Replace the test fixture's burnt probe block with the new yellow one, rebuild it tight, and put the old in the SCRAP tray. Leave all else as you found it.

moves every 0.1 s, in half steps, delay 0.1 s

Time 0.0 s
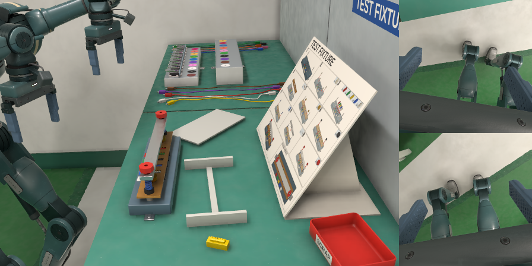C525 R397599472500600500458500409110e348554417 L428587549500600499459499409110e416543622

hold
B503498503
B511494510
B522488521
B534483532
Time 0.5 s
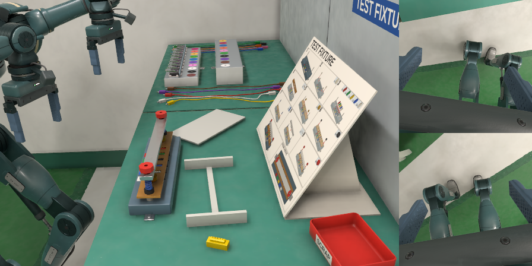C525 R402599471501600500460500408110e354554414 L430586548500600499461499408110e416543621

B544478541
B551475547
B556472552
B559471555
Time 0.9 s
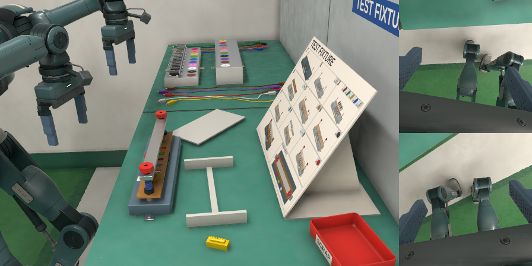C525 R421599466500600500471500404110e376554406 L440586546500600499472499404110e418543618

B560471556
B558472554
B554474550
B547477544
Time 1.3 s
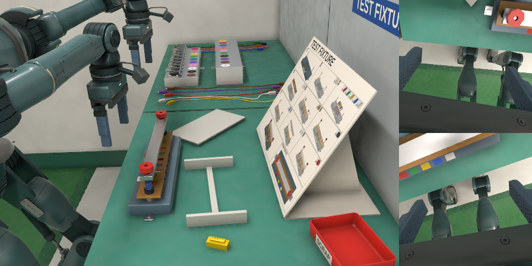C525 R449599463500600500487500401110e414554397 L456587545500600499488499401110e422543612

B538481536
B528486526
B517492516
hold
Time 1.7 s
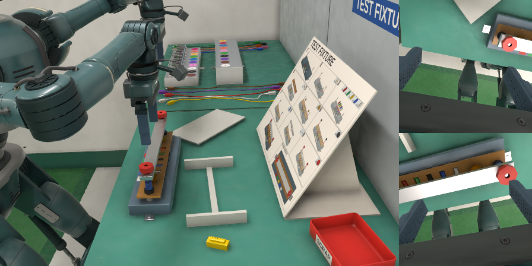C525 R467599464500600500496500400110e441554394 L465587546500600499497499400110e425543609

hold
hold
hold
hold
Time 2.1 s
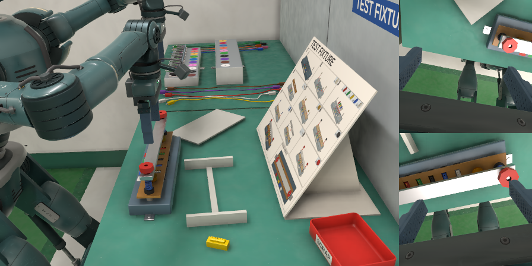C525 R467599464500600500497500400110e443554394 L465586546500600499498499400110e425543609

hold
hold
R497510474500500500460 L502520480500500500460
R493520451500500500460 L505542456500500500460
R491526440500498500460 L507560434500500500460
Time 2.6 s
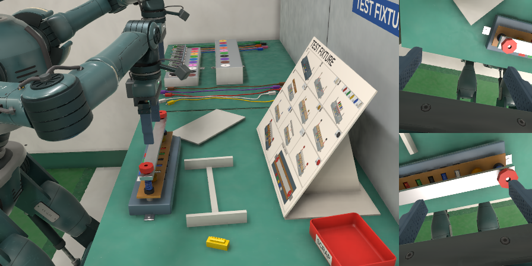C525 R467600463500600500497500400105e442555392 L465588545500600499498499400106e426543608

R492522447500498500460 L510568427500500500460
R496516467498500501463 L509564435500500500462
R498510488 L506548451
R500504500500500500500 L503528472
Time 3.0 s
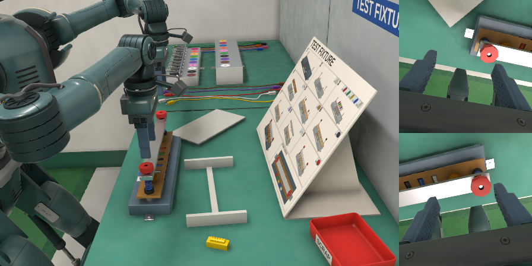C525 R465604452500600500497500400069e436558384 L467601531500600500498500400070e437546600

L501514489
R500500500
hold
L500500503
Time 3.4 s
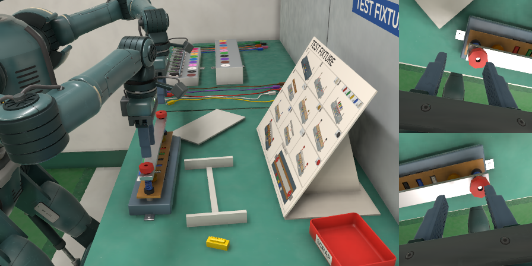C525 R465605452500600500497500400050e436558384 L467605527500600500498500400050e439547597

hold
R500500497 L500500497
R495502478 L495506478e512492483
R491502461 L491510461
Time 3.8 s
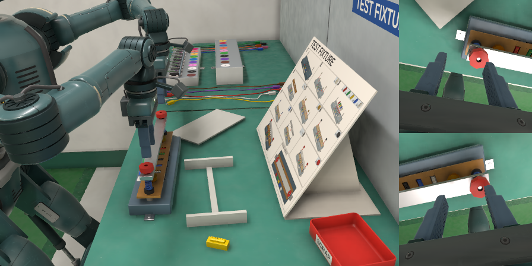C525 R465605452500600500497500400050e435558382 L467605527500600499498499400050e440547596

R493502470 L493508467
R497500490
L500500500500500500500
R500500500
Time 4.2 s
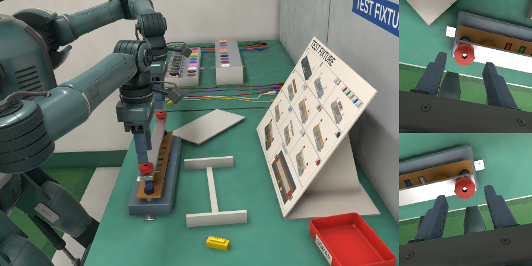C525 R464605447500600500497500400050e432559379 L466607522500600500498500400050e442547593

R500504500500500500493 L500504500502500499493
R500526500 L500526500
R498546501 L498546501
R499548498 L498548501
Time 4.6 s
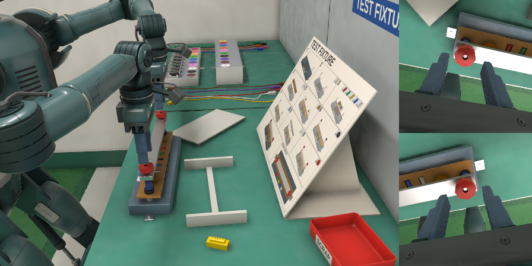C525 R464607447500600500497500400043e432560379 L466608522501600500498500400043e443547593

R500536500 L500534500
R500518500 L500518500
hold
hold
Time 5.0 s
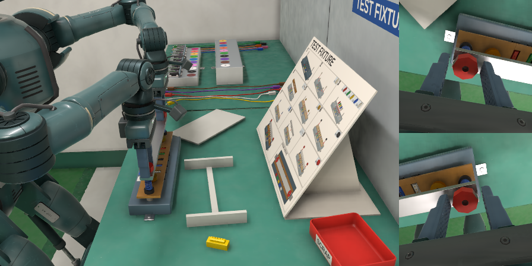C525 R464615446500600500497500400043e432563379 L466616522500600500498500400043e443551593

R500500500
R500500500500506500500
R500500500500542500500 L500500500500504500500
R500500500500584500500e501492502 L500500500500508500500
R500500500500606500500 L500500500500510500500
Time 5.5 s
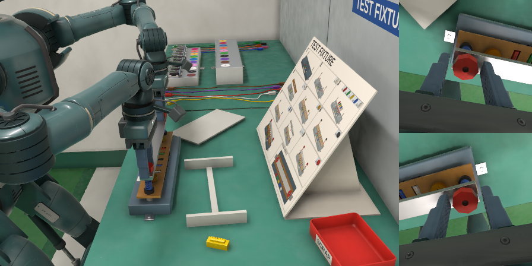C525 R464615446500600500486500401043e432563379 L466616522500600500497500400043e443551593

R500500500500608500500 L500500500500510500500
R500500500500608500500 L500500500500510500500
R500500500500610500500 L500500500500510500500
R500500500500610500500 L500500500500510500500
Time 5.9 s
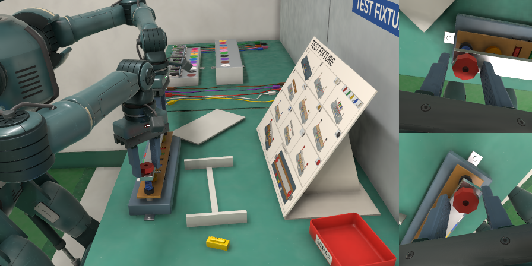C525 R464615446500600500416500446043e432563379 L466616522500600500489500401043e443551593

R500500500500610500500 L500500500500508500500
R500500500500608500500e500496500 L500500500500508500500
R500500500500608500500 L500500500500510500500
R500500500500610500500 L500500500500510500500
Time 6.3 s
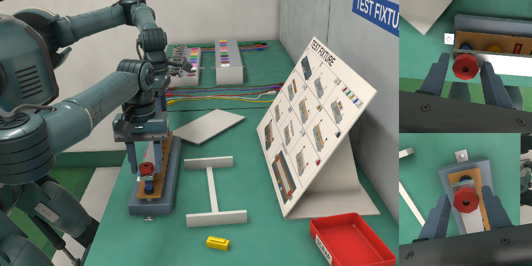C525 R464615447500600500402500522043e432563379 L466616522500600500482500402043e443551593

R500500500500610500500 L500500500500510500500
R500500500499610498500 L500500500501510502500
R500500500499610498500e501496502 L500500500501510502500
R500500500500608500500 L502500499500510500500
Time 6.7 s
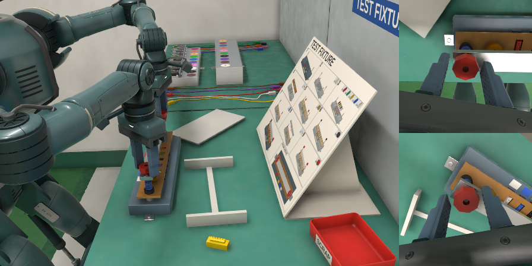C525 R464615446500600500439500579043e432563379 L466616522500600501476501403043e443551593

R500500500500608500500 L500500500500510500500
R500500500500610500500 L500500500500508500500
R501500502500610500500e501496502 L500500500500508500500e498500501
R500500500500610500500 L500500500500510500500e498498501
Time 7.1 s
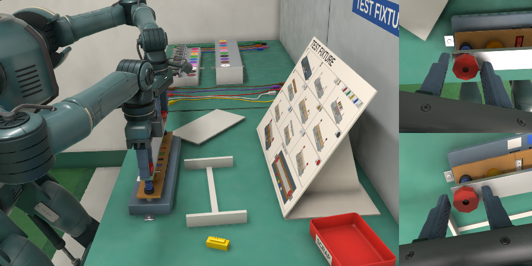C525 R464615446500600500513500599043e432563379 L466616522500600501469501405043e444551593

R500500500500610500500 L500500500500510500500e500498500
R500498500500608500500 L500498500500510500500
R500500500500602500500 L500500500500510500500
R500500500500566500500
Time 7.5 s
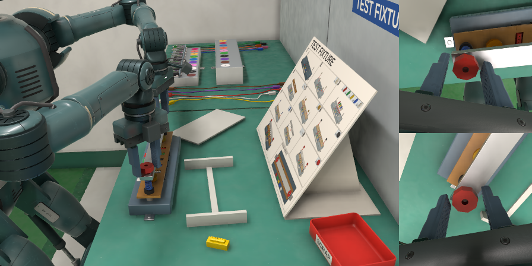C525 R464615447500600500579500561043e432562379 L466616522500600501462501407043e443551593

hold
hold
R500502500500500500460 L500500500500500500460
R500502500500500500460 L500500500500500500460
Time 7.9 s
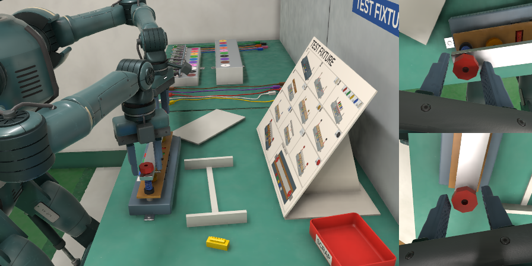C525 R464615447500600500593500536042e432563379 L466616522500600501460501408043e443551593

R500500500500500500462 L500500500500500500460
hold
hold
hold
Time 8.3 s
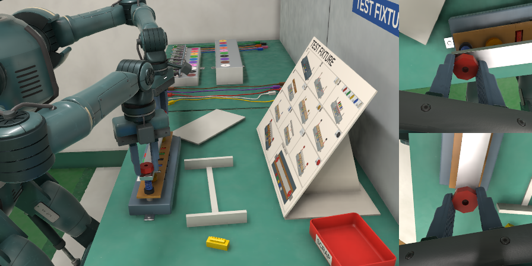C525 R464615446500600500593500536029e432563379 L466616522500600501460501408029e443551593

R500500500500492500500 L500500500500492500500
R500498500500456500500 L500500500500458500500
R501498502500416500500 L500500500500418500500
R501498502500394500500 L500500500499398498500
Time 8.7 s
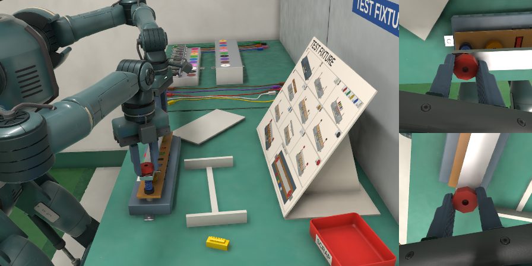C525 R464615447500600500584500554029e432563379 L466616522500600501479501402029e443551593

R500498500500390500500 L500500500499394498500e499492498
R500498500500390500500 L500500500499394498500
R500498500500390500500e500494500 L500500500500394497500
R500498500500388500500 L500500500500394497500
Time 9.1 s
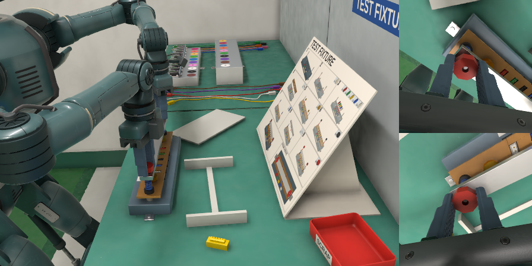C525 R464615447500600500512500599029e432563379 L466616522499600500560501420029e443550592

R500498500500390500500 L500500500500394497500
R500498500500390500500 L500500500500394497500e499492498
R502498499500390500500 L500500500500394497500
R502498499500390500500 L502500499502394496500
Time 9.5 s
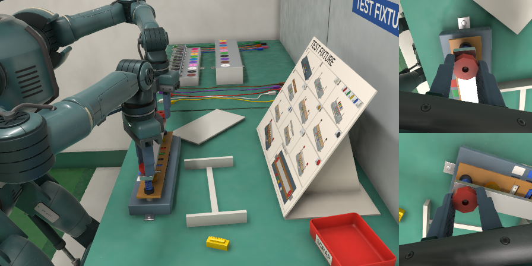C525 R464615447501600500445500584029e432563379 L466616522499600500597501474029e443549593

R502498499500390500500e500492500 L502500499502394496500
R502498499500390500500 L502500499502394496500
R502498499500390500500 L502500499502394496500e500488497
R502498499500390500500 L502500499502394496500
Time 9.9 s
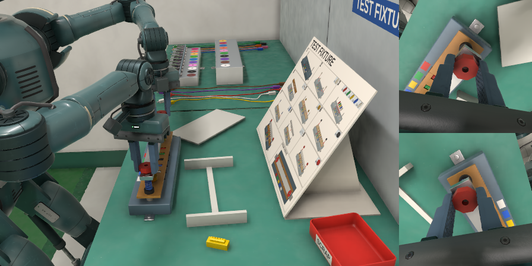C525 R464615447501600500402501520029e432562379 L466616522499600499588501548029e443549593

R502498499500390500500 L502500499503394497500
R502498499500390500500 L502500499503392497500
R502498499500390500500 L502500499503392497500e502488493
R502498499500390500500 L503500500503394497500
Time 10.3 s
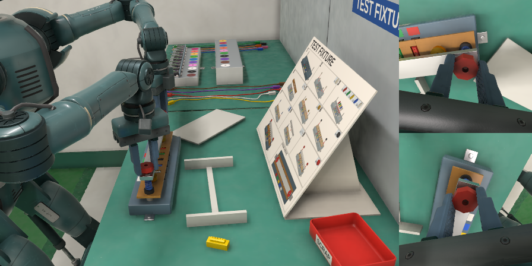C525 R464615447500600500417501444029e432563379 L466616522500600499530501596029e443548593

R502498499500390500500 L503500500503394497500
R502498499498390501500 L503500500504394499500
R502498499498388501500 L503500500504394499500e504486489
R502498499498388501500e503490500 L501500502504394499500
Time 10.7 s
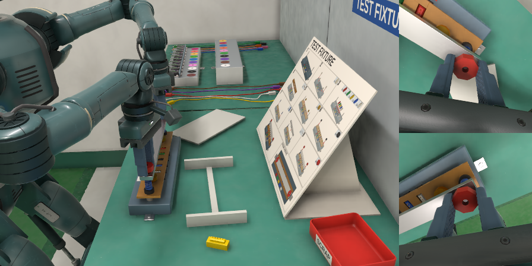C525 R464615447500600500481500402029e432563379 L466616522500600499456501590029e442546593

R502498499498390501500 L501500502503394500500
R502498499498390501500 L501500502503394500500
R503498500500398500500 L501500502503400500500e504486492
R503498500500434500500 L501500502503434500500
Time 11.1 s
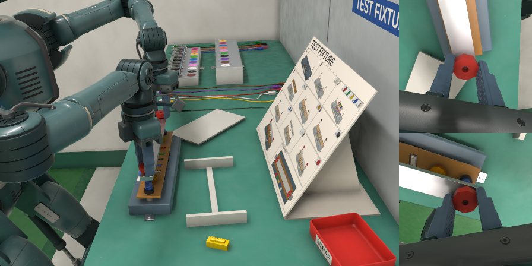C525 R464615447500600500563500423029e432562379 L466616522501600499404501527029e442544592

R503498500498474501500
hold
hold
R503498500500500500514 L501500502503500500514
hold
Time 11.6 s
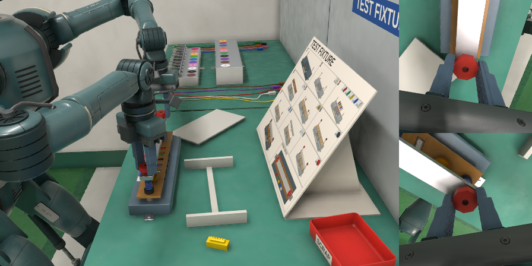C525 R464615447500600500572500431029e432562379 L466616522501600499401501516029e442543592

hold
hold
R497500500498508501500 L499500498501508502500
R497500500498544501500 L499500498501544502500
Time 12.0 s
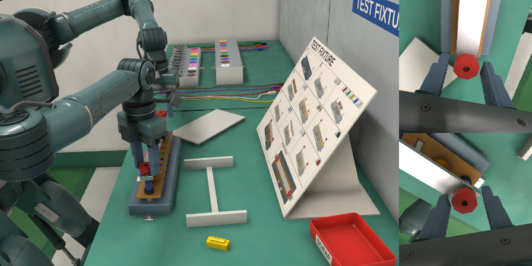C525 R464614447500600500572500431043e432562379 L466616522501600500401501515043e443543591

R500502500500584500500 L500500500500584500500
R500502500500604500500 L500500500500604500500
R500500500500608500500 L500500500501608502500e500504503
R500500500500610500500 L500502500501608502500
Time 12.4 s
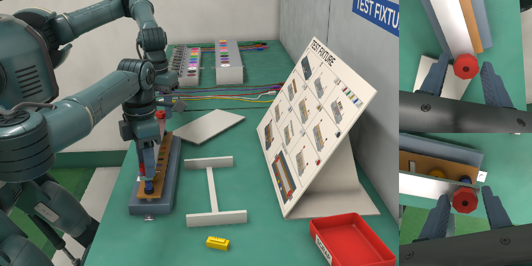C525 R464615447500600500531500405043e432563379 L466616522501600500420500561043e443545591

R500500500500610500500 L500500500501610502500
R500500500500610500500e500496500 L500500500500610500500
R500500500500610500500 L500500500498610501500e498504504
R500500500500608500500 L500500500501608502500
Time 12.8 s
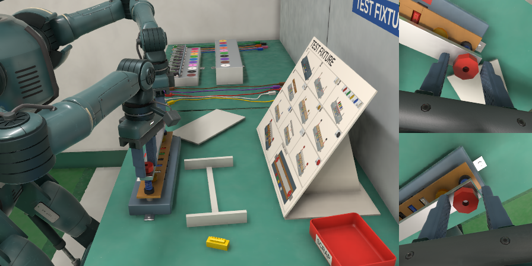C525 R464615447500600500454500411043e432563379 L466616522501600501487500599043e443546592

R500500500500608500500 L500500500501608502500
R500500500500610500500 L500500500501610502500
R500500500500610500500 L500500500500610500500e500504500
R500500500500608500500 L500500500500608500500
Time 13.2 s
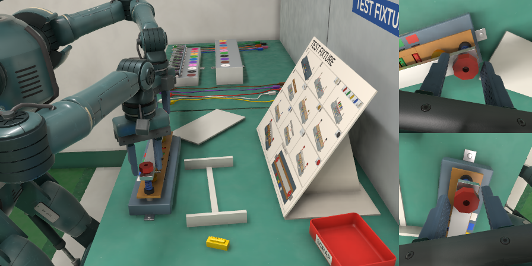C525 R464615447500600501405500469043e432563379 L466616522500600500561500580043e443548592

R500500500500608500500 L500500500500608500500
R500500500500610500500e500496500 L500500500501610502500
R500500500499610498500 L500502500501610502500
R500500500500610500500 L500500500501608502500e500500500
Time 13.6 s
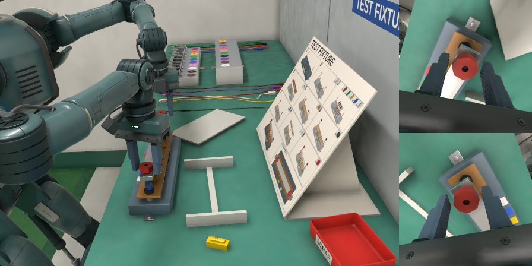C525 R464615447500600501411500546043e432563379 L466616522501600500599499514043e443549592

R500500500500608500500 L500500500500608503500
R500500500500608500500 L500500500501610502500
R500500500500608500500e501496502 L500500500500610500500
R500500500500610500500 L500500500500610500500
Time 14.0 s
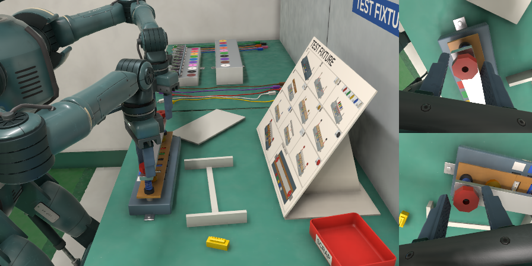C525 R464615447501600500469500595043e432563379 L466616522500600501580500440043e443550592

R500500500500610500500 L500500500501608502500
R500500500500610500500 L500502500501608502500e500502503
R500500500500610500500 L500500500501610502500
R500500500500608500500 L500500500501610502500
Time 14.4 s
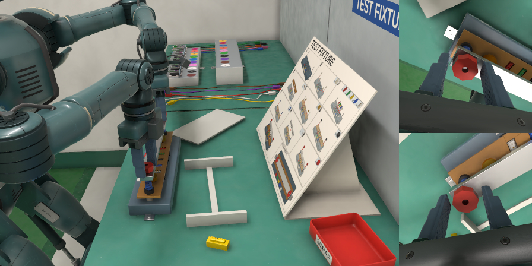C525 R464615447501600500554500584043e432563379 L466616522500600500504500400043e443551593

R500500500500608500500e503494503 L500500500501610502500
R500500500500610500500 L500500500500608500500
R500500500500602500500 L500500500500602500500e498498501
R500500500500566500500 L500500500500566500500
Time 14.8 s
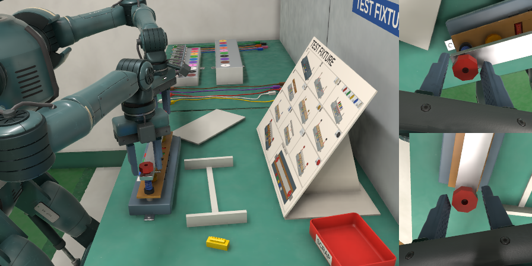C525 R464615447501600500595499531043e432562379 L466616522500600501440501420043e443552593

hold
hold
R500500500500500500460 L500500500501500502460
R500500500500500500460 L500500500501500502460
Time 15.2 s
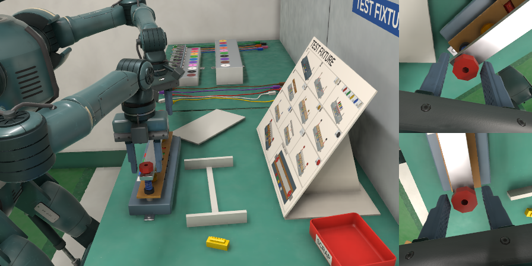C525 R464615447501600499600499502043e432563379 L466616522501600500419501441043e443552593

R500500500500500500462 L500500500500500500463
R503500500500500500500
R502500499500492500500 L500500500500492500500
R502500499500456500500 L500500500499456498500
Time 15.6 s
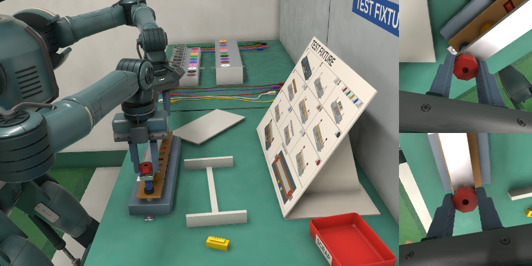C525 R464615447500600499600500502029e432563379 L466616522500600501419500441029e444552592

R502500499500416500500 L500500500499416498500
R503500500500396500500 L500500500499396498500
R503500500500390500500e500496500 L500500500499390498500e498494501
R502500499500390500500 L500500500500390497500
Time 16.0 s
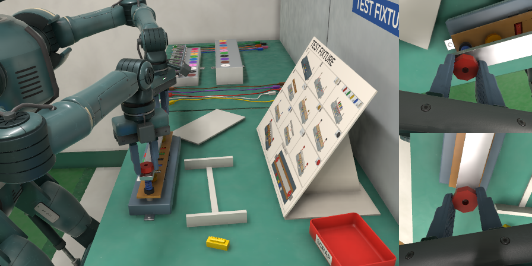C525 R464615447501600499587500548029e432563379 L466616522499600501457500410029e444552592

R502500499500390500500 L500500500500390497500
R500500500500390500500 L500500500500392497500
R500500500500390500500 L500500500500392497500e497490503
R500500500500390500500 L500500500502390496500
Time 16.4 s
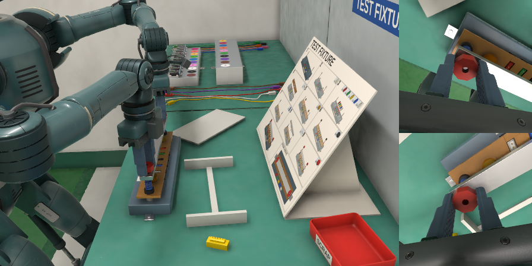C525 R464615447501600500528500596029e432563379 L466616522499600500533501406029e443551593

R502500499500390500500e500492500 L500500500502390496500
R502500499500390500500 L500500500502390496500
R502500499500390500500 L500500500502390496500
R502500499500392500500 L502500499502390496500
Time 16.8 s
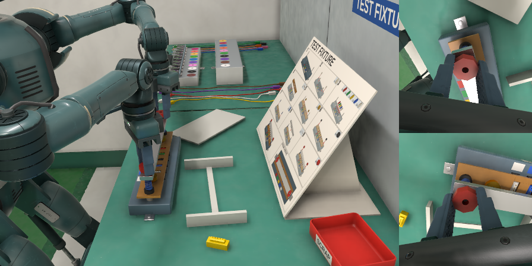C525 R464614447501600500451500587029e432562379 L466616522499600499590501457029e443550593

R502500499500392500500 L502500499503392497500e502486493
R502500499500390500500 L502500499503392497500
R502500499500390500500 L502500499503390497500
R502500499500390500500 L502500499503390497500
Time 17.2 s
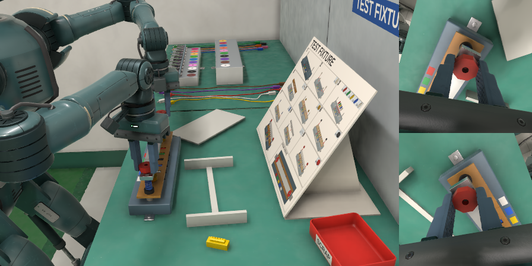C525 R464614447501600501404500527029e432563379 L466616522499600498594501533029e443548593

R502500499500392500500 L502500499504390499500
R502500499500392500500e501494502 L502500499504390499500e504488492
R502500499500390500500 L502500499504390499500
R502500499500390500500 L503500500504390499500
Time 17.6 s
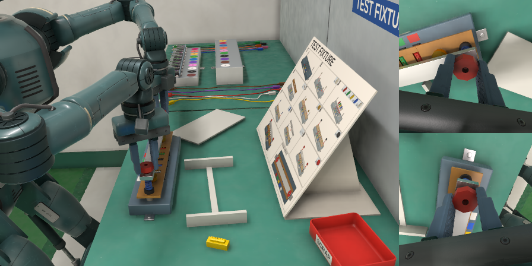C525 R464614447500600501418500443029e432562379 L466616522500600498533501594029e442547593

R502500499500390500500 L503500500503390500500
R502500499500392500500 L503500500503392500500e502486493
R502500499500392500500 L503500500503392500500
R502500499500390500500 L501500502503390500500
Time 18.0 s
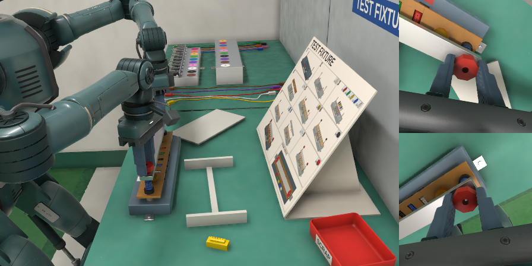C525 R464614447500600500473500404029e432563379 L466616522501600499466501594029e442546592

R502500499500390500500 L501500502501390502500
R502500499500390500500e501494502 L501500502501390502500
R502500499500398500500 L501500502501396502500e501488494
R503500500500434500500 L501500502501434502500
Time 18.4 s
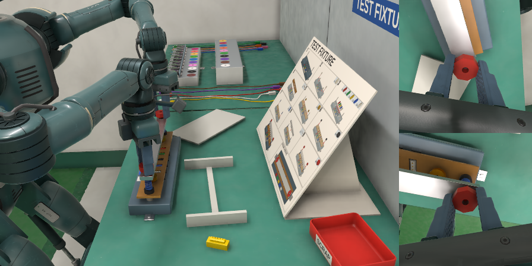C525 R464614447500600500549500413029e432563379 L466616522501600500410501543029e443544592

R503500500500474500500 L501500502501474502500
hold
hold
R503500500500502500514 L501500502501500502514
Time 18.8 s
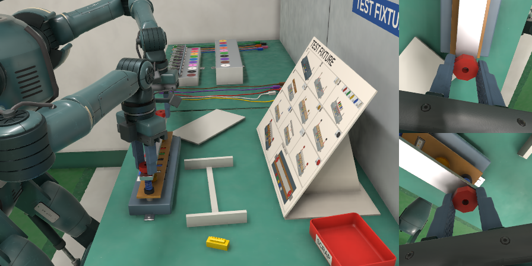C525 R464614447500600500573500431029e432562379 L466616522501600500401501514029e443543591

hold
hold
R498500501500500500500
R497500500500506500500 L499500498500508500500
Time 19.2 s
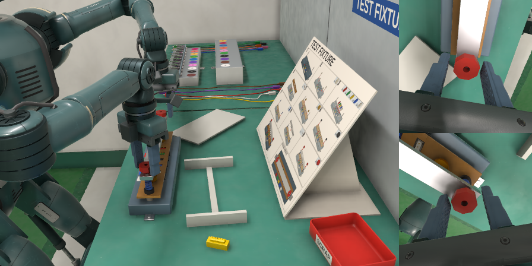C525 R464614447500600500572500431043e432562379 L466616522500600501401500514043e443543591

R500500500500544500500 L499500498500544500500
R500500500500584500500 L500500500500584500500
R500500500500604500500 L500500500501604502500
R500500500500608500500 L500500500501608502500e500502503
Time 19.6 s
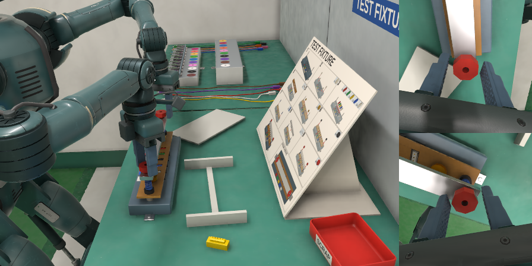C525 R464614447500600500548500413043e432563379 L466616522501600500410500543043e443544591

R500500500500610500500 L500500500500610500500
R500500500500610500500e500496500 L500500500500610500500
R500500500500608500500 L500502500501610502500
R500500500500608500500 L500500500501608502500
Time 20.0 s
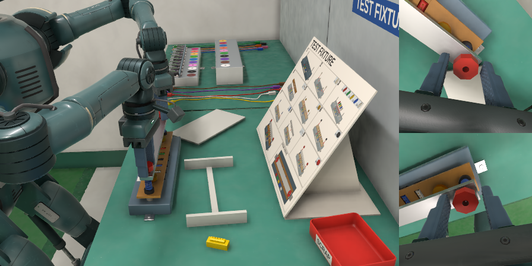C525 R464614447500600500473500404043e432563379 L466616522501600500466500594043e443545592

R500500500500610500500 L500500500501608502500
R500500500500610500500 L500500500500610500500e498504504
R500500500500608500500e500496500 L500500500498610501500
R500500500500608500500 L500498500501610502500
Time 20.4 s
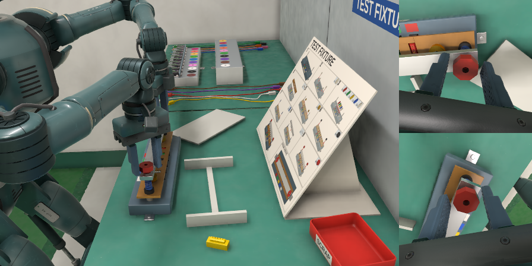C525 R464614447500600500413500451043e432563379 L466616522501600500542499591043e443547592

R500500500500610500500 L500500500501608502500
R500500500500610500500 L502500499500608500500
R500500500500610500500 L500500500500608500500e498502504
R500500500499608498500 L500500500501610502500
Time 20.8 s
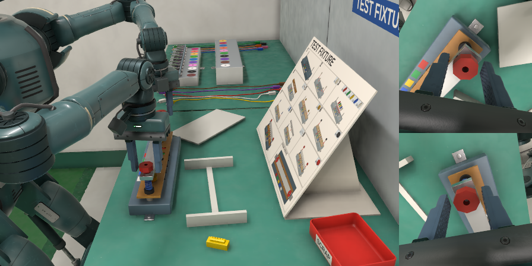C525 R464614446500600501404500527043e432563379 L466616522500600500594500534043e443549592

R500500500499608498500e502492499 L500500500501610502500
R500500500500610500500 L500500500501610502500
R500500500500610500500 L498500501501610502500e502504499
R500498500500610500500 L500500500501608502500
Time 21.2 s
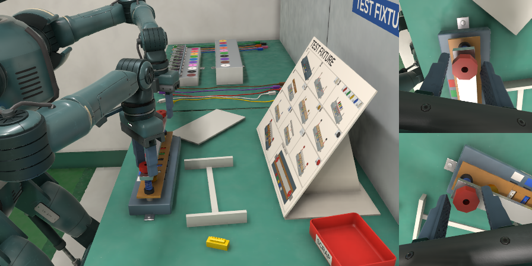C525 R464614447501600500460500592043e432562379 L466616522500600501586500449043e443550592

R500500500500608500500 L500500500498608501500
R500500500500608500500 L500502500498610501500e498500501
R500500500500610500500 L500500500501610502500
R500500500500610500500 L500500500503610500500
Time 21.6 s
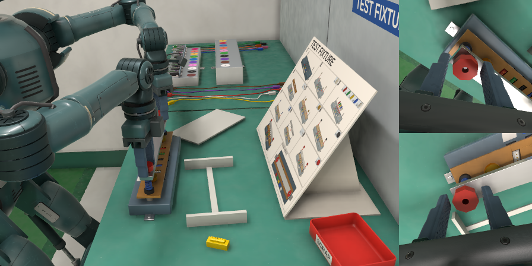C525 R464614447501600500527500596043e432562379 L466616522500600500534500406043e443551593

R500500500500608500500 L500500500501608502500
R500500500500608500500 L500500500500608500500
R500500500500610500500e501494502 L500500500500608500500e500502500
R500500500500602500500 L500500500501602502500
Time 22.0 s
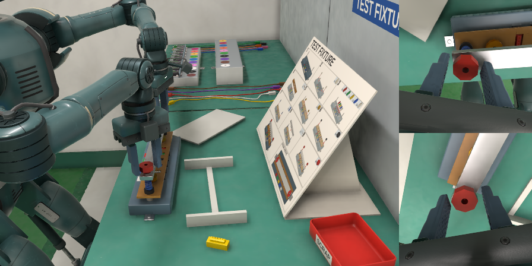C525 R464614447501600500587500549043e432563379 L466616522500600501458501409043e443552593

R500500500500566500500 L500500500501566502500
R500500500500526500500 L500500500500526500500
R500500500
R500500500500500500460 L500500500500500500460
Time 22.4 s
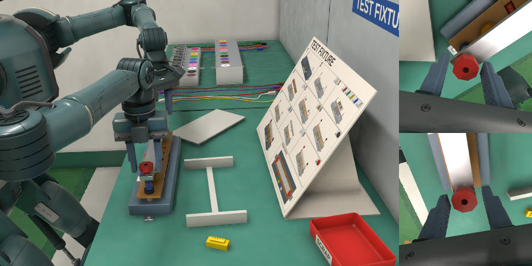C525 R464614446500600500600500502043e432562379 L466616522500600501420501440043e443552593

R500500500500500500460 L500500500500500500460
R500500500500500500460 L500500500500500500460
R500500500500500500467 L500500500500500500466
hold
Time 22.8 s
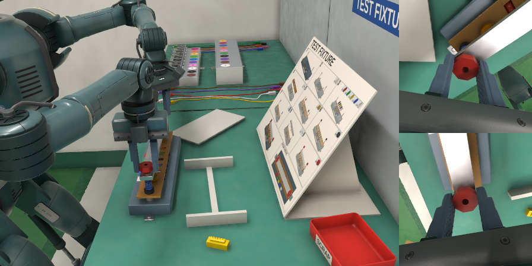C525 R464614446500600500600500502030e432562379 L466616522500600501420501440030e443552593

hold
R501500502500492500500 L500500500500492500500
R503500500500456500500 L500500500500456500500
R503500500500416500500 L500500500500416500500
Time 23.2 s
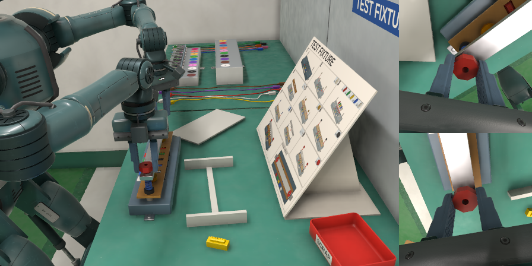C525 R464614446500600500600500507029e432562379 L466616522500600501423501436029e443552593

R503500500500394500500 L500500500499396498500e499490498
R501500502500390500500 L500500500499392498500
R500500500500390500500 L500500500499390498500
R500500500500390500500e499494498 L500500500499390498500
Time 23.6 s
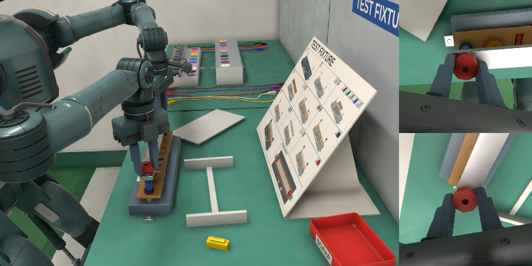C525 R464614446500600500576500565029e432563379 L466616522500600501476501403029e443551592

R500500500500390500500 L500500500500392497500
R500500500500390500500 L500500500500392497500
R500500500500390500500 L500500500500390497500
R500500500500390500500 L500500500500390497500e497490503
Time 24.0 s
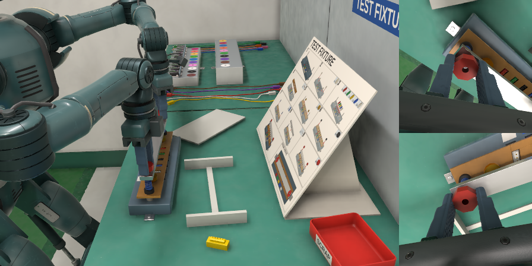C525 R464614447501600500508500600029e432562379 L466616522499600500552501414029e443550593

R500500500500392500500 L500500500500392497500
R502500499500390500500 L500500500502392496500
R502500499500390500500e500494500 L500500500502390496500
R502500499500392500500 L502500499502390496500
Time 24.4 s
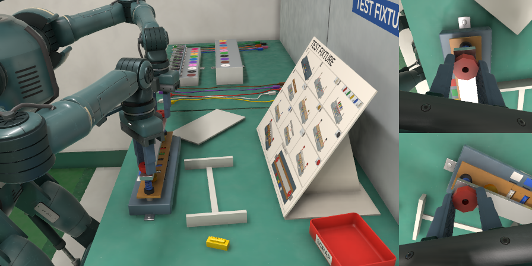C525 R464614447501600500435500576029e432563379 L466616522499600499597501476029e443549593

R502500499500392500500 L500500500502390496500e499486498
R502500499500390500500 L500500500502392496500
R502500499500390500500 L500500500503392497500
R502500499500392500500 L500500500503390497500
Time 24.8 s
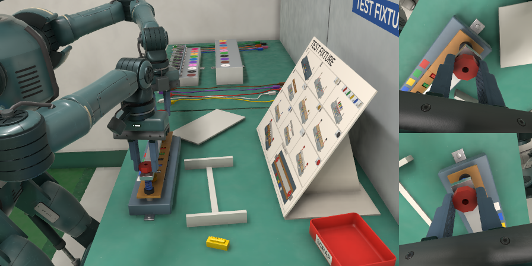C525 R464614447501600500400501507029e432562379 L466616522499600499586501552029e443548593

R502500499500392500500 L500500500503390497500
R502500499500390500500 L500500500503392497500e502486490
R502500499500390500500 L500500500504392499500
R502500499500392500500e501494502 L501500502504390499500
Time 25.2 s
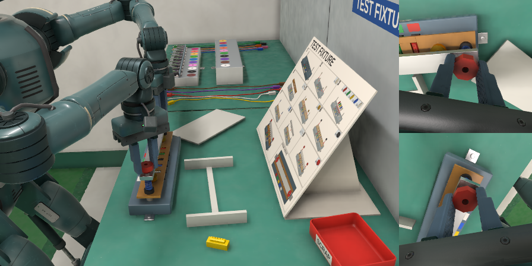C525 R464614447500600501424500435029e432563379 L466616522500600498524502597029e442547593

R502500499500392500500 L501500502504390499500
R502500499500390500500 L501500502503390500500
R502500499500390500500 L500500500503390500500
R502500499500390500500 L500500500503390500500e502486490
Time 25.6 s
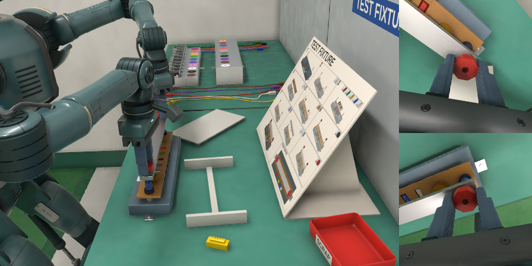C525 R464614447500600500492500400029e432563379 L466615522501600499448502586029e442545592

R503500500500390500500 L500500500503390500500
R503500500500398500500 L500500500503398500500
R503500500500436500500e503494503 L500500500501434502500
R503500500500474500500
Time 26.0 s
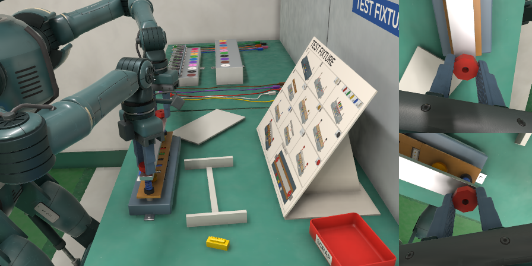C525 R464614447500600500564500423029e432563379 L466615522501600500403501525029e442543592

hold
L500500500501500502500
R503500500500502500514 L500500500501500502514
hold
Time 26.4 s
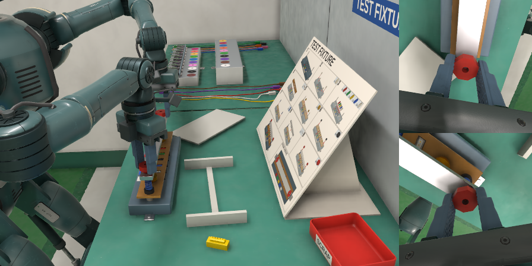C525 R464614447500600500573500431029e432562379 L466615522501600500401501514029e442543591

hold
hold
R498500501500508500500 L500500500500508500500
R500500500500544500500 L500500500501544502500
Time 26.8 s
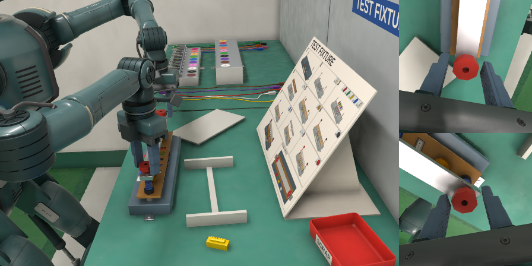C525 R464614447500600500572500431043e432562379 L466615522501600500401500514043e443543591

R500500500500582500500 L500500500501582502500
R500500500500604500500 L500500500500604500500e500506503
R500500500500608500500 L500500500500608500500
R500500500500610500500 L501500502500610500500
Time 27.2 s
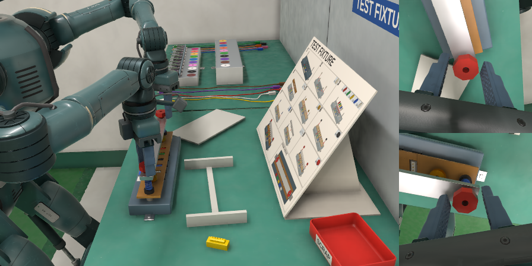C525 R464614447500600500521500402043e432563379 L466615522501600500426500567043e443545592

R500500500500610500500e500496500 L501500502501610502500
R500500500500610500500 L500500500501610502500
R500500500500608500500 L499500498500608500500e500502500
R499500498500608500500 L500500500500608500500
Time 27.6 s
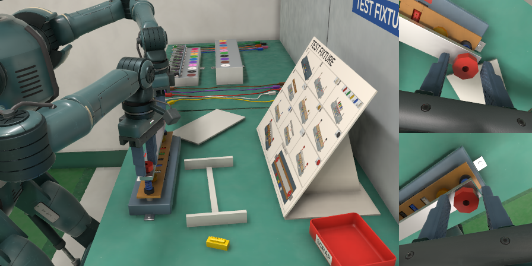C525 R464614447500600500454500411043e432562379 L466615522500600501485499599043e443546592

R500500500500610500500 L500500500500610500500
R500500500500610500500 L500500500501610502500
R500500500500610500500e500494500 L500500500501610502500e500504503
R500500500500608500500 L500500500501608502500
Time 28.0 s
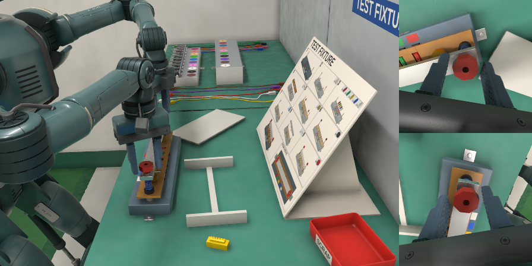C525 R464614446500600500402500479043e432563379 L466615522500600500567500574043e443548592

R500500500500608500500 L500500500500608500500
R500500500500608500500 L500500500500608500500
R500500500500610500500 L500500500501610502500e500502503
R500500500500610500500 L500500500501610502500
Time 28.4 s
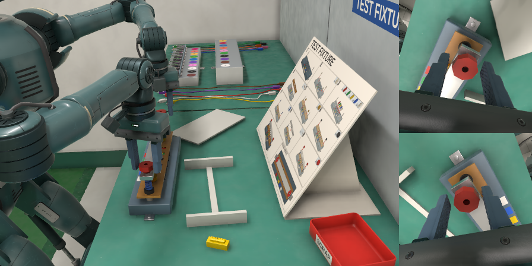C525 R464614446500600500411500545043e432562379 L466615522501600500599499515043e443549593

R500500500500610500500 L502500499501610502500
R500500500500610500500e501494502 L500500500501610502500
R500500500500608500500 L500500500501608502500
R500500500500608500500 L500500500498608501500e498500501
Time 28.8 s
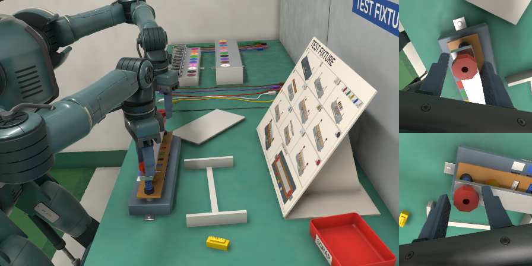C525 R464614446501600500469500595043e432562379 L466615522500600501580500440043e443550592

R500500500500610500500 L500500500498610501500
R500500500500610500500 L500500500501610502500
R500500500498608501500 L498500501501610502500
R500500500498608501500e504492502 L500500500501608502500
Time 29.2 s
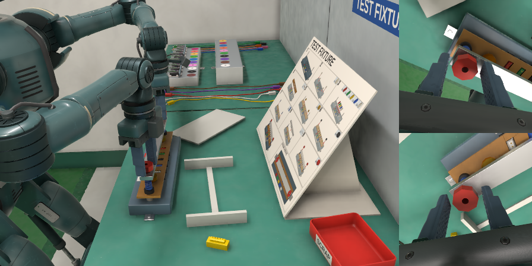C525 R464614446501600500546500589043e432563379 L466615522500600500515500401043e443551593

R500500500500610500500 L500500500500608500500e500500500
R500500500500610500500 L500500500500610500500
R500500500500602500500 L500500500500602500500
R500500500500566500500 L500500500500566500500
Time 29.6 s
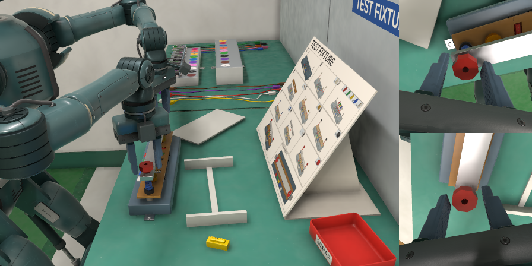C525 R464614446500600500595500531043e432561379 L466615522500600500440500420043e443551593

hold
hold
R500500500500500500460 L500500500500500500460
R500500500500500500460 L501500502500500500460
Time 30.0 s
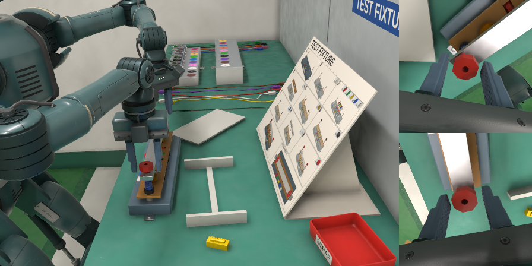C525 R464614446500600500600500502043e432562379 L466615522500600500420500440043e443552593

R500500500500500500460 L500500500500500500461
R500500500500500500467
hold
hold
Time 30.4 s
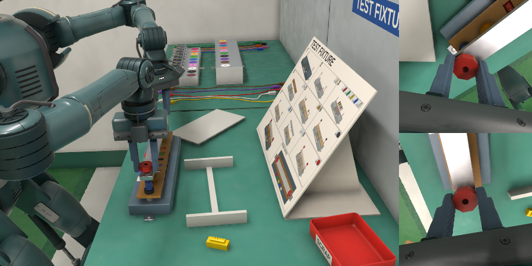C525 R464614446500600500600500502029e432562379 L466615522500600500420500440029e443552593

R501500502499492498500 L500500500500492500500
R501500502500456500500 L500500500500456500500
R501498502500416500500 L500500500500416500500e500490497
R501498502500394500500 L500500500500396500500
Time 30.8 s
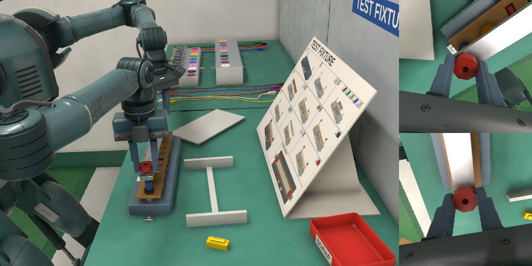C525 R464614446500600500599500514029e432562379 L466615522500600500428500431029e443552593

R501498502500390500500 L500498500500392500500
R501498502500392500500 L500498500499390498500
R500496500500392500500 L500498500499390498500
R500496500500390500500e499494498 L500498500499390498500e499490498
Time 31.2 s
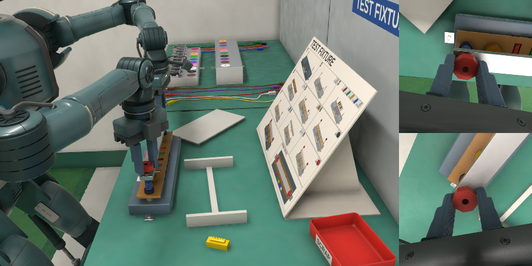C525 R464614447500600500562500579029e432562379 L466615522500600500496500400029e443551593

R500496500500390500500 L500498500500392497500
R500496500500390500500 L500496500500392497500
R500496500500392500500 L500496500500390497500
R500494500500392500500 L500496500500390497500e499490498
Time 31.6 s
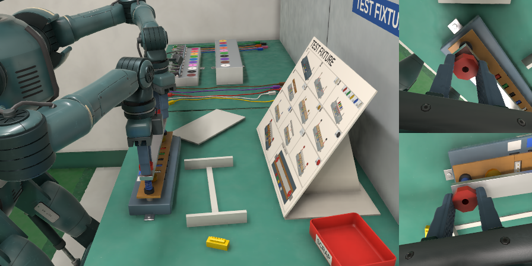C525 R464614447501600500478500598029e432562379 L466615522499600500574501433029e443550593

R500494500500392500500 L500496500500392497500
R502494499500390500500e500494500 L500494500500392497500
R502494499500390500500 L500494500500390497500
R502494499500392500500 L500494500502390496500
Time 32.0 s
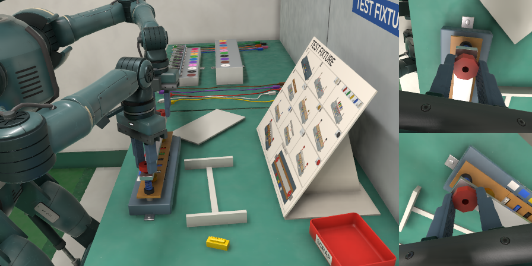C525 R464614447501600500416501554029e432562379 L466615522499600499600501505029e443549593

R502492499500392500500 L500494500502390496500e499482496
R502492499500390500500 L500494500503390497500
R502492499500390500500 L500492500503392497500
R502492499500392500500 L500492500503392497500
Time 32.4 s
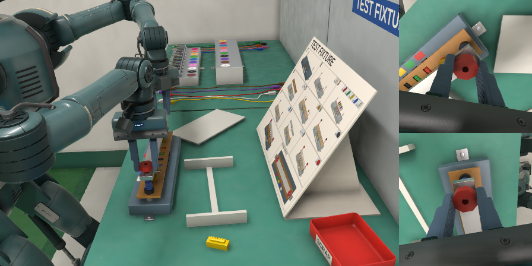C525 R464614447501600500401501488029e432563379 L466615522499600499574501568029e443547593

R502492499500392500500e501490502 L500492500503390497500
R502490499498390501500 L500492500503390497500
R502490499498390501500 L500492500503390497500
R502490499498392501500 L500490500503390497500e501482492
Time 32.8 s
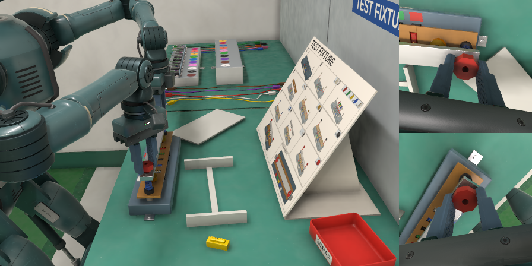C525 R464614447500600500438501421029e432562379 L466615522500600499504501600029e442546593

R502490499500392500500 L500490500502390499500e499480493
R502488499500390500500 L500490500503390500500e501482492
R503488500498390501500 L500490500503390500500e501484492
R503488500500392500500 L500490500503392500500
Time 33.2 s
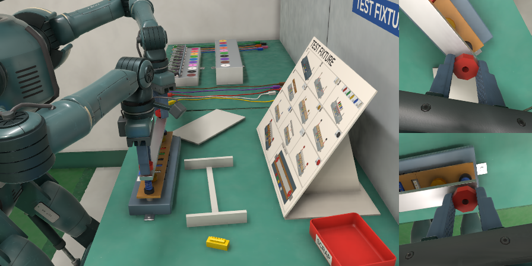C525 R464614447500600500512500401029e432563379 L466615522500600499432501574029e442544592

R503488500500398500500 L500490500503398500500
R503488500500434500500 L500490500503434500500
R503488500500474500500 L500490500503474500500
hold
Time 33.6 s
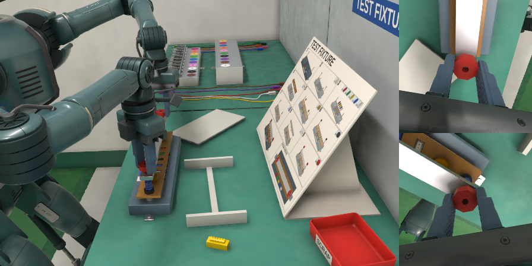C525 R464614446500600500572500430029e432563379 L466615522501600500401501515029e442542591

hold
R503494500 L500494500
R503498500499502498514 L500500500503500500514
R503500500
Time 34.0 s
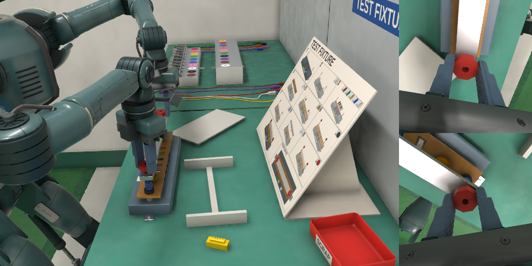C525 R464614446500600500572500431029e432563379 L466615522501600500401501515029e442542591

hold
L498504501501500502500
R497500500500506503500 L498504501500508500500
R498500501501544502500 L498502501500544500500
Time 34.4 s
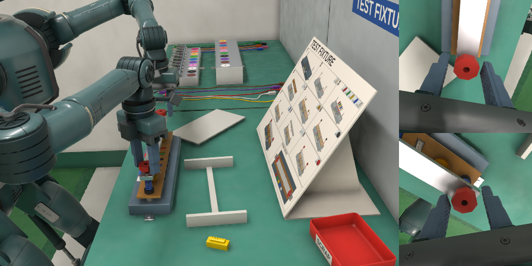C525 R464614446500600500572499430043e432563379 L466615522500600500401500515043e443542591

R500500500500584500500e500496500 L498500501501584502500
R500500500500604500500 L498500501501604502500
R500500500500608500500 L500500500501608502500
R500500500500610500500 L500500500500608500500e498504504
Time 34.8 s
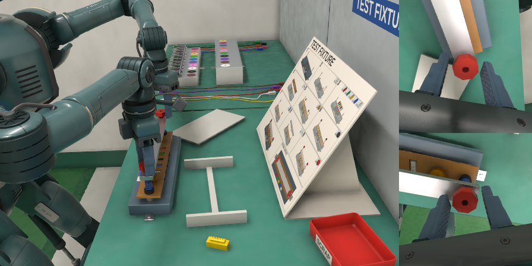C525 R464614447500600500531500405043e432563379 L466615522500600501420500560043e443544591

R500498500500610500500 L500500500500610500500
R500498500500608500500e500494500 L500500500501610502500
R500500500500608500500 L500500500501608502500
R500500500500610500500 L502500499501608502500
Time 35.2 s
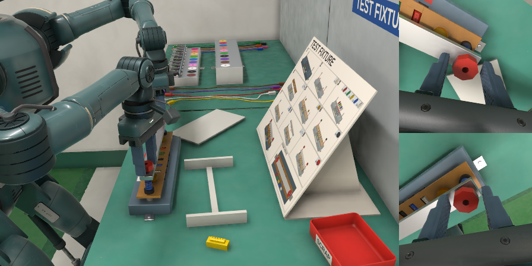C525 R464614447500600500455500411043e432563379 L466615522501600501486500599043e443545592

R500500500500610500500 L500498500500610500500e498504504
R500500500500610500500 L500498500498610501500
R500500500500608500500 L500500500500608503500
R500500500500608500500e500494500 L500500500501608502500
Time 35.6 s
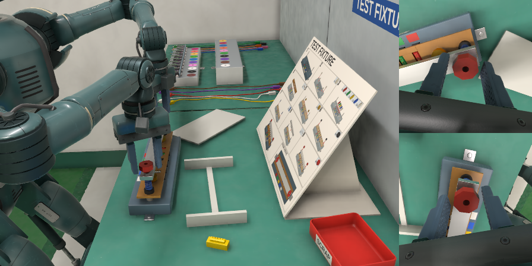C525 R464614447500600500405500470043e432563379 L466615522501600500560500580043e443546592

R500500500500610500500 L500500500500610500500
R500498500500610500500 L500500500500610500500e500502500
R500500500500608500500 L500500500500610500500
R500500500500610500500 L500498500501610502500
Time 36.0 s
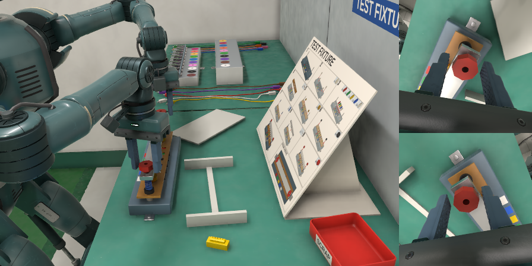C525 R464614447500600501411500546043e432563379 L466615522500600500599500515043e443548592

R500500500500610500500 L500500500501608502500
R500500500500608500500e501494502 L500500500500608500500e500502500
R500500500500608500500 L500500500500610500500
R500498500500610500500 L500500500501610502500
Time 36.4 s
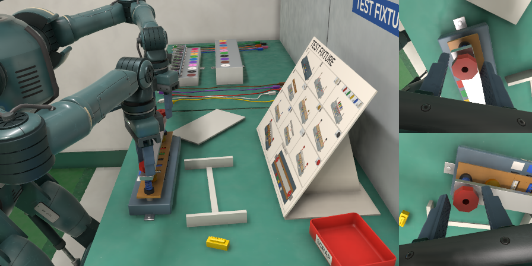C525 R464614447501600500469500595043e432563379 L466615522500600500581500441043e443549593

R500500500498610501500 L500500500501608502500
R500500500498610501500 L500500500501608502500e500502503
R500500500500608500500 L498500501500610500500
R500500500500608500500 L500500500500610500500
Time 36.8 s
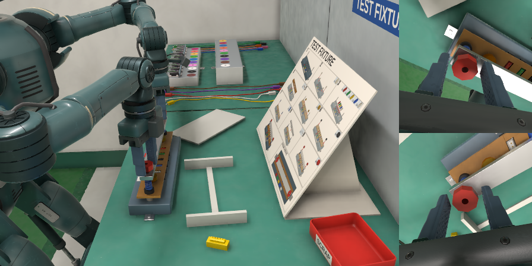C525 R464614447500600500554500584043e432563379 L466615522500600501505501400043e443550593

R500500500500610500500 L500500500501610502500
R500500500500610500500e501494502 L502500499501608502500e502500499
R500500500499602498500 L500500500501602502500
R500498500500566500500 L500500500500566500500
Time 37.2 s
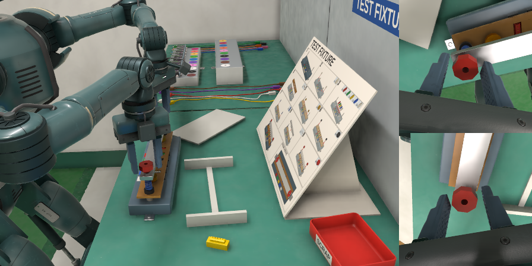C525 R464614447500600500595500530043e432563379 L466615522500600500441500420043e443551593

L500500500500526500500
hold
R499502498500500500460 L500500500500500500460
R500502500500500500460 L500500500500498500460
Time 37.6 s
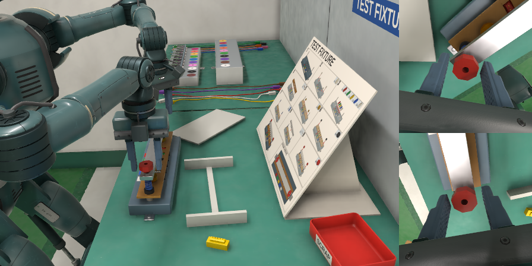C525 R464614447500600500600500502043e432562379 L466615522500600501420500441043e443552593

R500500500500500500462 L500500500500498500460
hold
hold
hold
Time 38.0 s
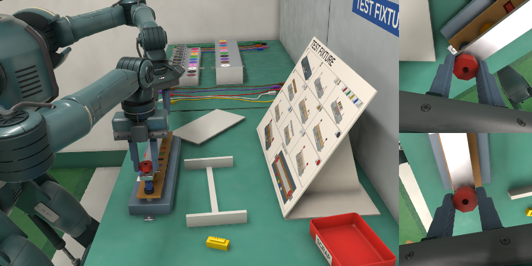C525 R464614446500600500600500502029e432562379 L466615522500600500420500440029e443552593

R501500502499492498500 L500500500500494500500
R501498502500456500500 L500500500500456500500
R501498502500416500500 L500498500500416500500
R501498502500394500500 L500498500499396498500e499490498
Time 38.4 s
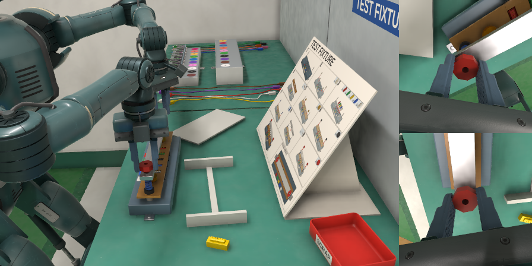C525 R464614446500600500598500522029e432563379 L466615522500600501434500425029e443552593

R501498502500390500500 L500498500499392498500
R501496502500390500500 L500498500499390498500
R500496500500390500500e500494500 L500498500499390498500
R500496500500392500500 L500496500500392497500
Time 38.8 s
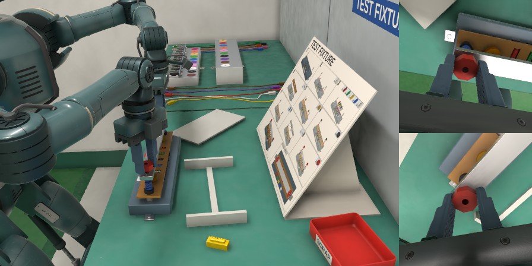C525 R464614447500600500554500584029e432563379 L466615522499600500506500400029e443551593

R500496500500392500500 L500496500500392497500e499488498
R500496500500390500500 L500496500500390497500
R500494500500390500500 L500496500500390497500
R500494500500392500500 L500496500500390497500
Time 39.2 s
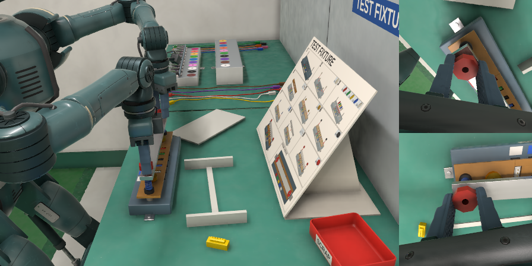C525 R464614447501600500478500598029e432563379 L466615522499600500575501433029e443549593

R500494500500392500500e499492498 L500494500502392496500e499486498
R502494499500390500500 L500494500502392496500
R502494499500390500500 L500494500502390496500
R502492499500392500500 L502494499502390496500
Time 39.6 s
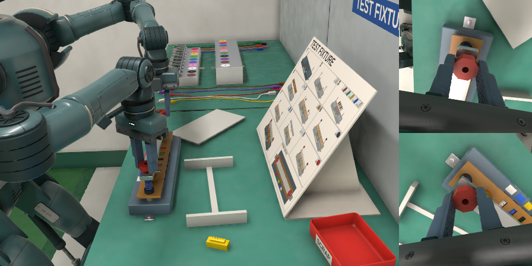C525 R464614447501600500416501554029e432562379 L466615522499600499600501505029e443548593

R502492499500392500500 L502494499503390497500e501482494
R502492499500390500500 L502492499503390497500
R502492499500390500500 L500492500503392497500
R502490499500390500500 L500492500503392497500
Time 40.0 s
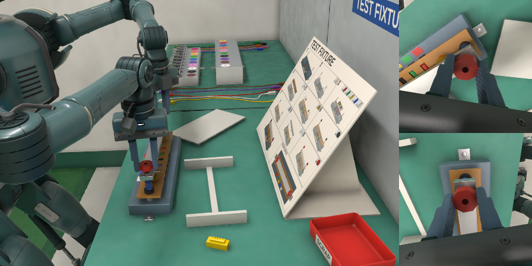C525 R464614447501600500402501478029e432563379 L466615522500600499567501575029e442546593

R502490499500392500500e501492502 L502492499503390497500
R502490499500392500500e500492500 L502492499503390497500
R502490499500392500500e501490502 L501490502503390497500
R502490499498390501500 L501490502504390499500
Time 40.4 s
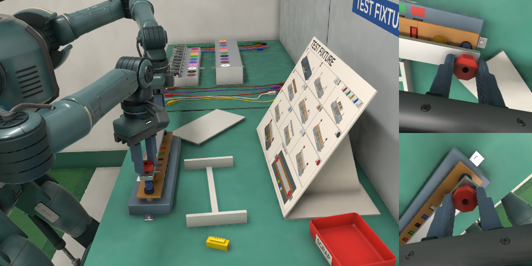C525 R464614447500600500455501411029e432563379 L466615522500600499485501599029e442545592

R502488499498390501500 L501490502503390500500
R503488497498390501500 L501490502503390500500e499478493
R503488500498392501500 L501490502503390500500
R503488500500392500500 L501488502503390500500
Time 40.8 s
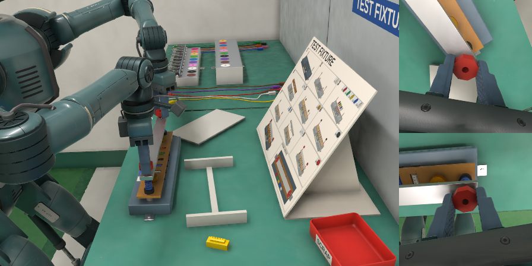C525 R464614447500600500522500402029e432563379 L466615522501600499426501567029e442543592

R503488500500398500500 L500488500503398500500
R503488500499434498500 L500488500503434500500
R503488500500474500500
hold
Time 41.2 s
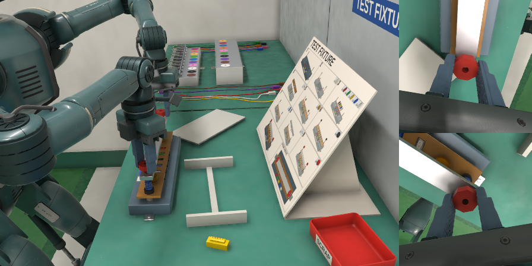C525 R464613446500600500572500431029e432564379 L466615522501600500401501515029e442541591

hold
R503494500 L501494502
R503498500499502498514 L500500500503500500514
hold
R500500500 L498502501501500502500
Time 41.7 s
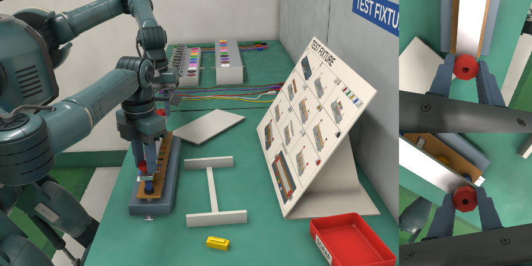C525 R464613447501600500572499431037e432563379 L466615522501600500401501514038e442541591

hold
R498502501500508503500 L498502501501508502500
R500502500501544502500 L498502501501544502500
R500500500500582500500e501492502 L500500500501582502500
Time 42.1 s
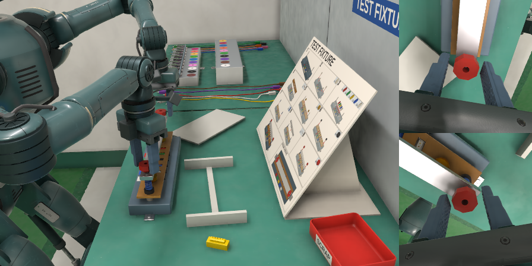C525 R464613447500600500571500429043e432563379 L466615522501600501401500516043e442541591

R500500500500604500500 L500500500500604500500
R500498500500608500500 L500500500500608500500e500504503
R500500500500610500500 L498500501501610502500
R500500500500610500500 L500498500501610502500
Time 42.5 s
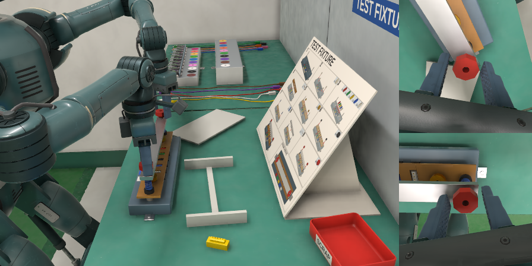C525 R464613447500600500512500401043e432563379 L466615522501600500432500574043e443543591

R500500500500610500500 L500500500501610502500
R500498500500610500500 L500500500500608500500e498504504
R500498500500608500500 L500500500500608500500
R500500500500608500500 L500498500501610502500
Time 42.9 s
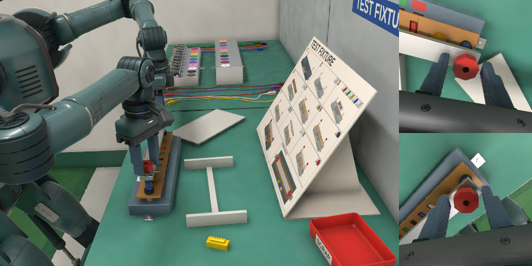C525 R464613447500600500438500422043e432563379 L466615522501600501505499600043e443545592

R500500500500608500500 L500500500501610502500
R500500500500610500500e500494500 L500500500500608503500e500506503
R500500500500610500500 L500500500498608501500
R500500500500610500500 L500500500500610500500
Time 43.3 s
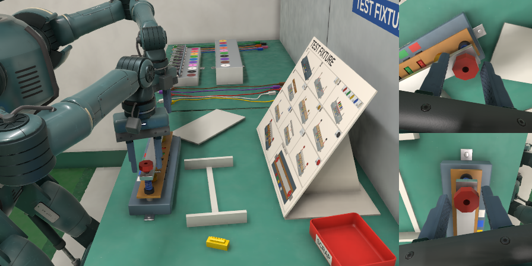C525 R464613447500600500400500498043e432563379 L466615522500600500580500560043e443547592

R500500500500608500500 L500500500501610502500
R500498500500608500500 L500500500501608502500e502502499
R500500500500610500500 L500500500500610500500
R500500500500610500500 L500500500500610500500
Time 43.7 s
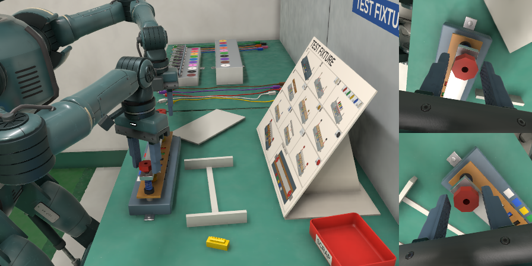C525 R464613447501600501428500569043e432563379 L466615522500600500599500486043e443548592

R500500500500610500500e501494502 L500500500501610502500
R500500500500608500500 L500500500501608502500
R500500500500608500500 L500498500500608500500e498498501
R500500500500610500500 L500500500500610500500
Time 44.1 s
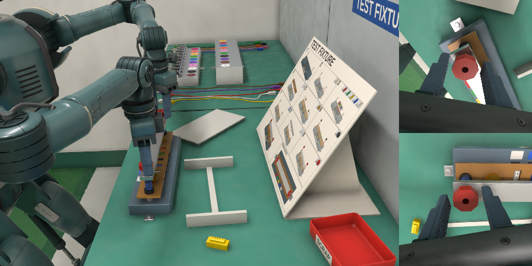C525 R464613447501600500488500599043e432563379 L466615522500600500568500426043e443550593

R500498500498610501500 L500500500501610502500
R500500500498610501500 L500500500501610502500
R500500500500608500500 L500500500501608502500
R500500500500608500500e499494498 L500500500501608502500e500498500
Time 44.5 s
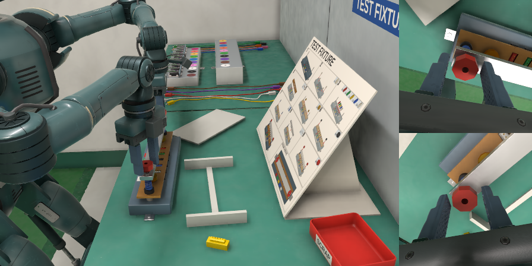C525 R464613447500600499562500578043e432563379 L466615522500600500495500400043e443550593

R500500500500610500500 L500498500500610500500
R500500500500602500500 L500498500500602500500
R500500500500566500500 L500502500501566502500
hold
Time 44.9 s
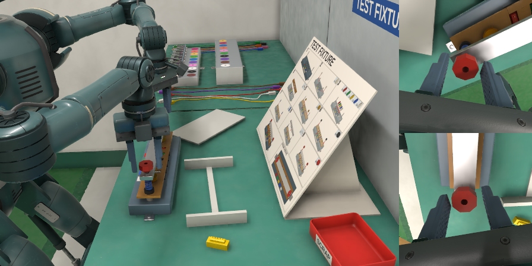C525 R464613447500600500599500513043e432563379 L466615522500600500427501431043e443551593

L500500500500504500500
R498500501500500500460 L498498501500500500460
R498500501500500500460 L500498500500500500460
R500500500500500500462 L500500500500500500460
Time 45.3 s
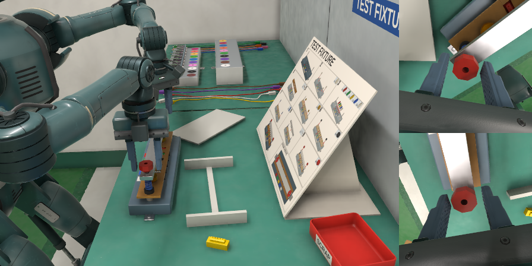C525 R464613447500600500600500502038e432563379 L466615522500600501420500440042e443551593

R502500499 L500500500500500500467
hold
hold
R502500499500492500500 L500500500500492500500
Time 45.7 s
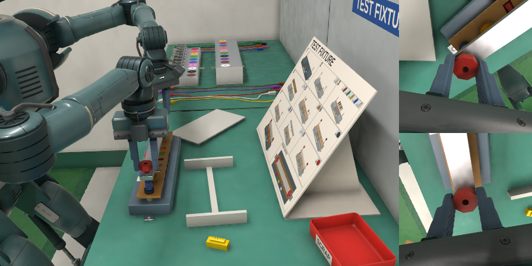C525 R464613447500600500600500502029e432563379 L466615522500600501420500440029e443551593

R502500499500458500500 L500500500500456500500
R502498499500420500500 L500500500499416498500
R502498499500400500500 L500500500499396498500e499488498
R502498499500394500500 L500500500499392498500
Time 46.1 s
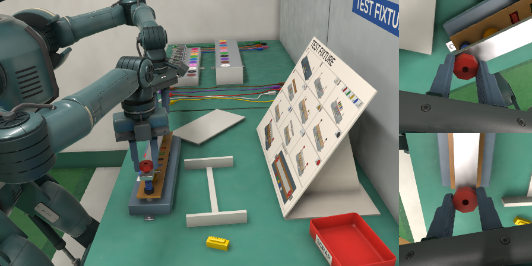C525 R464613447500600500595500530029e432563379 L466615522500600501441500419029e443551593

R502498499500394500500 L500498500499392498500
R502496499500394500500 L500498500500392497500
R502496499500394500500e500494500 L500498500500392497500
R502496499500394500500 L500498500500392497500
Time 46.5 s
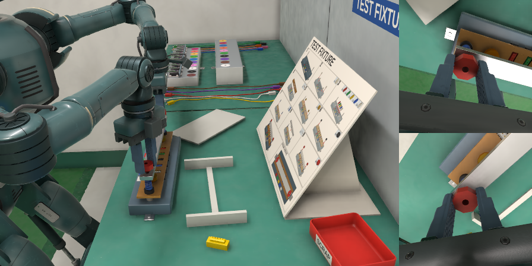C525 R464613447500600500550500587029e432564379 L466615522499600500515501401029e443550593

R503496500500394500500 L500498500500392497500
R503496500500394500500 L500496500500392497500e497484500
R503494500500394500500 L500496500502392496500
R503494500500394500500 L500496500502390496500
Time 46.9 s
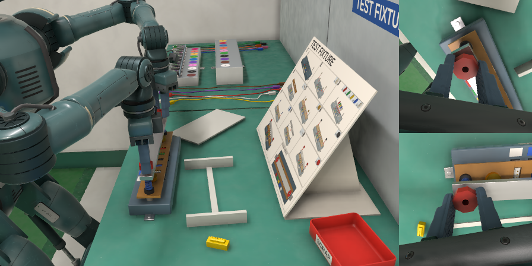C525 R464613447501600500468500595029e432563379 L466615522499600500585501448029e443548593

R503494500500394500500 L500496500502390496500
R503494500500394500500e501494502 L500496500502392496500
R503494500501394502500 L500494500503392497500
R500494500501394502500 L500494500503392497500
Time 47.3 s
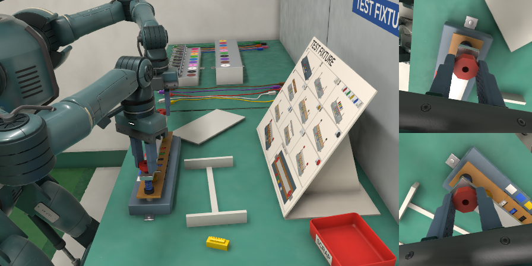C525 R464613447501600500412500547029e432563379 L466614522500600499597501523029e443547593

R500498500500394500500 L500498500502392499500e501490494
R500498500500394500500 L500500500499392498500
R500498500500394500500e501494502 L500500500499390498500
R500498500500394500500 L501500502499390498500
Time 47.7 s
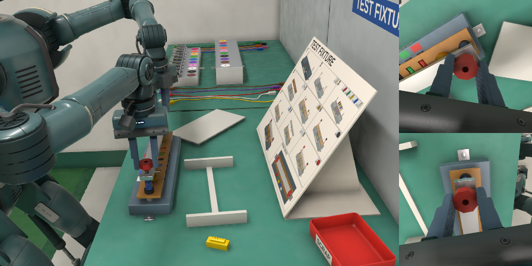C525 R464612447500600500404500473029e432563379 L466614522501600500553499585029e443545592

R500500500500396500500 L500498500500392500500e499486496
R500500500500396500500 L500498500500392500500
R500500500500396500500 L500498500500392500500
R500498500500394500500 L500500500499390498500
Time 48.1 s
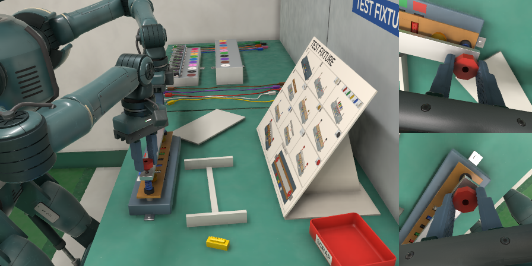C525 R464612447500600500440500420029e432563379 L466613522501600501488500599029e442543592

R500498500500394500500 L500500500499390498500e497486497
R500498500500402500500 L500498500500398500500
R500498500500438500500 L500498500500436500500
R500500500500476500500 L500500500500476500500
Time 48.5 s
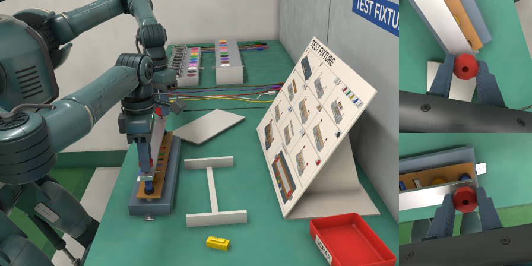C525 R464612447500600500510500401029e432563379 L466613522501600500422500563029e442541591

hold
hold
R500490500500516500500e502486499 L500490500500516500500
R500480497500532500500 L500480503500532500500
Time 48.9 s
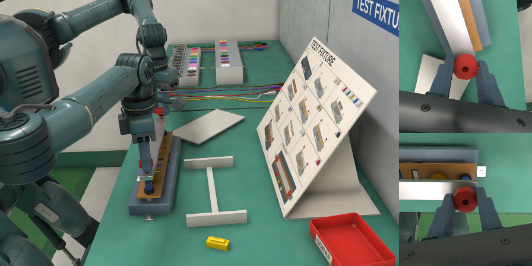C525 R464612447500600500521500402029e432563379 L466613522500600500416500554029e442541591

R506480485500540500500 L498482520500540500500
R509490467501542502500 L496494539500540500500
R514512444501542502500 L494514565500540500500
R518534428500540500500 L492530584501540502500
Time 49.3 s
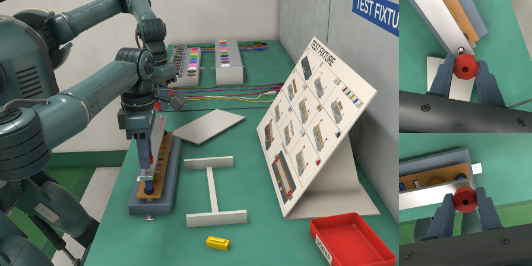C525 R465609443500600500495500400029e430561377 L466610526501600500432500573029e439541595

R520550421498540501500 L493544592501540502500e444530567
R521558422500540500500 L493552589501540502500e443530560
R521564425499540498500 L494560583500540500500e446532550
R518568431499540498500 L493568576500540500500
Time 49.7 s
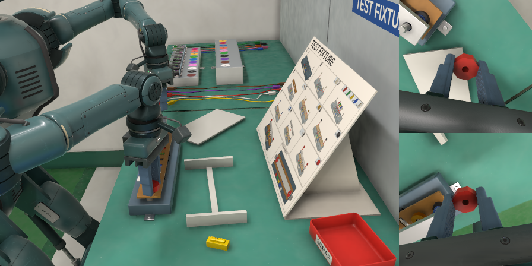C525 R469618428499600501466500406029e421564370 L464619544500600500456500590029e428548608

R514574442500540500500 L496576564500540500500
R511576457500536500500 L497578547500538500500
R506568476500522500500 L499568524500524500500
R501552492 L499552508
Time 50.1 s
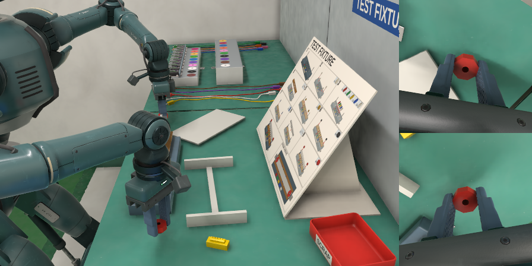C525 R472633415499600501441500419029e416569367 L463634558500600500483500599029e420555615

R500528500 L500530500
R501508502500500500500
hold
hold
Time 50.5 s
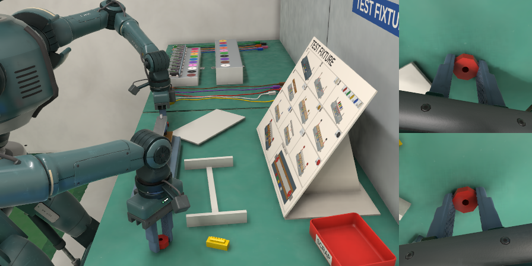C525 R472639414500600500438500422029e416571367 L462641559500600500487500599029e421558615

R501504502500500500514 L500504497500502500514
hold
hold
hold
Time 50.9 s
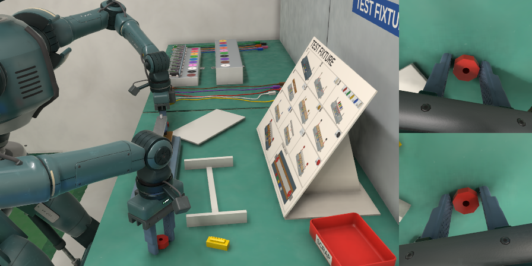C525 R472640414500600500438500422043e416572367 L463642559500600500488500599043e421558614

R500486500 L500486500
R500464500 L500464500
R499436506500506500504 L500458500500524500500
R497416518500520500500 L500476500500566500500e497488500
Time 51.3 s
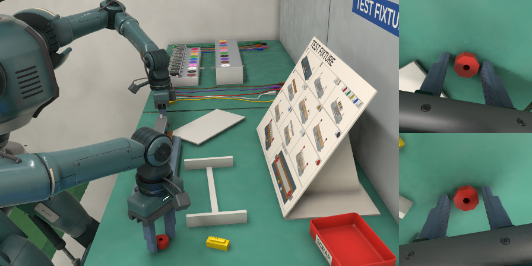C525 R472637414500600500438500422043e416571367 L463638559500600500488500599043e420557615

R495414538500528500500 L500494500500600500500e500490500
R495422559500532500500 L500500500500612500500
R492436577498532501500 L498500501501614502500
R490450589498532501500 L500502503501614502500
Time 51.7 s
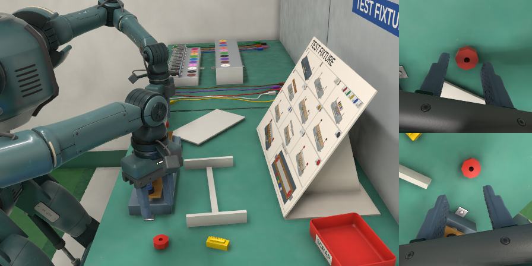C525 R472620422500600501425501434047e419565369 L463635558501600500547500588043e420555615

R490458594500532500500 L500500500500614500500e502494496
R488466598500532500500e559484549 L500500500500614500500
R489474600500532500500 L500498500500614500500
R491478601500532500500 L500500500498614501500
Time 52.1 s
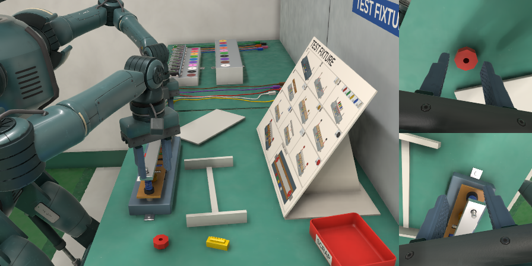C525 R469610444500600500411500455047e434562381 L462635559500600500599500516043e420554615

R488486604501532502500 L500502500500612500500
R488490604502532499500 L500500500500612500500
R489498603502532499500 L500500500500614500500e502492499
R489504603500532500500 L500500500501614502500
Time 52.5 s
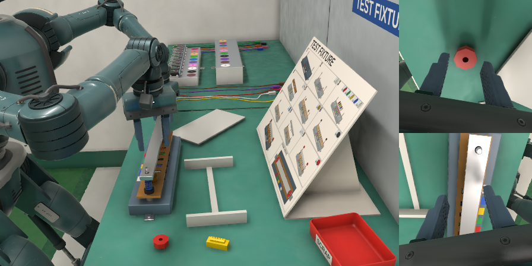C525 R467607463500600500404500474047e443561393 L462635559500600500585500448043e420555615

R490512591500532500500 L500480500500598500500
R492520575502532499500 L500448503500570500500
R494522546502524499500 L500420503500550500500
R498518520500512500500 L498412501501542502500
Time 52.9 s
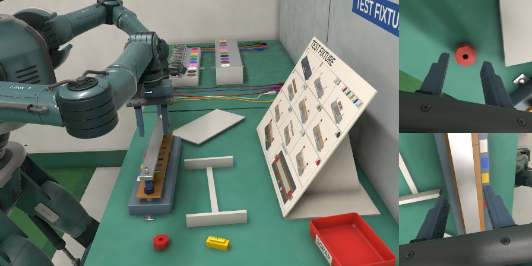C525 R465610483500600500400500499047e451562410 L463628559500600500529500404043e417552616

R501512504 L500422503501538502500
L500440503500538500500
L500462503500530500500
L500484500500516500500
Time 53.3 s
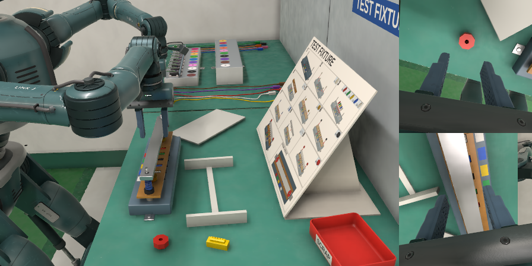C525 R465612484500600500400500502047e451562411 L463614559500600500504500400043e415549617

hold
L500500500
hold
R499508498
R499526498501502502500
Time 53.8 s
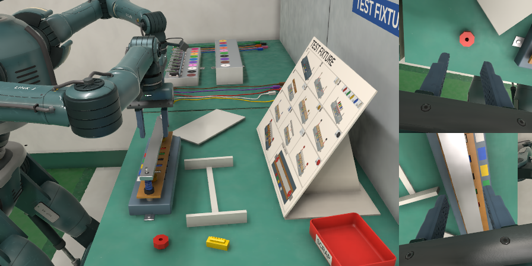C525 R465612484500600500400500502047e451562411 L462612559500600500497500400043e415549617

R500536497
R502532499500502500500
R500520500
hold
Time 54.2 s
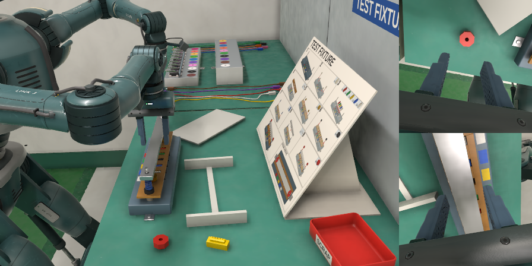C525 R465618484500600500400500503047e451565410 L462612559500600500497500400043e415549617

hold
hold
R500500500500500500460
R500500500500500500460
R500500500500500500460
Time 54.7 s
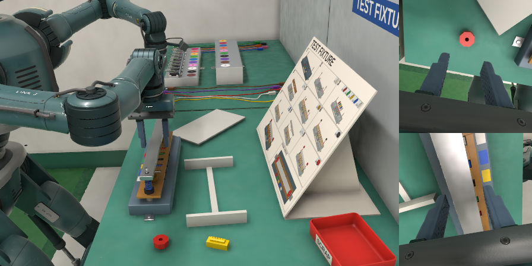C525 R465619484500600500400500503047e451566410 L462612559500600500497500400043e415549617

R500500500500500500462
hold
hold
hold
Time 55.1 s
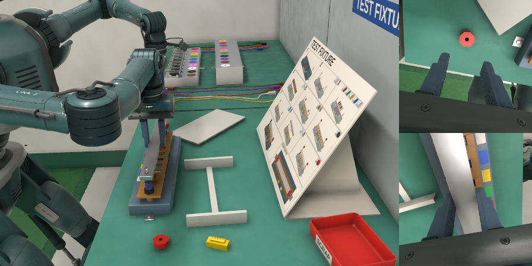C525 R465619484500600500400500503028e451566410 L462612559500600500497500400043e415549617

hold
R500484500
R500468500
R501458502
R503462500
R519474492
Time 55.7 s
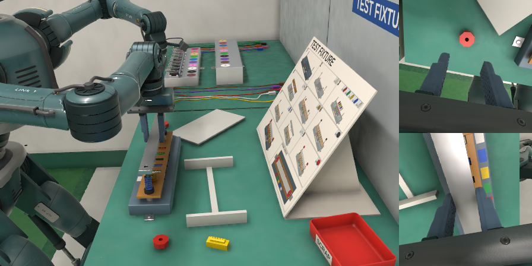C525 R465613484500600500400500503028e451563411 L462612559500600500497500400043e415549617

R537488482500498500500
R561498470500496500500
R579504463
R589510457500496500500
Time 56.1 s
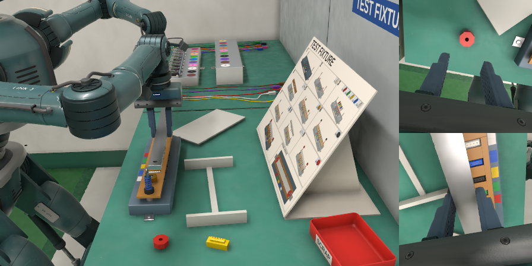C525 R474611480500600500400500501028e450562409 L462612559500600500497500400043e415549617

R589514457
R588518458500496497500
R588522458500496497500
R586528460500496500500
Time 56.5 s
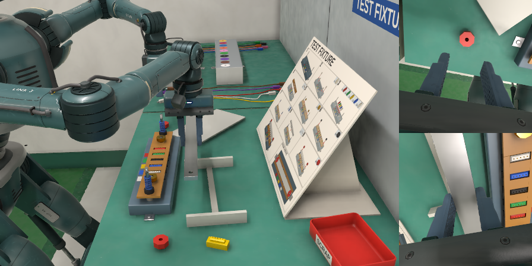C525 R491614472499600501400499499028e450563409 L463612559500600500497500400043e415549617

R580536462500496500500
R567548471499496498500
R549558477
R525560490
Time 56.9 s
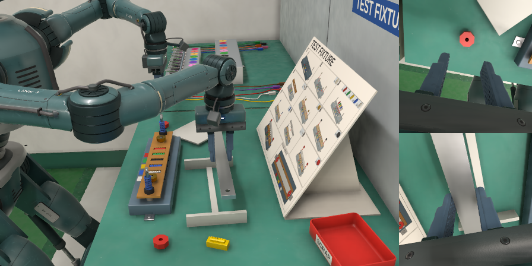C525 R507621463499600501400499496028e452566413 L463612559500600500497500400043e415549617

R510554497
R501540502
R498526501
R498512501
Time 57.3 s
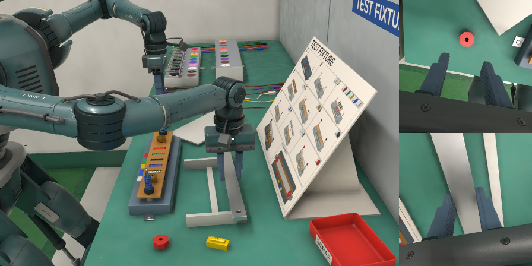C525 R510634462500600500400500496028e452572416 L463612559500600500497500400043e415549617

hold
hold
R500506500500498500519 L500490500e500490497
R500502500 L501480494500500500487
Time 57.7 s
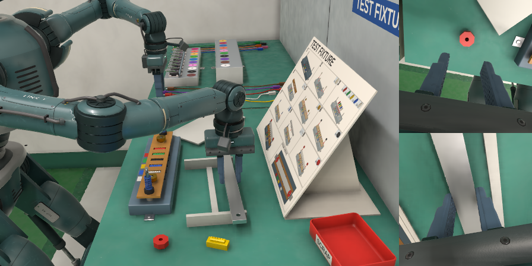C525 R510634462500600500400500496028e452572416 L462612559500600500497500400043e415549617

R499482498 L504468473
R500460500500496500500 L505464446
R500466500500466500500 L506470417
R498488501500434500500 L508484397501500502500e576460434
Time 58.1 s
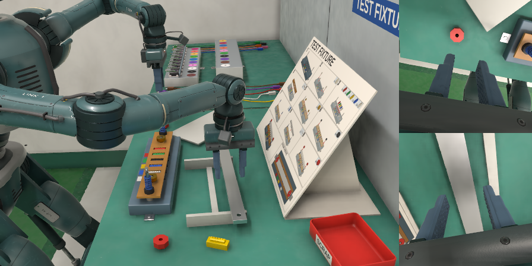C525 R510629462500600500400500491047e452570416 L463605552500600500497500400030e418545614

R500500500500416500500 L510500387e583464421
R497496497500418500483 L509514389e577476418
R481472493500432500500 L506534407
R461450488500448500500 L505552431
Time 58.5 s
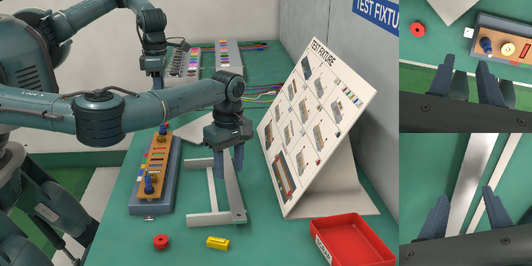C525 R510628462500600500420500439040e452569415 L465606529499600501497501400030e435538599

R442440481500458500500 L504568461499498498500
R426444473501460502500 L501578486
R416452471500462503500 L502566499
R413456471500462503500 L501544502
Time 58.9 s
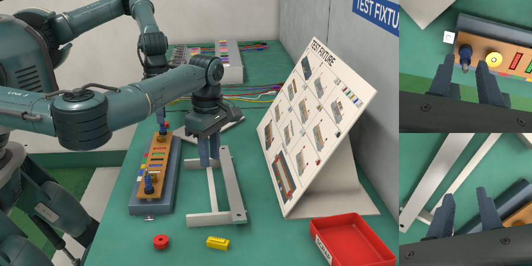C525 R497616457500600500444500417030e448564403 L466621522500600501498501400030e443542590

R409462469500460503500 L501522502
R408468467500460500500
R406476469500460500500
R409486469500462503500e455492443
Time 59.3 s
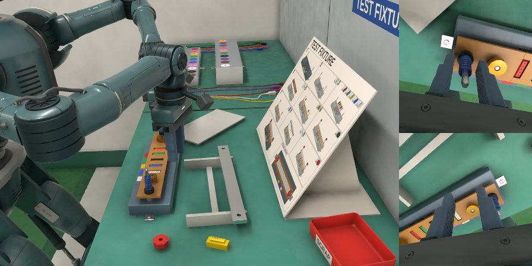C525 R476608450501600500473500404030e438561386 L466625522500600500498500400030e444546590

R424504475500462503500e464496460
R446524482500464503500 Le499494498
R472552492500476503500
R490570498
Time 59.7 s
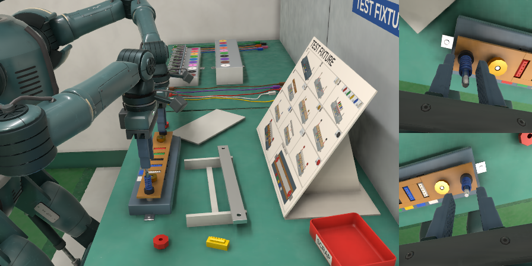C525 R464611447500600500496500400030e433561380 L466625522500600500498500400030e444545590

R497566500
R500546500500500500500
R501524502
hold
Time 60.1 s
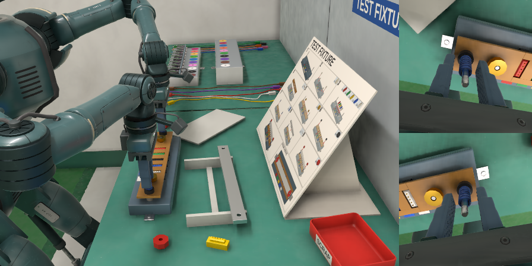C525 R464623446499600500498500400030e432566379 L466625522500600500498500400030e444545589

hold
R500500500500500500477 L500500500500500500477
hold
hold
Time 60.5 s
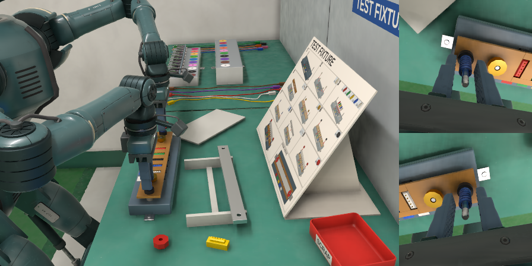C525 R464623447499600500498500400025e432567379 L466625522500600500498500400021e444545589

hold
hold
hold
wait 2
R500470500 L500470500
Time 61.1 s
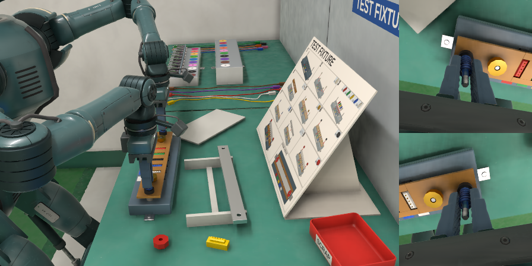C525 R464623447499600500498500400015e432567379 L466625522500600500498500400015e444545589

R500440500 L498440501
R500422500 L498422501
R502426496 L498428504
R511452485 L493454516
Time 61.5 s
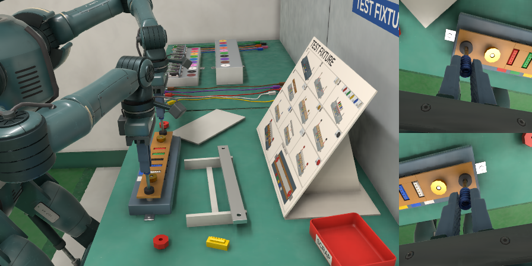C525 R464611446500600500498500400015e432563379 L466613522500600500498500400015e442541591

R520484471 L488488536
R533524455 L482526557e467512545
R541552443 L476552572
R539574441 L473570574
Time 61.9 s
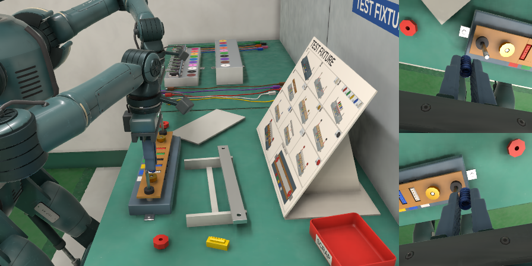C525 R469610439499600500498500400015e430561377 L463612531500600500498500400015e437540597

R534584451 L477582569
R525590464e489528493 L482588554
R515590477e492528496 L488590536
R507576489e498522501 L494576518
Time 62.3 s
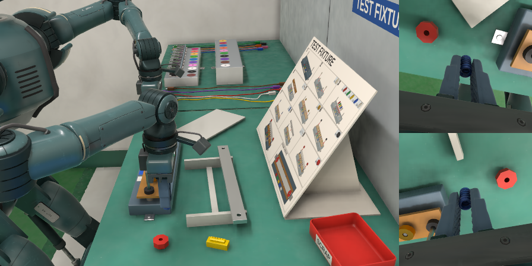C525 R475628430499600500498500400015e426567374 L458629544500600500498500400015e429549608

R503556497e498522501 L499554506
R501528502e503510503 L500528500
Re500502500
hold
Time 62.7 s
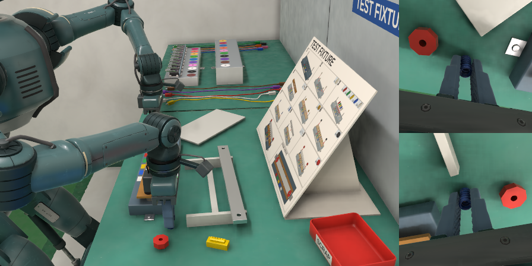C525 R476637429500600499498499400015e426571375 L458639545500600501498501400015e430554608

hold
R498504501500500500516 L500504500498500501516
hold
hold
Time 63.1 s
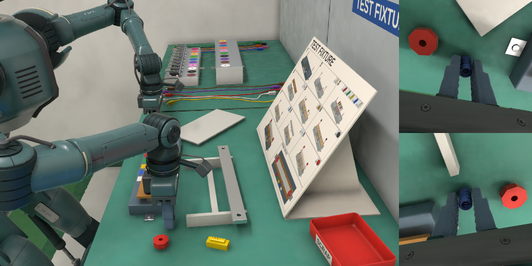C525 R476638429500600499498499400024e426571375 L458639545500600500498500400020e429554608

hold
hold
hold
R500482500 L500484500
R502454499 L500456500
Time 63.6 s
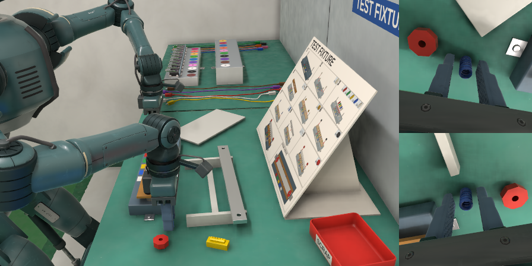C525 R476638429500600499498499400031e426571375 L458639545500600500498500400031e429554608

R498428504500500500504 L501428494502500499504e492466499
R495416509 L505416481e501458492
R485418520 L512416464e516460476
R475422536 L518422446e530460462
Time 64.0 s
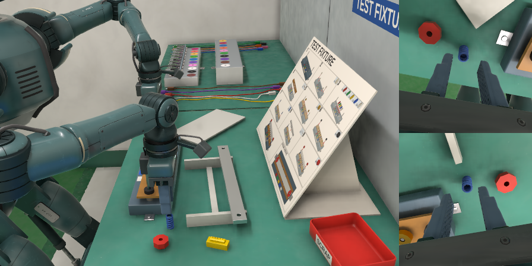C525 R475623431500600500498500400035e426565374 L459624543500600500498500400035e429546607

R464434551 L522432432e543460446
R459446560 L527444423e550464435
R459468557 L525468427e547476435
R469492547 L519496442
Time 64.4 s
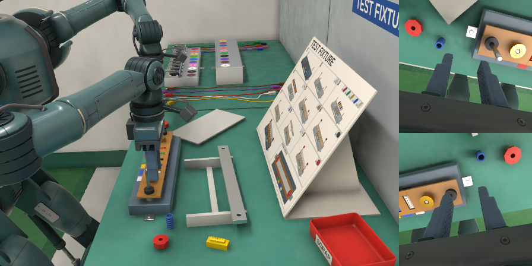C525 R468611440500600499498499400035e429561377 L463612530500600500498500400035e436540598

R480522529 L512526464
R492550512 L506554485
R497568503 L503570497
R500574500 L501572502
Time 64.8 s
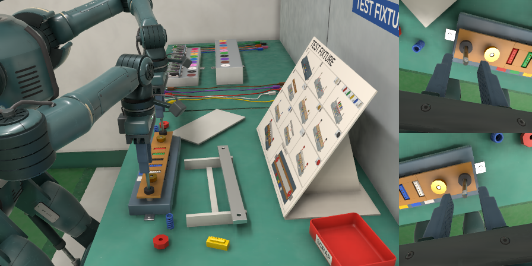C525 R464614447500600499498499400035e432563379 L466616522500600501498501400035e443541590

R500564500 L500560500
R500544500 L500542500
R500524500 L500524500500500500500e505506496
Le502498496
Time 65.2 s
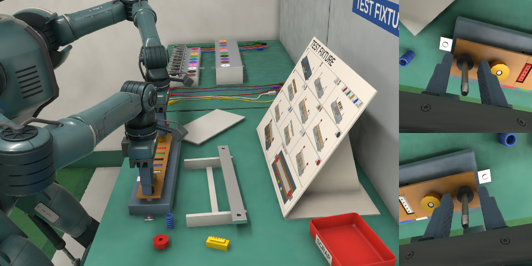C525 R464627446499600499498499400035e432569379 L466628522500600501498501400035e445547589

hold
hold
R500498500500500500477 L500500500500500500477
hold
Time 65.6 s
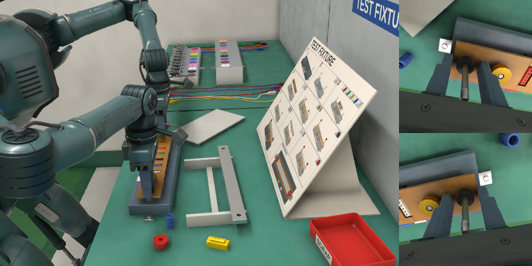C525 R464628446500600499498499400035e432569379 L466630522500600501498501400035e445547589

hold
hold
hold
hold
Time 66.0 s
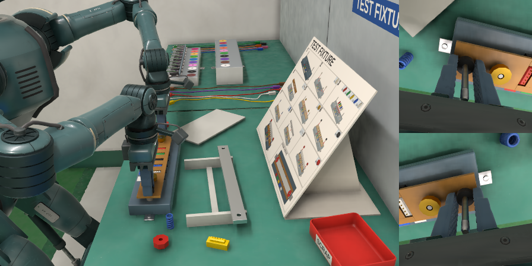C525 R464628446500600499498499400021e432569379 L466630522500600501498501400021e445547589

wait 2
R500482500 L500480500
R500460500 L500458500
R500444500 L498442501
R500440500 L498438501
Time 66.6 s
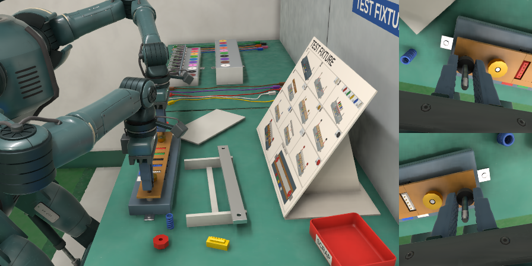C525 R464623447500600500498500400021e432568379 L466624522500600500498500400021e444545589

R500438500e502466499 L500438500
R500440497 L497444503
R499458483 L485464513
R498482463 L469490526
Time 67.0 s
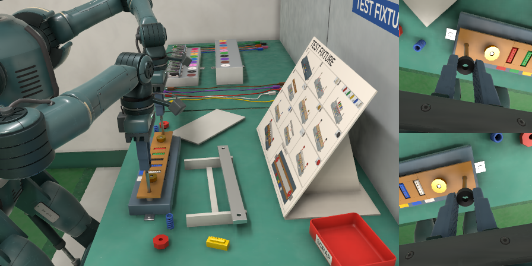C525 R464610445500600500498500400021e431561378 L465611523500600500498500400021e441539592

R496518439 L451524538
R494552421 L439550548e467522545
R493576423 L439572548e469530547
R495586434 L446582542e477538538
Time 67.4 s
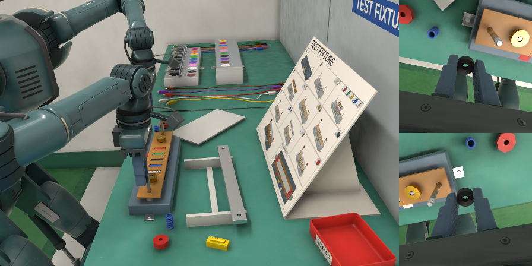C525 R463616433499600500498500400021e423563372 L455618531500600500498500400021e436542599

R497596453 L460592530e493544519
R498596470 L476592518e505544506
R498578486 L489576509e510538499
R501556494 L497556503e512524495
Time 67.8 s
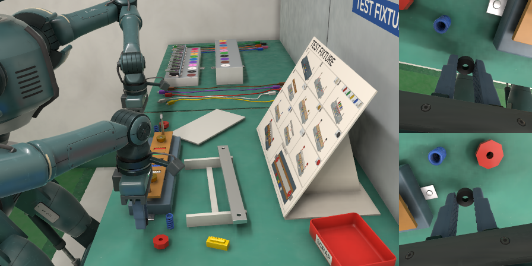C525 R462635424499600499498499400021e416569367 L447637536500600501498501400021e434550604

R500530500 L500530500e507512496
hold
hold
R500504500501502502513 L500504500500500500513
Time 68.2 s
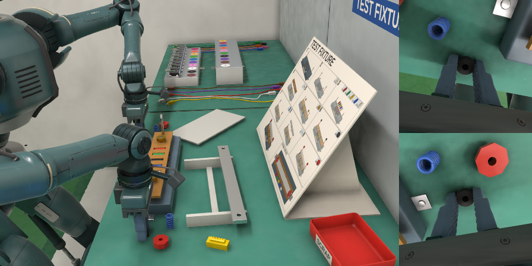C525 R462640423500600499498499400021e416571367 L447642537500600501498501400021e435553603

hold
R500502500502500499500
hold
R500498503 L500500497
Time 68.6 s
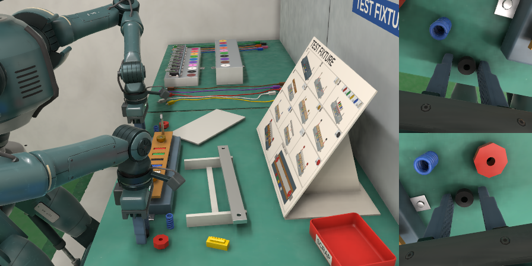C525 R462641423500600500497500400035e415571367 L447642537500600501498501400034e435554603

R501484502 L500486497
R501462502 L502464496
R501430507 L510436487
R501406517 L518420475
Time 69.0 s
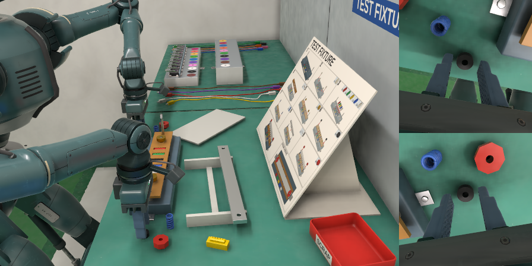C525 R462635424500600500498500400034e415570367 L447637536500600500498500400034e434552603

R503398534 L529414460
R504402551498500501500 L536418449e525454458
R505412571e559464539 L543426439e534456443
R505426584 L546434433e534460441
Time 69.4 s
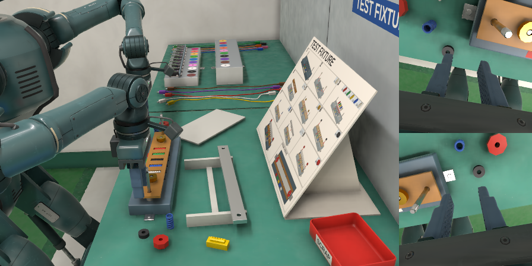C525 R463615432500600500497500400034e420564369 L454619527500600500498500400034e437544599

R505448597 L547452432e536474437
R506472601 L546476433e537488435
R506508586 L536518449e533508446
R503542563 L523554468e528526461
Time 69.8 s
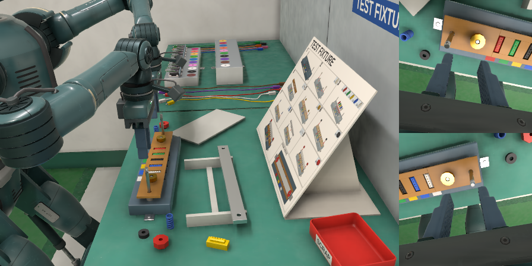C525 R464605452499600499498499400034e434558382 L463611513500600501498501400034e445538585

R501568533 L511576485e522536476
R502578512 L505576493
R500576500 L502558499
R499564498 L500536500
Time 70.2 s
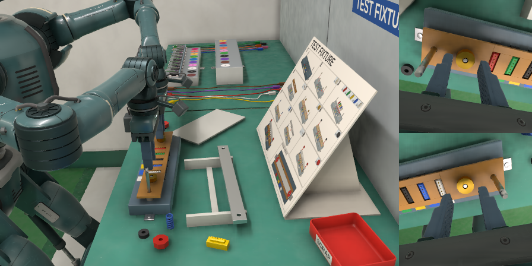C525 R464621458499600499497499400034e439566388 L465627510500600501498501400034e450545579

R499546498 L498516501
R500528500 L498506501
R500512500
R500504500
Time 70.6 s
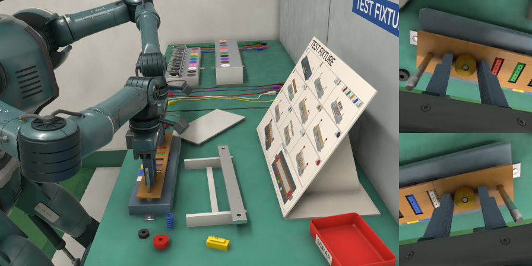C525 R464628458499600500497500400034e439569388 L465629511500600501498501400034e450547579

hold
hold
R500500500500544500500 L500500500500504500500
R500500500500588500500 L502500499500508500500
R500500500499608498500 L502500499500510500500
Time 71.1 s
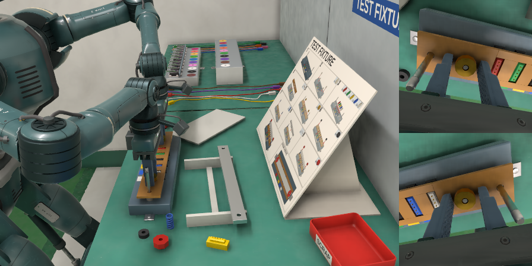C525 R464628458499600500487500401034e439569388 L465629511500600500497500400034e450547579

R500500500499610498500 L500500500500510500500
R500500500500610500500e499502498 L500500500500510500500
R500500500500610500500 L500500500500510500500
R502500499499610498500 L500500500501510502500
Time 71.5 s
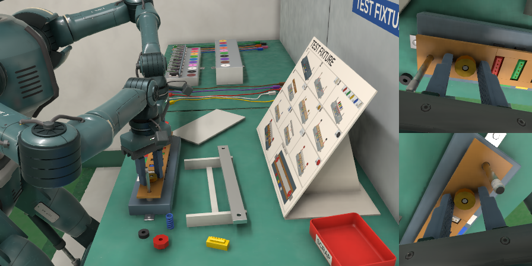C525 R464628458500600500421500439034e439571388 L465629511500600500490500401034e450547579

R501500502499610498500 L501500502501510502500
R500500500500610500500 L501500502500510500500
R500500500500610500500 L500500500500510500500
R500500500498610501500 L500500500500510500500
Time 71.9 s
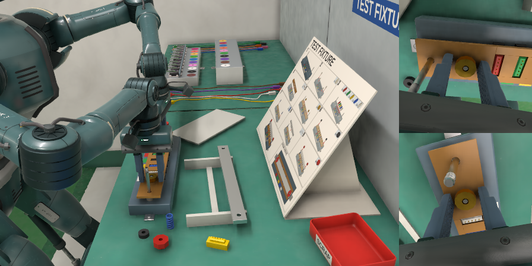C525 R464628458500600500403500523034e438573388 L466629511500600501482501402034e450547579

R500500500498610501500 L500500500500510500500
R500500500499610498500e500500500 L500500500500510500500
R500500500499608498500 L500500500500510500500
R500500500500608500500 L500500500500510500500
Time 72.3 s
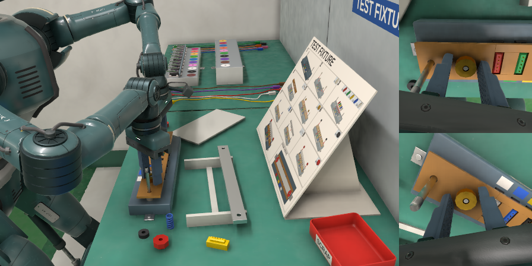C525 R464628458500600499448500586034e438574388 L466629511500600501474501403034e451547579

R500500500500610500500 L501500502498510501500
R500500500497610500500 L500500500500510500500
R500500500497610500500 L500500500500508500500
R500500500500610500500 L500500500500510500500
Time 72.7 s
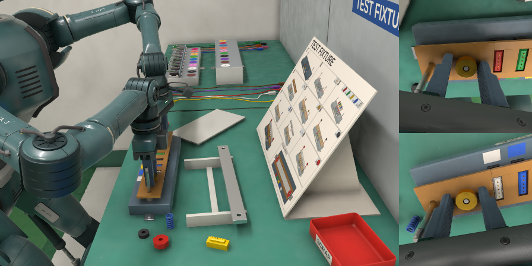C525 R464628458499600499514501599034e438576388 L466629511500600500468500405034e450547579

R500500500500610500500 L501500502500510500500
R501500502499610498500 L500500500500510500500
R501500502499602498500e500502500 L500500500500508500500
R500500500500566500500
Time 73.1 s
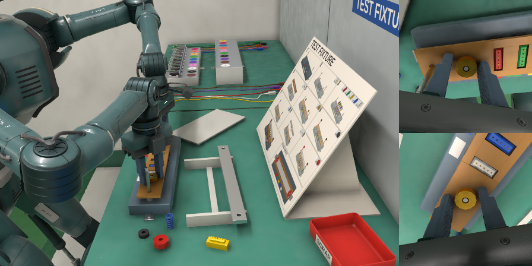C525 R464628458499600500580501559034e438578389 L466629511500600500462500408034e450548579

R499500498500526500500 L500500500500502500500
R500500500
R500500500500500500466 L500500500500500500466
hold
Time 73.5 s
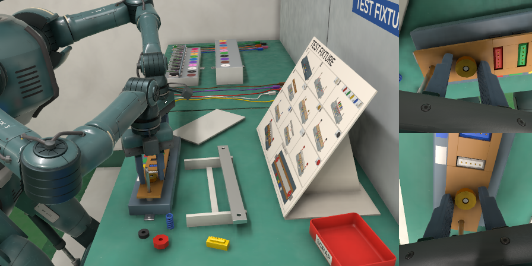C525 R464628458500600500594500533034e438578388 L466629511500600500460500409034e450548579

hold
hold
R500500500500492500500 L501500502500494500500
R500500500500454500500 L501500502500458500500e499490498
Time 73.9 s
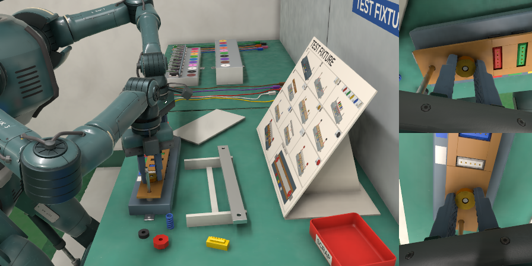C525 R464628458499600500594501533024e438578388 L466629511500600500460500409024e450548579

R500500500500414500500 L501500502500420500500
R500500500501392502500 L501500502500400500500
R500500500501388502500 L501500502500396500500
R500500500501386502500 L501500502502394499500
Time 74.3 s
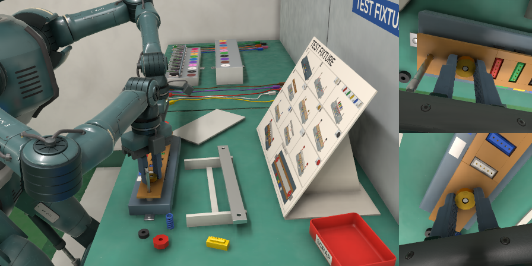C525 R464628458500600499558501581024e438577388 L466629511499600500514500401024e450547579

R500500500501386502500 L501500502500394497500e499490498
R499500498501388502500 L500500500500396497500
R499500498501388502500 L500500500500396497500
R499500498501388502500 L502500499500396497500e501492494
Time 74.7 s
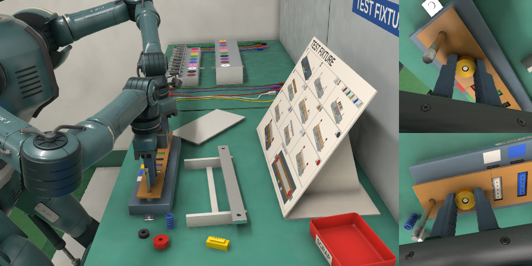C525 R464628458500600499481501598024e438575388 L466629511499600500578500437024e450545578

R499500498501386502500 L503500500500396497500
R500500497501388502500 L503500500500396497500
R500500497500388503500 L503500500500396497500e499488493
R500500497500388503500 L503500500503396497500
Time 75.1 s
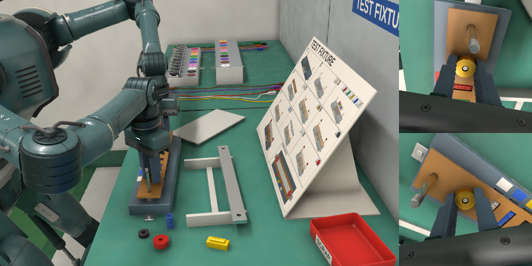C525 R464628458501600499416501554024e439573388 L466629511499600499600501508024e450544578

R500500497500388503500 L503500500503396497500
R500500497500388503500e502486499 L503500500503396497500
R500500497500388503500 L503500500503396497500
R500500497500388503500 L503500500503396497500
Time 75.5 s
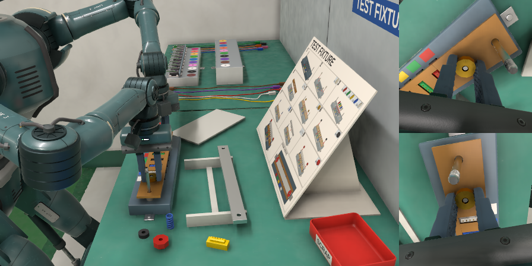C525 R464628458501600500401501486024e439572388 L465629511500600499574501567024e450543578

R500500497500386503500 L503500500503394497500e500482487
R500500497500386503500 L503500500503394497500
R500500497500388503500 L504500502503396497500
R502500499500388503500 L504500502504396499500
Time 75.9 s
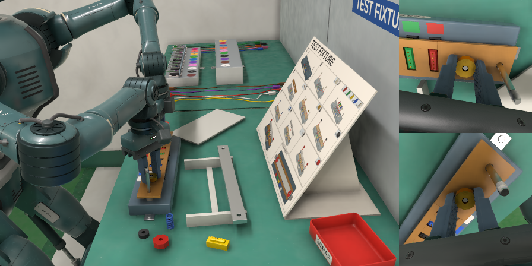C525 R464628458501600500442501419024e439570388 L465629511500600499508501600024e450540576

R502500499500388503500 L504500502504396499500
R502500499500388503500 L504500502504396499500e500480484
R502500499498388501500 L504500502503396500500
R502500499498388501500e505486506 L503500503503396500500
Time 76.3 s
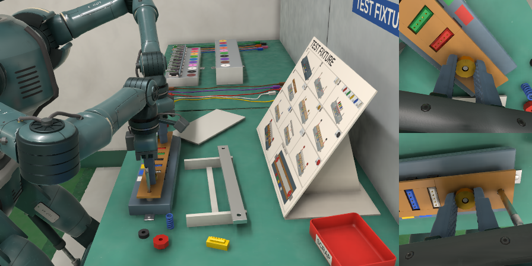C525 R464628458500600501528501404024e439569388 L465629510501600499432501573024e449537575

R502500499498394501500 L503500503503402500500
R502500499498432501500 L503500503503436500500
R502500499498472501500
hold
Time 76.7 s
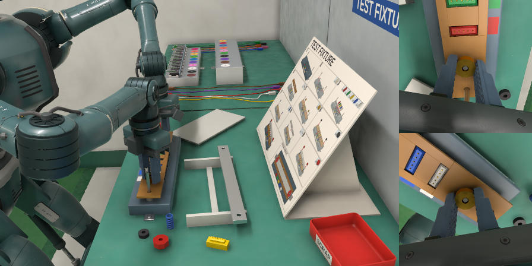C525 R464628458500600501577501436024e439568388 L466629510501600500404501527024e449536573

hold
R502500499498502501512 L503500503503500500512
hold
hold
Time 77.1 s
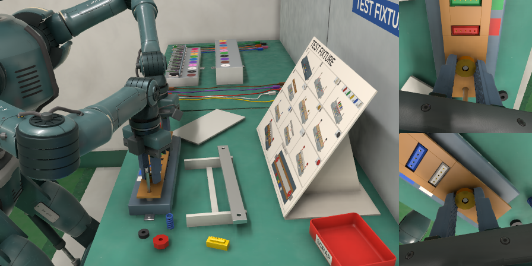C525 R464628458499600500578501437033e439568388 L466629511501600500403501524033e449536573

hold
R498500501500506500500 L500500500501508502500
R500500500499542498500 L500500500501544502500
R500500500499584498500 L499500498500584500500
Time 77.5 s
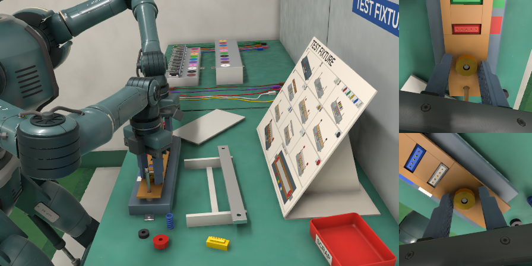C525 R464628458499600500577501436036e439567388 L466629511500600501404500526036e449536573

R500500500500604500500 L500500500500604500500
R500500500500608500500 L500500500501610502500
R500500500498610501500 L500500500500610503500e499506506
R500500500498610501500 L500500500498608501500
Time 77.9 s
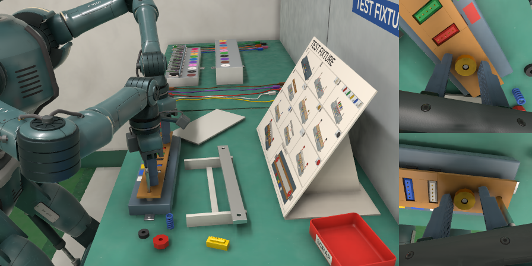C525 R464628458500600500521500402036e439569388 L466629511501600501441499581036e450538575

R500500500500610500500e499502498 L500500500500608500500
R500500500499610498500 L500500500500610500500
R500500500499608498500 L500500500501610502500
R498500501500608500500 L500500500501610502500
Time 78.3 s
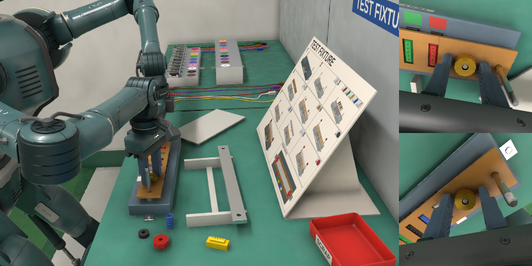C525 R464628458500600500445500417036e439570388 L466629511501600500516499599036e450540576

R500500500500610500500 L500500500500610500500e499506506
R500500500500610500500 L500500500498608501500
R500500500497608500500 L500500500501608502500
R500500500497608500500e501502502 L500500500501608502500
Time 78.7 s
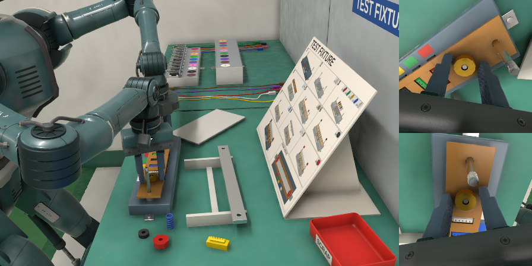C525 R464628458500600500402500480036e439572388 L466629511501600500581499559036e450542577

R500500500499610498500 L500500500500610500500
R500500500500610500500 L500500500498610501500e500506503
R500500500500610500500 L500500500500610503500
R500502500500608500500 L502500499501608502500
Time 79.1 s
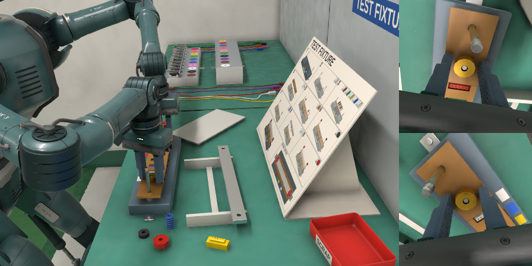C525 R464628458499600500422500563036e438573388 L466629511500600500597500474036e450544578

R500500500499608498500 L500500500500608500500
R500500500497608500500 L500500500500610500500e500502503
R500500500498610501500 L498500501501610502500
R501500502500610500500 L500500500501608502500
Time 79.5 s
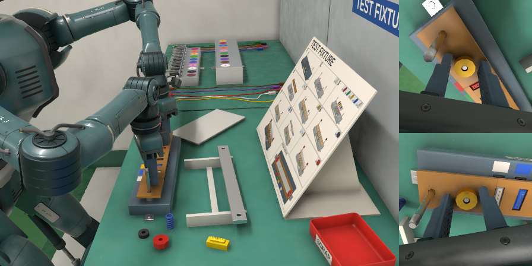C525 R464628458499600499479501598036e438575388 L466629511500600500559500419036e450546579

R500500500499608498500e499504498 L500502500501608502500
R498500501499608498500 L500500500500610500500
R500500500500610500500 L500500500498610501500e500502500
R500500500498610501500 L500500500501608502500
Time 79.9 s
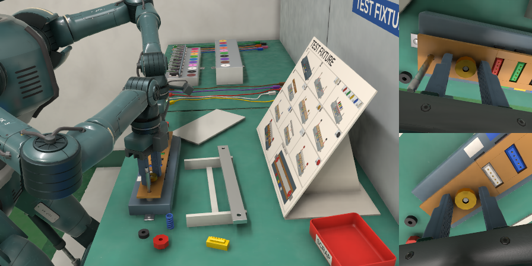C525 R464628458500600500562500578036e438577388 L466629511500600500475500403036e450547579

R500500500498610501500 L500500500501608502500
R500500500499602498500 L500500500501602502500
R500500500500566500500 L501500502500566500500
R500500500500526500500 L500500500500526500500
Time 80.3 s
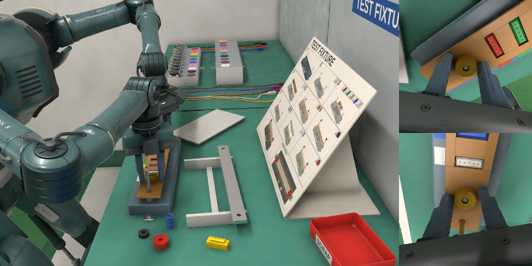C525 R464628458499600500599501516036e437579389 L466629511500600501416500445036e451548579

L500500500
R500500500500498500464 L500500500500500500464
hold
R500500500500500500500
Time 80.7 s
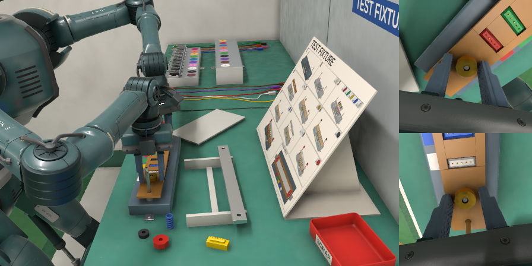C525 R464628458499600500599501511029e437579389 L466629511500600501414500449036e450549579

hold
hold
hold
hold
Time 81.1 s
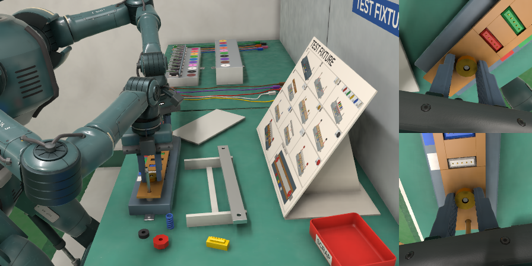C525 R464628458499600500599501511024e437579389 L465629511500600501414500449024e450549579

hold
R500500500500492500500 L503500500500492500500
R500500500500456500500 L503500500500456500500e501492494
R500500500500416500500 L503500500499416498500
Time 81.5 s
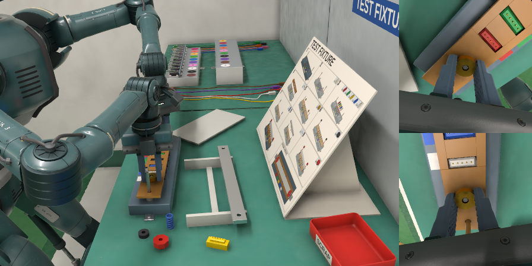C525 R464628458499600500599501516024e438579389 L465629511500600501416500445024e451548579

R500500500500396500500 L503500500499394498500
R500500500500392500500 L503500500500390497500
R500500500501392502500 L503500500500390497500e499492498
R500500500501390502500e502484496 L503500500500388497500
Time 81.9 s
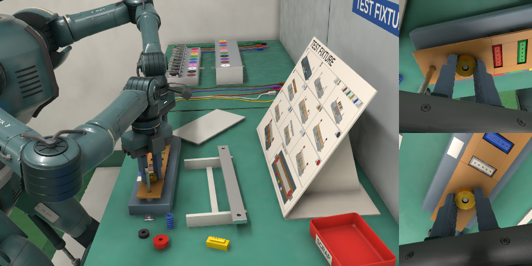C525 R464628458499600499570501571024e438578389 L465629511499600500465500406024e450548579

R500500500501390502500 L503500500500390497500
R500500500501390502500 L503500500500390497500
R499500498501390502500 L503500500502390496500
R499500498503392503500 L503500500502390496500e499488496
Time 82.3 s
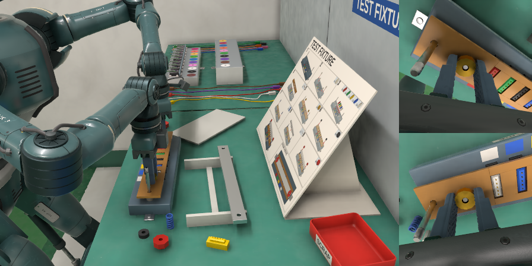C525 R464628458500600499499501600024e439575389 L465629511499600499543500410024e450546579

R499500498503392503500 L503500500502390496500
R499500498503390503500 L504500502503390497500
R499500498501390504500 L504500502503390497500e501488492
R500500497501392504500 L504500502503390497500
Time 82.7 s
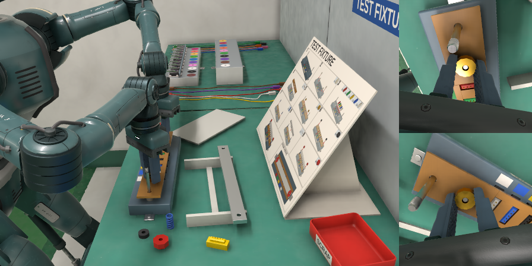C525 R464628458501600499428501570024e439574388 L466629510499600499594500467024e450545579

R500500497501392504500 L503500500503390497500
R500500497501392504500 L501500502503390497500
R500500497500392503500e502486499 L501500502504390499500e501484489
R500500497500390503500 L501500502504390499500
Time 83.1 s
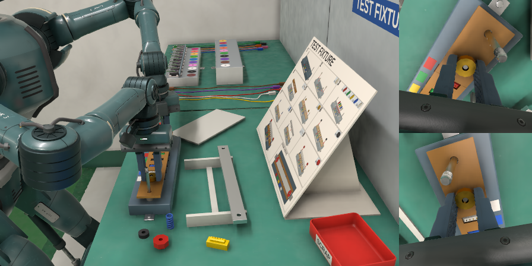C525 R464628458501600500401501489024e439571388 L466629510500600498585501552024e450543578

R500500497500390503500 L501500502504392499500
R502500496500392503500 L501500502504390499500
R502500496498392504500 L501500502503390500500e501486486
R502500496498392504500 L501500502503390500500
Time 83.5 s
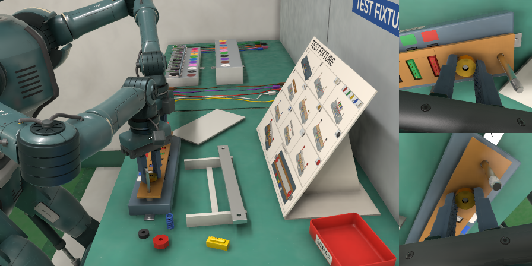C525 R464628458501600500430501428024e439570388 L466629511501600499532501595024e450541577

R503500497498390504500 L501500502503390500500
R503500497498390504500 L501500502503390500500
R503500497498392501500 L501500502503390500500e500484487
R502500499498392501500 L501500502503390500500
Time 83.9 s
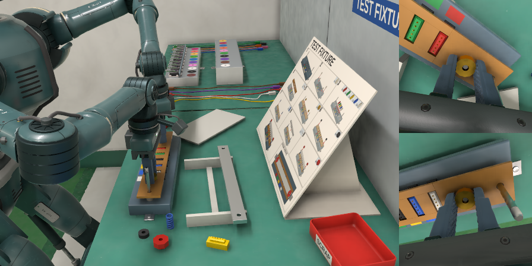C525 R464628458500600501502501400024e439569387 L466629511501600500456501590024e450539576

R502500499498392501500 L501500502501390502500
R502500499498398501500 L501500502501398502500
R502500499498434501500 L501500502501434502500
hold
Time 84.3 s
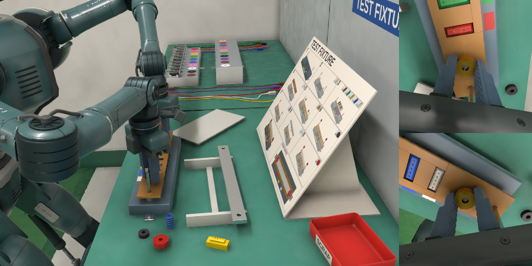C525 R464627458500600501575501434024e439568387 L466629511501600500404500527024e449536574

R502500499497496500500
L501500502501500502500
hold
R502500499497500500500
R502500499497500500512 L501500502501500502512
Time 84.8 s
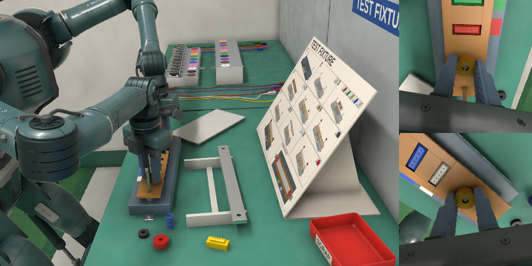C525 R464627458499600501578501437024e439568387 L466629511501600500402500522024e449536574

hold
L500500500
hold
R500500500500506500500 L499500498500508500500
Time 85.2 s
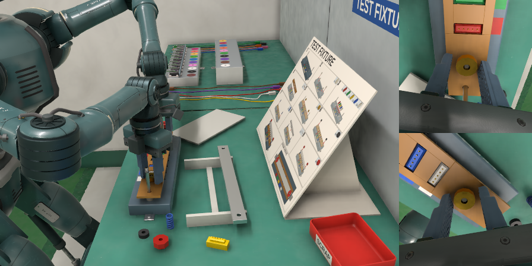C525 R464627458499600500578500437036e439568388 L466629511500600501402500522036e449536574

R500500500500544500500e501494502 L500500500500544500500e500500500
R500500500500584500500 L500500500500584500500
R500500500500604500500 L500500500501606502500
R498500501498608501500 L500500500501610502500
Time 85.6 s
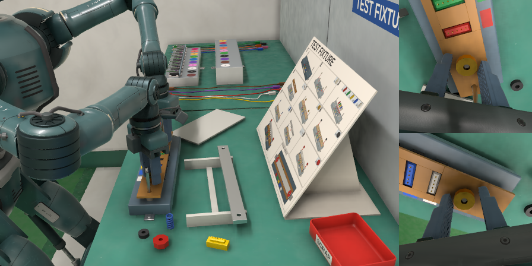C525 R464627458500600500548500412036e439568388 L466628511501600501419500558036e449536574

R500500500497610500500 L500500500500608500500e501510507
R500500500499610498500 L500500500500608500500
R500500500499608498500 L500500500500610503500
R500500500500608500500 L500500500500610503500
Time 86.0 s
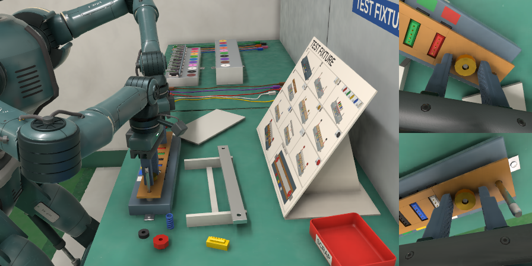C525 R464627458500600500472500404036e439569388 L466629511501600501483499599036e450539575

R500500500500610500500 L500500500500610500500e499506506
R500500500500610500500 L500500500500608500500
R500500500500610500500e500500500 L500500500500608500500
R500500500499608498500 L500500500501608502500
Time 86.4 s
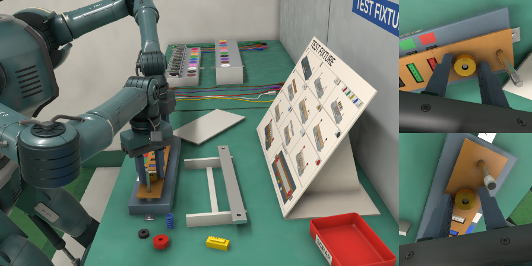C525 R464627458500600500412500452036e439571388 L466628511501600500558499582036e450541577

R500500500497608500500 L500500500501610502500e501508502
R500500500500610500500 L500500500501610502500
R500500500500610500500 L500500500498610501500
R500500500499610498500 L500500500498610501500e499506506
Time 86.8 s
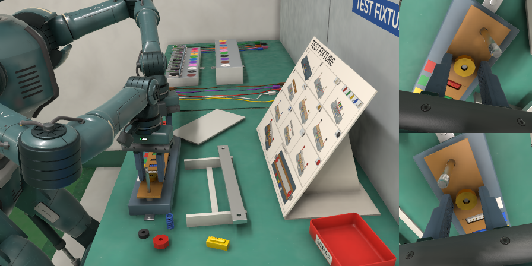C525 R464627458500600500404500528036e439572388 L466629511500600500599499517036e450543577

R500500500499608498500 L500500500500608500500
R500500500500608500500 L500500500501608502500
R500500500500610500500 L500500500501610502500
R500500500498610501500 L500500500501610502500e500502500
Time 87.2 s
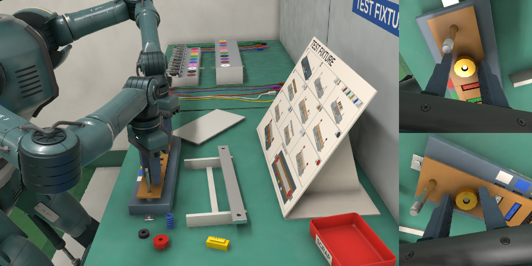C525 R464627458500600500452500588036e438574388 L466629511500600500582500442036e450545578

R498500501498608501500 L500500500500608500500
R500500500499608498500e500502500 L500500500501608502500
R500500500499610498500 L500500500501610502500
R500500500499610498500 L500500500500610503500
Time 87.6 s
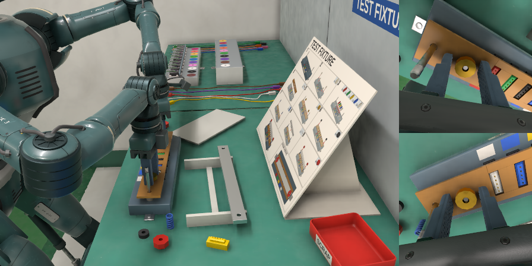C525 R464627458500600499537501593036e438575388 L466629511500600501507501400036e450547579

R500500500500610500500 L500500500498610501500e500504503
R500500500500608500500 L500500500500608500500
R500500500498608501500 L500500500500608500500
R500500500498602501500 L500500500501602502500
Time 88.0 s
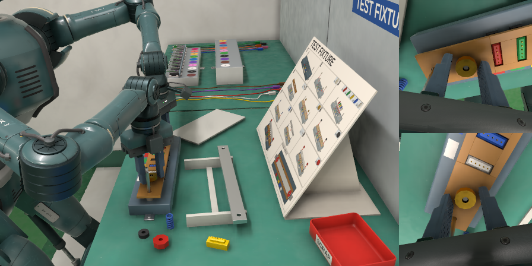C525 R464627458500600500588501548036e438577388 L466628511500600500442500418036e450547579

R501500502500566500500 L501500502501566502500
R500500500500526500500 L500500500500526500500
hold
R500500500500500500464 L500500500500500500464
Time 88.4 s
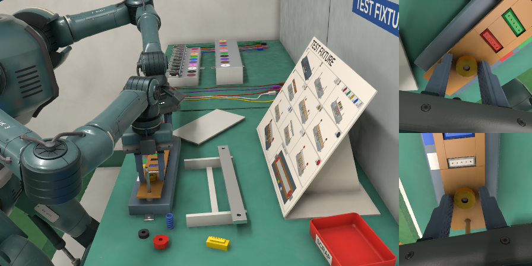C525 R464627458499600500599501511036e438579389 L466629511500600501415500447036e450549579

hold
hold
hold
R500500500500492500500 L503500500502492499500
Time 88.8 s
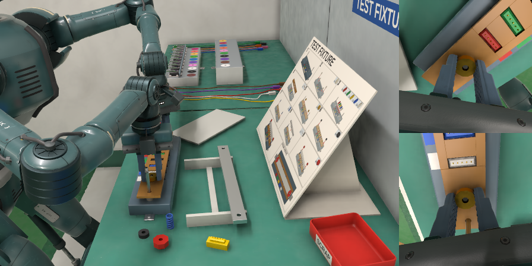C525 R464627458499600500599501511024e438579389 L465629511499600501415500447024e450549579

R500500500500456500500 L503500500502456499500e501490494
R500500500500416500500 L503500500500416497500
R500500500500396500500 L503500500500394497500
R500500500500392500500 L503500500500390497500
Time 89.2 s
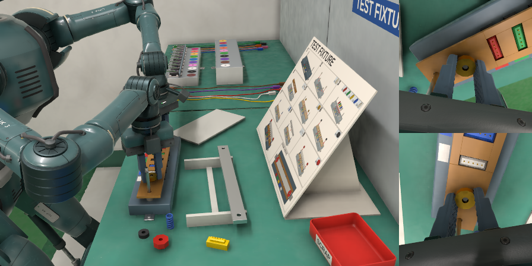C525 R464627458499600499582501557024e438578389 L465629511499600500450500413024e450548579

R500500500501390502500 L503500500500390497500e499490498
R500500500501390502500 L503500500500390497500
R500500500501392502500e502484496 L503500500500390497500
R500500500501392502500 L503500500503390497500
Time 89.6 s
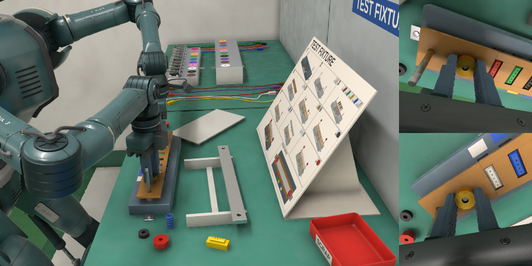C525 R464627458500600499528501596024e438576389 L466629511499600499517500401024e450547579

R499500498501392502500 L503500500503392497500
R499500498503390503500 L503500500503392497500e501486494
R499500498503390503500 L503500500503390497500
R499500498503390503500 L503500500503390497500
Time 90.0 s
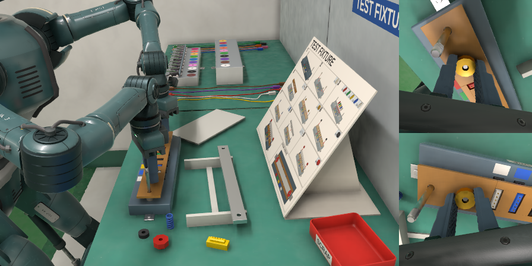C525 R464627458501600499452501588024e439574388 L466628511499600499582500442024e450546579

R500500497503392503500 L503500500503392497500
R500500497501392504500 L503500500503392497500e501488492
R500500497501392504500 L503500500503390497500
R500500497501390504500 L503500500502390499500e499484490
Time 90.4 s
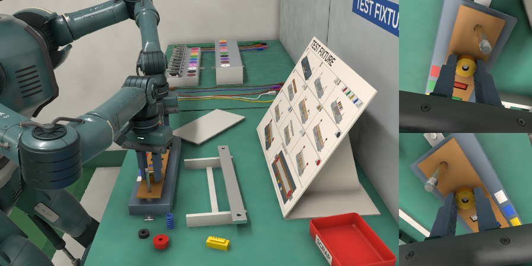C525 R464627458501600499404501528024e439572388 L466628511500600499599500517024e450544579

R500500497501390504500 L503500500502390499500
R500500497500392503500 L503500500502392499500
R500500497500392503500 L503500500503392500500
R500500497498392504500e503486500 L503500500503390500500
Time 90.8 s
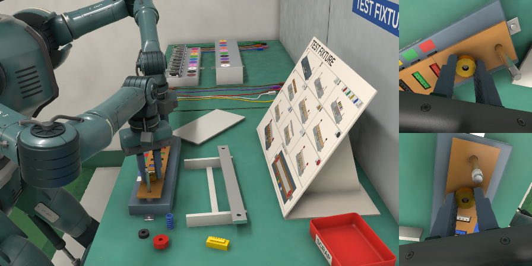C525 R464627458501600500412501452024e439571388 L466628511501600499558500581024e450542578

R502500496498390504500 L503500500503390500500
R502500496498390504500 L501500502502390499500e500482487
R503500497498392504500 L501500502502392499500
R503500497497392503500 L501500502502392499500
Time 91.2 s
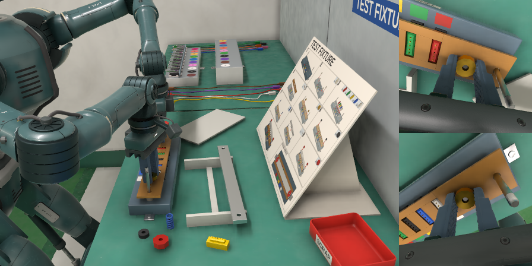C525 R464627458501600501472501404024e439569387 L466628511501600500483500599024e450540576

R503500497498392501500 L501500502502390499500
R502500499498390501500 L501500502502390499500e498482488
R502500499498390501500 L501500502502390499500
R502500499498398501500 L501500502502398499500
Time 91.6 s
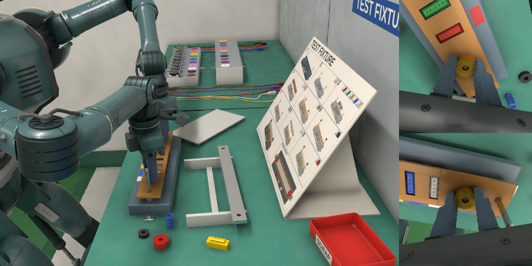C525 R464627458500600501548501412024e439568387 L466628511501600500419500558024e449537575

R502500499498434501500 L501500502502434499500
hold
hold
hold
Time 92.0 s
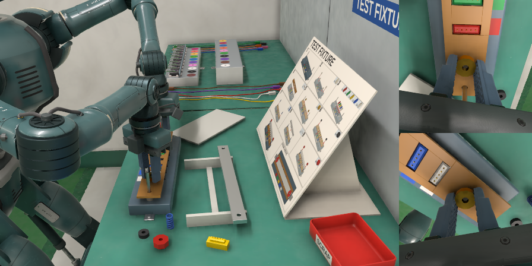C525 R464627458499600501578501437024e439568388 L466628511500600500403500522024e449536573

R502500499497500500512 L501500502503500500512
hold
hold
L500500500500502500500
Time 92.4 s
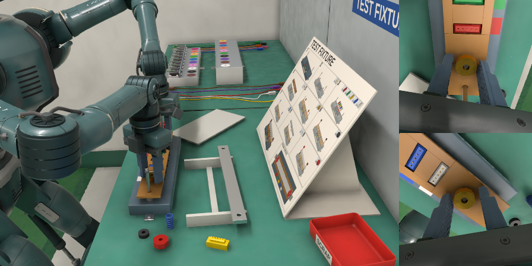C525 R464627458500600500578500437036e439568388 L466628511500600501402500522036e449536573

R500500500500524500500 L500500500500524500500
R500500500500566500500 L500500500500566500500
R500500500500596500500 L500500500500596500500
R500500500500608500500e500500500 L500500500501608502500e502510506
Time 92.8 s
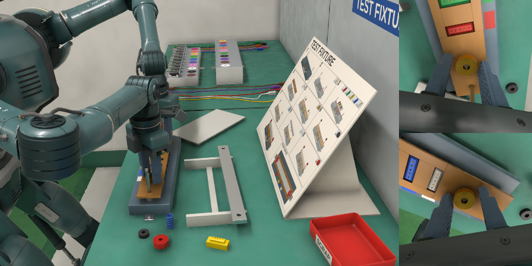C525 R464627458499600500548500412036e439569388 L466628511501600501419500558036e449537574

R500500500500610500500 L500500500501610502500
R500500500499610498500 L500500500501610502500
R500500500499608498500 L500502500498608501500e499510508
R498500501500608500500 L500500500498608501500
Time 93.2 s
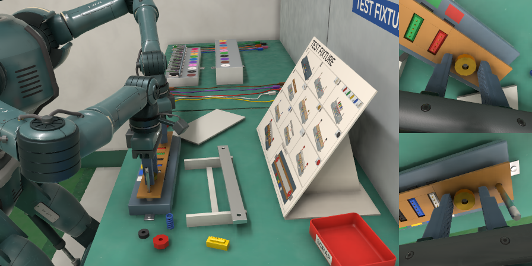C525 R464627458500600500481500402036e439569388 L466628511501600501474499597036e450539575

R500500500500610500500 L500500500500610500500
R500500500498610501500 L499500498501610502500
R500500500500610500500e500498500 L500500500501610502500
R500500500500608500500 L500500500500608500500
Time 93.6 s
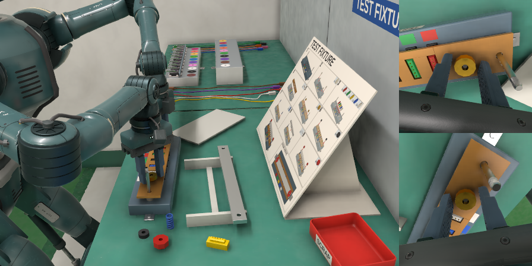C525 R464627458499600500417499444036e439571388 L466628511501600501550499587036e450541577

R500500500499608498500 L500500500500608500500e500504503
R500500500497610500500 L500500500501610502500
R500500500500610500500 L502500499501610502500
R500500500500610500500 L500500500500610503500
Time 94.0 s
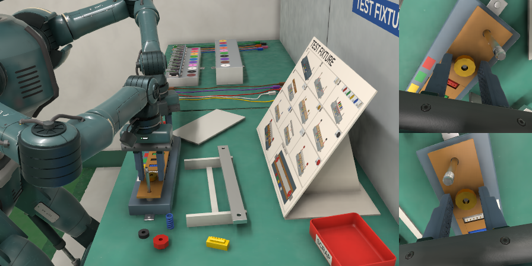C525 R464627458500600500404500529036e439571388 L466628511501600500599499516036e450544578

R500500500499608498500 L500502500500608503500e501508502
R500500500499608498500 L500500500500608500500
R500500500500608500500 L500500500500610500500
R500500500500610500500 L500500500500610500500e500506503
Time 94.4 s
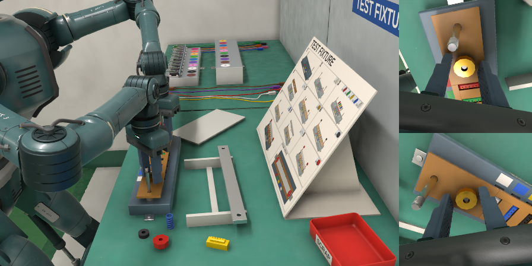C525 R464627458500600500444500583036e439573388 L466628511500600500587500450036e450545578

R500500500498610501500 L500502500501608502500
R498500501498610501500 L500500500501608502500
R500500500499610498500 L500500500500610503500e500502503
R500500500499608498500 L501500502500610503500
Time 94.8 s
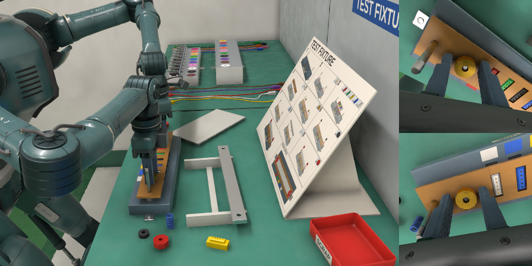C525 R464627458499600500529501596036e438576388 L466629511500600500516500401036e450546579

R500500500500608500500e500504503 L500500500500608500500
R501500502500610500500 L500500500500608500500
R500500500498610501500 L500500500500610500500
R500500500498608501500 L500500500501610502500
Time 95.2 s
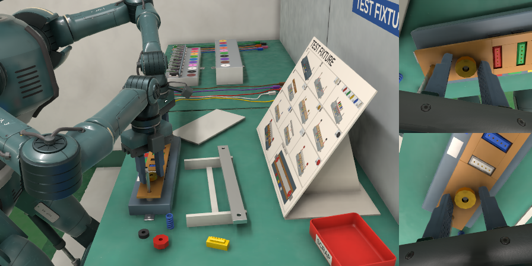C525 R464627458499600500583501556036e438576388 L466628511500600500450500413036e450547579

R500500500499584498500 L500500500501586502500e502502496
R500500500499544498500 L500500500500544500500
hold
hold
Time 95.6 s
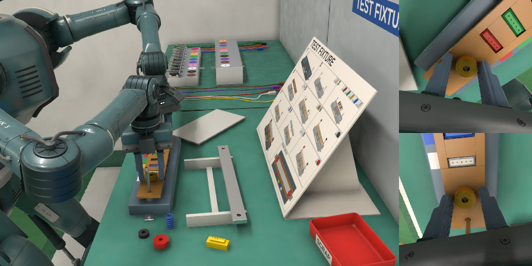C525 R464627458500600499599501510036e438578389 L466629511500600501415500447036e450548579

R500500500500500500464 L500500500500500500464
hold
hold
hold
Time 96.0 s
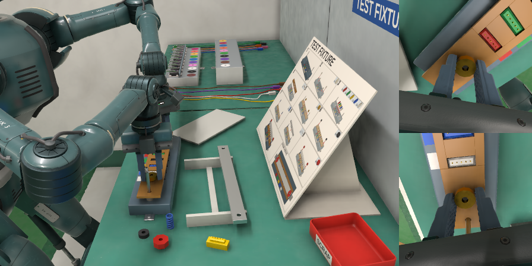C525 R464627458499600499599501510024e438578389 L465629511500600501415500448024e450548579

hold
hold
R500500500500476500500 L503500500500476500500
R500500500501434502500 L503500500500434500500
R500500500501402502500 L503500500502402499500e500492497
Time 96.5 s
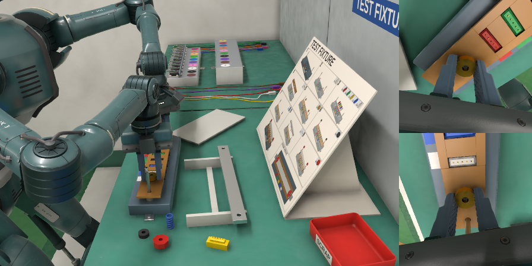C525 R464627458500600499599501516024e438578389 L465629511500600501418500443024e450548579

R500500500501392502500 L503500500500390497500
R500500500501392502500 L503500500500388497500
R500500500501392502500 L503500500502388499500e500494497
R500500500501390502500 L503500500500390497500
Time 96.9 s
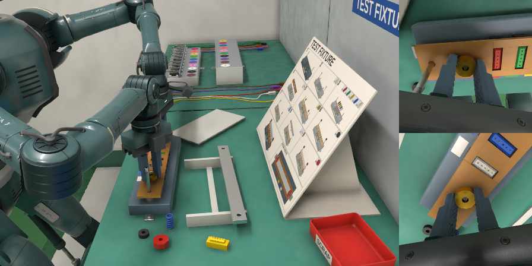C525 R464627458500600499563501578024e438576389 L465629511499600500477500403024e450547579

R500500500501390502500e503486500 L503500500500390497500
R499500498501390502500 L503500500500390497500
R499500498500390503500 L503500500500390497500e499486496
R499500498500392503500 L503500500502390499500
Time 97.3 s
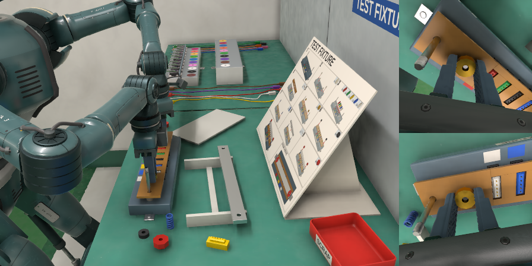C525 R465627458501600499489501599024e438574388 L465628511499600499553500415024e450547579

R499500498500392503500 L503500500502390499500
R499500498500390503500 L503500500503390497500
R500500497500390503500 L503500500503392497500e501490492
R500500497500390503500 L503500500503392497500
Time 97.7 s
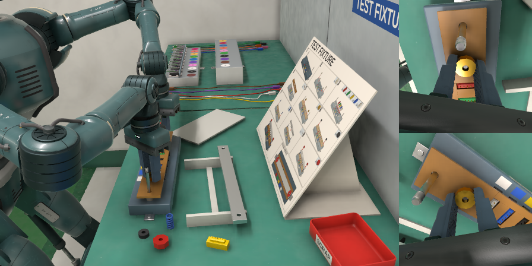C525 R464627458501600500416501554024e439572388 L466628511499600499599500488024e450544579

R500500497500392503500 L503500500503390497500
R500500497500392503500 L501500502503390497500e499482490
R500500497500392503500 L501500502503392497500
R502500496500390503500e502486499 L501500502503392497500
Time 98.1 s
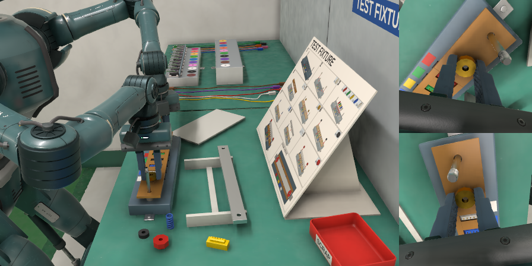C525 R464627458501600500402501480024e439571388 L466628511500600499579501562024e450542578

R502500496498390501500 L501500502503390497500
R502500496498392501500 L501500502503390500500
R502500496498392501500 L501500502503390500500
R503500497498392501500 L501500502503390500500e500482487
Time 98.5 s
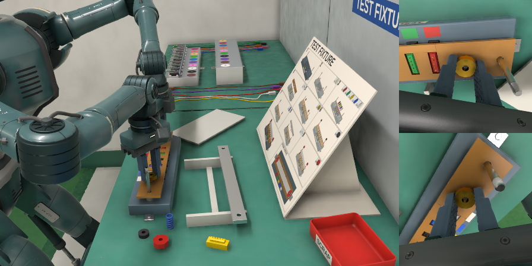C525 R464627458500600501445501416024e439569388 L466628511501600499512501599024e450541577

R503500497498390501500 L501500502503390500500
R503500497498390501500 L501500502503390500500
R503500497498390501500 L501500502503392500500
R503500497498392501500 L501500502503392500500
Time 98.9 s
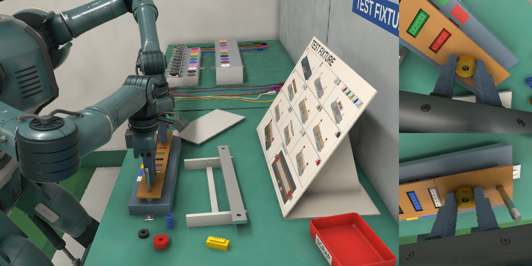C525 R464627458500600501511501401024e439569388 L466628511501600500446501584024e449538575

R502500499498392501500 L501500502503390500500
R502500499500414500500 L501500502503414500500
R502500499500456500500 L501500502503456500500
R503500500498488501500
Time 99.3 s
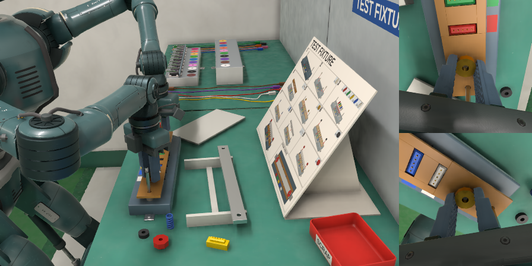C525 R464627458500600500577501436024e439568388 L466628511500600500403500524024e449536574

hold
hold
R502500499500500500512 L501500502503500500512
hold
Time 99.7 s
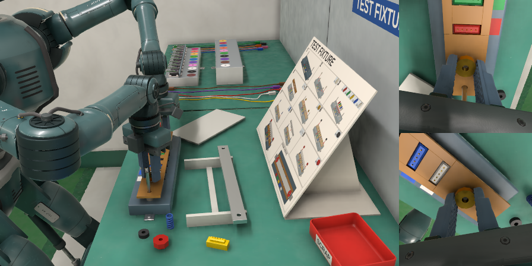C525 R464627458499600500578501437024e439568388 L466628511500600500402500522024e449536574

hold
hold
R500500503498524501500e504496505 L500500500500524500500
R501500502498566501500 L500500500498566501500
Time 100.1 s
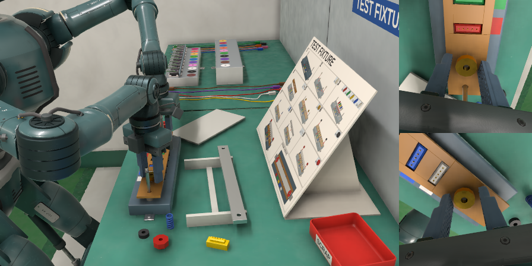C525 R464627458500600500578500438036e439568388 L466628511500600501402500522036e449536573

R500500500499596498500 L500500500500598503500e501508504
R499502498499608498500 L500500500501608502500
R500500500500610500500 L500500497500608500500
R500500500500610500500 L500500500500608500500
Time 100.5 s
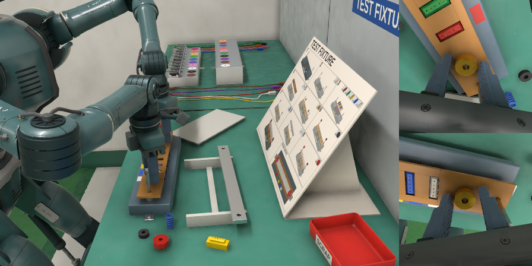C525 R464627458500600500530500405036e439568388 L466628511500600501431499573036e450538574

R500500500500608500500e499500498 L501500502500608500500
R500502500499608498500 L500500500500610503500
R500500500499610498500 L499500498501610502500e501506504
R500500500498610501500 L500500500500610500500
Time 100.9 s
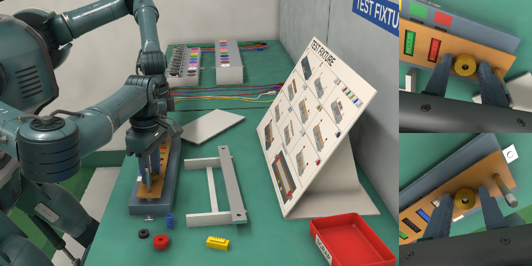C525 R464627458500600500454500411036e439569388 L466628511501600501502499600036e450541576

R500500500500610500500 L500500500500610500500
R500500500500608500500 L500500500500608503500e499506506
R500500500499608498500 L500500500501608502500
R500500500500610500500 L500500500500610500500
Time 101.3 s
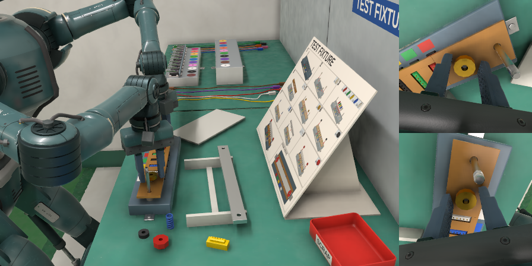C525 R464627458500600500405500470036e439571388 L466628511500600500572500569036e450542577

R498500501500610500500 L500500500500610500500
R500500500500610500500 L500500500500610503500
R500502500497608500500e501502502 L500500500501608502500e501504502
R500502500497608500500 L500500500500608500500
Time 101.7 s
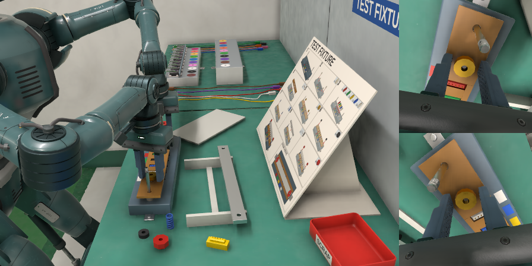C525 R464627458500600500412500547036e439573388 L466628511500600500600500497036e450545578

R500500500499608498500 L500500500500610500500
R500500500500610500500 L500500500501610502500
R500500500500610500500 L500500500501608502500e500502500
R500500500500610500500 L500500500500608503500
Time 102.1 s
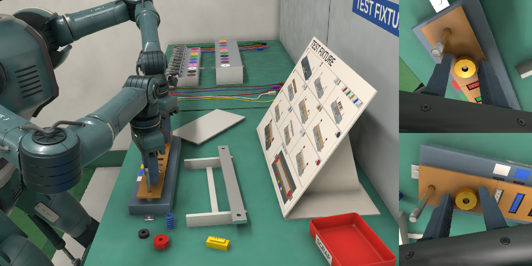C525 R464627458499600500480500598036e438575388 L466628511500600500561500421036e450546579

R500500500499608498500e500502500 L500500500501610502500
R500500500497608500500 L500500500500610500500
R500500500498610501500 L500500500500610500500
R500500500500610500500 L500500500501608502500e502504499
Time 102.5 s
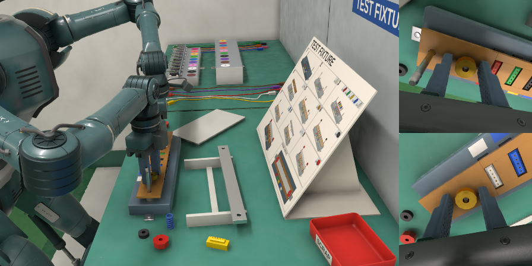C525 R464627458500600499546501589036e438575388 L466628511500600500497500400036e450547579

R500500500499610498500 L500500500501608502500
R500500500499608498500 L500500500501610502500
R498502501500586500500 L500500500500586500500e500500500
R500500500500544500500 L500500500500544500500
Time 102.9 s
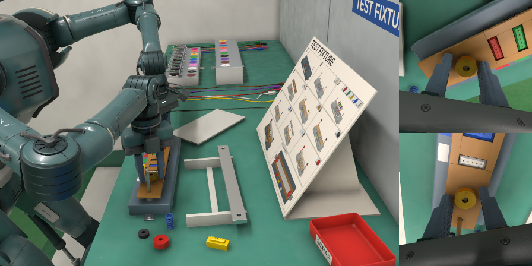C525 R464627458500600499598500522036e438578388 L466628511500600501422501438036e450548579

hold
hold
R501500502500500500464 L500500500500500500464
hold
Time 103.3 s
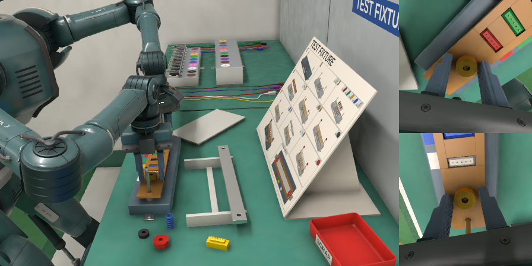C525 R464627458500600500599500511036e438578388 L466628511500600501416501446036e450548579

R500500500
hold
hold
hold
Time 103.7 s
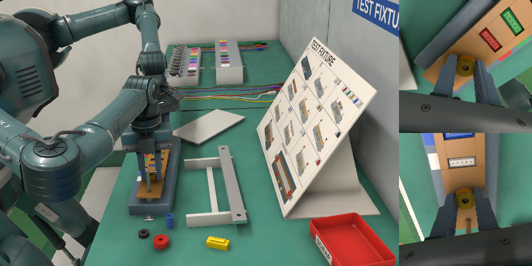C525 R464627458499600500599501510024e438578389 L465628511500600501415500447024e450548579

R500500500500476500500 L503500500500476500500
R500500500500434500500 L503500500500434500500
R500500500501404502500 L503500500499402498500
R500500500501392502500 L503500500499392498500e499492498
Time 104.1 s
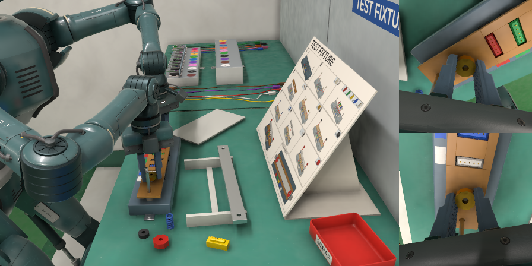C525 R464627458500600499592501539024e438578389 L465628511499600501435500424024e450548579

R500500500501390502500 L503500500499390498500
R500500500501390502500 L503500500500388497500
R500500500501392502500 L503500500500388497500
R500500500501392502500e502486499 L503500500500390497500e499490498
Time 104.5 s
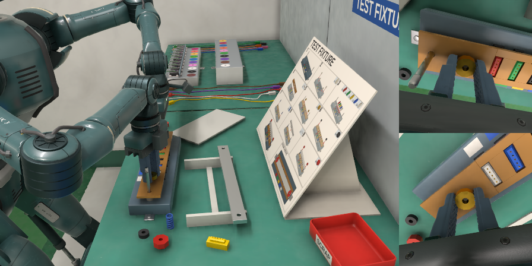C525 R464627458500600499537501593024e438576389 L465628511499600500507500400024e450547579

R500500500501390502500 L503500500500390497500
R499500498501390502500 L503500500500390497500
R500500497500390503500 L503500500500390497500
R500500497500390503500 L503500500502392496500e499486496
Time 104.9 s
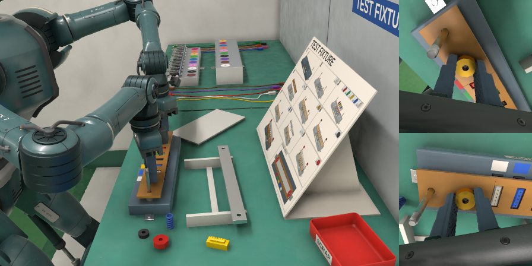C525 R464627458501600499452501588024e439573388 L465628511499600499582500443024e450546579

R500500497500390503500 L503500500502392496500
R500500497500392503500 L503500500503390497500
R500500497500392503500 L503500500503390497500
R500500497500390503500 L503500500503390497500e499482493
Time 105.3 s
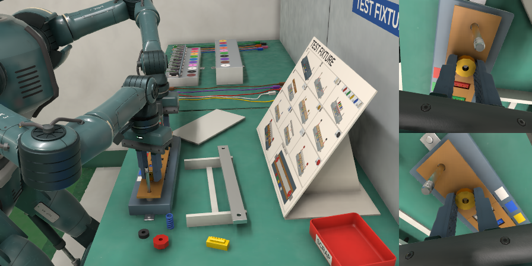C525 R464627458501600500407501537024e439572388 L466628511499600499600501508024e450545579

R500500497500390503500 L501500502503392497500
R500500497500392503500 L501500502503392497500
R500500497500392503500e502484499 L501500502503390497500
R500500497500392503500 L501500502504390499500
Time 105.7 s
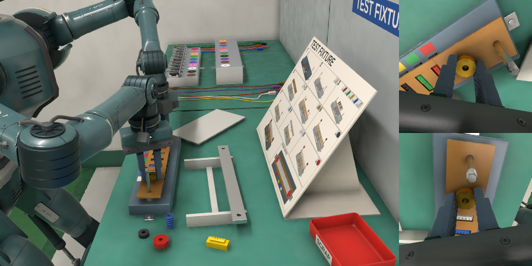C525 R464627458501600500408501461024e439571388 L466628511500600499565501576024e450542578

R500500497500390503500 L501500502504392499500
R500500497498390501500 L501500502504392499500e501486486
R502500499498390501500 L501500502503390500500
R502500499498392501500 L501500502503390500500
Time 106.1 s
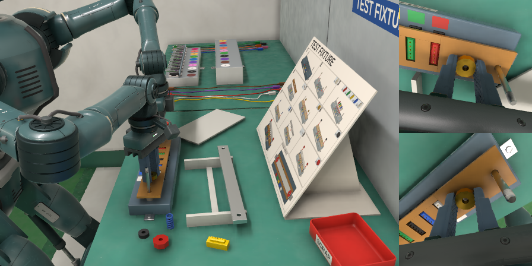C525 R464627458500600501463501407024e439569387 L466628511501600499493501600024e450541577

R502500499498392501500 L501500502503390500500e500482484
R502500499498390501500 L501500502503390500500
R502500499498390501500 L501500502503392500500
R502500499498390501500 L501500502503392500500
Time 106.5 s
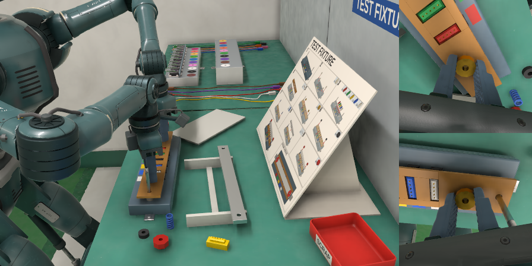C525 R464627458500600501540501408024e439568388 L466628511501600500424501565024e449537575

R502500499498414501500 L501500502503414500500
R502500499498456501500 L501500502503456500500
hold
hold
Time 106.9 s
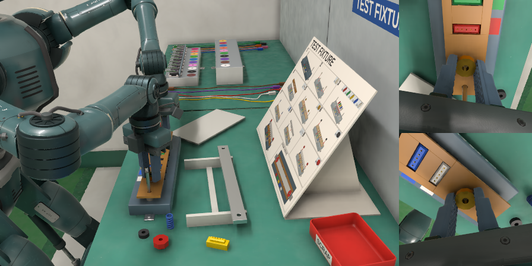C525 R464627458499600500578501438024e439568388 L466628511501600500402501522024e449536574

R502500499500500500512 L501500502501500502512
hold
hold
hold
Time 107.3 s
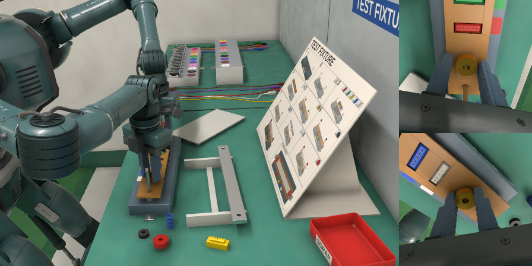C525 R464627458499600500579501438024e439568388 L466628511500600500402500521036e449536574

hold
hold
hold
hold
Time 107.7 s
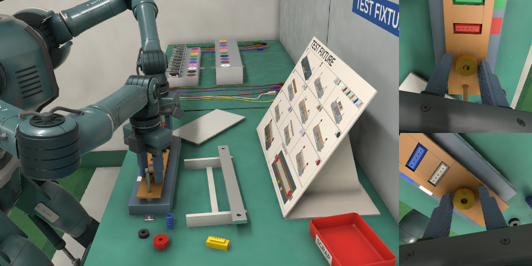C525 R464627458499600500578501438036e439568388 L466628511500600501402500522036e449536574

R498500501500508500500 L500500500500508500500
R500500500500544500500 L500500500500544500500
R500500500498584501500 L500500500500582500500
R500500500497604500500e501498502 L500500500500604500500e501508504
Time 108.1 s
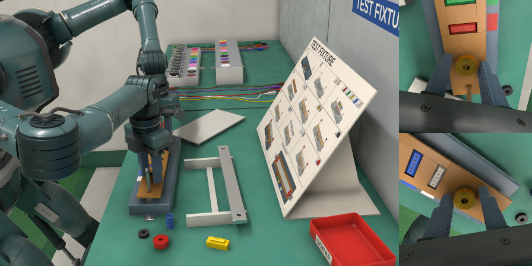C525 R464627458499600500564501423036e439568388 L466628511500600501409500541036e449536574

R500500500499608498500 L500500500500610500500
R500500500499610498500 L500500500501610502500
R500500500500610500500 L500500500501608502500
R501500502500610500500 L502500499500608500500e501508504
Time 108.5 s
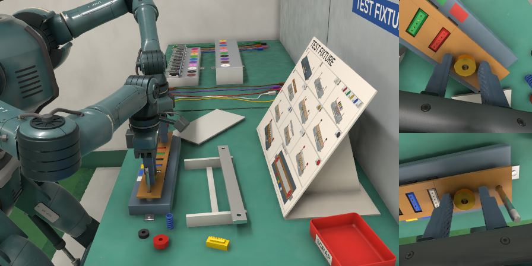C525 R464627458500600500491500400036e439568388 L466628511500600501464499593036e450539575

R500500500500610500500 L500500500500610500500
R500500500499608498500 L500500500501610502500
R500500500499608498500 L500500500501608502500
R500500500500608500500 L500500500500608503500e499508506
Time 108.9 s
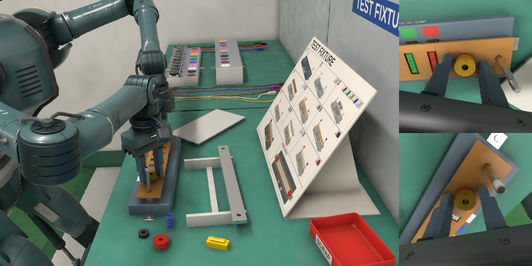C525 R464627458500600500424500436036e439570388 L466628511501600501541499591036e450541577

R499500498500610500500e499502498 L500500500498610501500
R499500498498610501500 L500500500500610500500
R500500500498610501500 L500500500500610500500
R501500502500608500500 L500500500501608502500
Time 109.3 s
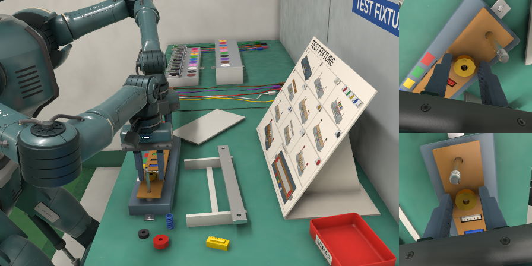C525 R464627458499600499402499519036e439571388 L466628511501600500597499526036e450543578

R501500502499608498500 L500500500501608502500e501508502
R500500500499610498500 L500500500501610502500
R500500500499610498500 L500500500498610501500e500504503
R500500500500608500500 L500500500498608501500
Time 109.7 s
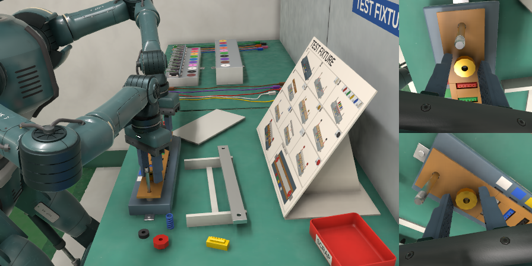C525 R464627458500600500436500577036e439573388 L466628511500600500591500459036e450545578

R498500501500608500500 L500500500501608502500
R500500500498610501500e501502502 L500500500501610502500
R500500500497610500500 L500500500500610500500
R500500500499610498500 L500500500500610500500e500502500
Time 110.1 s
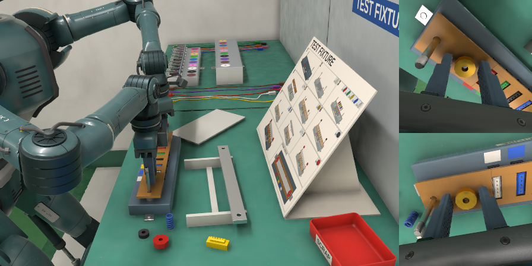C525 R465627458499600499519501598036e439574388 L466628511500600500526500404036e450547579

R498500501499608498500 L500500500501608502500
R500500500500608500500 L500500500501608502500
R500500500500610500500 L500500500501610502500
R500500500500610500500 L500500500500610500500e500502500
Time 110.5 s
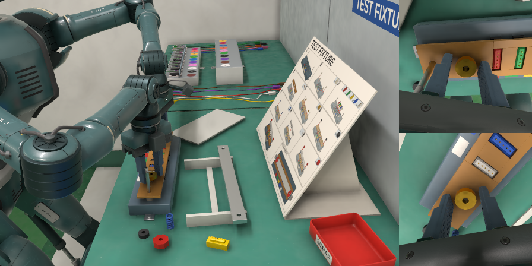C525 R464627458499600500576501564036e438576388 L466628511500600501460500409036e450547579

R500500500498602501500 L500500500500602500500
R500500500498566501500 L500500500500566500500
hold
hold
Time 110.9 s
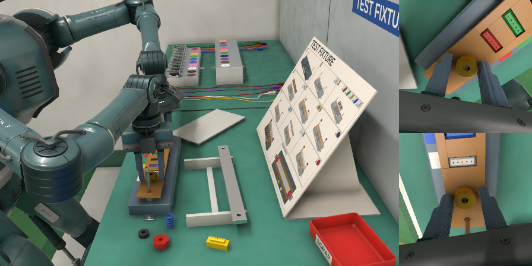C525 R464627458499600500599501511036e438578389 L466628511500600501415501447036e450548580

R500500500500500500464 L500500500501500502464
hold
L500500500500500500500
hold
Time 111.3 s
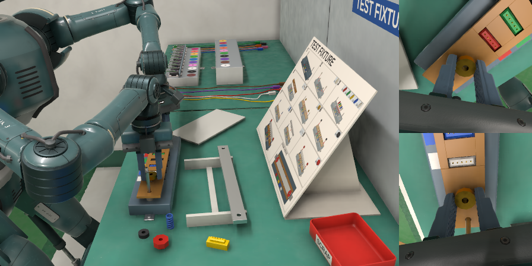C525 R464627458499600500599501511024e438578389 L466628511500600501415500447024e450548579

hold
hold
R500500500500494500500 L501500502500492500500
R500500500500466500500 L501498502499458498500
R500498500502434499500 L501498502500420497500e499490498
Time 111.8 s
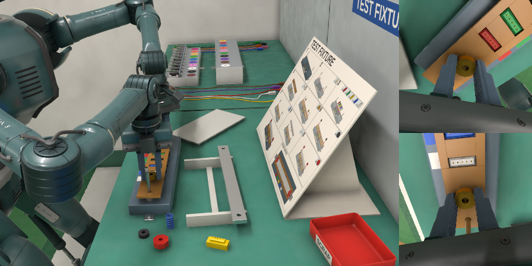C525 R464627458499600500599501512024e438578389 L466628511499600501416500445024e450548579

R500496500502418499500 L501496502500400497500
R500496500500416500500e503486500 L501494502500394497500
R500494500501416502500 L501494502500392497500
R500494500503416500500 L501492502500394497500
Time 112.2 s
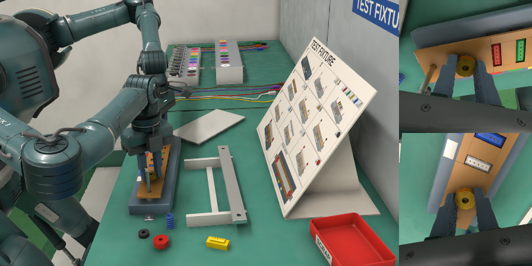C525 R464627458499600499580501560024e438576389 L466628511499600500465500406024e450547579

R500492500501416502500 L503492500500394497500
R500490500501416502500 L503490500502394496500e497482497
R500490500501416502500 L501488502502394496500e498480494
R500488500501422502500 L501488502502400496500e497482497
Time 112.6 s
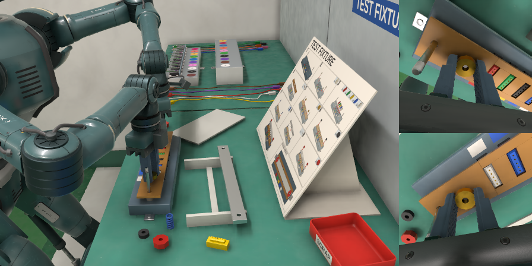C525 R464627458500600499531501595024e439575389 L466628511499600499539500408024e450546579

R499488498501450502500 L501488502503436497500
R499488498501480502500 L503488500503474497500
hold
hold
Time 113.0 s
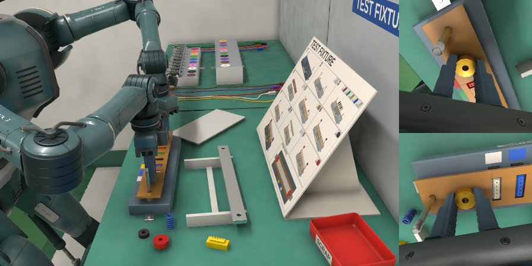C525 R464626458500600499494501600024e439574388 L466628511499600499577500436024e450545579

R499488498501456502500 L501488502503456497500
R499488498501410502500 L503488500503410497500
R499488498501388502500 L503488500503388497500e499482493
R500488497501388502500 L503488500503386497500e498478491
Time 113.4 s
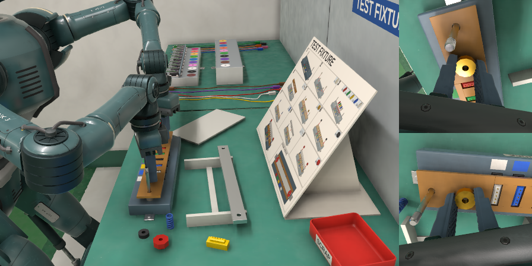C525 R464626458500600499454501589024e439573388 L466628511499600499596500471024e450544579

R500488497503388503500 L503488500503386497500e498480491
R500488497501388504500 L503488500503384497500e499484490
R499490498500386503500 L501490502503384497500e499482490
R500502500500394500500 L501500502502394499500e499488493
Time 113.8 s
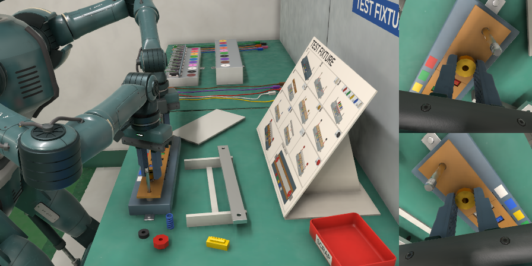C525 R464625458500600500407500538024e439571388 L466626511500600500591500541024e449542578

R500502500501432502500 L500502500500432500500
R500502500501472502500
hold
hold
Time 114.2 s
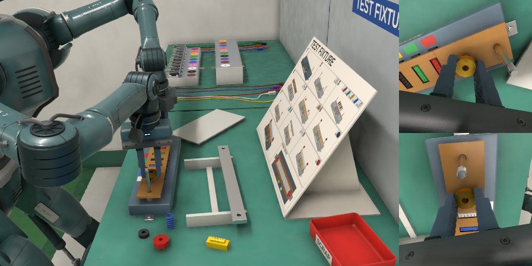C525 R464625458499600500401500488024e439571388 L466626511501600500559499581024e449540577

R500492497499504498500 L501492502500516500500
R500476497499506498500 L506482501500532500500
R498448494500506500500 L524478504500540500500
R491428486500506500500 L550484507498542501500
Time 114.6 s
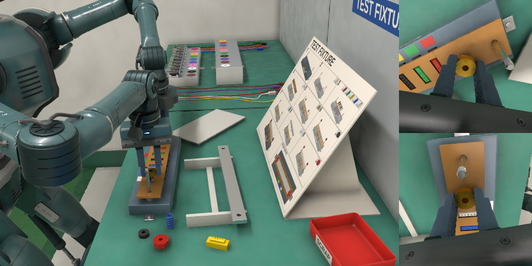C525 R464622458500600500401500490024e439568387 L467624511501600500570499571024e449540578

R482428468500506500500 L581498513498540501500
R471446449500506500500e464466457 L602514516498540501500
R461478431500506500500 L611528517500540500500
R456510422498506501500 L606540518500540500500e522540466
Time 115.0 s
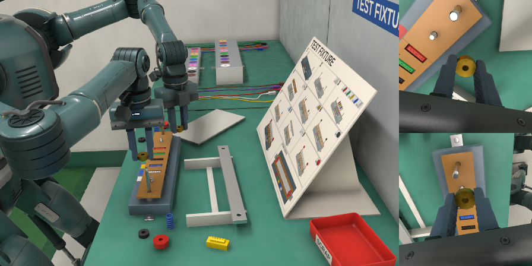C525 R460609450501600500400501494024e431562378 L485625514500600499588501548024e451546576

R456538425500506503500 L590554514499540498500
R461558434501506502500 L569566511499538498500
R465572443500506500500 L539564506500526497500
R472580451 L515552503
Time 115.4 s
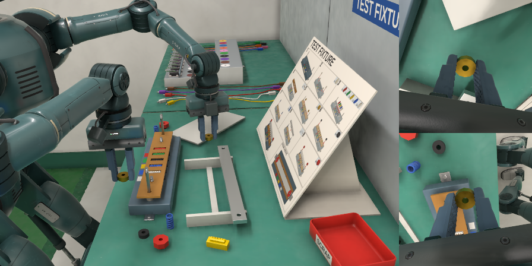C525 R452616436500600500400500498024e419565369 L500634517499600499597501525024e454554571

R479584465500504500500 L502530499
R488584479500506500500
R495572491
R499554498
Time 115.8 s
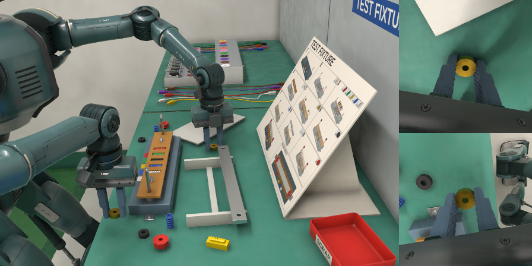C525 R447633428500600500400500502024e410571364 L502641517501600500598499520024e455558569

R500528500
hold
hold
R500504500500500500512 L500502500498500501512
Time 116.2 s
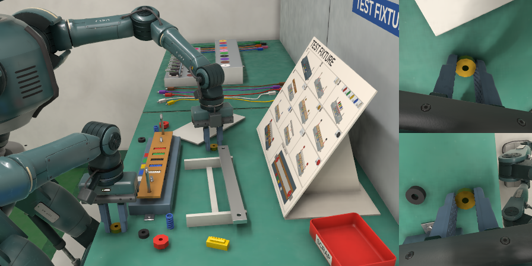C525 R447640428500600500400500502024e410573364 L502641517501600500598499520024e455558569

hold
hold
hold
R500496500 L500496500
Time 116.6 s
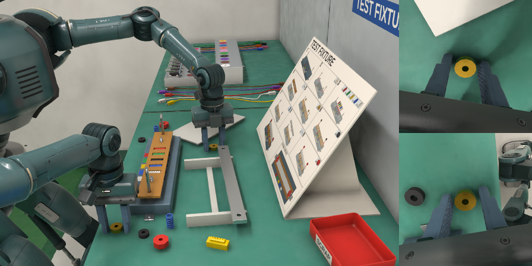C525 R447641428500600500400500502036e410573364 L502642517500600499598500520036e455558569

R500478500 L500480500
R500456500500500500534 L500466500500506500500
R503426503 L500472500502540499500
R505406512e513468503 L500490500502576499500
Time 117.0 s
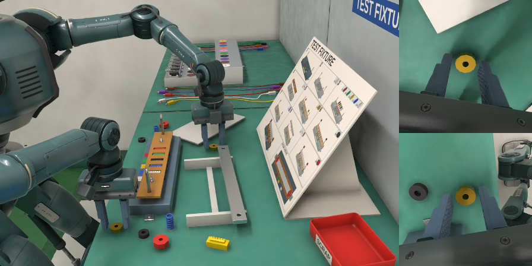C525 R447636428500600500400500502036e409572364 L502638517500600499598500519036e455556570

R510398531e537466516 L500500500500596500500
R515404550e560470531 L500500500498600501500
R523426572e581474547 L500500500501600502500
R529450591 L501494504500596500500
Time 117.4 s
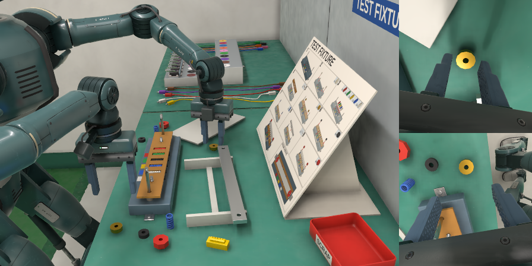C525 R449616434501600500400501502070e416565367 L502637517500600499591500459036e455557570

R533480602 L499472521500576500500
R536500608 L502444546500554500500
R534520610 L502434568500542500500
R531534607 L502444584500540500500e470468561
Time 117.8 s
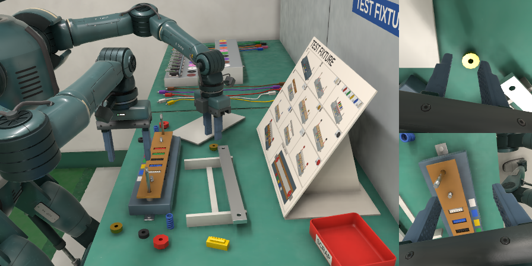C525 R456610454500600500400500502070e436563383 L502631522500600500555500417036e453555575

R532544604 L501454595500540500500
R531550597 L502458597500540500500
R525548580 L504458598500540500500
R519542560 L504460596501540502500
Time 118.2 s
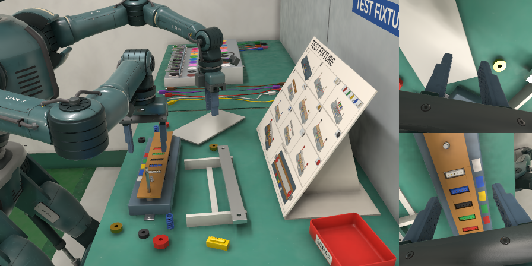C525 R462618476500600500400500502070e448567403 L503620541500600500529500404036e446550588

R510530531 L503464578501540502500
R505518509 L500472557500536500500
R502508499 L500484531500524500500
hold
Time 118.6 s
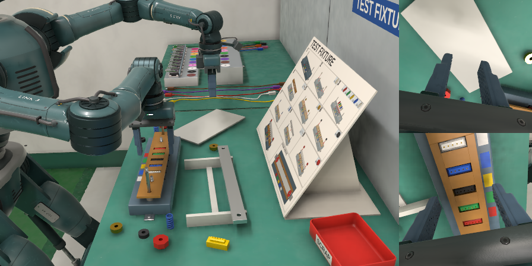C525 R465624484500600500400500502070e451571411 L503613557500600499502499400036e440549597

hold
hold
R500516500
R500532500500502500500
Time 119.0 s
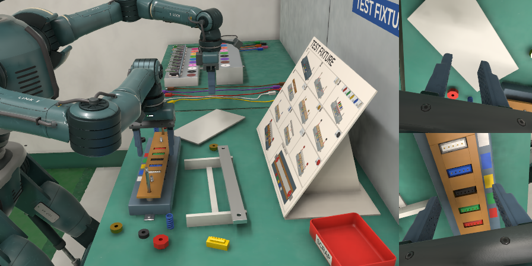C525 R465625484500600500400500502070e450571411 L503612559499600500497500400036e439549597

R500534500
R500524500
R500512500
hold
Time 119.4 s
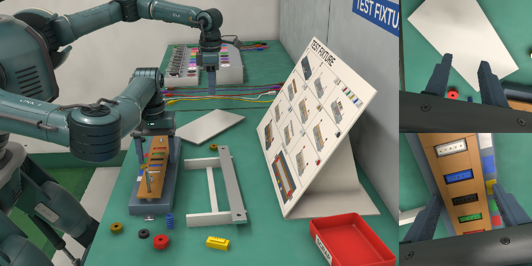C525 R465631484500600500400500503070e450574411 L503612559499600500497500400036e439549597

hold
R500500500500500500468
hold
hold
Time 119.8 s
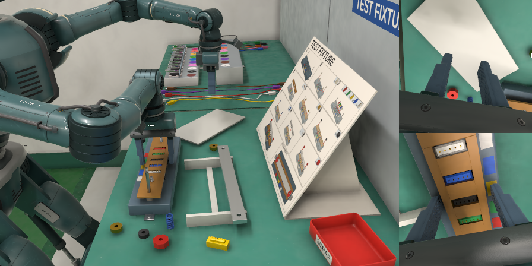C525 R465631484500600500400500503061e450574411 L503612559499600500497500400036e439549597

hold
hold
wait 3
R500484500
R500466500
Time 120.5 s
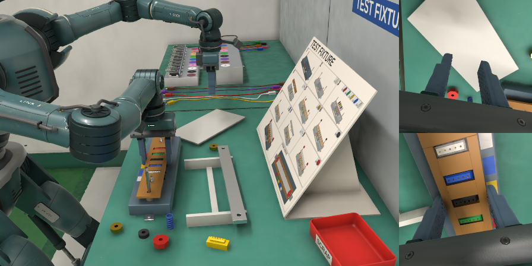C525 R465630484500600500400500503053e450574411 L503612559499600500497500400036e439549597

R500452500
R500450500
R500450500
R500450500
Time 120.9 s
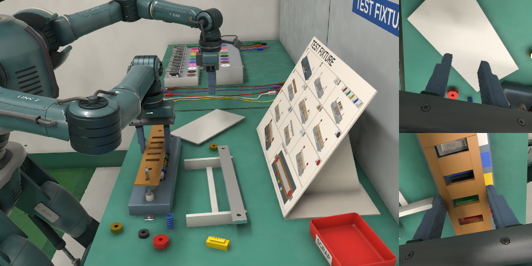C525 R465622484500600500400500503053e451570410 L503612559499600500497500400036e439549597

R500450500
R504454499
R521464488498498501500
R539478472498496501500
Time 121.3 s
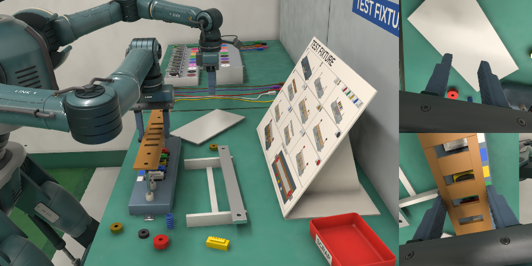C525 R466611483500600500400500503053e451564410 L503612559499600500497500400036e439549597

R564502455500494500500
R578528443502494499500
R582550439500494500500
R576564444500494500500
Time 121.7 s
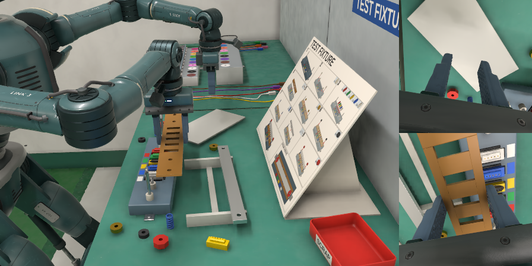C525 R479614474500600500400500499053e450565406 L503612559499600500497500400036e439549597

R561578457500494500500
R544584469499496498500
R523574484
R507554496
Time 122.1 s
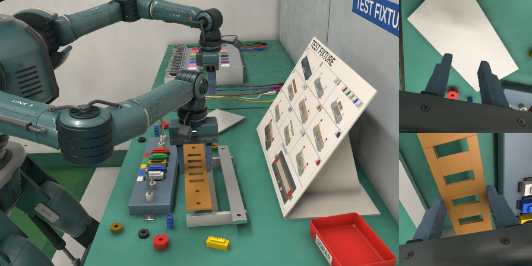C525 R491630465499600499400499495053e448571404 L503612559499600500497500400036e439549597

R500528500
hold
hold
R499504498500500500500
R499506498500500500517
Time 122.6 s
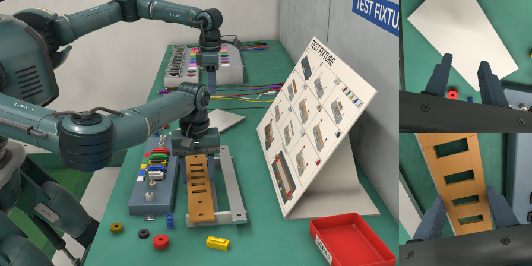C525 R491635465500600500400500495053e448575405 L503612559499600500497500400036e439549597

hold
R498504501
hold
R498494501
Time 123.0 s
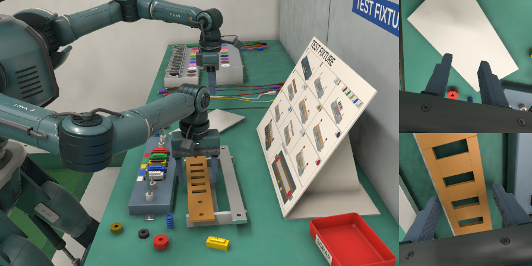C525 R491636465500600500400500495070e448575405 L503612559499600500497500400036e440549597

R500478500
R498458501500500500490
R483444511500502500500
R465442524500504500500
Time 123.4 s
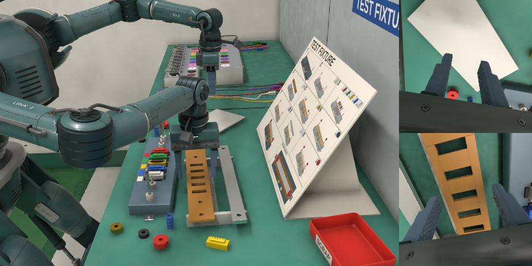C525 R490630466500600500400500495070e448573404 L503612559499600500497500400036e440549597

R442454540500506500500
R427468553500506500500
R419484559500506503500
R420496557501506502500
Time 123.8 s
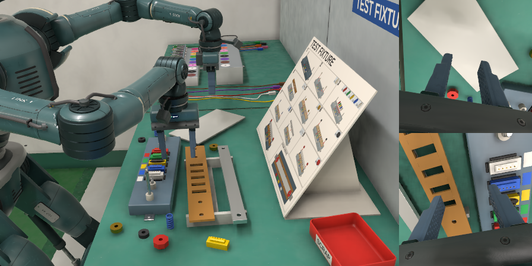C525 R476621476500600500400500500060e449569406 L503612559499600500497500400036e440549597

R432510549500504500500
R450518534500504500500
R474520519
R491516508
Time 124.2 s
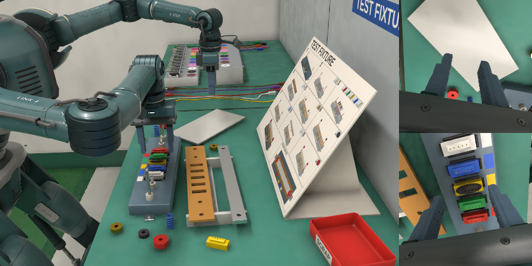C525 R465623483500600500400500503060e450571410 L503612559499600500497500400036e440549597

R498508501
hold
hold
R502518499
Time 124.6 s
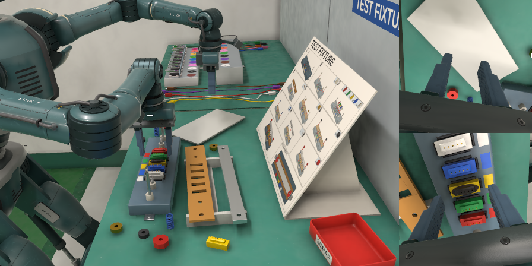C525 R465625484500600500400500503060e450572411 L503612559499600500497500400036e440549597

R502536499
R502538499
R502528499
R500516500500502500500
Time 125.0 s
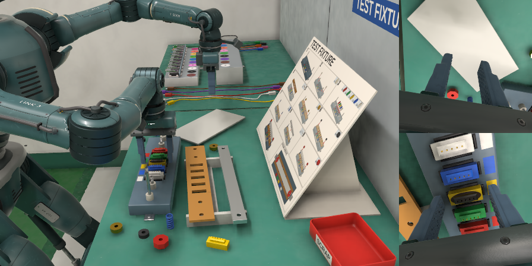C525 R465631484500600500400500503060e450575411 L503612559499600500497500400036e439549597

R500506500
hold
R500498500500500500469
hold
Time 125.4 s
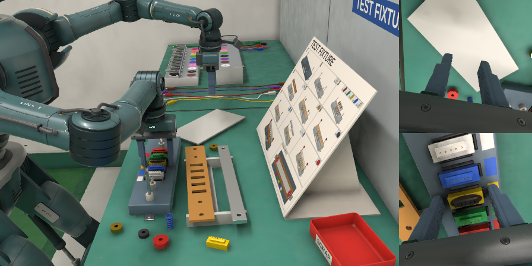C525 R465632484500600500400500504057e450576411 L503612559499600500497500400036e439549597

hold
R500500500
hold
hold
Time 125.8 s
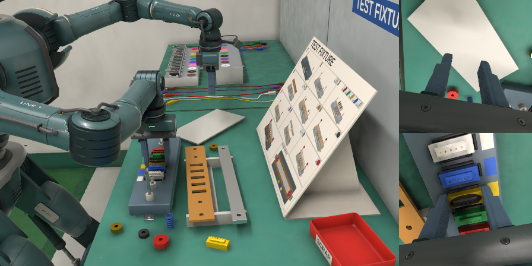C525 R465632484500600500400500504042e450576411 L503612559499600500497500400036e439549597

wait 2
R500474500e504478502
R500444497
R502424480
R500422459
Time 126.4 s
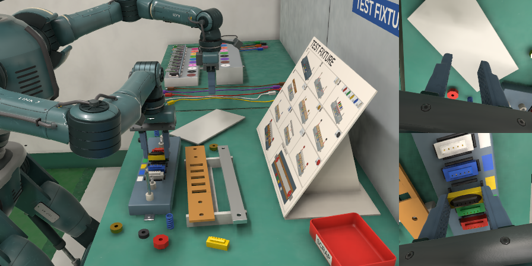C525 R465624483500600500400500504042e450572410 L503612559499600500497500400036e440549597

R501434432
R501450411
R501466398
R500476393
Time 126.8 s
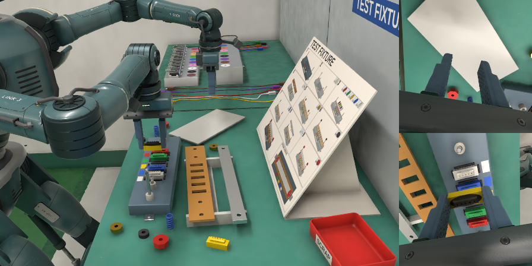C525 R465612468500600500400500504042e446565399 L503612559499600500497500400036e439549597

R500486393
R500492393
R501498392
R500500391
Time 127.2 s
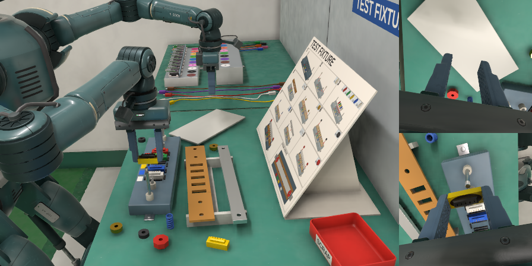C525 R465609446500600500400500504042e434564381 L503612559499600500497500400036e439549597

R500502391
R501504392
R501506392
R501506392
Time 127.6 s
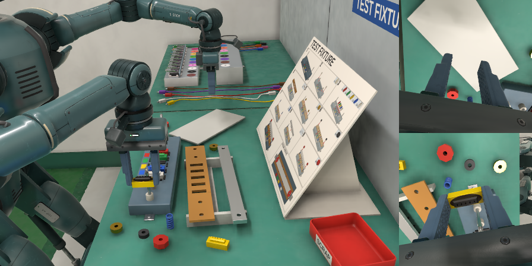C525 R465609423500600500400500503042e418564368 L503612559499600500497500400036e439549597

R501508392
R501510392
R500512393
R500512396
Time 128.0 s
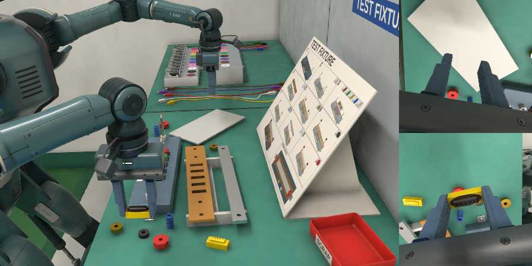C525 R465611400500600500400500504042e404564361 L503612559499600500497500400036e439549597

R501512413
R500510435
R500506466
hold
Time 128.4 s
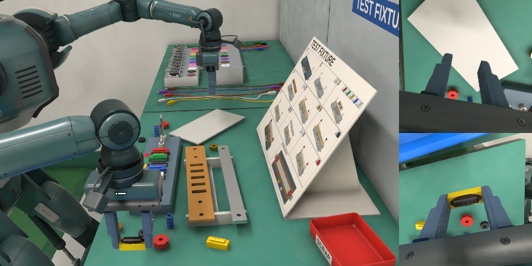C525 R465614383500600500400500504042e395564358 L503612559499600500497500400036e439549597

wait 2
R500500500
hold
B502498508
B505495521
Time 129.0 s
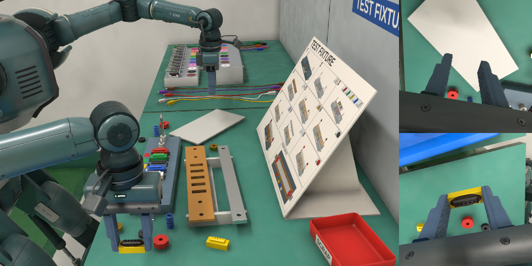C525 R465614383500600500400500504042e396564358 L503612559499600500498500400036e439549597

B510492537
B514489551
B517486562
B519485570
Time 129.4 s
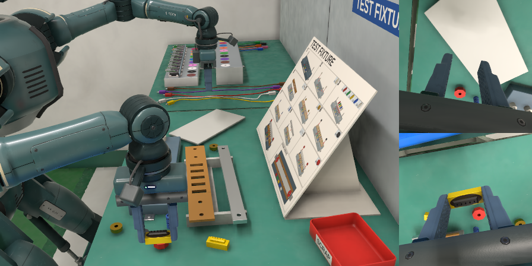C525 R478614390500600500400500494042e411564359 L500612568500600500507500400036e433549601

B520484574
B520484575
L500500500 B519484572
B518486566
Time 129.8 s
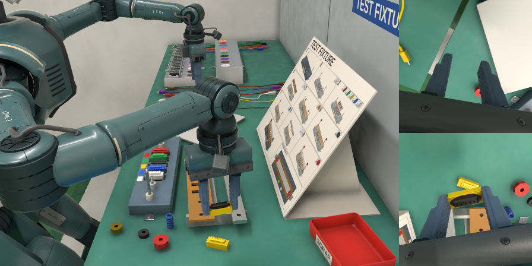C525 R509614412500600500404500471042e454564367 L487612590500600500530500405036e412549606

B515488556
B512490544
B508493529
B504497514
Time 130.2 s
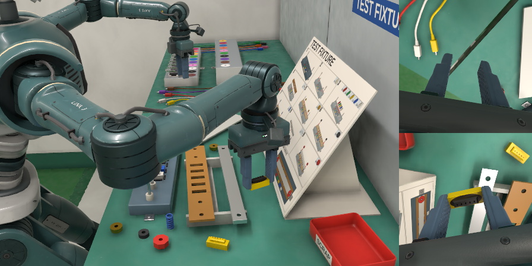C525 R525614430500600500410500456042e476564376 L477612603500600499545500410036e402549607

hold
hold
hold
hold
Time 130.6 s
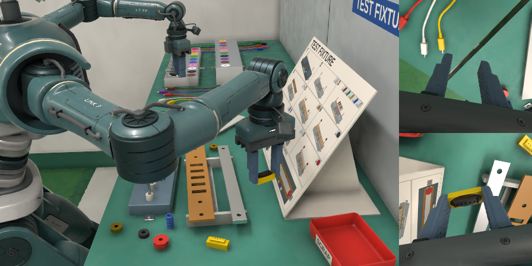C525 R526614432500600500411500455042e476564376 L476612604500600499546500411036e401549607

hold
R500490500
R502480499500498500500
R515470490500486500500
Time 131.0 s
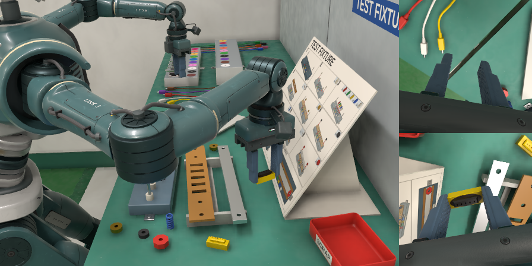C525 R526612431500600500411500455042e476563376 L476612604500600500546500411036e401549607

R530468480500472500500
R550472466500464500500
R565478453500462500500
R574486449500464500500
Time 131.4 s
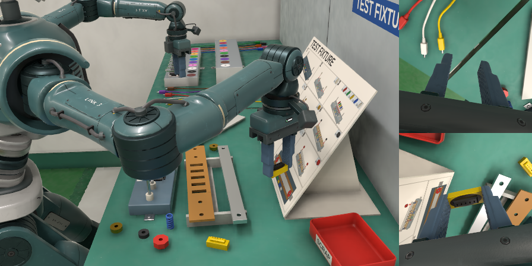C525 R534606426500600500421500438042e478563377 L476612604500600500546500411036e401549607

R576494447499464498500
R574502449499462498500
R576508447499462498500
R574516449499464498500
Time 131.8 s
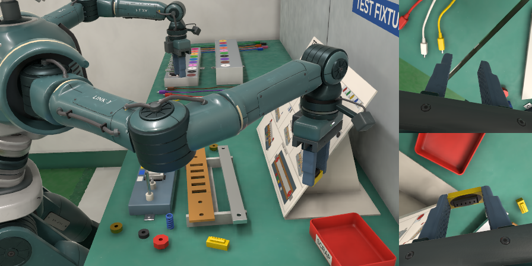C525 R551606414499600500443500418042e484563384 L476612604500600500546500411036e401549607

R571526451499464498500
R556542461499462498500
R539556472499464498500
R521568485499478498500
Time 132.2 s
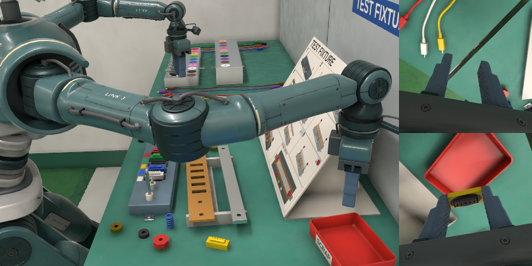C525 R562612406500600500464500407042e489564391 L476612604500600500546500411036e401549607

R508572494500492500500
R500564500
R498546501
R500524500
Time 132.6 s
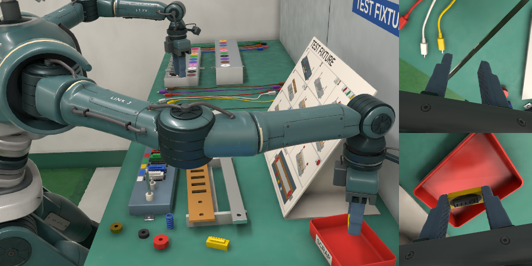C525 R564626405500600500470500405042e490568393 L476612604500600500546500411036e401549607

R500508500
hold
hold
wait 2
R496530498
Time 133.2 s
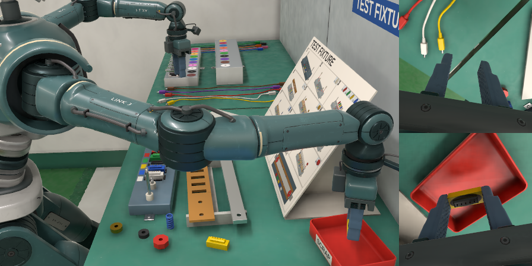C525 R564628405500600500470500405042e490570393 L476612604500600500546500411036e401549607

R493558498
R496560498
R500540500
R500520500
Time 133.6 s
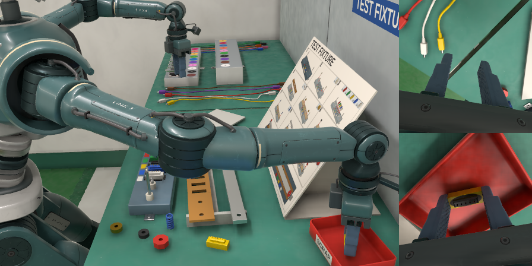C525 R563637404500600500470500405042e490573393 L476612604500600500546500411036e401549607

hold
R498506501500500500500
hold
hold
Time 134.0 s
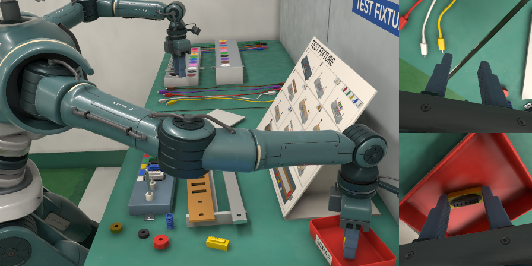C525 R563638405500600500470500405042e490573393 L476612604500600500546500411036e401549607

R500506500500500500517
hold
hold
hold
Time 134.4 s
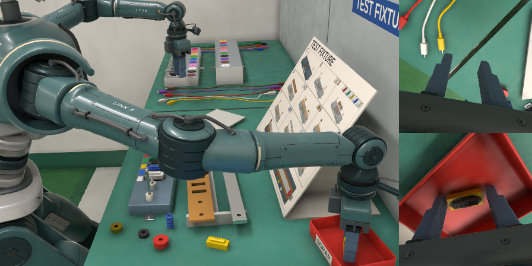C525 R563639404500600499470500405058e490574393 L476612604500600500546500411036e401549607

R498494501
R500476500
R500452500
R500434500
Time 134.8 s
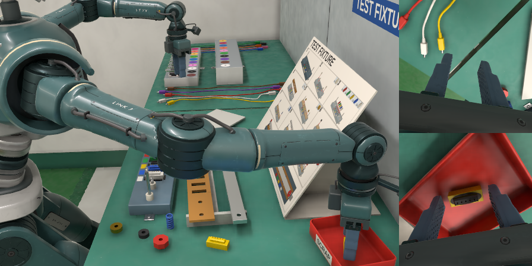C525 R563636405500600500470500405059e490573393 L476612604500600500546500411036e401549607

R500428500
R502428499
R502426499
R500426500
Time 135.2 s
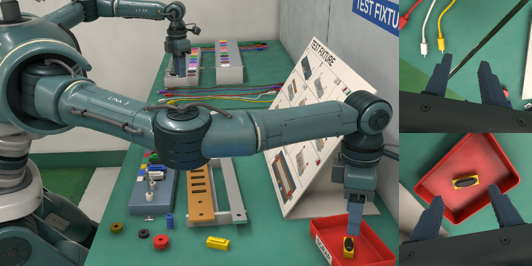C525 R563621405500600500470500405059e489568391 L476612604500600500546500411036e401549607

R500426500
R500430500
R497436503500502500500
R484456508500516500500
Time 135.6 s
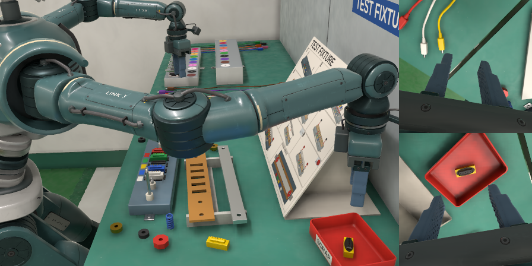C525 R563606405501600500470500405059e490563392 L476612604500600500546500411036e401549607

R464476517500530500500e479492468
R442500530500536500500e468500452
R425514544501538502500e459506448
R418526555501538502500e460510455
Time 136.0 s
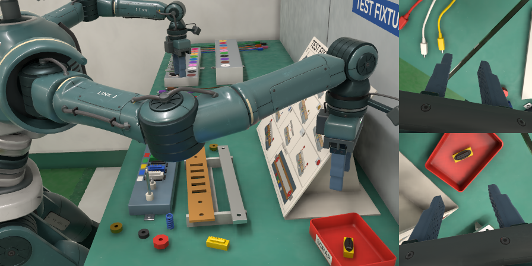C525 R552602411501600500448500415059e484562384 L476612604500600500546500411036e401549607

R421528561501538502500
R427532566501538502500
R435534572501540502500
R442536580501540502500
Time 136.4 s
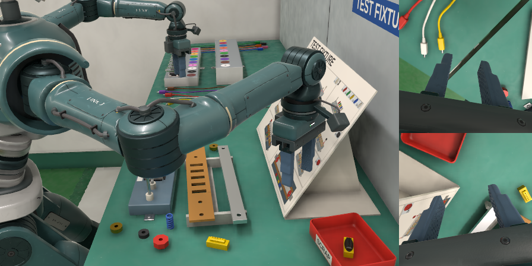C525 R537609424501600500426500433059e479563378 L476612604500600500546500411036e401549607

R447536583501538502500
R455534587500538500500
R463534590500538500500
R472534591501538502500
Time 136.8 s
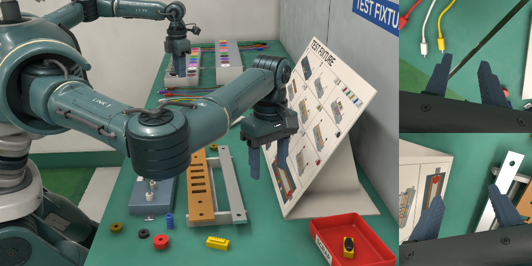C525 R528616442501600499411500455059e483566383 L476612604500600500546500411036e401549607

R478532589501540502500e538510549
R485526575500540500500
R492518556500536500500
R497510531500522500500
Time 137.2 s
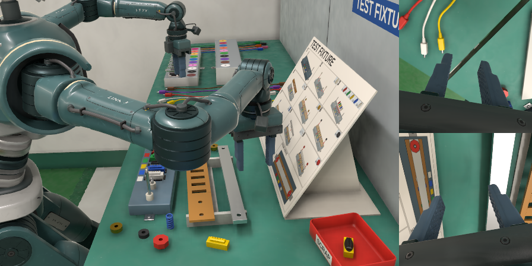C525 R524621457500600499402500478059e489568390 L476612604500600500546500411036e401549607

hold
R500500500502502499500
hold
hold
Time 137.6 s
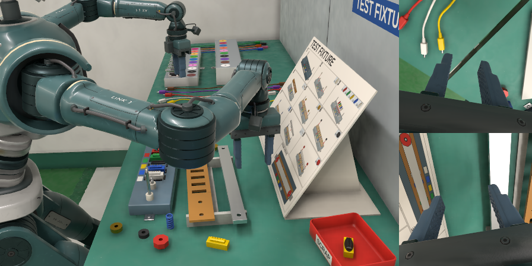C525 R524622459500600500401500485059e490569393 L476612604500600500546500411036e401549607

B500500499
B498501492
B494504479
B490507463
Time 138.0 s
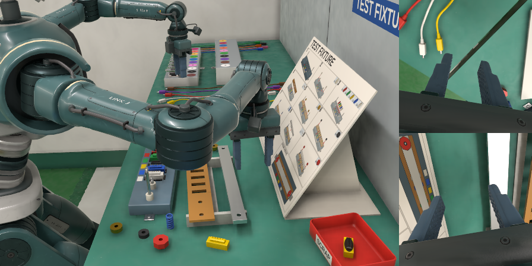C525 R523622458500600500401500487059e489569392 L477612603500600499544500410036e402549607

B486509449
B484511438
B482512431
B481514427
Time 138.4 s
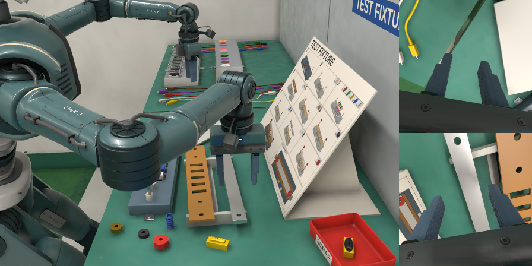C525 R511622438500600500400500502059e470569380 L488612588499600500530500405036e413549605

B480514426
B481513428
B483511434
B486510444
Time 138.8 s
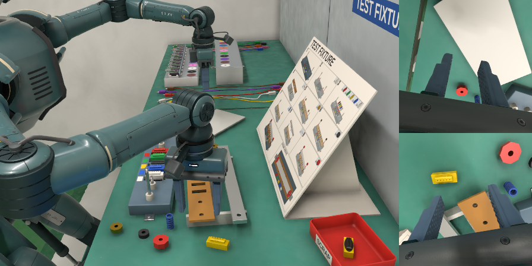C525 R490622414500600500403500523059e437569366 L499612566499600500509500400036e429549598

B489508456
B492505471
B496502486
hold
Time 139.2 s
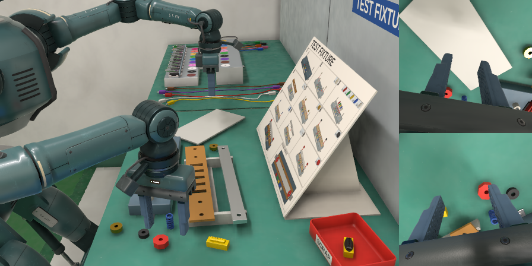C525 R476622404500600500406500534059e416569362 L503612554499600500498500400036e439549592

hold
hold
hold
R500490500
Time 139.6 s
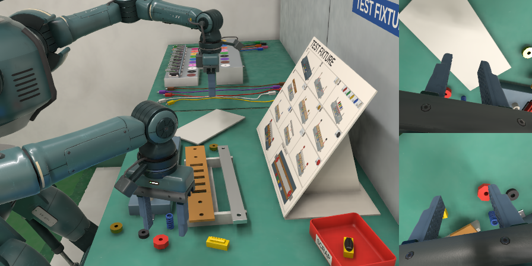C525 R477622404500600500406500534059e415569361 L503612554499600500498500400036e439549592

R503482500
R515486506
R531496513
R555508522
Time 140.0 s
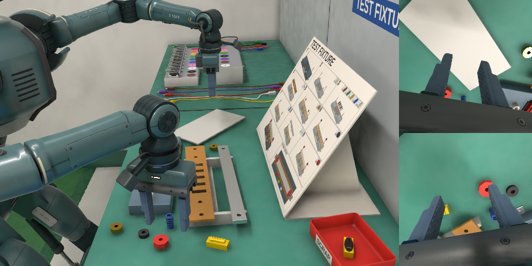C525 R479619404500600500406500534059e416568362 L503612554499600500498500400036e439549592

R571518529
R578528531
R577534530
R562542524
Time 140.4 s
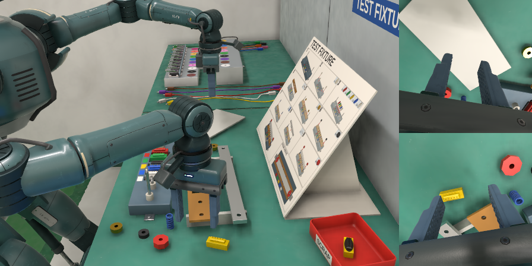C525 R493623410500600500406500534059e427570370 L503612554499600500498500400036e439549592

R544546518
R523536509
R510520502
hold
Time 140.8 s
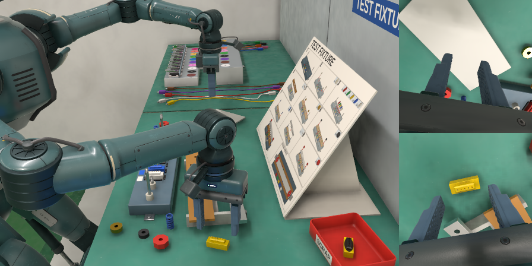C525 R501632413500600500406500534059e435574379 L503612554499600500498500400036e439549592

hold
hold
R497518497
R495536494
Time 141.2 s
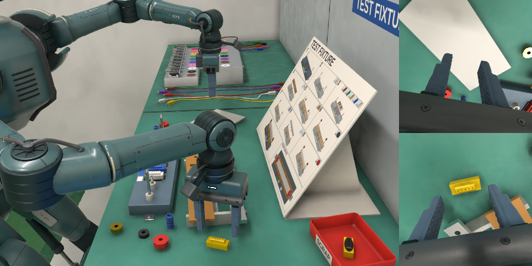C525 R501632413500600500406500534059e435574379 L503612554499600500498500400036e439549592

R495540494
R497528497
R500514500
hold
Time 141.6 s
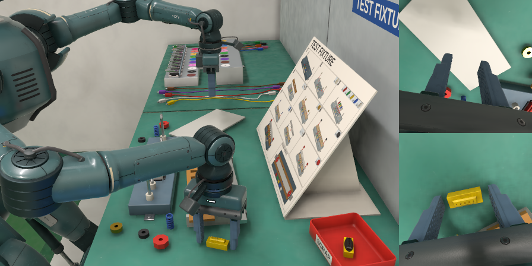C525 R500639412500600500406500534059e434577378 L503612554499600500498500400036e439549592

hold
R500500500500500500469
hold
hold
hold
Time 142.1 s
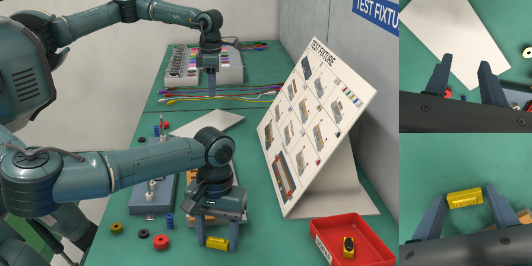C525 R501639412500600500406500534050e434577379 L503612554499600500498500400036e439549592

hold
hold
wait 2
R500490500
R498478504
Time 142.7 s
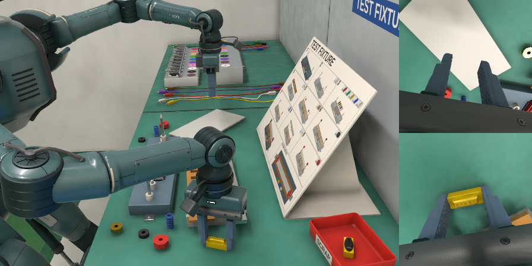C525 R500639412500600500406500534042e434577378 L503612554499600500498500400036e439549592

R491454520500496500500
R479438541500492500500
R467438564500490500500
R458452581501490502500
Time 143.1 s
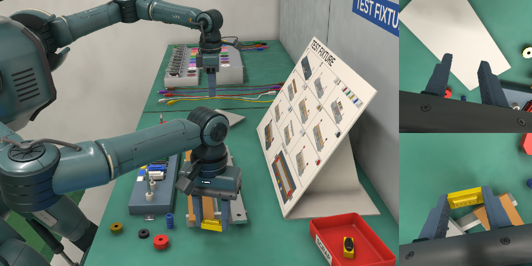C525 R498629418501600500405501531042e434574378 L503612554499600500498500400036e439549592

R453464594501488502500
R452472595500488500500
R453478597500488500500
R451484598500490503500
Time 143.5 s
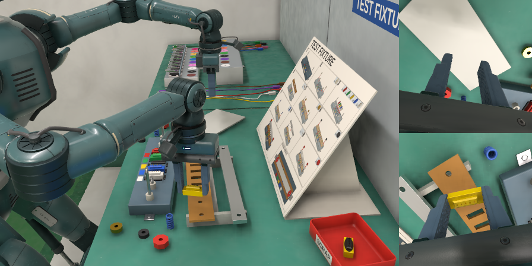C525 R488622437501600500403501523042e437572381 L503612554499600500498500400036e439549592

R451488598501490502500e531492544
R450492596500488500500e530492545
R450494596500488500500e532502557
R450500599500490500500e531508563
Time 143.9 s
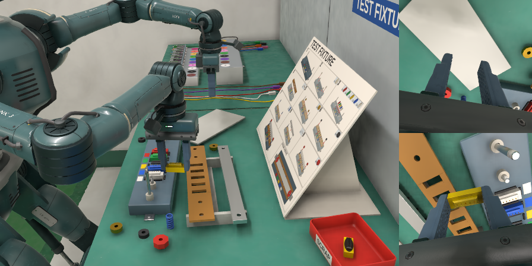C525 R478619458500600500401500515042e444571390 L503612554499600500498500400036e439549592

R450506599501490502500
R453512594501488502500
R460522580500488500500
R470534561502490499500
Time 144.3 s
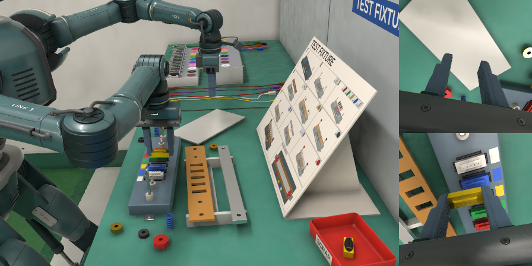C525 R468621478500600500400500507042e450573404 L503612554499600500498500400036e439549592

R483538533502494499500
R495534509
R500520500
hold
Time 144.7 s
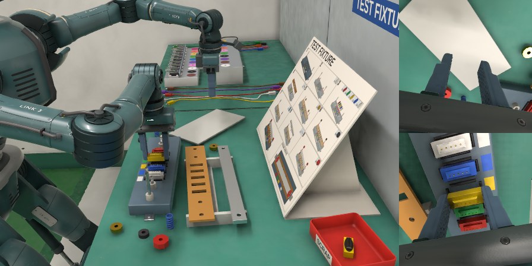C525 R465628484500600500400500503042e451576411 L503612554499600500498500400036e439549592

hold
R502504499
R503506500
R503510500
R500514500500498503500
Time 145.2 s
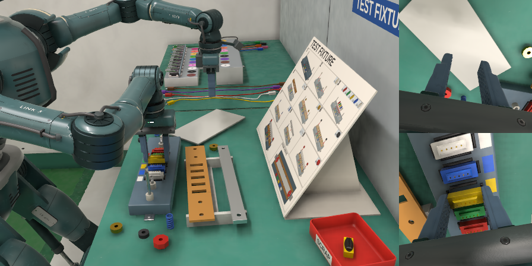C525 R465629484500600500400500503042e451577410 L503612554499600500498500400036e439549592

R500516500
R500514500500500500500
hold
hold
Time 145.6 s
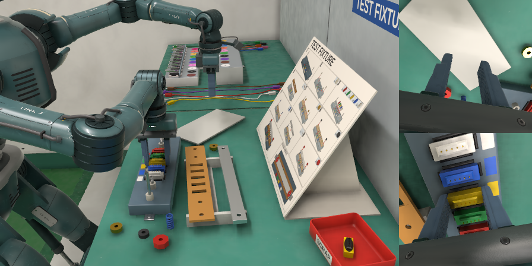C525 R465632484499600500400499503042e451579411 L503612554499600500498500400036e439549592

R500502500500500500517 L500490500
R500498500 L497480500500500500508
R500480500 L482464491
R503458497500500500516 L462456479
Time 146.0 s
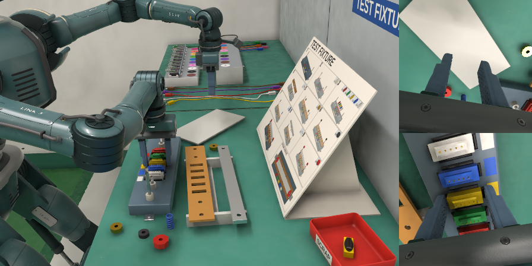C525 R465632484500600500400500503054e451578411 L503610554500600500498500400037e439548592

R517450489500498500500 L439458467
R535456473500496500500 L423466460
R559470459500494500500 L414476457
R574484449501494502500 L410482455500500500500e476482518
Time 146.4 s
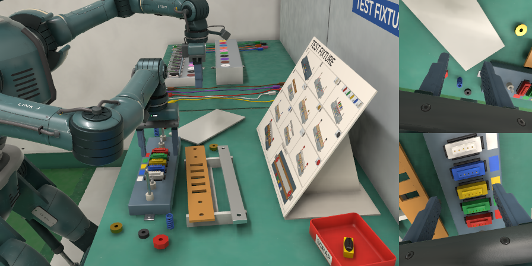C525 R469623481500600500400500501070e451574409 L492602547500600500498500400044e435544596

R582500442500494500500 L409488453
R579512442500496500500 L414490457501500502500
R565526453500496500500 L428496464501500502500
R549534465500494500500 L447498474
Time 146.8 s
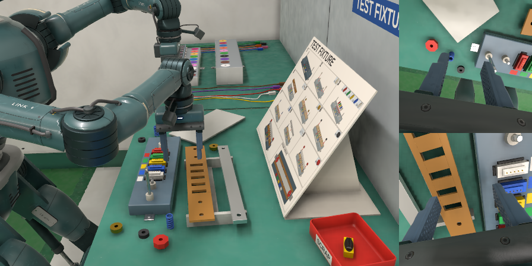C525 R485622470499600500400499497070e450572404 L473598538500600500498500400044e430541599

R526530481 L472500485
R509518495 L491500495
R501508502
hold
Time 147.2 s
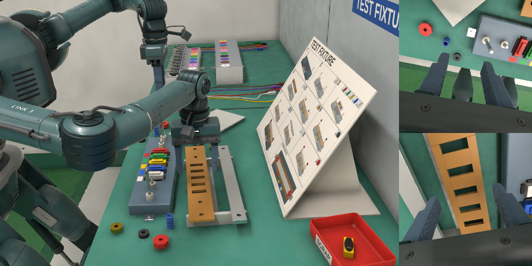C525 R491628465499600500400499495070e449574403 L466598534500600500498500400044e430541600

hold
R498516501
R498532501499502498500
R498536501
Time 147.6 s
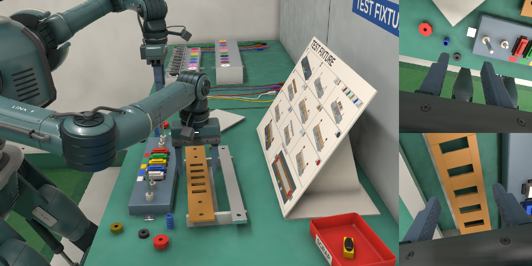C525 R491629465499600500400499495070e449574403 L466598534500600500498500400044e430541600

R500526500
hold
R500504500
hold
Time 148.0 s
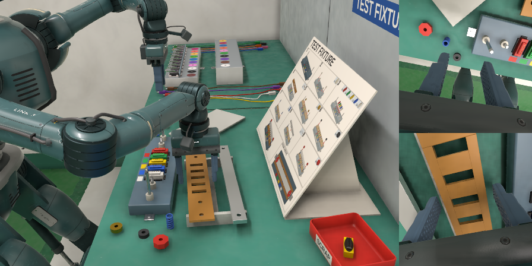C525 R491635465500600500400500495070e449577404 L466598534500600500498500400044e430541600

R499500498500500500468
hold
hold
hold
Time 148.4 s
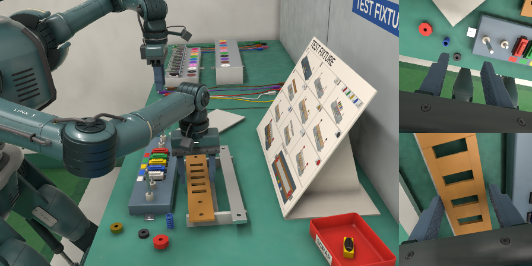C525 R491635465500600500400500495056e449577404 L466598534500600500498500400044e430541600

hold
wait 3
R501486502
R498468501
R485438513
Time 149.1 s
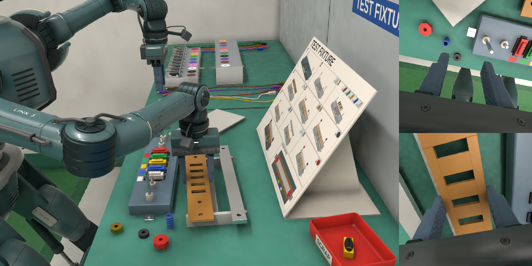C525 R491634465500600499400500496053e449577404 L466598534500600500498500400044e430541600

R467416523500502500500
R447412539500506500500
R432424549500508500500
R420438557500508500500
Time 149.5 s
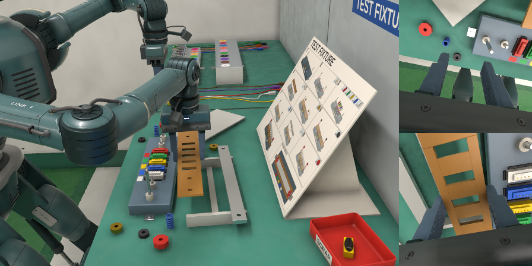C525 R483617471500600500400500498053e451569405 L466598534500600500498500400044e430541600

R418450558500506500500
R427472550501506502500
R445494538
R473514520
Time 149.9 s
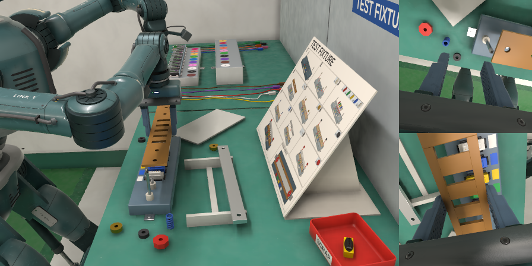C525 R467609482501600500400501503053e452566410 L466598534500600500498500400044e430541600

R491522508
R500516500
hold
hold
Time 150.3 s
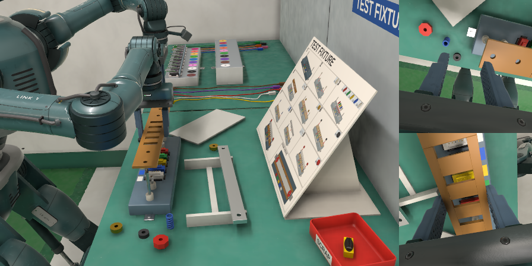C525 R465612484500600500400500503053e452568411 L466598534500600500498500400044e430541600

R500500500
hold
R500502500
R500502500500502500500
R502506499
R502510499
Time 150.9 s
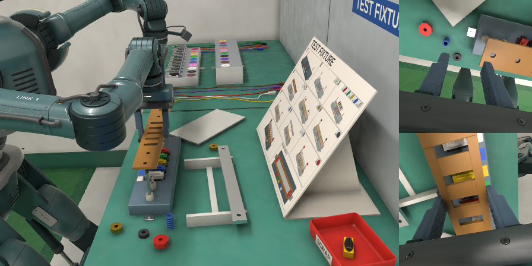C525 R465612484500600500400500504053e452568411 L466598534500600500498500400044e430541600

R500514500
R500516500
R498516501
R500516500
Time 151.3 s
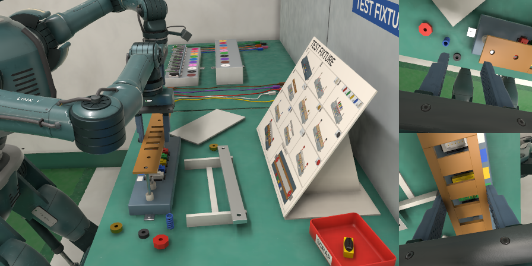C525 R465616484500600500400500504053e452570411 L466598534500600500498500400044e430541600

R500512500500498500500
R500506500
R500504500502500499500
R500502500500504500500
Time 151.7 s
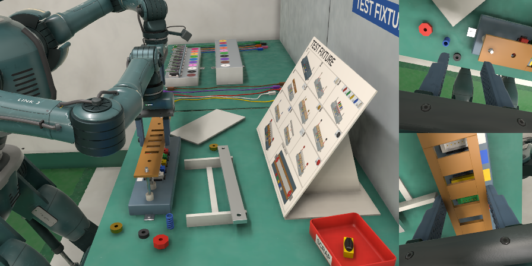C525 R465618484500600500400500503053e452571411 L466598534500600500498500400044e430541600

R500502500
R498502501500500500500
hold
hold
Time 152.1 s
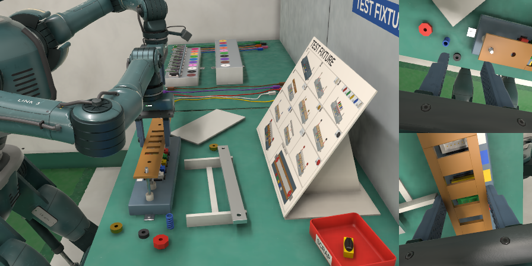C525 R465618484500600500400500504053e452571411 L466598534500600500498500400044e430541600

R500500500
hold
R500502500
R500518500
R500538500
R500550500
R500552500
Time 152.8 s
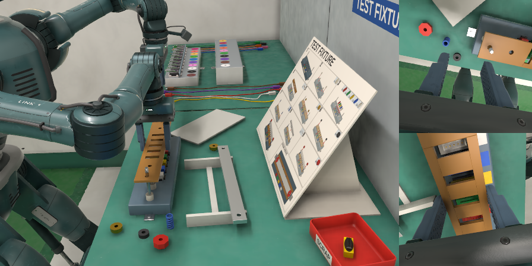C525 R465624484500600500400500504053e451574411 L466598534500600500498500400044e430541600

R500542500
R500528500
R500514500
hold
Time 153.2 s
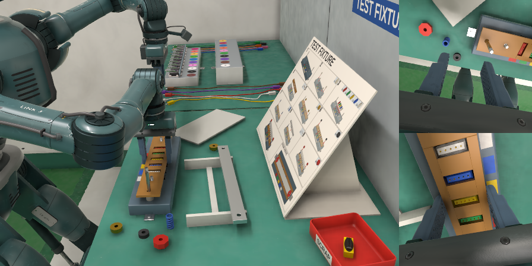C525 R465631484500600500400500504053e451577411 L466598534500600500498500400044e430541600

hold
R499504498498500501517
hold
R498502501
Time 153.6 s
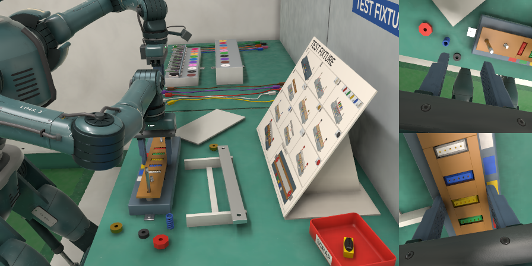C525 R465632484500600499400500504062e451578411 L466598534500600500498500400044e430541600

hold
R500496500 L502502499500498500496
R502478499 L512510493500484500500
R500458497500498500470 L525522487500470500500
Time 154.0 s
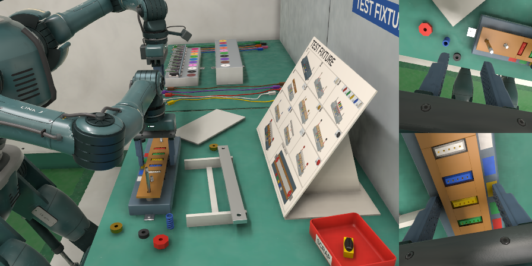C525 R465632484500600499400500504070e451578411 L466598534500600500498500400043e430541600

R498448491500484500500 L539536481500462500500
R493450480500470500500 L550546476500460500500
R489452465500462500500 L558548473499460498500e539508460
R486456452500460500500 L559548471499460498500
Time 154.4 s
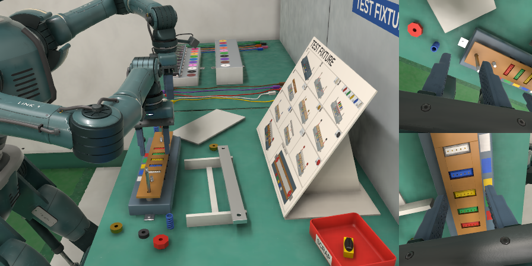C525 R464622482500600499400500493046e451573409 L474605531499600500523500403040e436543594

R482462444501460502500 L559548471500460497500
R483468442501460502500 L559550471502460499500
R482474437500460500500 L561550470500460500500
R479476437498460501500 L559552471499460498500
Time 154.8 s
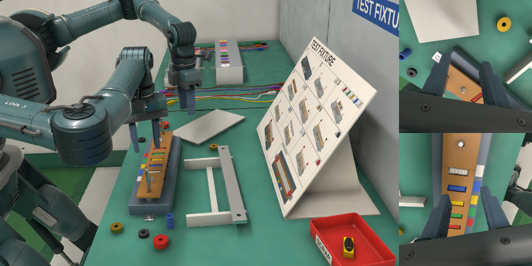C525 R461614471500600500406500465040e448568398 L486616525500600501550501413040e444546585

R479482437498462501500 L556554474499460498500
R480486436500462500500 L552556475500460500500
R481492433500460500500 L543554480500460500500
R479496434498460501500 L530550486499464498500
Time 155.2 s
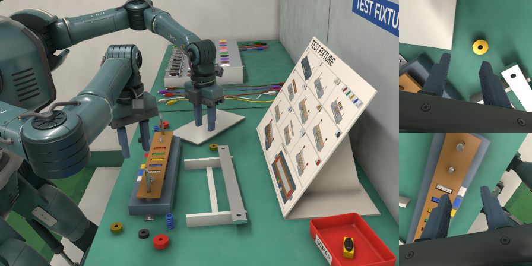C525 R456610456501600500422501437040e439566382 L499628519499600500575501434040e452554572

R478502435498460501500 L515534493500478497500
R479508434500462500500 L506518498
R480518436500462500500 L502506499
R481526440500460500500
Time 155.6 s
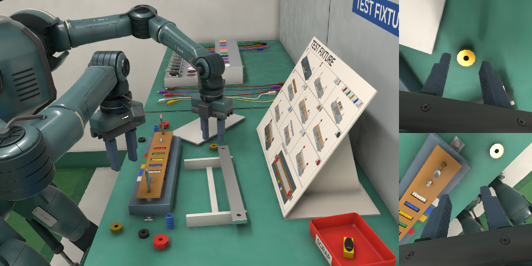C525 R452610444501600500441500420040e431567373 L502635517500600501583500445040e453557569

R482538447498460501500
R484546453498460501500
R488556463500460500500
R491562471500460500500
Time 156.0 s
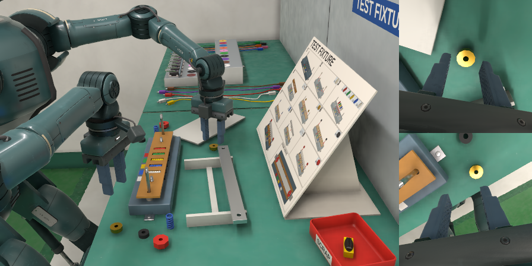C525 R448617432500600500466500406040e419569364 L502635517500600501583500445040e453557570

R494562484500462500500
R498554491500464500500
R500540497500476500500
R500526500
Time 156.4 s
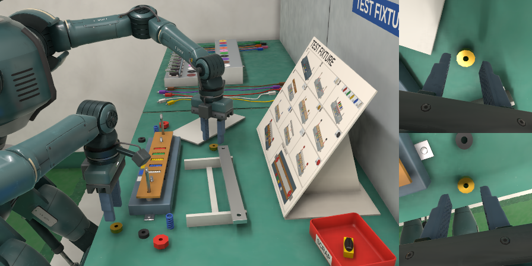C525 R447630428500600500493500400040e413573361 L502635517500600501583500445040e453557570

R498512501
R500504500
hold
hold
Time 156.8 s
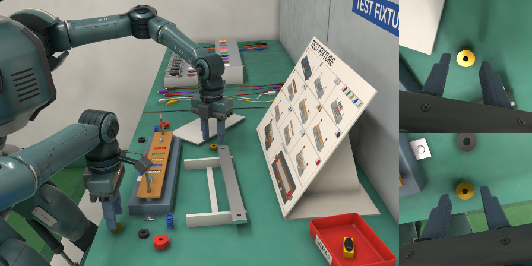C525 R447633428500600500497500400040e413574361 L502635517500600501583500445040e453557570

R501516502500498500496 L500518500498498501496
R501532502501494502500 L500534500498496501500
R501534502 L500536500
R500524500 L500524500
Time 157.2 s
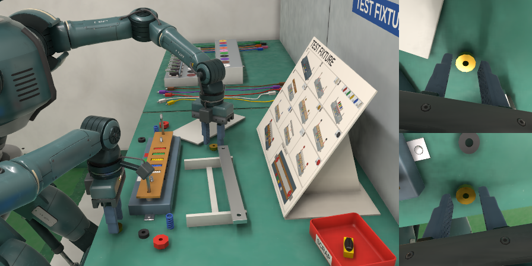C525 R447638428500600500500500400036e413576362 L502640517500600500584500446036e454560569

R500514500 L500512500
L500506500
R500500500
R500498500500500500464 L500500500500500500464
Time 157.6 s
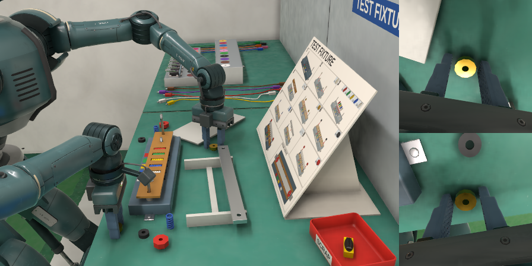C525 R447640428500600500500500400036e413577362 L502642517500600500584500446036e454561569

hold
hold
hold
hold
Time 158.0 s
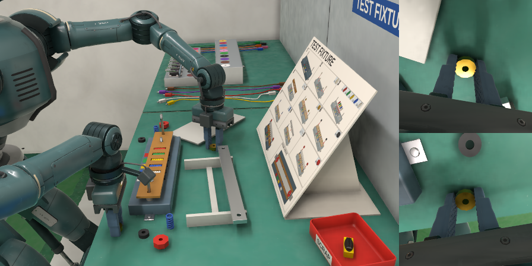C525 R447640428500600500500500400024e413576362 L502642517500600500584500446024e454561569

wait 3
R500490500500486500500 L500490500500484500500e500486497
R501478502500470500500e504486499 L500482500500464500500
R505452509500462500500e514478504 L500484500500442500500
R509430521500460500500e525470508 L500494500500426500500
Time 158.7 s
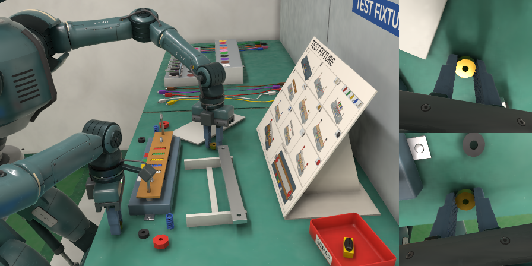C525 R447638428500600500510500400024e414576362 L502640517500600500590500457024e454558568

R517420533500460500500 L500500500500416500500
R525420542500462500500 L500500497500414500500
R530422548500462500500 L499500498500414500500
R532428554500462500500 L497496500500418500500
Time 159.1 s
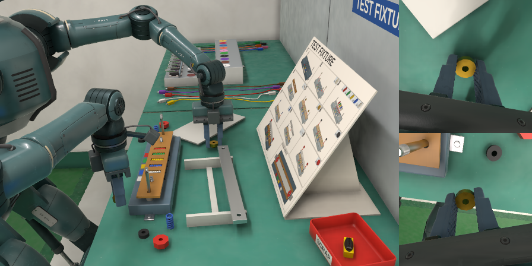C525 R451622434500600500537500407024e421570365 L502639517500600500599500512024e454557568

R536438561500462500500 L483472498500434500500
R539452569500462500500 L464446494500450500500
R538482570500462500500 L440438490502458499500
R537512566500462500500 L423448489501460502500
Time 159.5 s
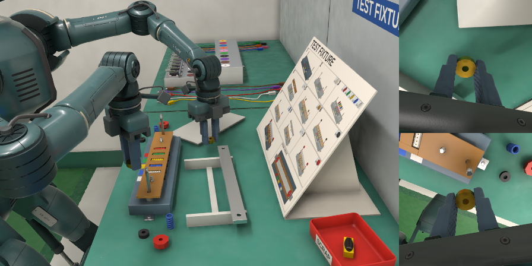C525 R458609447499600500562501421024e435565377 L499634517500600499582500557024e453553571

R528532549502462499500 L414458488501460502500
R518536532502466499500 L410460486501458502500
R507526515502478499500 L409462485500458500500
R501514504 L413464484500460500500e482460513
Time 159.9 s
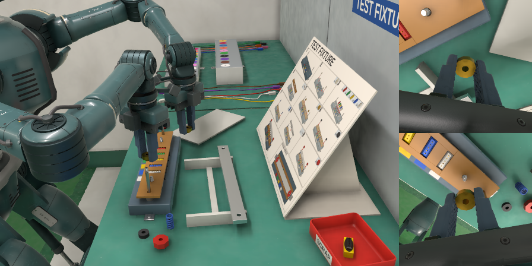C525 R464614458499600500582501442024e442568387 L479622513501600500559500581024e447542578

R500506500 L430468488500460500500e485464504
L448476491501462502500e490472501
L473488496500476503500
L492500499
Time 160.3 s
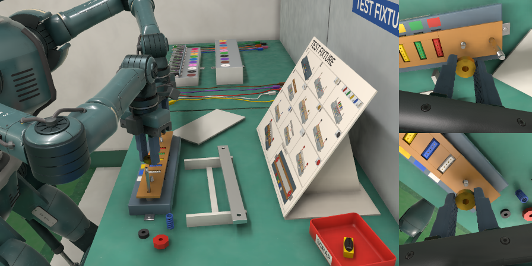C525 R464616458500600500583501444024e442569387 L467617511501600500537500593024e445537578

L500504500
hold
hold
R500528500499500498500 L500528500
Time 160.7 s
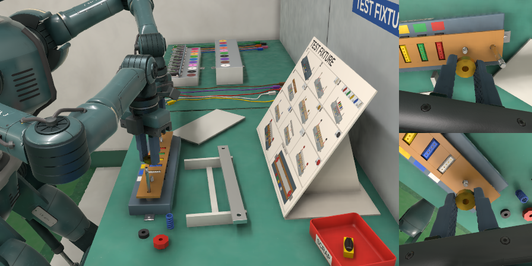C525 R464616458500600500583501443024e442569387 L466617511500600500533500594024e445537578

R500554500 L499554498
R500556500 L499558498
R500538500 L502538499
R500518500 L500518500
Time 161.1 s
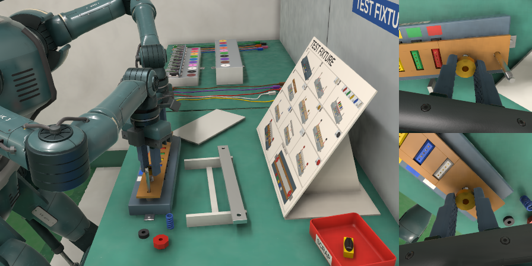C525 R464624458500600500583500444024e442573387 L465625511500600500534500594024e447541577

L500506500
R500500500
hold
hold
R500502500 L500502500
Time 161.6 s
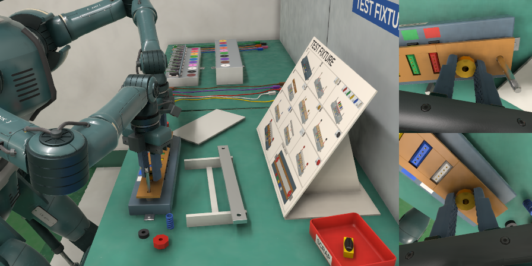C525 R464626458500600500583500443024e441574387 L465628511500600500534500594024e448542577

R500504500500506500500 L500504500500504500500
R500504500500544500500 L502502499500528500500
R500502500500584500500 L502502499500556500500
R500502500500606500500 L502502499502572499500e502500499
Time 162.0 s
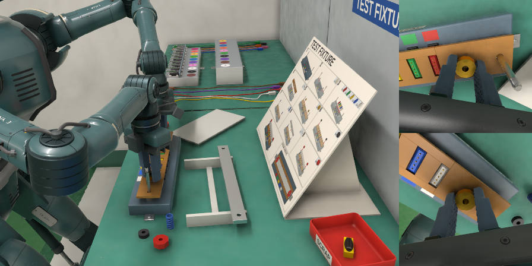C525 R464627458500600500562500422024e441575387 L465628511500600500551500586024e448543577

R500502500500610500500 L502502499502576499500
R500502500500610500500 L502502499500576500500
R498502501500610500500 L502502499500576500500
R498502501500610500500 L500502497500576500500
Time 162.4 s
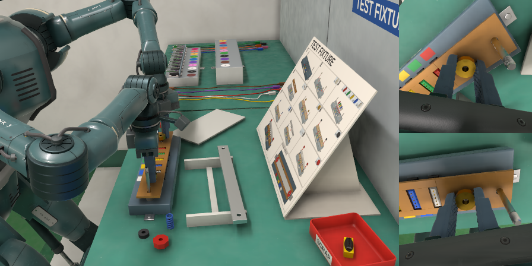C525 R464627458500600500498500400024e441576387 L465628511500600500584500554024e448543577

R498502501500610500500 L500502497500578500500e502502496
R498502501500610500500e500506503 L500502497500578500500
R500502503500610500500 L500502497500576500500
R500502503500610500500 L500502497500576500500
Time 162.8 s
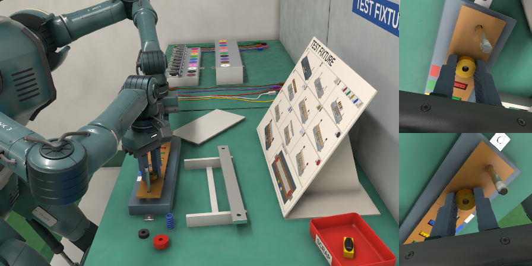C525 R464627458500600500427500431024e441578387 L466628511500600500600500502024e448544578

R500502503500610500500 L500502497500576500500
R500502503500608500500 L500502497500576500500
R500502503500608500500 L499502498500576500500e500500500
R500502503500610500500 L499502498500576500500
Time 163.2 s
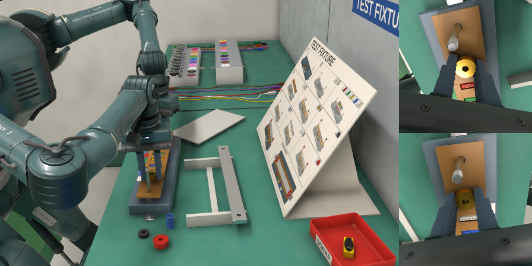C525 R464627458500600500401500513024e440581388 L466628511500600500583500444024e448545578

R500502503500610500500 L499502498500576500500
R501502504500610500500 L499502498500576500500
R503502503501610502500 L499502498500576500500
R503502503501610502500 L499502498500576500500
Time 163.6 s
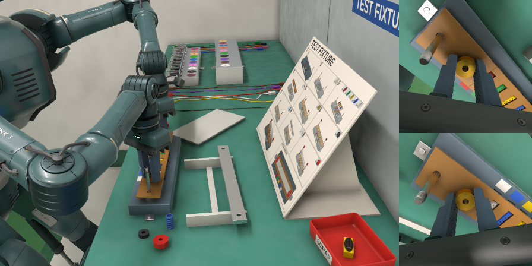C525 R464627458500600500432500573024e439584388 L466628511500600500549500413024e448546579

R503502503501610502500 L499502498501576502500e502500496
R503502503501610502500e503494500 L499502498501578502500
R503502503501610502500 L499502498501578502500
R501502502501610502500e500498500 L499502498501576502500
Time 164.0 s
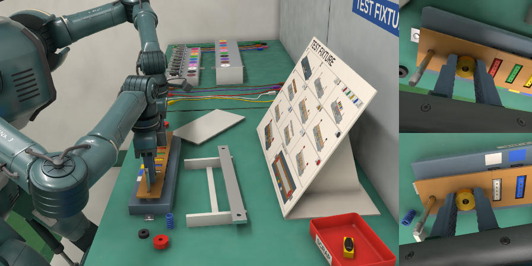C525 R464627458500600500504500600024e439585389 L466628511500600500496500400024e448547579

R501502502501610502500 L499502498501576502500
R501502502501610502500e502494499 L499502498501576502500
R501502502501610502500 L500502500501576502500
R501502502500610500500e500500500 L500502500501576502500e500500497
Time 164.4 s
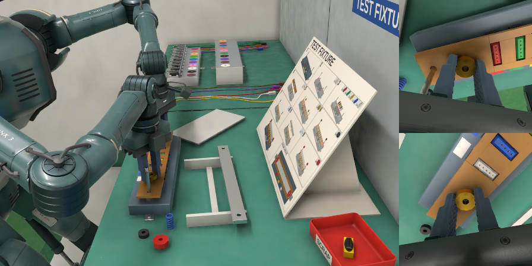C525 R464627458500600500574500568024e439585389 L466628511500600500445500416024e448548579

R501502502500604500500 L500502500501570502500
R501502502501568502500 L500502500500544500500
hold
hold
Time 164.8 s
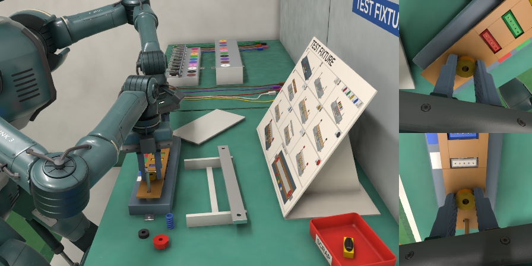C525 R464627458500600500599500515024e439586389 L466628510500600500417500444024e448548579

L500502500501500502500
hold
hold
R500502500500500500512 L500504500500500500512
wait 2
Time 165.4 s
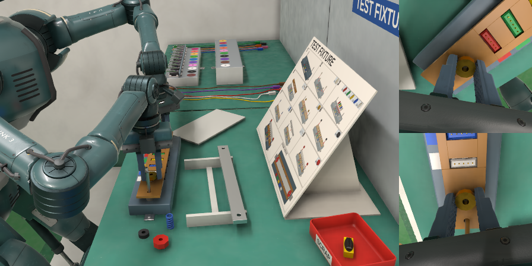C525 R464627458500600500599500514030e439586389 L466628510500600499417500444024e448548579

hold
R500500500501492502500 L500498500503494500500
R502500499500456500500 L500498500500456500500
R502500499502416499500 L500500500500416500500e500494497
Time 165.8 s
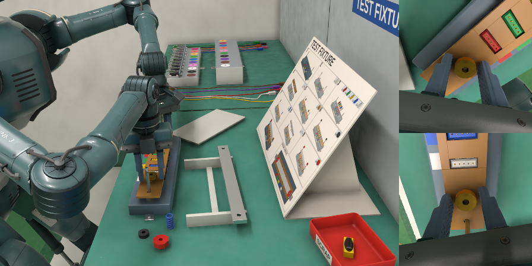C525 R464627458500600500598500519036e439585389 L466629510500600501419500441036e448548579

R500500500502396499500 L498500501500396500500
R500500500500392500500 L500500500500392500500
R500500500500390500500 L500500500500390500500
R500500500500390500500 L500500500500390500500e500492497
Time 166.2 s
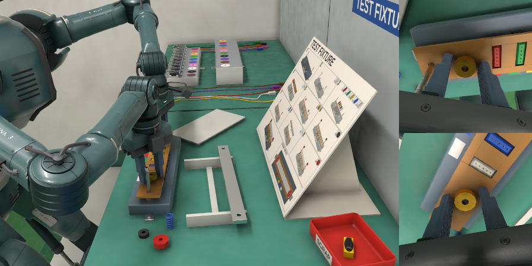C525 R464627458500600500567500574036e440583388 L465629510499600500471500404036e448547579

R500500500500390500500 L500500500500392500500
R500500500500392500500 L502498499500392497500
R500500500500392500500 L500500500500390497500
R500500500500390500500 L500500500500390500500e499492498
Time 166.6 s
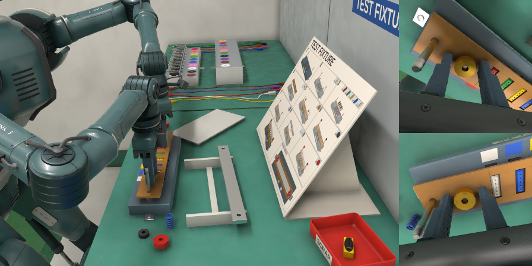C525 R464627458500600500485500599036e440580388 L466628510500600500555500417036e448546578

R500500500500390500500 L500500500500390500500
R500500500500390500500 L500500500500390500500
R500498500500392500500 L500500500500392500500e500494497
R500500500501392502500 L500500500499392498500
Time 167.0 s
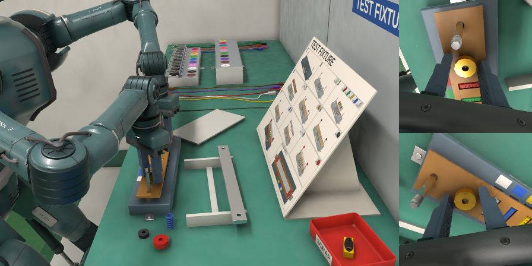C525 R464627458500600500426500567036e441578388 L465628510500600500596500471036e448545578

R500500500501390502500 L500498500499390498500
R500500500502390499500 L500500500500390500500e499490496
R500500500502392499500 L500500500500392500500
R500500500500392500500 L500500500500392500500
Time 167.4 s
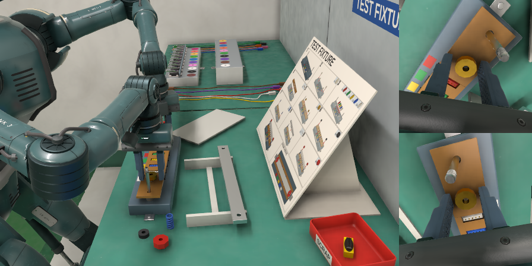C525 R464627458500600500400500495036e441576387 L466628511500600500588500547036e448544578

R500500500500390500500 L500500500500390500500
R500500500500390500500 L500500500500390500500e501490494
R500500500500390500500 L500500500502390499500
R500498500500392500500 L500500500502392499500
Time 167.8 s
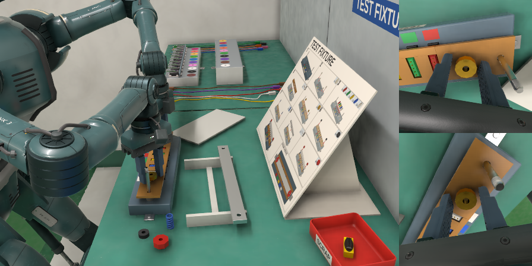C525 R464627458500600500441500420036e441574387 L466628510500600500519500598036e448541576

R500500500500392500500 L500500500500392500500
R500500500500390500500 L500500500500390500500e499488496
R500500500500390500500 L500500500500390500500
R500500500500392500500 L500500500500392500500
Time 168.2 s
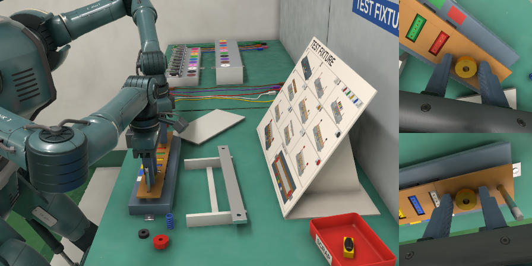C525 R464627458500600500505500400036e442572387 L466628510500600500453500588036e448540576

R500500500500392500500 L500500500500392500500
R500500500500398500500 L500500500502398499500e499486493
R500500500500434500500 L500500500502434499500
R499500498500474500500 L500500500500474500500
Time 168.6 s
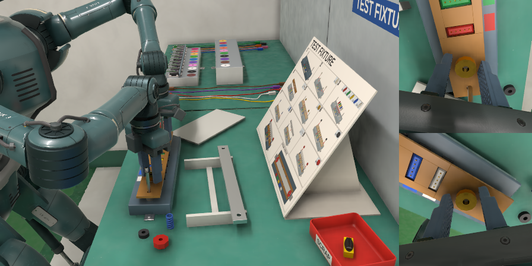C525 R464627458500600500573500432036e442571387 L466628510500600500405500531036e448538574

hold
R500500500500500500464 L500500500500500500464
hold
hold
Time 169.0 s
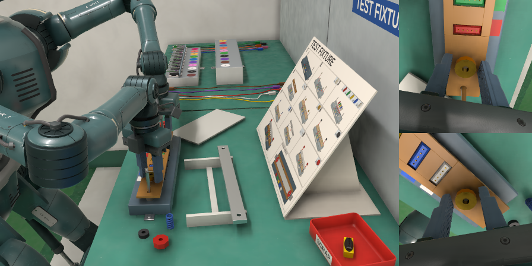C525 R464627458500600500580500441033e442571387 L466628510500600500402500519032e448538574

hold
R500500500500508500500 L500500500500508500500
R500500500500544500500 L500500500500544500500
R500500500500584500500e500500500 L500500500500584500500
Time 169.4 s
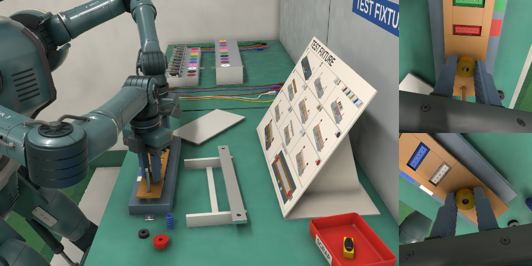C525 R464627458500600500579500439024e442571387 L466628510500600501402500521024e448538574

R500500500500606500500 L500500500498604501500
R500500500500610500500 L500500500498608501500e499506506
R500500500500610500500 L500500500500610500500
R500500500500610500500 L500500500500610500500
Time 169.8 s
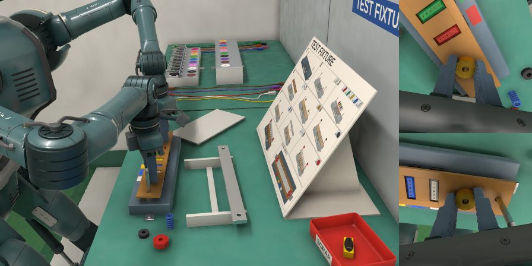C525 R464627458500600500523500403024e442572387 L465628510500600500437500577024e448540575

R500500500500610500500 L500500500500608503500
R498500501500610500500 L500500500501610502500
R500500503500610500500 L502500499501610502500e501506502
R500500503500610500500 L502500499501610502500
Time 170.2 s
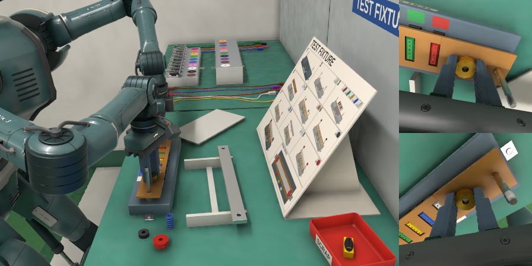C525 R464627458500600500447500415024e441574387 L465628511501600500510500599024e448542577

R500500503500608500500 L502500499501610502500
R500500503500610500500 L502500499501610502500
R500500503500610500500e501504502 L500500497501608502500e503502497
R500500503500610500500 L500500497501608502500
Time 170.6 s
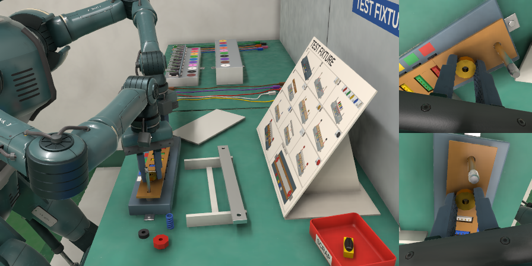C525 R464627458500600500403500477024e441576387 L465628511501600499578500563024e448544578

R501500502500608500500 L500500497501610502500
R501500502500610500500 L500500497503610500500
R501500502500610500500 L500500497503610500500e503504495
R501500502500610500500 L500500497503610500500
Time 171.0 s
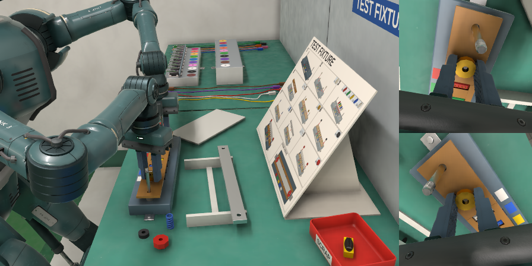C525 R464627458500600500421500561024e441578387 L466628511500600499598500480024e448546579

R501500502500610500500 L499500498503610500500
R501500502500610500500 L499500498503610500500e502500499
R501500502500610500500 L499500498503610500500
R501500502500610500500 L499500498502610499500
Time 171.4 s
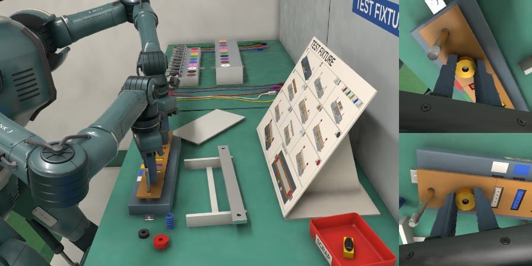C525 R464627458500600500478500598024e440580388 L466629511500600499563499422024e448546579

R501500502500610500500e500508503 L499500498502610499500e503500495
R501500502500610500500 L499500498502610499500
R501500502500610500500 L499500498502610499500
R501500502500610500500 L499500498502610499500
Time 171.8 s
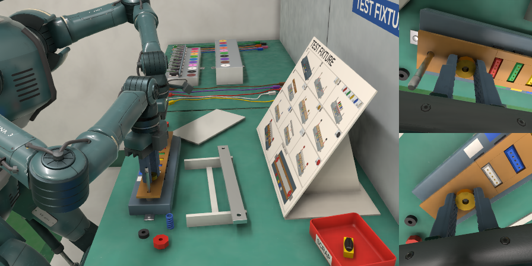C525 R464627458500600500554500584024e440582388 L466629511499600499489499401024e448547579

R501500502500610500500 L499500498502610499500e502500499
R501500502500602500500 L500500500500602500500
R501500502500566500500 L500500500500566500500
R501500502500526500500
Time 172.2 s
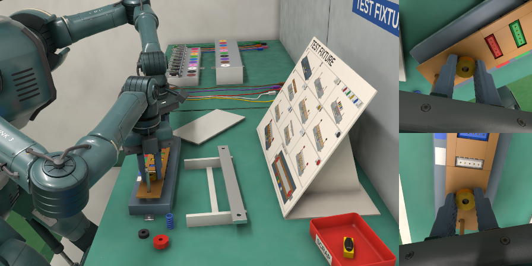C525 R464627458500600500597500523024e439586389 L466629510499600500423499436024e448548579

L500500500502504499500
hold
R501500502500500500512 L500500500500500500512
hold
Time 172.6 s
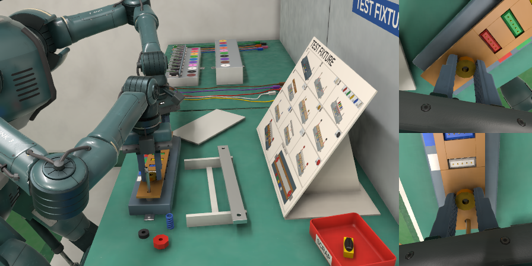C525 R464627458500600500599500511024e439586389 L466629510499600500416500445024e448548579

hold
hold
hold
hold
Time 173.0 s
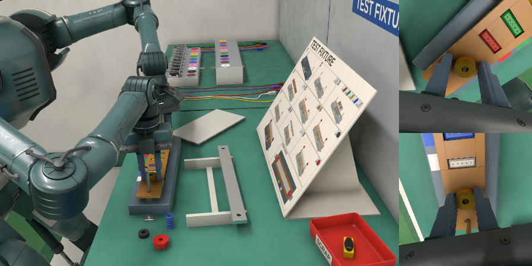C525 R464627458500600500599500511026e439586389 L466629510499600500416499445036e448548579

R500500500
hold
R499500498500492500500 L500500500500492500500
R500500500500456500500 L500500500500456500500
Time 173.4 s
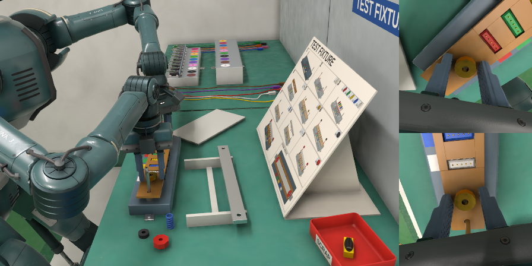C525 R464627458500600500599500511036e439586389 L466629510499600500417500445036e448548579

R500500500500416500500 L500500500502418499500e500492497
R500500500500396500500 L500500500502396499500
R500500500500392500500 L499498498500392500500
R500500500500390500500 L500500500499390498500
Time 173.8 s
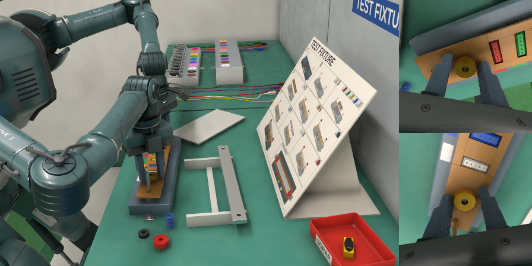C525 R464627458500600500576500564036e440583389 L466629510500600501461500408036e448548578

R500500500500390500500 L500500500499390498500e499492498
R499500498500390500500 L498500501500390500500
R500500500501392502500 L500498500500392500500
R500500500501392502500 L501500502500392500500
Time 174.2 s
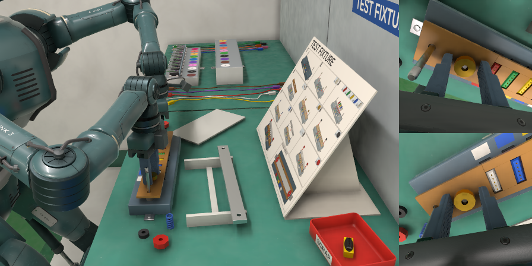C525 R464627458500600500508500600036e440581388 L465628510500600500538500407036e448546578

R500500500500392500500 L500500500499390498500e499492498
R500500500502390499500 L500500500500390500500
R500500500502390499500 L500500500500392500500
R500500500500390500500 L500500500500392500500e499490498
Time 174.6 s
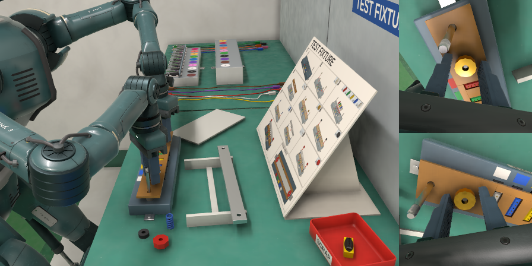C525 R464627458500600500443500582036e441579388 L465628510500600500588500452036e448545578

R500500500500392500500 L500500500500390500500
R500500500500392500500 L500498500502390499500
R500500500500390500500 L500500500502392499500
R500500500500390500500 L500500500499392498500
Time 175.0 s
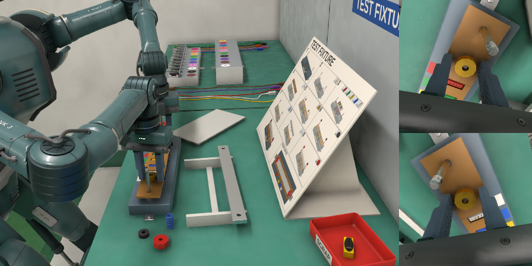C525 R464627458500600500402500518036e441577387 L466628511500600500596500529036e448544577

R500500500501390502500 L500500500499390498500e499490496
R500500500500392500500 L500500500500390500500
R502500499500392500500 L499500498500392500500
R500500500500390500500 L500500500500392500500
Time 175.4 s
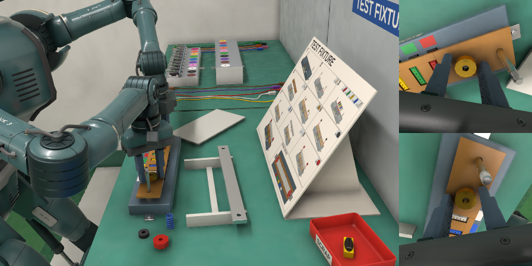C525 R464627458500600500418500443036e441575387 L466628510500600500548500588036e448542577

R500500500500390500500e502484499 L500500500500390500500e499488493
R500500500500392500500 L500500500500390500500
R500500500500392500500 L500500500502390499500
R500498500501390502500 L500500500502392499500
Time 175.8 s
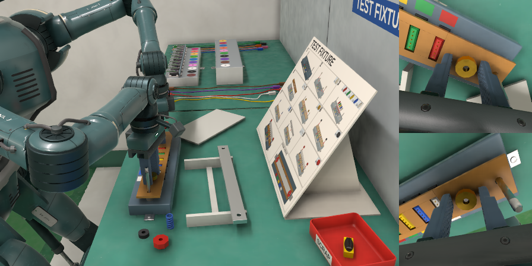C525 R464627458500600500492500400036e442572387 L465628510500600500462500593036e448540576

R500500500500390500500 L500500500500392500500
R502500499500392500500 L500500500500390500500e499486496
R500500500500398500500 L500500500500398500500
R500500500500434500500 L500500500500434500500
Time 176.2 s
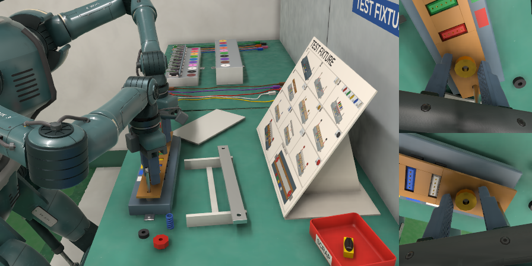C525 R464627458500600500564500423036e442570387 L466628510500600500408500539036e448538574

R500500500500474500500 L500500500500474500500
hold
R500500500500500500464 L500498500500500500464
hold
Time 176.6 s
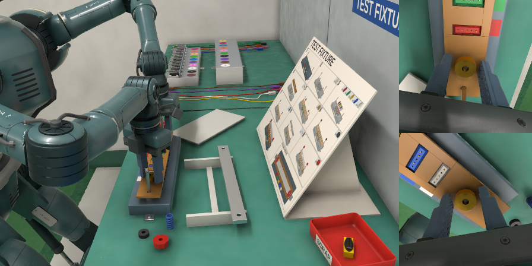C525 R464627458500600500578500438036e442570387 L466628510500600500402500520036e448538574

hold
hold
R500500500500508500500 L500500500500508500500
R500500500500544500500 L500500500500544500500
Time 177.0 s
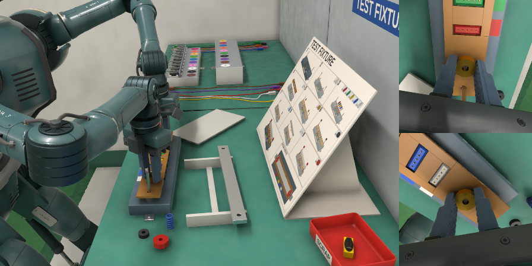C525 R464627458500600500578500438024e442570387 L466628510500600500402500520024e448538574

R500500500500584500500 L500500500500584500500
R500500500500604500500 L500500500500604500500
R500500500500608500500 L500500500500608500500e500506503
R500500500500610500500 L500500500500610500500
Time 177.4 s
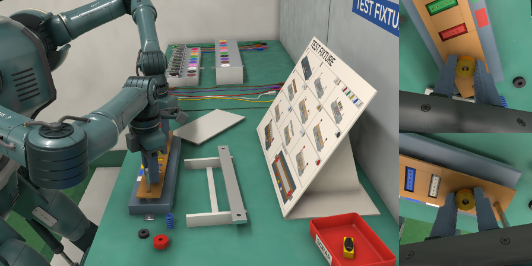C525 R464627458500600500540500408024e442571387 L465628510500600500423500564024e448540575

R500500500500610500500 L500500500500610500500
R498500501500610500500e499502498 L500500500500610500500
R498500501500610500500 L500500500500610500500
R498500501500608500500 L502500499501608502500e501504502
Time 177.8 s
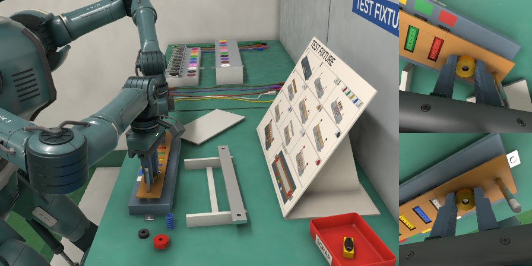C525 R464627458500600500463500407024e441573387 L465628511501600500491500600024e448542576

R500500503500608500500 L502500499501608502500
R500500503500610500500 L502500499501610502500
R500500503500610500500 L502500499501610502500e501506502
R500500503500610500500 L502500499501610502500
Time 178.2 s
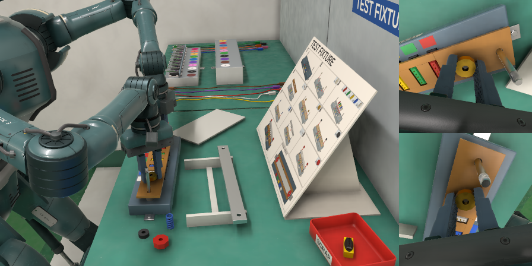C525 R464627458500600500408500461024e441575387 L465628511501600500564500577024e448543578

R500500503500608500500 L500500497501610502500
R500500503500608500500 L500500497501610502500e501504502
R500500503500610500500 L500500497501608502500
R501500502500610500500 L500500497501608502500
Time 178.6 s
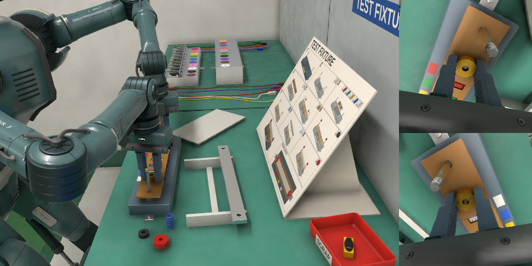C525 R464627458500600500407500537024e441577387 L466628511500600499600500509024e448545578

R501500502500610500500 L499500498501610502500e502502499
R501500502500608500500 L499500498501610502500
R501500502501608502500 L499500498501610502500
R501500502500610500500e500506503 L499500498501610502500
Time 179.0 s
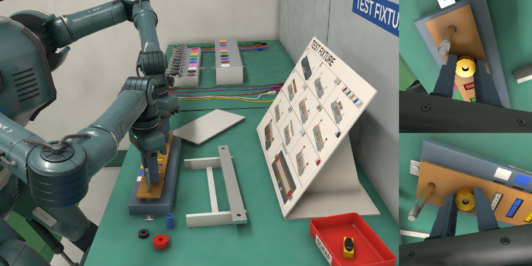C525 R464628458500600500461500592024e440580388 L466628511500600499577499436024e448546579

R501500502500610500500 L499500498503610500500
R501500502501610502500 L499500498502610499500e502500496
R501500502500610500500 L499500498501608502500
R501500502500610500500 L499500498503608500500
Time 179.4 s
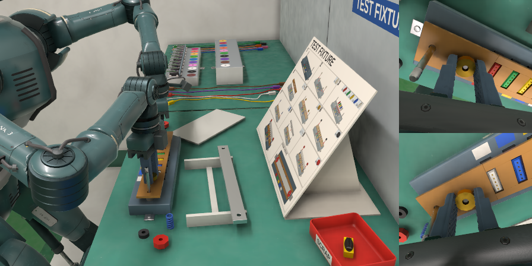C525 R464628458500600500537500593024e440582388 L466628511500600499509499400024e448547579

R501500502501610502500 L499500498502610499500e502502499
R501500502500608500500 L499500498500610500500
R501500502500602500500 L500500500502602499500
R501500502500566500500 L500500500502566499500
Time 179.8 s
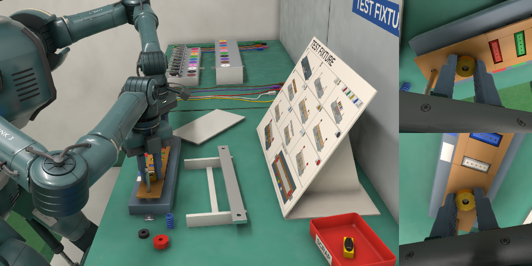C525 R464628458500600500592500539024e439585389 L466628510499600500436499423024e448548579

R501500502500526500500
L500500500502504499500
hold
R501500502500500500512 L500500500502500499512
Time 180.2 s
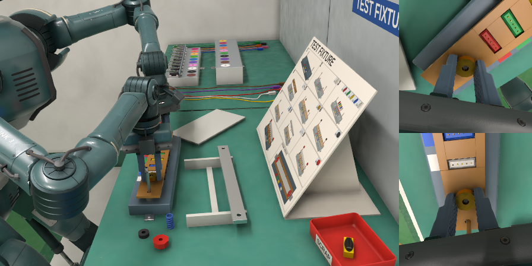C525 R464628458500600500599500510024e439586389 L466628510500600500416499445024e448549579

hold
hold
hold
R499500498500492500500 L500500500500492500500
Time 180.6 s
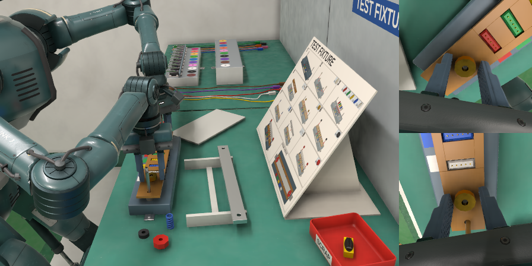C525 R464628458500600500599500510036e439586390 L466628510500600500416500445036e448549579

R499500498500456500500 L500500500500456500500e501492494
R500500500500416500500 L500500500500416500500
R500500500501394502500 L500500500500396500500
R500500500500392500500 L498502501500392500500
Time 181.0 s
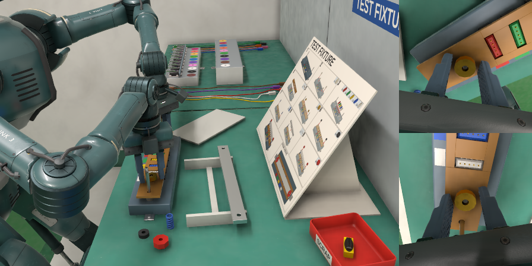C525 R464628458500600500592500539036e439585389 L466628510500600500436500423036e448548579

R500500500500392500500 L500500500500390500500e500496497
R500500500502390499500 L500500500499390498500
R500500497500390500500 L500500500499392498500
R500500500500390500500 L500500500500392500500e498492501
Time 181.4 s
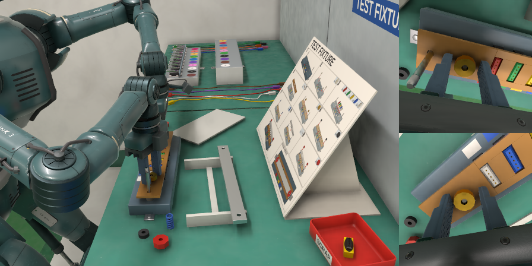C525 R464628458500600500537500593036e440582388 L465629510500600500509500400036e448547579

R501500502500390500500 L500500500500390500500
R500500500501392502500 L500500500500390500500
R499500498500392500500 L500500500500392500500e500492497
R500500500500390500500 L500500500500392500500
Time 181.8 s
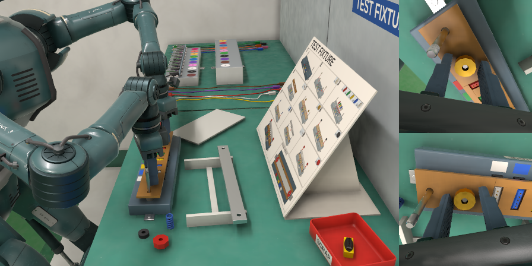C525 R464628458500600500461500592036e441580388 L465629510500600500577500436036e448546578

R500500500502390499500 L500500500502390499500
R500500500500392500500 L500500500500390500500
R500500500500392500500 L500500500499390498500e499492496
R501500502500390500500 L500500500499390498500
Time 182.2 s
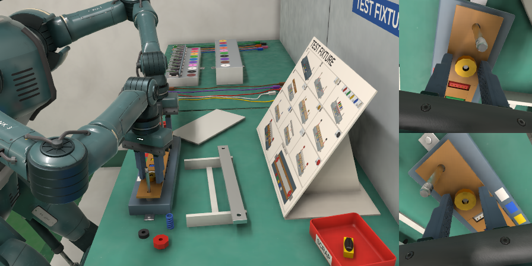C525 R464628458500600500404500528036e441577388 L466629510500600500598500519036e448545578

R500500500501390502500 L500500500500392500500
R499500498501390502500 L500500500500392500500
R500500500500392500500 L500500500502390499500e501490494
R500500500500392500500 L500500500502390499500
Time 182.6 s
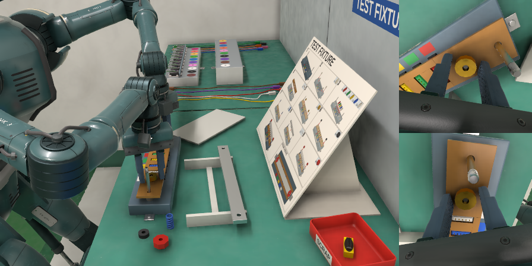C525 R464628458500600500412500452036e441575387 L466629511500600500556500583036e448543577

R500500500500390500500 L500500500500392500500
R500500500500390500500 L500500500500392500500e499488496
R500498500500392500500e503484500 L500500500500390500500
R500500500500392500500 L500500500500390500500
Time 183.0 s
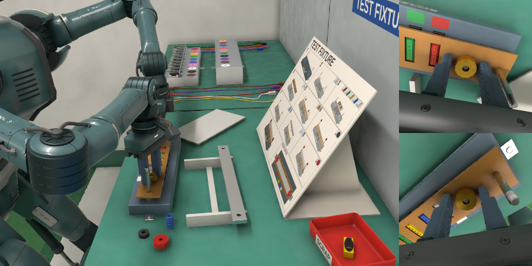C525 R464628458500600500472500404036e442573387 L466629510500600500481500598036e448541576

R500500500500390500500 L500500500500390500500
R500500500500390500500 L500500500502392499500
R500500500501392502500 L500500500502392499500
R500500500501398502500 L500500500499398498500e498486494
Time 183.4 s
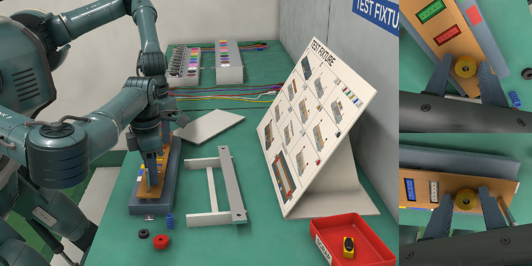C525 R464628458500600500539500408036e442571387 L466629511500600500423500564036e448540575

R502500499500434500500 L500500500499434498500
L500500500500474500500
R500500500500496500500
R500500500500500500464 L500500500500500500464
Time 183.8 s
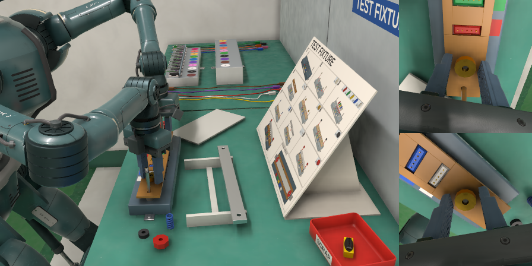C525 R464628458500600500578500437036e442570387 L466629510500600500402500520036e448538574

hold
hold
R500500500
R500500500500508500500 L500500500500508500500
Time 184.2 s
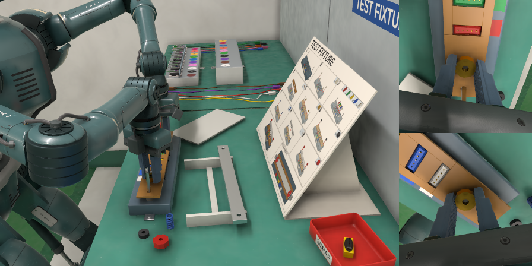C525 R464628458500600500578500437024e442570387 L466629510500600500402500520024e448538574

R500500500500544500500 L500500500500544500500
R500500500500584500500 L500500500501584502500
R500500500500604500500 L500500500501604502500
R500500500500608500500 L500500500501608502500
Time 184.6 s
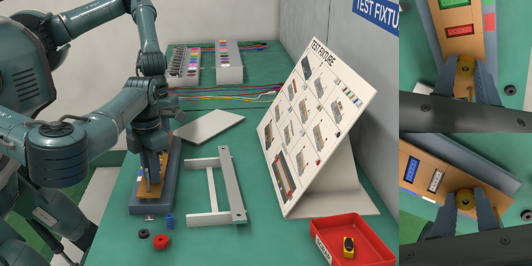C525 R464628458500600500548500412024e442572387 L465629510500600500417500556024e448540575

R500500500500608500500 L500500500501610502500e501506502
R500500500500608500500 L500500500501610502500
R498500501500610500500 L500500500501610502500
R498500501500610500500e500500500 L500500500501610502500
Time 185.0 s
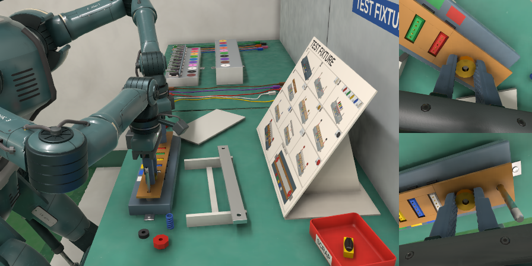C525 R464628458500600500482500402024e441573387 L465629511501600500472500596024e448541576

R498500501500610500500 L500500500501610502500
R500500503498608501500 L502500499501608502500e502504499
R500500503498608501500 L502500499501608502500
R500500503498610501500 L502500499503610500500
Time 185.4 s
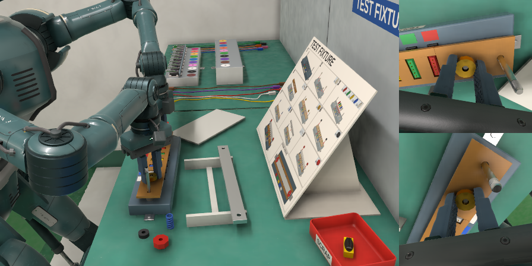C525 R464628458500600500417500444024e441574387 L465629511500600499548500588024e448543578

R500500503498610501500 L502500499503610500500
R500500503498608501500 L500500497503610500500e503502497
R500500503498608501500 L500500497502610499500
R500500503500610500500 L500500497502610499500
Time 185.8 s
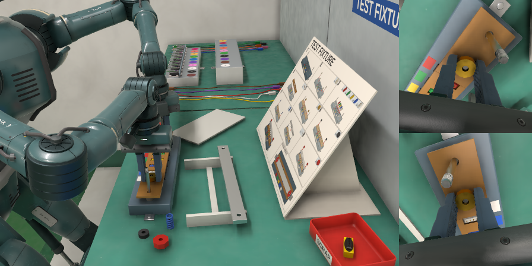C525 R464628458500600500402500519024e441576387 L465629511500600499596500528024e448545578

R501500502501610502500 L500500497502610499500e502502496
R501500502501610502500 L500500497502610499500
R501500502501608502500 L499500498502610499500
R501500502501608502500 L499500498502610499500e502502499
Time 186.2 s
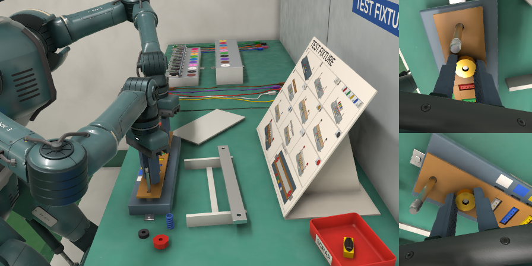C525 R464628458501600500444500583024e440579387 L466629511500600499588500452024e448546579

R501500502501610502500 L499500498502610499500
R501500502501610502500 L499500498500610500500
R501500502501610502500 L499500498500610500500e502502496
R501500502501610502500 L499500498500610500500
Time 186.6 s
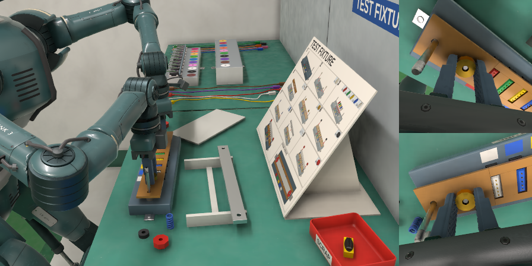C525 R464628458500600500519500598024e440581388 L466629511499600499528500404024e448547579

R501500502501610502500 L499500498500610500500
R501500502501608502500 L499500498500608500500
R501500502500608500500 L499500498500608500500e500498500
R501500502500602500500 L500500500500602500500
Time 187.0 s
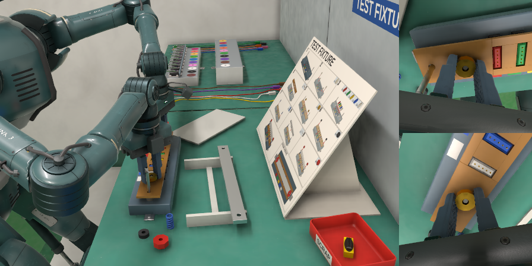C525 R464628458500600500583500556024e439585389 L466629511499600500452500412024e448548579

R501500502500566500500 L500500500500566500500
R501500502500526500500 L500500500500526500500
hold
hold
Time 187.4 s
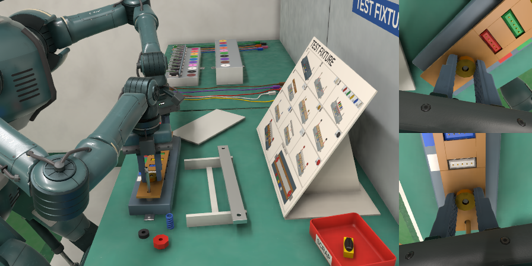C525 R464628458500600500599500511024e439587389 L466629511500600500416500445024e448548579

R501500502500500500512 L500500500500500500512
hold
R500500500
hold
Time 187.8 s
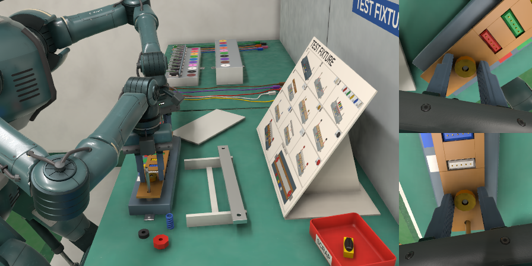C525 R464628458500600500599500510036e439587390 L466629511500600500416500446036e448548579

R499500498500492500500 L500500500500492500500
R500500500500456500500e502486493 L500500500500456500500
R500500500500416500500 L500500500500416500500
R500500500500396500500 L500500500500396500500
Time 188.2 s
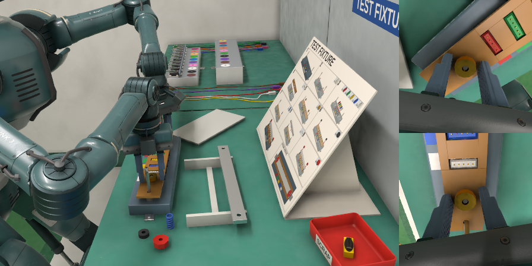C525 R464628458500600500597500522036e439586389 L466629510500600500423500436036e448548579

R500500500501392502500 L500500500500392500500e500494497
R500500500501390502500 L500500500500390500500
R500500500500390500500 L500500500500390500500
R500500500502390499500 L500500500500390500500
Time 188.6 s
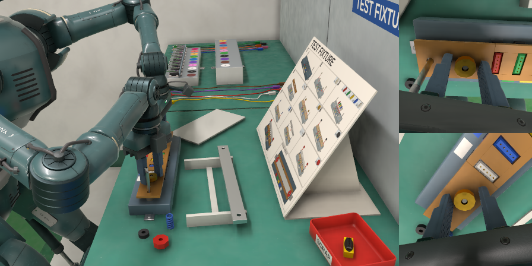C525 R464628458499600500555500584036e440582388 L466629510499600500489500401036e448547579

R500500500502390499500 L500500500502392499500e500492497
R499500498500392500500 L500500500502392499500
R500500500500392500500 L500500500499392498500
R501500502500390500500 L500500500499390498500e499492498
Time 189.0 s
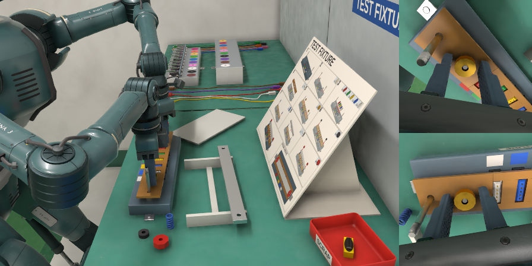C525 R464628458500600500479500598036e440580388 L465629510500600500562500422036e448547578

R500500500500390500500 L500500500500390500500
R499500498500390500500 L500498500500390500500
R500500500500392500500 L500500500500390500500
R501500502500392500500 L500500500500392500500e501492494
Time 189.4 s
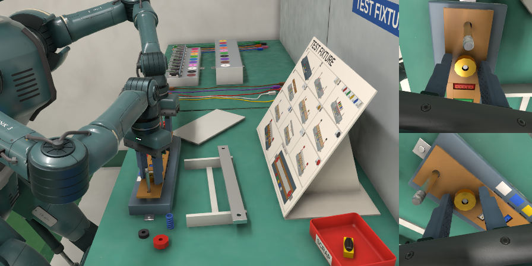C525 R464628458500600500411500546036e441577388 L466629510500600500600500499036e448545578

R500500500501390502500 L500500500500392500500
R499500498501390502500 L500500500502390499500
R500500500500392500500 L500500500502390499500
R500500500502392499500 L500500500499392498500e499490496
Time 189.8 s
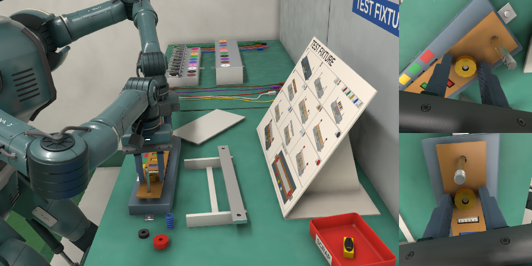C525 R464628458500600500402500479036e441576387 L466629511500600500578500563036e448544577

R500500500500390500500 L500500500499392498500
R502500499500390500500 L499500498500390500500
R501500502500390500500 L500500500500390500500
R500500500500392500500 L501500502500390500500e499488496
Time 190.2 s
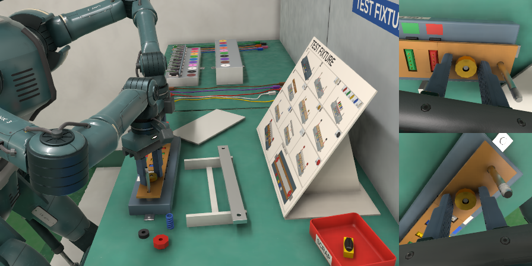C525 R464628458500600500446500416036e441574387 L465629510500600500511500599036e448543577

R500500500500392500500 L500500500500392500500
R500500500500392500500 L500500500500392500500
R500500500500390500500 L500500500502390499500
R500500500500390500500 L500500500502390499500
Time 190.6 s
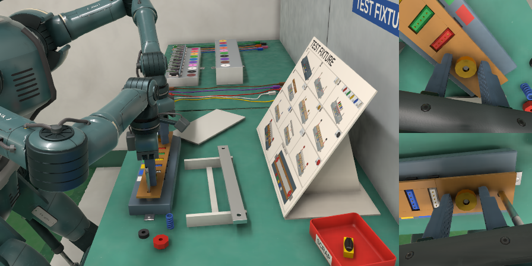C525 R464628458500600500520500402036e442572387 L466629510500600500438500578036e448541576

R499500498500398500500 L499500498500398500500e499488493
R500500500500434500500 L500500500500434500500
hold
L500500500500496500500
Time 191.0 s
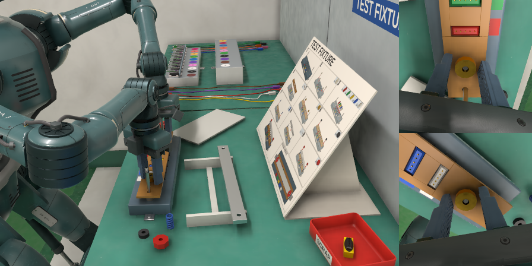C525 R464628458500600500578500437036e442571387 L466629510500600501402500521036e448539574

R500500500500500500464 L500500500500500500464
hold
hold
hold
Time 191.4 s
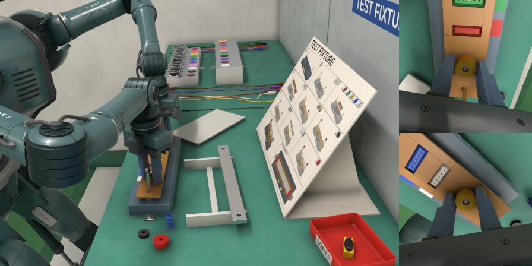C525 R464628458500600500578500438025e442571387 L466629510500600501402500520025e448539574

R500500500500508500500 L500500500500508500500
R500500500500544500500 L500500500500544500500
R500500500500584500500e500498500 L500500500500584500500
R500500500500604500500 L500500500500604500500
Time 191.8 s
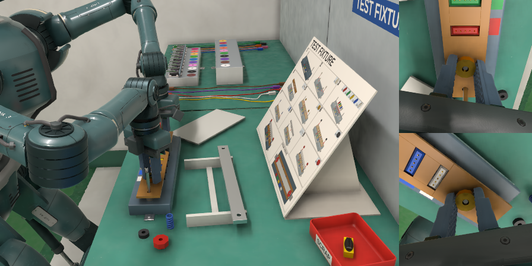C525 R464628458500600500564500423024e442571387 L465629510500600501408500540024e448540575

R500500500500608500500 L500500500498608501500
R500500500500610500500 L500500500498610501500
R498500501500610500500 L500500500501610502500e500506503
R498500501500610500500 L500500500501610502500
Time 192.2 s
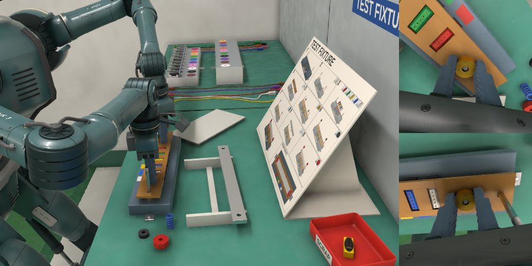C525 R465628458500600500501500400024e442572387 L465629511501600500454500589024e448542576

R498500501500608500500 L502500499500608503500
R498500501500608500500 L502500499501608502500e501504502
R500500503500610500500 L502500499501610502500
R500500503500610500500 L502500499501610502500
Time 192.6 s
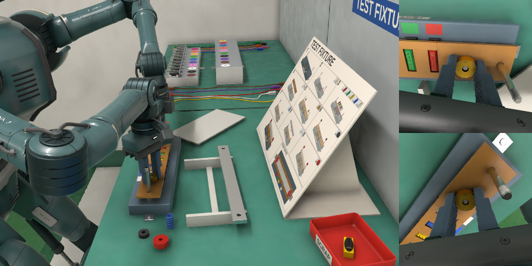C525 R464628458500600500430500429024e441574387 L465629511501600500530500595024e448543577

R500500503500610500500 L502500499501610502500
R500500503500608500500e500504503 L502500499501610502500e502502496
R500500503500608500500 L500500497503608500500
R500500503500610500500 L500500497503608500500
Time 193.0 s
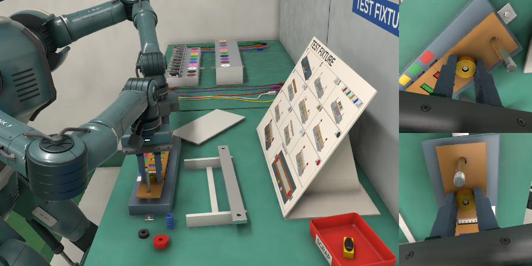C525 R464628458500600500400500509024e441576387 L465629511500600499593500537024e448545578

R500500503500610500500 L500500497503610500500
R501500504500608500500 L500500497503610500500
R503500503500608500500 L500500497503610500500e503500495
R503500503500610500500 L499500498503610500500
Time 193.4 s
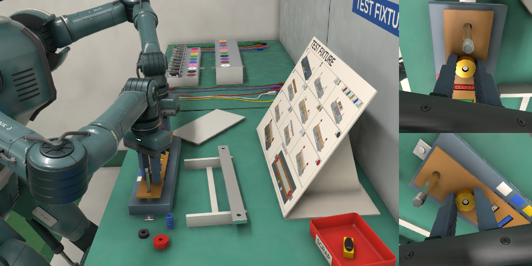C525 R464628458500600500429500570024e440578387 L466629511500600499595500470024e448547579

R503500503500610500500 L499500498502610499500
R503500503500610500500 L499500498502610499500e502500496
R501500502500608500500 L499500498502610499500
R501500502500608500500 L499500498502608499500
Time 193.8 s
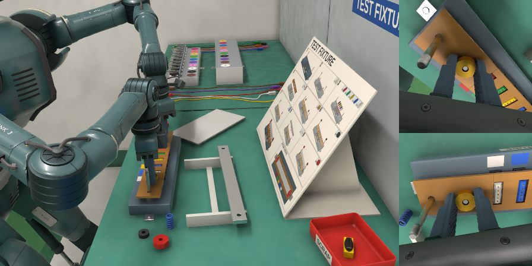C525 R464628458500600500499500600024e440581388 L466629511499600499546500411024e448547579

R501500502500610500500 L499500498502608499500
R503500500500610500500e500508503 L499500498502610499500e503500497
R503500500500610500500 L499500498500610500500
R503500500500610500500 L499500498500610500500
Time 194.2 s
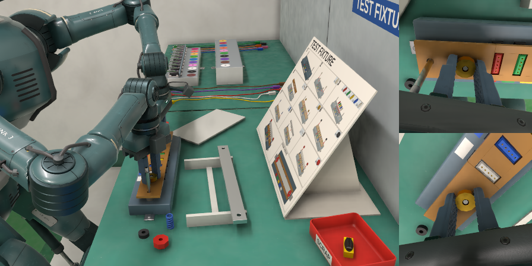C525 R464628458500600500570500571024e439584388 L466629511499600500470500405024e448548579

R501500502500602500500 L500500500500602500500e500500500
R501500502500566500500 L500500500500566500500
hold
L500500500500504500500
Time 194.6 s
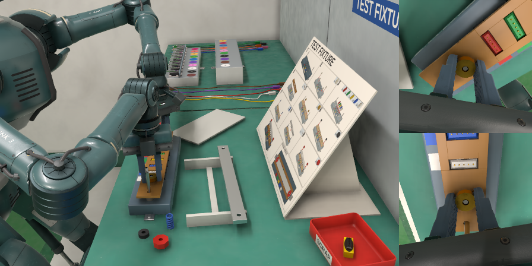C525 R464628458500600500599500513024e439586389 L466629510499600500417500444024e448548579

hold
R500500500500500500512 L500500500500500500512
hold
hold
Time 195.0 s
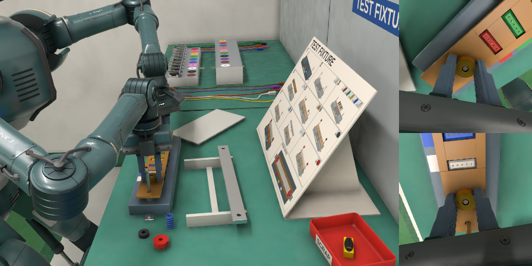C525 R464628458500600500599500511025e439586389 L466629510499600500416500445029e448548579

hold
R500500500500492500500 L500500500500492500500
R500500500500456500500 L500500500500456500500
R500500500500416500500 L500500500500416500500
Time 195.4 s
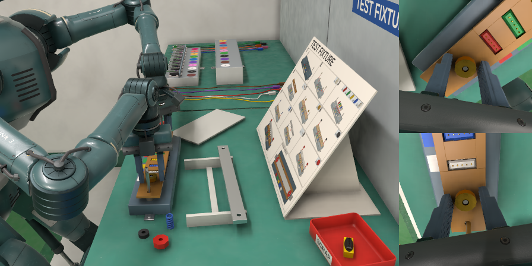C525 R464628458500600500599500516036e439586389 L466629510499600500419500441036e448548579

R502500499500396500500 L500500500500396500500
R502500499500392500500 L500500500499392498500e499492498
R500500500500390500500 L500500500500390497500
R500498500500390500500 L500500500500390500500
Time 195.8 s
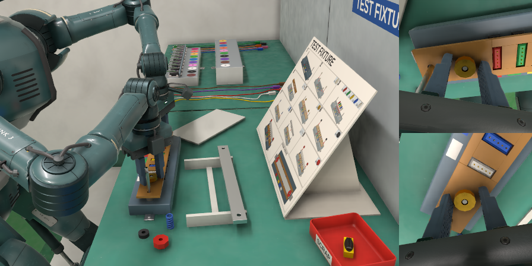C525 R464628458500600500570500571036e440584388 L466629510500600500470500405036e448548579

R500498500500392500500 L500500500500392500500
R500500500500392500500 L500500500500392500500e500494497
R500500500500390500500 L499500498500392500500
R500500500500390500500 L500500500500390500500
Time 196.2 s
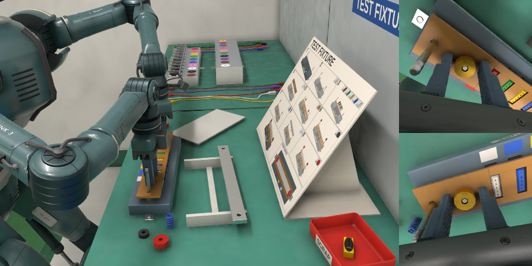C525 R464628458500600500489500599036e440580388 L465629510500600500554500416036e448547578

R500500500500390500500 L500500500500390500500e498492501
R500500500500392500500 L500500500499390498500
R500500500501392502500 L500500500500392497500
R500500500501390502500 L500500500500390500500
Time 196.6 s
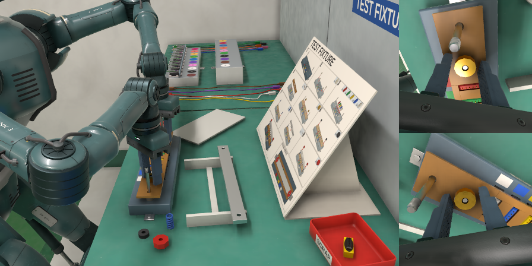C525 R464628458500600500429500570036e441578388 L466629510500600499595500470036e448546578

R500500500502390499500 L500500500500390500500e501490494
R500500500502390499500 L500500500500390500500
R500500500500392500500 L500500500500392500500
R500498500500392500500 L500500500500392500500
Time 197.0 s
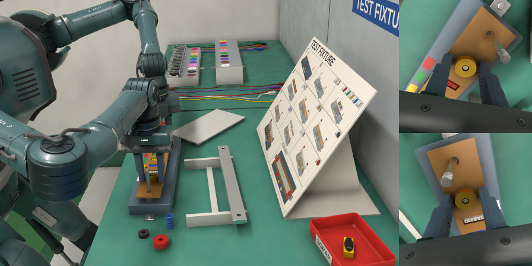C525 R464628458500600500401500489036e441576387 L465629510500600500583500555036e448544577

R500498500500390500500 L500500500500392500500
R500500500500390500500 L500500500502390499500e501488494
R500500500500392500500 L500500500502390499500
R500500500500392500500 L500500500500390500500
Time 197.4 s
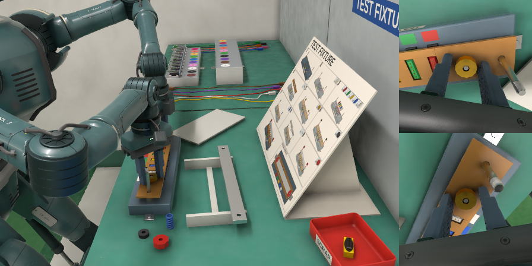C525 R464628458500600500437500422036e441574387 L466629510500600500520500598036e448543576

R500500500500390500500 L500500500499390498500
R500500500500390500500 L501500502499392498500e497486497
R500500500500390500500 L500500500500392500500
R500500500500392500500e503484500 L500500500500392500500
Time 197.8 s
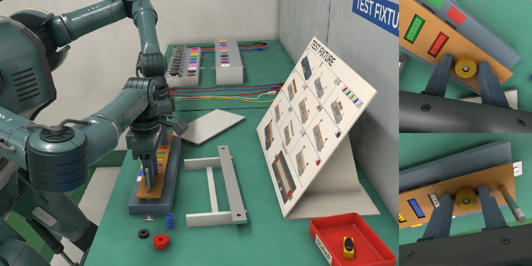C525 R464628458500600500501500400036e442573387 L466629510500600500454500589036e448542576

R500500500500392500500 L500500500500390500500
R500500500500398500500 L500498500500398500500
R499500498500434500500 L499500498500434500500
R500500500500474500500 L500500500500474500500
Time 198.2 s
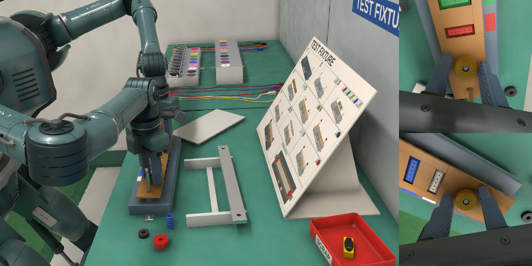C525 R464628458500600500570500429036e442570387 L466629511500600500405500532036e448540575

R500500500
R500500500500500500464 L498500501500500500464
hold
L500500500
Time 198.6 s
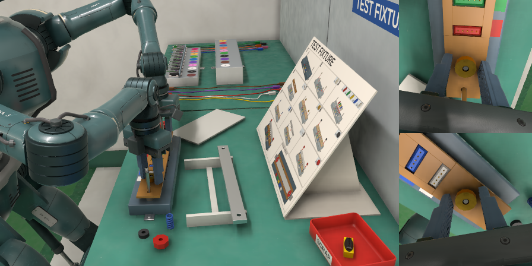C525 R464628458500600500578500437033e442570387 L465629510500600500402500520033e448540575

hold
R500500500500504500500 L500500500501508502500
R500500500500524500500 L500500500501546502500
R500500500500544500500 L500500500500586500500e500502503
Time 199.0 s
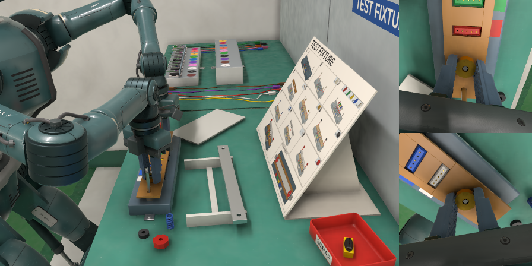C525 R464628458500600500576500435024e442570387 L466629510500600500403500525024e448540575

R500500500500556500500 L500500500501608502500
R500500500500558500500 L500500500501614502500
R500500500500558500500 L500500500501614502500
R500500500500558500500 L500500500501612502500e501506502
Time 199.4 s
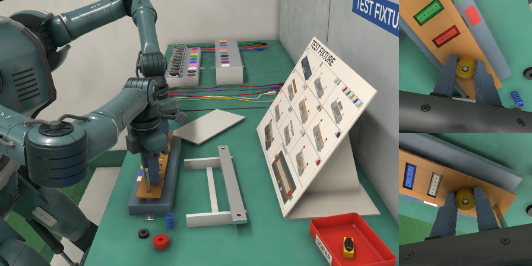C525 R464628458500600500550500413024e442571387 L465629510500600500440500580024e448541576

R500500500500558500500 L500500500501612502500
R500500500500558500500 L502500499501614502500
R500500500500556500500 L502500499503614500500
R498500501500556500500 L502500499503614500500e502502499
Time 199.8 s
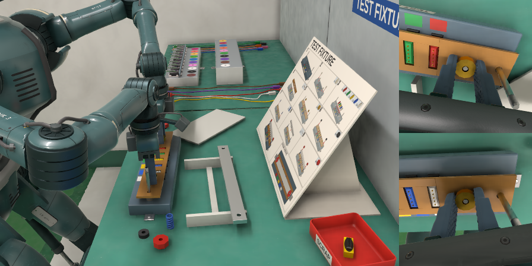C525 R464628458500600500510500401024e442572387 L465629511500600499516501599024e448543577

R498500501500558500500 L502500499501614502500
R498500501500558500500 L502500499502614499500
R498500501500558500500 L502500499502612499500e502500499
R498500501500558500500 L500500497502612499500
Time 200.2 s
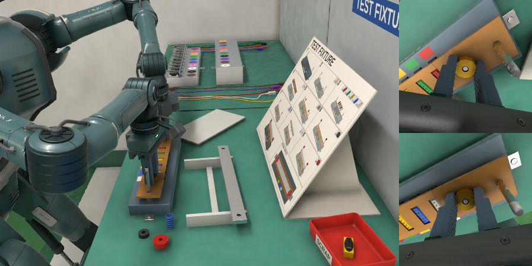C525 R464628458500600500469500405024e441573387 L465629511500600499583500556024e448545578

R498498501500558500500 L500500497502614499500
R500498503500556500500 L500500497502614499500
R500498503500556500500 L500500497502614499500
R500498503500560500500 L500500497500612500500e502500496
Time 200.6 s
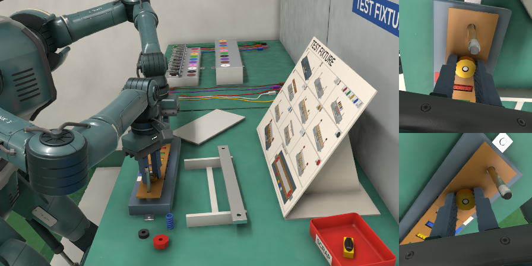C525 R464628458500600500433500425024e441574387 L466629511500600499598500478024e448546578

R500498503500568500500 L500500497500602500500
R500498503500576500500 L499500498500590500500
R500498503500582500500e501500502 L499500498500584500500
R500498503500578500500 L499500498500578500500
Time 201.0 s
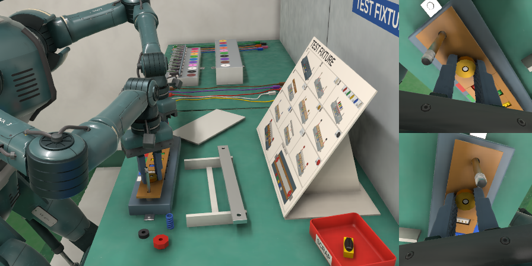C525 R464628458500600500406500465024e441575387 L466629511499600499558500419024e448547579

R500498503500552500500 L499500498500552500500
L499500498500524500500
R500498503500508500500
hold
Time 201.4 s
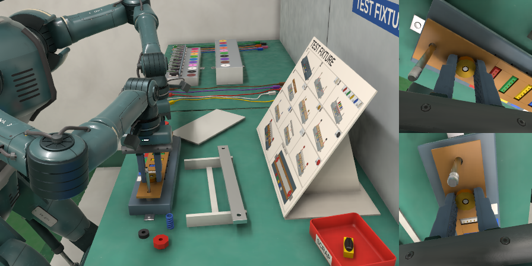C525 R464628458500600500400500499024e441576387 L466629511500600500526500403024e448548579

hold
R500498503500548500500 L499500498500546500500
R500498503500588500500 L499500498500588500500e502500496
R500498503500602500500 L499500498500602500500
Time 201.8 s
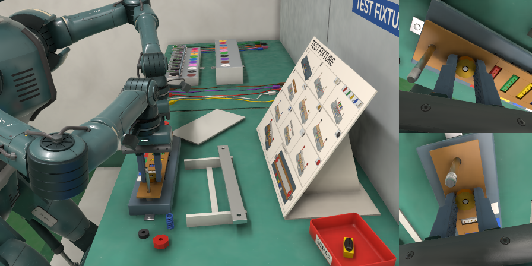C525 R464628458500600500401500510024e441576387 L466629511500600500516500401024e448548579

R501498502500596500500 L499500498500596500500
R501498502500592500500 L499500498500594500500
R501498502500588500500 L500500500500588500500e500500500
R501498502500562500500 L500500500500562500500
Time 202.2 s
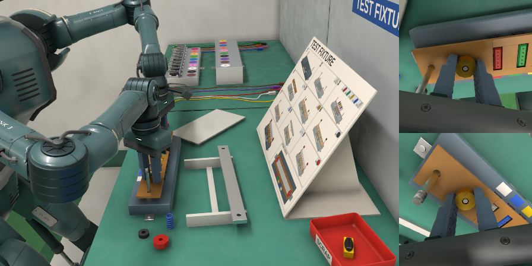C525 R464628458500600500425500567024e441578387 L466629511500600500455500411024e448549579

R501498502500534500500
hold
hold
R500498500500512500511 L498500501500512500512
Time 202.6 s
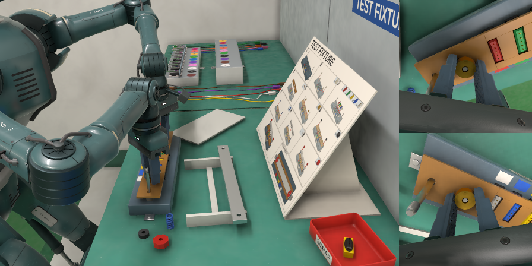C525 R465628458500600500442500582024e441579388 L466629510500600500436500423024e448548579

hold
hold
hold
R500498500 L500498500
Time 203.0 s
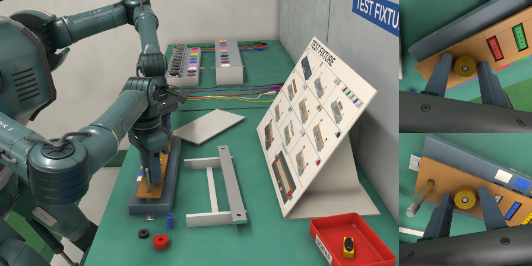C525 R464628458500600500446500584035e441579388 L465629511500600500433500426036e448548579

R500482500 L500482500
R500462500 L500464500
R500446500 L500448500
R500440500 L498440501500498500500
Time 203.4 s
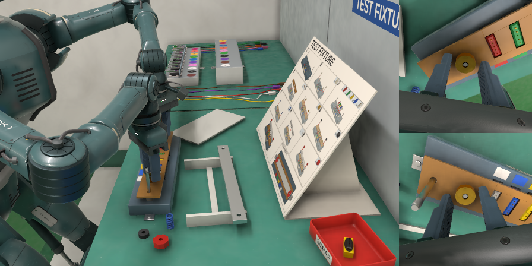C525 R464624458500600500447500585035e441577388 L465626511500600500432500426036e448547579

R500440500 L494428508500484500500
R500446500500492500500 L485424520500470500500e472456523
R498466501500460500500 L472452539500462500500
R500486500500422500500 L461494556500460500500
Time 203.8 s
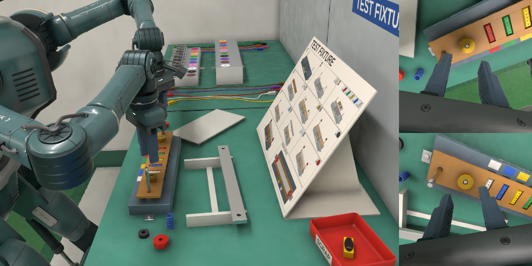C525 R465611458500600500443500582035e443570388 L464610513500600500443500418036e442538585

R500500500501402502500 L454536570501460502500
R500502500500400500500 L454560570501460502500
R500502500500400500500 L454578564500460500500
R500500500500398500500 L459584560500460500500
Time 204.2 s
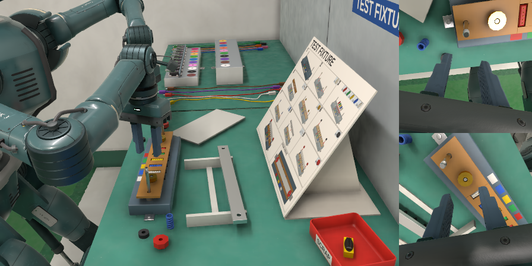C525 R464610458500600500404500527035e443570388 L454618527500600500470500405036e433544598

R500500500500398500500 L466582549500460500500e471538534
R500500500500398500500 L474572537500464500500
R502500499500398500500 L485548520500478500500
R501498494500402500503 L495524507500490500500
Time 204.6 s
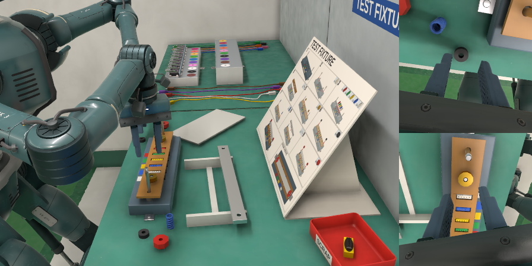C525 R464610458500600500407500464035e443570388 L448633536500600500494500400036e429550603

R498490476500424500500
R496482451500446500500
R496490423500458500500 L500500500
R495508403500460500500
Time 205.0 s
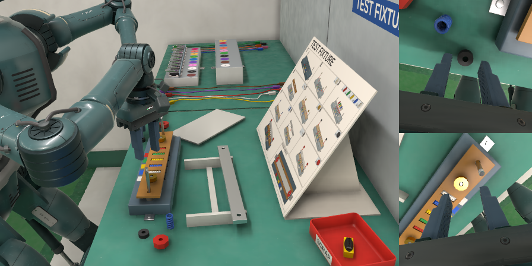C525 R464608453500600500440500420038e440569384 L447636537500600500498500400036e428552604

R494530399500460500500
R494546406500460500500
R494568421498460501500e435514450
R494582437498460501500e447516464
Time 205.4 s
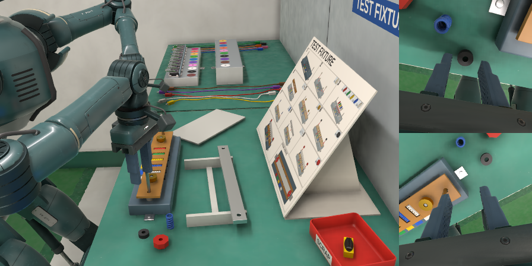C525 R463613433501600500466501406038e426570369 L447636537500600500498500400036e428552604

R497588459500460500500e464518478
R499582477500462500500
R501554492500476500500
R500526500
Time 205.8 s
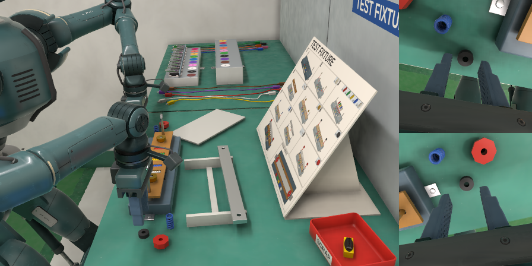C525 R462631424500600500493500400038e418574364 L447636537500600500498500400036e428552604

R498508501
R500502500
hold
hold
R501514502500500500496 L500514500500502500497
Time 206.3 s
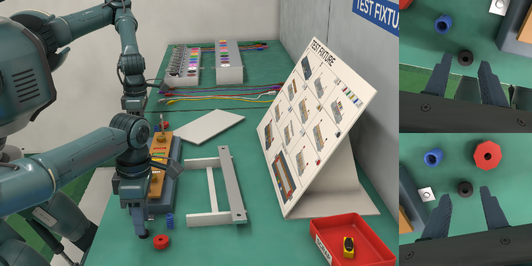C525 R462634423500600500497500400038e417575364 L447636537500600500498500400036e428552604

R503528500 L500526500
R503530500 L500530500
R500522500 L500522500
hold
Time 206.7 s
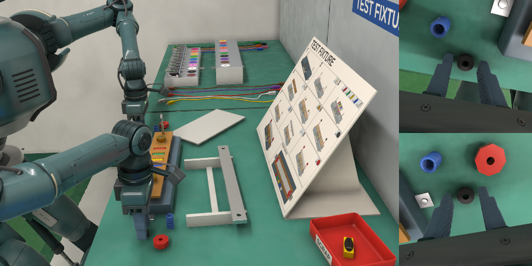C525 R463639423500600500497500400034e417577364 L447640537500600500497500400033e430554603

R500504500 L500502500
hold
R500500500500500500477 L500500500502500499478
hold
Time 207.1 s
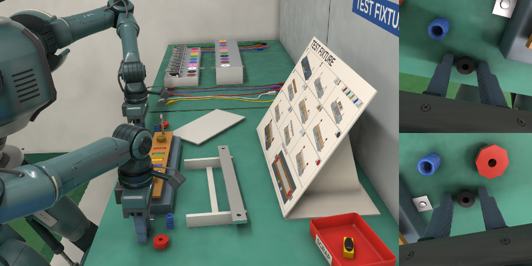C525 R463640423500600500497500400034e417577364 L447641537500600500497500400033e430555603

L500500500500500500500
hold
hold
hold
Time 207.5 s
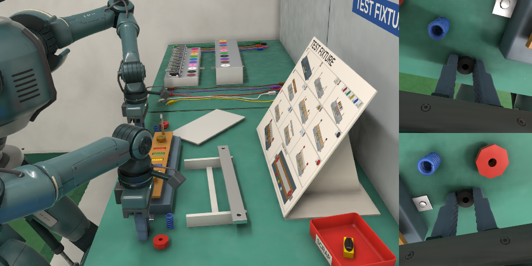C525 R462640424500600500497500400021e417577364 L447641537500600500497500400021e430555603

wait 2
R499492498 L500490500
R500478500 L502478499
R499450506 L506452495
R500428513 L512432490e496462498
R502418527 L523420481
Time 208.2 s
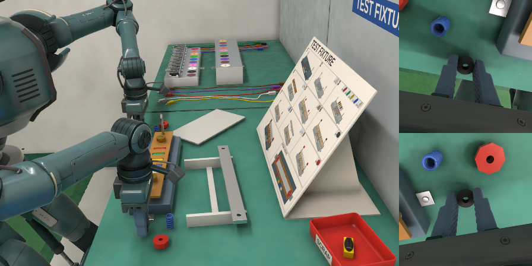C525 R462635424500600500497500400021e418576364 L447637536500600500497500400021e429553603

R503420541 L537420472
R505424556 L546426464
R506428563 L549428462
R505432566 L549430462
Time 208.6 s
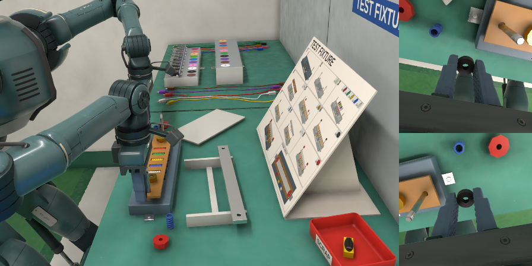C525 R463618432500600500497500400021e424571368 L454620531500600500497500400021e431544599

R506436563 L547434463
R503446550 L538446468e517468465
R503460534e525470524 L526460478
R501480517e510470509 L514480488
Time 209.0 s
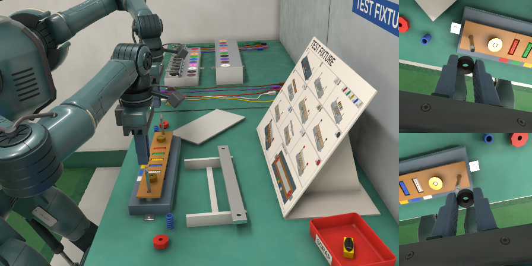C525 R464604445500600500497500400021e436565378 L465606523500600500497500400021e437536591

R502496506e503480503 L505496496500500500500
R500504500e499492498
hold
hold
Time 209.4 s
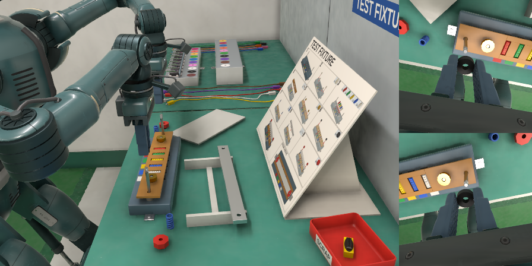C525 R464603447500600500497500400021e436562379 L466604522500600500497500400021e437536590

R500500500
R500506500 L501506502
R500528500 L501528502
R500550500 L503550500
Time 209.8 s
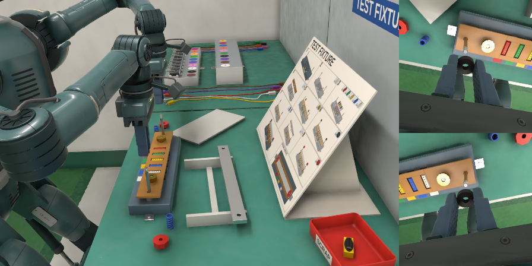C525 R464603447500600500497500400021e436562379 L466605522500600500497500400021e437536590

R500550500 L502552499
R500540500 L500540500
R500530500 L500530500
R500526500 L500526500
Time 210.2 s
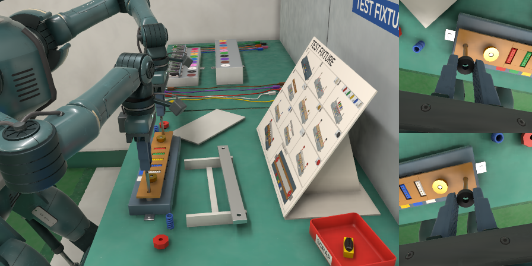C525 R464613447500600500497500400021e435567378 L466615522500600500497500400021e439541589

R500516500 L500516500
hold
hold
hold
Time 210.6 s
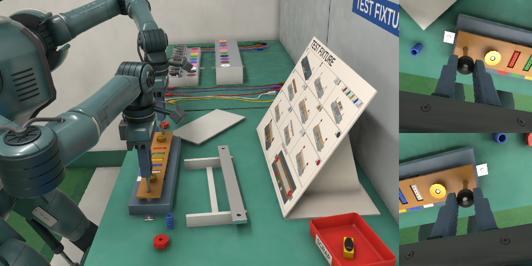C525 R464616447500600500497500400021e435568378 L466617522500600500497500400021e440542589

L500506500
L500504500
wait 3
L498504501
hold
L497504500
hold
L499504498
hold
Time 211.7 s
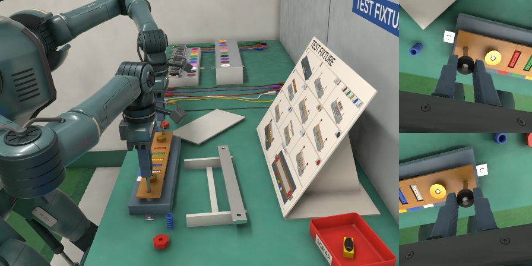C525 R464616447500600500497500400021e435568378 L466617522500600500497500400021e440542589

L502500499
L503500500
hold
L500500500
L500502500
hold
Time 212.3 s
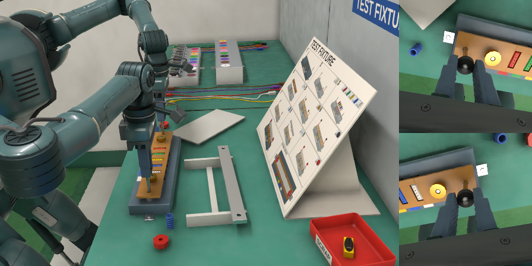C525 R464616447500600500497500400021e435568378 L466617522500600500497500400021e440542589

hold
hold
R500532500 L500532500
R500562500 L500562500
R500566500 L502566499e514524491
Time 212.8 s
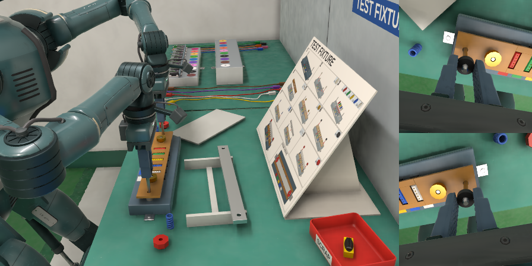C525 R464618447500600500497500400021e435569378 L466620522500600500497500400021e440543589

R500548500 L502546499
R500524500 L500522500
R500510500 L500508500
hold
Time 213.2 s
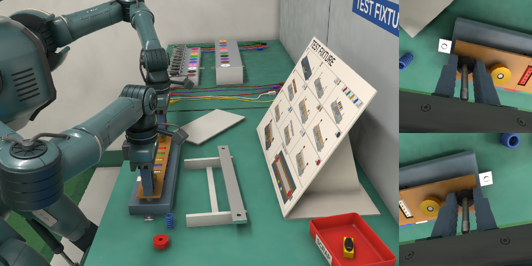C525 R464628447500600500497500400021e434574378 L466630522500600500497500400021e443547588

hold
R500504500500498500513 L500504500500500500513
hold
hold
hold
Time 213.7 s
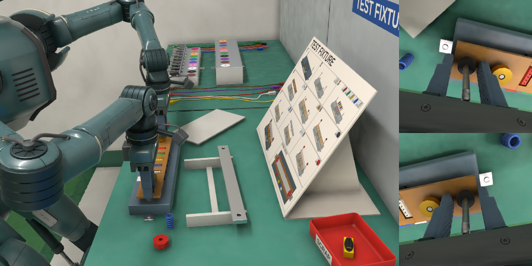C525 R464629447500600500498500400034e434574378 L466630522500600500497500400034e442547588

R500490500 L500492497
R500472500 L500470497
R500452500 L500442500
R500442500 L498418504
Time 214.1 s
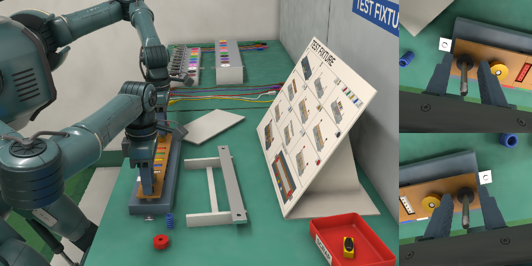C525 R464623447500600500498500400034e435572378 L466624522500600500497500400034e441545589

R500438500 L496406511
R502436499 L493402516e468456518
R505446493 L489422530
R513462481 L483458542
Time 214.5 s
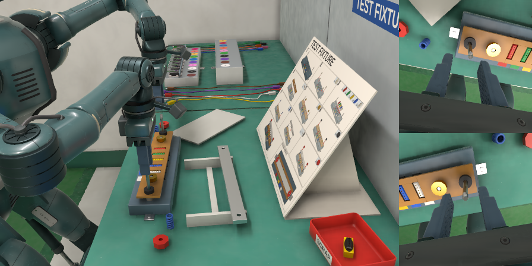C525 R464611446500600500498500400034e435566378 L465605525501600500497500400034e435537593

R525488464 L481504555
R537516448 L480544561
R543542439 L480572561
R539560441 L484586555
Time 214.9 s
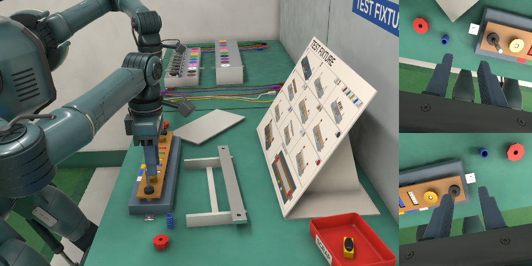C525 R470611438500600500498500400034e433566375 L461609536500600500497500400034e428540601

R531570453 L486586546e475536529
R521574469 L487582534
R510560484 L492564522
R503534495 L498538510
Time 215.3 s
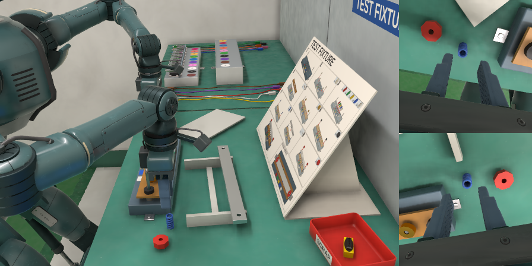C525 R476627429500600500498500400034e428572372 L458628545500600500497500400034e423550607

R502514499 L500514503
R500504500
hold
hold
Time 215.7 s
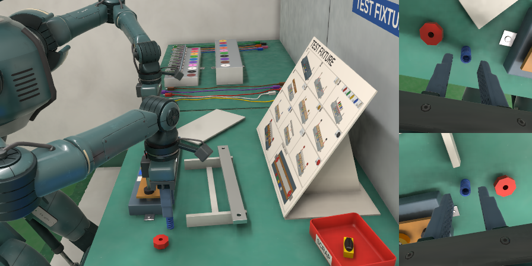C525 R476629429500600500498500400034e428573372 L458630545500600500497500400034e423551607

hold
R500522500500502500496 L502522499500500500496
R500544500 L502544499
R500548500 L503546500
R501534502 L502534499
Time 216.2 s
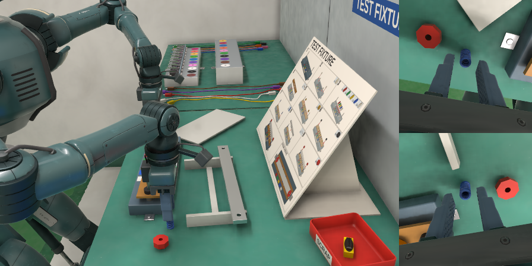C525 R476633429500600500497500400030e428574372 L458634545500600500497500400030e424553607

R501516502 L500518500
R500506500
hold
R499500498500500500477 L498500501500500500477
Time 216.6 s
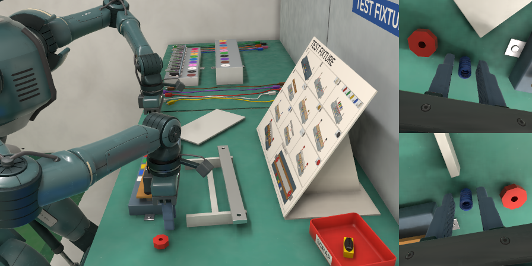C525 R476637429500600500497500400030e428576372 L458639545500600500497500400030e426554606

R500500500
L500500500
hold
hold
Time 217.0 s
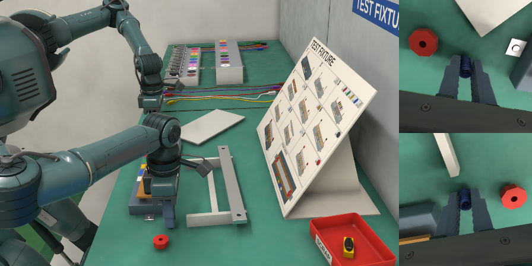C525 R476637429500600500497500400015e428576372 L458639546500600500497500400015e425554606

hold
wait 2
R500490500e502490499 L500490500
R498476501e503480497 L500476497
R493446511e504476499 L503444487e497472497
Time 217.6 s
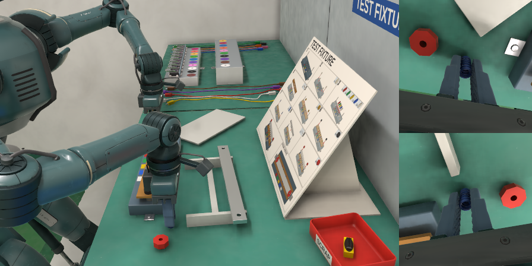C525 R476635429500600500497500400015e428574372 L458637545500600500497500400015e425554606

R484420521 L508418475e505460491
R477404532 L516406453e524452472
R472402541 L520410437
R467404548 L524414425
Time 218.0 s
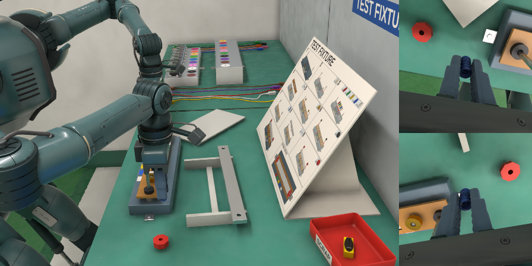C525 R472617435500600500497500400015e431568373 L461619536500600500497500400015e429545601

R464410551 L525420424
R467432548 L523432437
R472458541 L517448452
R482484525 L509474474
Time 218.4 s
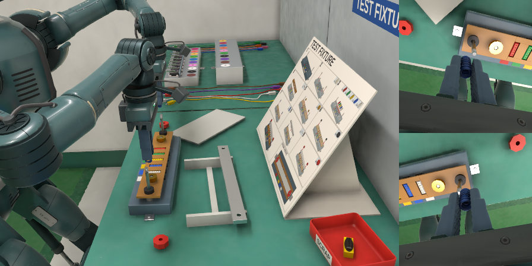C525 R466603444500600500497500400015e435563377 L465605524500600500497500400015e436538593

R492500509
R500504500500500500500 L500504500
hold
hold
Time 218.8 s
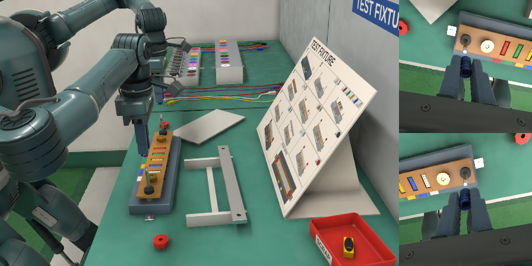C525 R464602447500600500497500400015e436562379 L466604522500600500497500400015e437537590

hold
R500522500 L500522500
R500544500 L500542500e507512496
R500546500 L500544500
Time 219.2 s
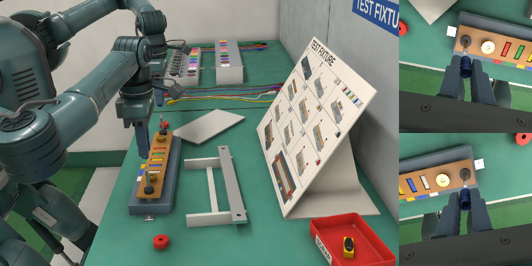C525 R464607446500600500497500400015e436564378 L466608522500600500497500400015e438538590

R501532502 L500532500
R498526501 L500528500
R498524501 L500524500
R500516500 L500514500
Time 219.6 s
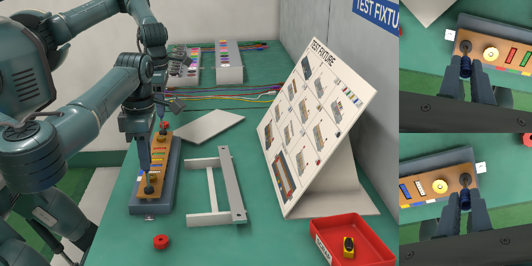C525 R464612447500600500497500400015e436566378 L466614522500600500497500400015e439540590

L500504500
hold
L500500500
R500504500 L500504500
R500526500 L500528500
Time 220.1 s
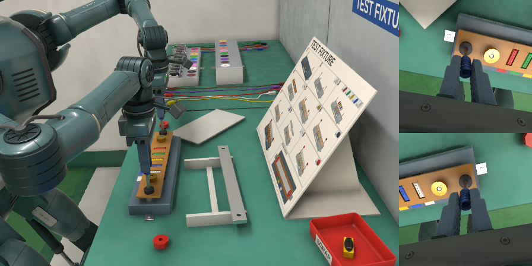C525 R464614447500600500497500400015e436567378 L466615522500600500497500400015e439541590

R500550500 L500550500
R500552500 L500552500
R500538500 L502538499
R500520500 L500518500
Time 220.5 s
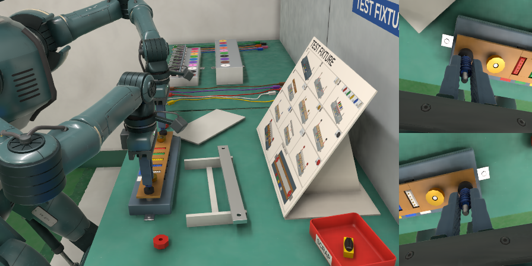C525 R464622447500600500497500400015e435571378 L466624522500600500497500400015e441545589

L500506500
hold
hold
R500504500500500500516 L501504502500500500516
hold
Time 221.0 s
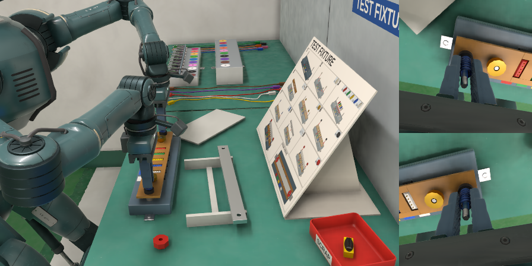C525 R464623447500600500497500400015e435572378 L466625522500600500497500400015e442546589

hold
hold
hold
hold
R500488500 L500484500e497486500
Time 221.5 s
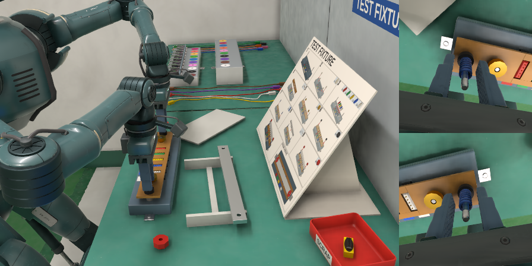C525 R464624447500600500497500400031e435572378 L466625522500600500497500400031e442546589

R500464500 L500454500e491472502
R500444500 L498430504500500500513
R500434500 L498418510
R500446500500518500500 L500420526
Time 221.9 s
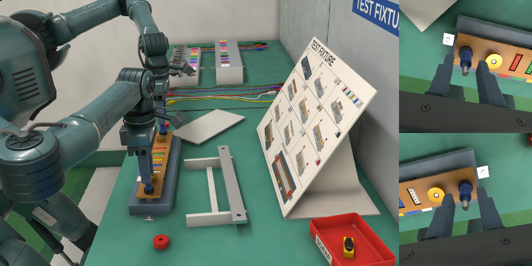C525 R464618447500600500497500400031e435569378 L466617522500600500497500400031e440542590

R500472500500552500500 L502428546
R500494500498578501500 L501442554
R501502502498586501500e502494499 L499456545
R510498502500576500516 L500472528e477490516
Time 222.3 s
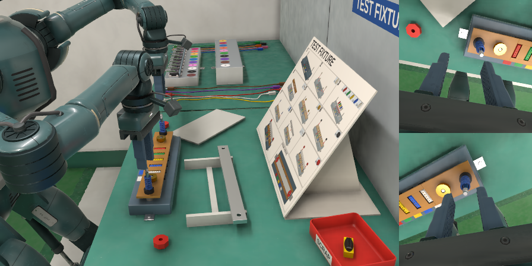C525 R464610447500600500466500406031e436566378 L466602530500600500498500400044e432538597

R526488507500560500500
R550488516500546500500 L501496502
R573504525500540500500
R588514531500540500500
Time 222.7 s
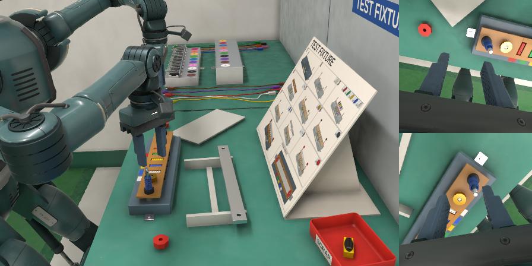C525 R471609449500600500425500433047e440564384 L466598534500600500497500400044e429537599

R591522531500540500500
R591528531499538498500
R588534531500538497500
R588536531500540497500
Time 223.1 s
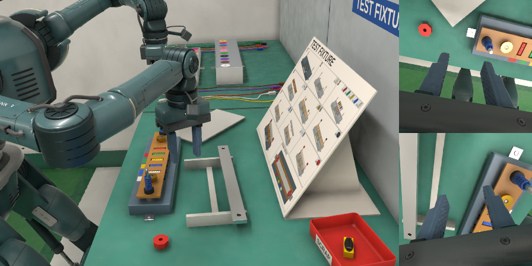C525 R490614455499600499410499457047e448566397 L466598534500600500497500400044e429537599

R587540529500540497500
R577546527499538498500
R562550521500538500500
R540542514502532499500
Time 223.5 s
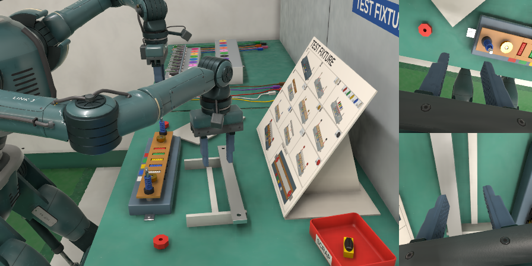C525 R505621461499600500402499481047e452568409 L466598534500600500497500400044e429537599

R518526506500516497500
R506514501
hold
hold
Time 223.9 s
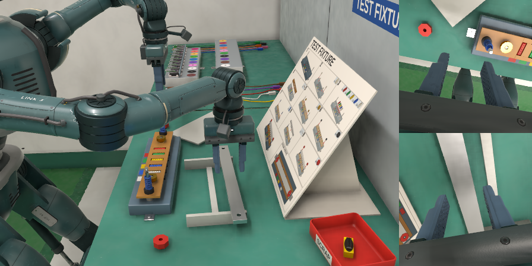C525 R510627462500600500400500496047e453571415 L466598534500600500497500400044e429537599

hold
R500516500
R500532500500498500500
R500536500
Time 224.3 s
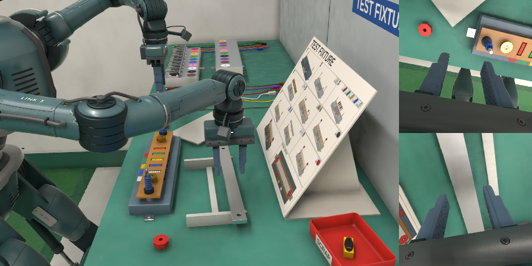C525 R510629462500600500400500495047e453571415 L466598534500600500497500400044e429537599

R500526500
R498514501
hold
R500500500
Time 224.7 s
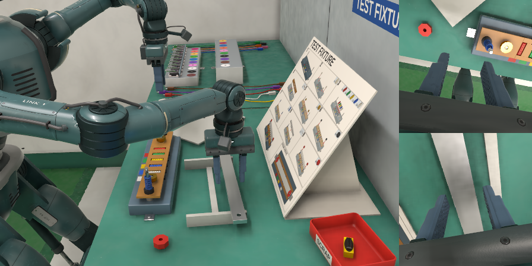C525 R510634462500600500400500495047e453574415 L466598534500600500497500400044e429537599

R500500500500500500460
R500500500500500500460
R500500500500500500460
R500500500500500500464
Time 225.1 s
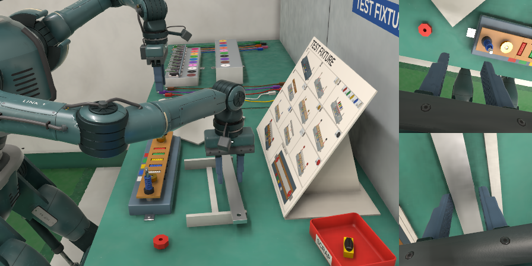C525 R510634462500600500400500495031e453574415 L466598534500600500497500400044e429537599

hold
hold
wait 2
R500470500
R497442500
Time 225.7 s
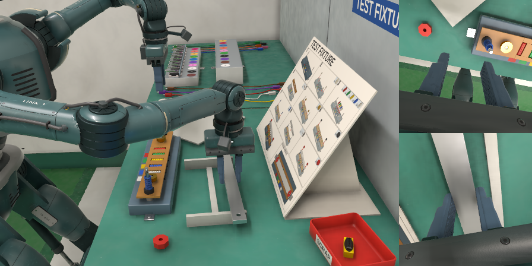C525 R510634462500600500400500495028e453574415 L466598534500600500497500400044e429537599

R484428508
R461436519500502500500
R441446529500504500500
R424454534501504502500
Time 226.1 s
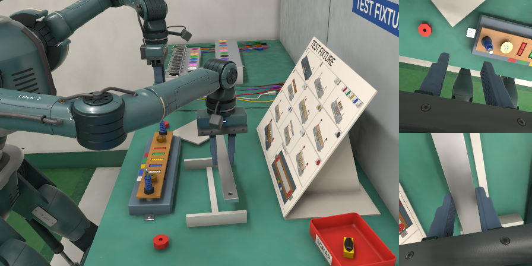C525 R505621465500600500400500496028e453569412 L466598534500600500497500400044e429537599

R415462539501504502500
R412466542500504500500
R411470543500504500500
R411474543501504502500
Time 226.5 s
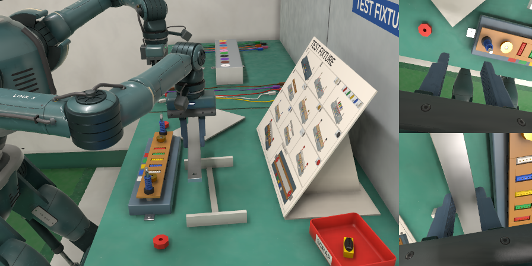C525 R488613473501600500400501499028e452566408 L466598534500600500497500400044e429537599

R412478542500504503500
R415480542500504503500
R430486535500504500500
R448496525
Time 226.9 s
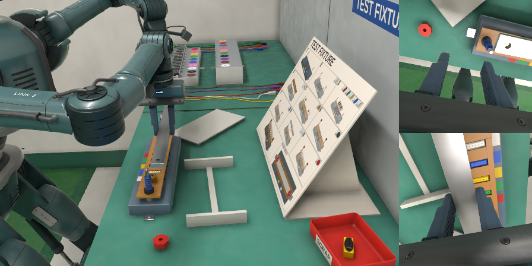C525 R470609482500600500400500502028e452565409 L466598534500600500497500400044e429537599

R472510513
R489520506
R500514500
R500504500
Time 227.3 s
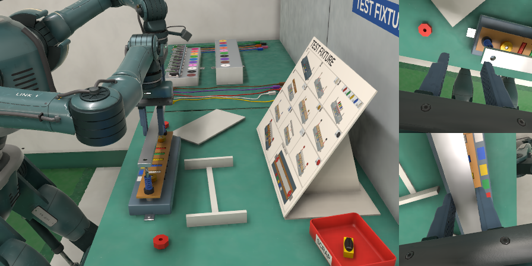C525 R465611484500600500400500502028e453567411 L466598534500600500497500400044e429537599

hold
hold
R502500499
R502502499
R502504499
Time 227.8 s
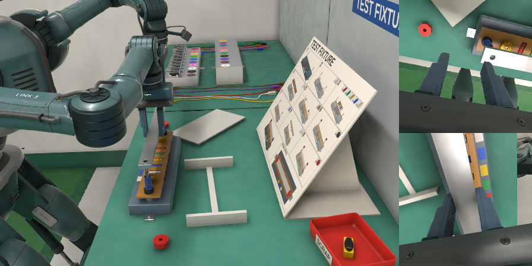C525 R465612484500600500400500502028e453567411 L466598534500600500497500400044e429537599

R500508500
R500512500
R500514500
R500516500
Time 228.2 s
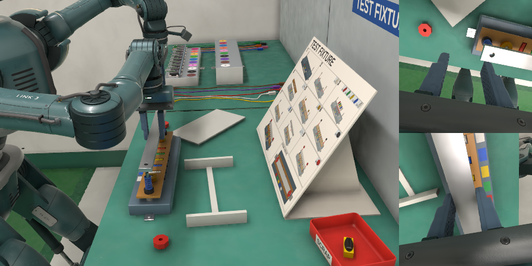C525 R465614484500600500400500502028e452568411 L466598534500600500497500400044e429537599

R500516500
R500510500
R500504500500498500500
R500502500500502500500
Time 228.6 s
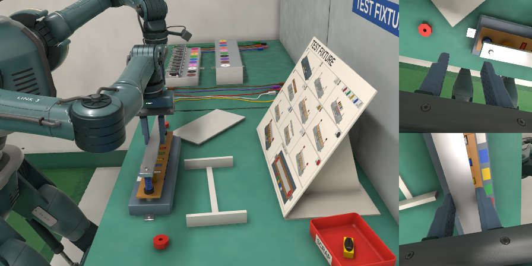C525 R465617484500600500400500502028e452569411 L466598534500600500497500400044e429537599

R500502500500504500500
R500502500
R500502500500500500500
hold
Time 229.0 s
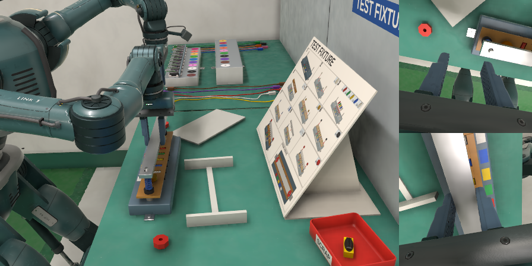C525 R465618484500600500400500503028e452570411 L466598534500600500497500400044e429537599

hold
hold
R500504500
R500510500
hold
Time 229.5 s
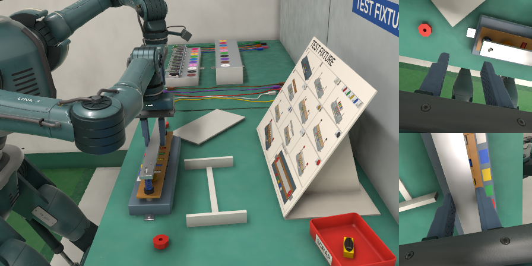C525 R465619484500600500400500503028e452570411 L466598534500600500497500400044e429537599

hold
R500504500500498500519 L500500500500456500500
R500500500 L500500500500414500500
R500482500 L500500500500396500500e497488497
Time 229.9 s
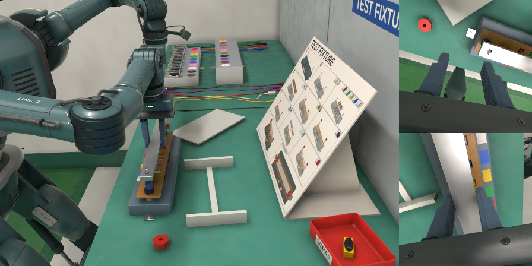C525 R465619484500600500400500503033e452570411 L466598534500600500518500402044e429537599

R500458497 L500500500500394500500
R502444480501488502500 L500500500500394500500
R505446459500476500500 L500504503499398498503e493488498
R508460431500468500500 L497524518499420498500
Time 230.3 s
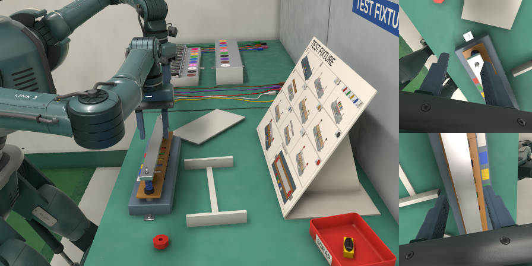C525 R466609480500600500400500494047e452565407 L466599534500600500585500448044e428534598

R508476410500468500500 L495546538500444500500
R512494399500468500500 L493570558500458500500
R511506397500468500500 L491584567500460500500
R511514397498468501500 L488590573500460500500
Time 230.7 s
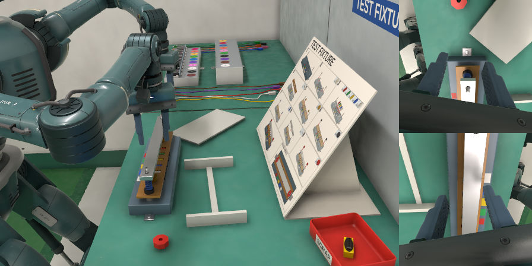C525 R467607463500600500403500474047e447564395 L465609543500600500597500478047e425538603

R509520399498468501500 L489590571500460500500e461560540
R511526400500468500500 L492588562500462500500e466558534
R512530402500468500500 L494580549500464500500e474552525
R510536403500468500500 L496552527502476499500e488532510
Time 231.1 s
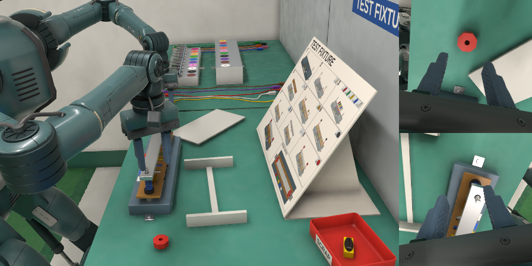C525 R469611441500600500412500453047e436566378 L463628557499600499600501506047e417550611

R510542406498468501500 L501526510
R510550409498466501500
R509556417500466500500
R506564435500468500500
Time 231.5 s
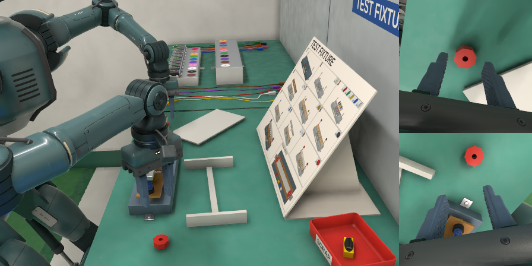C525 R471620422499600500426500433047e424569367 L463633559500600500599500513047e415554612

R505564456500470500500
R503546479499480498500
R501524494
R500508500
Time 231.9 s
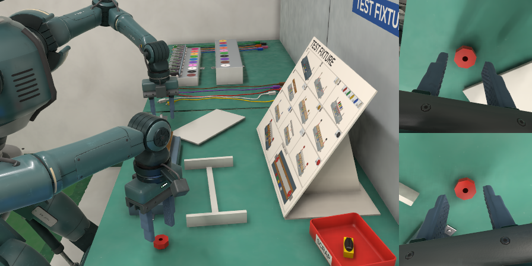C525 R472631414500600500438500421047e418572363 L463633559500600500599500513047e415554612

hold
hold
hold
R500518503501500502496 L499520498498498501496
R500534503 L499536498
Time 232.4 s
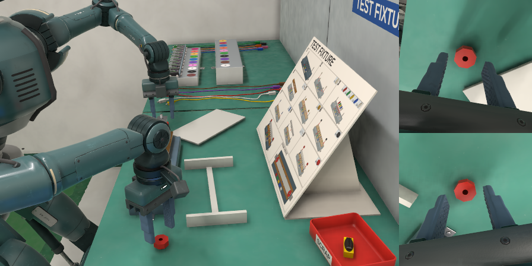C525 R472632414500600500438500421045e418573364 L463634559500600500599500513047e416554612

R498538501 L500540500
R500528500 L502528499
R499516498 L500514500
hold
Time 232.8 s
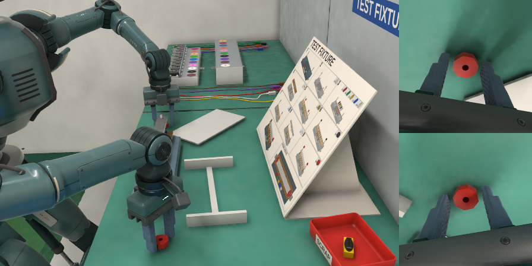C525 R472639414499600500438500421043e418575364 L462640559499600500599501514043e417556611

R500500500
R500500500500500500460 L500500500500500500460
R500500500500500500460 L500500500500500500460
R500500500500500500461 L500500500500500500463
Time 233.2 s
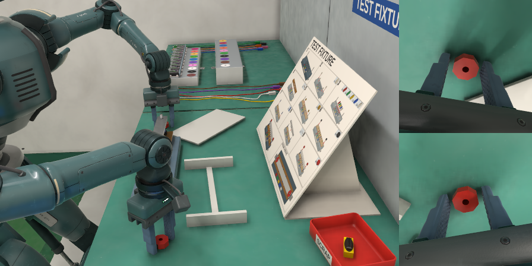C525 R472639414499600500438500421039e418575364 L462641559499600500599501514037e417556611

hold
hold
hold
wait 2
R500490500500494500500 L500490500500484500500
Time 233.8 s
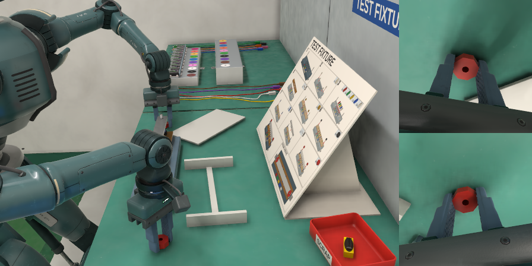C525 R472639414499600500438500421029e418575364 L462641559499600500599501514029e417556611

R500476503500488500500 L500482500500466500500
R496450517500486500500 L500486500500444500500
R491430536500486500500 L500494500500430500500
R486422556500486500500 L500500500500424500500e502496499
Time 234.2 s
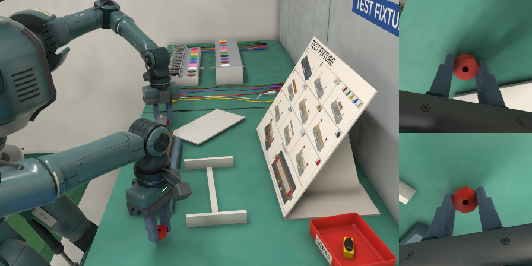C525 R471630418500600500446500416029e419573365 L462638559500600499588501548029e416556612

R483422567500486500500 L500500500502424499500
R480424573500486500500 L502500499502424499500
R480426576500486500500 L500494497500424500500
R480426576500484500500 L500464482500436500500
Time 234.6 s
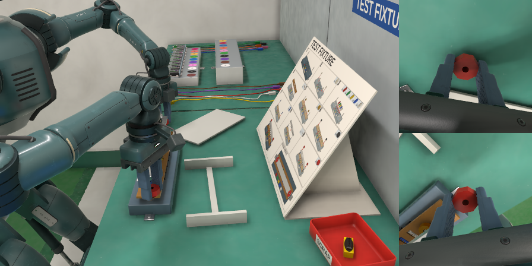C525 R467614433500600500455500411029e427568370 L463638559500600500549500587029e417556612

R480428573500484500500e549466543 L502432462500452500500
R485440560501486502500 L504418439500460500500e532460476
R490456545501488502500 L505420425500460500500e546456464
R495478522500492500500 L508426416500460500500
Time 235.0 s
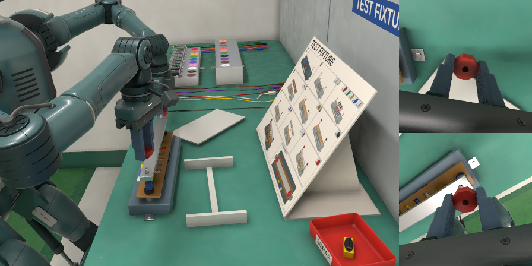C525 R464601446500600500464500407029e436562378 L464623547500600500519500598029e422549608

R498496510500496500500 L508428413500460500500
L508430413500460500500
L506432414500460500500
L505442428500460500500
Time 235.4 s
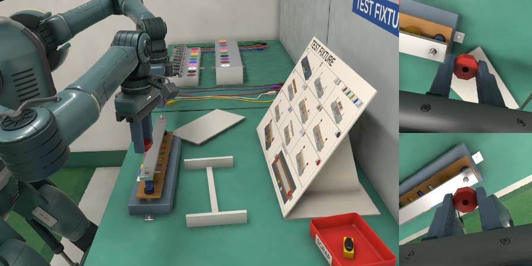C525 R464601447500600500466500406029e437562379 L465608529500600500490500599029e434541596

L503456448500462500500e524462457
L503478472499476498500
L502496490
L500504500498498501500
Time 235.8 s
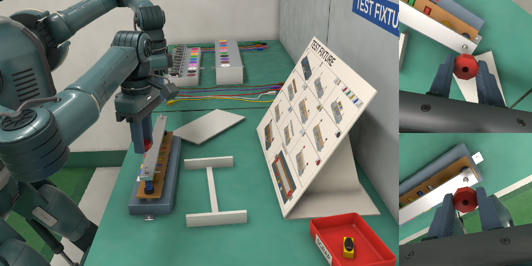C525 R464601447500600500466500406029e437562379 L466602522501600500472500596029e437536590

hold
L500500500500500500500
hold
R500506500 L500506500
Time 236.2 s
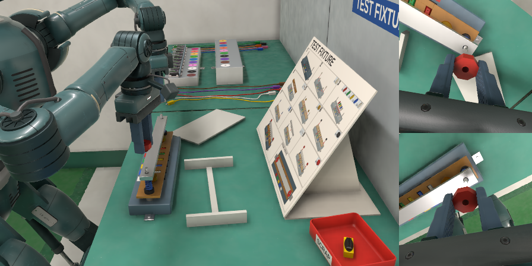C525 R464601447500600500466500406029e437562379 L466602522500600500472500596029e437536590

R500532497 L501532502
R500560497 L500558500
R500560500 L500560500
R498544501 L500542500
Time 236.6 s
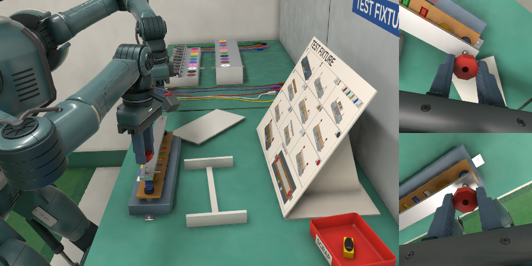C525 R464610446499600500466500406029e436567378 L466612522500600500472500596029e439540590

R498522501 L500520500
hold
L500500500
hold
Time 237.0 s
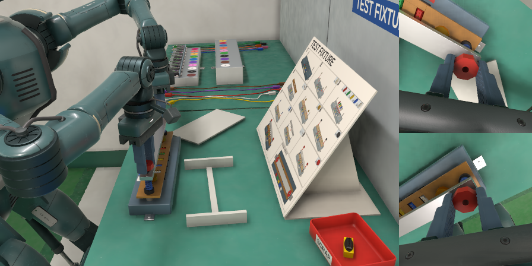C525 R464613447500600500466500406029e436568378 L466614522500600500472500596029e439541590

L500500500
L500502500
R502500499500508500500 L500504500500506500500
R502500499499544498500 L500502500500542500500
R502500499499582498500 L500502500501584502500
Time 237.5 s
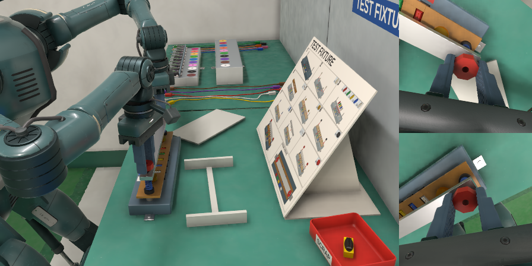C525 R464613447499600500461500408029e436568378 L466615522500600499476501597029e439541590

R502500499500604500500 L500502500501606502500e501504502
R502500499499608498500 L500502500501608502500
R502500499499608498500 L500502500503608500500
R502500499499608498500 L500502500501608502500
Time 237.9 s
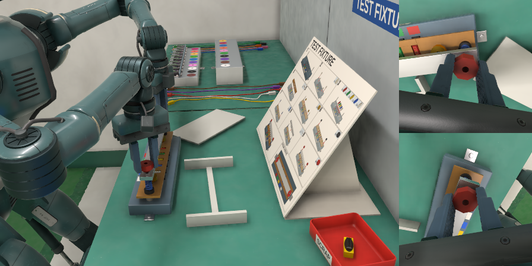C525 R464613447500600501410500457029e435569378 L466615522500600499548501588029e439543591

R502500499497610500500 L500502500501610502500e503506497
R502500499498610501500 L500502500503610500500
R502500499498608501500e503496503 L500502500503608500500
R502500499498608501500 L500502500503608500500
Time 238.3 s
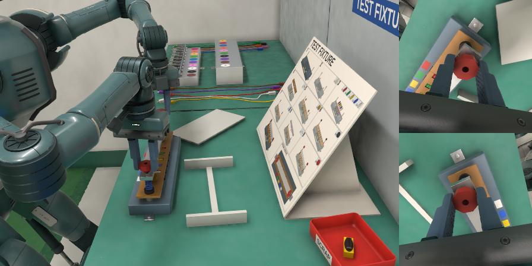C525 R464614447500600501406500534029e435570378 L466615522500600499596500529029e439545591

R502500499498608501500 L500502500503608500500e503504497
R502500499498610501500 L500502500503610500500
R502500499498610501500 L500502500503610500500
R502500499498610501500 L500502500503610500500e503504497
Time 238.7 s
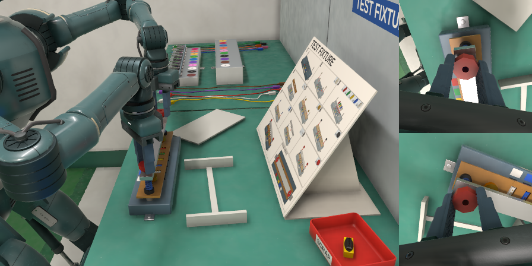C525 R464614447501600501457500590029e435570378 L466615522500600499588500453029e440546591

R502502499498608501500 L500502500503608500500
R502502499500608503500 L500502500503608500500
R502502499500608503500e501498502 L500502500501608502500e503506497
R502502499500608503500 L500502500501608502500
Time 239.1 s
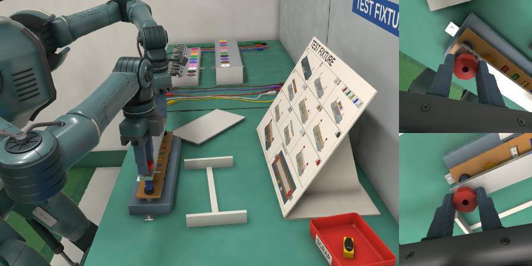C525 R464614447501600500533500594029e435571378 L466615522500600500529500404029e440548591

R502502499501610502500 L500502500502610499500
R502502499501610502500 L500502500502610499500e502504499
R502502499501610502500 L500502500503608500500
R502502499501602502500 L500502500503602500500
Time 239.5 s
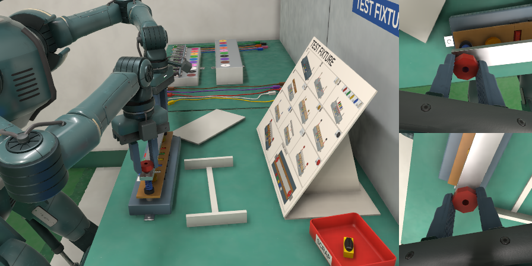C525 R464614447501600499590500544029e435570378 L466615522500600500453500412029e440549592

R502502499501564502500 L500502500502566499500
R502502499501526502500
L500502500502504499500
hold
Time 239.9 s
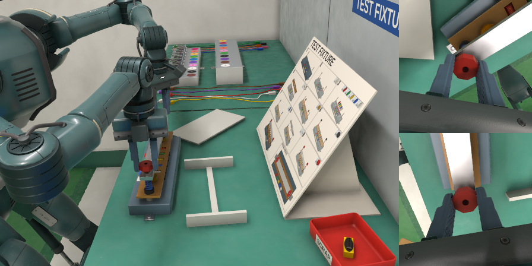C525 R464614447501600499600500506029e436571379 L466615522500600500423500436029e440550592

hold
R502502499501498502514 L500502500500498500514
hold
hold
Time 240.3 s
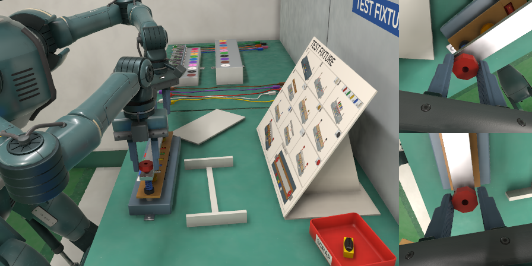C525 R464614446501600499600500506037e436571379 L466615522499600500423499436036e440550592

R498500501
R498500501500492500500 L500498500502492499500e500490497
R498500501500456500500 L500500500502456499500e500490497
R500500500500416500500 L502500499500416500500
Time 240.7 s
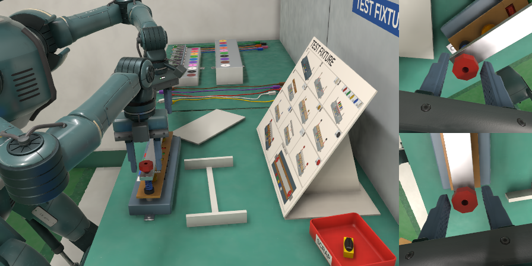C525 R464614446500600500599500511043e435571379 L466615522500600500426500432043e440550592

R500500500500396500500 L500500500500396500500
R500500500500392500500 L500500500500392500500e500492497
R500498500501390502500 L500500500499390498500
R500498500501390502500 L502500499499390498500
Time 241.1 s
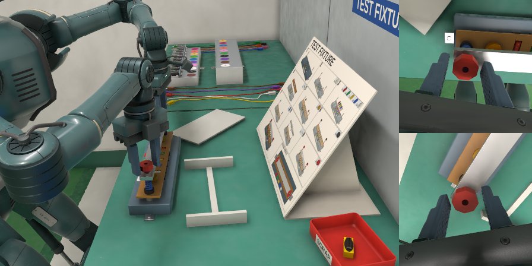C525 R464614447500600500566500575043e436571379 L466615522500600500491500400043e440549591

R500500500500392500500e498492494 L500500500500392500500
R500500500502392499500 L500500500500392500500
R500500500502390499500 L500500500500390500500e499490498
R500500500500390500500 L500500500500390500500
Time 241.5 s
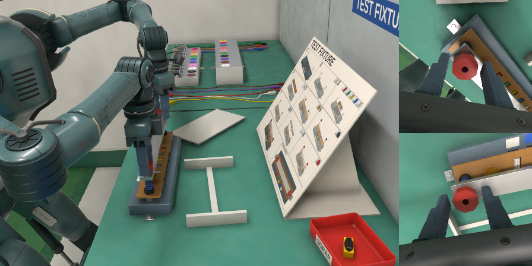C525 R464614446500600500494500600043e435570378 L466615522500600500564500423043e440548591

R500500500500390500500 L500500500499390498500
R500500500500392500500 L500500500499390498500
R500500500500392500500 L500500500500392500500e499490498
R500500500500390500500 L500500500500392500500
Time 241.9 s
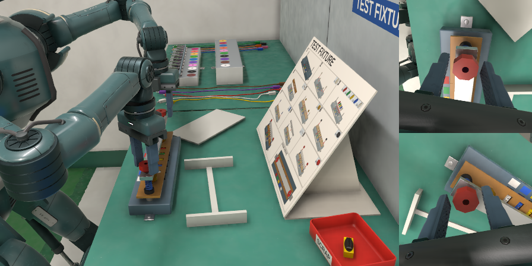C525 R464614446500600500425500566043e435570378 L466615522500600499600500491043e440547591

R500500500500390500500 L500500500502392499500
R500500500500390500500 L500500500500390500500
R500500500500392500500e499492498 L500500500500390500500e499488498
R500500500500392500500 L501500502500390500500
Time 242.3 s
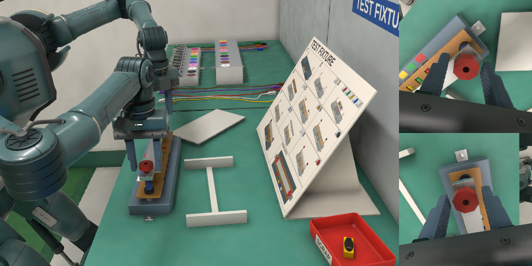C525 R464614446500600500400500493043e436569378 L466615522500600500577500564043e440545591

R500498500500390500500 L500500500502392499500
R500500500501390502500 L500500500500392500500
R500500500501392502500 L500500500499390498500e497488497
R500500500500392500500 L500500500499390498500
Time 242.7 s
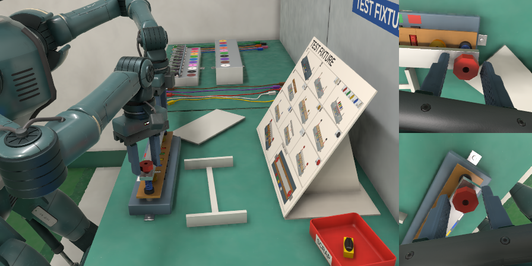C525 R464614446500600500434500425043e436568378 L466615522500600500509500600043e440543590

R500500500500390500500 L499500498500392500500
R500500500500390500500 L500500500500392500500
R500500500500390500500 L500500500500390500500
R500500500500392500500 L500500500500390500500e499486496
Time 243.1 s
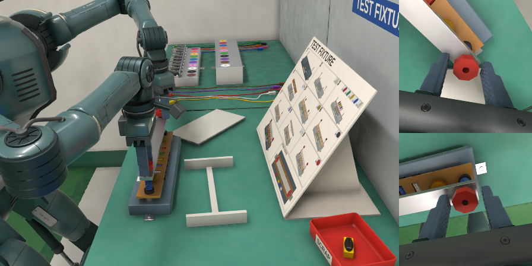C525 R464614446500600500516500401043e436568378 L466615522500600500429500570043e439541590

R500500500500392500500 L500500500500390500500
R500500500501398502500 L500500500500398500500
R500500500500434500500 L498500501500434500500
R500500500500474500500
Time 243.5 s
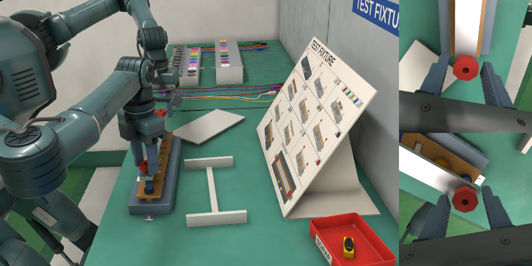C525 R464614446500600500574500432043e436568378 L466615522500600500401500511043e439539589

hold
R500500500500500500460 L500500500500500500460
R500500500500500500460 L500500500500500500460
R500500500500500500461 L500500500500500500463
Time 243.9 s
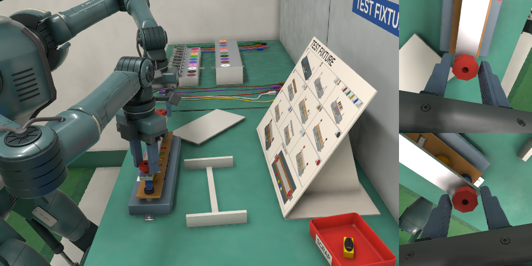C525 R464614446500600500575500434030e436568378 L466615522500600500400500509030e439539589

hold
hold
hold
R502500499500508500500e500494500 L500500500500508500500
R502500499500544500500e500494500 L500500500501544502500
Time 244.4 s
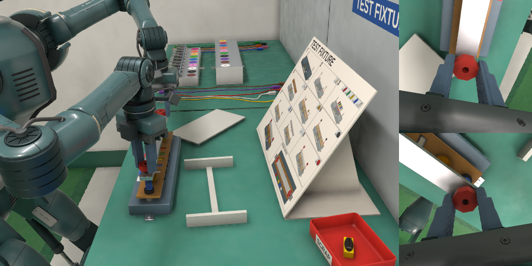C525 R464614447500600500575500434029e436568378 L466615522500600500400500509029e439539589

R502500499500584500500 L500500500501584502500
R502500499500606500500 L500500500500604500500
R502500499500610500500 L500500500500608500500e500508503
R502500499500610500500 L500500500501610502500
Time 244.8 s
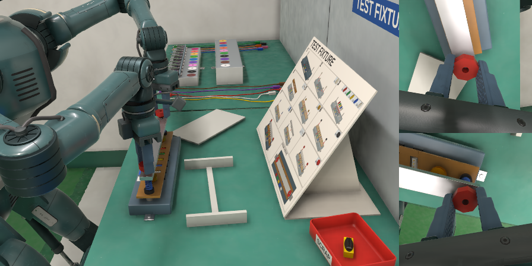C525 R464614447500600500535500406029e435568378 L466615522500600500416501555029e439541590

R502500499500610500500 L500500500501610502500
R502500499500610500500 L500500500501610502500e501506502
R502500499500610500500e500496500 L500500500501610502500
R502500499500610500500 L500500500503610500500
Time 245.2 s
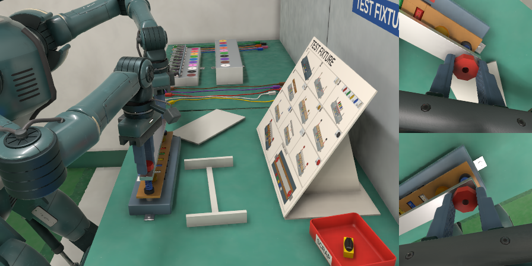C525 R464614447500600500459500409029e435569378 L466615522500600499480501598029e439542590

R502500499498610501500 L500500500503610500500
R502500499498610501500 L500500500503610500500e503504497
R502500499498610501500 L500500500503610500500
R502500499498610501500 L500500500503608500500
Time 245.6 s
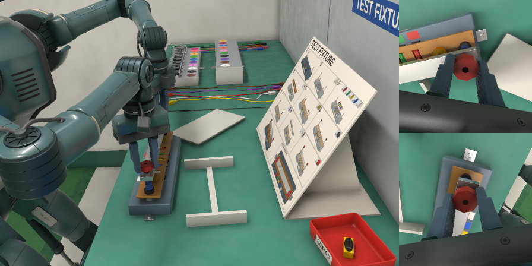C525 R464614447500600500404500474029e435569378 L466615522500600499564501577029e439544591

R502500499498610501500 L500500500503608500500
R500500497498612501500 L500500500502610499500e502502499
R500500497498610501500 L500500500502610499500
R500500497498610501500 L500500500502610499500
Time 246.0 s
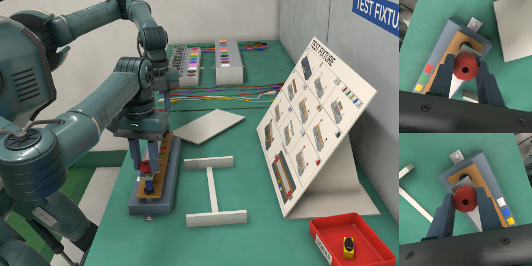C525 R464614447501600500409500541029e435569378 L466615522500600499598500520029e439546591

R502500499498610501500 L500500500502610499500
R502500499498610501500e500496500 L500500500502610499500e500504500
R500500497500610500500 L500500500502610499500
R499500498500610500500 L500500500502610499500
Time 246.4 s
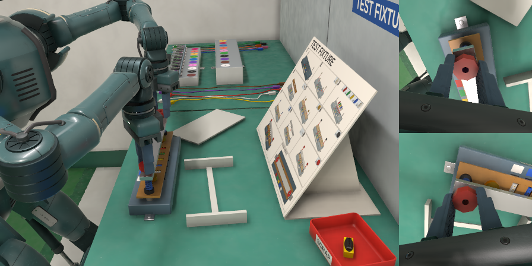C525 R464614447501600500465500594029e435570378 L466615522499600499583500444029e440547591

R499500498501610502500 L500500500502608499500e502502499
R500500500501610502500 L500500500502608499500
R500500500500610500500 L500500500500610500500
R500500500500610500500 L500500500500610500500e500504500
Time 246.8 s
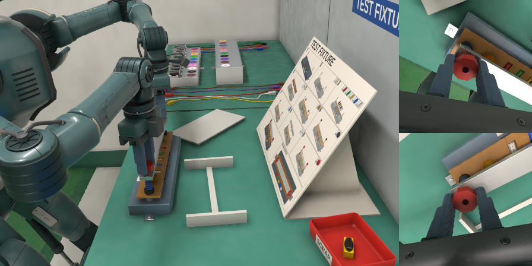C525 R464614447501600500542500591029e435570378 L466615522499600500519500402029e440548591

R500500500500608500500 L500500500500610500500
R500500500500608500500 L500500500500610500500
R500500500500602500500e500498500 L500500500500602500500
R500500500500566500500 L500500500500564500500
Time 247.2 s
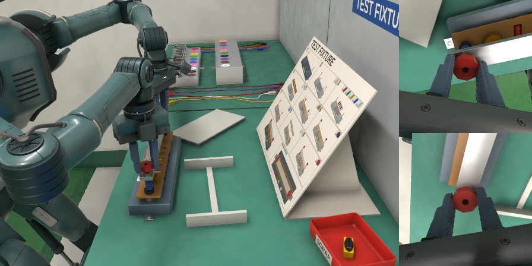C525 R464614446500600500597500526029e436571379 L466615522500600500436500423029e440550592

L500500500500526500500
R500500500500504500500
hold
R500500500500500500514 L500500500500500500514
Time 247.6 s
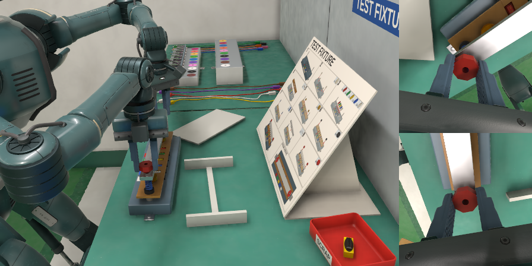C525 R464614446500600500600500507029e436571379 L466615522500600500422500437029e440550592

hold
hold
hold
R500500500500492500500 L500500500500492500500
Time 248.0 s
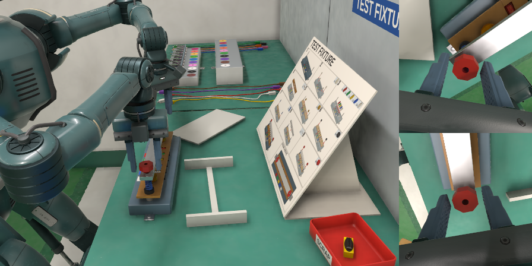C525 R464614446500600500600500506043e436571379 L466615522500600500422500437043e440550592

R500500500500456500500 L500500500500456500500
R500500500500418500500 L500500500500416500500e499488498
R500500500500396500500 L500500500500396500500
R500500500501392502500 L502500499500392500500
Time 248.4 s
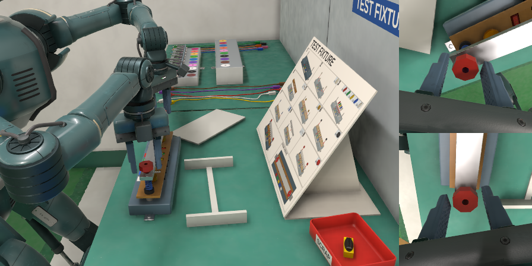C525 R464614447500600500594500535043e436571379 L466616522500600500444500417043e440549592

R500500500501390502500 L500500500500390500500
R502500499500390500500 L500500500500390500500
R500500500502390499500 L500500500502390499500e500490497
R500500500502392499500 L500500500500390497500
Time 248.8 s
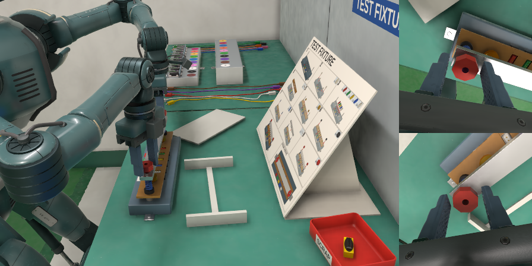C525 R464614446500600500532500595043e435571378 L466615522499600500529500404043e440548591

R500500500500392500500 L500500500499392498500
R500500500500390500500e501490502 L500500500500392500500
R500500500500390500500 L500500500500390500500
R500500497500392500500 L499500498500390500500
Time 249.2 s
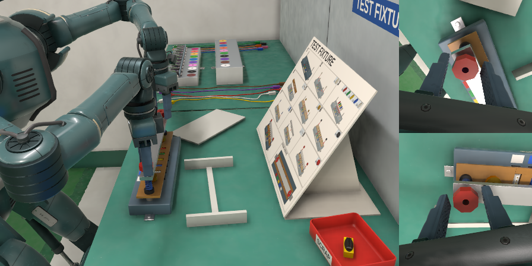C525 R464614447500600500465500594043e435570378 L466615522500600500583500444043e440547591

R500500500500390500500 L500500500499390498500e497492500
R501500502500390500500 L500500500499392498500
R500500500500390500500 L500500500500392500500
R500500500500392500500 L500500500500390500500e499492498
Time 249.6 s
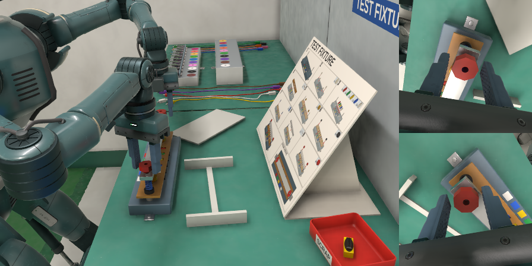C525 R464614446500600500409500541043e435569378 L466615522500600500598500519043e440545591

R500500500501392502500 L500500500500390500500
R500500500501390502500 L500500500500392500500
R500498500502390499500 L500500500500392500500e500490497
R500500500502392499500 L500500500502390499500
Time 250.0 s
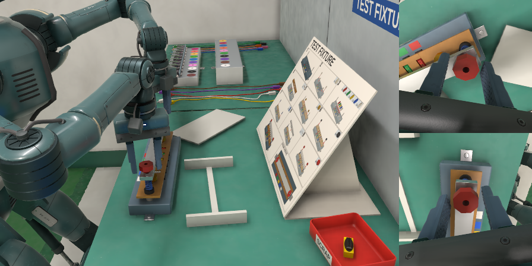C525 R464614446500600500411500455043e435569378 L466616522500600500548500588043e440544590

R500500500500392500500 L500500500502390499500
R500500500500390500500 L500500500499392498500
R500500500500390500500e500492500 L500500500499392498500e497488497
R500500500500390500500 L500500500500390500500
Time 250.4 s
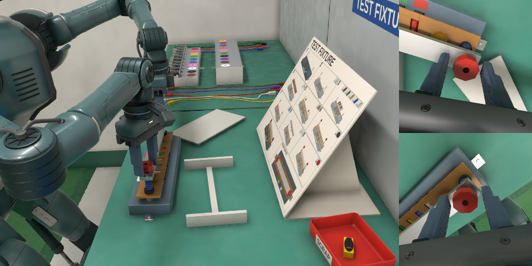C525 R464614446500600500459500409043e435569378 L466616522500600500481500598043e440543590

R500500500500392500500 L500500500500390500500
R500500500500392500500 L500500500500390500500
R500500500500390500500 L500500500500392500500e499486496
R500500500500398500500 L500500500500398500500
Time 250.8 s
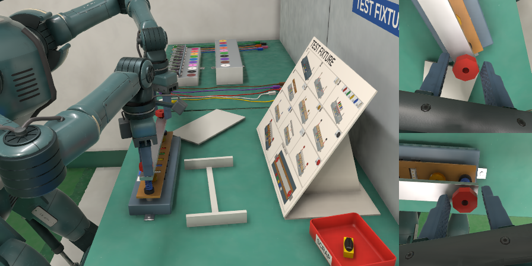C525 R464614446500600500535500406043e435568378 L466616522500600500417500556043e439541590

R500500500500434500500 L500500500500434500500
L500500500500474500500
hold
R500500500500500500460 L500500500500500500460
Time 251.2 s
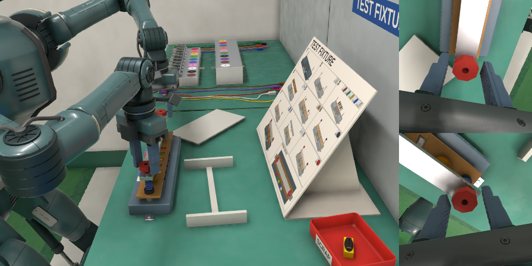C525 R464614446500600500575500434043e435568378 L466616522500600500401500510043e439539589

R500500500500500500460 L500500500500500500460
R500500500500500500460 L500500500500500500462
hold
hold
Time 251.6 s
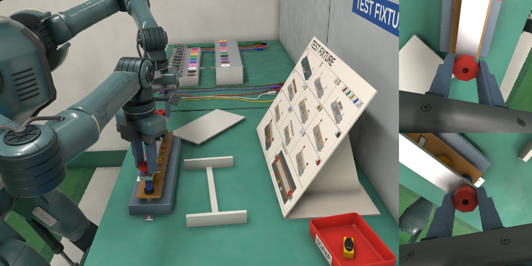C525 R464614447500600500575500434029e435568378 L466615522500600500400500510029e439539589

hold
R502500499500508500500 L500500500500508500500
R502500499500544500500 L500500500500544500500
R502500499500584500500 L500500500500584500500
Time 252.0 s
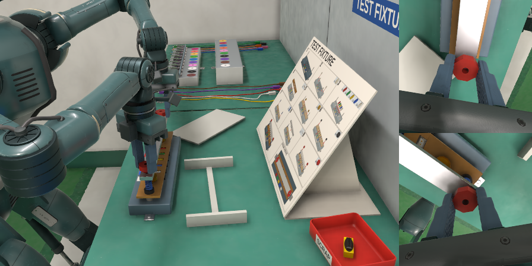C525 R464614447500600500572500431029e435568378 L466615522500600500401500515029e439539589

R502500499500606500500 L500500500500604500500
R502500499498610501500e500496500 L500500500500608500500e500506503
R502500499498610501500 L500500500500610500500
R502500499498610501500 L500500500500610500500
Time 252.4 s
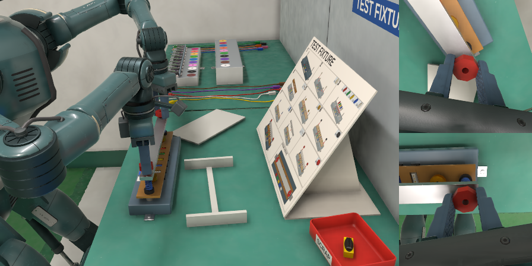C525 R464614447500600500507500400029e435568378 L466616522500600500437500577029e439541590

R502500499498612501500 L500500500501610502500
R502500499498612501500 L502500499501610502500e501506502
R502500499498610501500 L502500499501610502500
R502500499498610501500 L502500499501608502500
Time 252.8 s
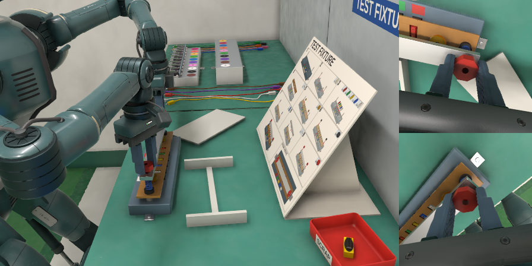C525 R464614447500600500427500431029e435569378 L466616522500600499520501598029e439544591

R502500499498610501500 L502500499501608502500e503504497
R502500499498610501500 L502500499501610502500
R502500499498610501500 L502500499503610500500
R502500499500610500500e501494502 L502500499503610500500
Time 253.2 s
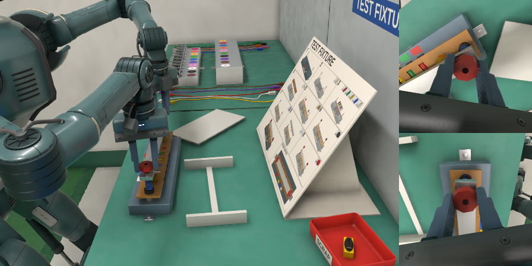C525 R464614447501600500400501493029e435569378 L466616522500600499578500563029e439545591

R502500499500610500500 L502500499501610502500
R502500499500610500500 L502500499500610500500e500498500
R502500499500610500500 L502500499502608499500
R502500499500610500500 L500500497502608499500
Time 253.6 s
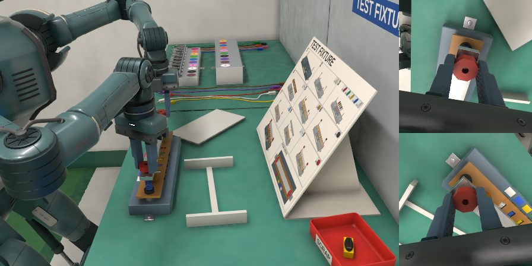C525 R464614447501600500425500566029e435569378 L466616522500600499599500489029e440546591

R502500499500610500500 L500500497502610499500
R502502499500610500500 L500500497502610499500
R502502499500608500500 L499500498500610500500e502504499
R502502499500608500500 L499500498500610500500
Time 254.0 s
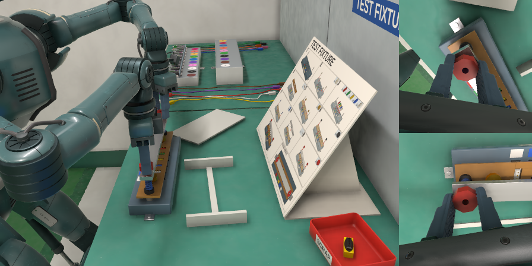C525 R464614447500600500494500600029e435570378 L466616522499600499563500422029e440548591

R502502499500610500500 L499500498500610500500
R502502499500610500500 L499500498500608500500e500500500
R502502499500610500500 L500500500500608500500
R502502499500610500500e500500500 L500500500500610500500
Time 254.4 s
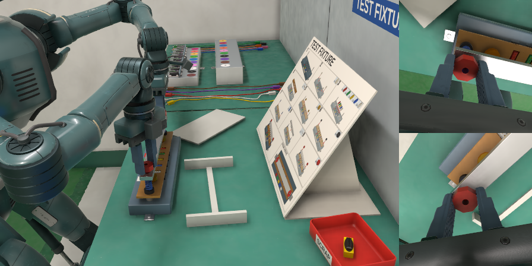C525 R464614447500600500566500575029e435571378 L466616522500600500490500401029e440548591

R502502499500610500500 L500500500500610500500
R502502499500602500500 L500500500500602500500
R502502499500566500500 L500500500500566500500
R502502499500526500500
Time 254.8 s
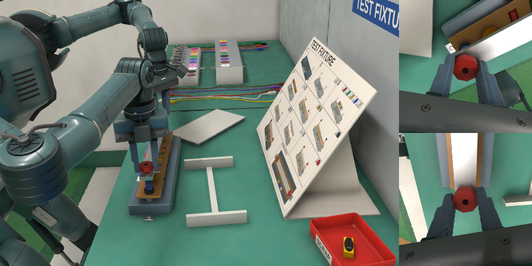C525 R464614447500600500599500512029e435571379 L466616522500600500426500433029e440550592

hold
hold
R502500499500500500514 L500500500500500500514
hold
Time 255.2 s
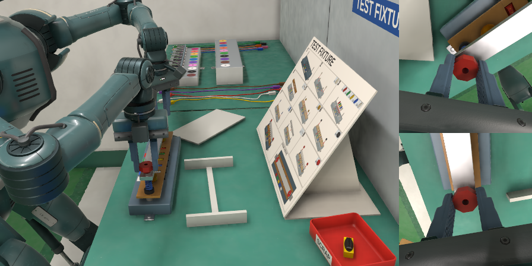C525 R464614447500600500600500506029e435572379 L466616522500600500422500437029e440550592

hold
hold
R498502501500492500500 L500500500500492500500
R498502501500456500500 L500500500500456500500
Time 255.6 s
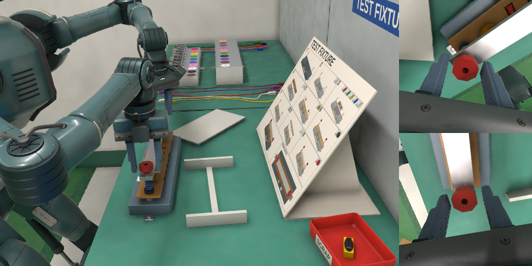C525 R464614446500600500600500507043e435571379 L466616522500600500423500437043e440550592

R500500500500416500500 L500500500500418500500e500490497
R500500500500396500500 L500500500500396500500
R500500500500392500500 L500500500502392499500
R500500500500390500500 L500500500500390500500
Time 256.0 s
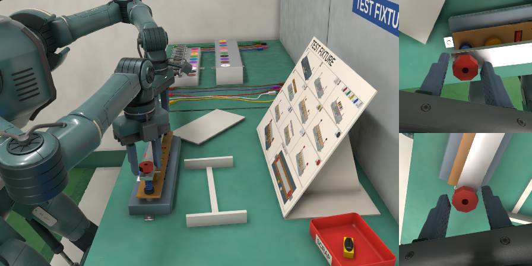C525 R464614446500600500580500561043e435571379 L466616522500600500471500404043e440549591

R500500500502390499500 L500500500500390500500e499492498
R500500500500392500500e499492496 L500500500499390498500
R500500500500392500500 L500500500500392500500
R500498500500390500500 L500500500500392500500
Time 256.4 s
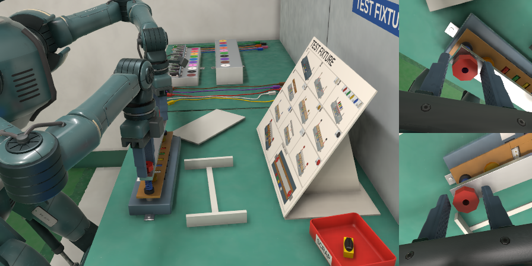C525 R464614446500600500513500599043e435571378 L466616522500600500547500412043e440548591

R500500500501390502500 L500500500500390500500
R500500500501390502500 L500500500500390500500e500494497
R500500500500392500500 L500500500499390498500
R500500500500392500500 L500500500500392497500
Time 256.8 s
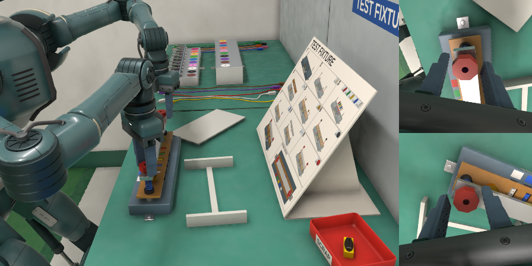C525 R464614446500600500439500579043e435570378 L466616522499600500596501471043e440547591

R500500500500390500500 L500500500500392500500e499490498
R500500500502390499500 L500500500500390500500
R500500500502390499500 L500500500500390500500
R500500500500390500500 L500500500500392500500
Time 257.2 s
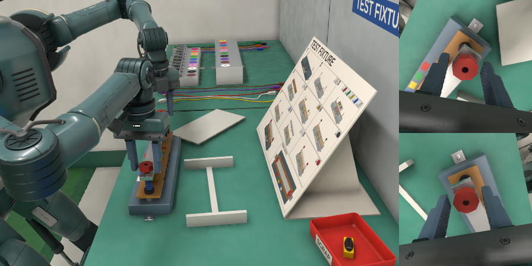C525 R464614446500600500401500513043e435569378 L466616522500600500588500547043e440545591

R500500500500392500500 L500500500500392500500e499490498
R500500500500392500500 L500500500502390499500
R500500500500390500500e501494502 L500500500502390499500
R500500500500390500500 L500500500499390498500
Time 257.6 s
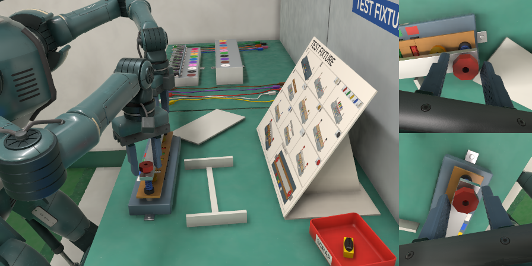C525 R464614446500600500421500439043e435569378 L466616522500600500529500596043e440544590

R500500500500392500500 L500500500499392498500
R500500500500392500500 L500500500500392500500e499488496
R500500500500390500500 L500500500500390500500
R500500500500390500500 L500500500500390500500
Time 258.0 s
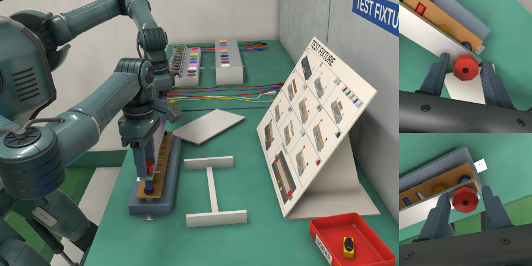C525 R464614446500600500497500400043e435569378 L466616522500600500445500583043e439541590

R500500500500392500500 L500500500500392500500
R500500500500392500500e501492502 L500500500500392500500
R500500500500398500500 L500500500500398500500
R500500500500434500500 L500500500500434500500
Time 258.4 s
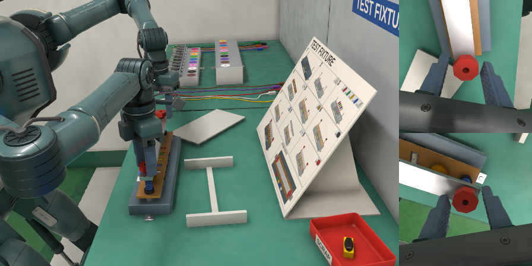C525 R464614446500600500560500420043e435568378 L466616522500600500405500530043e439541589

R500500500500474500500 L500500500500474500500
hold
R500500500500500500460 L500500500500500500460
R500500500500500500460 L500500500500500500460
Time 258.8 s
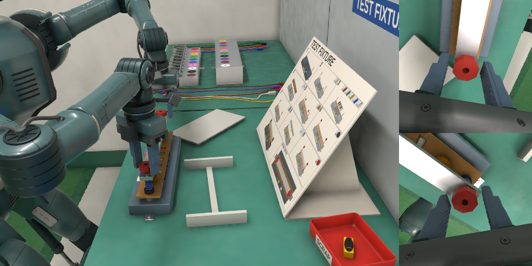C525 R464614446500600500575500434043e435568378 L466616522500600500401500510043e439540589

R500500500500500500460 L500500500500500500460
R500500500500500500467 L500500500500500500467
L500500500
hold
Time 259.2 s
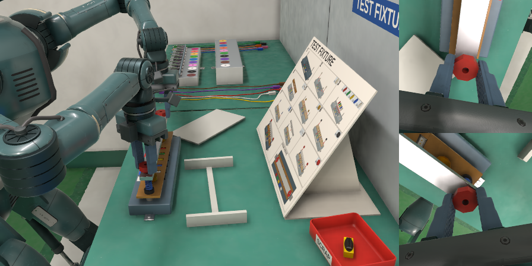C525 R464614447500600500575500434029e435568378 L466616522500600500400500510029e439540589

R502500499500508500500 L500500500500508500500
R502500499500544500500 L500500500500544500500e499494498
R502500499500584500500 L500500500500584500500
R502500499500606500500 L500500500500604500500
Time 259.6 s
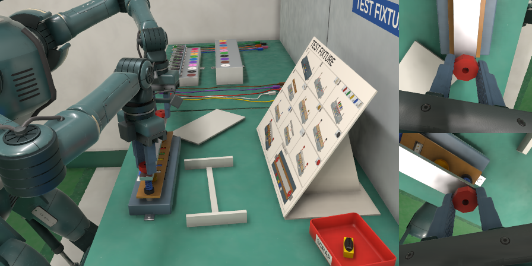C525 R464614447500600500561500420029e435568378 L466616522500600500405500530029e439540589

R502500499500610500500 L500500500500608500500
R502500499498610501500 L500500500500610500500
R502500499498610501500 L500500500500610500500e500506503
R502500499498610501500 L500500500500608500500
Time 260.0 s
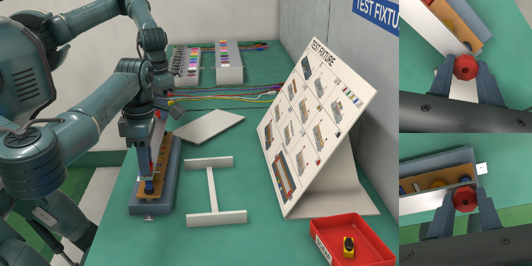C525 R464614447500600500488500401029e435569378 L466616522500600500453500589029e439542590

R502500499498612501500e501498502 L500500500501608502500
R502500499498612501500 L500500500501610502500
R502500499498612501500 L500500500501610502500
R502500499498610501500 L500500500501610502500
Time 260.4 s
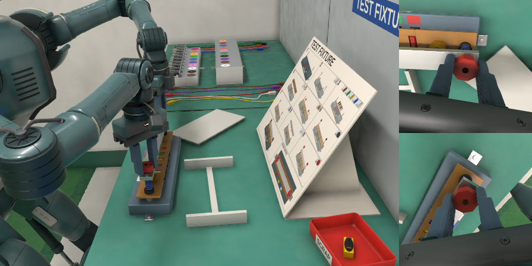C525 R464614447500600500421500439029e435569378 L466616522500600499530500596029e440543591

R502500499500610500500 L500500500501610502500e502506499
R502500499500610500500e501498502 L500500500501610502500
R502500499498612501500 L500500500501608502500
R502500499500612500500 L500500500503608500500
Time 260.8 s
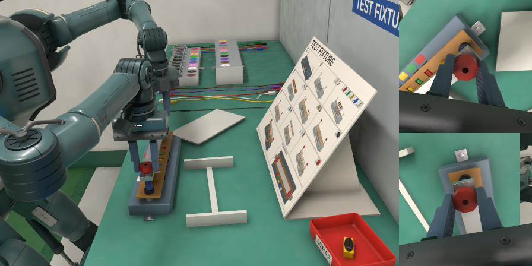C525 R464614447501600500401501513029e435569378 L466616522500600499589500546029e439545591

R502500499500610500500 L500500500503610500500e503502497
R502500499500610500500 L500500500503610500500
R502500499500610500500 L500500500503610500500
R502500499500610500500 L500500500503610500500e502500499
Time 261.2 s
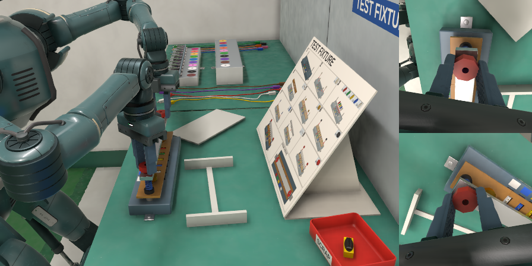C525 R464614447501600500447500585029e435570378 L466616522500600499592500461029e440547592

R502500499500610500500e501498502 L500500500503608500500
R502500499500612500500 L500500500502608499500
R500500500500612500500 L500500500502610499500
R500500500500610500500 L500500500502610499500
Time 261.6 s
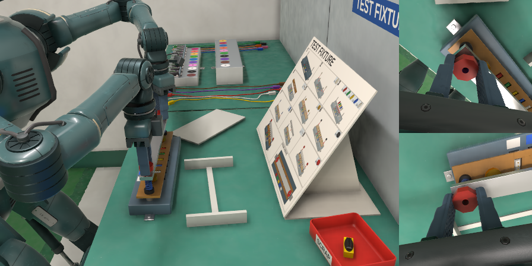C525 R464614447500600500513500599029e435570378 L466616522499600499547500412029e440548591

R500500500500610500500 L500500500502610499500e503502495
R500500500500610500500 L500500500502610499500
R500500500500610500500 L500500500502608499500
R500500500500610500500e500500500 L500500500502608499500
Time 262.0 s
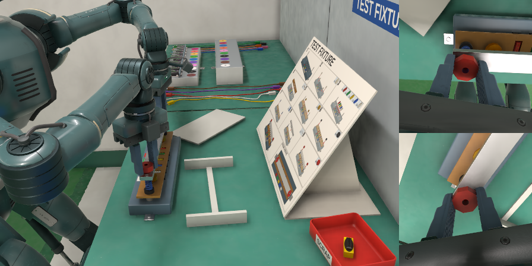C525 R464614447500600500580500560029e435571379 L466616522499600500470499404029e440549592

R500500500500602500500 L500500500502602499500
R500500500500566500500 L500500500502566499500
L500500500502526499500
hold
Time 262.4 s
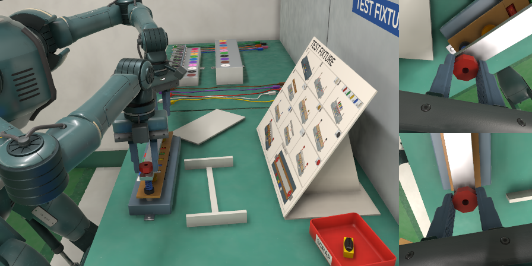C525 R464614447500600500600500506029e435572379 L466616522499600500423500436029e440550592

hold
R500500500500500500514 L500500500502500499514
hold
hold
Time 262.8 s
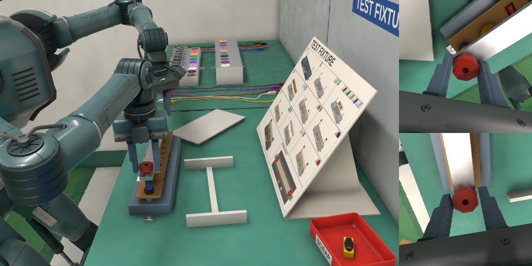C525 R464614447500600500600500506040e435572379 L466616522500600500422500437038e440551592

hold
R500500500500492500500 L500500500500492500500
R500500500500456500500 L500500500500456500500e500492497
R500500500500416500500 L500500500500416500500
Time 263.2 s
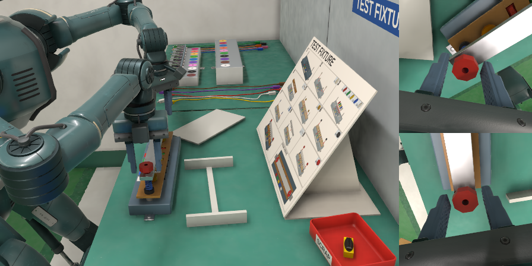C525 R464614447500600500599500511043e435572379 L466616522500600500426500433043e440550591

R500500500500396500500 L500500500499396498500
R500500500500392500500 L500500500499392498500e497494503
R500500500500390500500 L500500500500390500500
R500500500500390500500 L502498499500390500500
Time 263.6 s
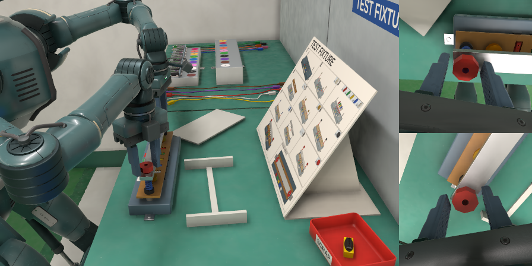C525 R464614447500600500566500575043e435571379 L466616522500600500490500400043e440549591

R502500499500392500500 L500498500500392500500
R500500500500392500500e497490497 L500500500499392498500e497490500
R500500500501390502500 L500500500499390498500
R500500500501390502500 L500500500500390500500
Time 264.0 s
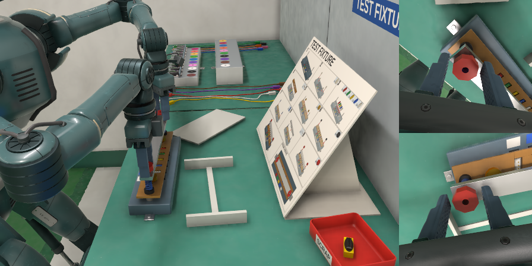C525 R464614447500600500494500600043e435570378 L466616522500600500563500423043e440548591

R500500500500392500500 L500500500500392500500
R500500500502392499500 L500500500500392500500e499492498
R500500500502390499500 L500500500500390500500
R500500500500390500500 L500500500500390500500
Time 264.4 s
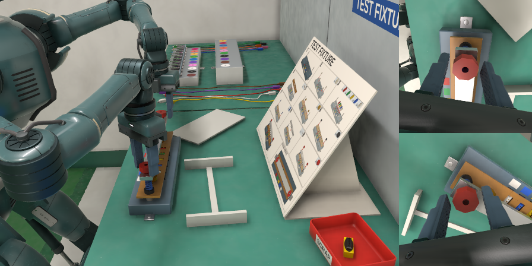C525 R464615446500600500425500566043e435570378 L466616522500600500599500490043e440547591

R500500500500390500500 L500500500500390500500
R500500500500392500500 L500500500500392500500e499488498
R500500500500392500500 L500500500502392499500
R500500500500390500500 L500498500500390497500
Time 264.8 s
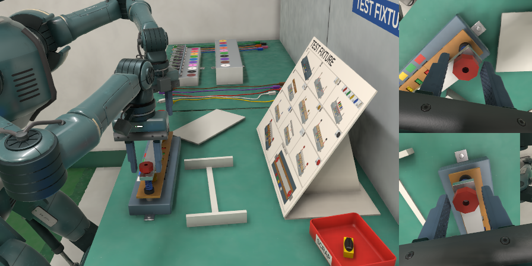C525 R464614446500600500401500484043e435569378 L466616522500600500571500570043e440545590

R500500500500390500500e501492502 L500500500499390498500
R500500500500392500500 L500500500500392500500
R500500500500392500500 L500500500500392500500e501488494
R500500500500390500500 L500500500500390500500
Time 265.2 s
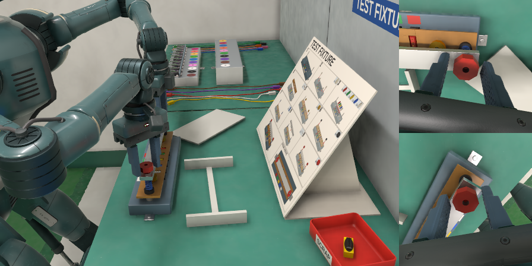C525 R464614447500600500434500425043e435568378 L466616522500600500510500599043e440544590

R500500500500390500500 L500500500500390500500
R500500500500390500500 L500500500500390500500
R500500500500392500500 L500500500500392500500e499488496
R500500500500392500500 L500500500500392500500
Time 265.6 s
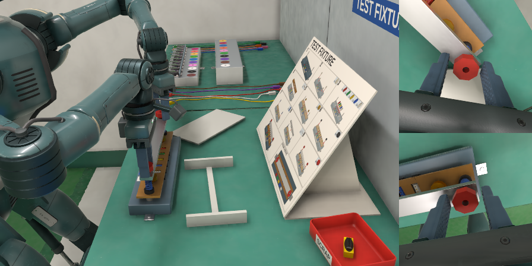C525 R464615447500600500516500401043e435568378 L466616522500600500429500571043e439541590

R500500500500390500500 L500498500502392499500
R500500500500398500500 L500498500502398499500
R500500500500434500500 L500500500500434500500
hold
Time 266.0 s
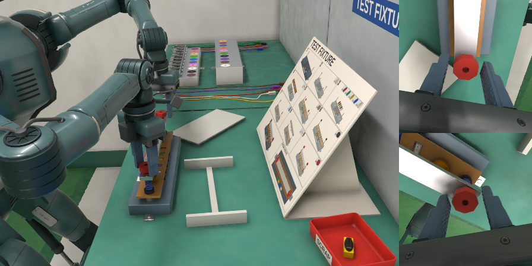C525 R464615446500600500572500430043e435568378 L466616522500600501401500515043e440540589

L500500500500496500500
R500500500500500500460 L500500500500500500460
R500500500500500500460 L500500500500500500460
R500500500500500500460 L500500500500500500460
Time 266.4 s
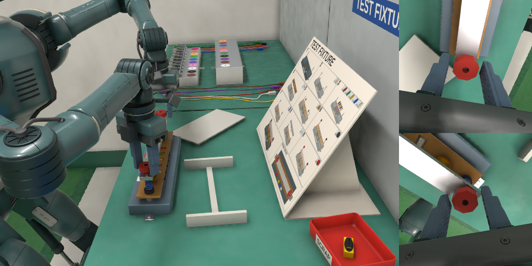C525 R464615447500600500575500434037e435568378 L466616522500600500401500510037e440540589

hold
hold
hold
R502500499500508500500 L500500500500508500500
R502500499500544500500 L500500500500544500500
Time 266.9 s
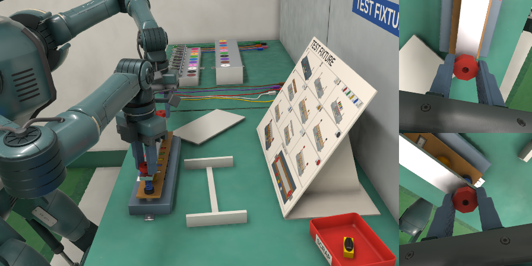C525 R464615447500600500575500434029e435568378 L466616522500600500401500510029e440540589

R502500499500584500500e500494500 L500500500500582500500e500502503
R502500499498604501500 L500500500500604500500
R502500499498610501500 L500500500500608500500
R502500499500612500500 L500500500500610500500
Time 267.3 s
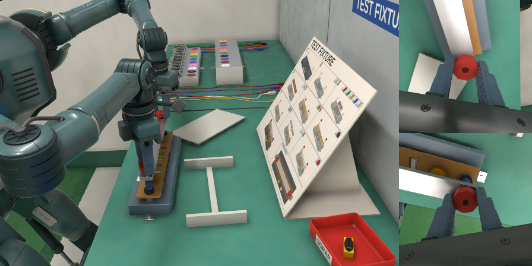C525 R464615447500600500526500404029e435568378 L466616522500600500423500564029e440542590

R502500499500610500500 L500500500500610500500e500506500
R502500499498610501500 L500500500500610500500
R502500499498610501500 L502500499501608502500
R502500499500612500500 L502500499501610502500
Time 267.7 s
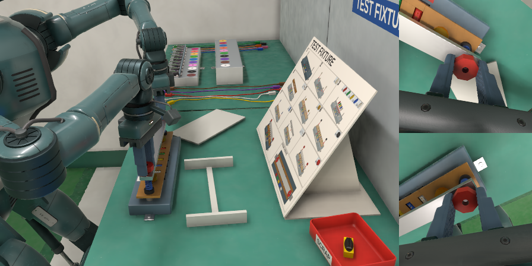C525 R464615447500600500450500413029e435569378 L466616522501600500491500600029e439543590

R502500499500612500500e500496500 L502500499501610502500e501504502
R502500499500610500500 L502500499501610502500
R502500499500608500500 L502500499501608502500
R502500499500610500500 L502500499501608502500
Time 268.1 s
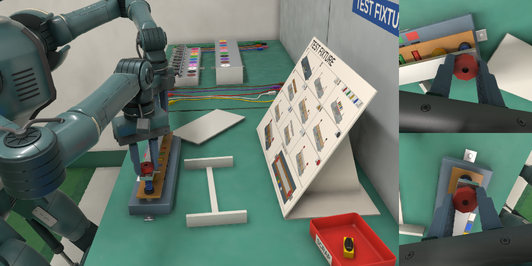C525 R464615447500600500406500465029e435569378 L466616522501600499556500583029e439544591

R502500499500610500500 L502500499501610502500e502500499
R502500499500610500500 L502500499501610502500
R502500499500608500500 L502500499503610500500
R502500499500610500500 L502500499503610500500
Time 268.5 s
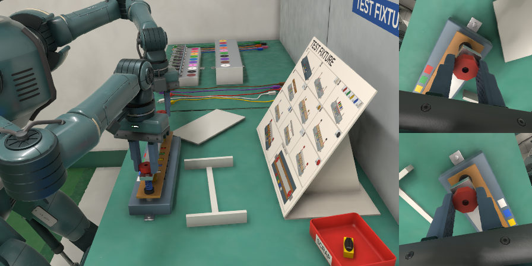C525 R464615447500600500409500542029e435570378 L466616522500600499598500519029e439546591

R502500499500610500500e501496502 L502500499503608500500
R502500499500610500500 L500500500503608500500
R502500499500608500500 L500500500503610500500e503498495
R502500499500608500500 L500500500503610500500
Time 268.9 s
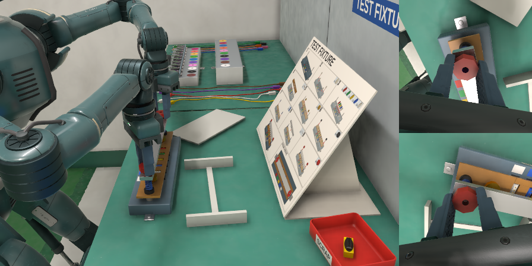C525 R464615447500600500465500594029e435570378 L466616522500600499583500444029e440548592

R502500499500610500500 L500500500502610499500
R502500499500610500500 L500500500502608499500
R502500499500610500500 L500500500502610499500e502500499
R502500499500610500500 L500500500502610499500
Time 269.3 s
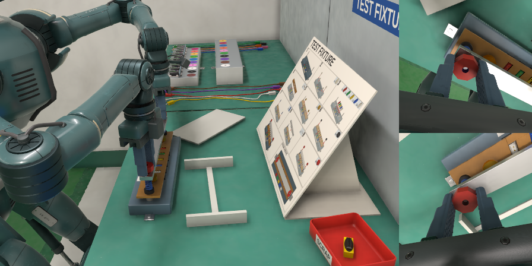C525 R464615447500600500542500591029e435571378 L466616522499600499519499402029e440549592

R502500499500610500500 L500500500502610499500
R502500499500610500500 L500500500502608499500
R502500499500602500500 L500500500502602499500e502502499
R502500499500566500500 L500500500502566499500
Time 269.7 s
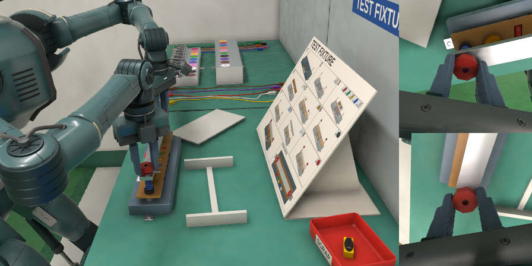C525 R464615447500600500597500526029e435572379 L466616522499600500437499423029e440550591

L500500500500526497500
R502500499500504500500
hold
R502500499500500500514 L500500500500500497514
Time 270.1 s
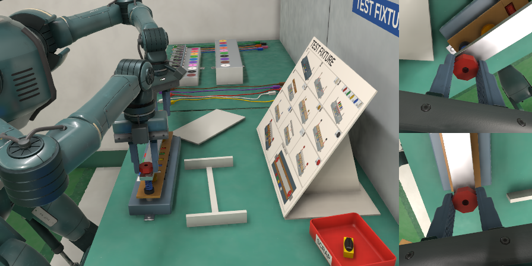C525 R464615447500600500600500506029e435572379 L466616522499600500422499437029e440550591

hold
hold
hold
R498500501500492500500 L500500500500492500500
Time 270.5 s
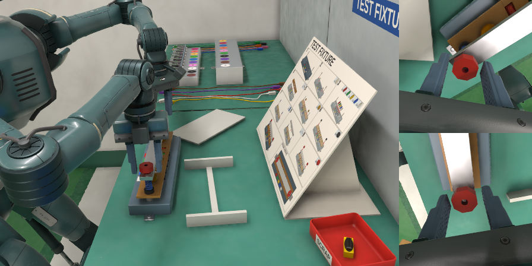C525 R464615446500600500600500506043e435572379 L466616522500600500422500437043e440550592

R498500501500456500500 L500500500500456500500
R500500500500416500500 L500500500500416500500
R500500500500396500500e500490497 L500500500500396500500e500492497
R500500500500392500500 L500500500500392500500
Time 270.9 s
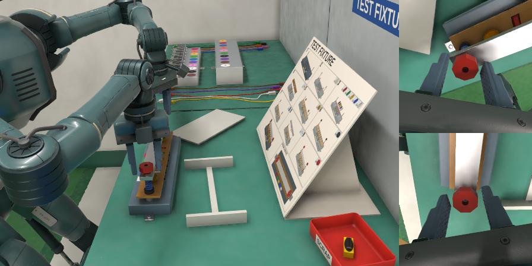C525 R464615446500600500594500535043e435572379 L466616522500600500445500417043e440550592

R500500500500390500500 L502500499499390498500
R500500500500390500500 L500500500500390500500
R500500500500390500500 L500500500500390500500e499488498
R500500500500390500500 L500500500500392500500
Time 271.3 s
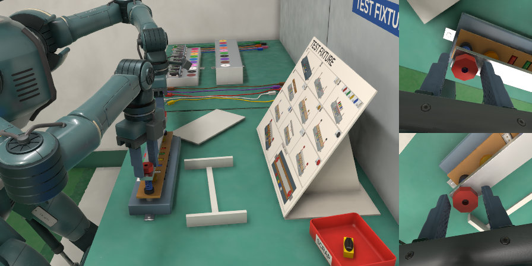C525 R464615447500600500541500591043e435571378 L466616522500600500520500402043e440549591

R499500498500392500500 L500500500500392500500
R500500500500392500500 L500500500500390500500
R500500500500390500500 L500500500499390498500
R500500500501390502500 L500500500500392497500e499490498
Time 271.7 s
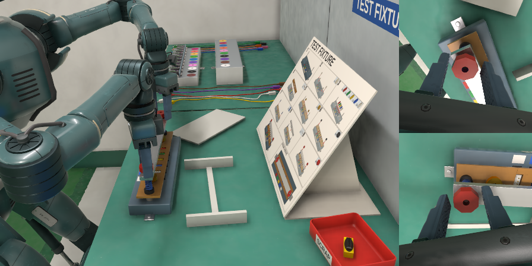C525 R464615446500600500465500594043e435570378 L466616522499600500583500444043e440548591

R500500500501392502500 L500500500500392500500
R500500500500392500500e499490496 L500500500500390500500
R500500500502390499500 L500500500500390500500
R500500500500390500500 L500500500500390500500
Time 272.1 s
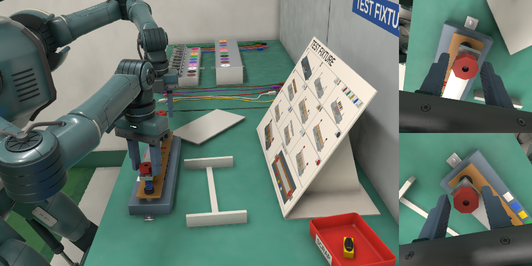C525 R464615446500600500405500532043e435569378 L466616522500600500596500529043e440546591

R500500500500392500500 L500500500500392500500e500492497
R500500500500392500500 L500500500500392500500
R500500500500390500500 L500500500500390497500
R500500500500390500500 L500500500502390499500e499488498
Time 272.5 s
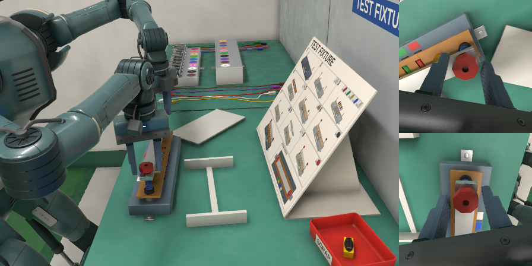C525 R464615446500600500406500465043e435569378 L466616522500600500556500583043e440545591

R500500500500390500500 L500500500500390500500
R500500500500390500500 L500500500500392500500
R500500500500390500500 L500500500499392498500
R500500500500392500500 L500500500500390500500e501490494
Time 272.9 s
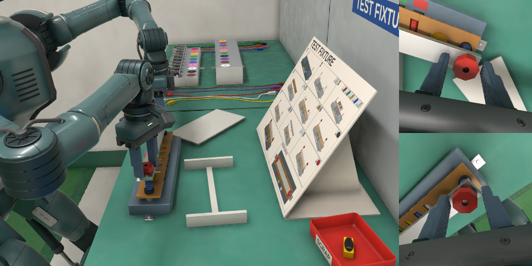C525 R464615446500600500468500405043e435569378 L466616522500600500471500596043e440543590

R500500500501392502500 L500500500500390500500
R500500500501390502500 L500500500500390500500
R500500500500390500500 L500500500500392500500e499488496
R500500500500398500500 L500500500500398500500
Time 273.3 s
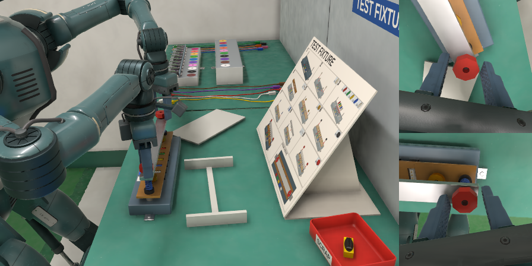C525 R464615446500600500535500406043e435569378 L466616522500600500417500555043e440542590

R500500500500436500500 L500500500502434499500
R500500500500474500500
L500500500500496500500
R500500500500500500460 L500500500500500500460
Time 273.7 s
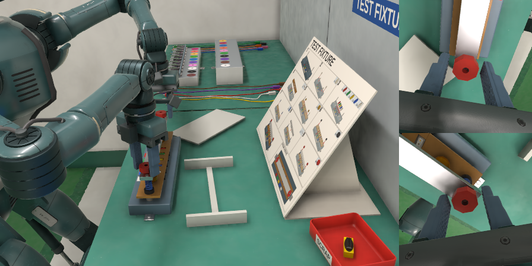C525 R464615446500600500575500434043e435568378 L466616522500600501400500510043e440540589

R500500500500502500460 L500500500500500500460
R500500500500502500460 L500500500500502500462
R500500500500500500467
hold
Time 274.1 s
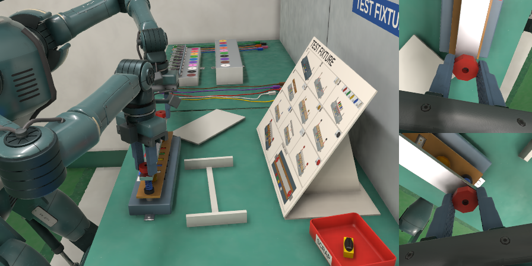C525 R464615446500600500575500434029e435568378 L466616522500600501401500510029e440540589

hold
R502500499500508500500 L500500500500506500500
R502500499500544500500e500492500 L500500500500542500500
R502500499500582500500 L500500500500582500500
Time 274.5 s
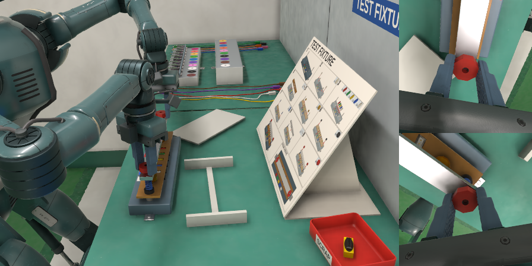C525 R464615446500600500572500430029e435568378 L466616522500600501401500515029e440540589

R502500499499604498500 L500500500500602500500
R502500499499608498500 L500500500500606500500
R502500499500608500500 L500500500501608502500e500506503
R502500499498608501500 L500500500501608502500
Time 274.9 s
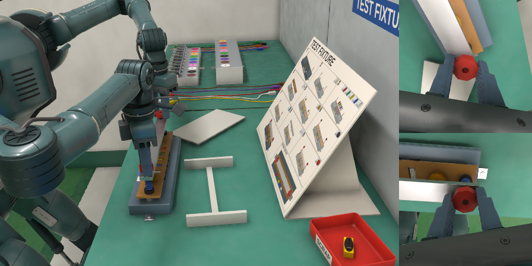C525 R464615447500600500517500401029e435568378 L466616522501600500429500570029e440542590

R502500499498610501500 L500500500501608502500
R502500499498610501500 L500500500501608502500e501506502
R502500499498608501500 L502500499501608502500
R502500499498608501500 L502500499501606502500
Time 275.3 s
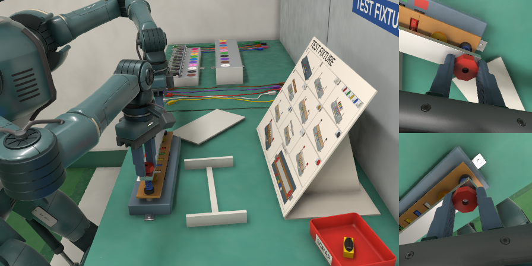C525 R464615447500600501436501424029e435569378 L466616522501600499508501600029e439544591

R502500499498608501500e501496502 L502500499501606502500e502504499
R502500499498610501500 L502500499501608502500
R500500497498610501500 L502500499503608500500
R500500497498608501500 L502500499503608500500
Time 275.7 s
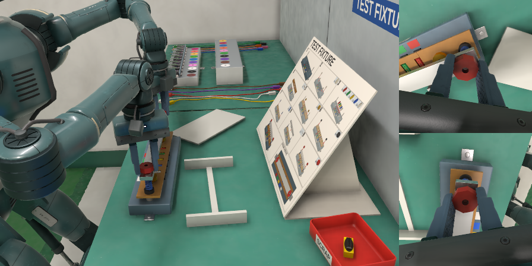C525 R464615447501600500400501491029e435569378 L466616522500600499575500566029e439546591

R500500497500608503500 L502500499503608500500e503500497
R500500497500608503500 L502500499503608500500
R500500497500608503500 L502500499503606500500
R500500497500610503500 L502500499503606500500
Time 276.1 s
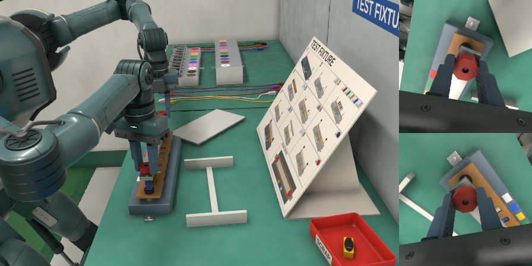C525 R464615447501600500422501562029e435570378 L466616522500600499600500495029e440547592

R499500498501610502500 L502500499503608500500e503500497
R499500498501608502500 L500500500502608499500
R499500498501608502500 L500500500502608499500
R499500498501610502500e499498498 L500500500502608499500
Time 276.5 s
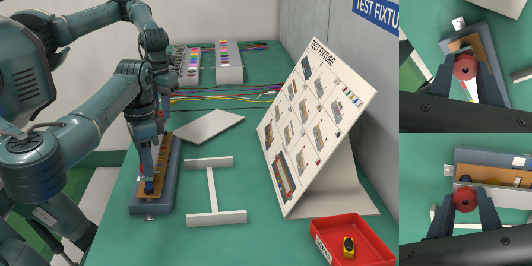C525 R464615447501600500487501599029e435571378 L466616522499600499569500428029e440548592

R499500498501612502500 L500500500502612499500
R499500498501612502500 L500500500502612499500e502500499
R500500500501606502500 L500500500502606499500
R500500500500600500500 L500500500502600499500
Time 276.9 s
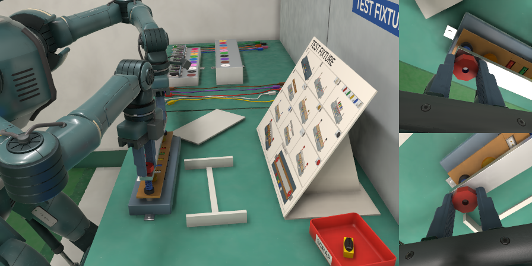C525 R464615446500600500557500582029e435571378 L466616522499600500504500400029e440549591

R500500500500596500500 L500500500502596499500
R500500500500590500500 L500500500502590499500
R500500500500564500500 L500500500500564500500
hold
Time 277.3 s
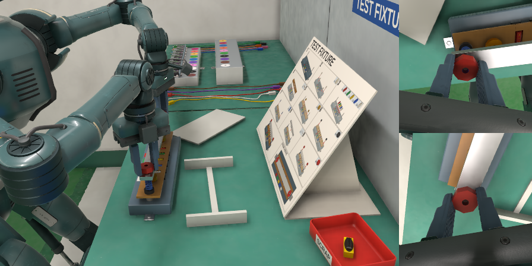C525 R464615446500600500591500541029e435572379 L466616522500600500451500413029e440550592

R500500500500520500500 L500500500500520500500
hold
hold
R500500500500516500514 L500500500500516500514
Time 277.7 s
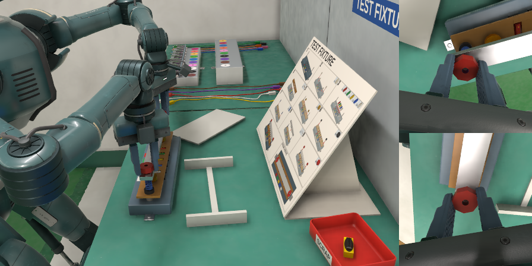C525 R464615446500600500593500537029e435572379 L466616522500600500447500415029e440550592

hold
R500500500
L498500501500506500500
R500496500 L498496501
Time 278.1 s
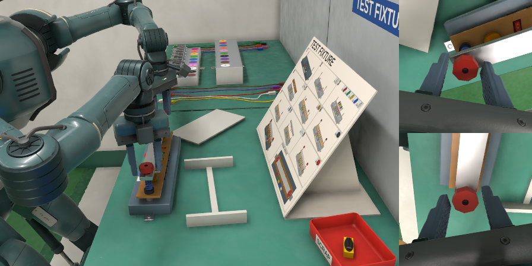C525 R464615446500600500595500532043e435572378 L466616522500600500443500418043e440550592

R500476500 L500476500e496480501
R499454498500500500517 L498454501500502500517
R485438492e497462490 L485440510
R471436480e486448480 L470438520
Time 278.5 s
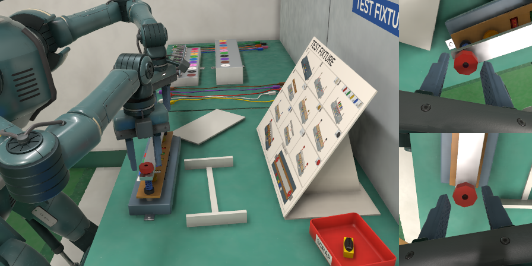C525 R464610446500600500595500531046e436570379 L466612522500600500442500419044e439547592

R450446468e469452463 L453446534
R438460460 L439460543
R442476465 L445476540
R456490472 L457490530
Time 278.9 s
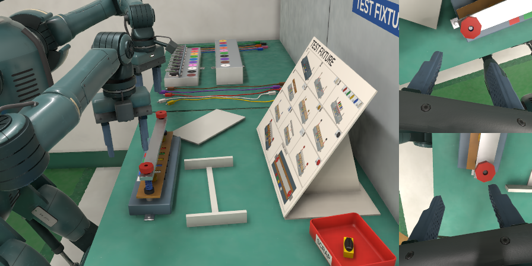C525 R453598440501600500595499531060e428561370 L455600529500600500441500419060e429544601

R477498485 L477498516
hold
R500500500
R500500500
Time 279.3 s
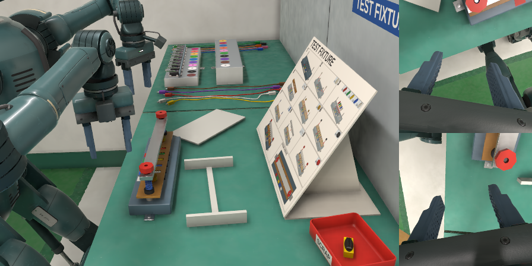C525 R449598437500600500595500531060e425561368 L451599532500600500442500419060e426544603

hold
hold
hold
hold
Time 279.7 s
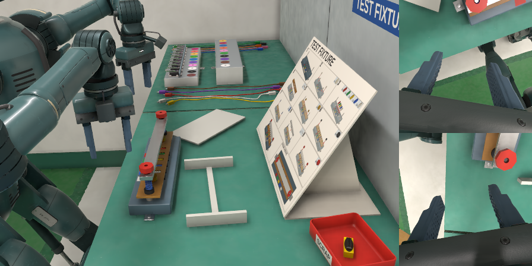C525 R449598437500600500595500531060e425561368 L451599532500600500442500419060e427544603

hold
hold
hold
hold
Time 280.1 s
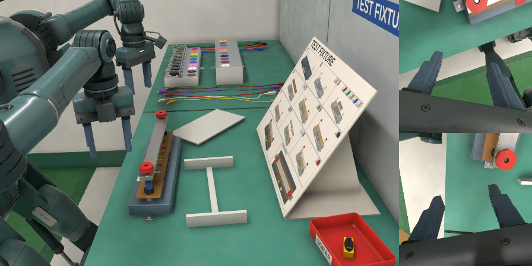C525 R449598437500600500595500531060e425561368 L451599532500600500442500419060e427544603

done
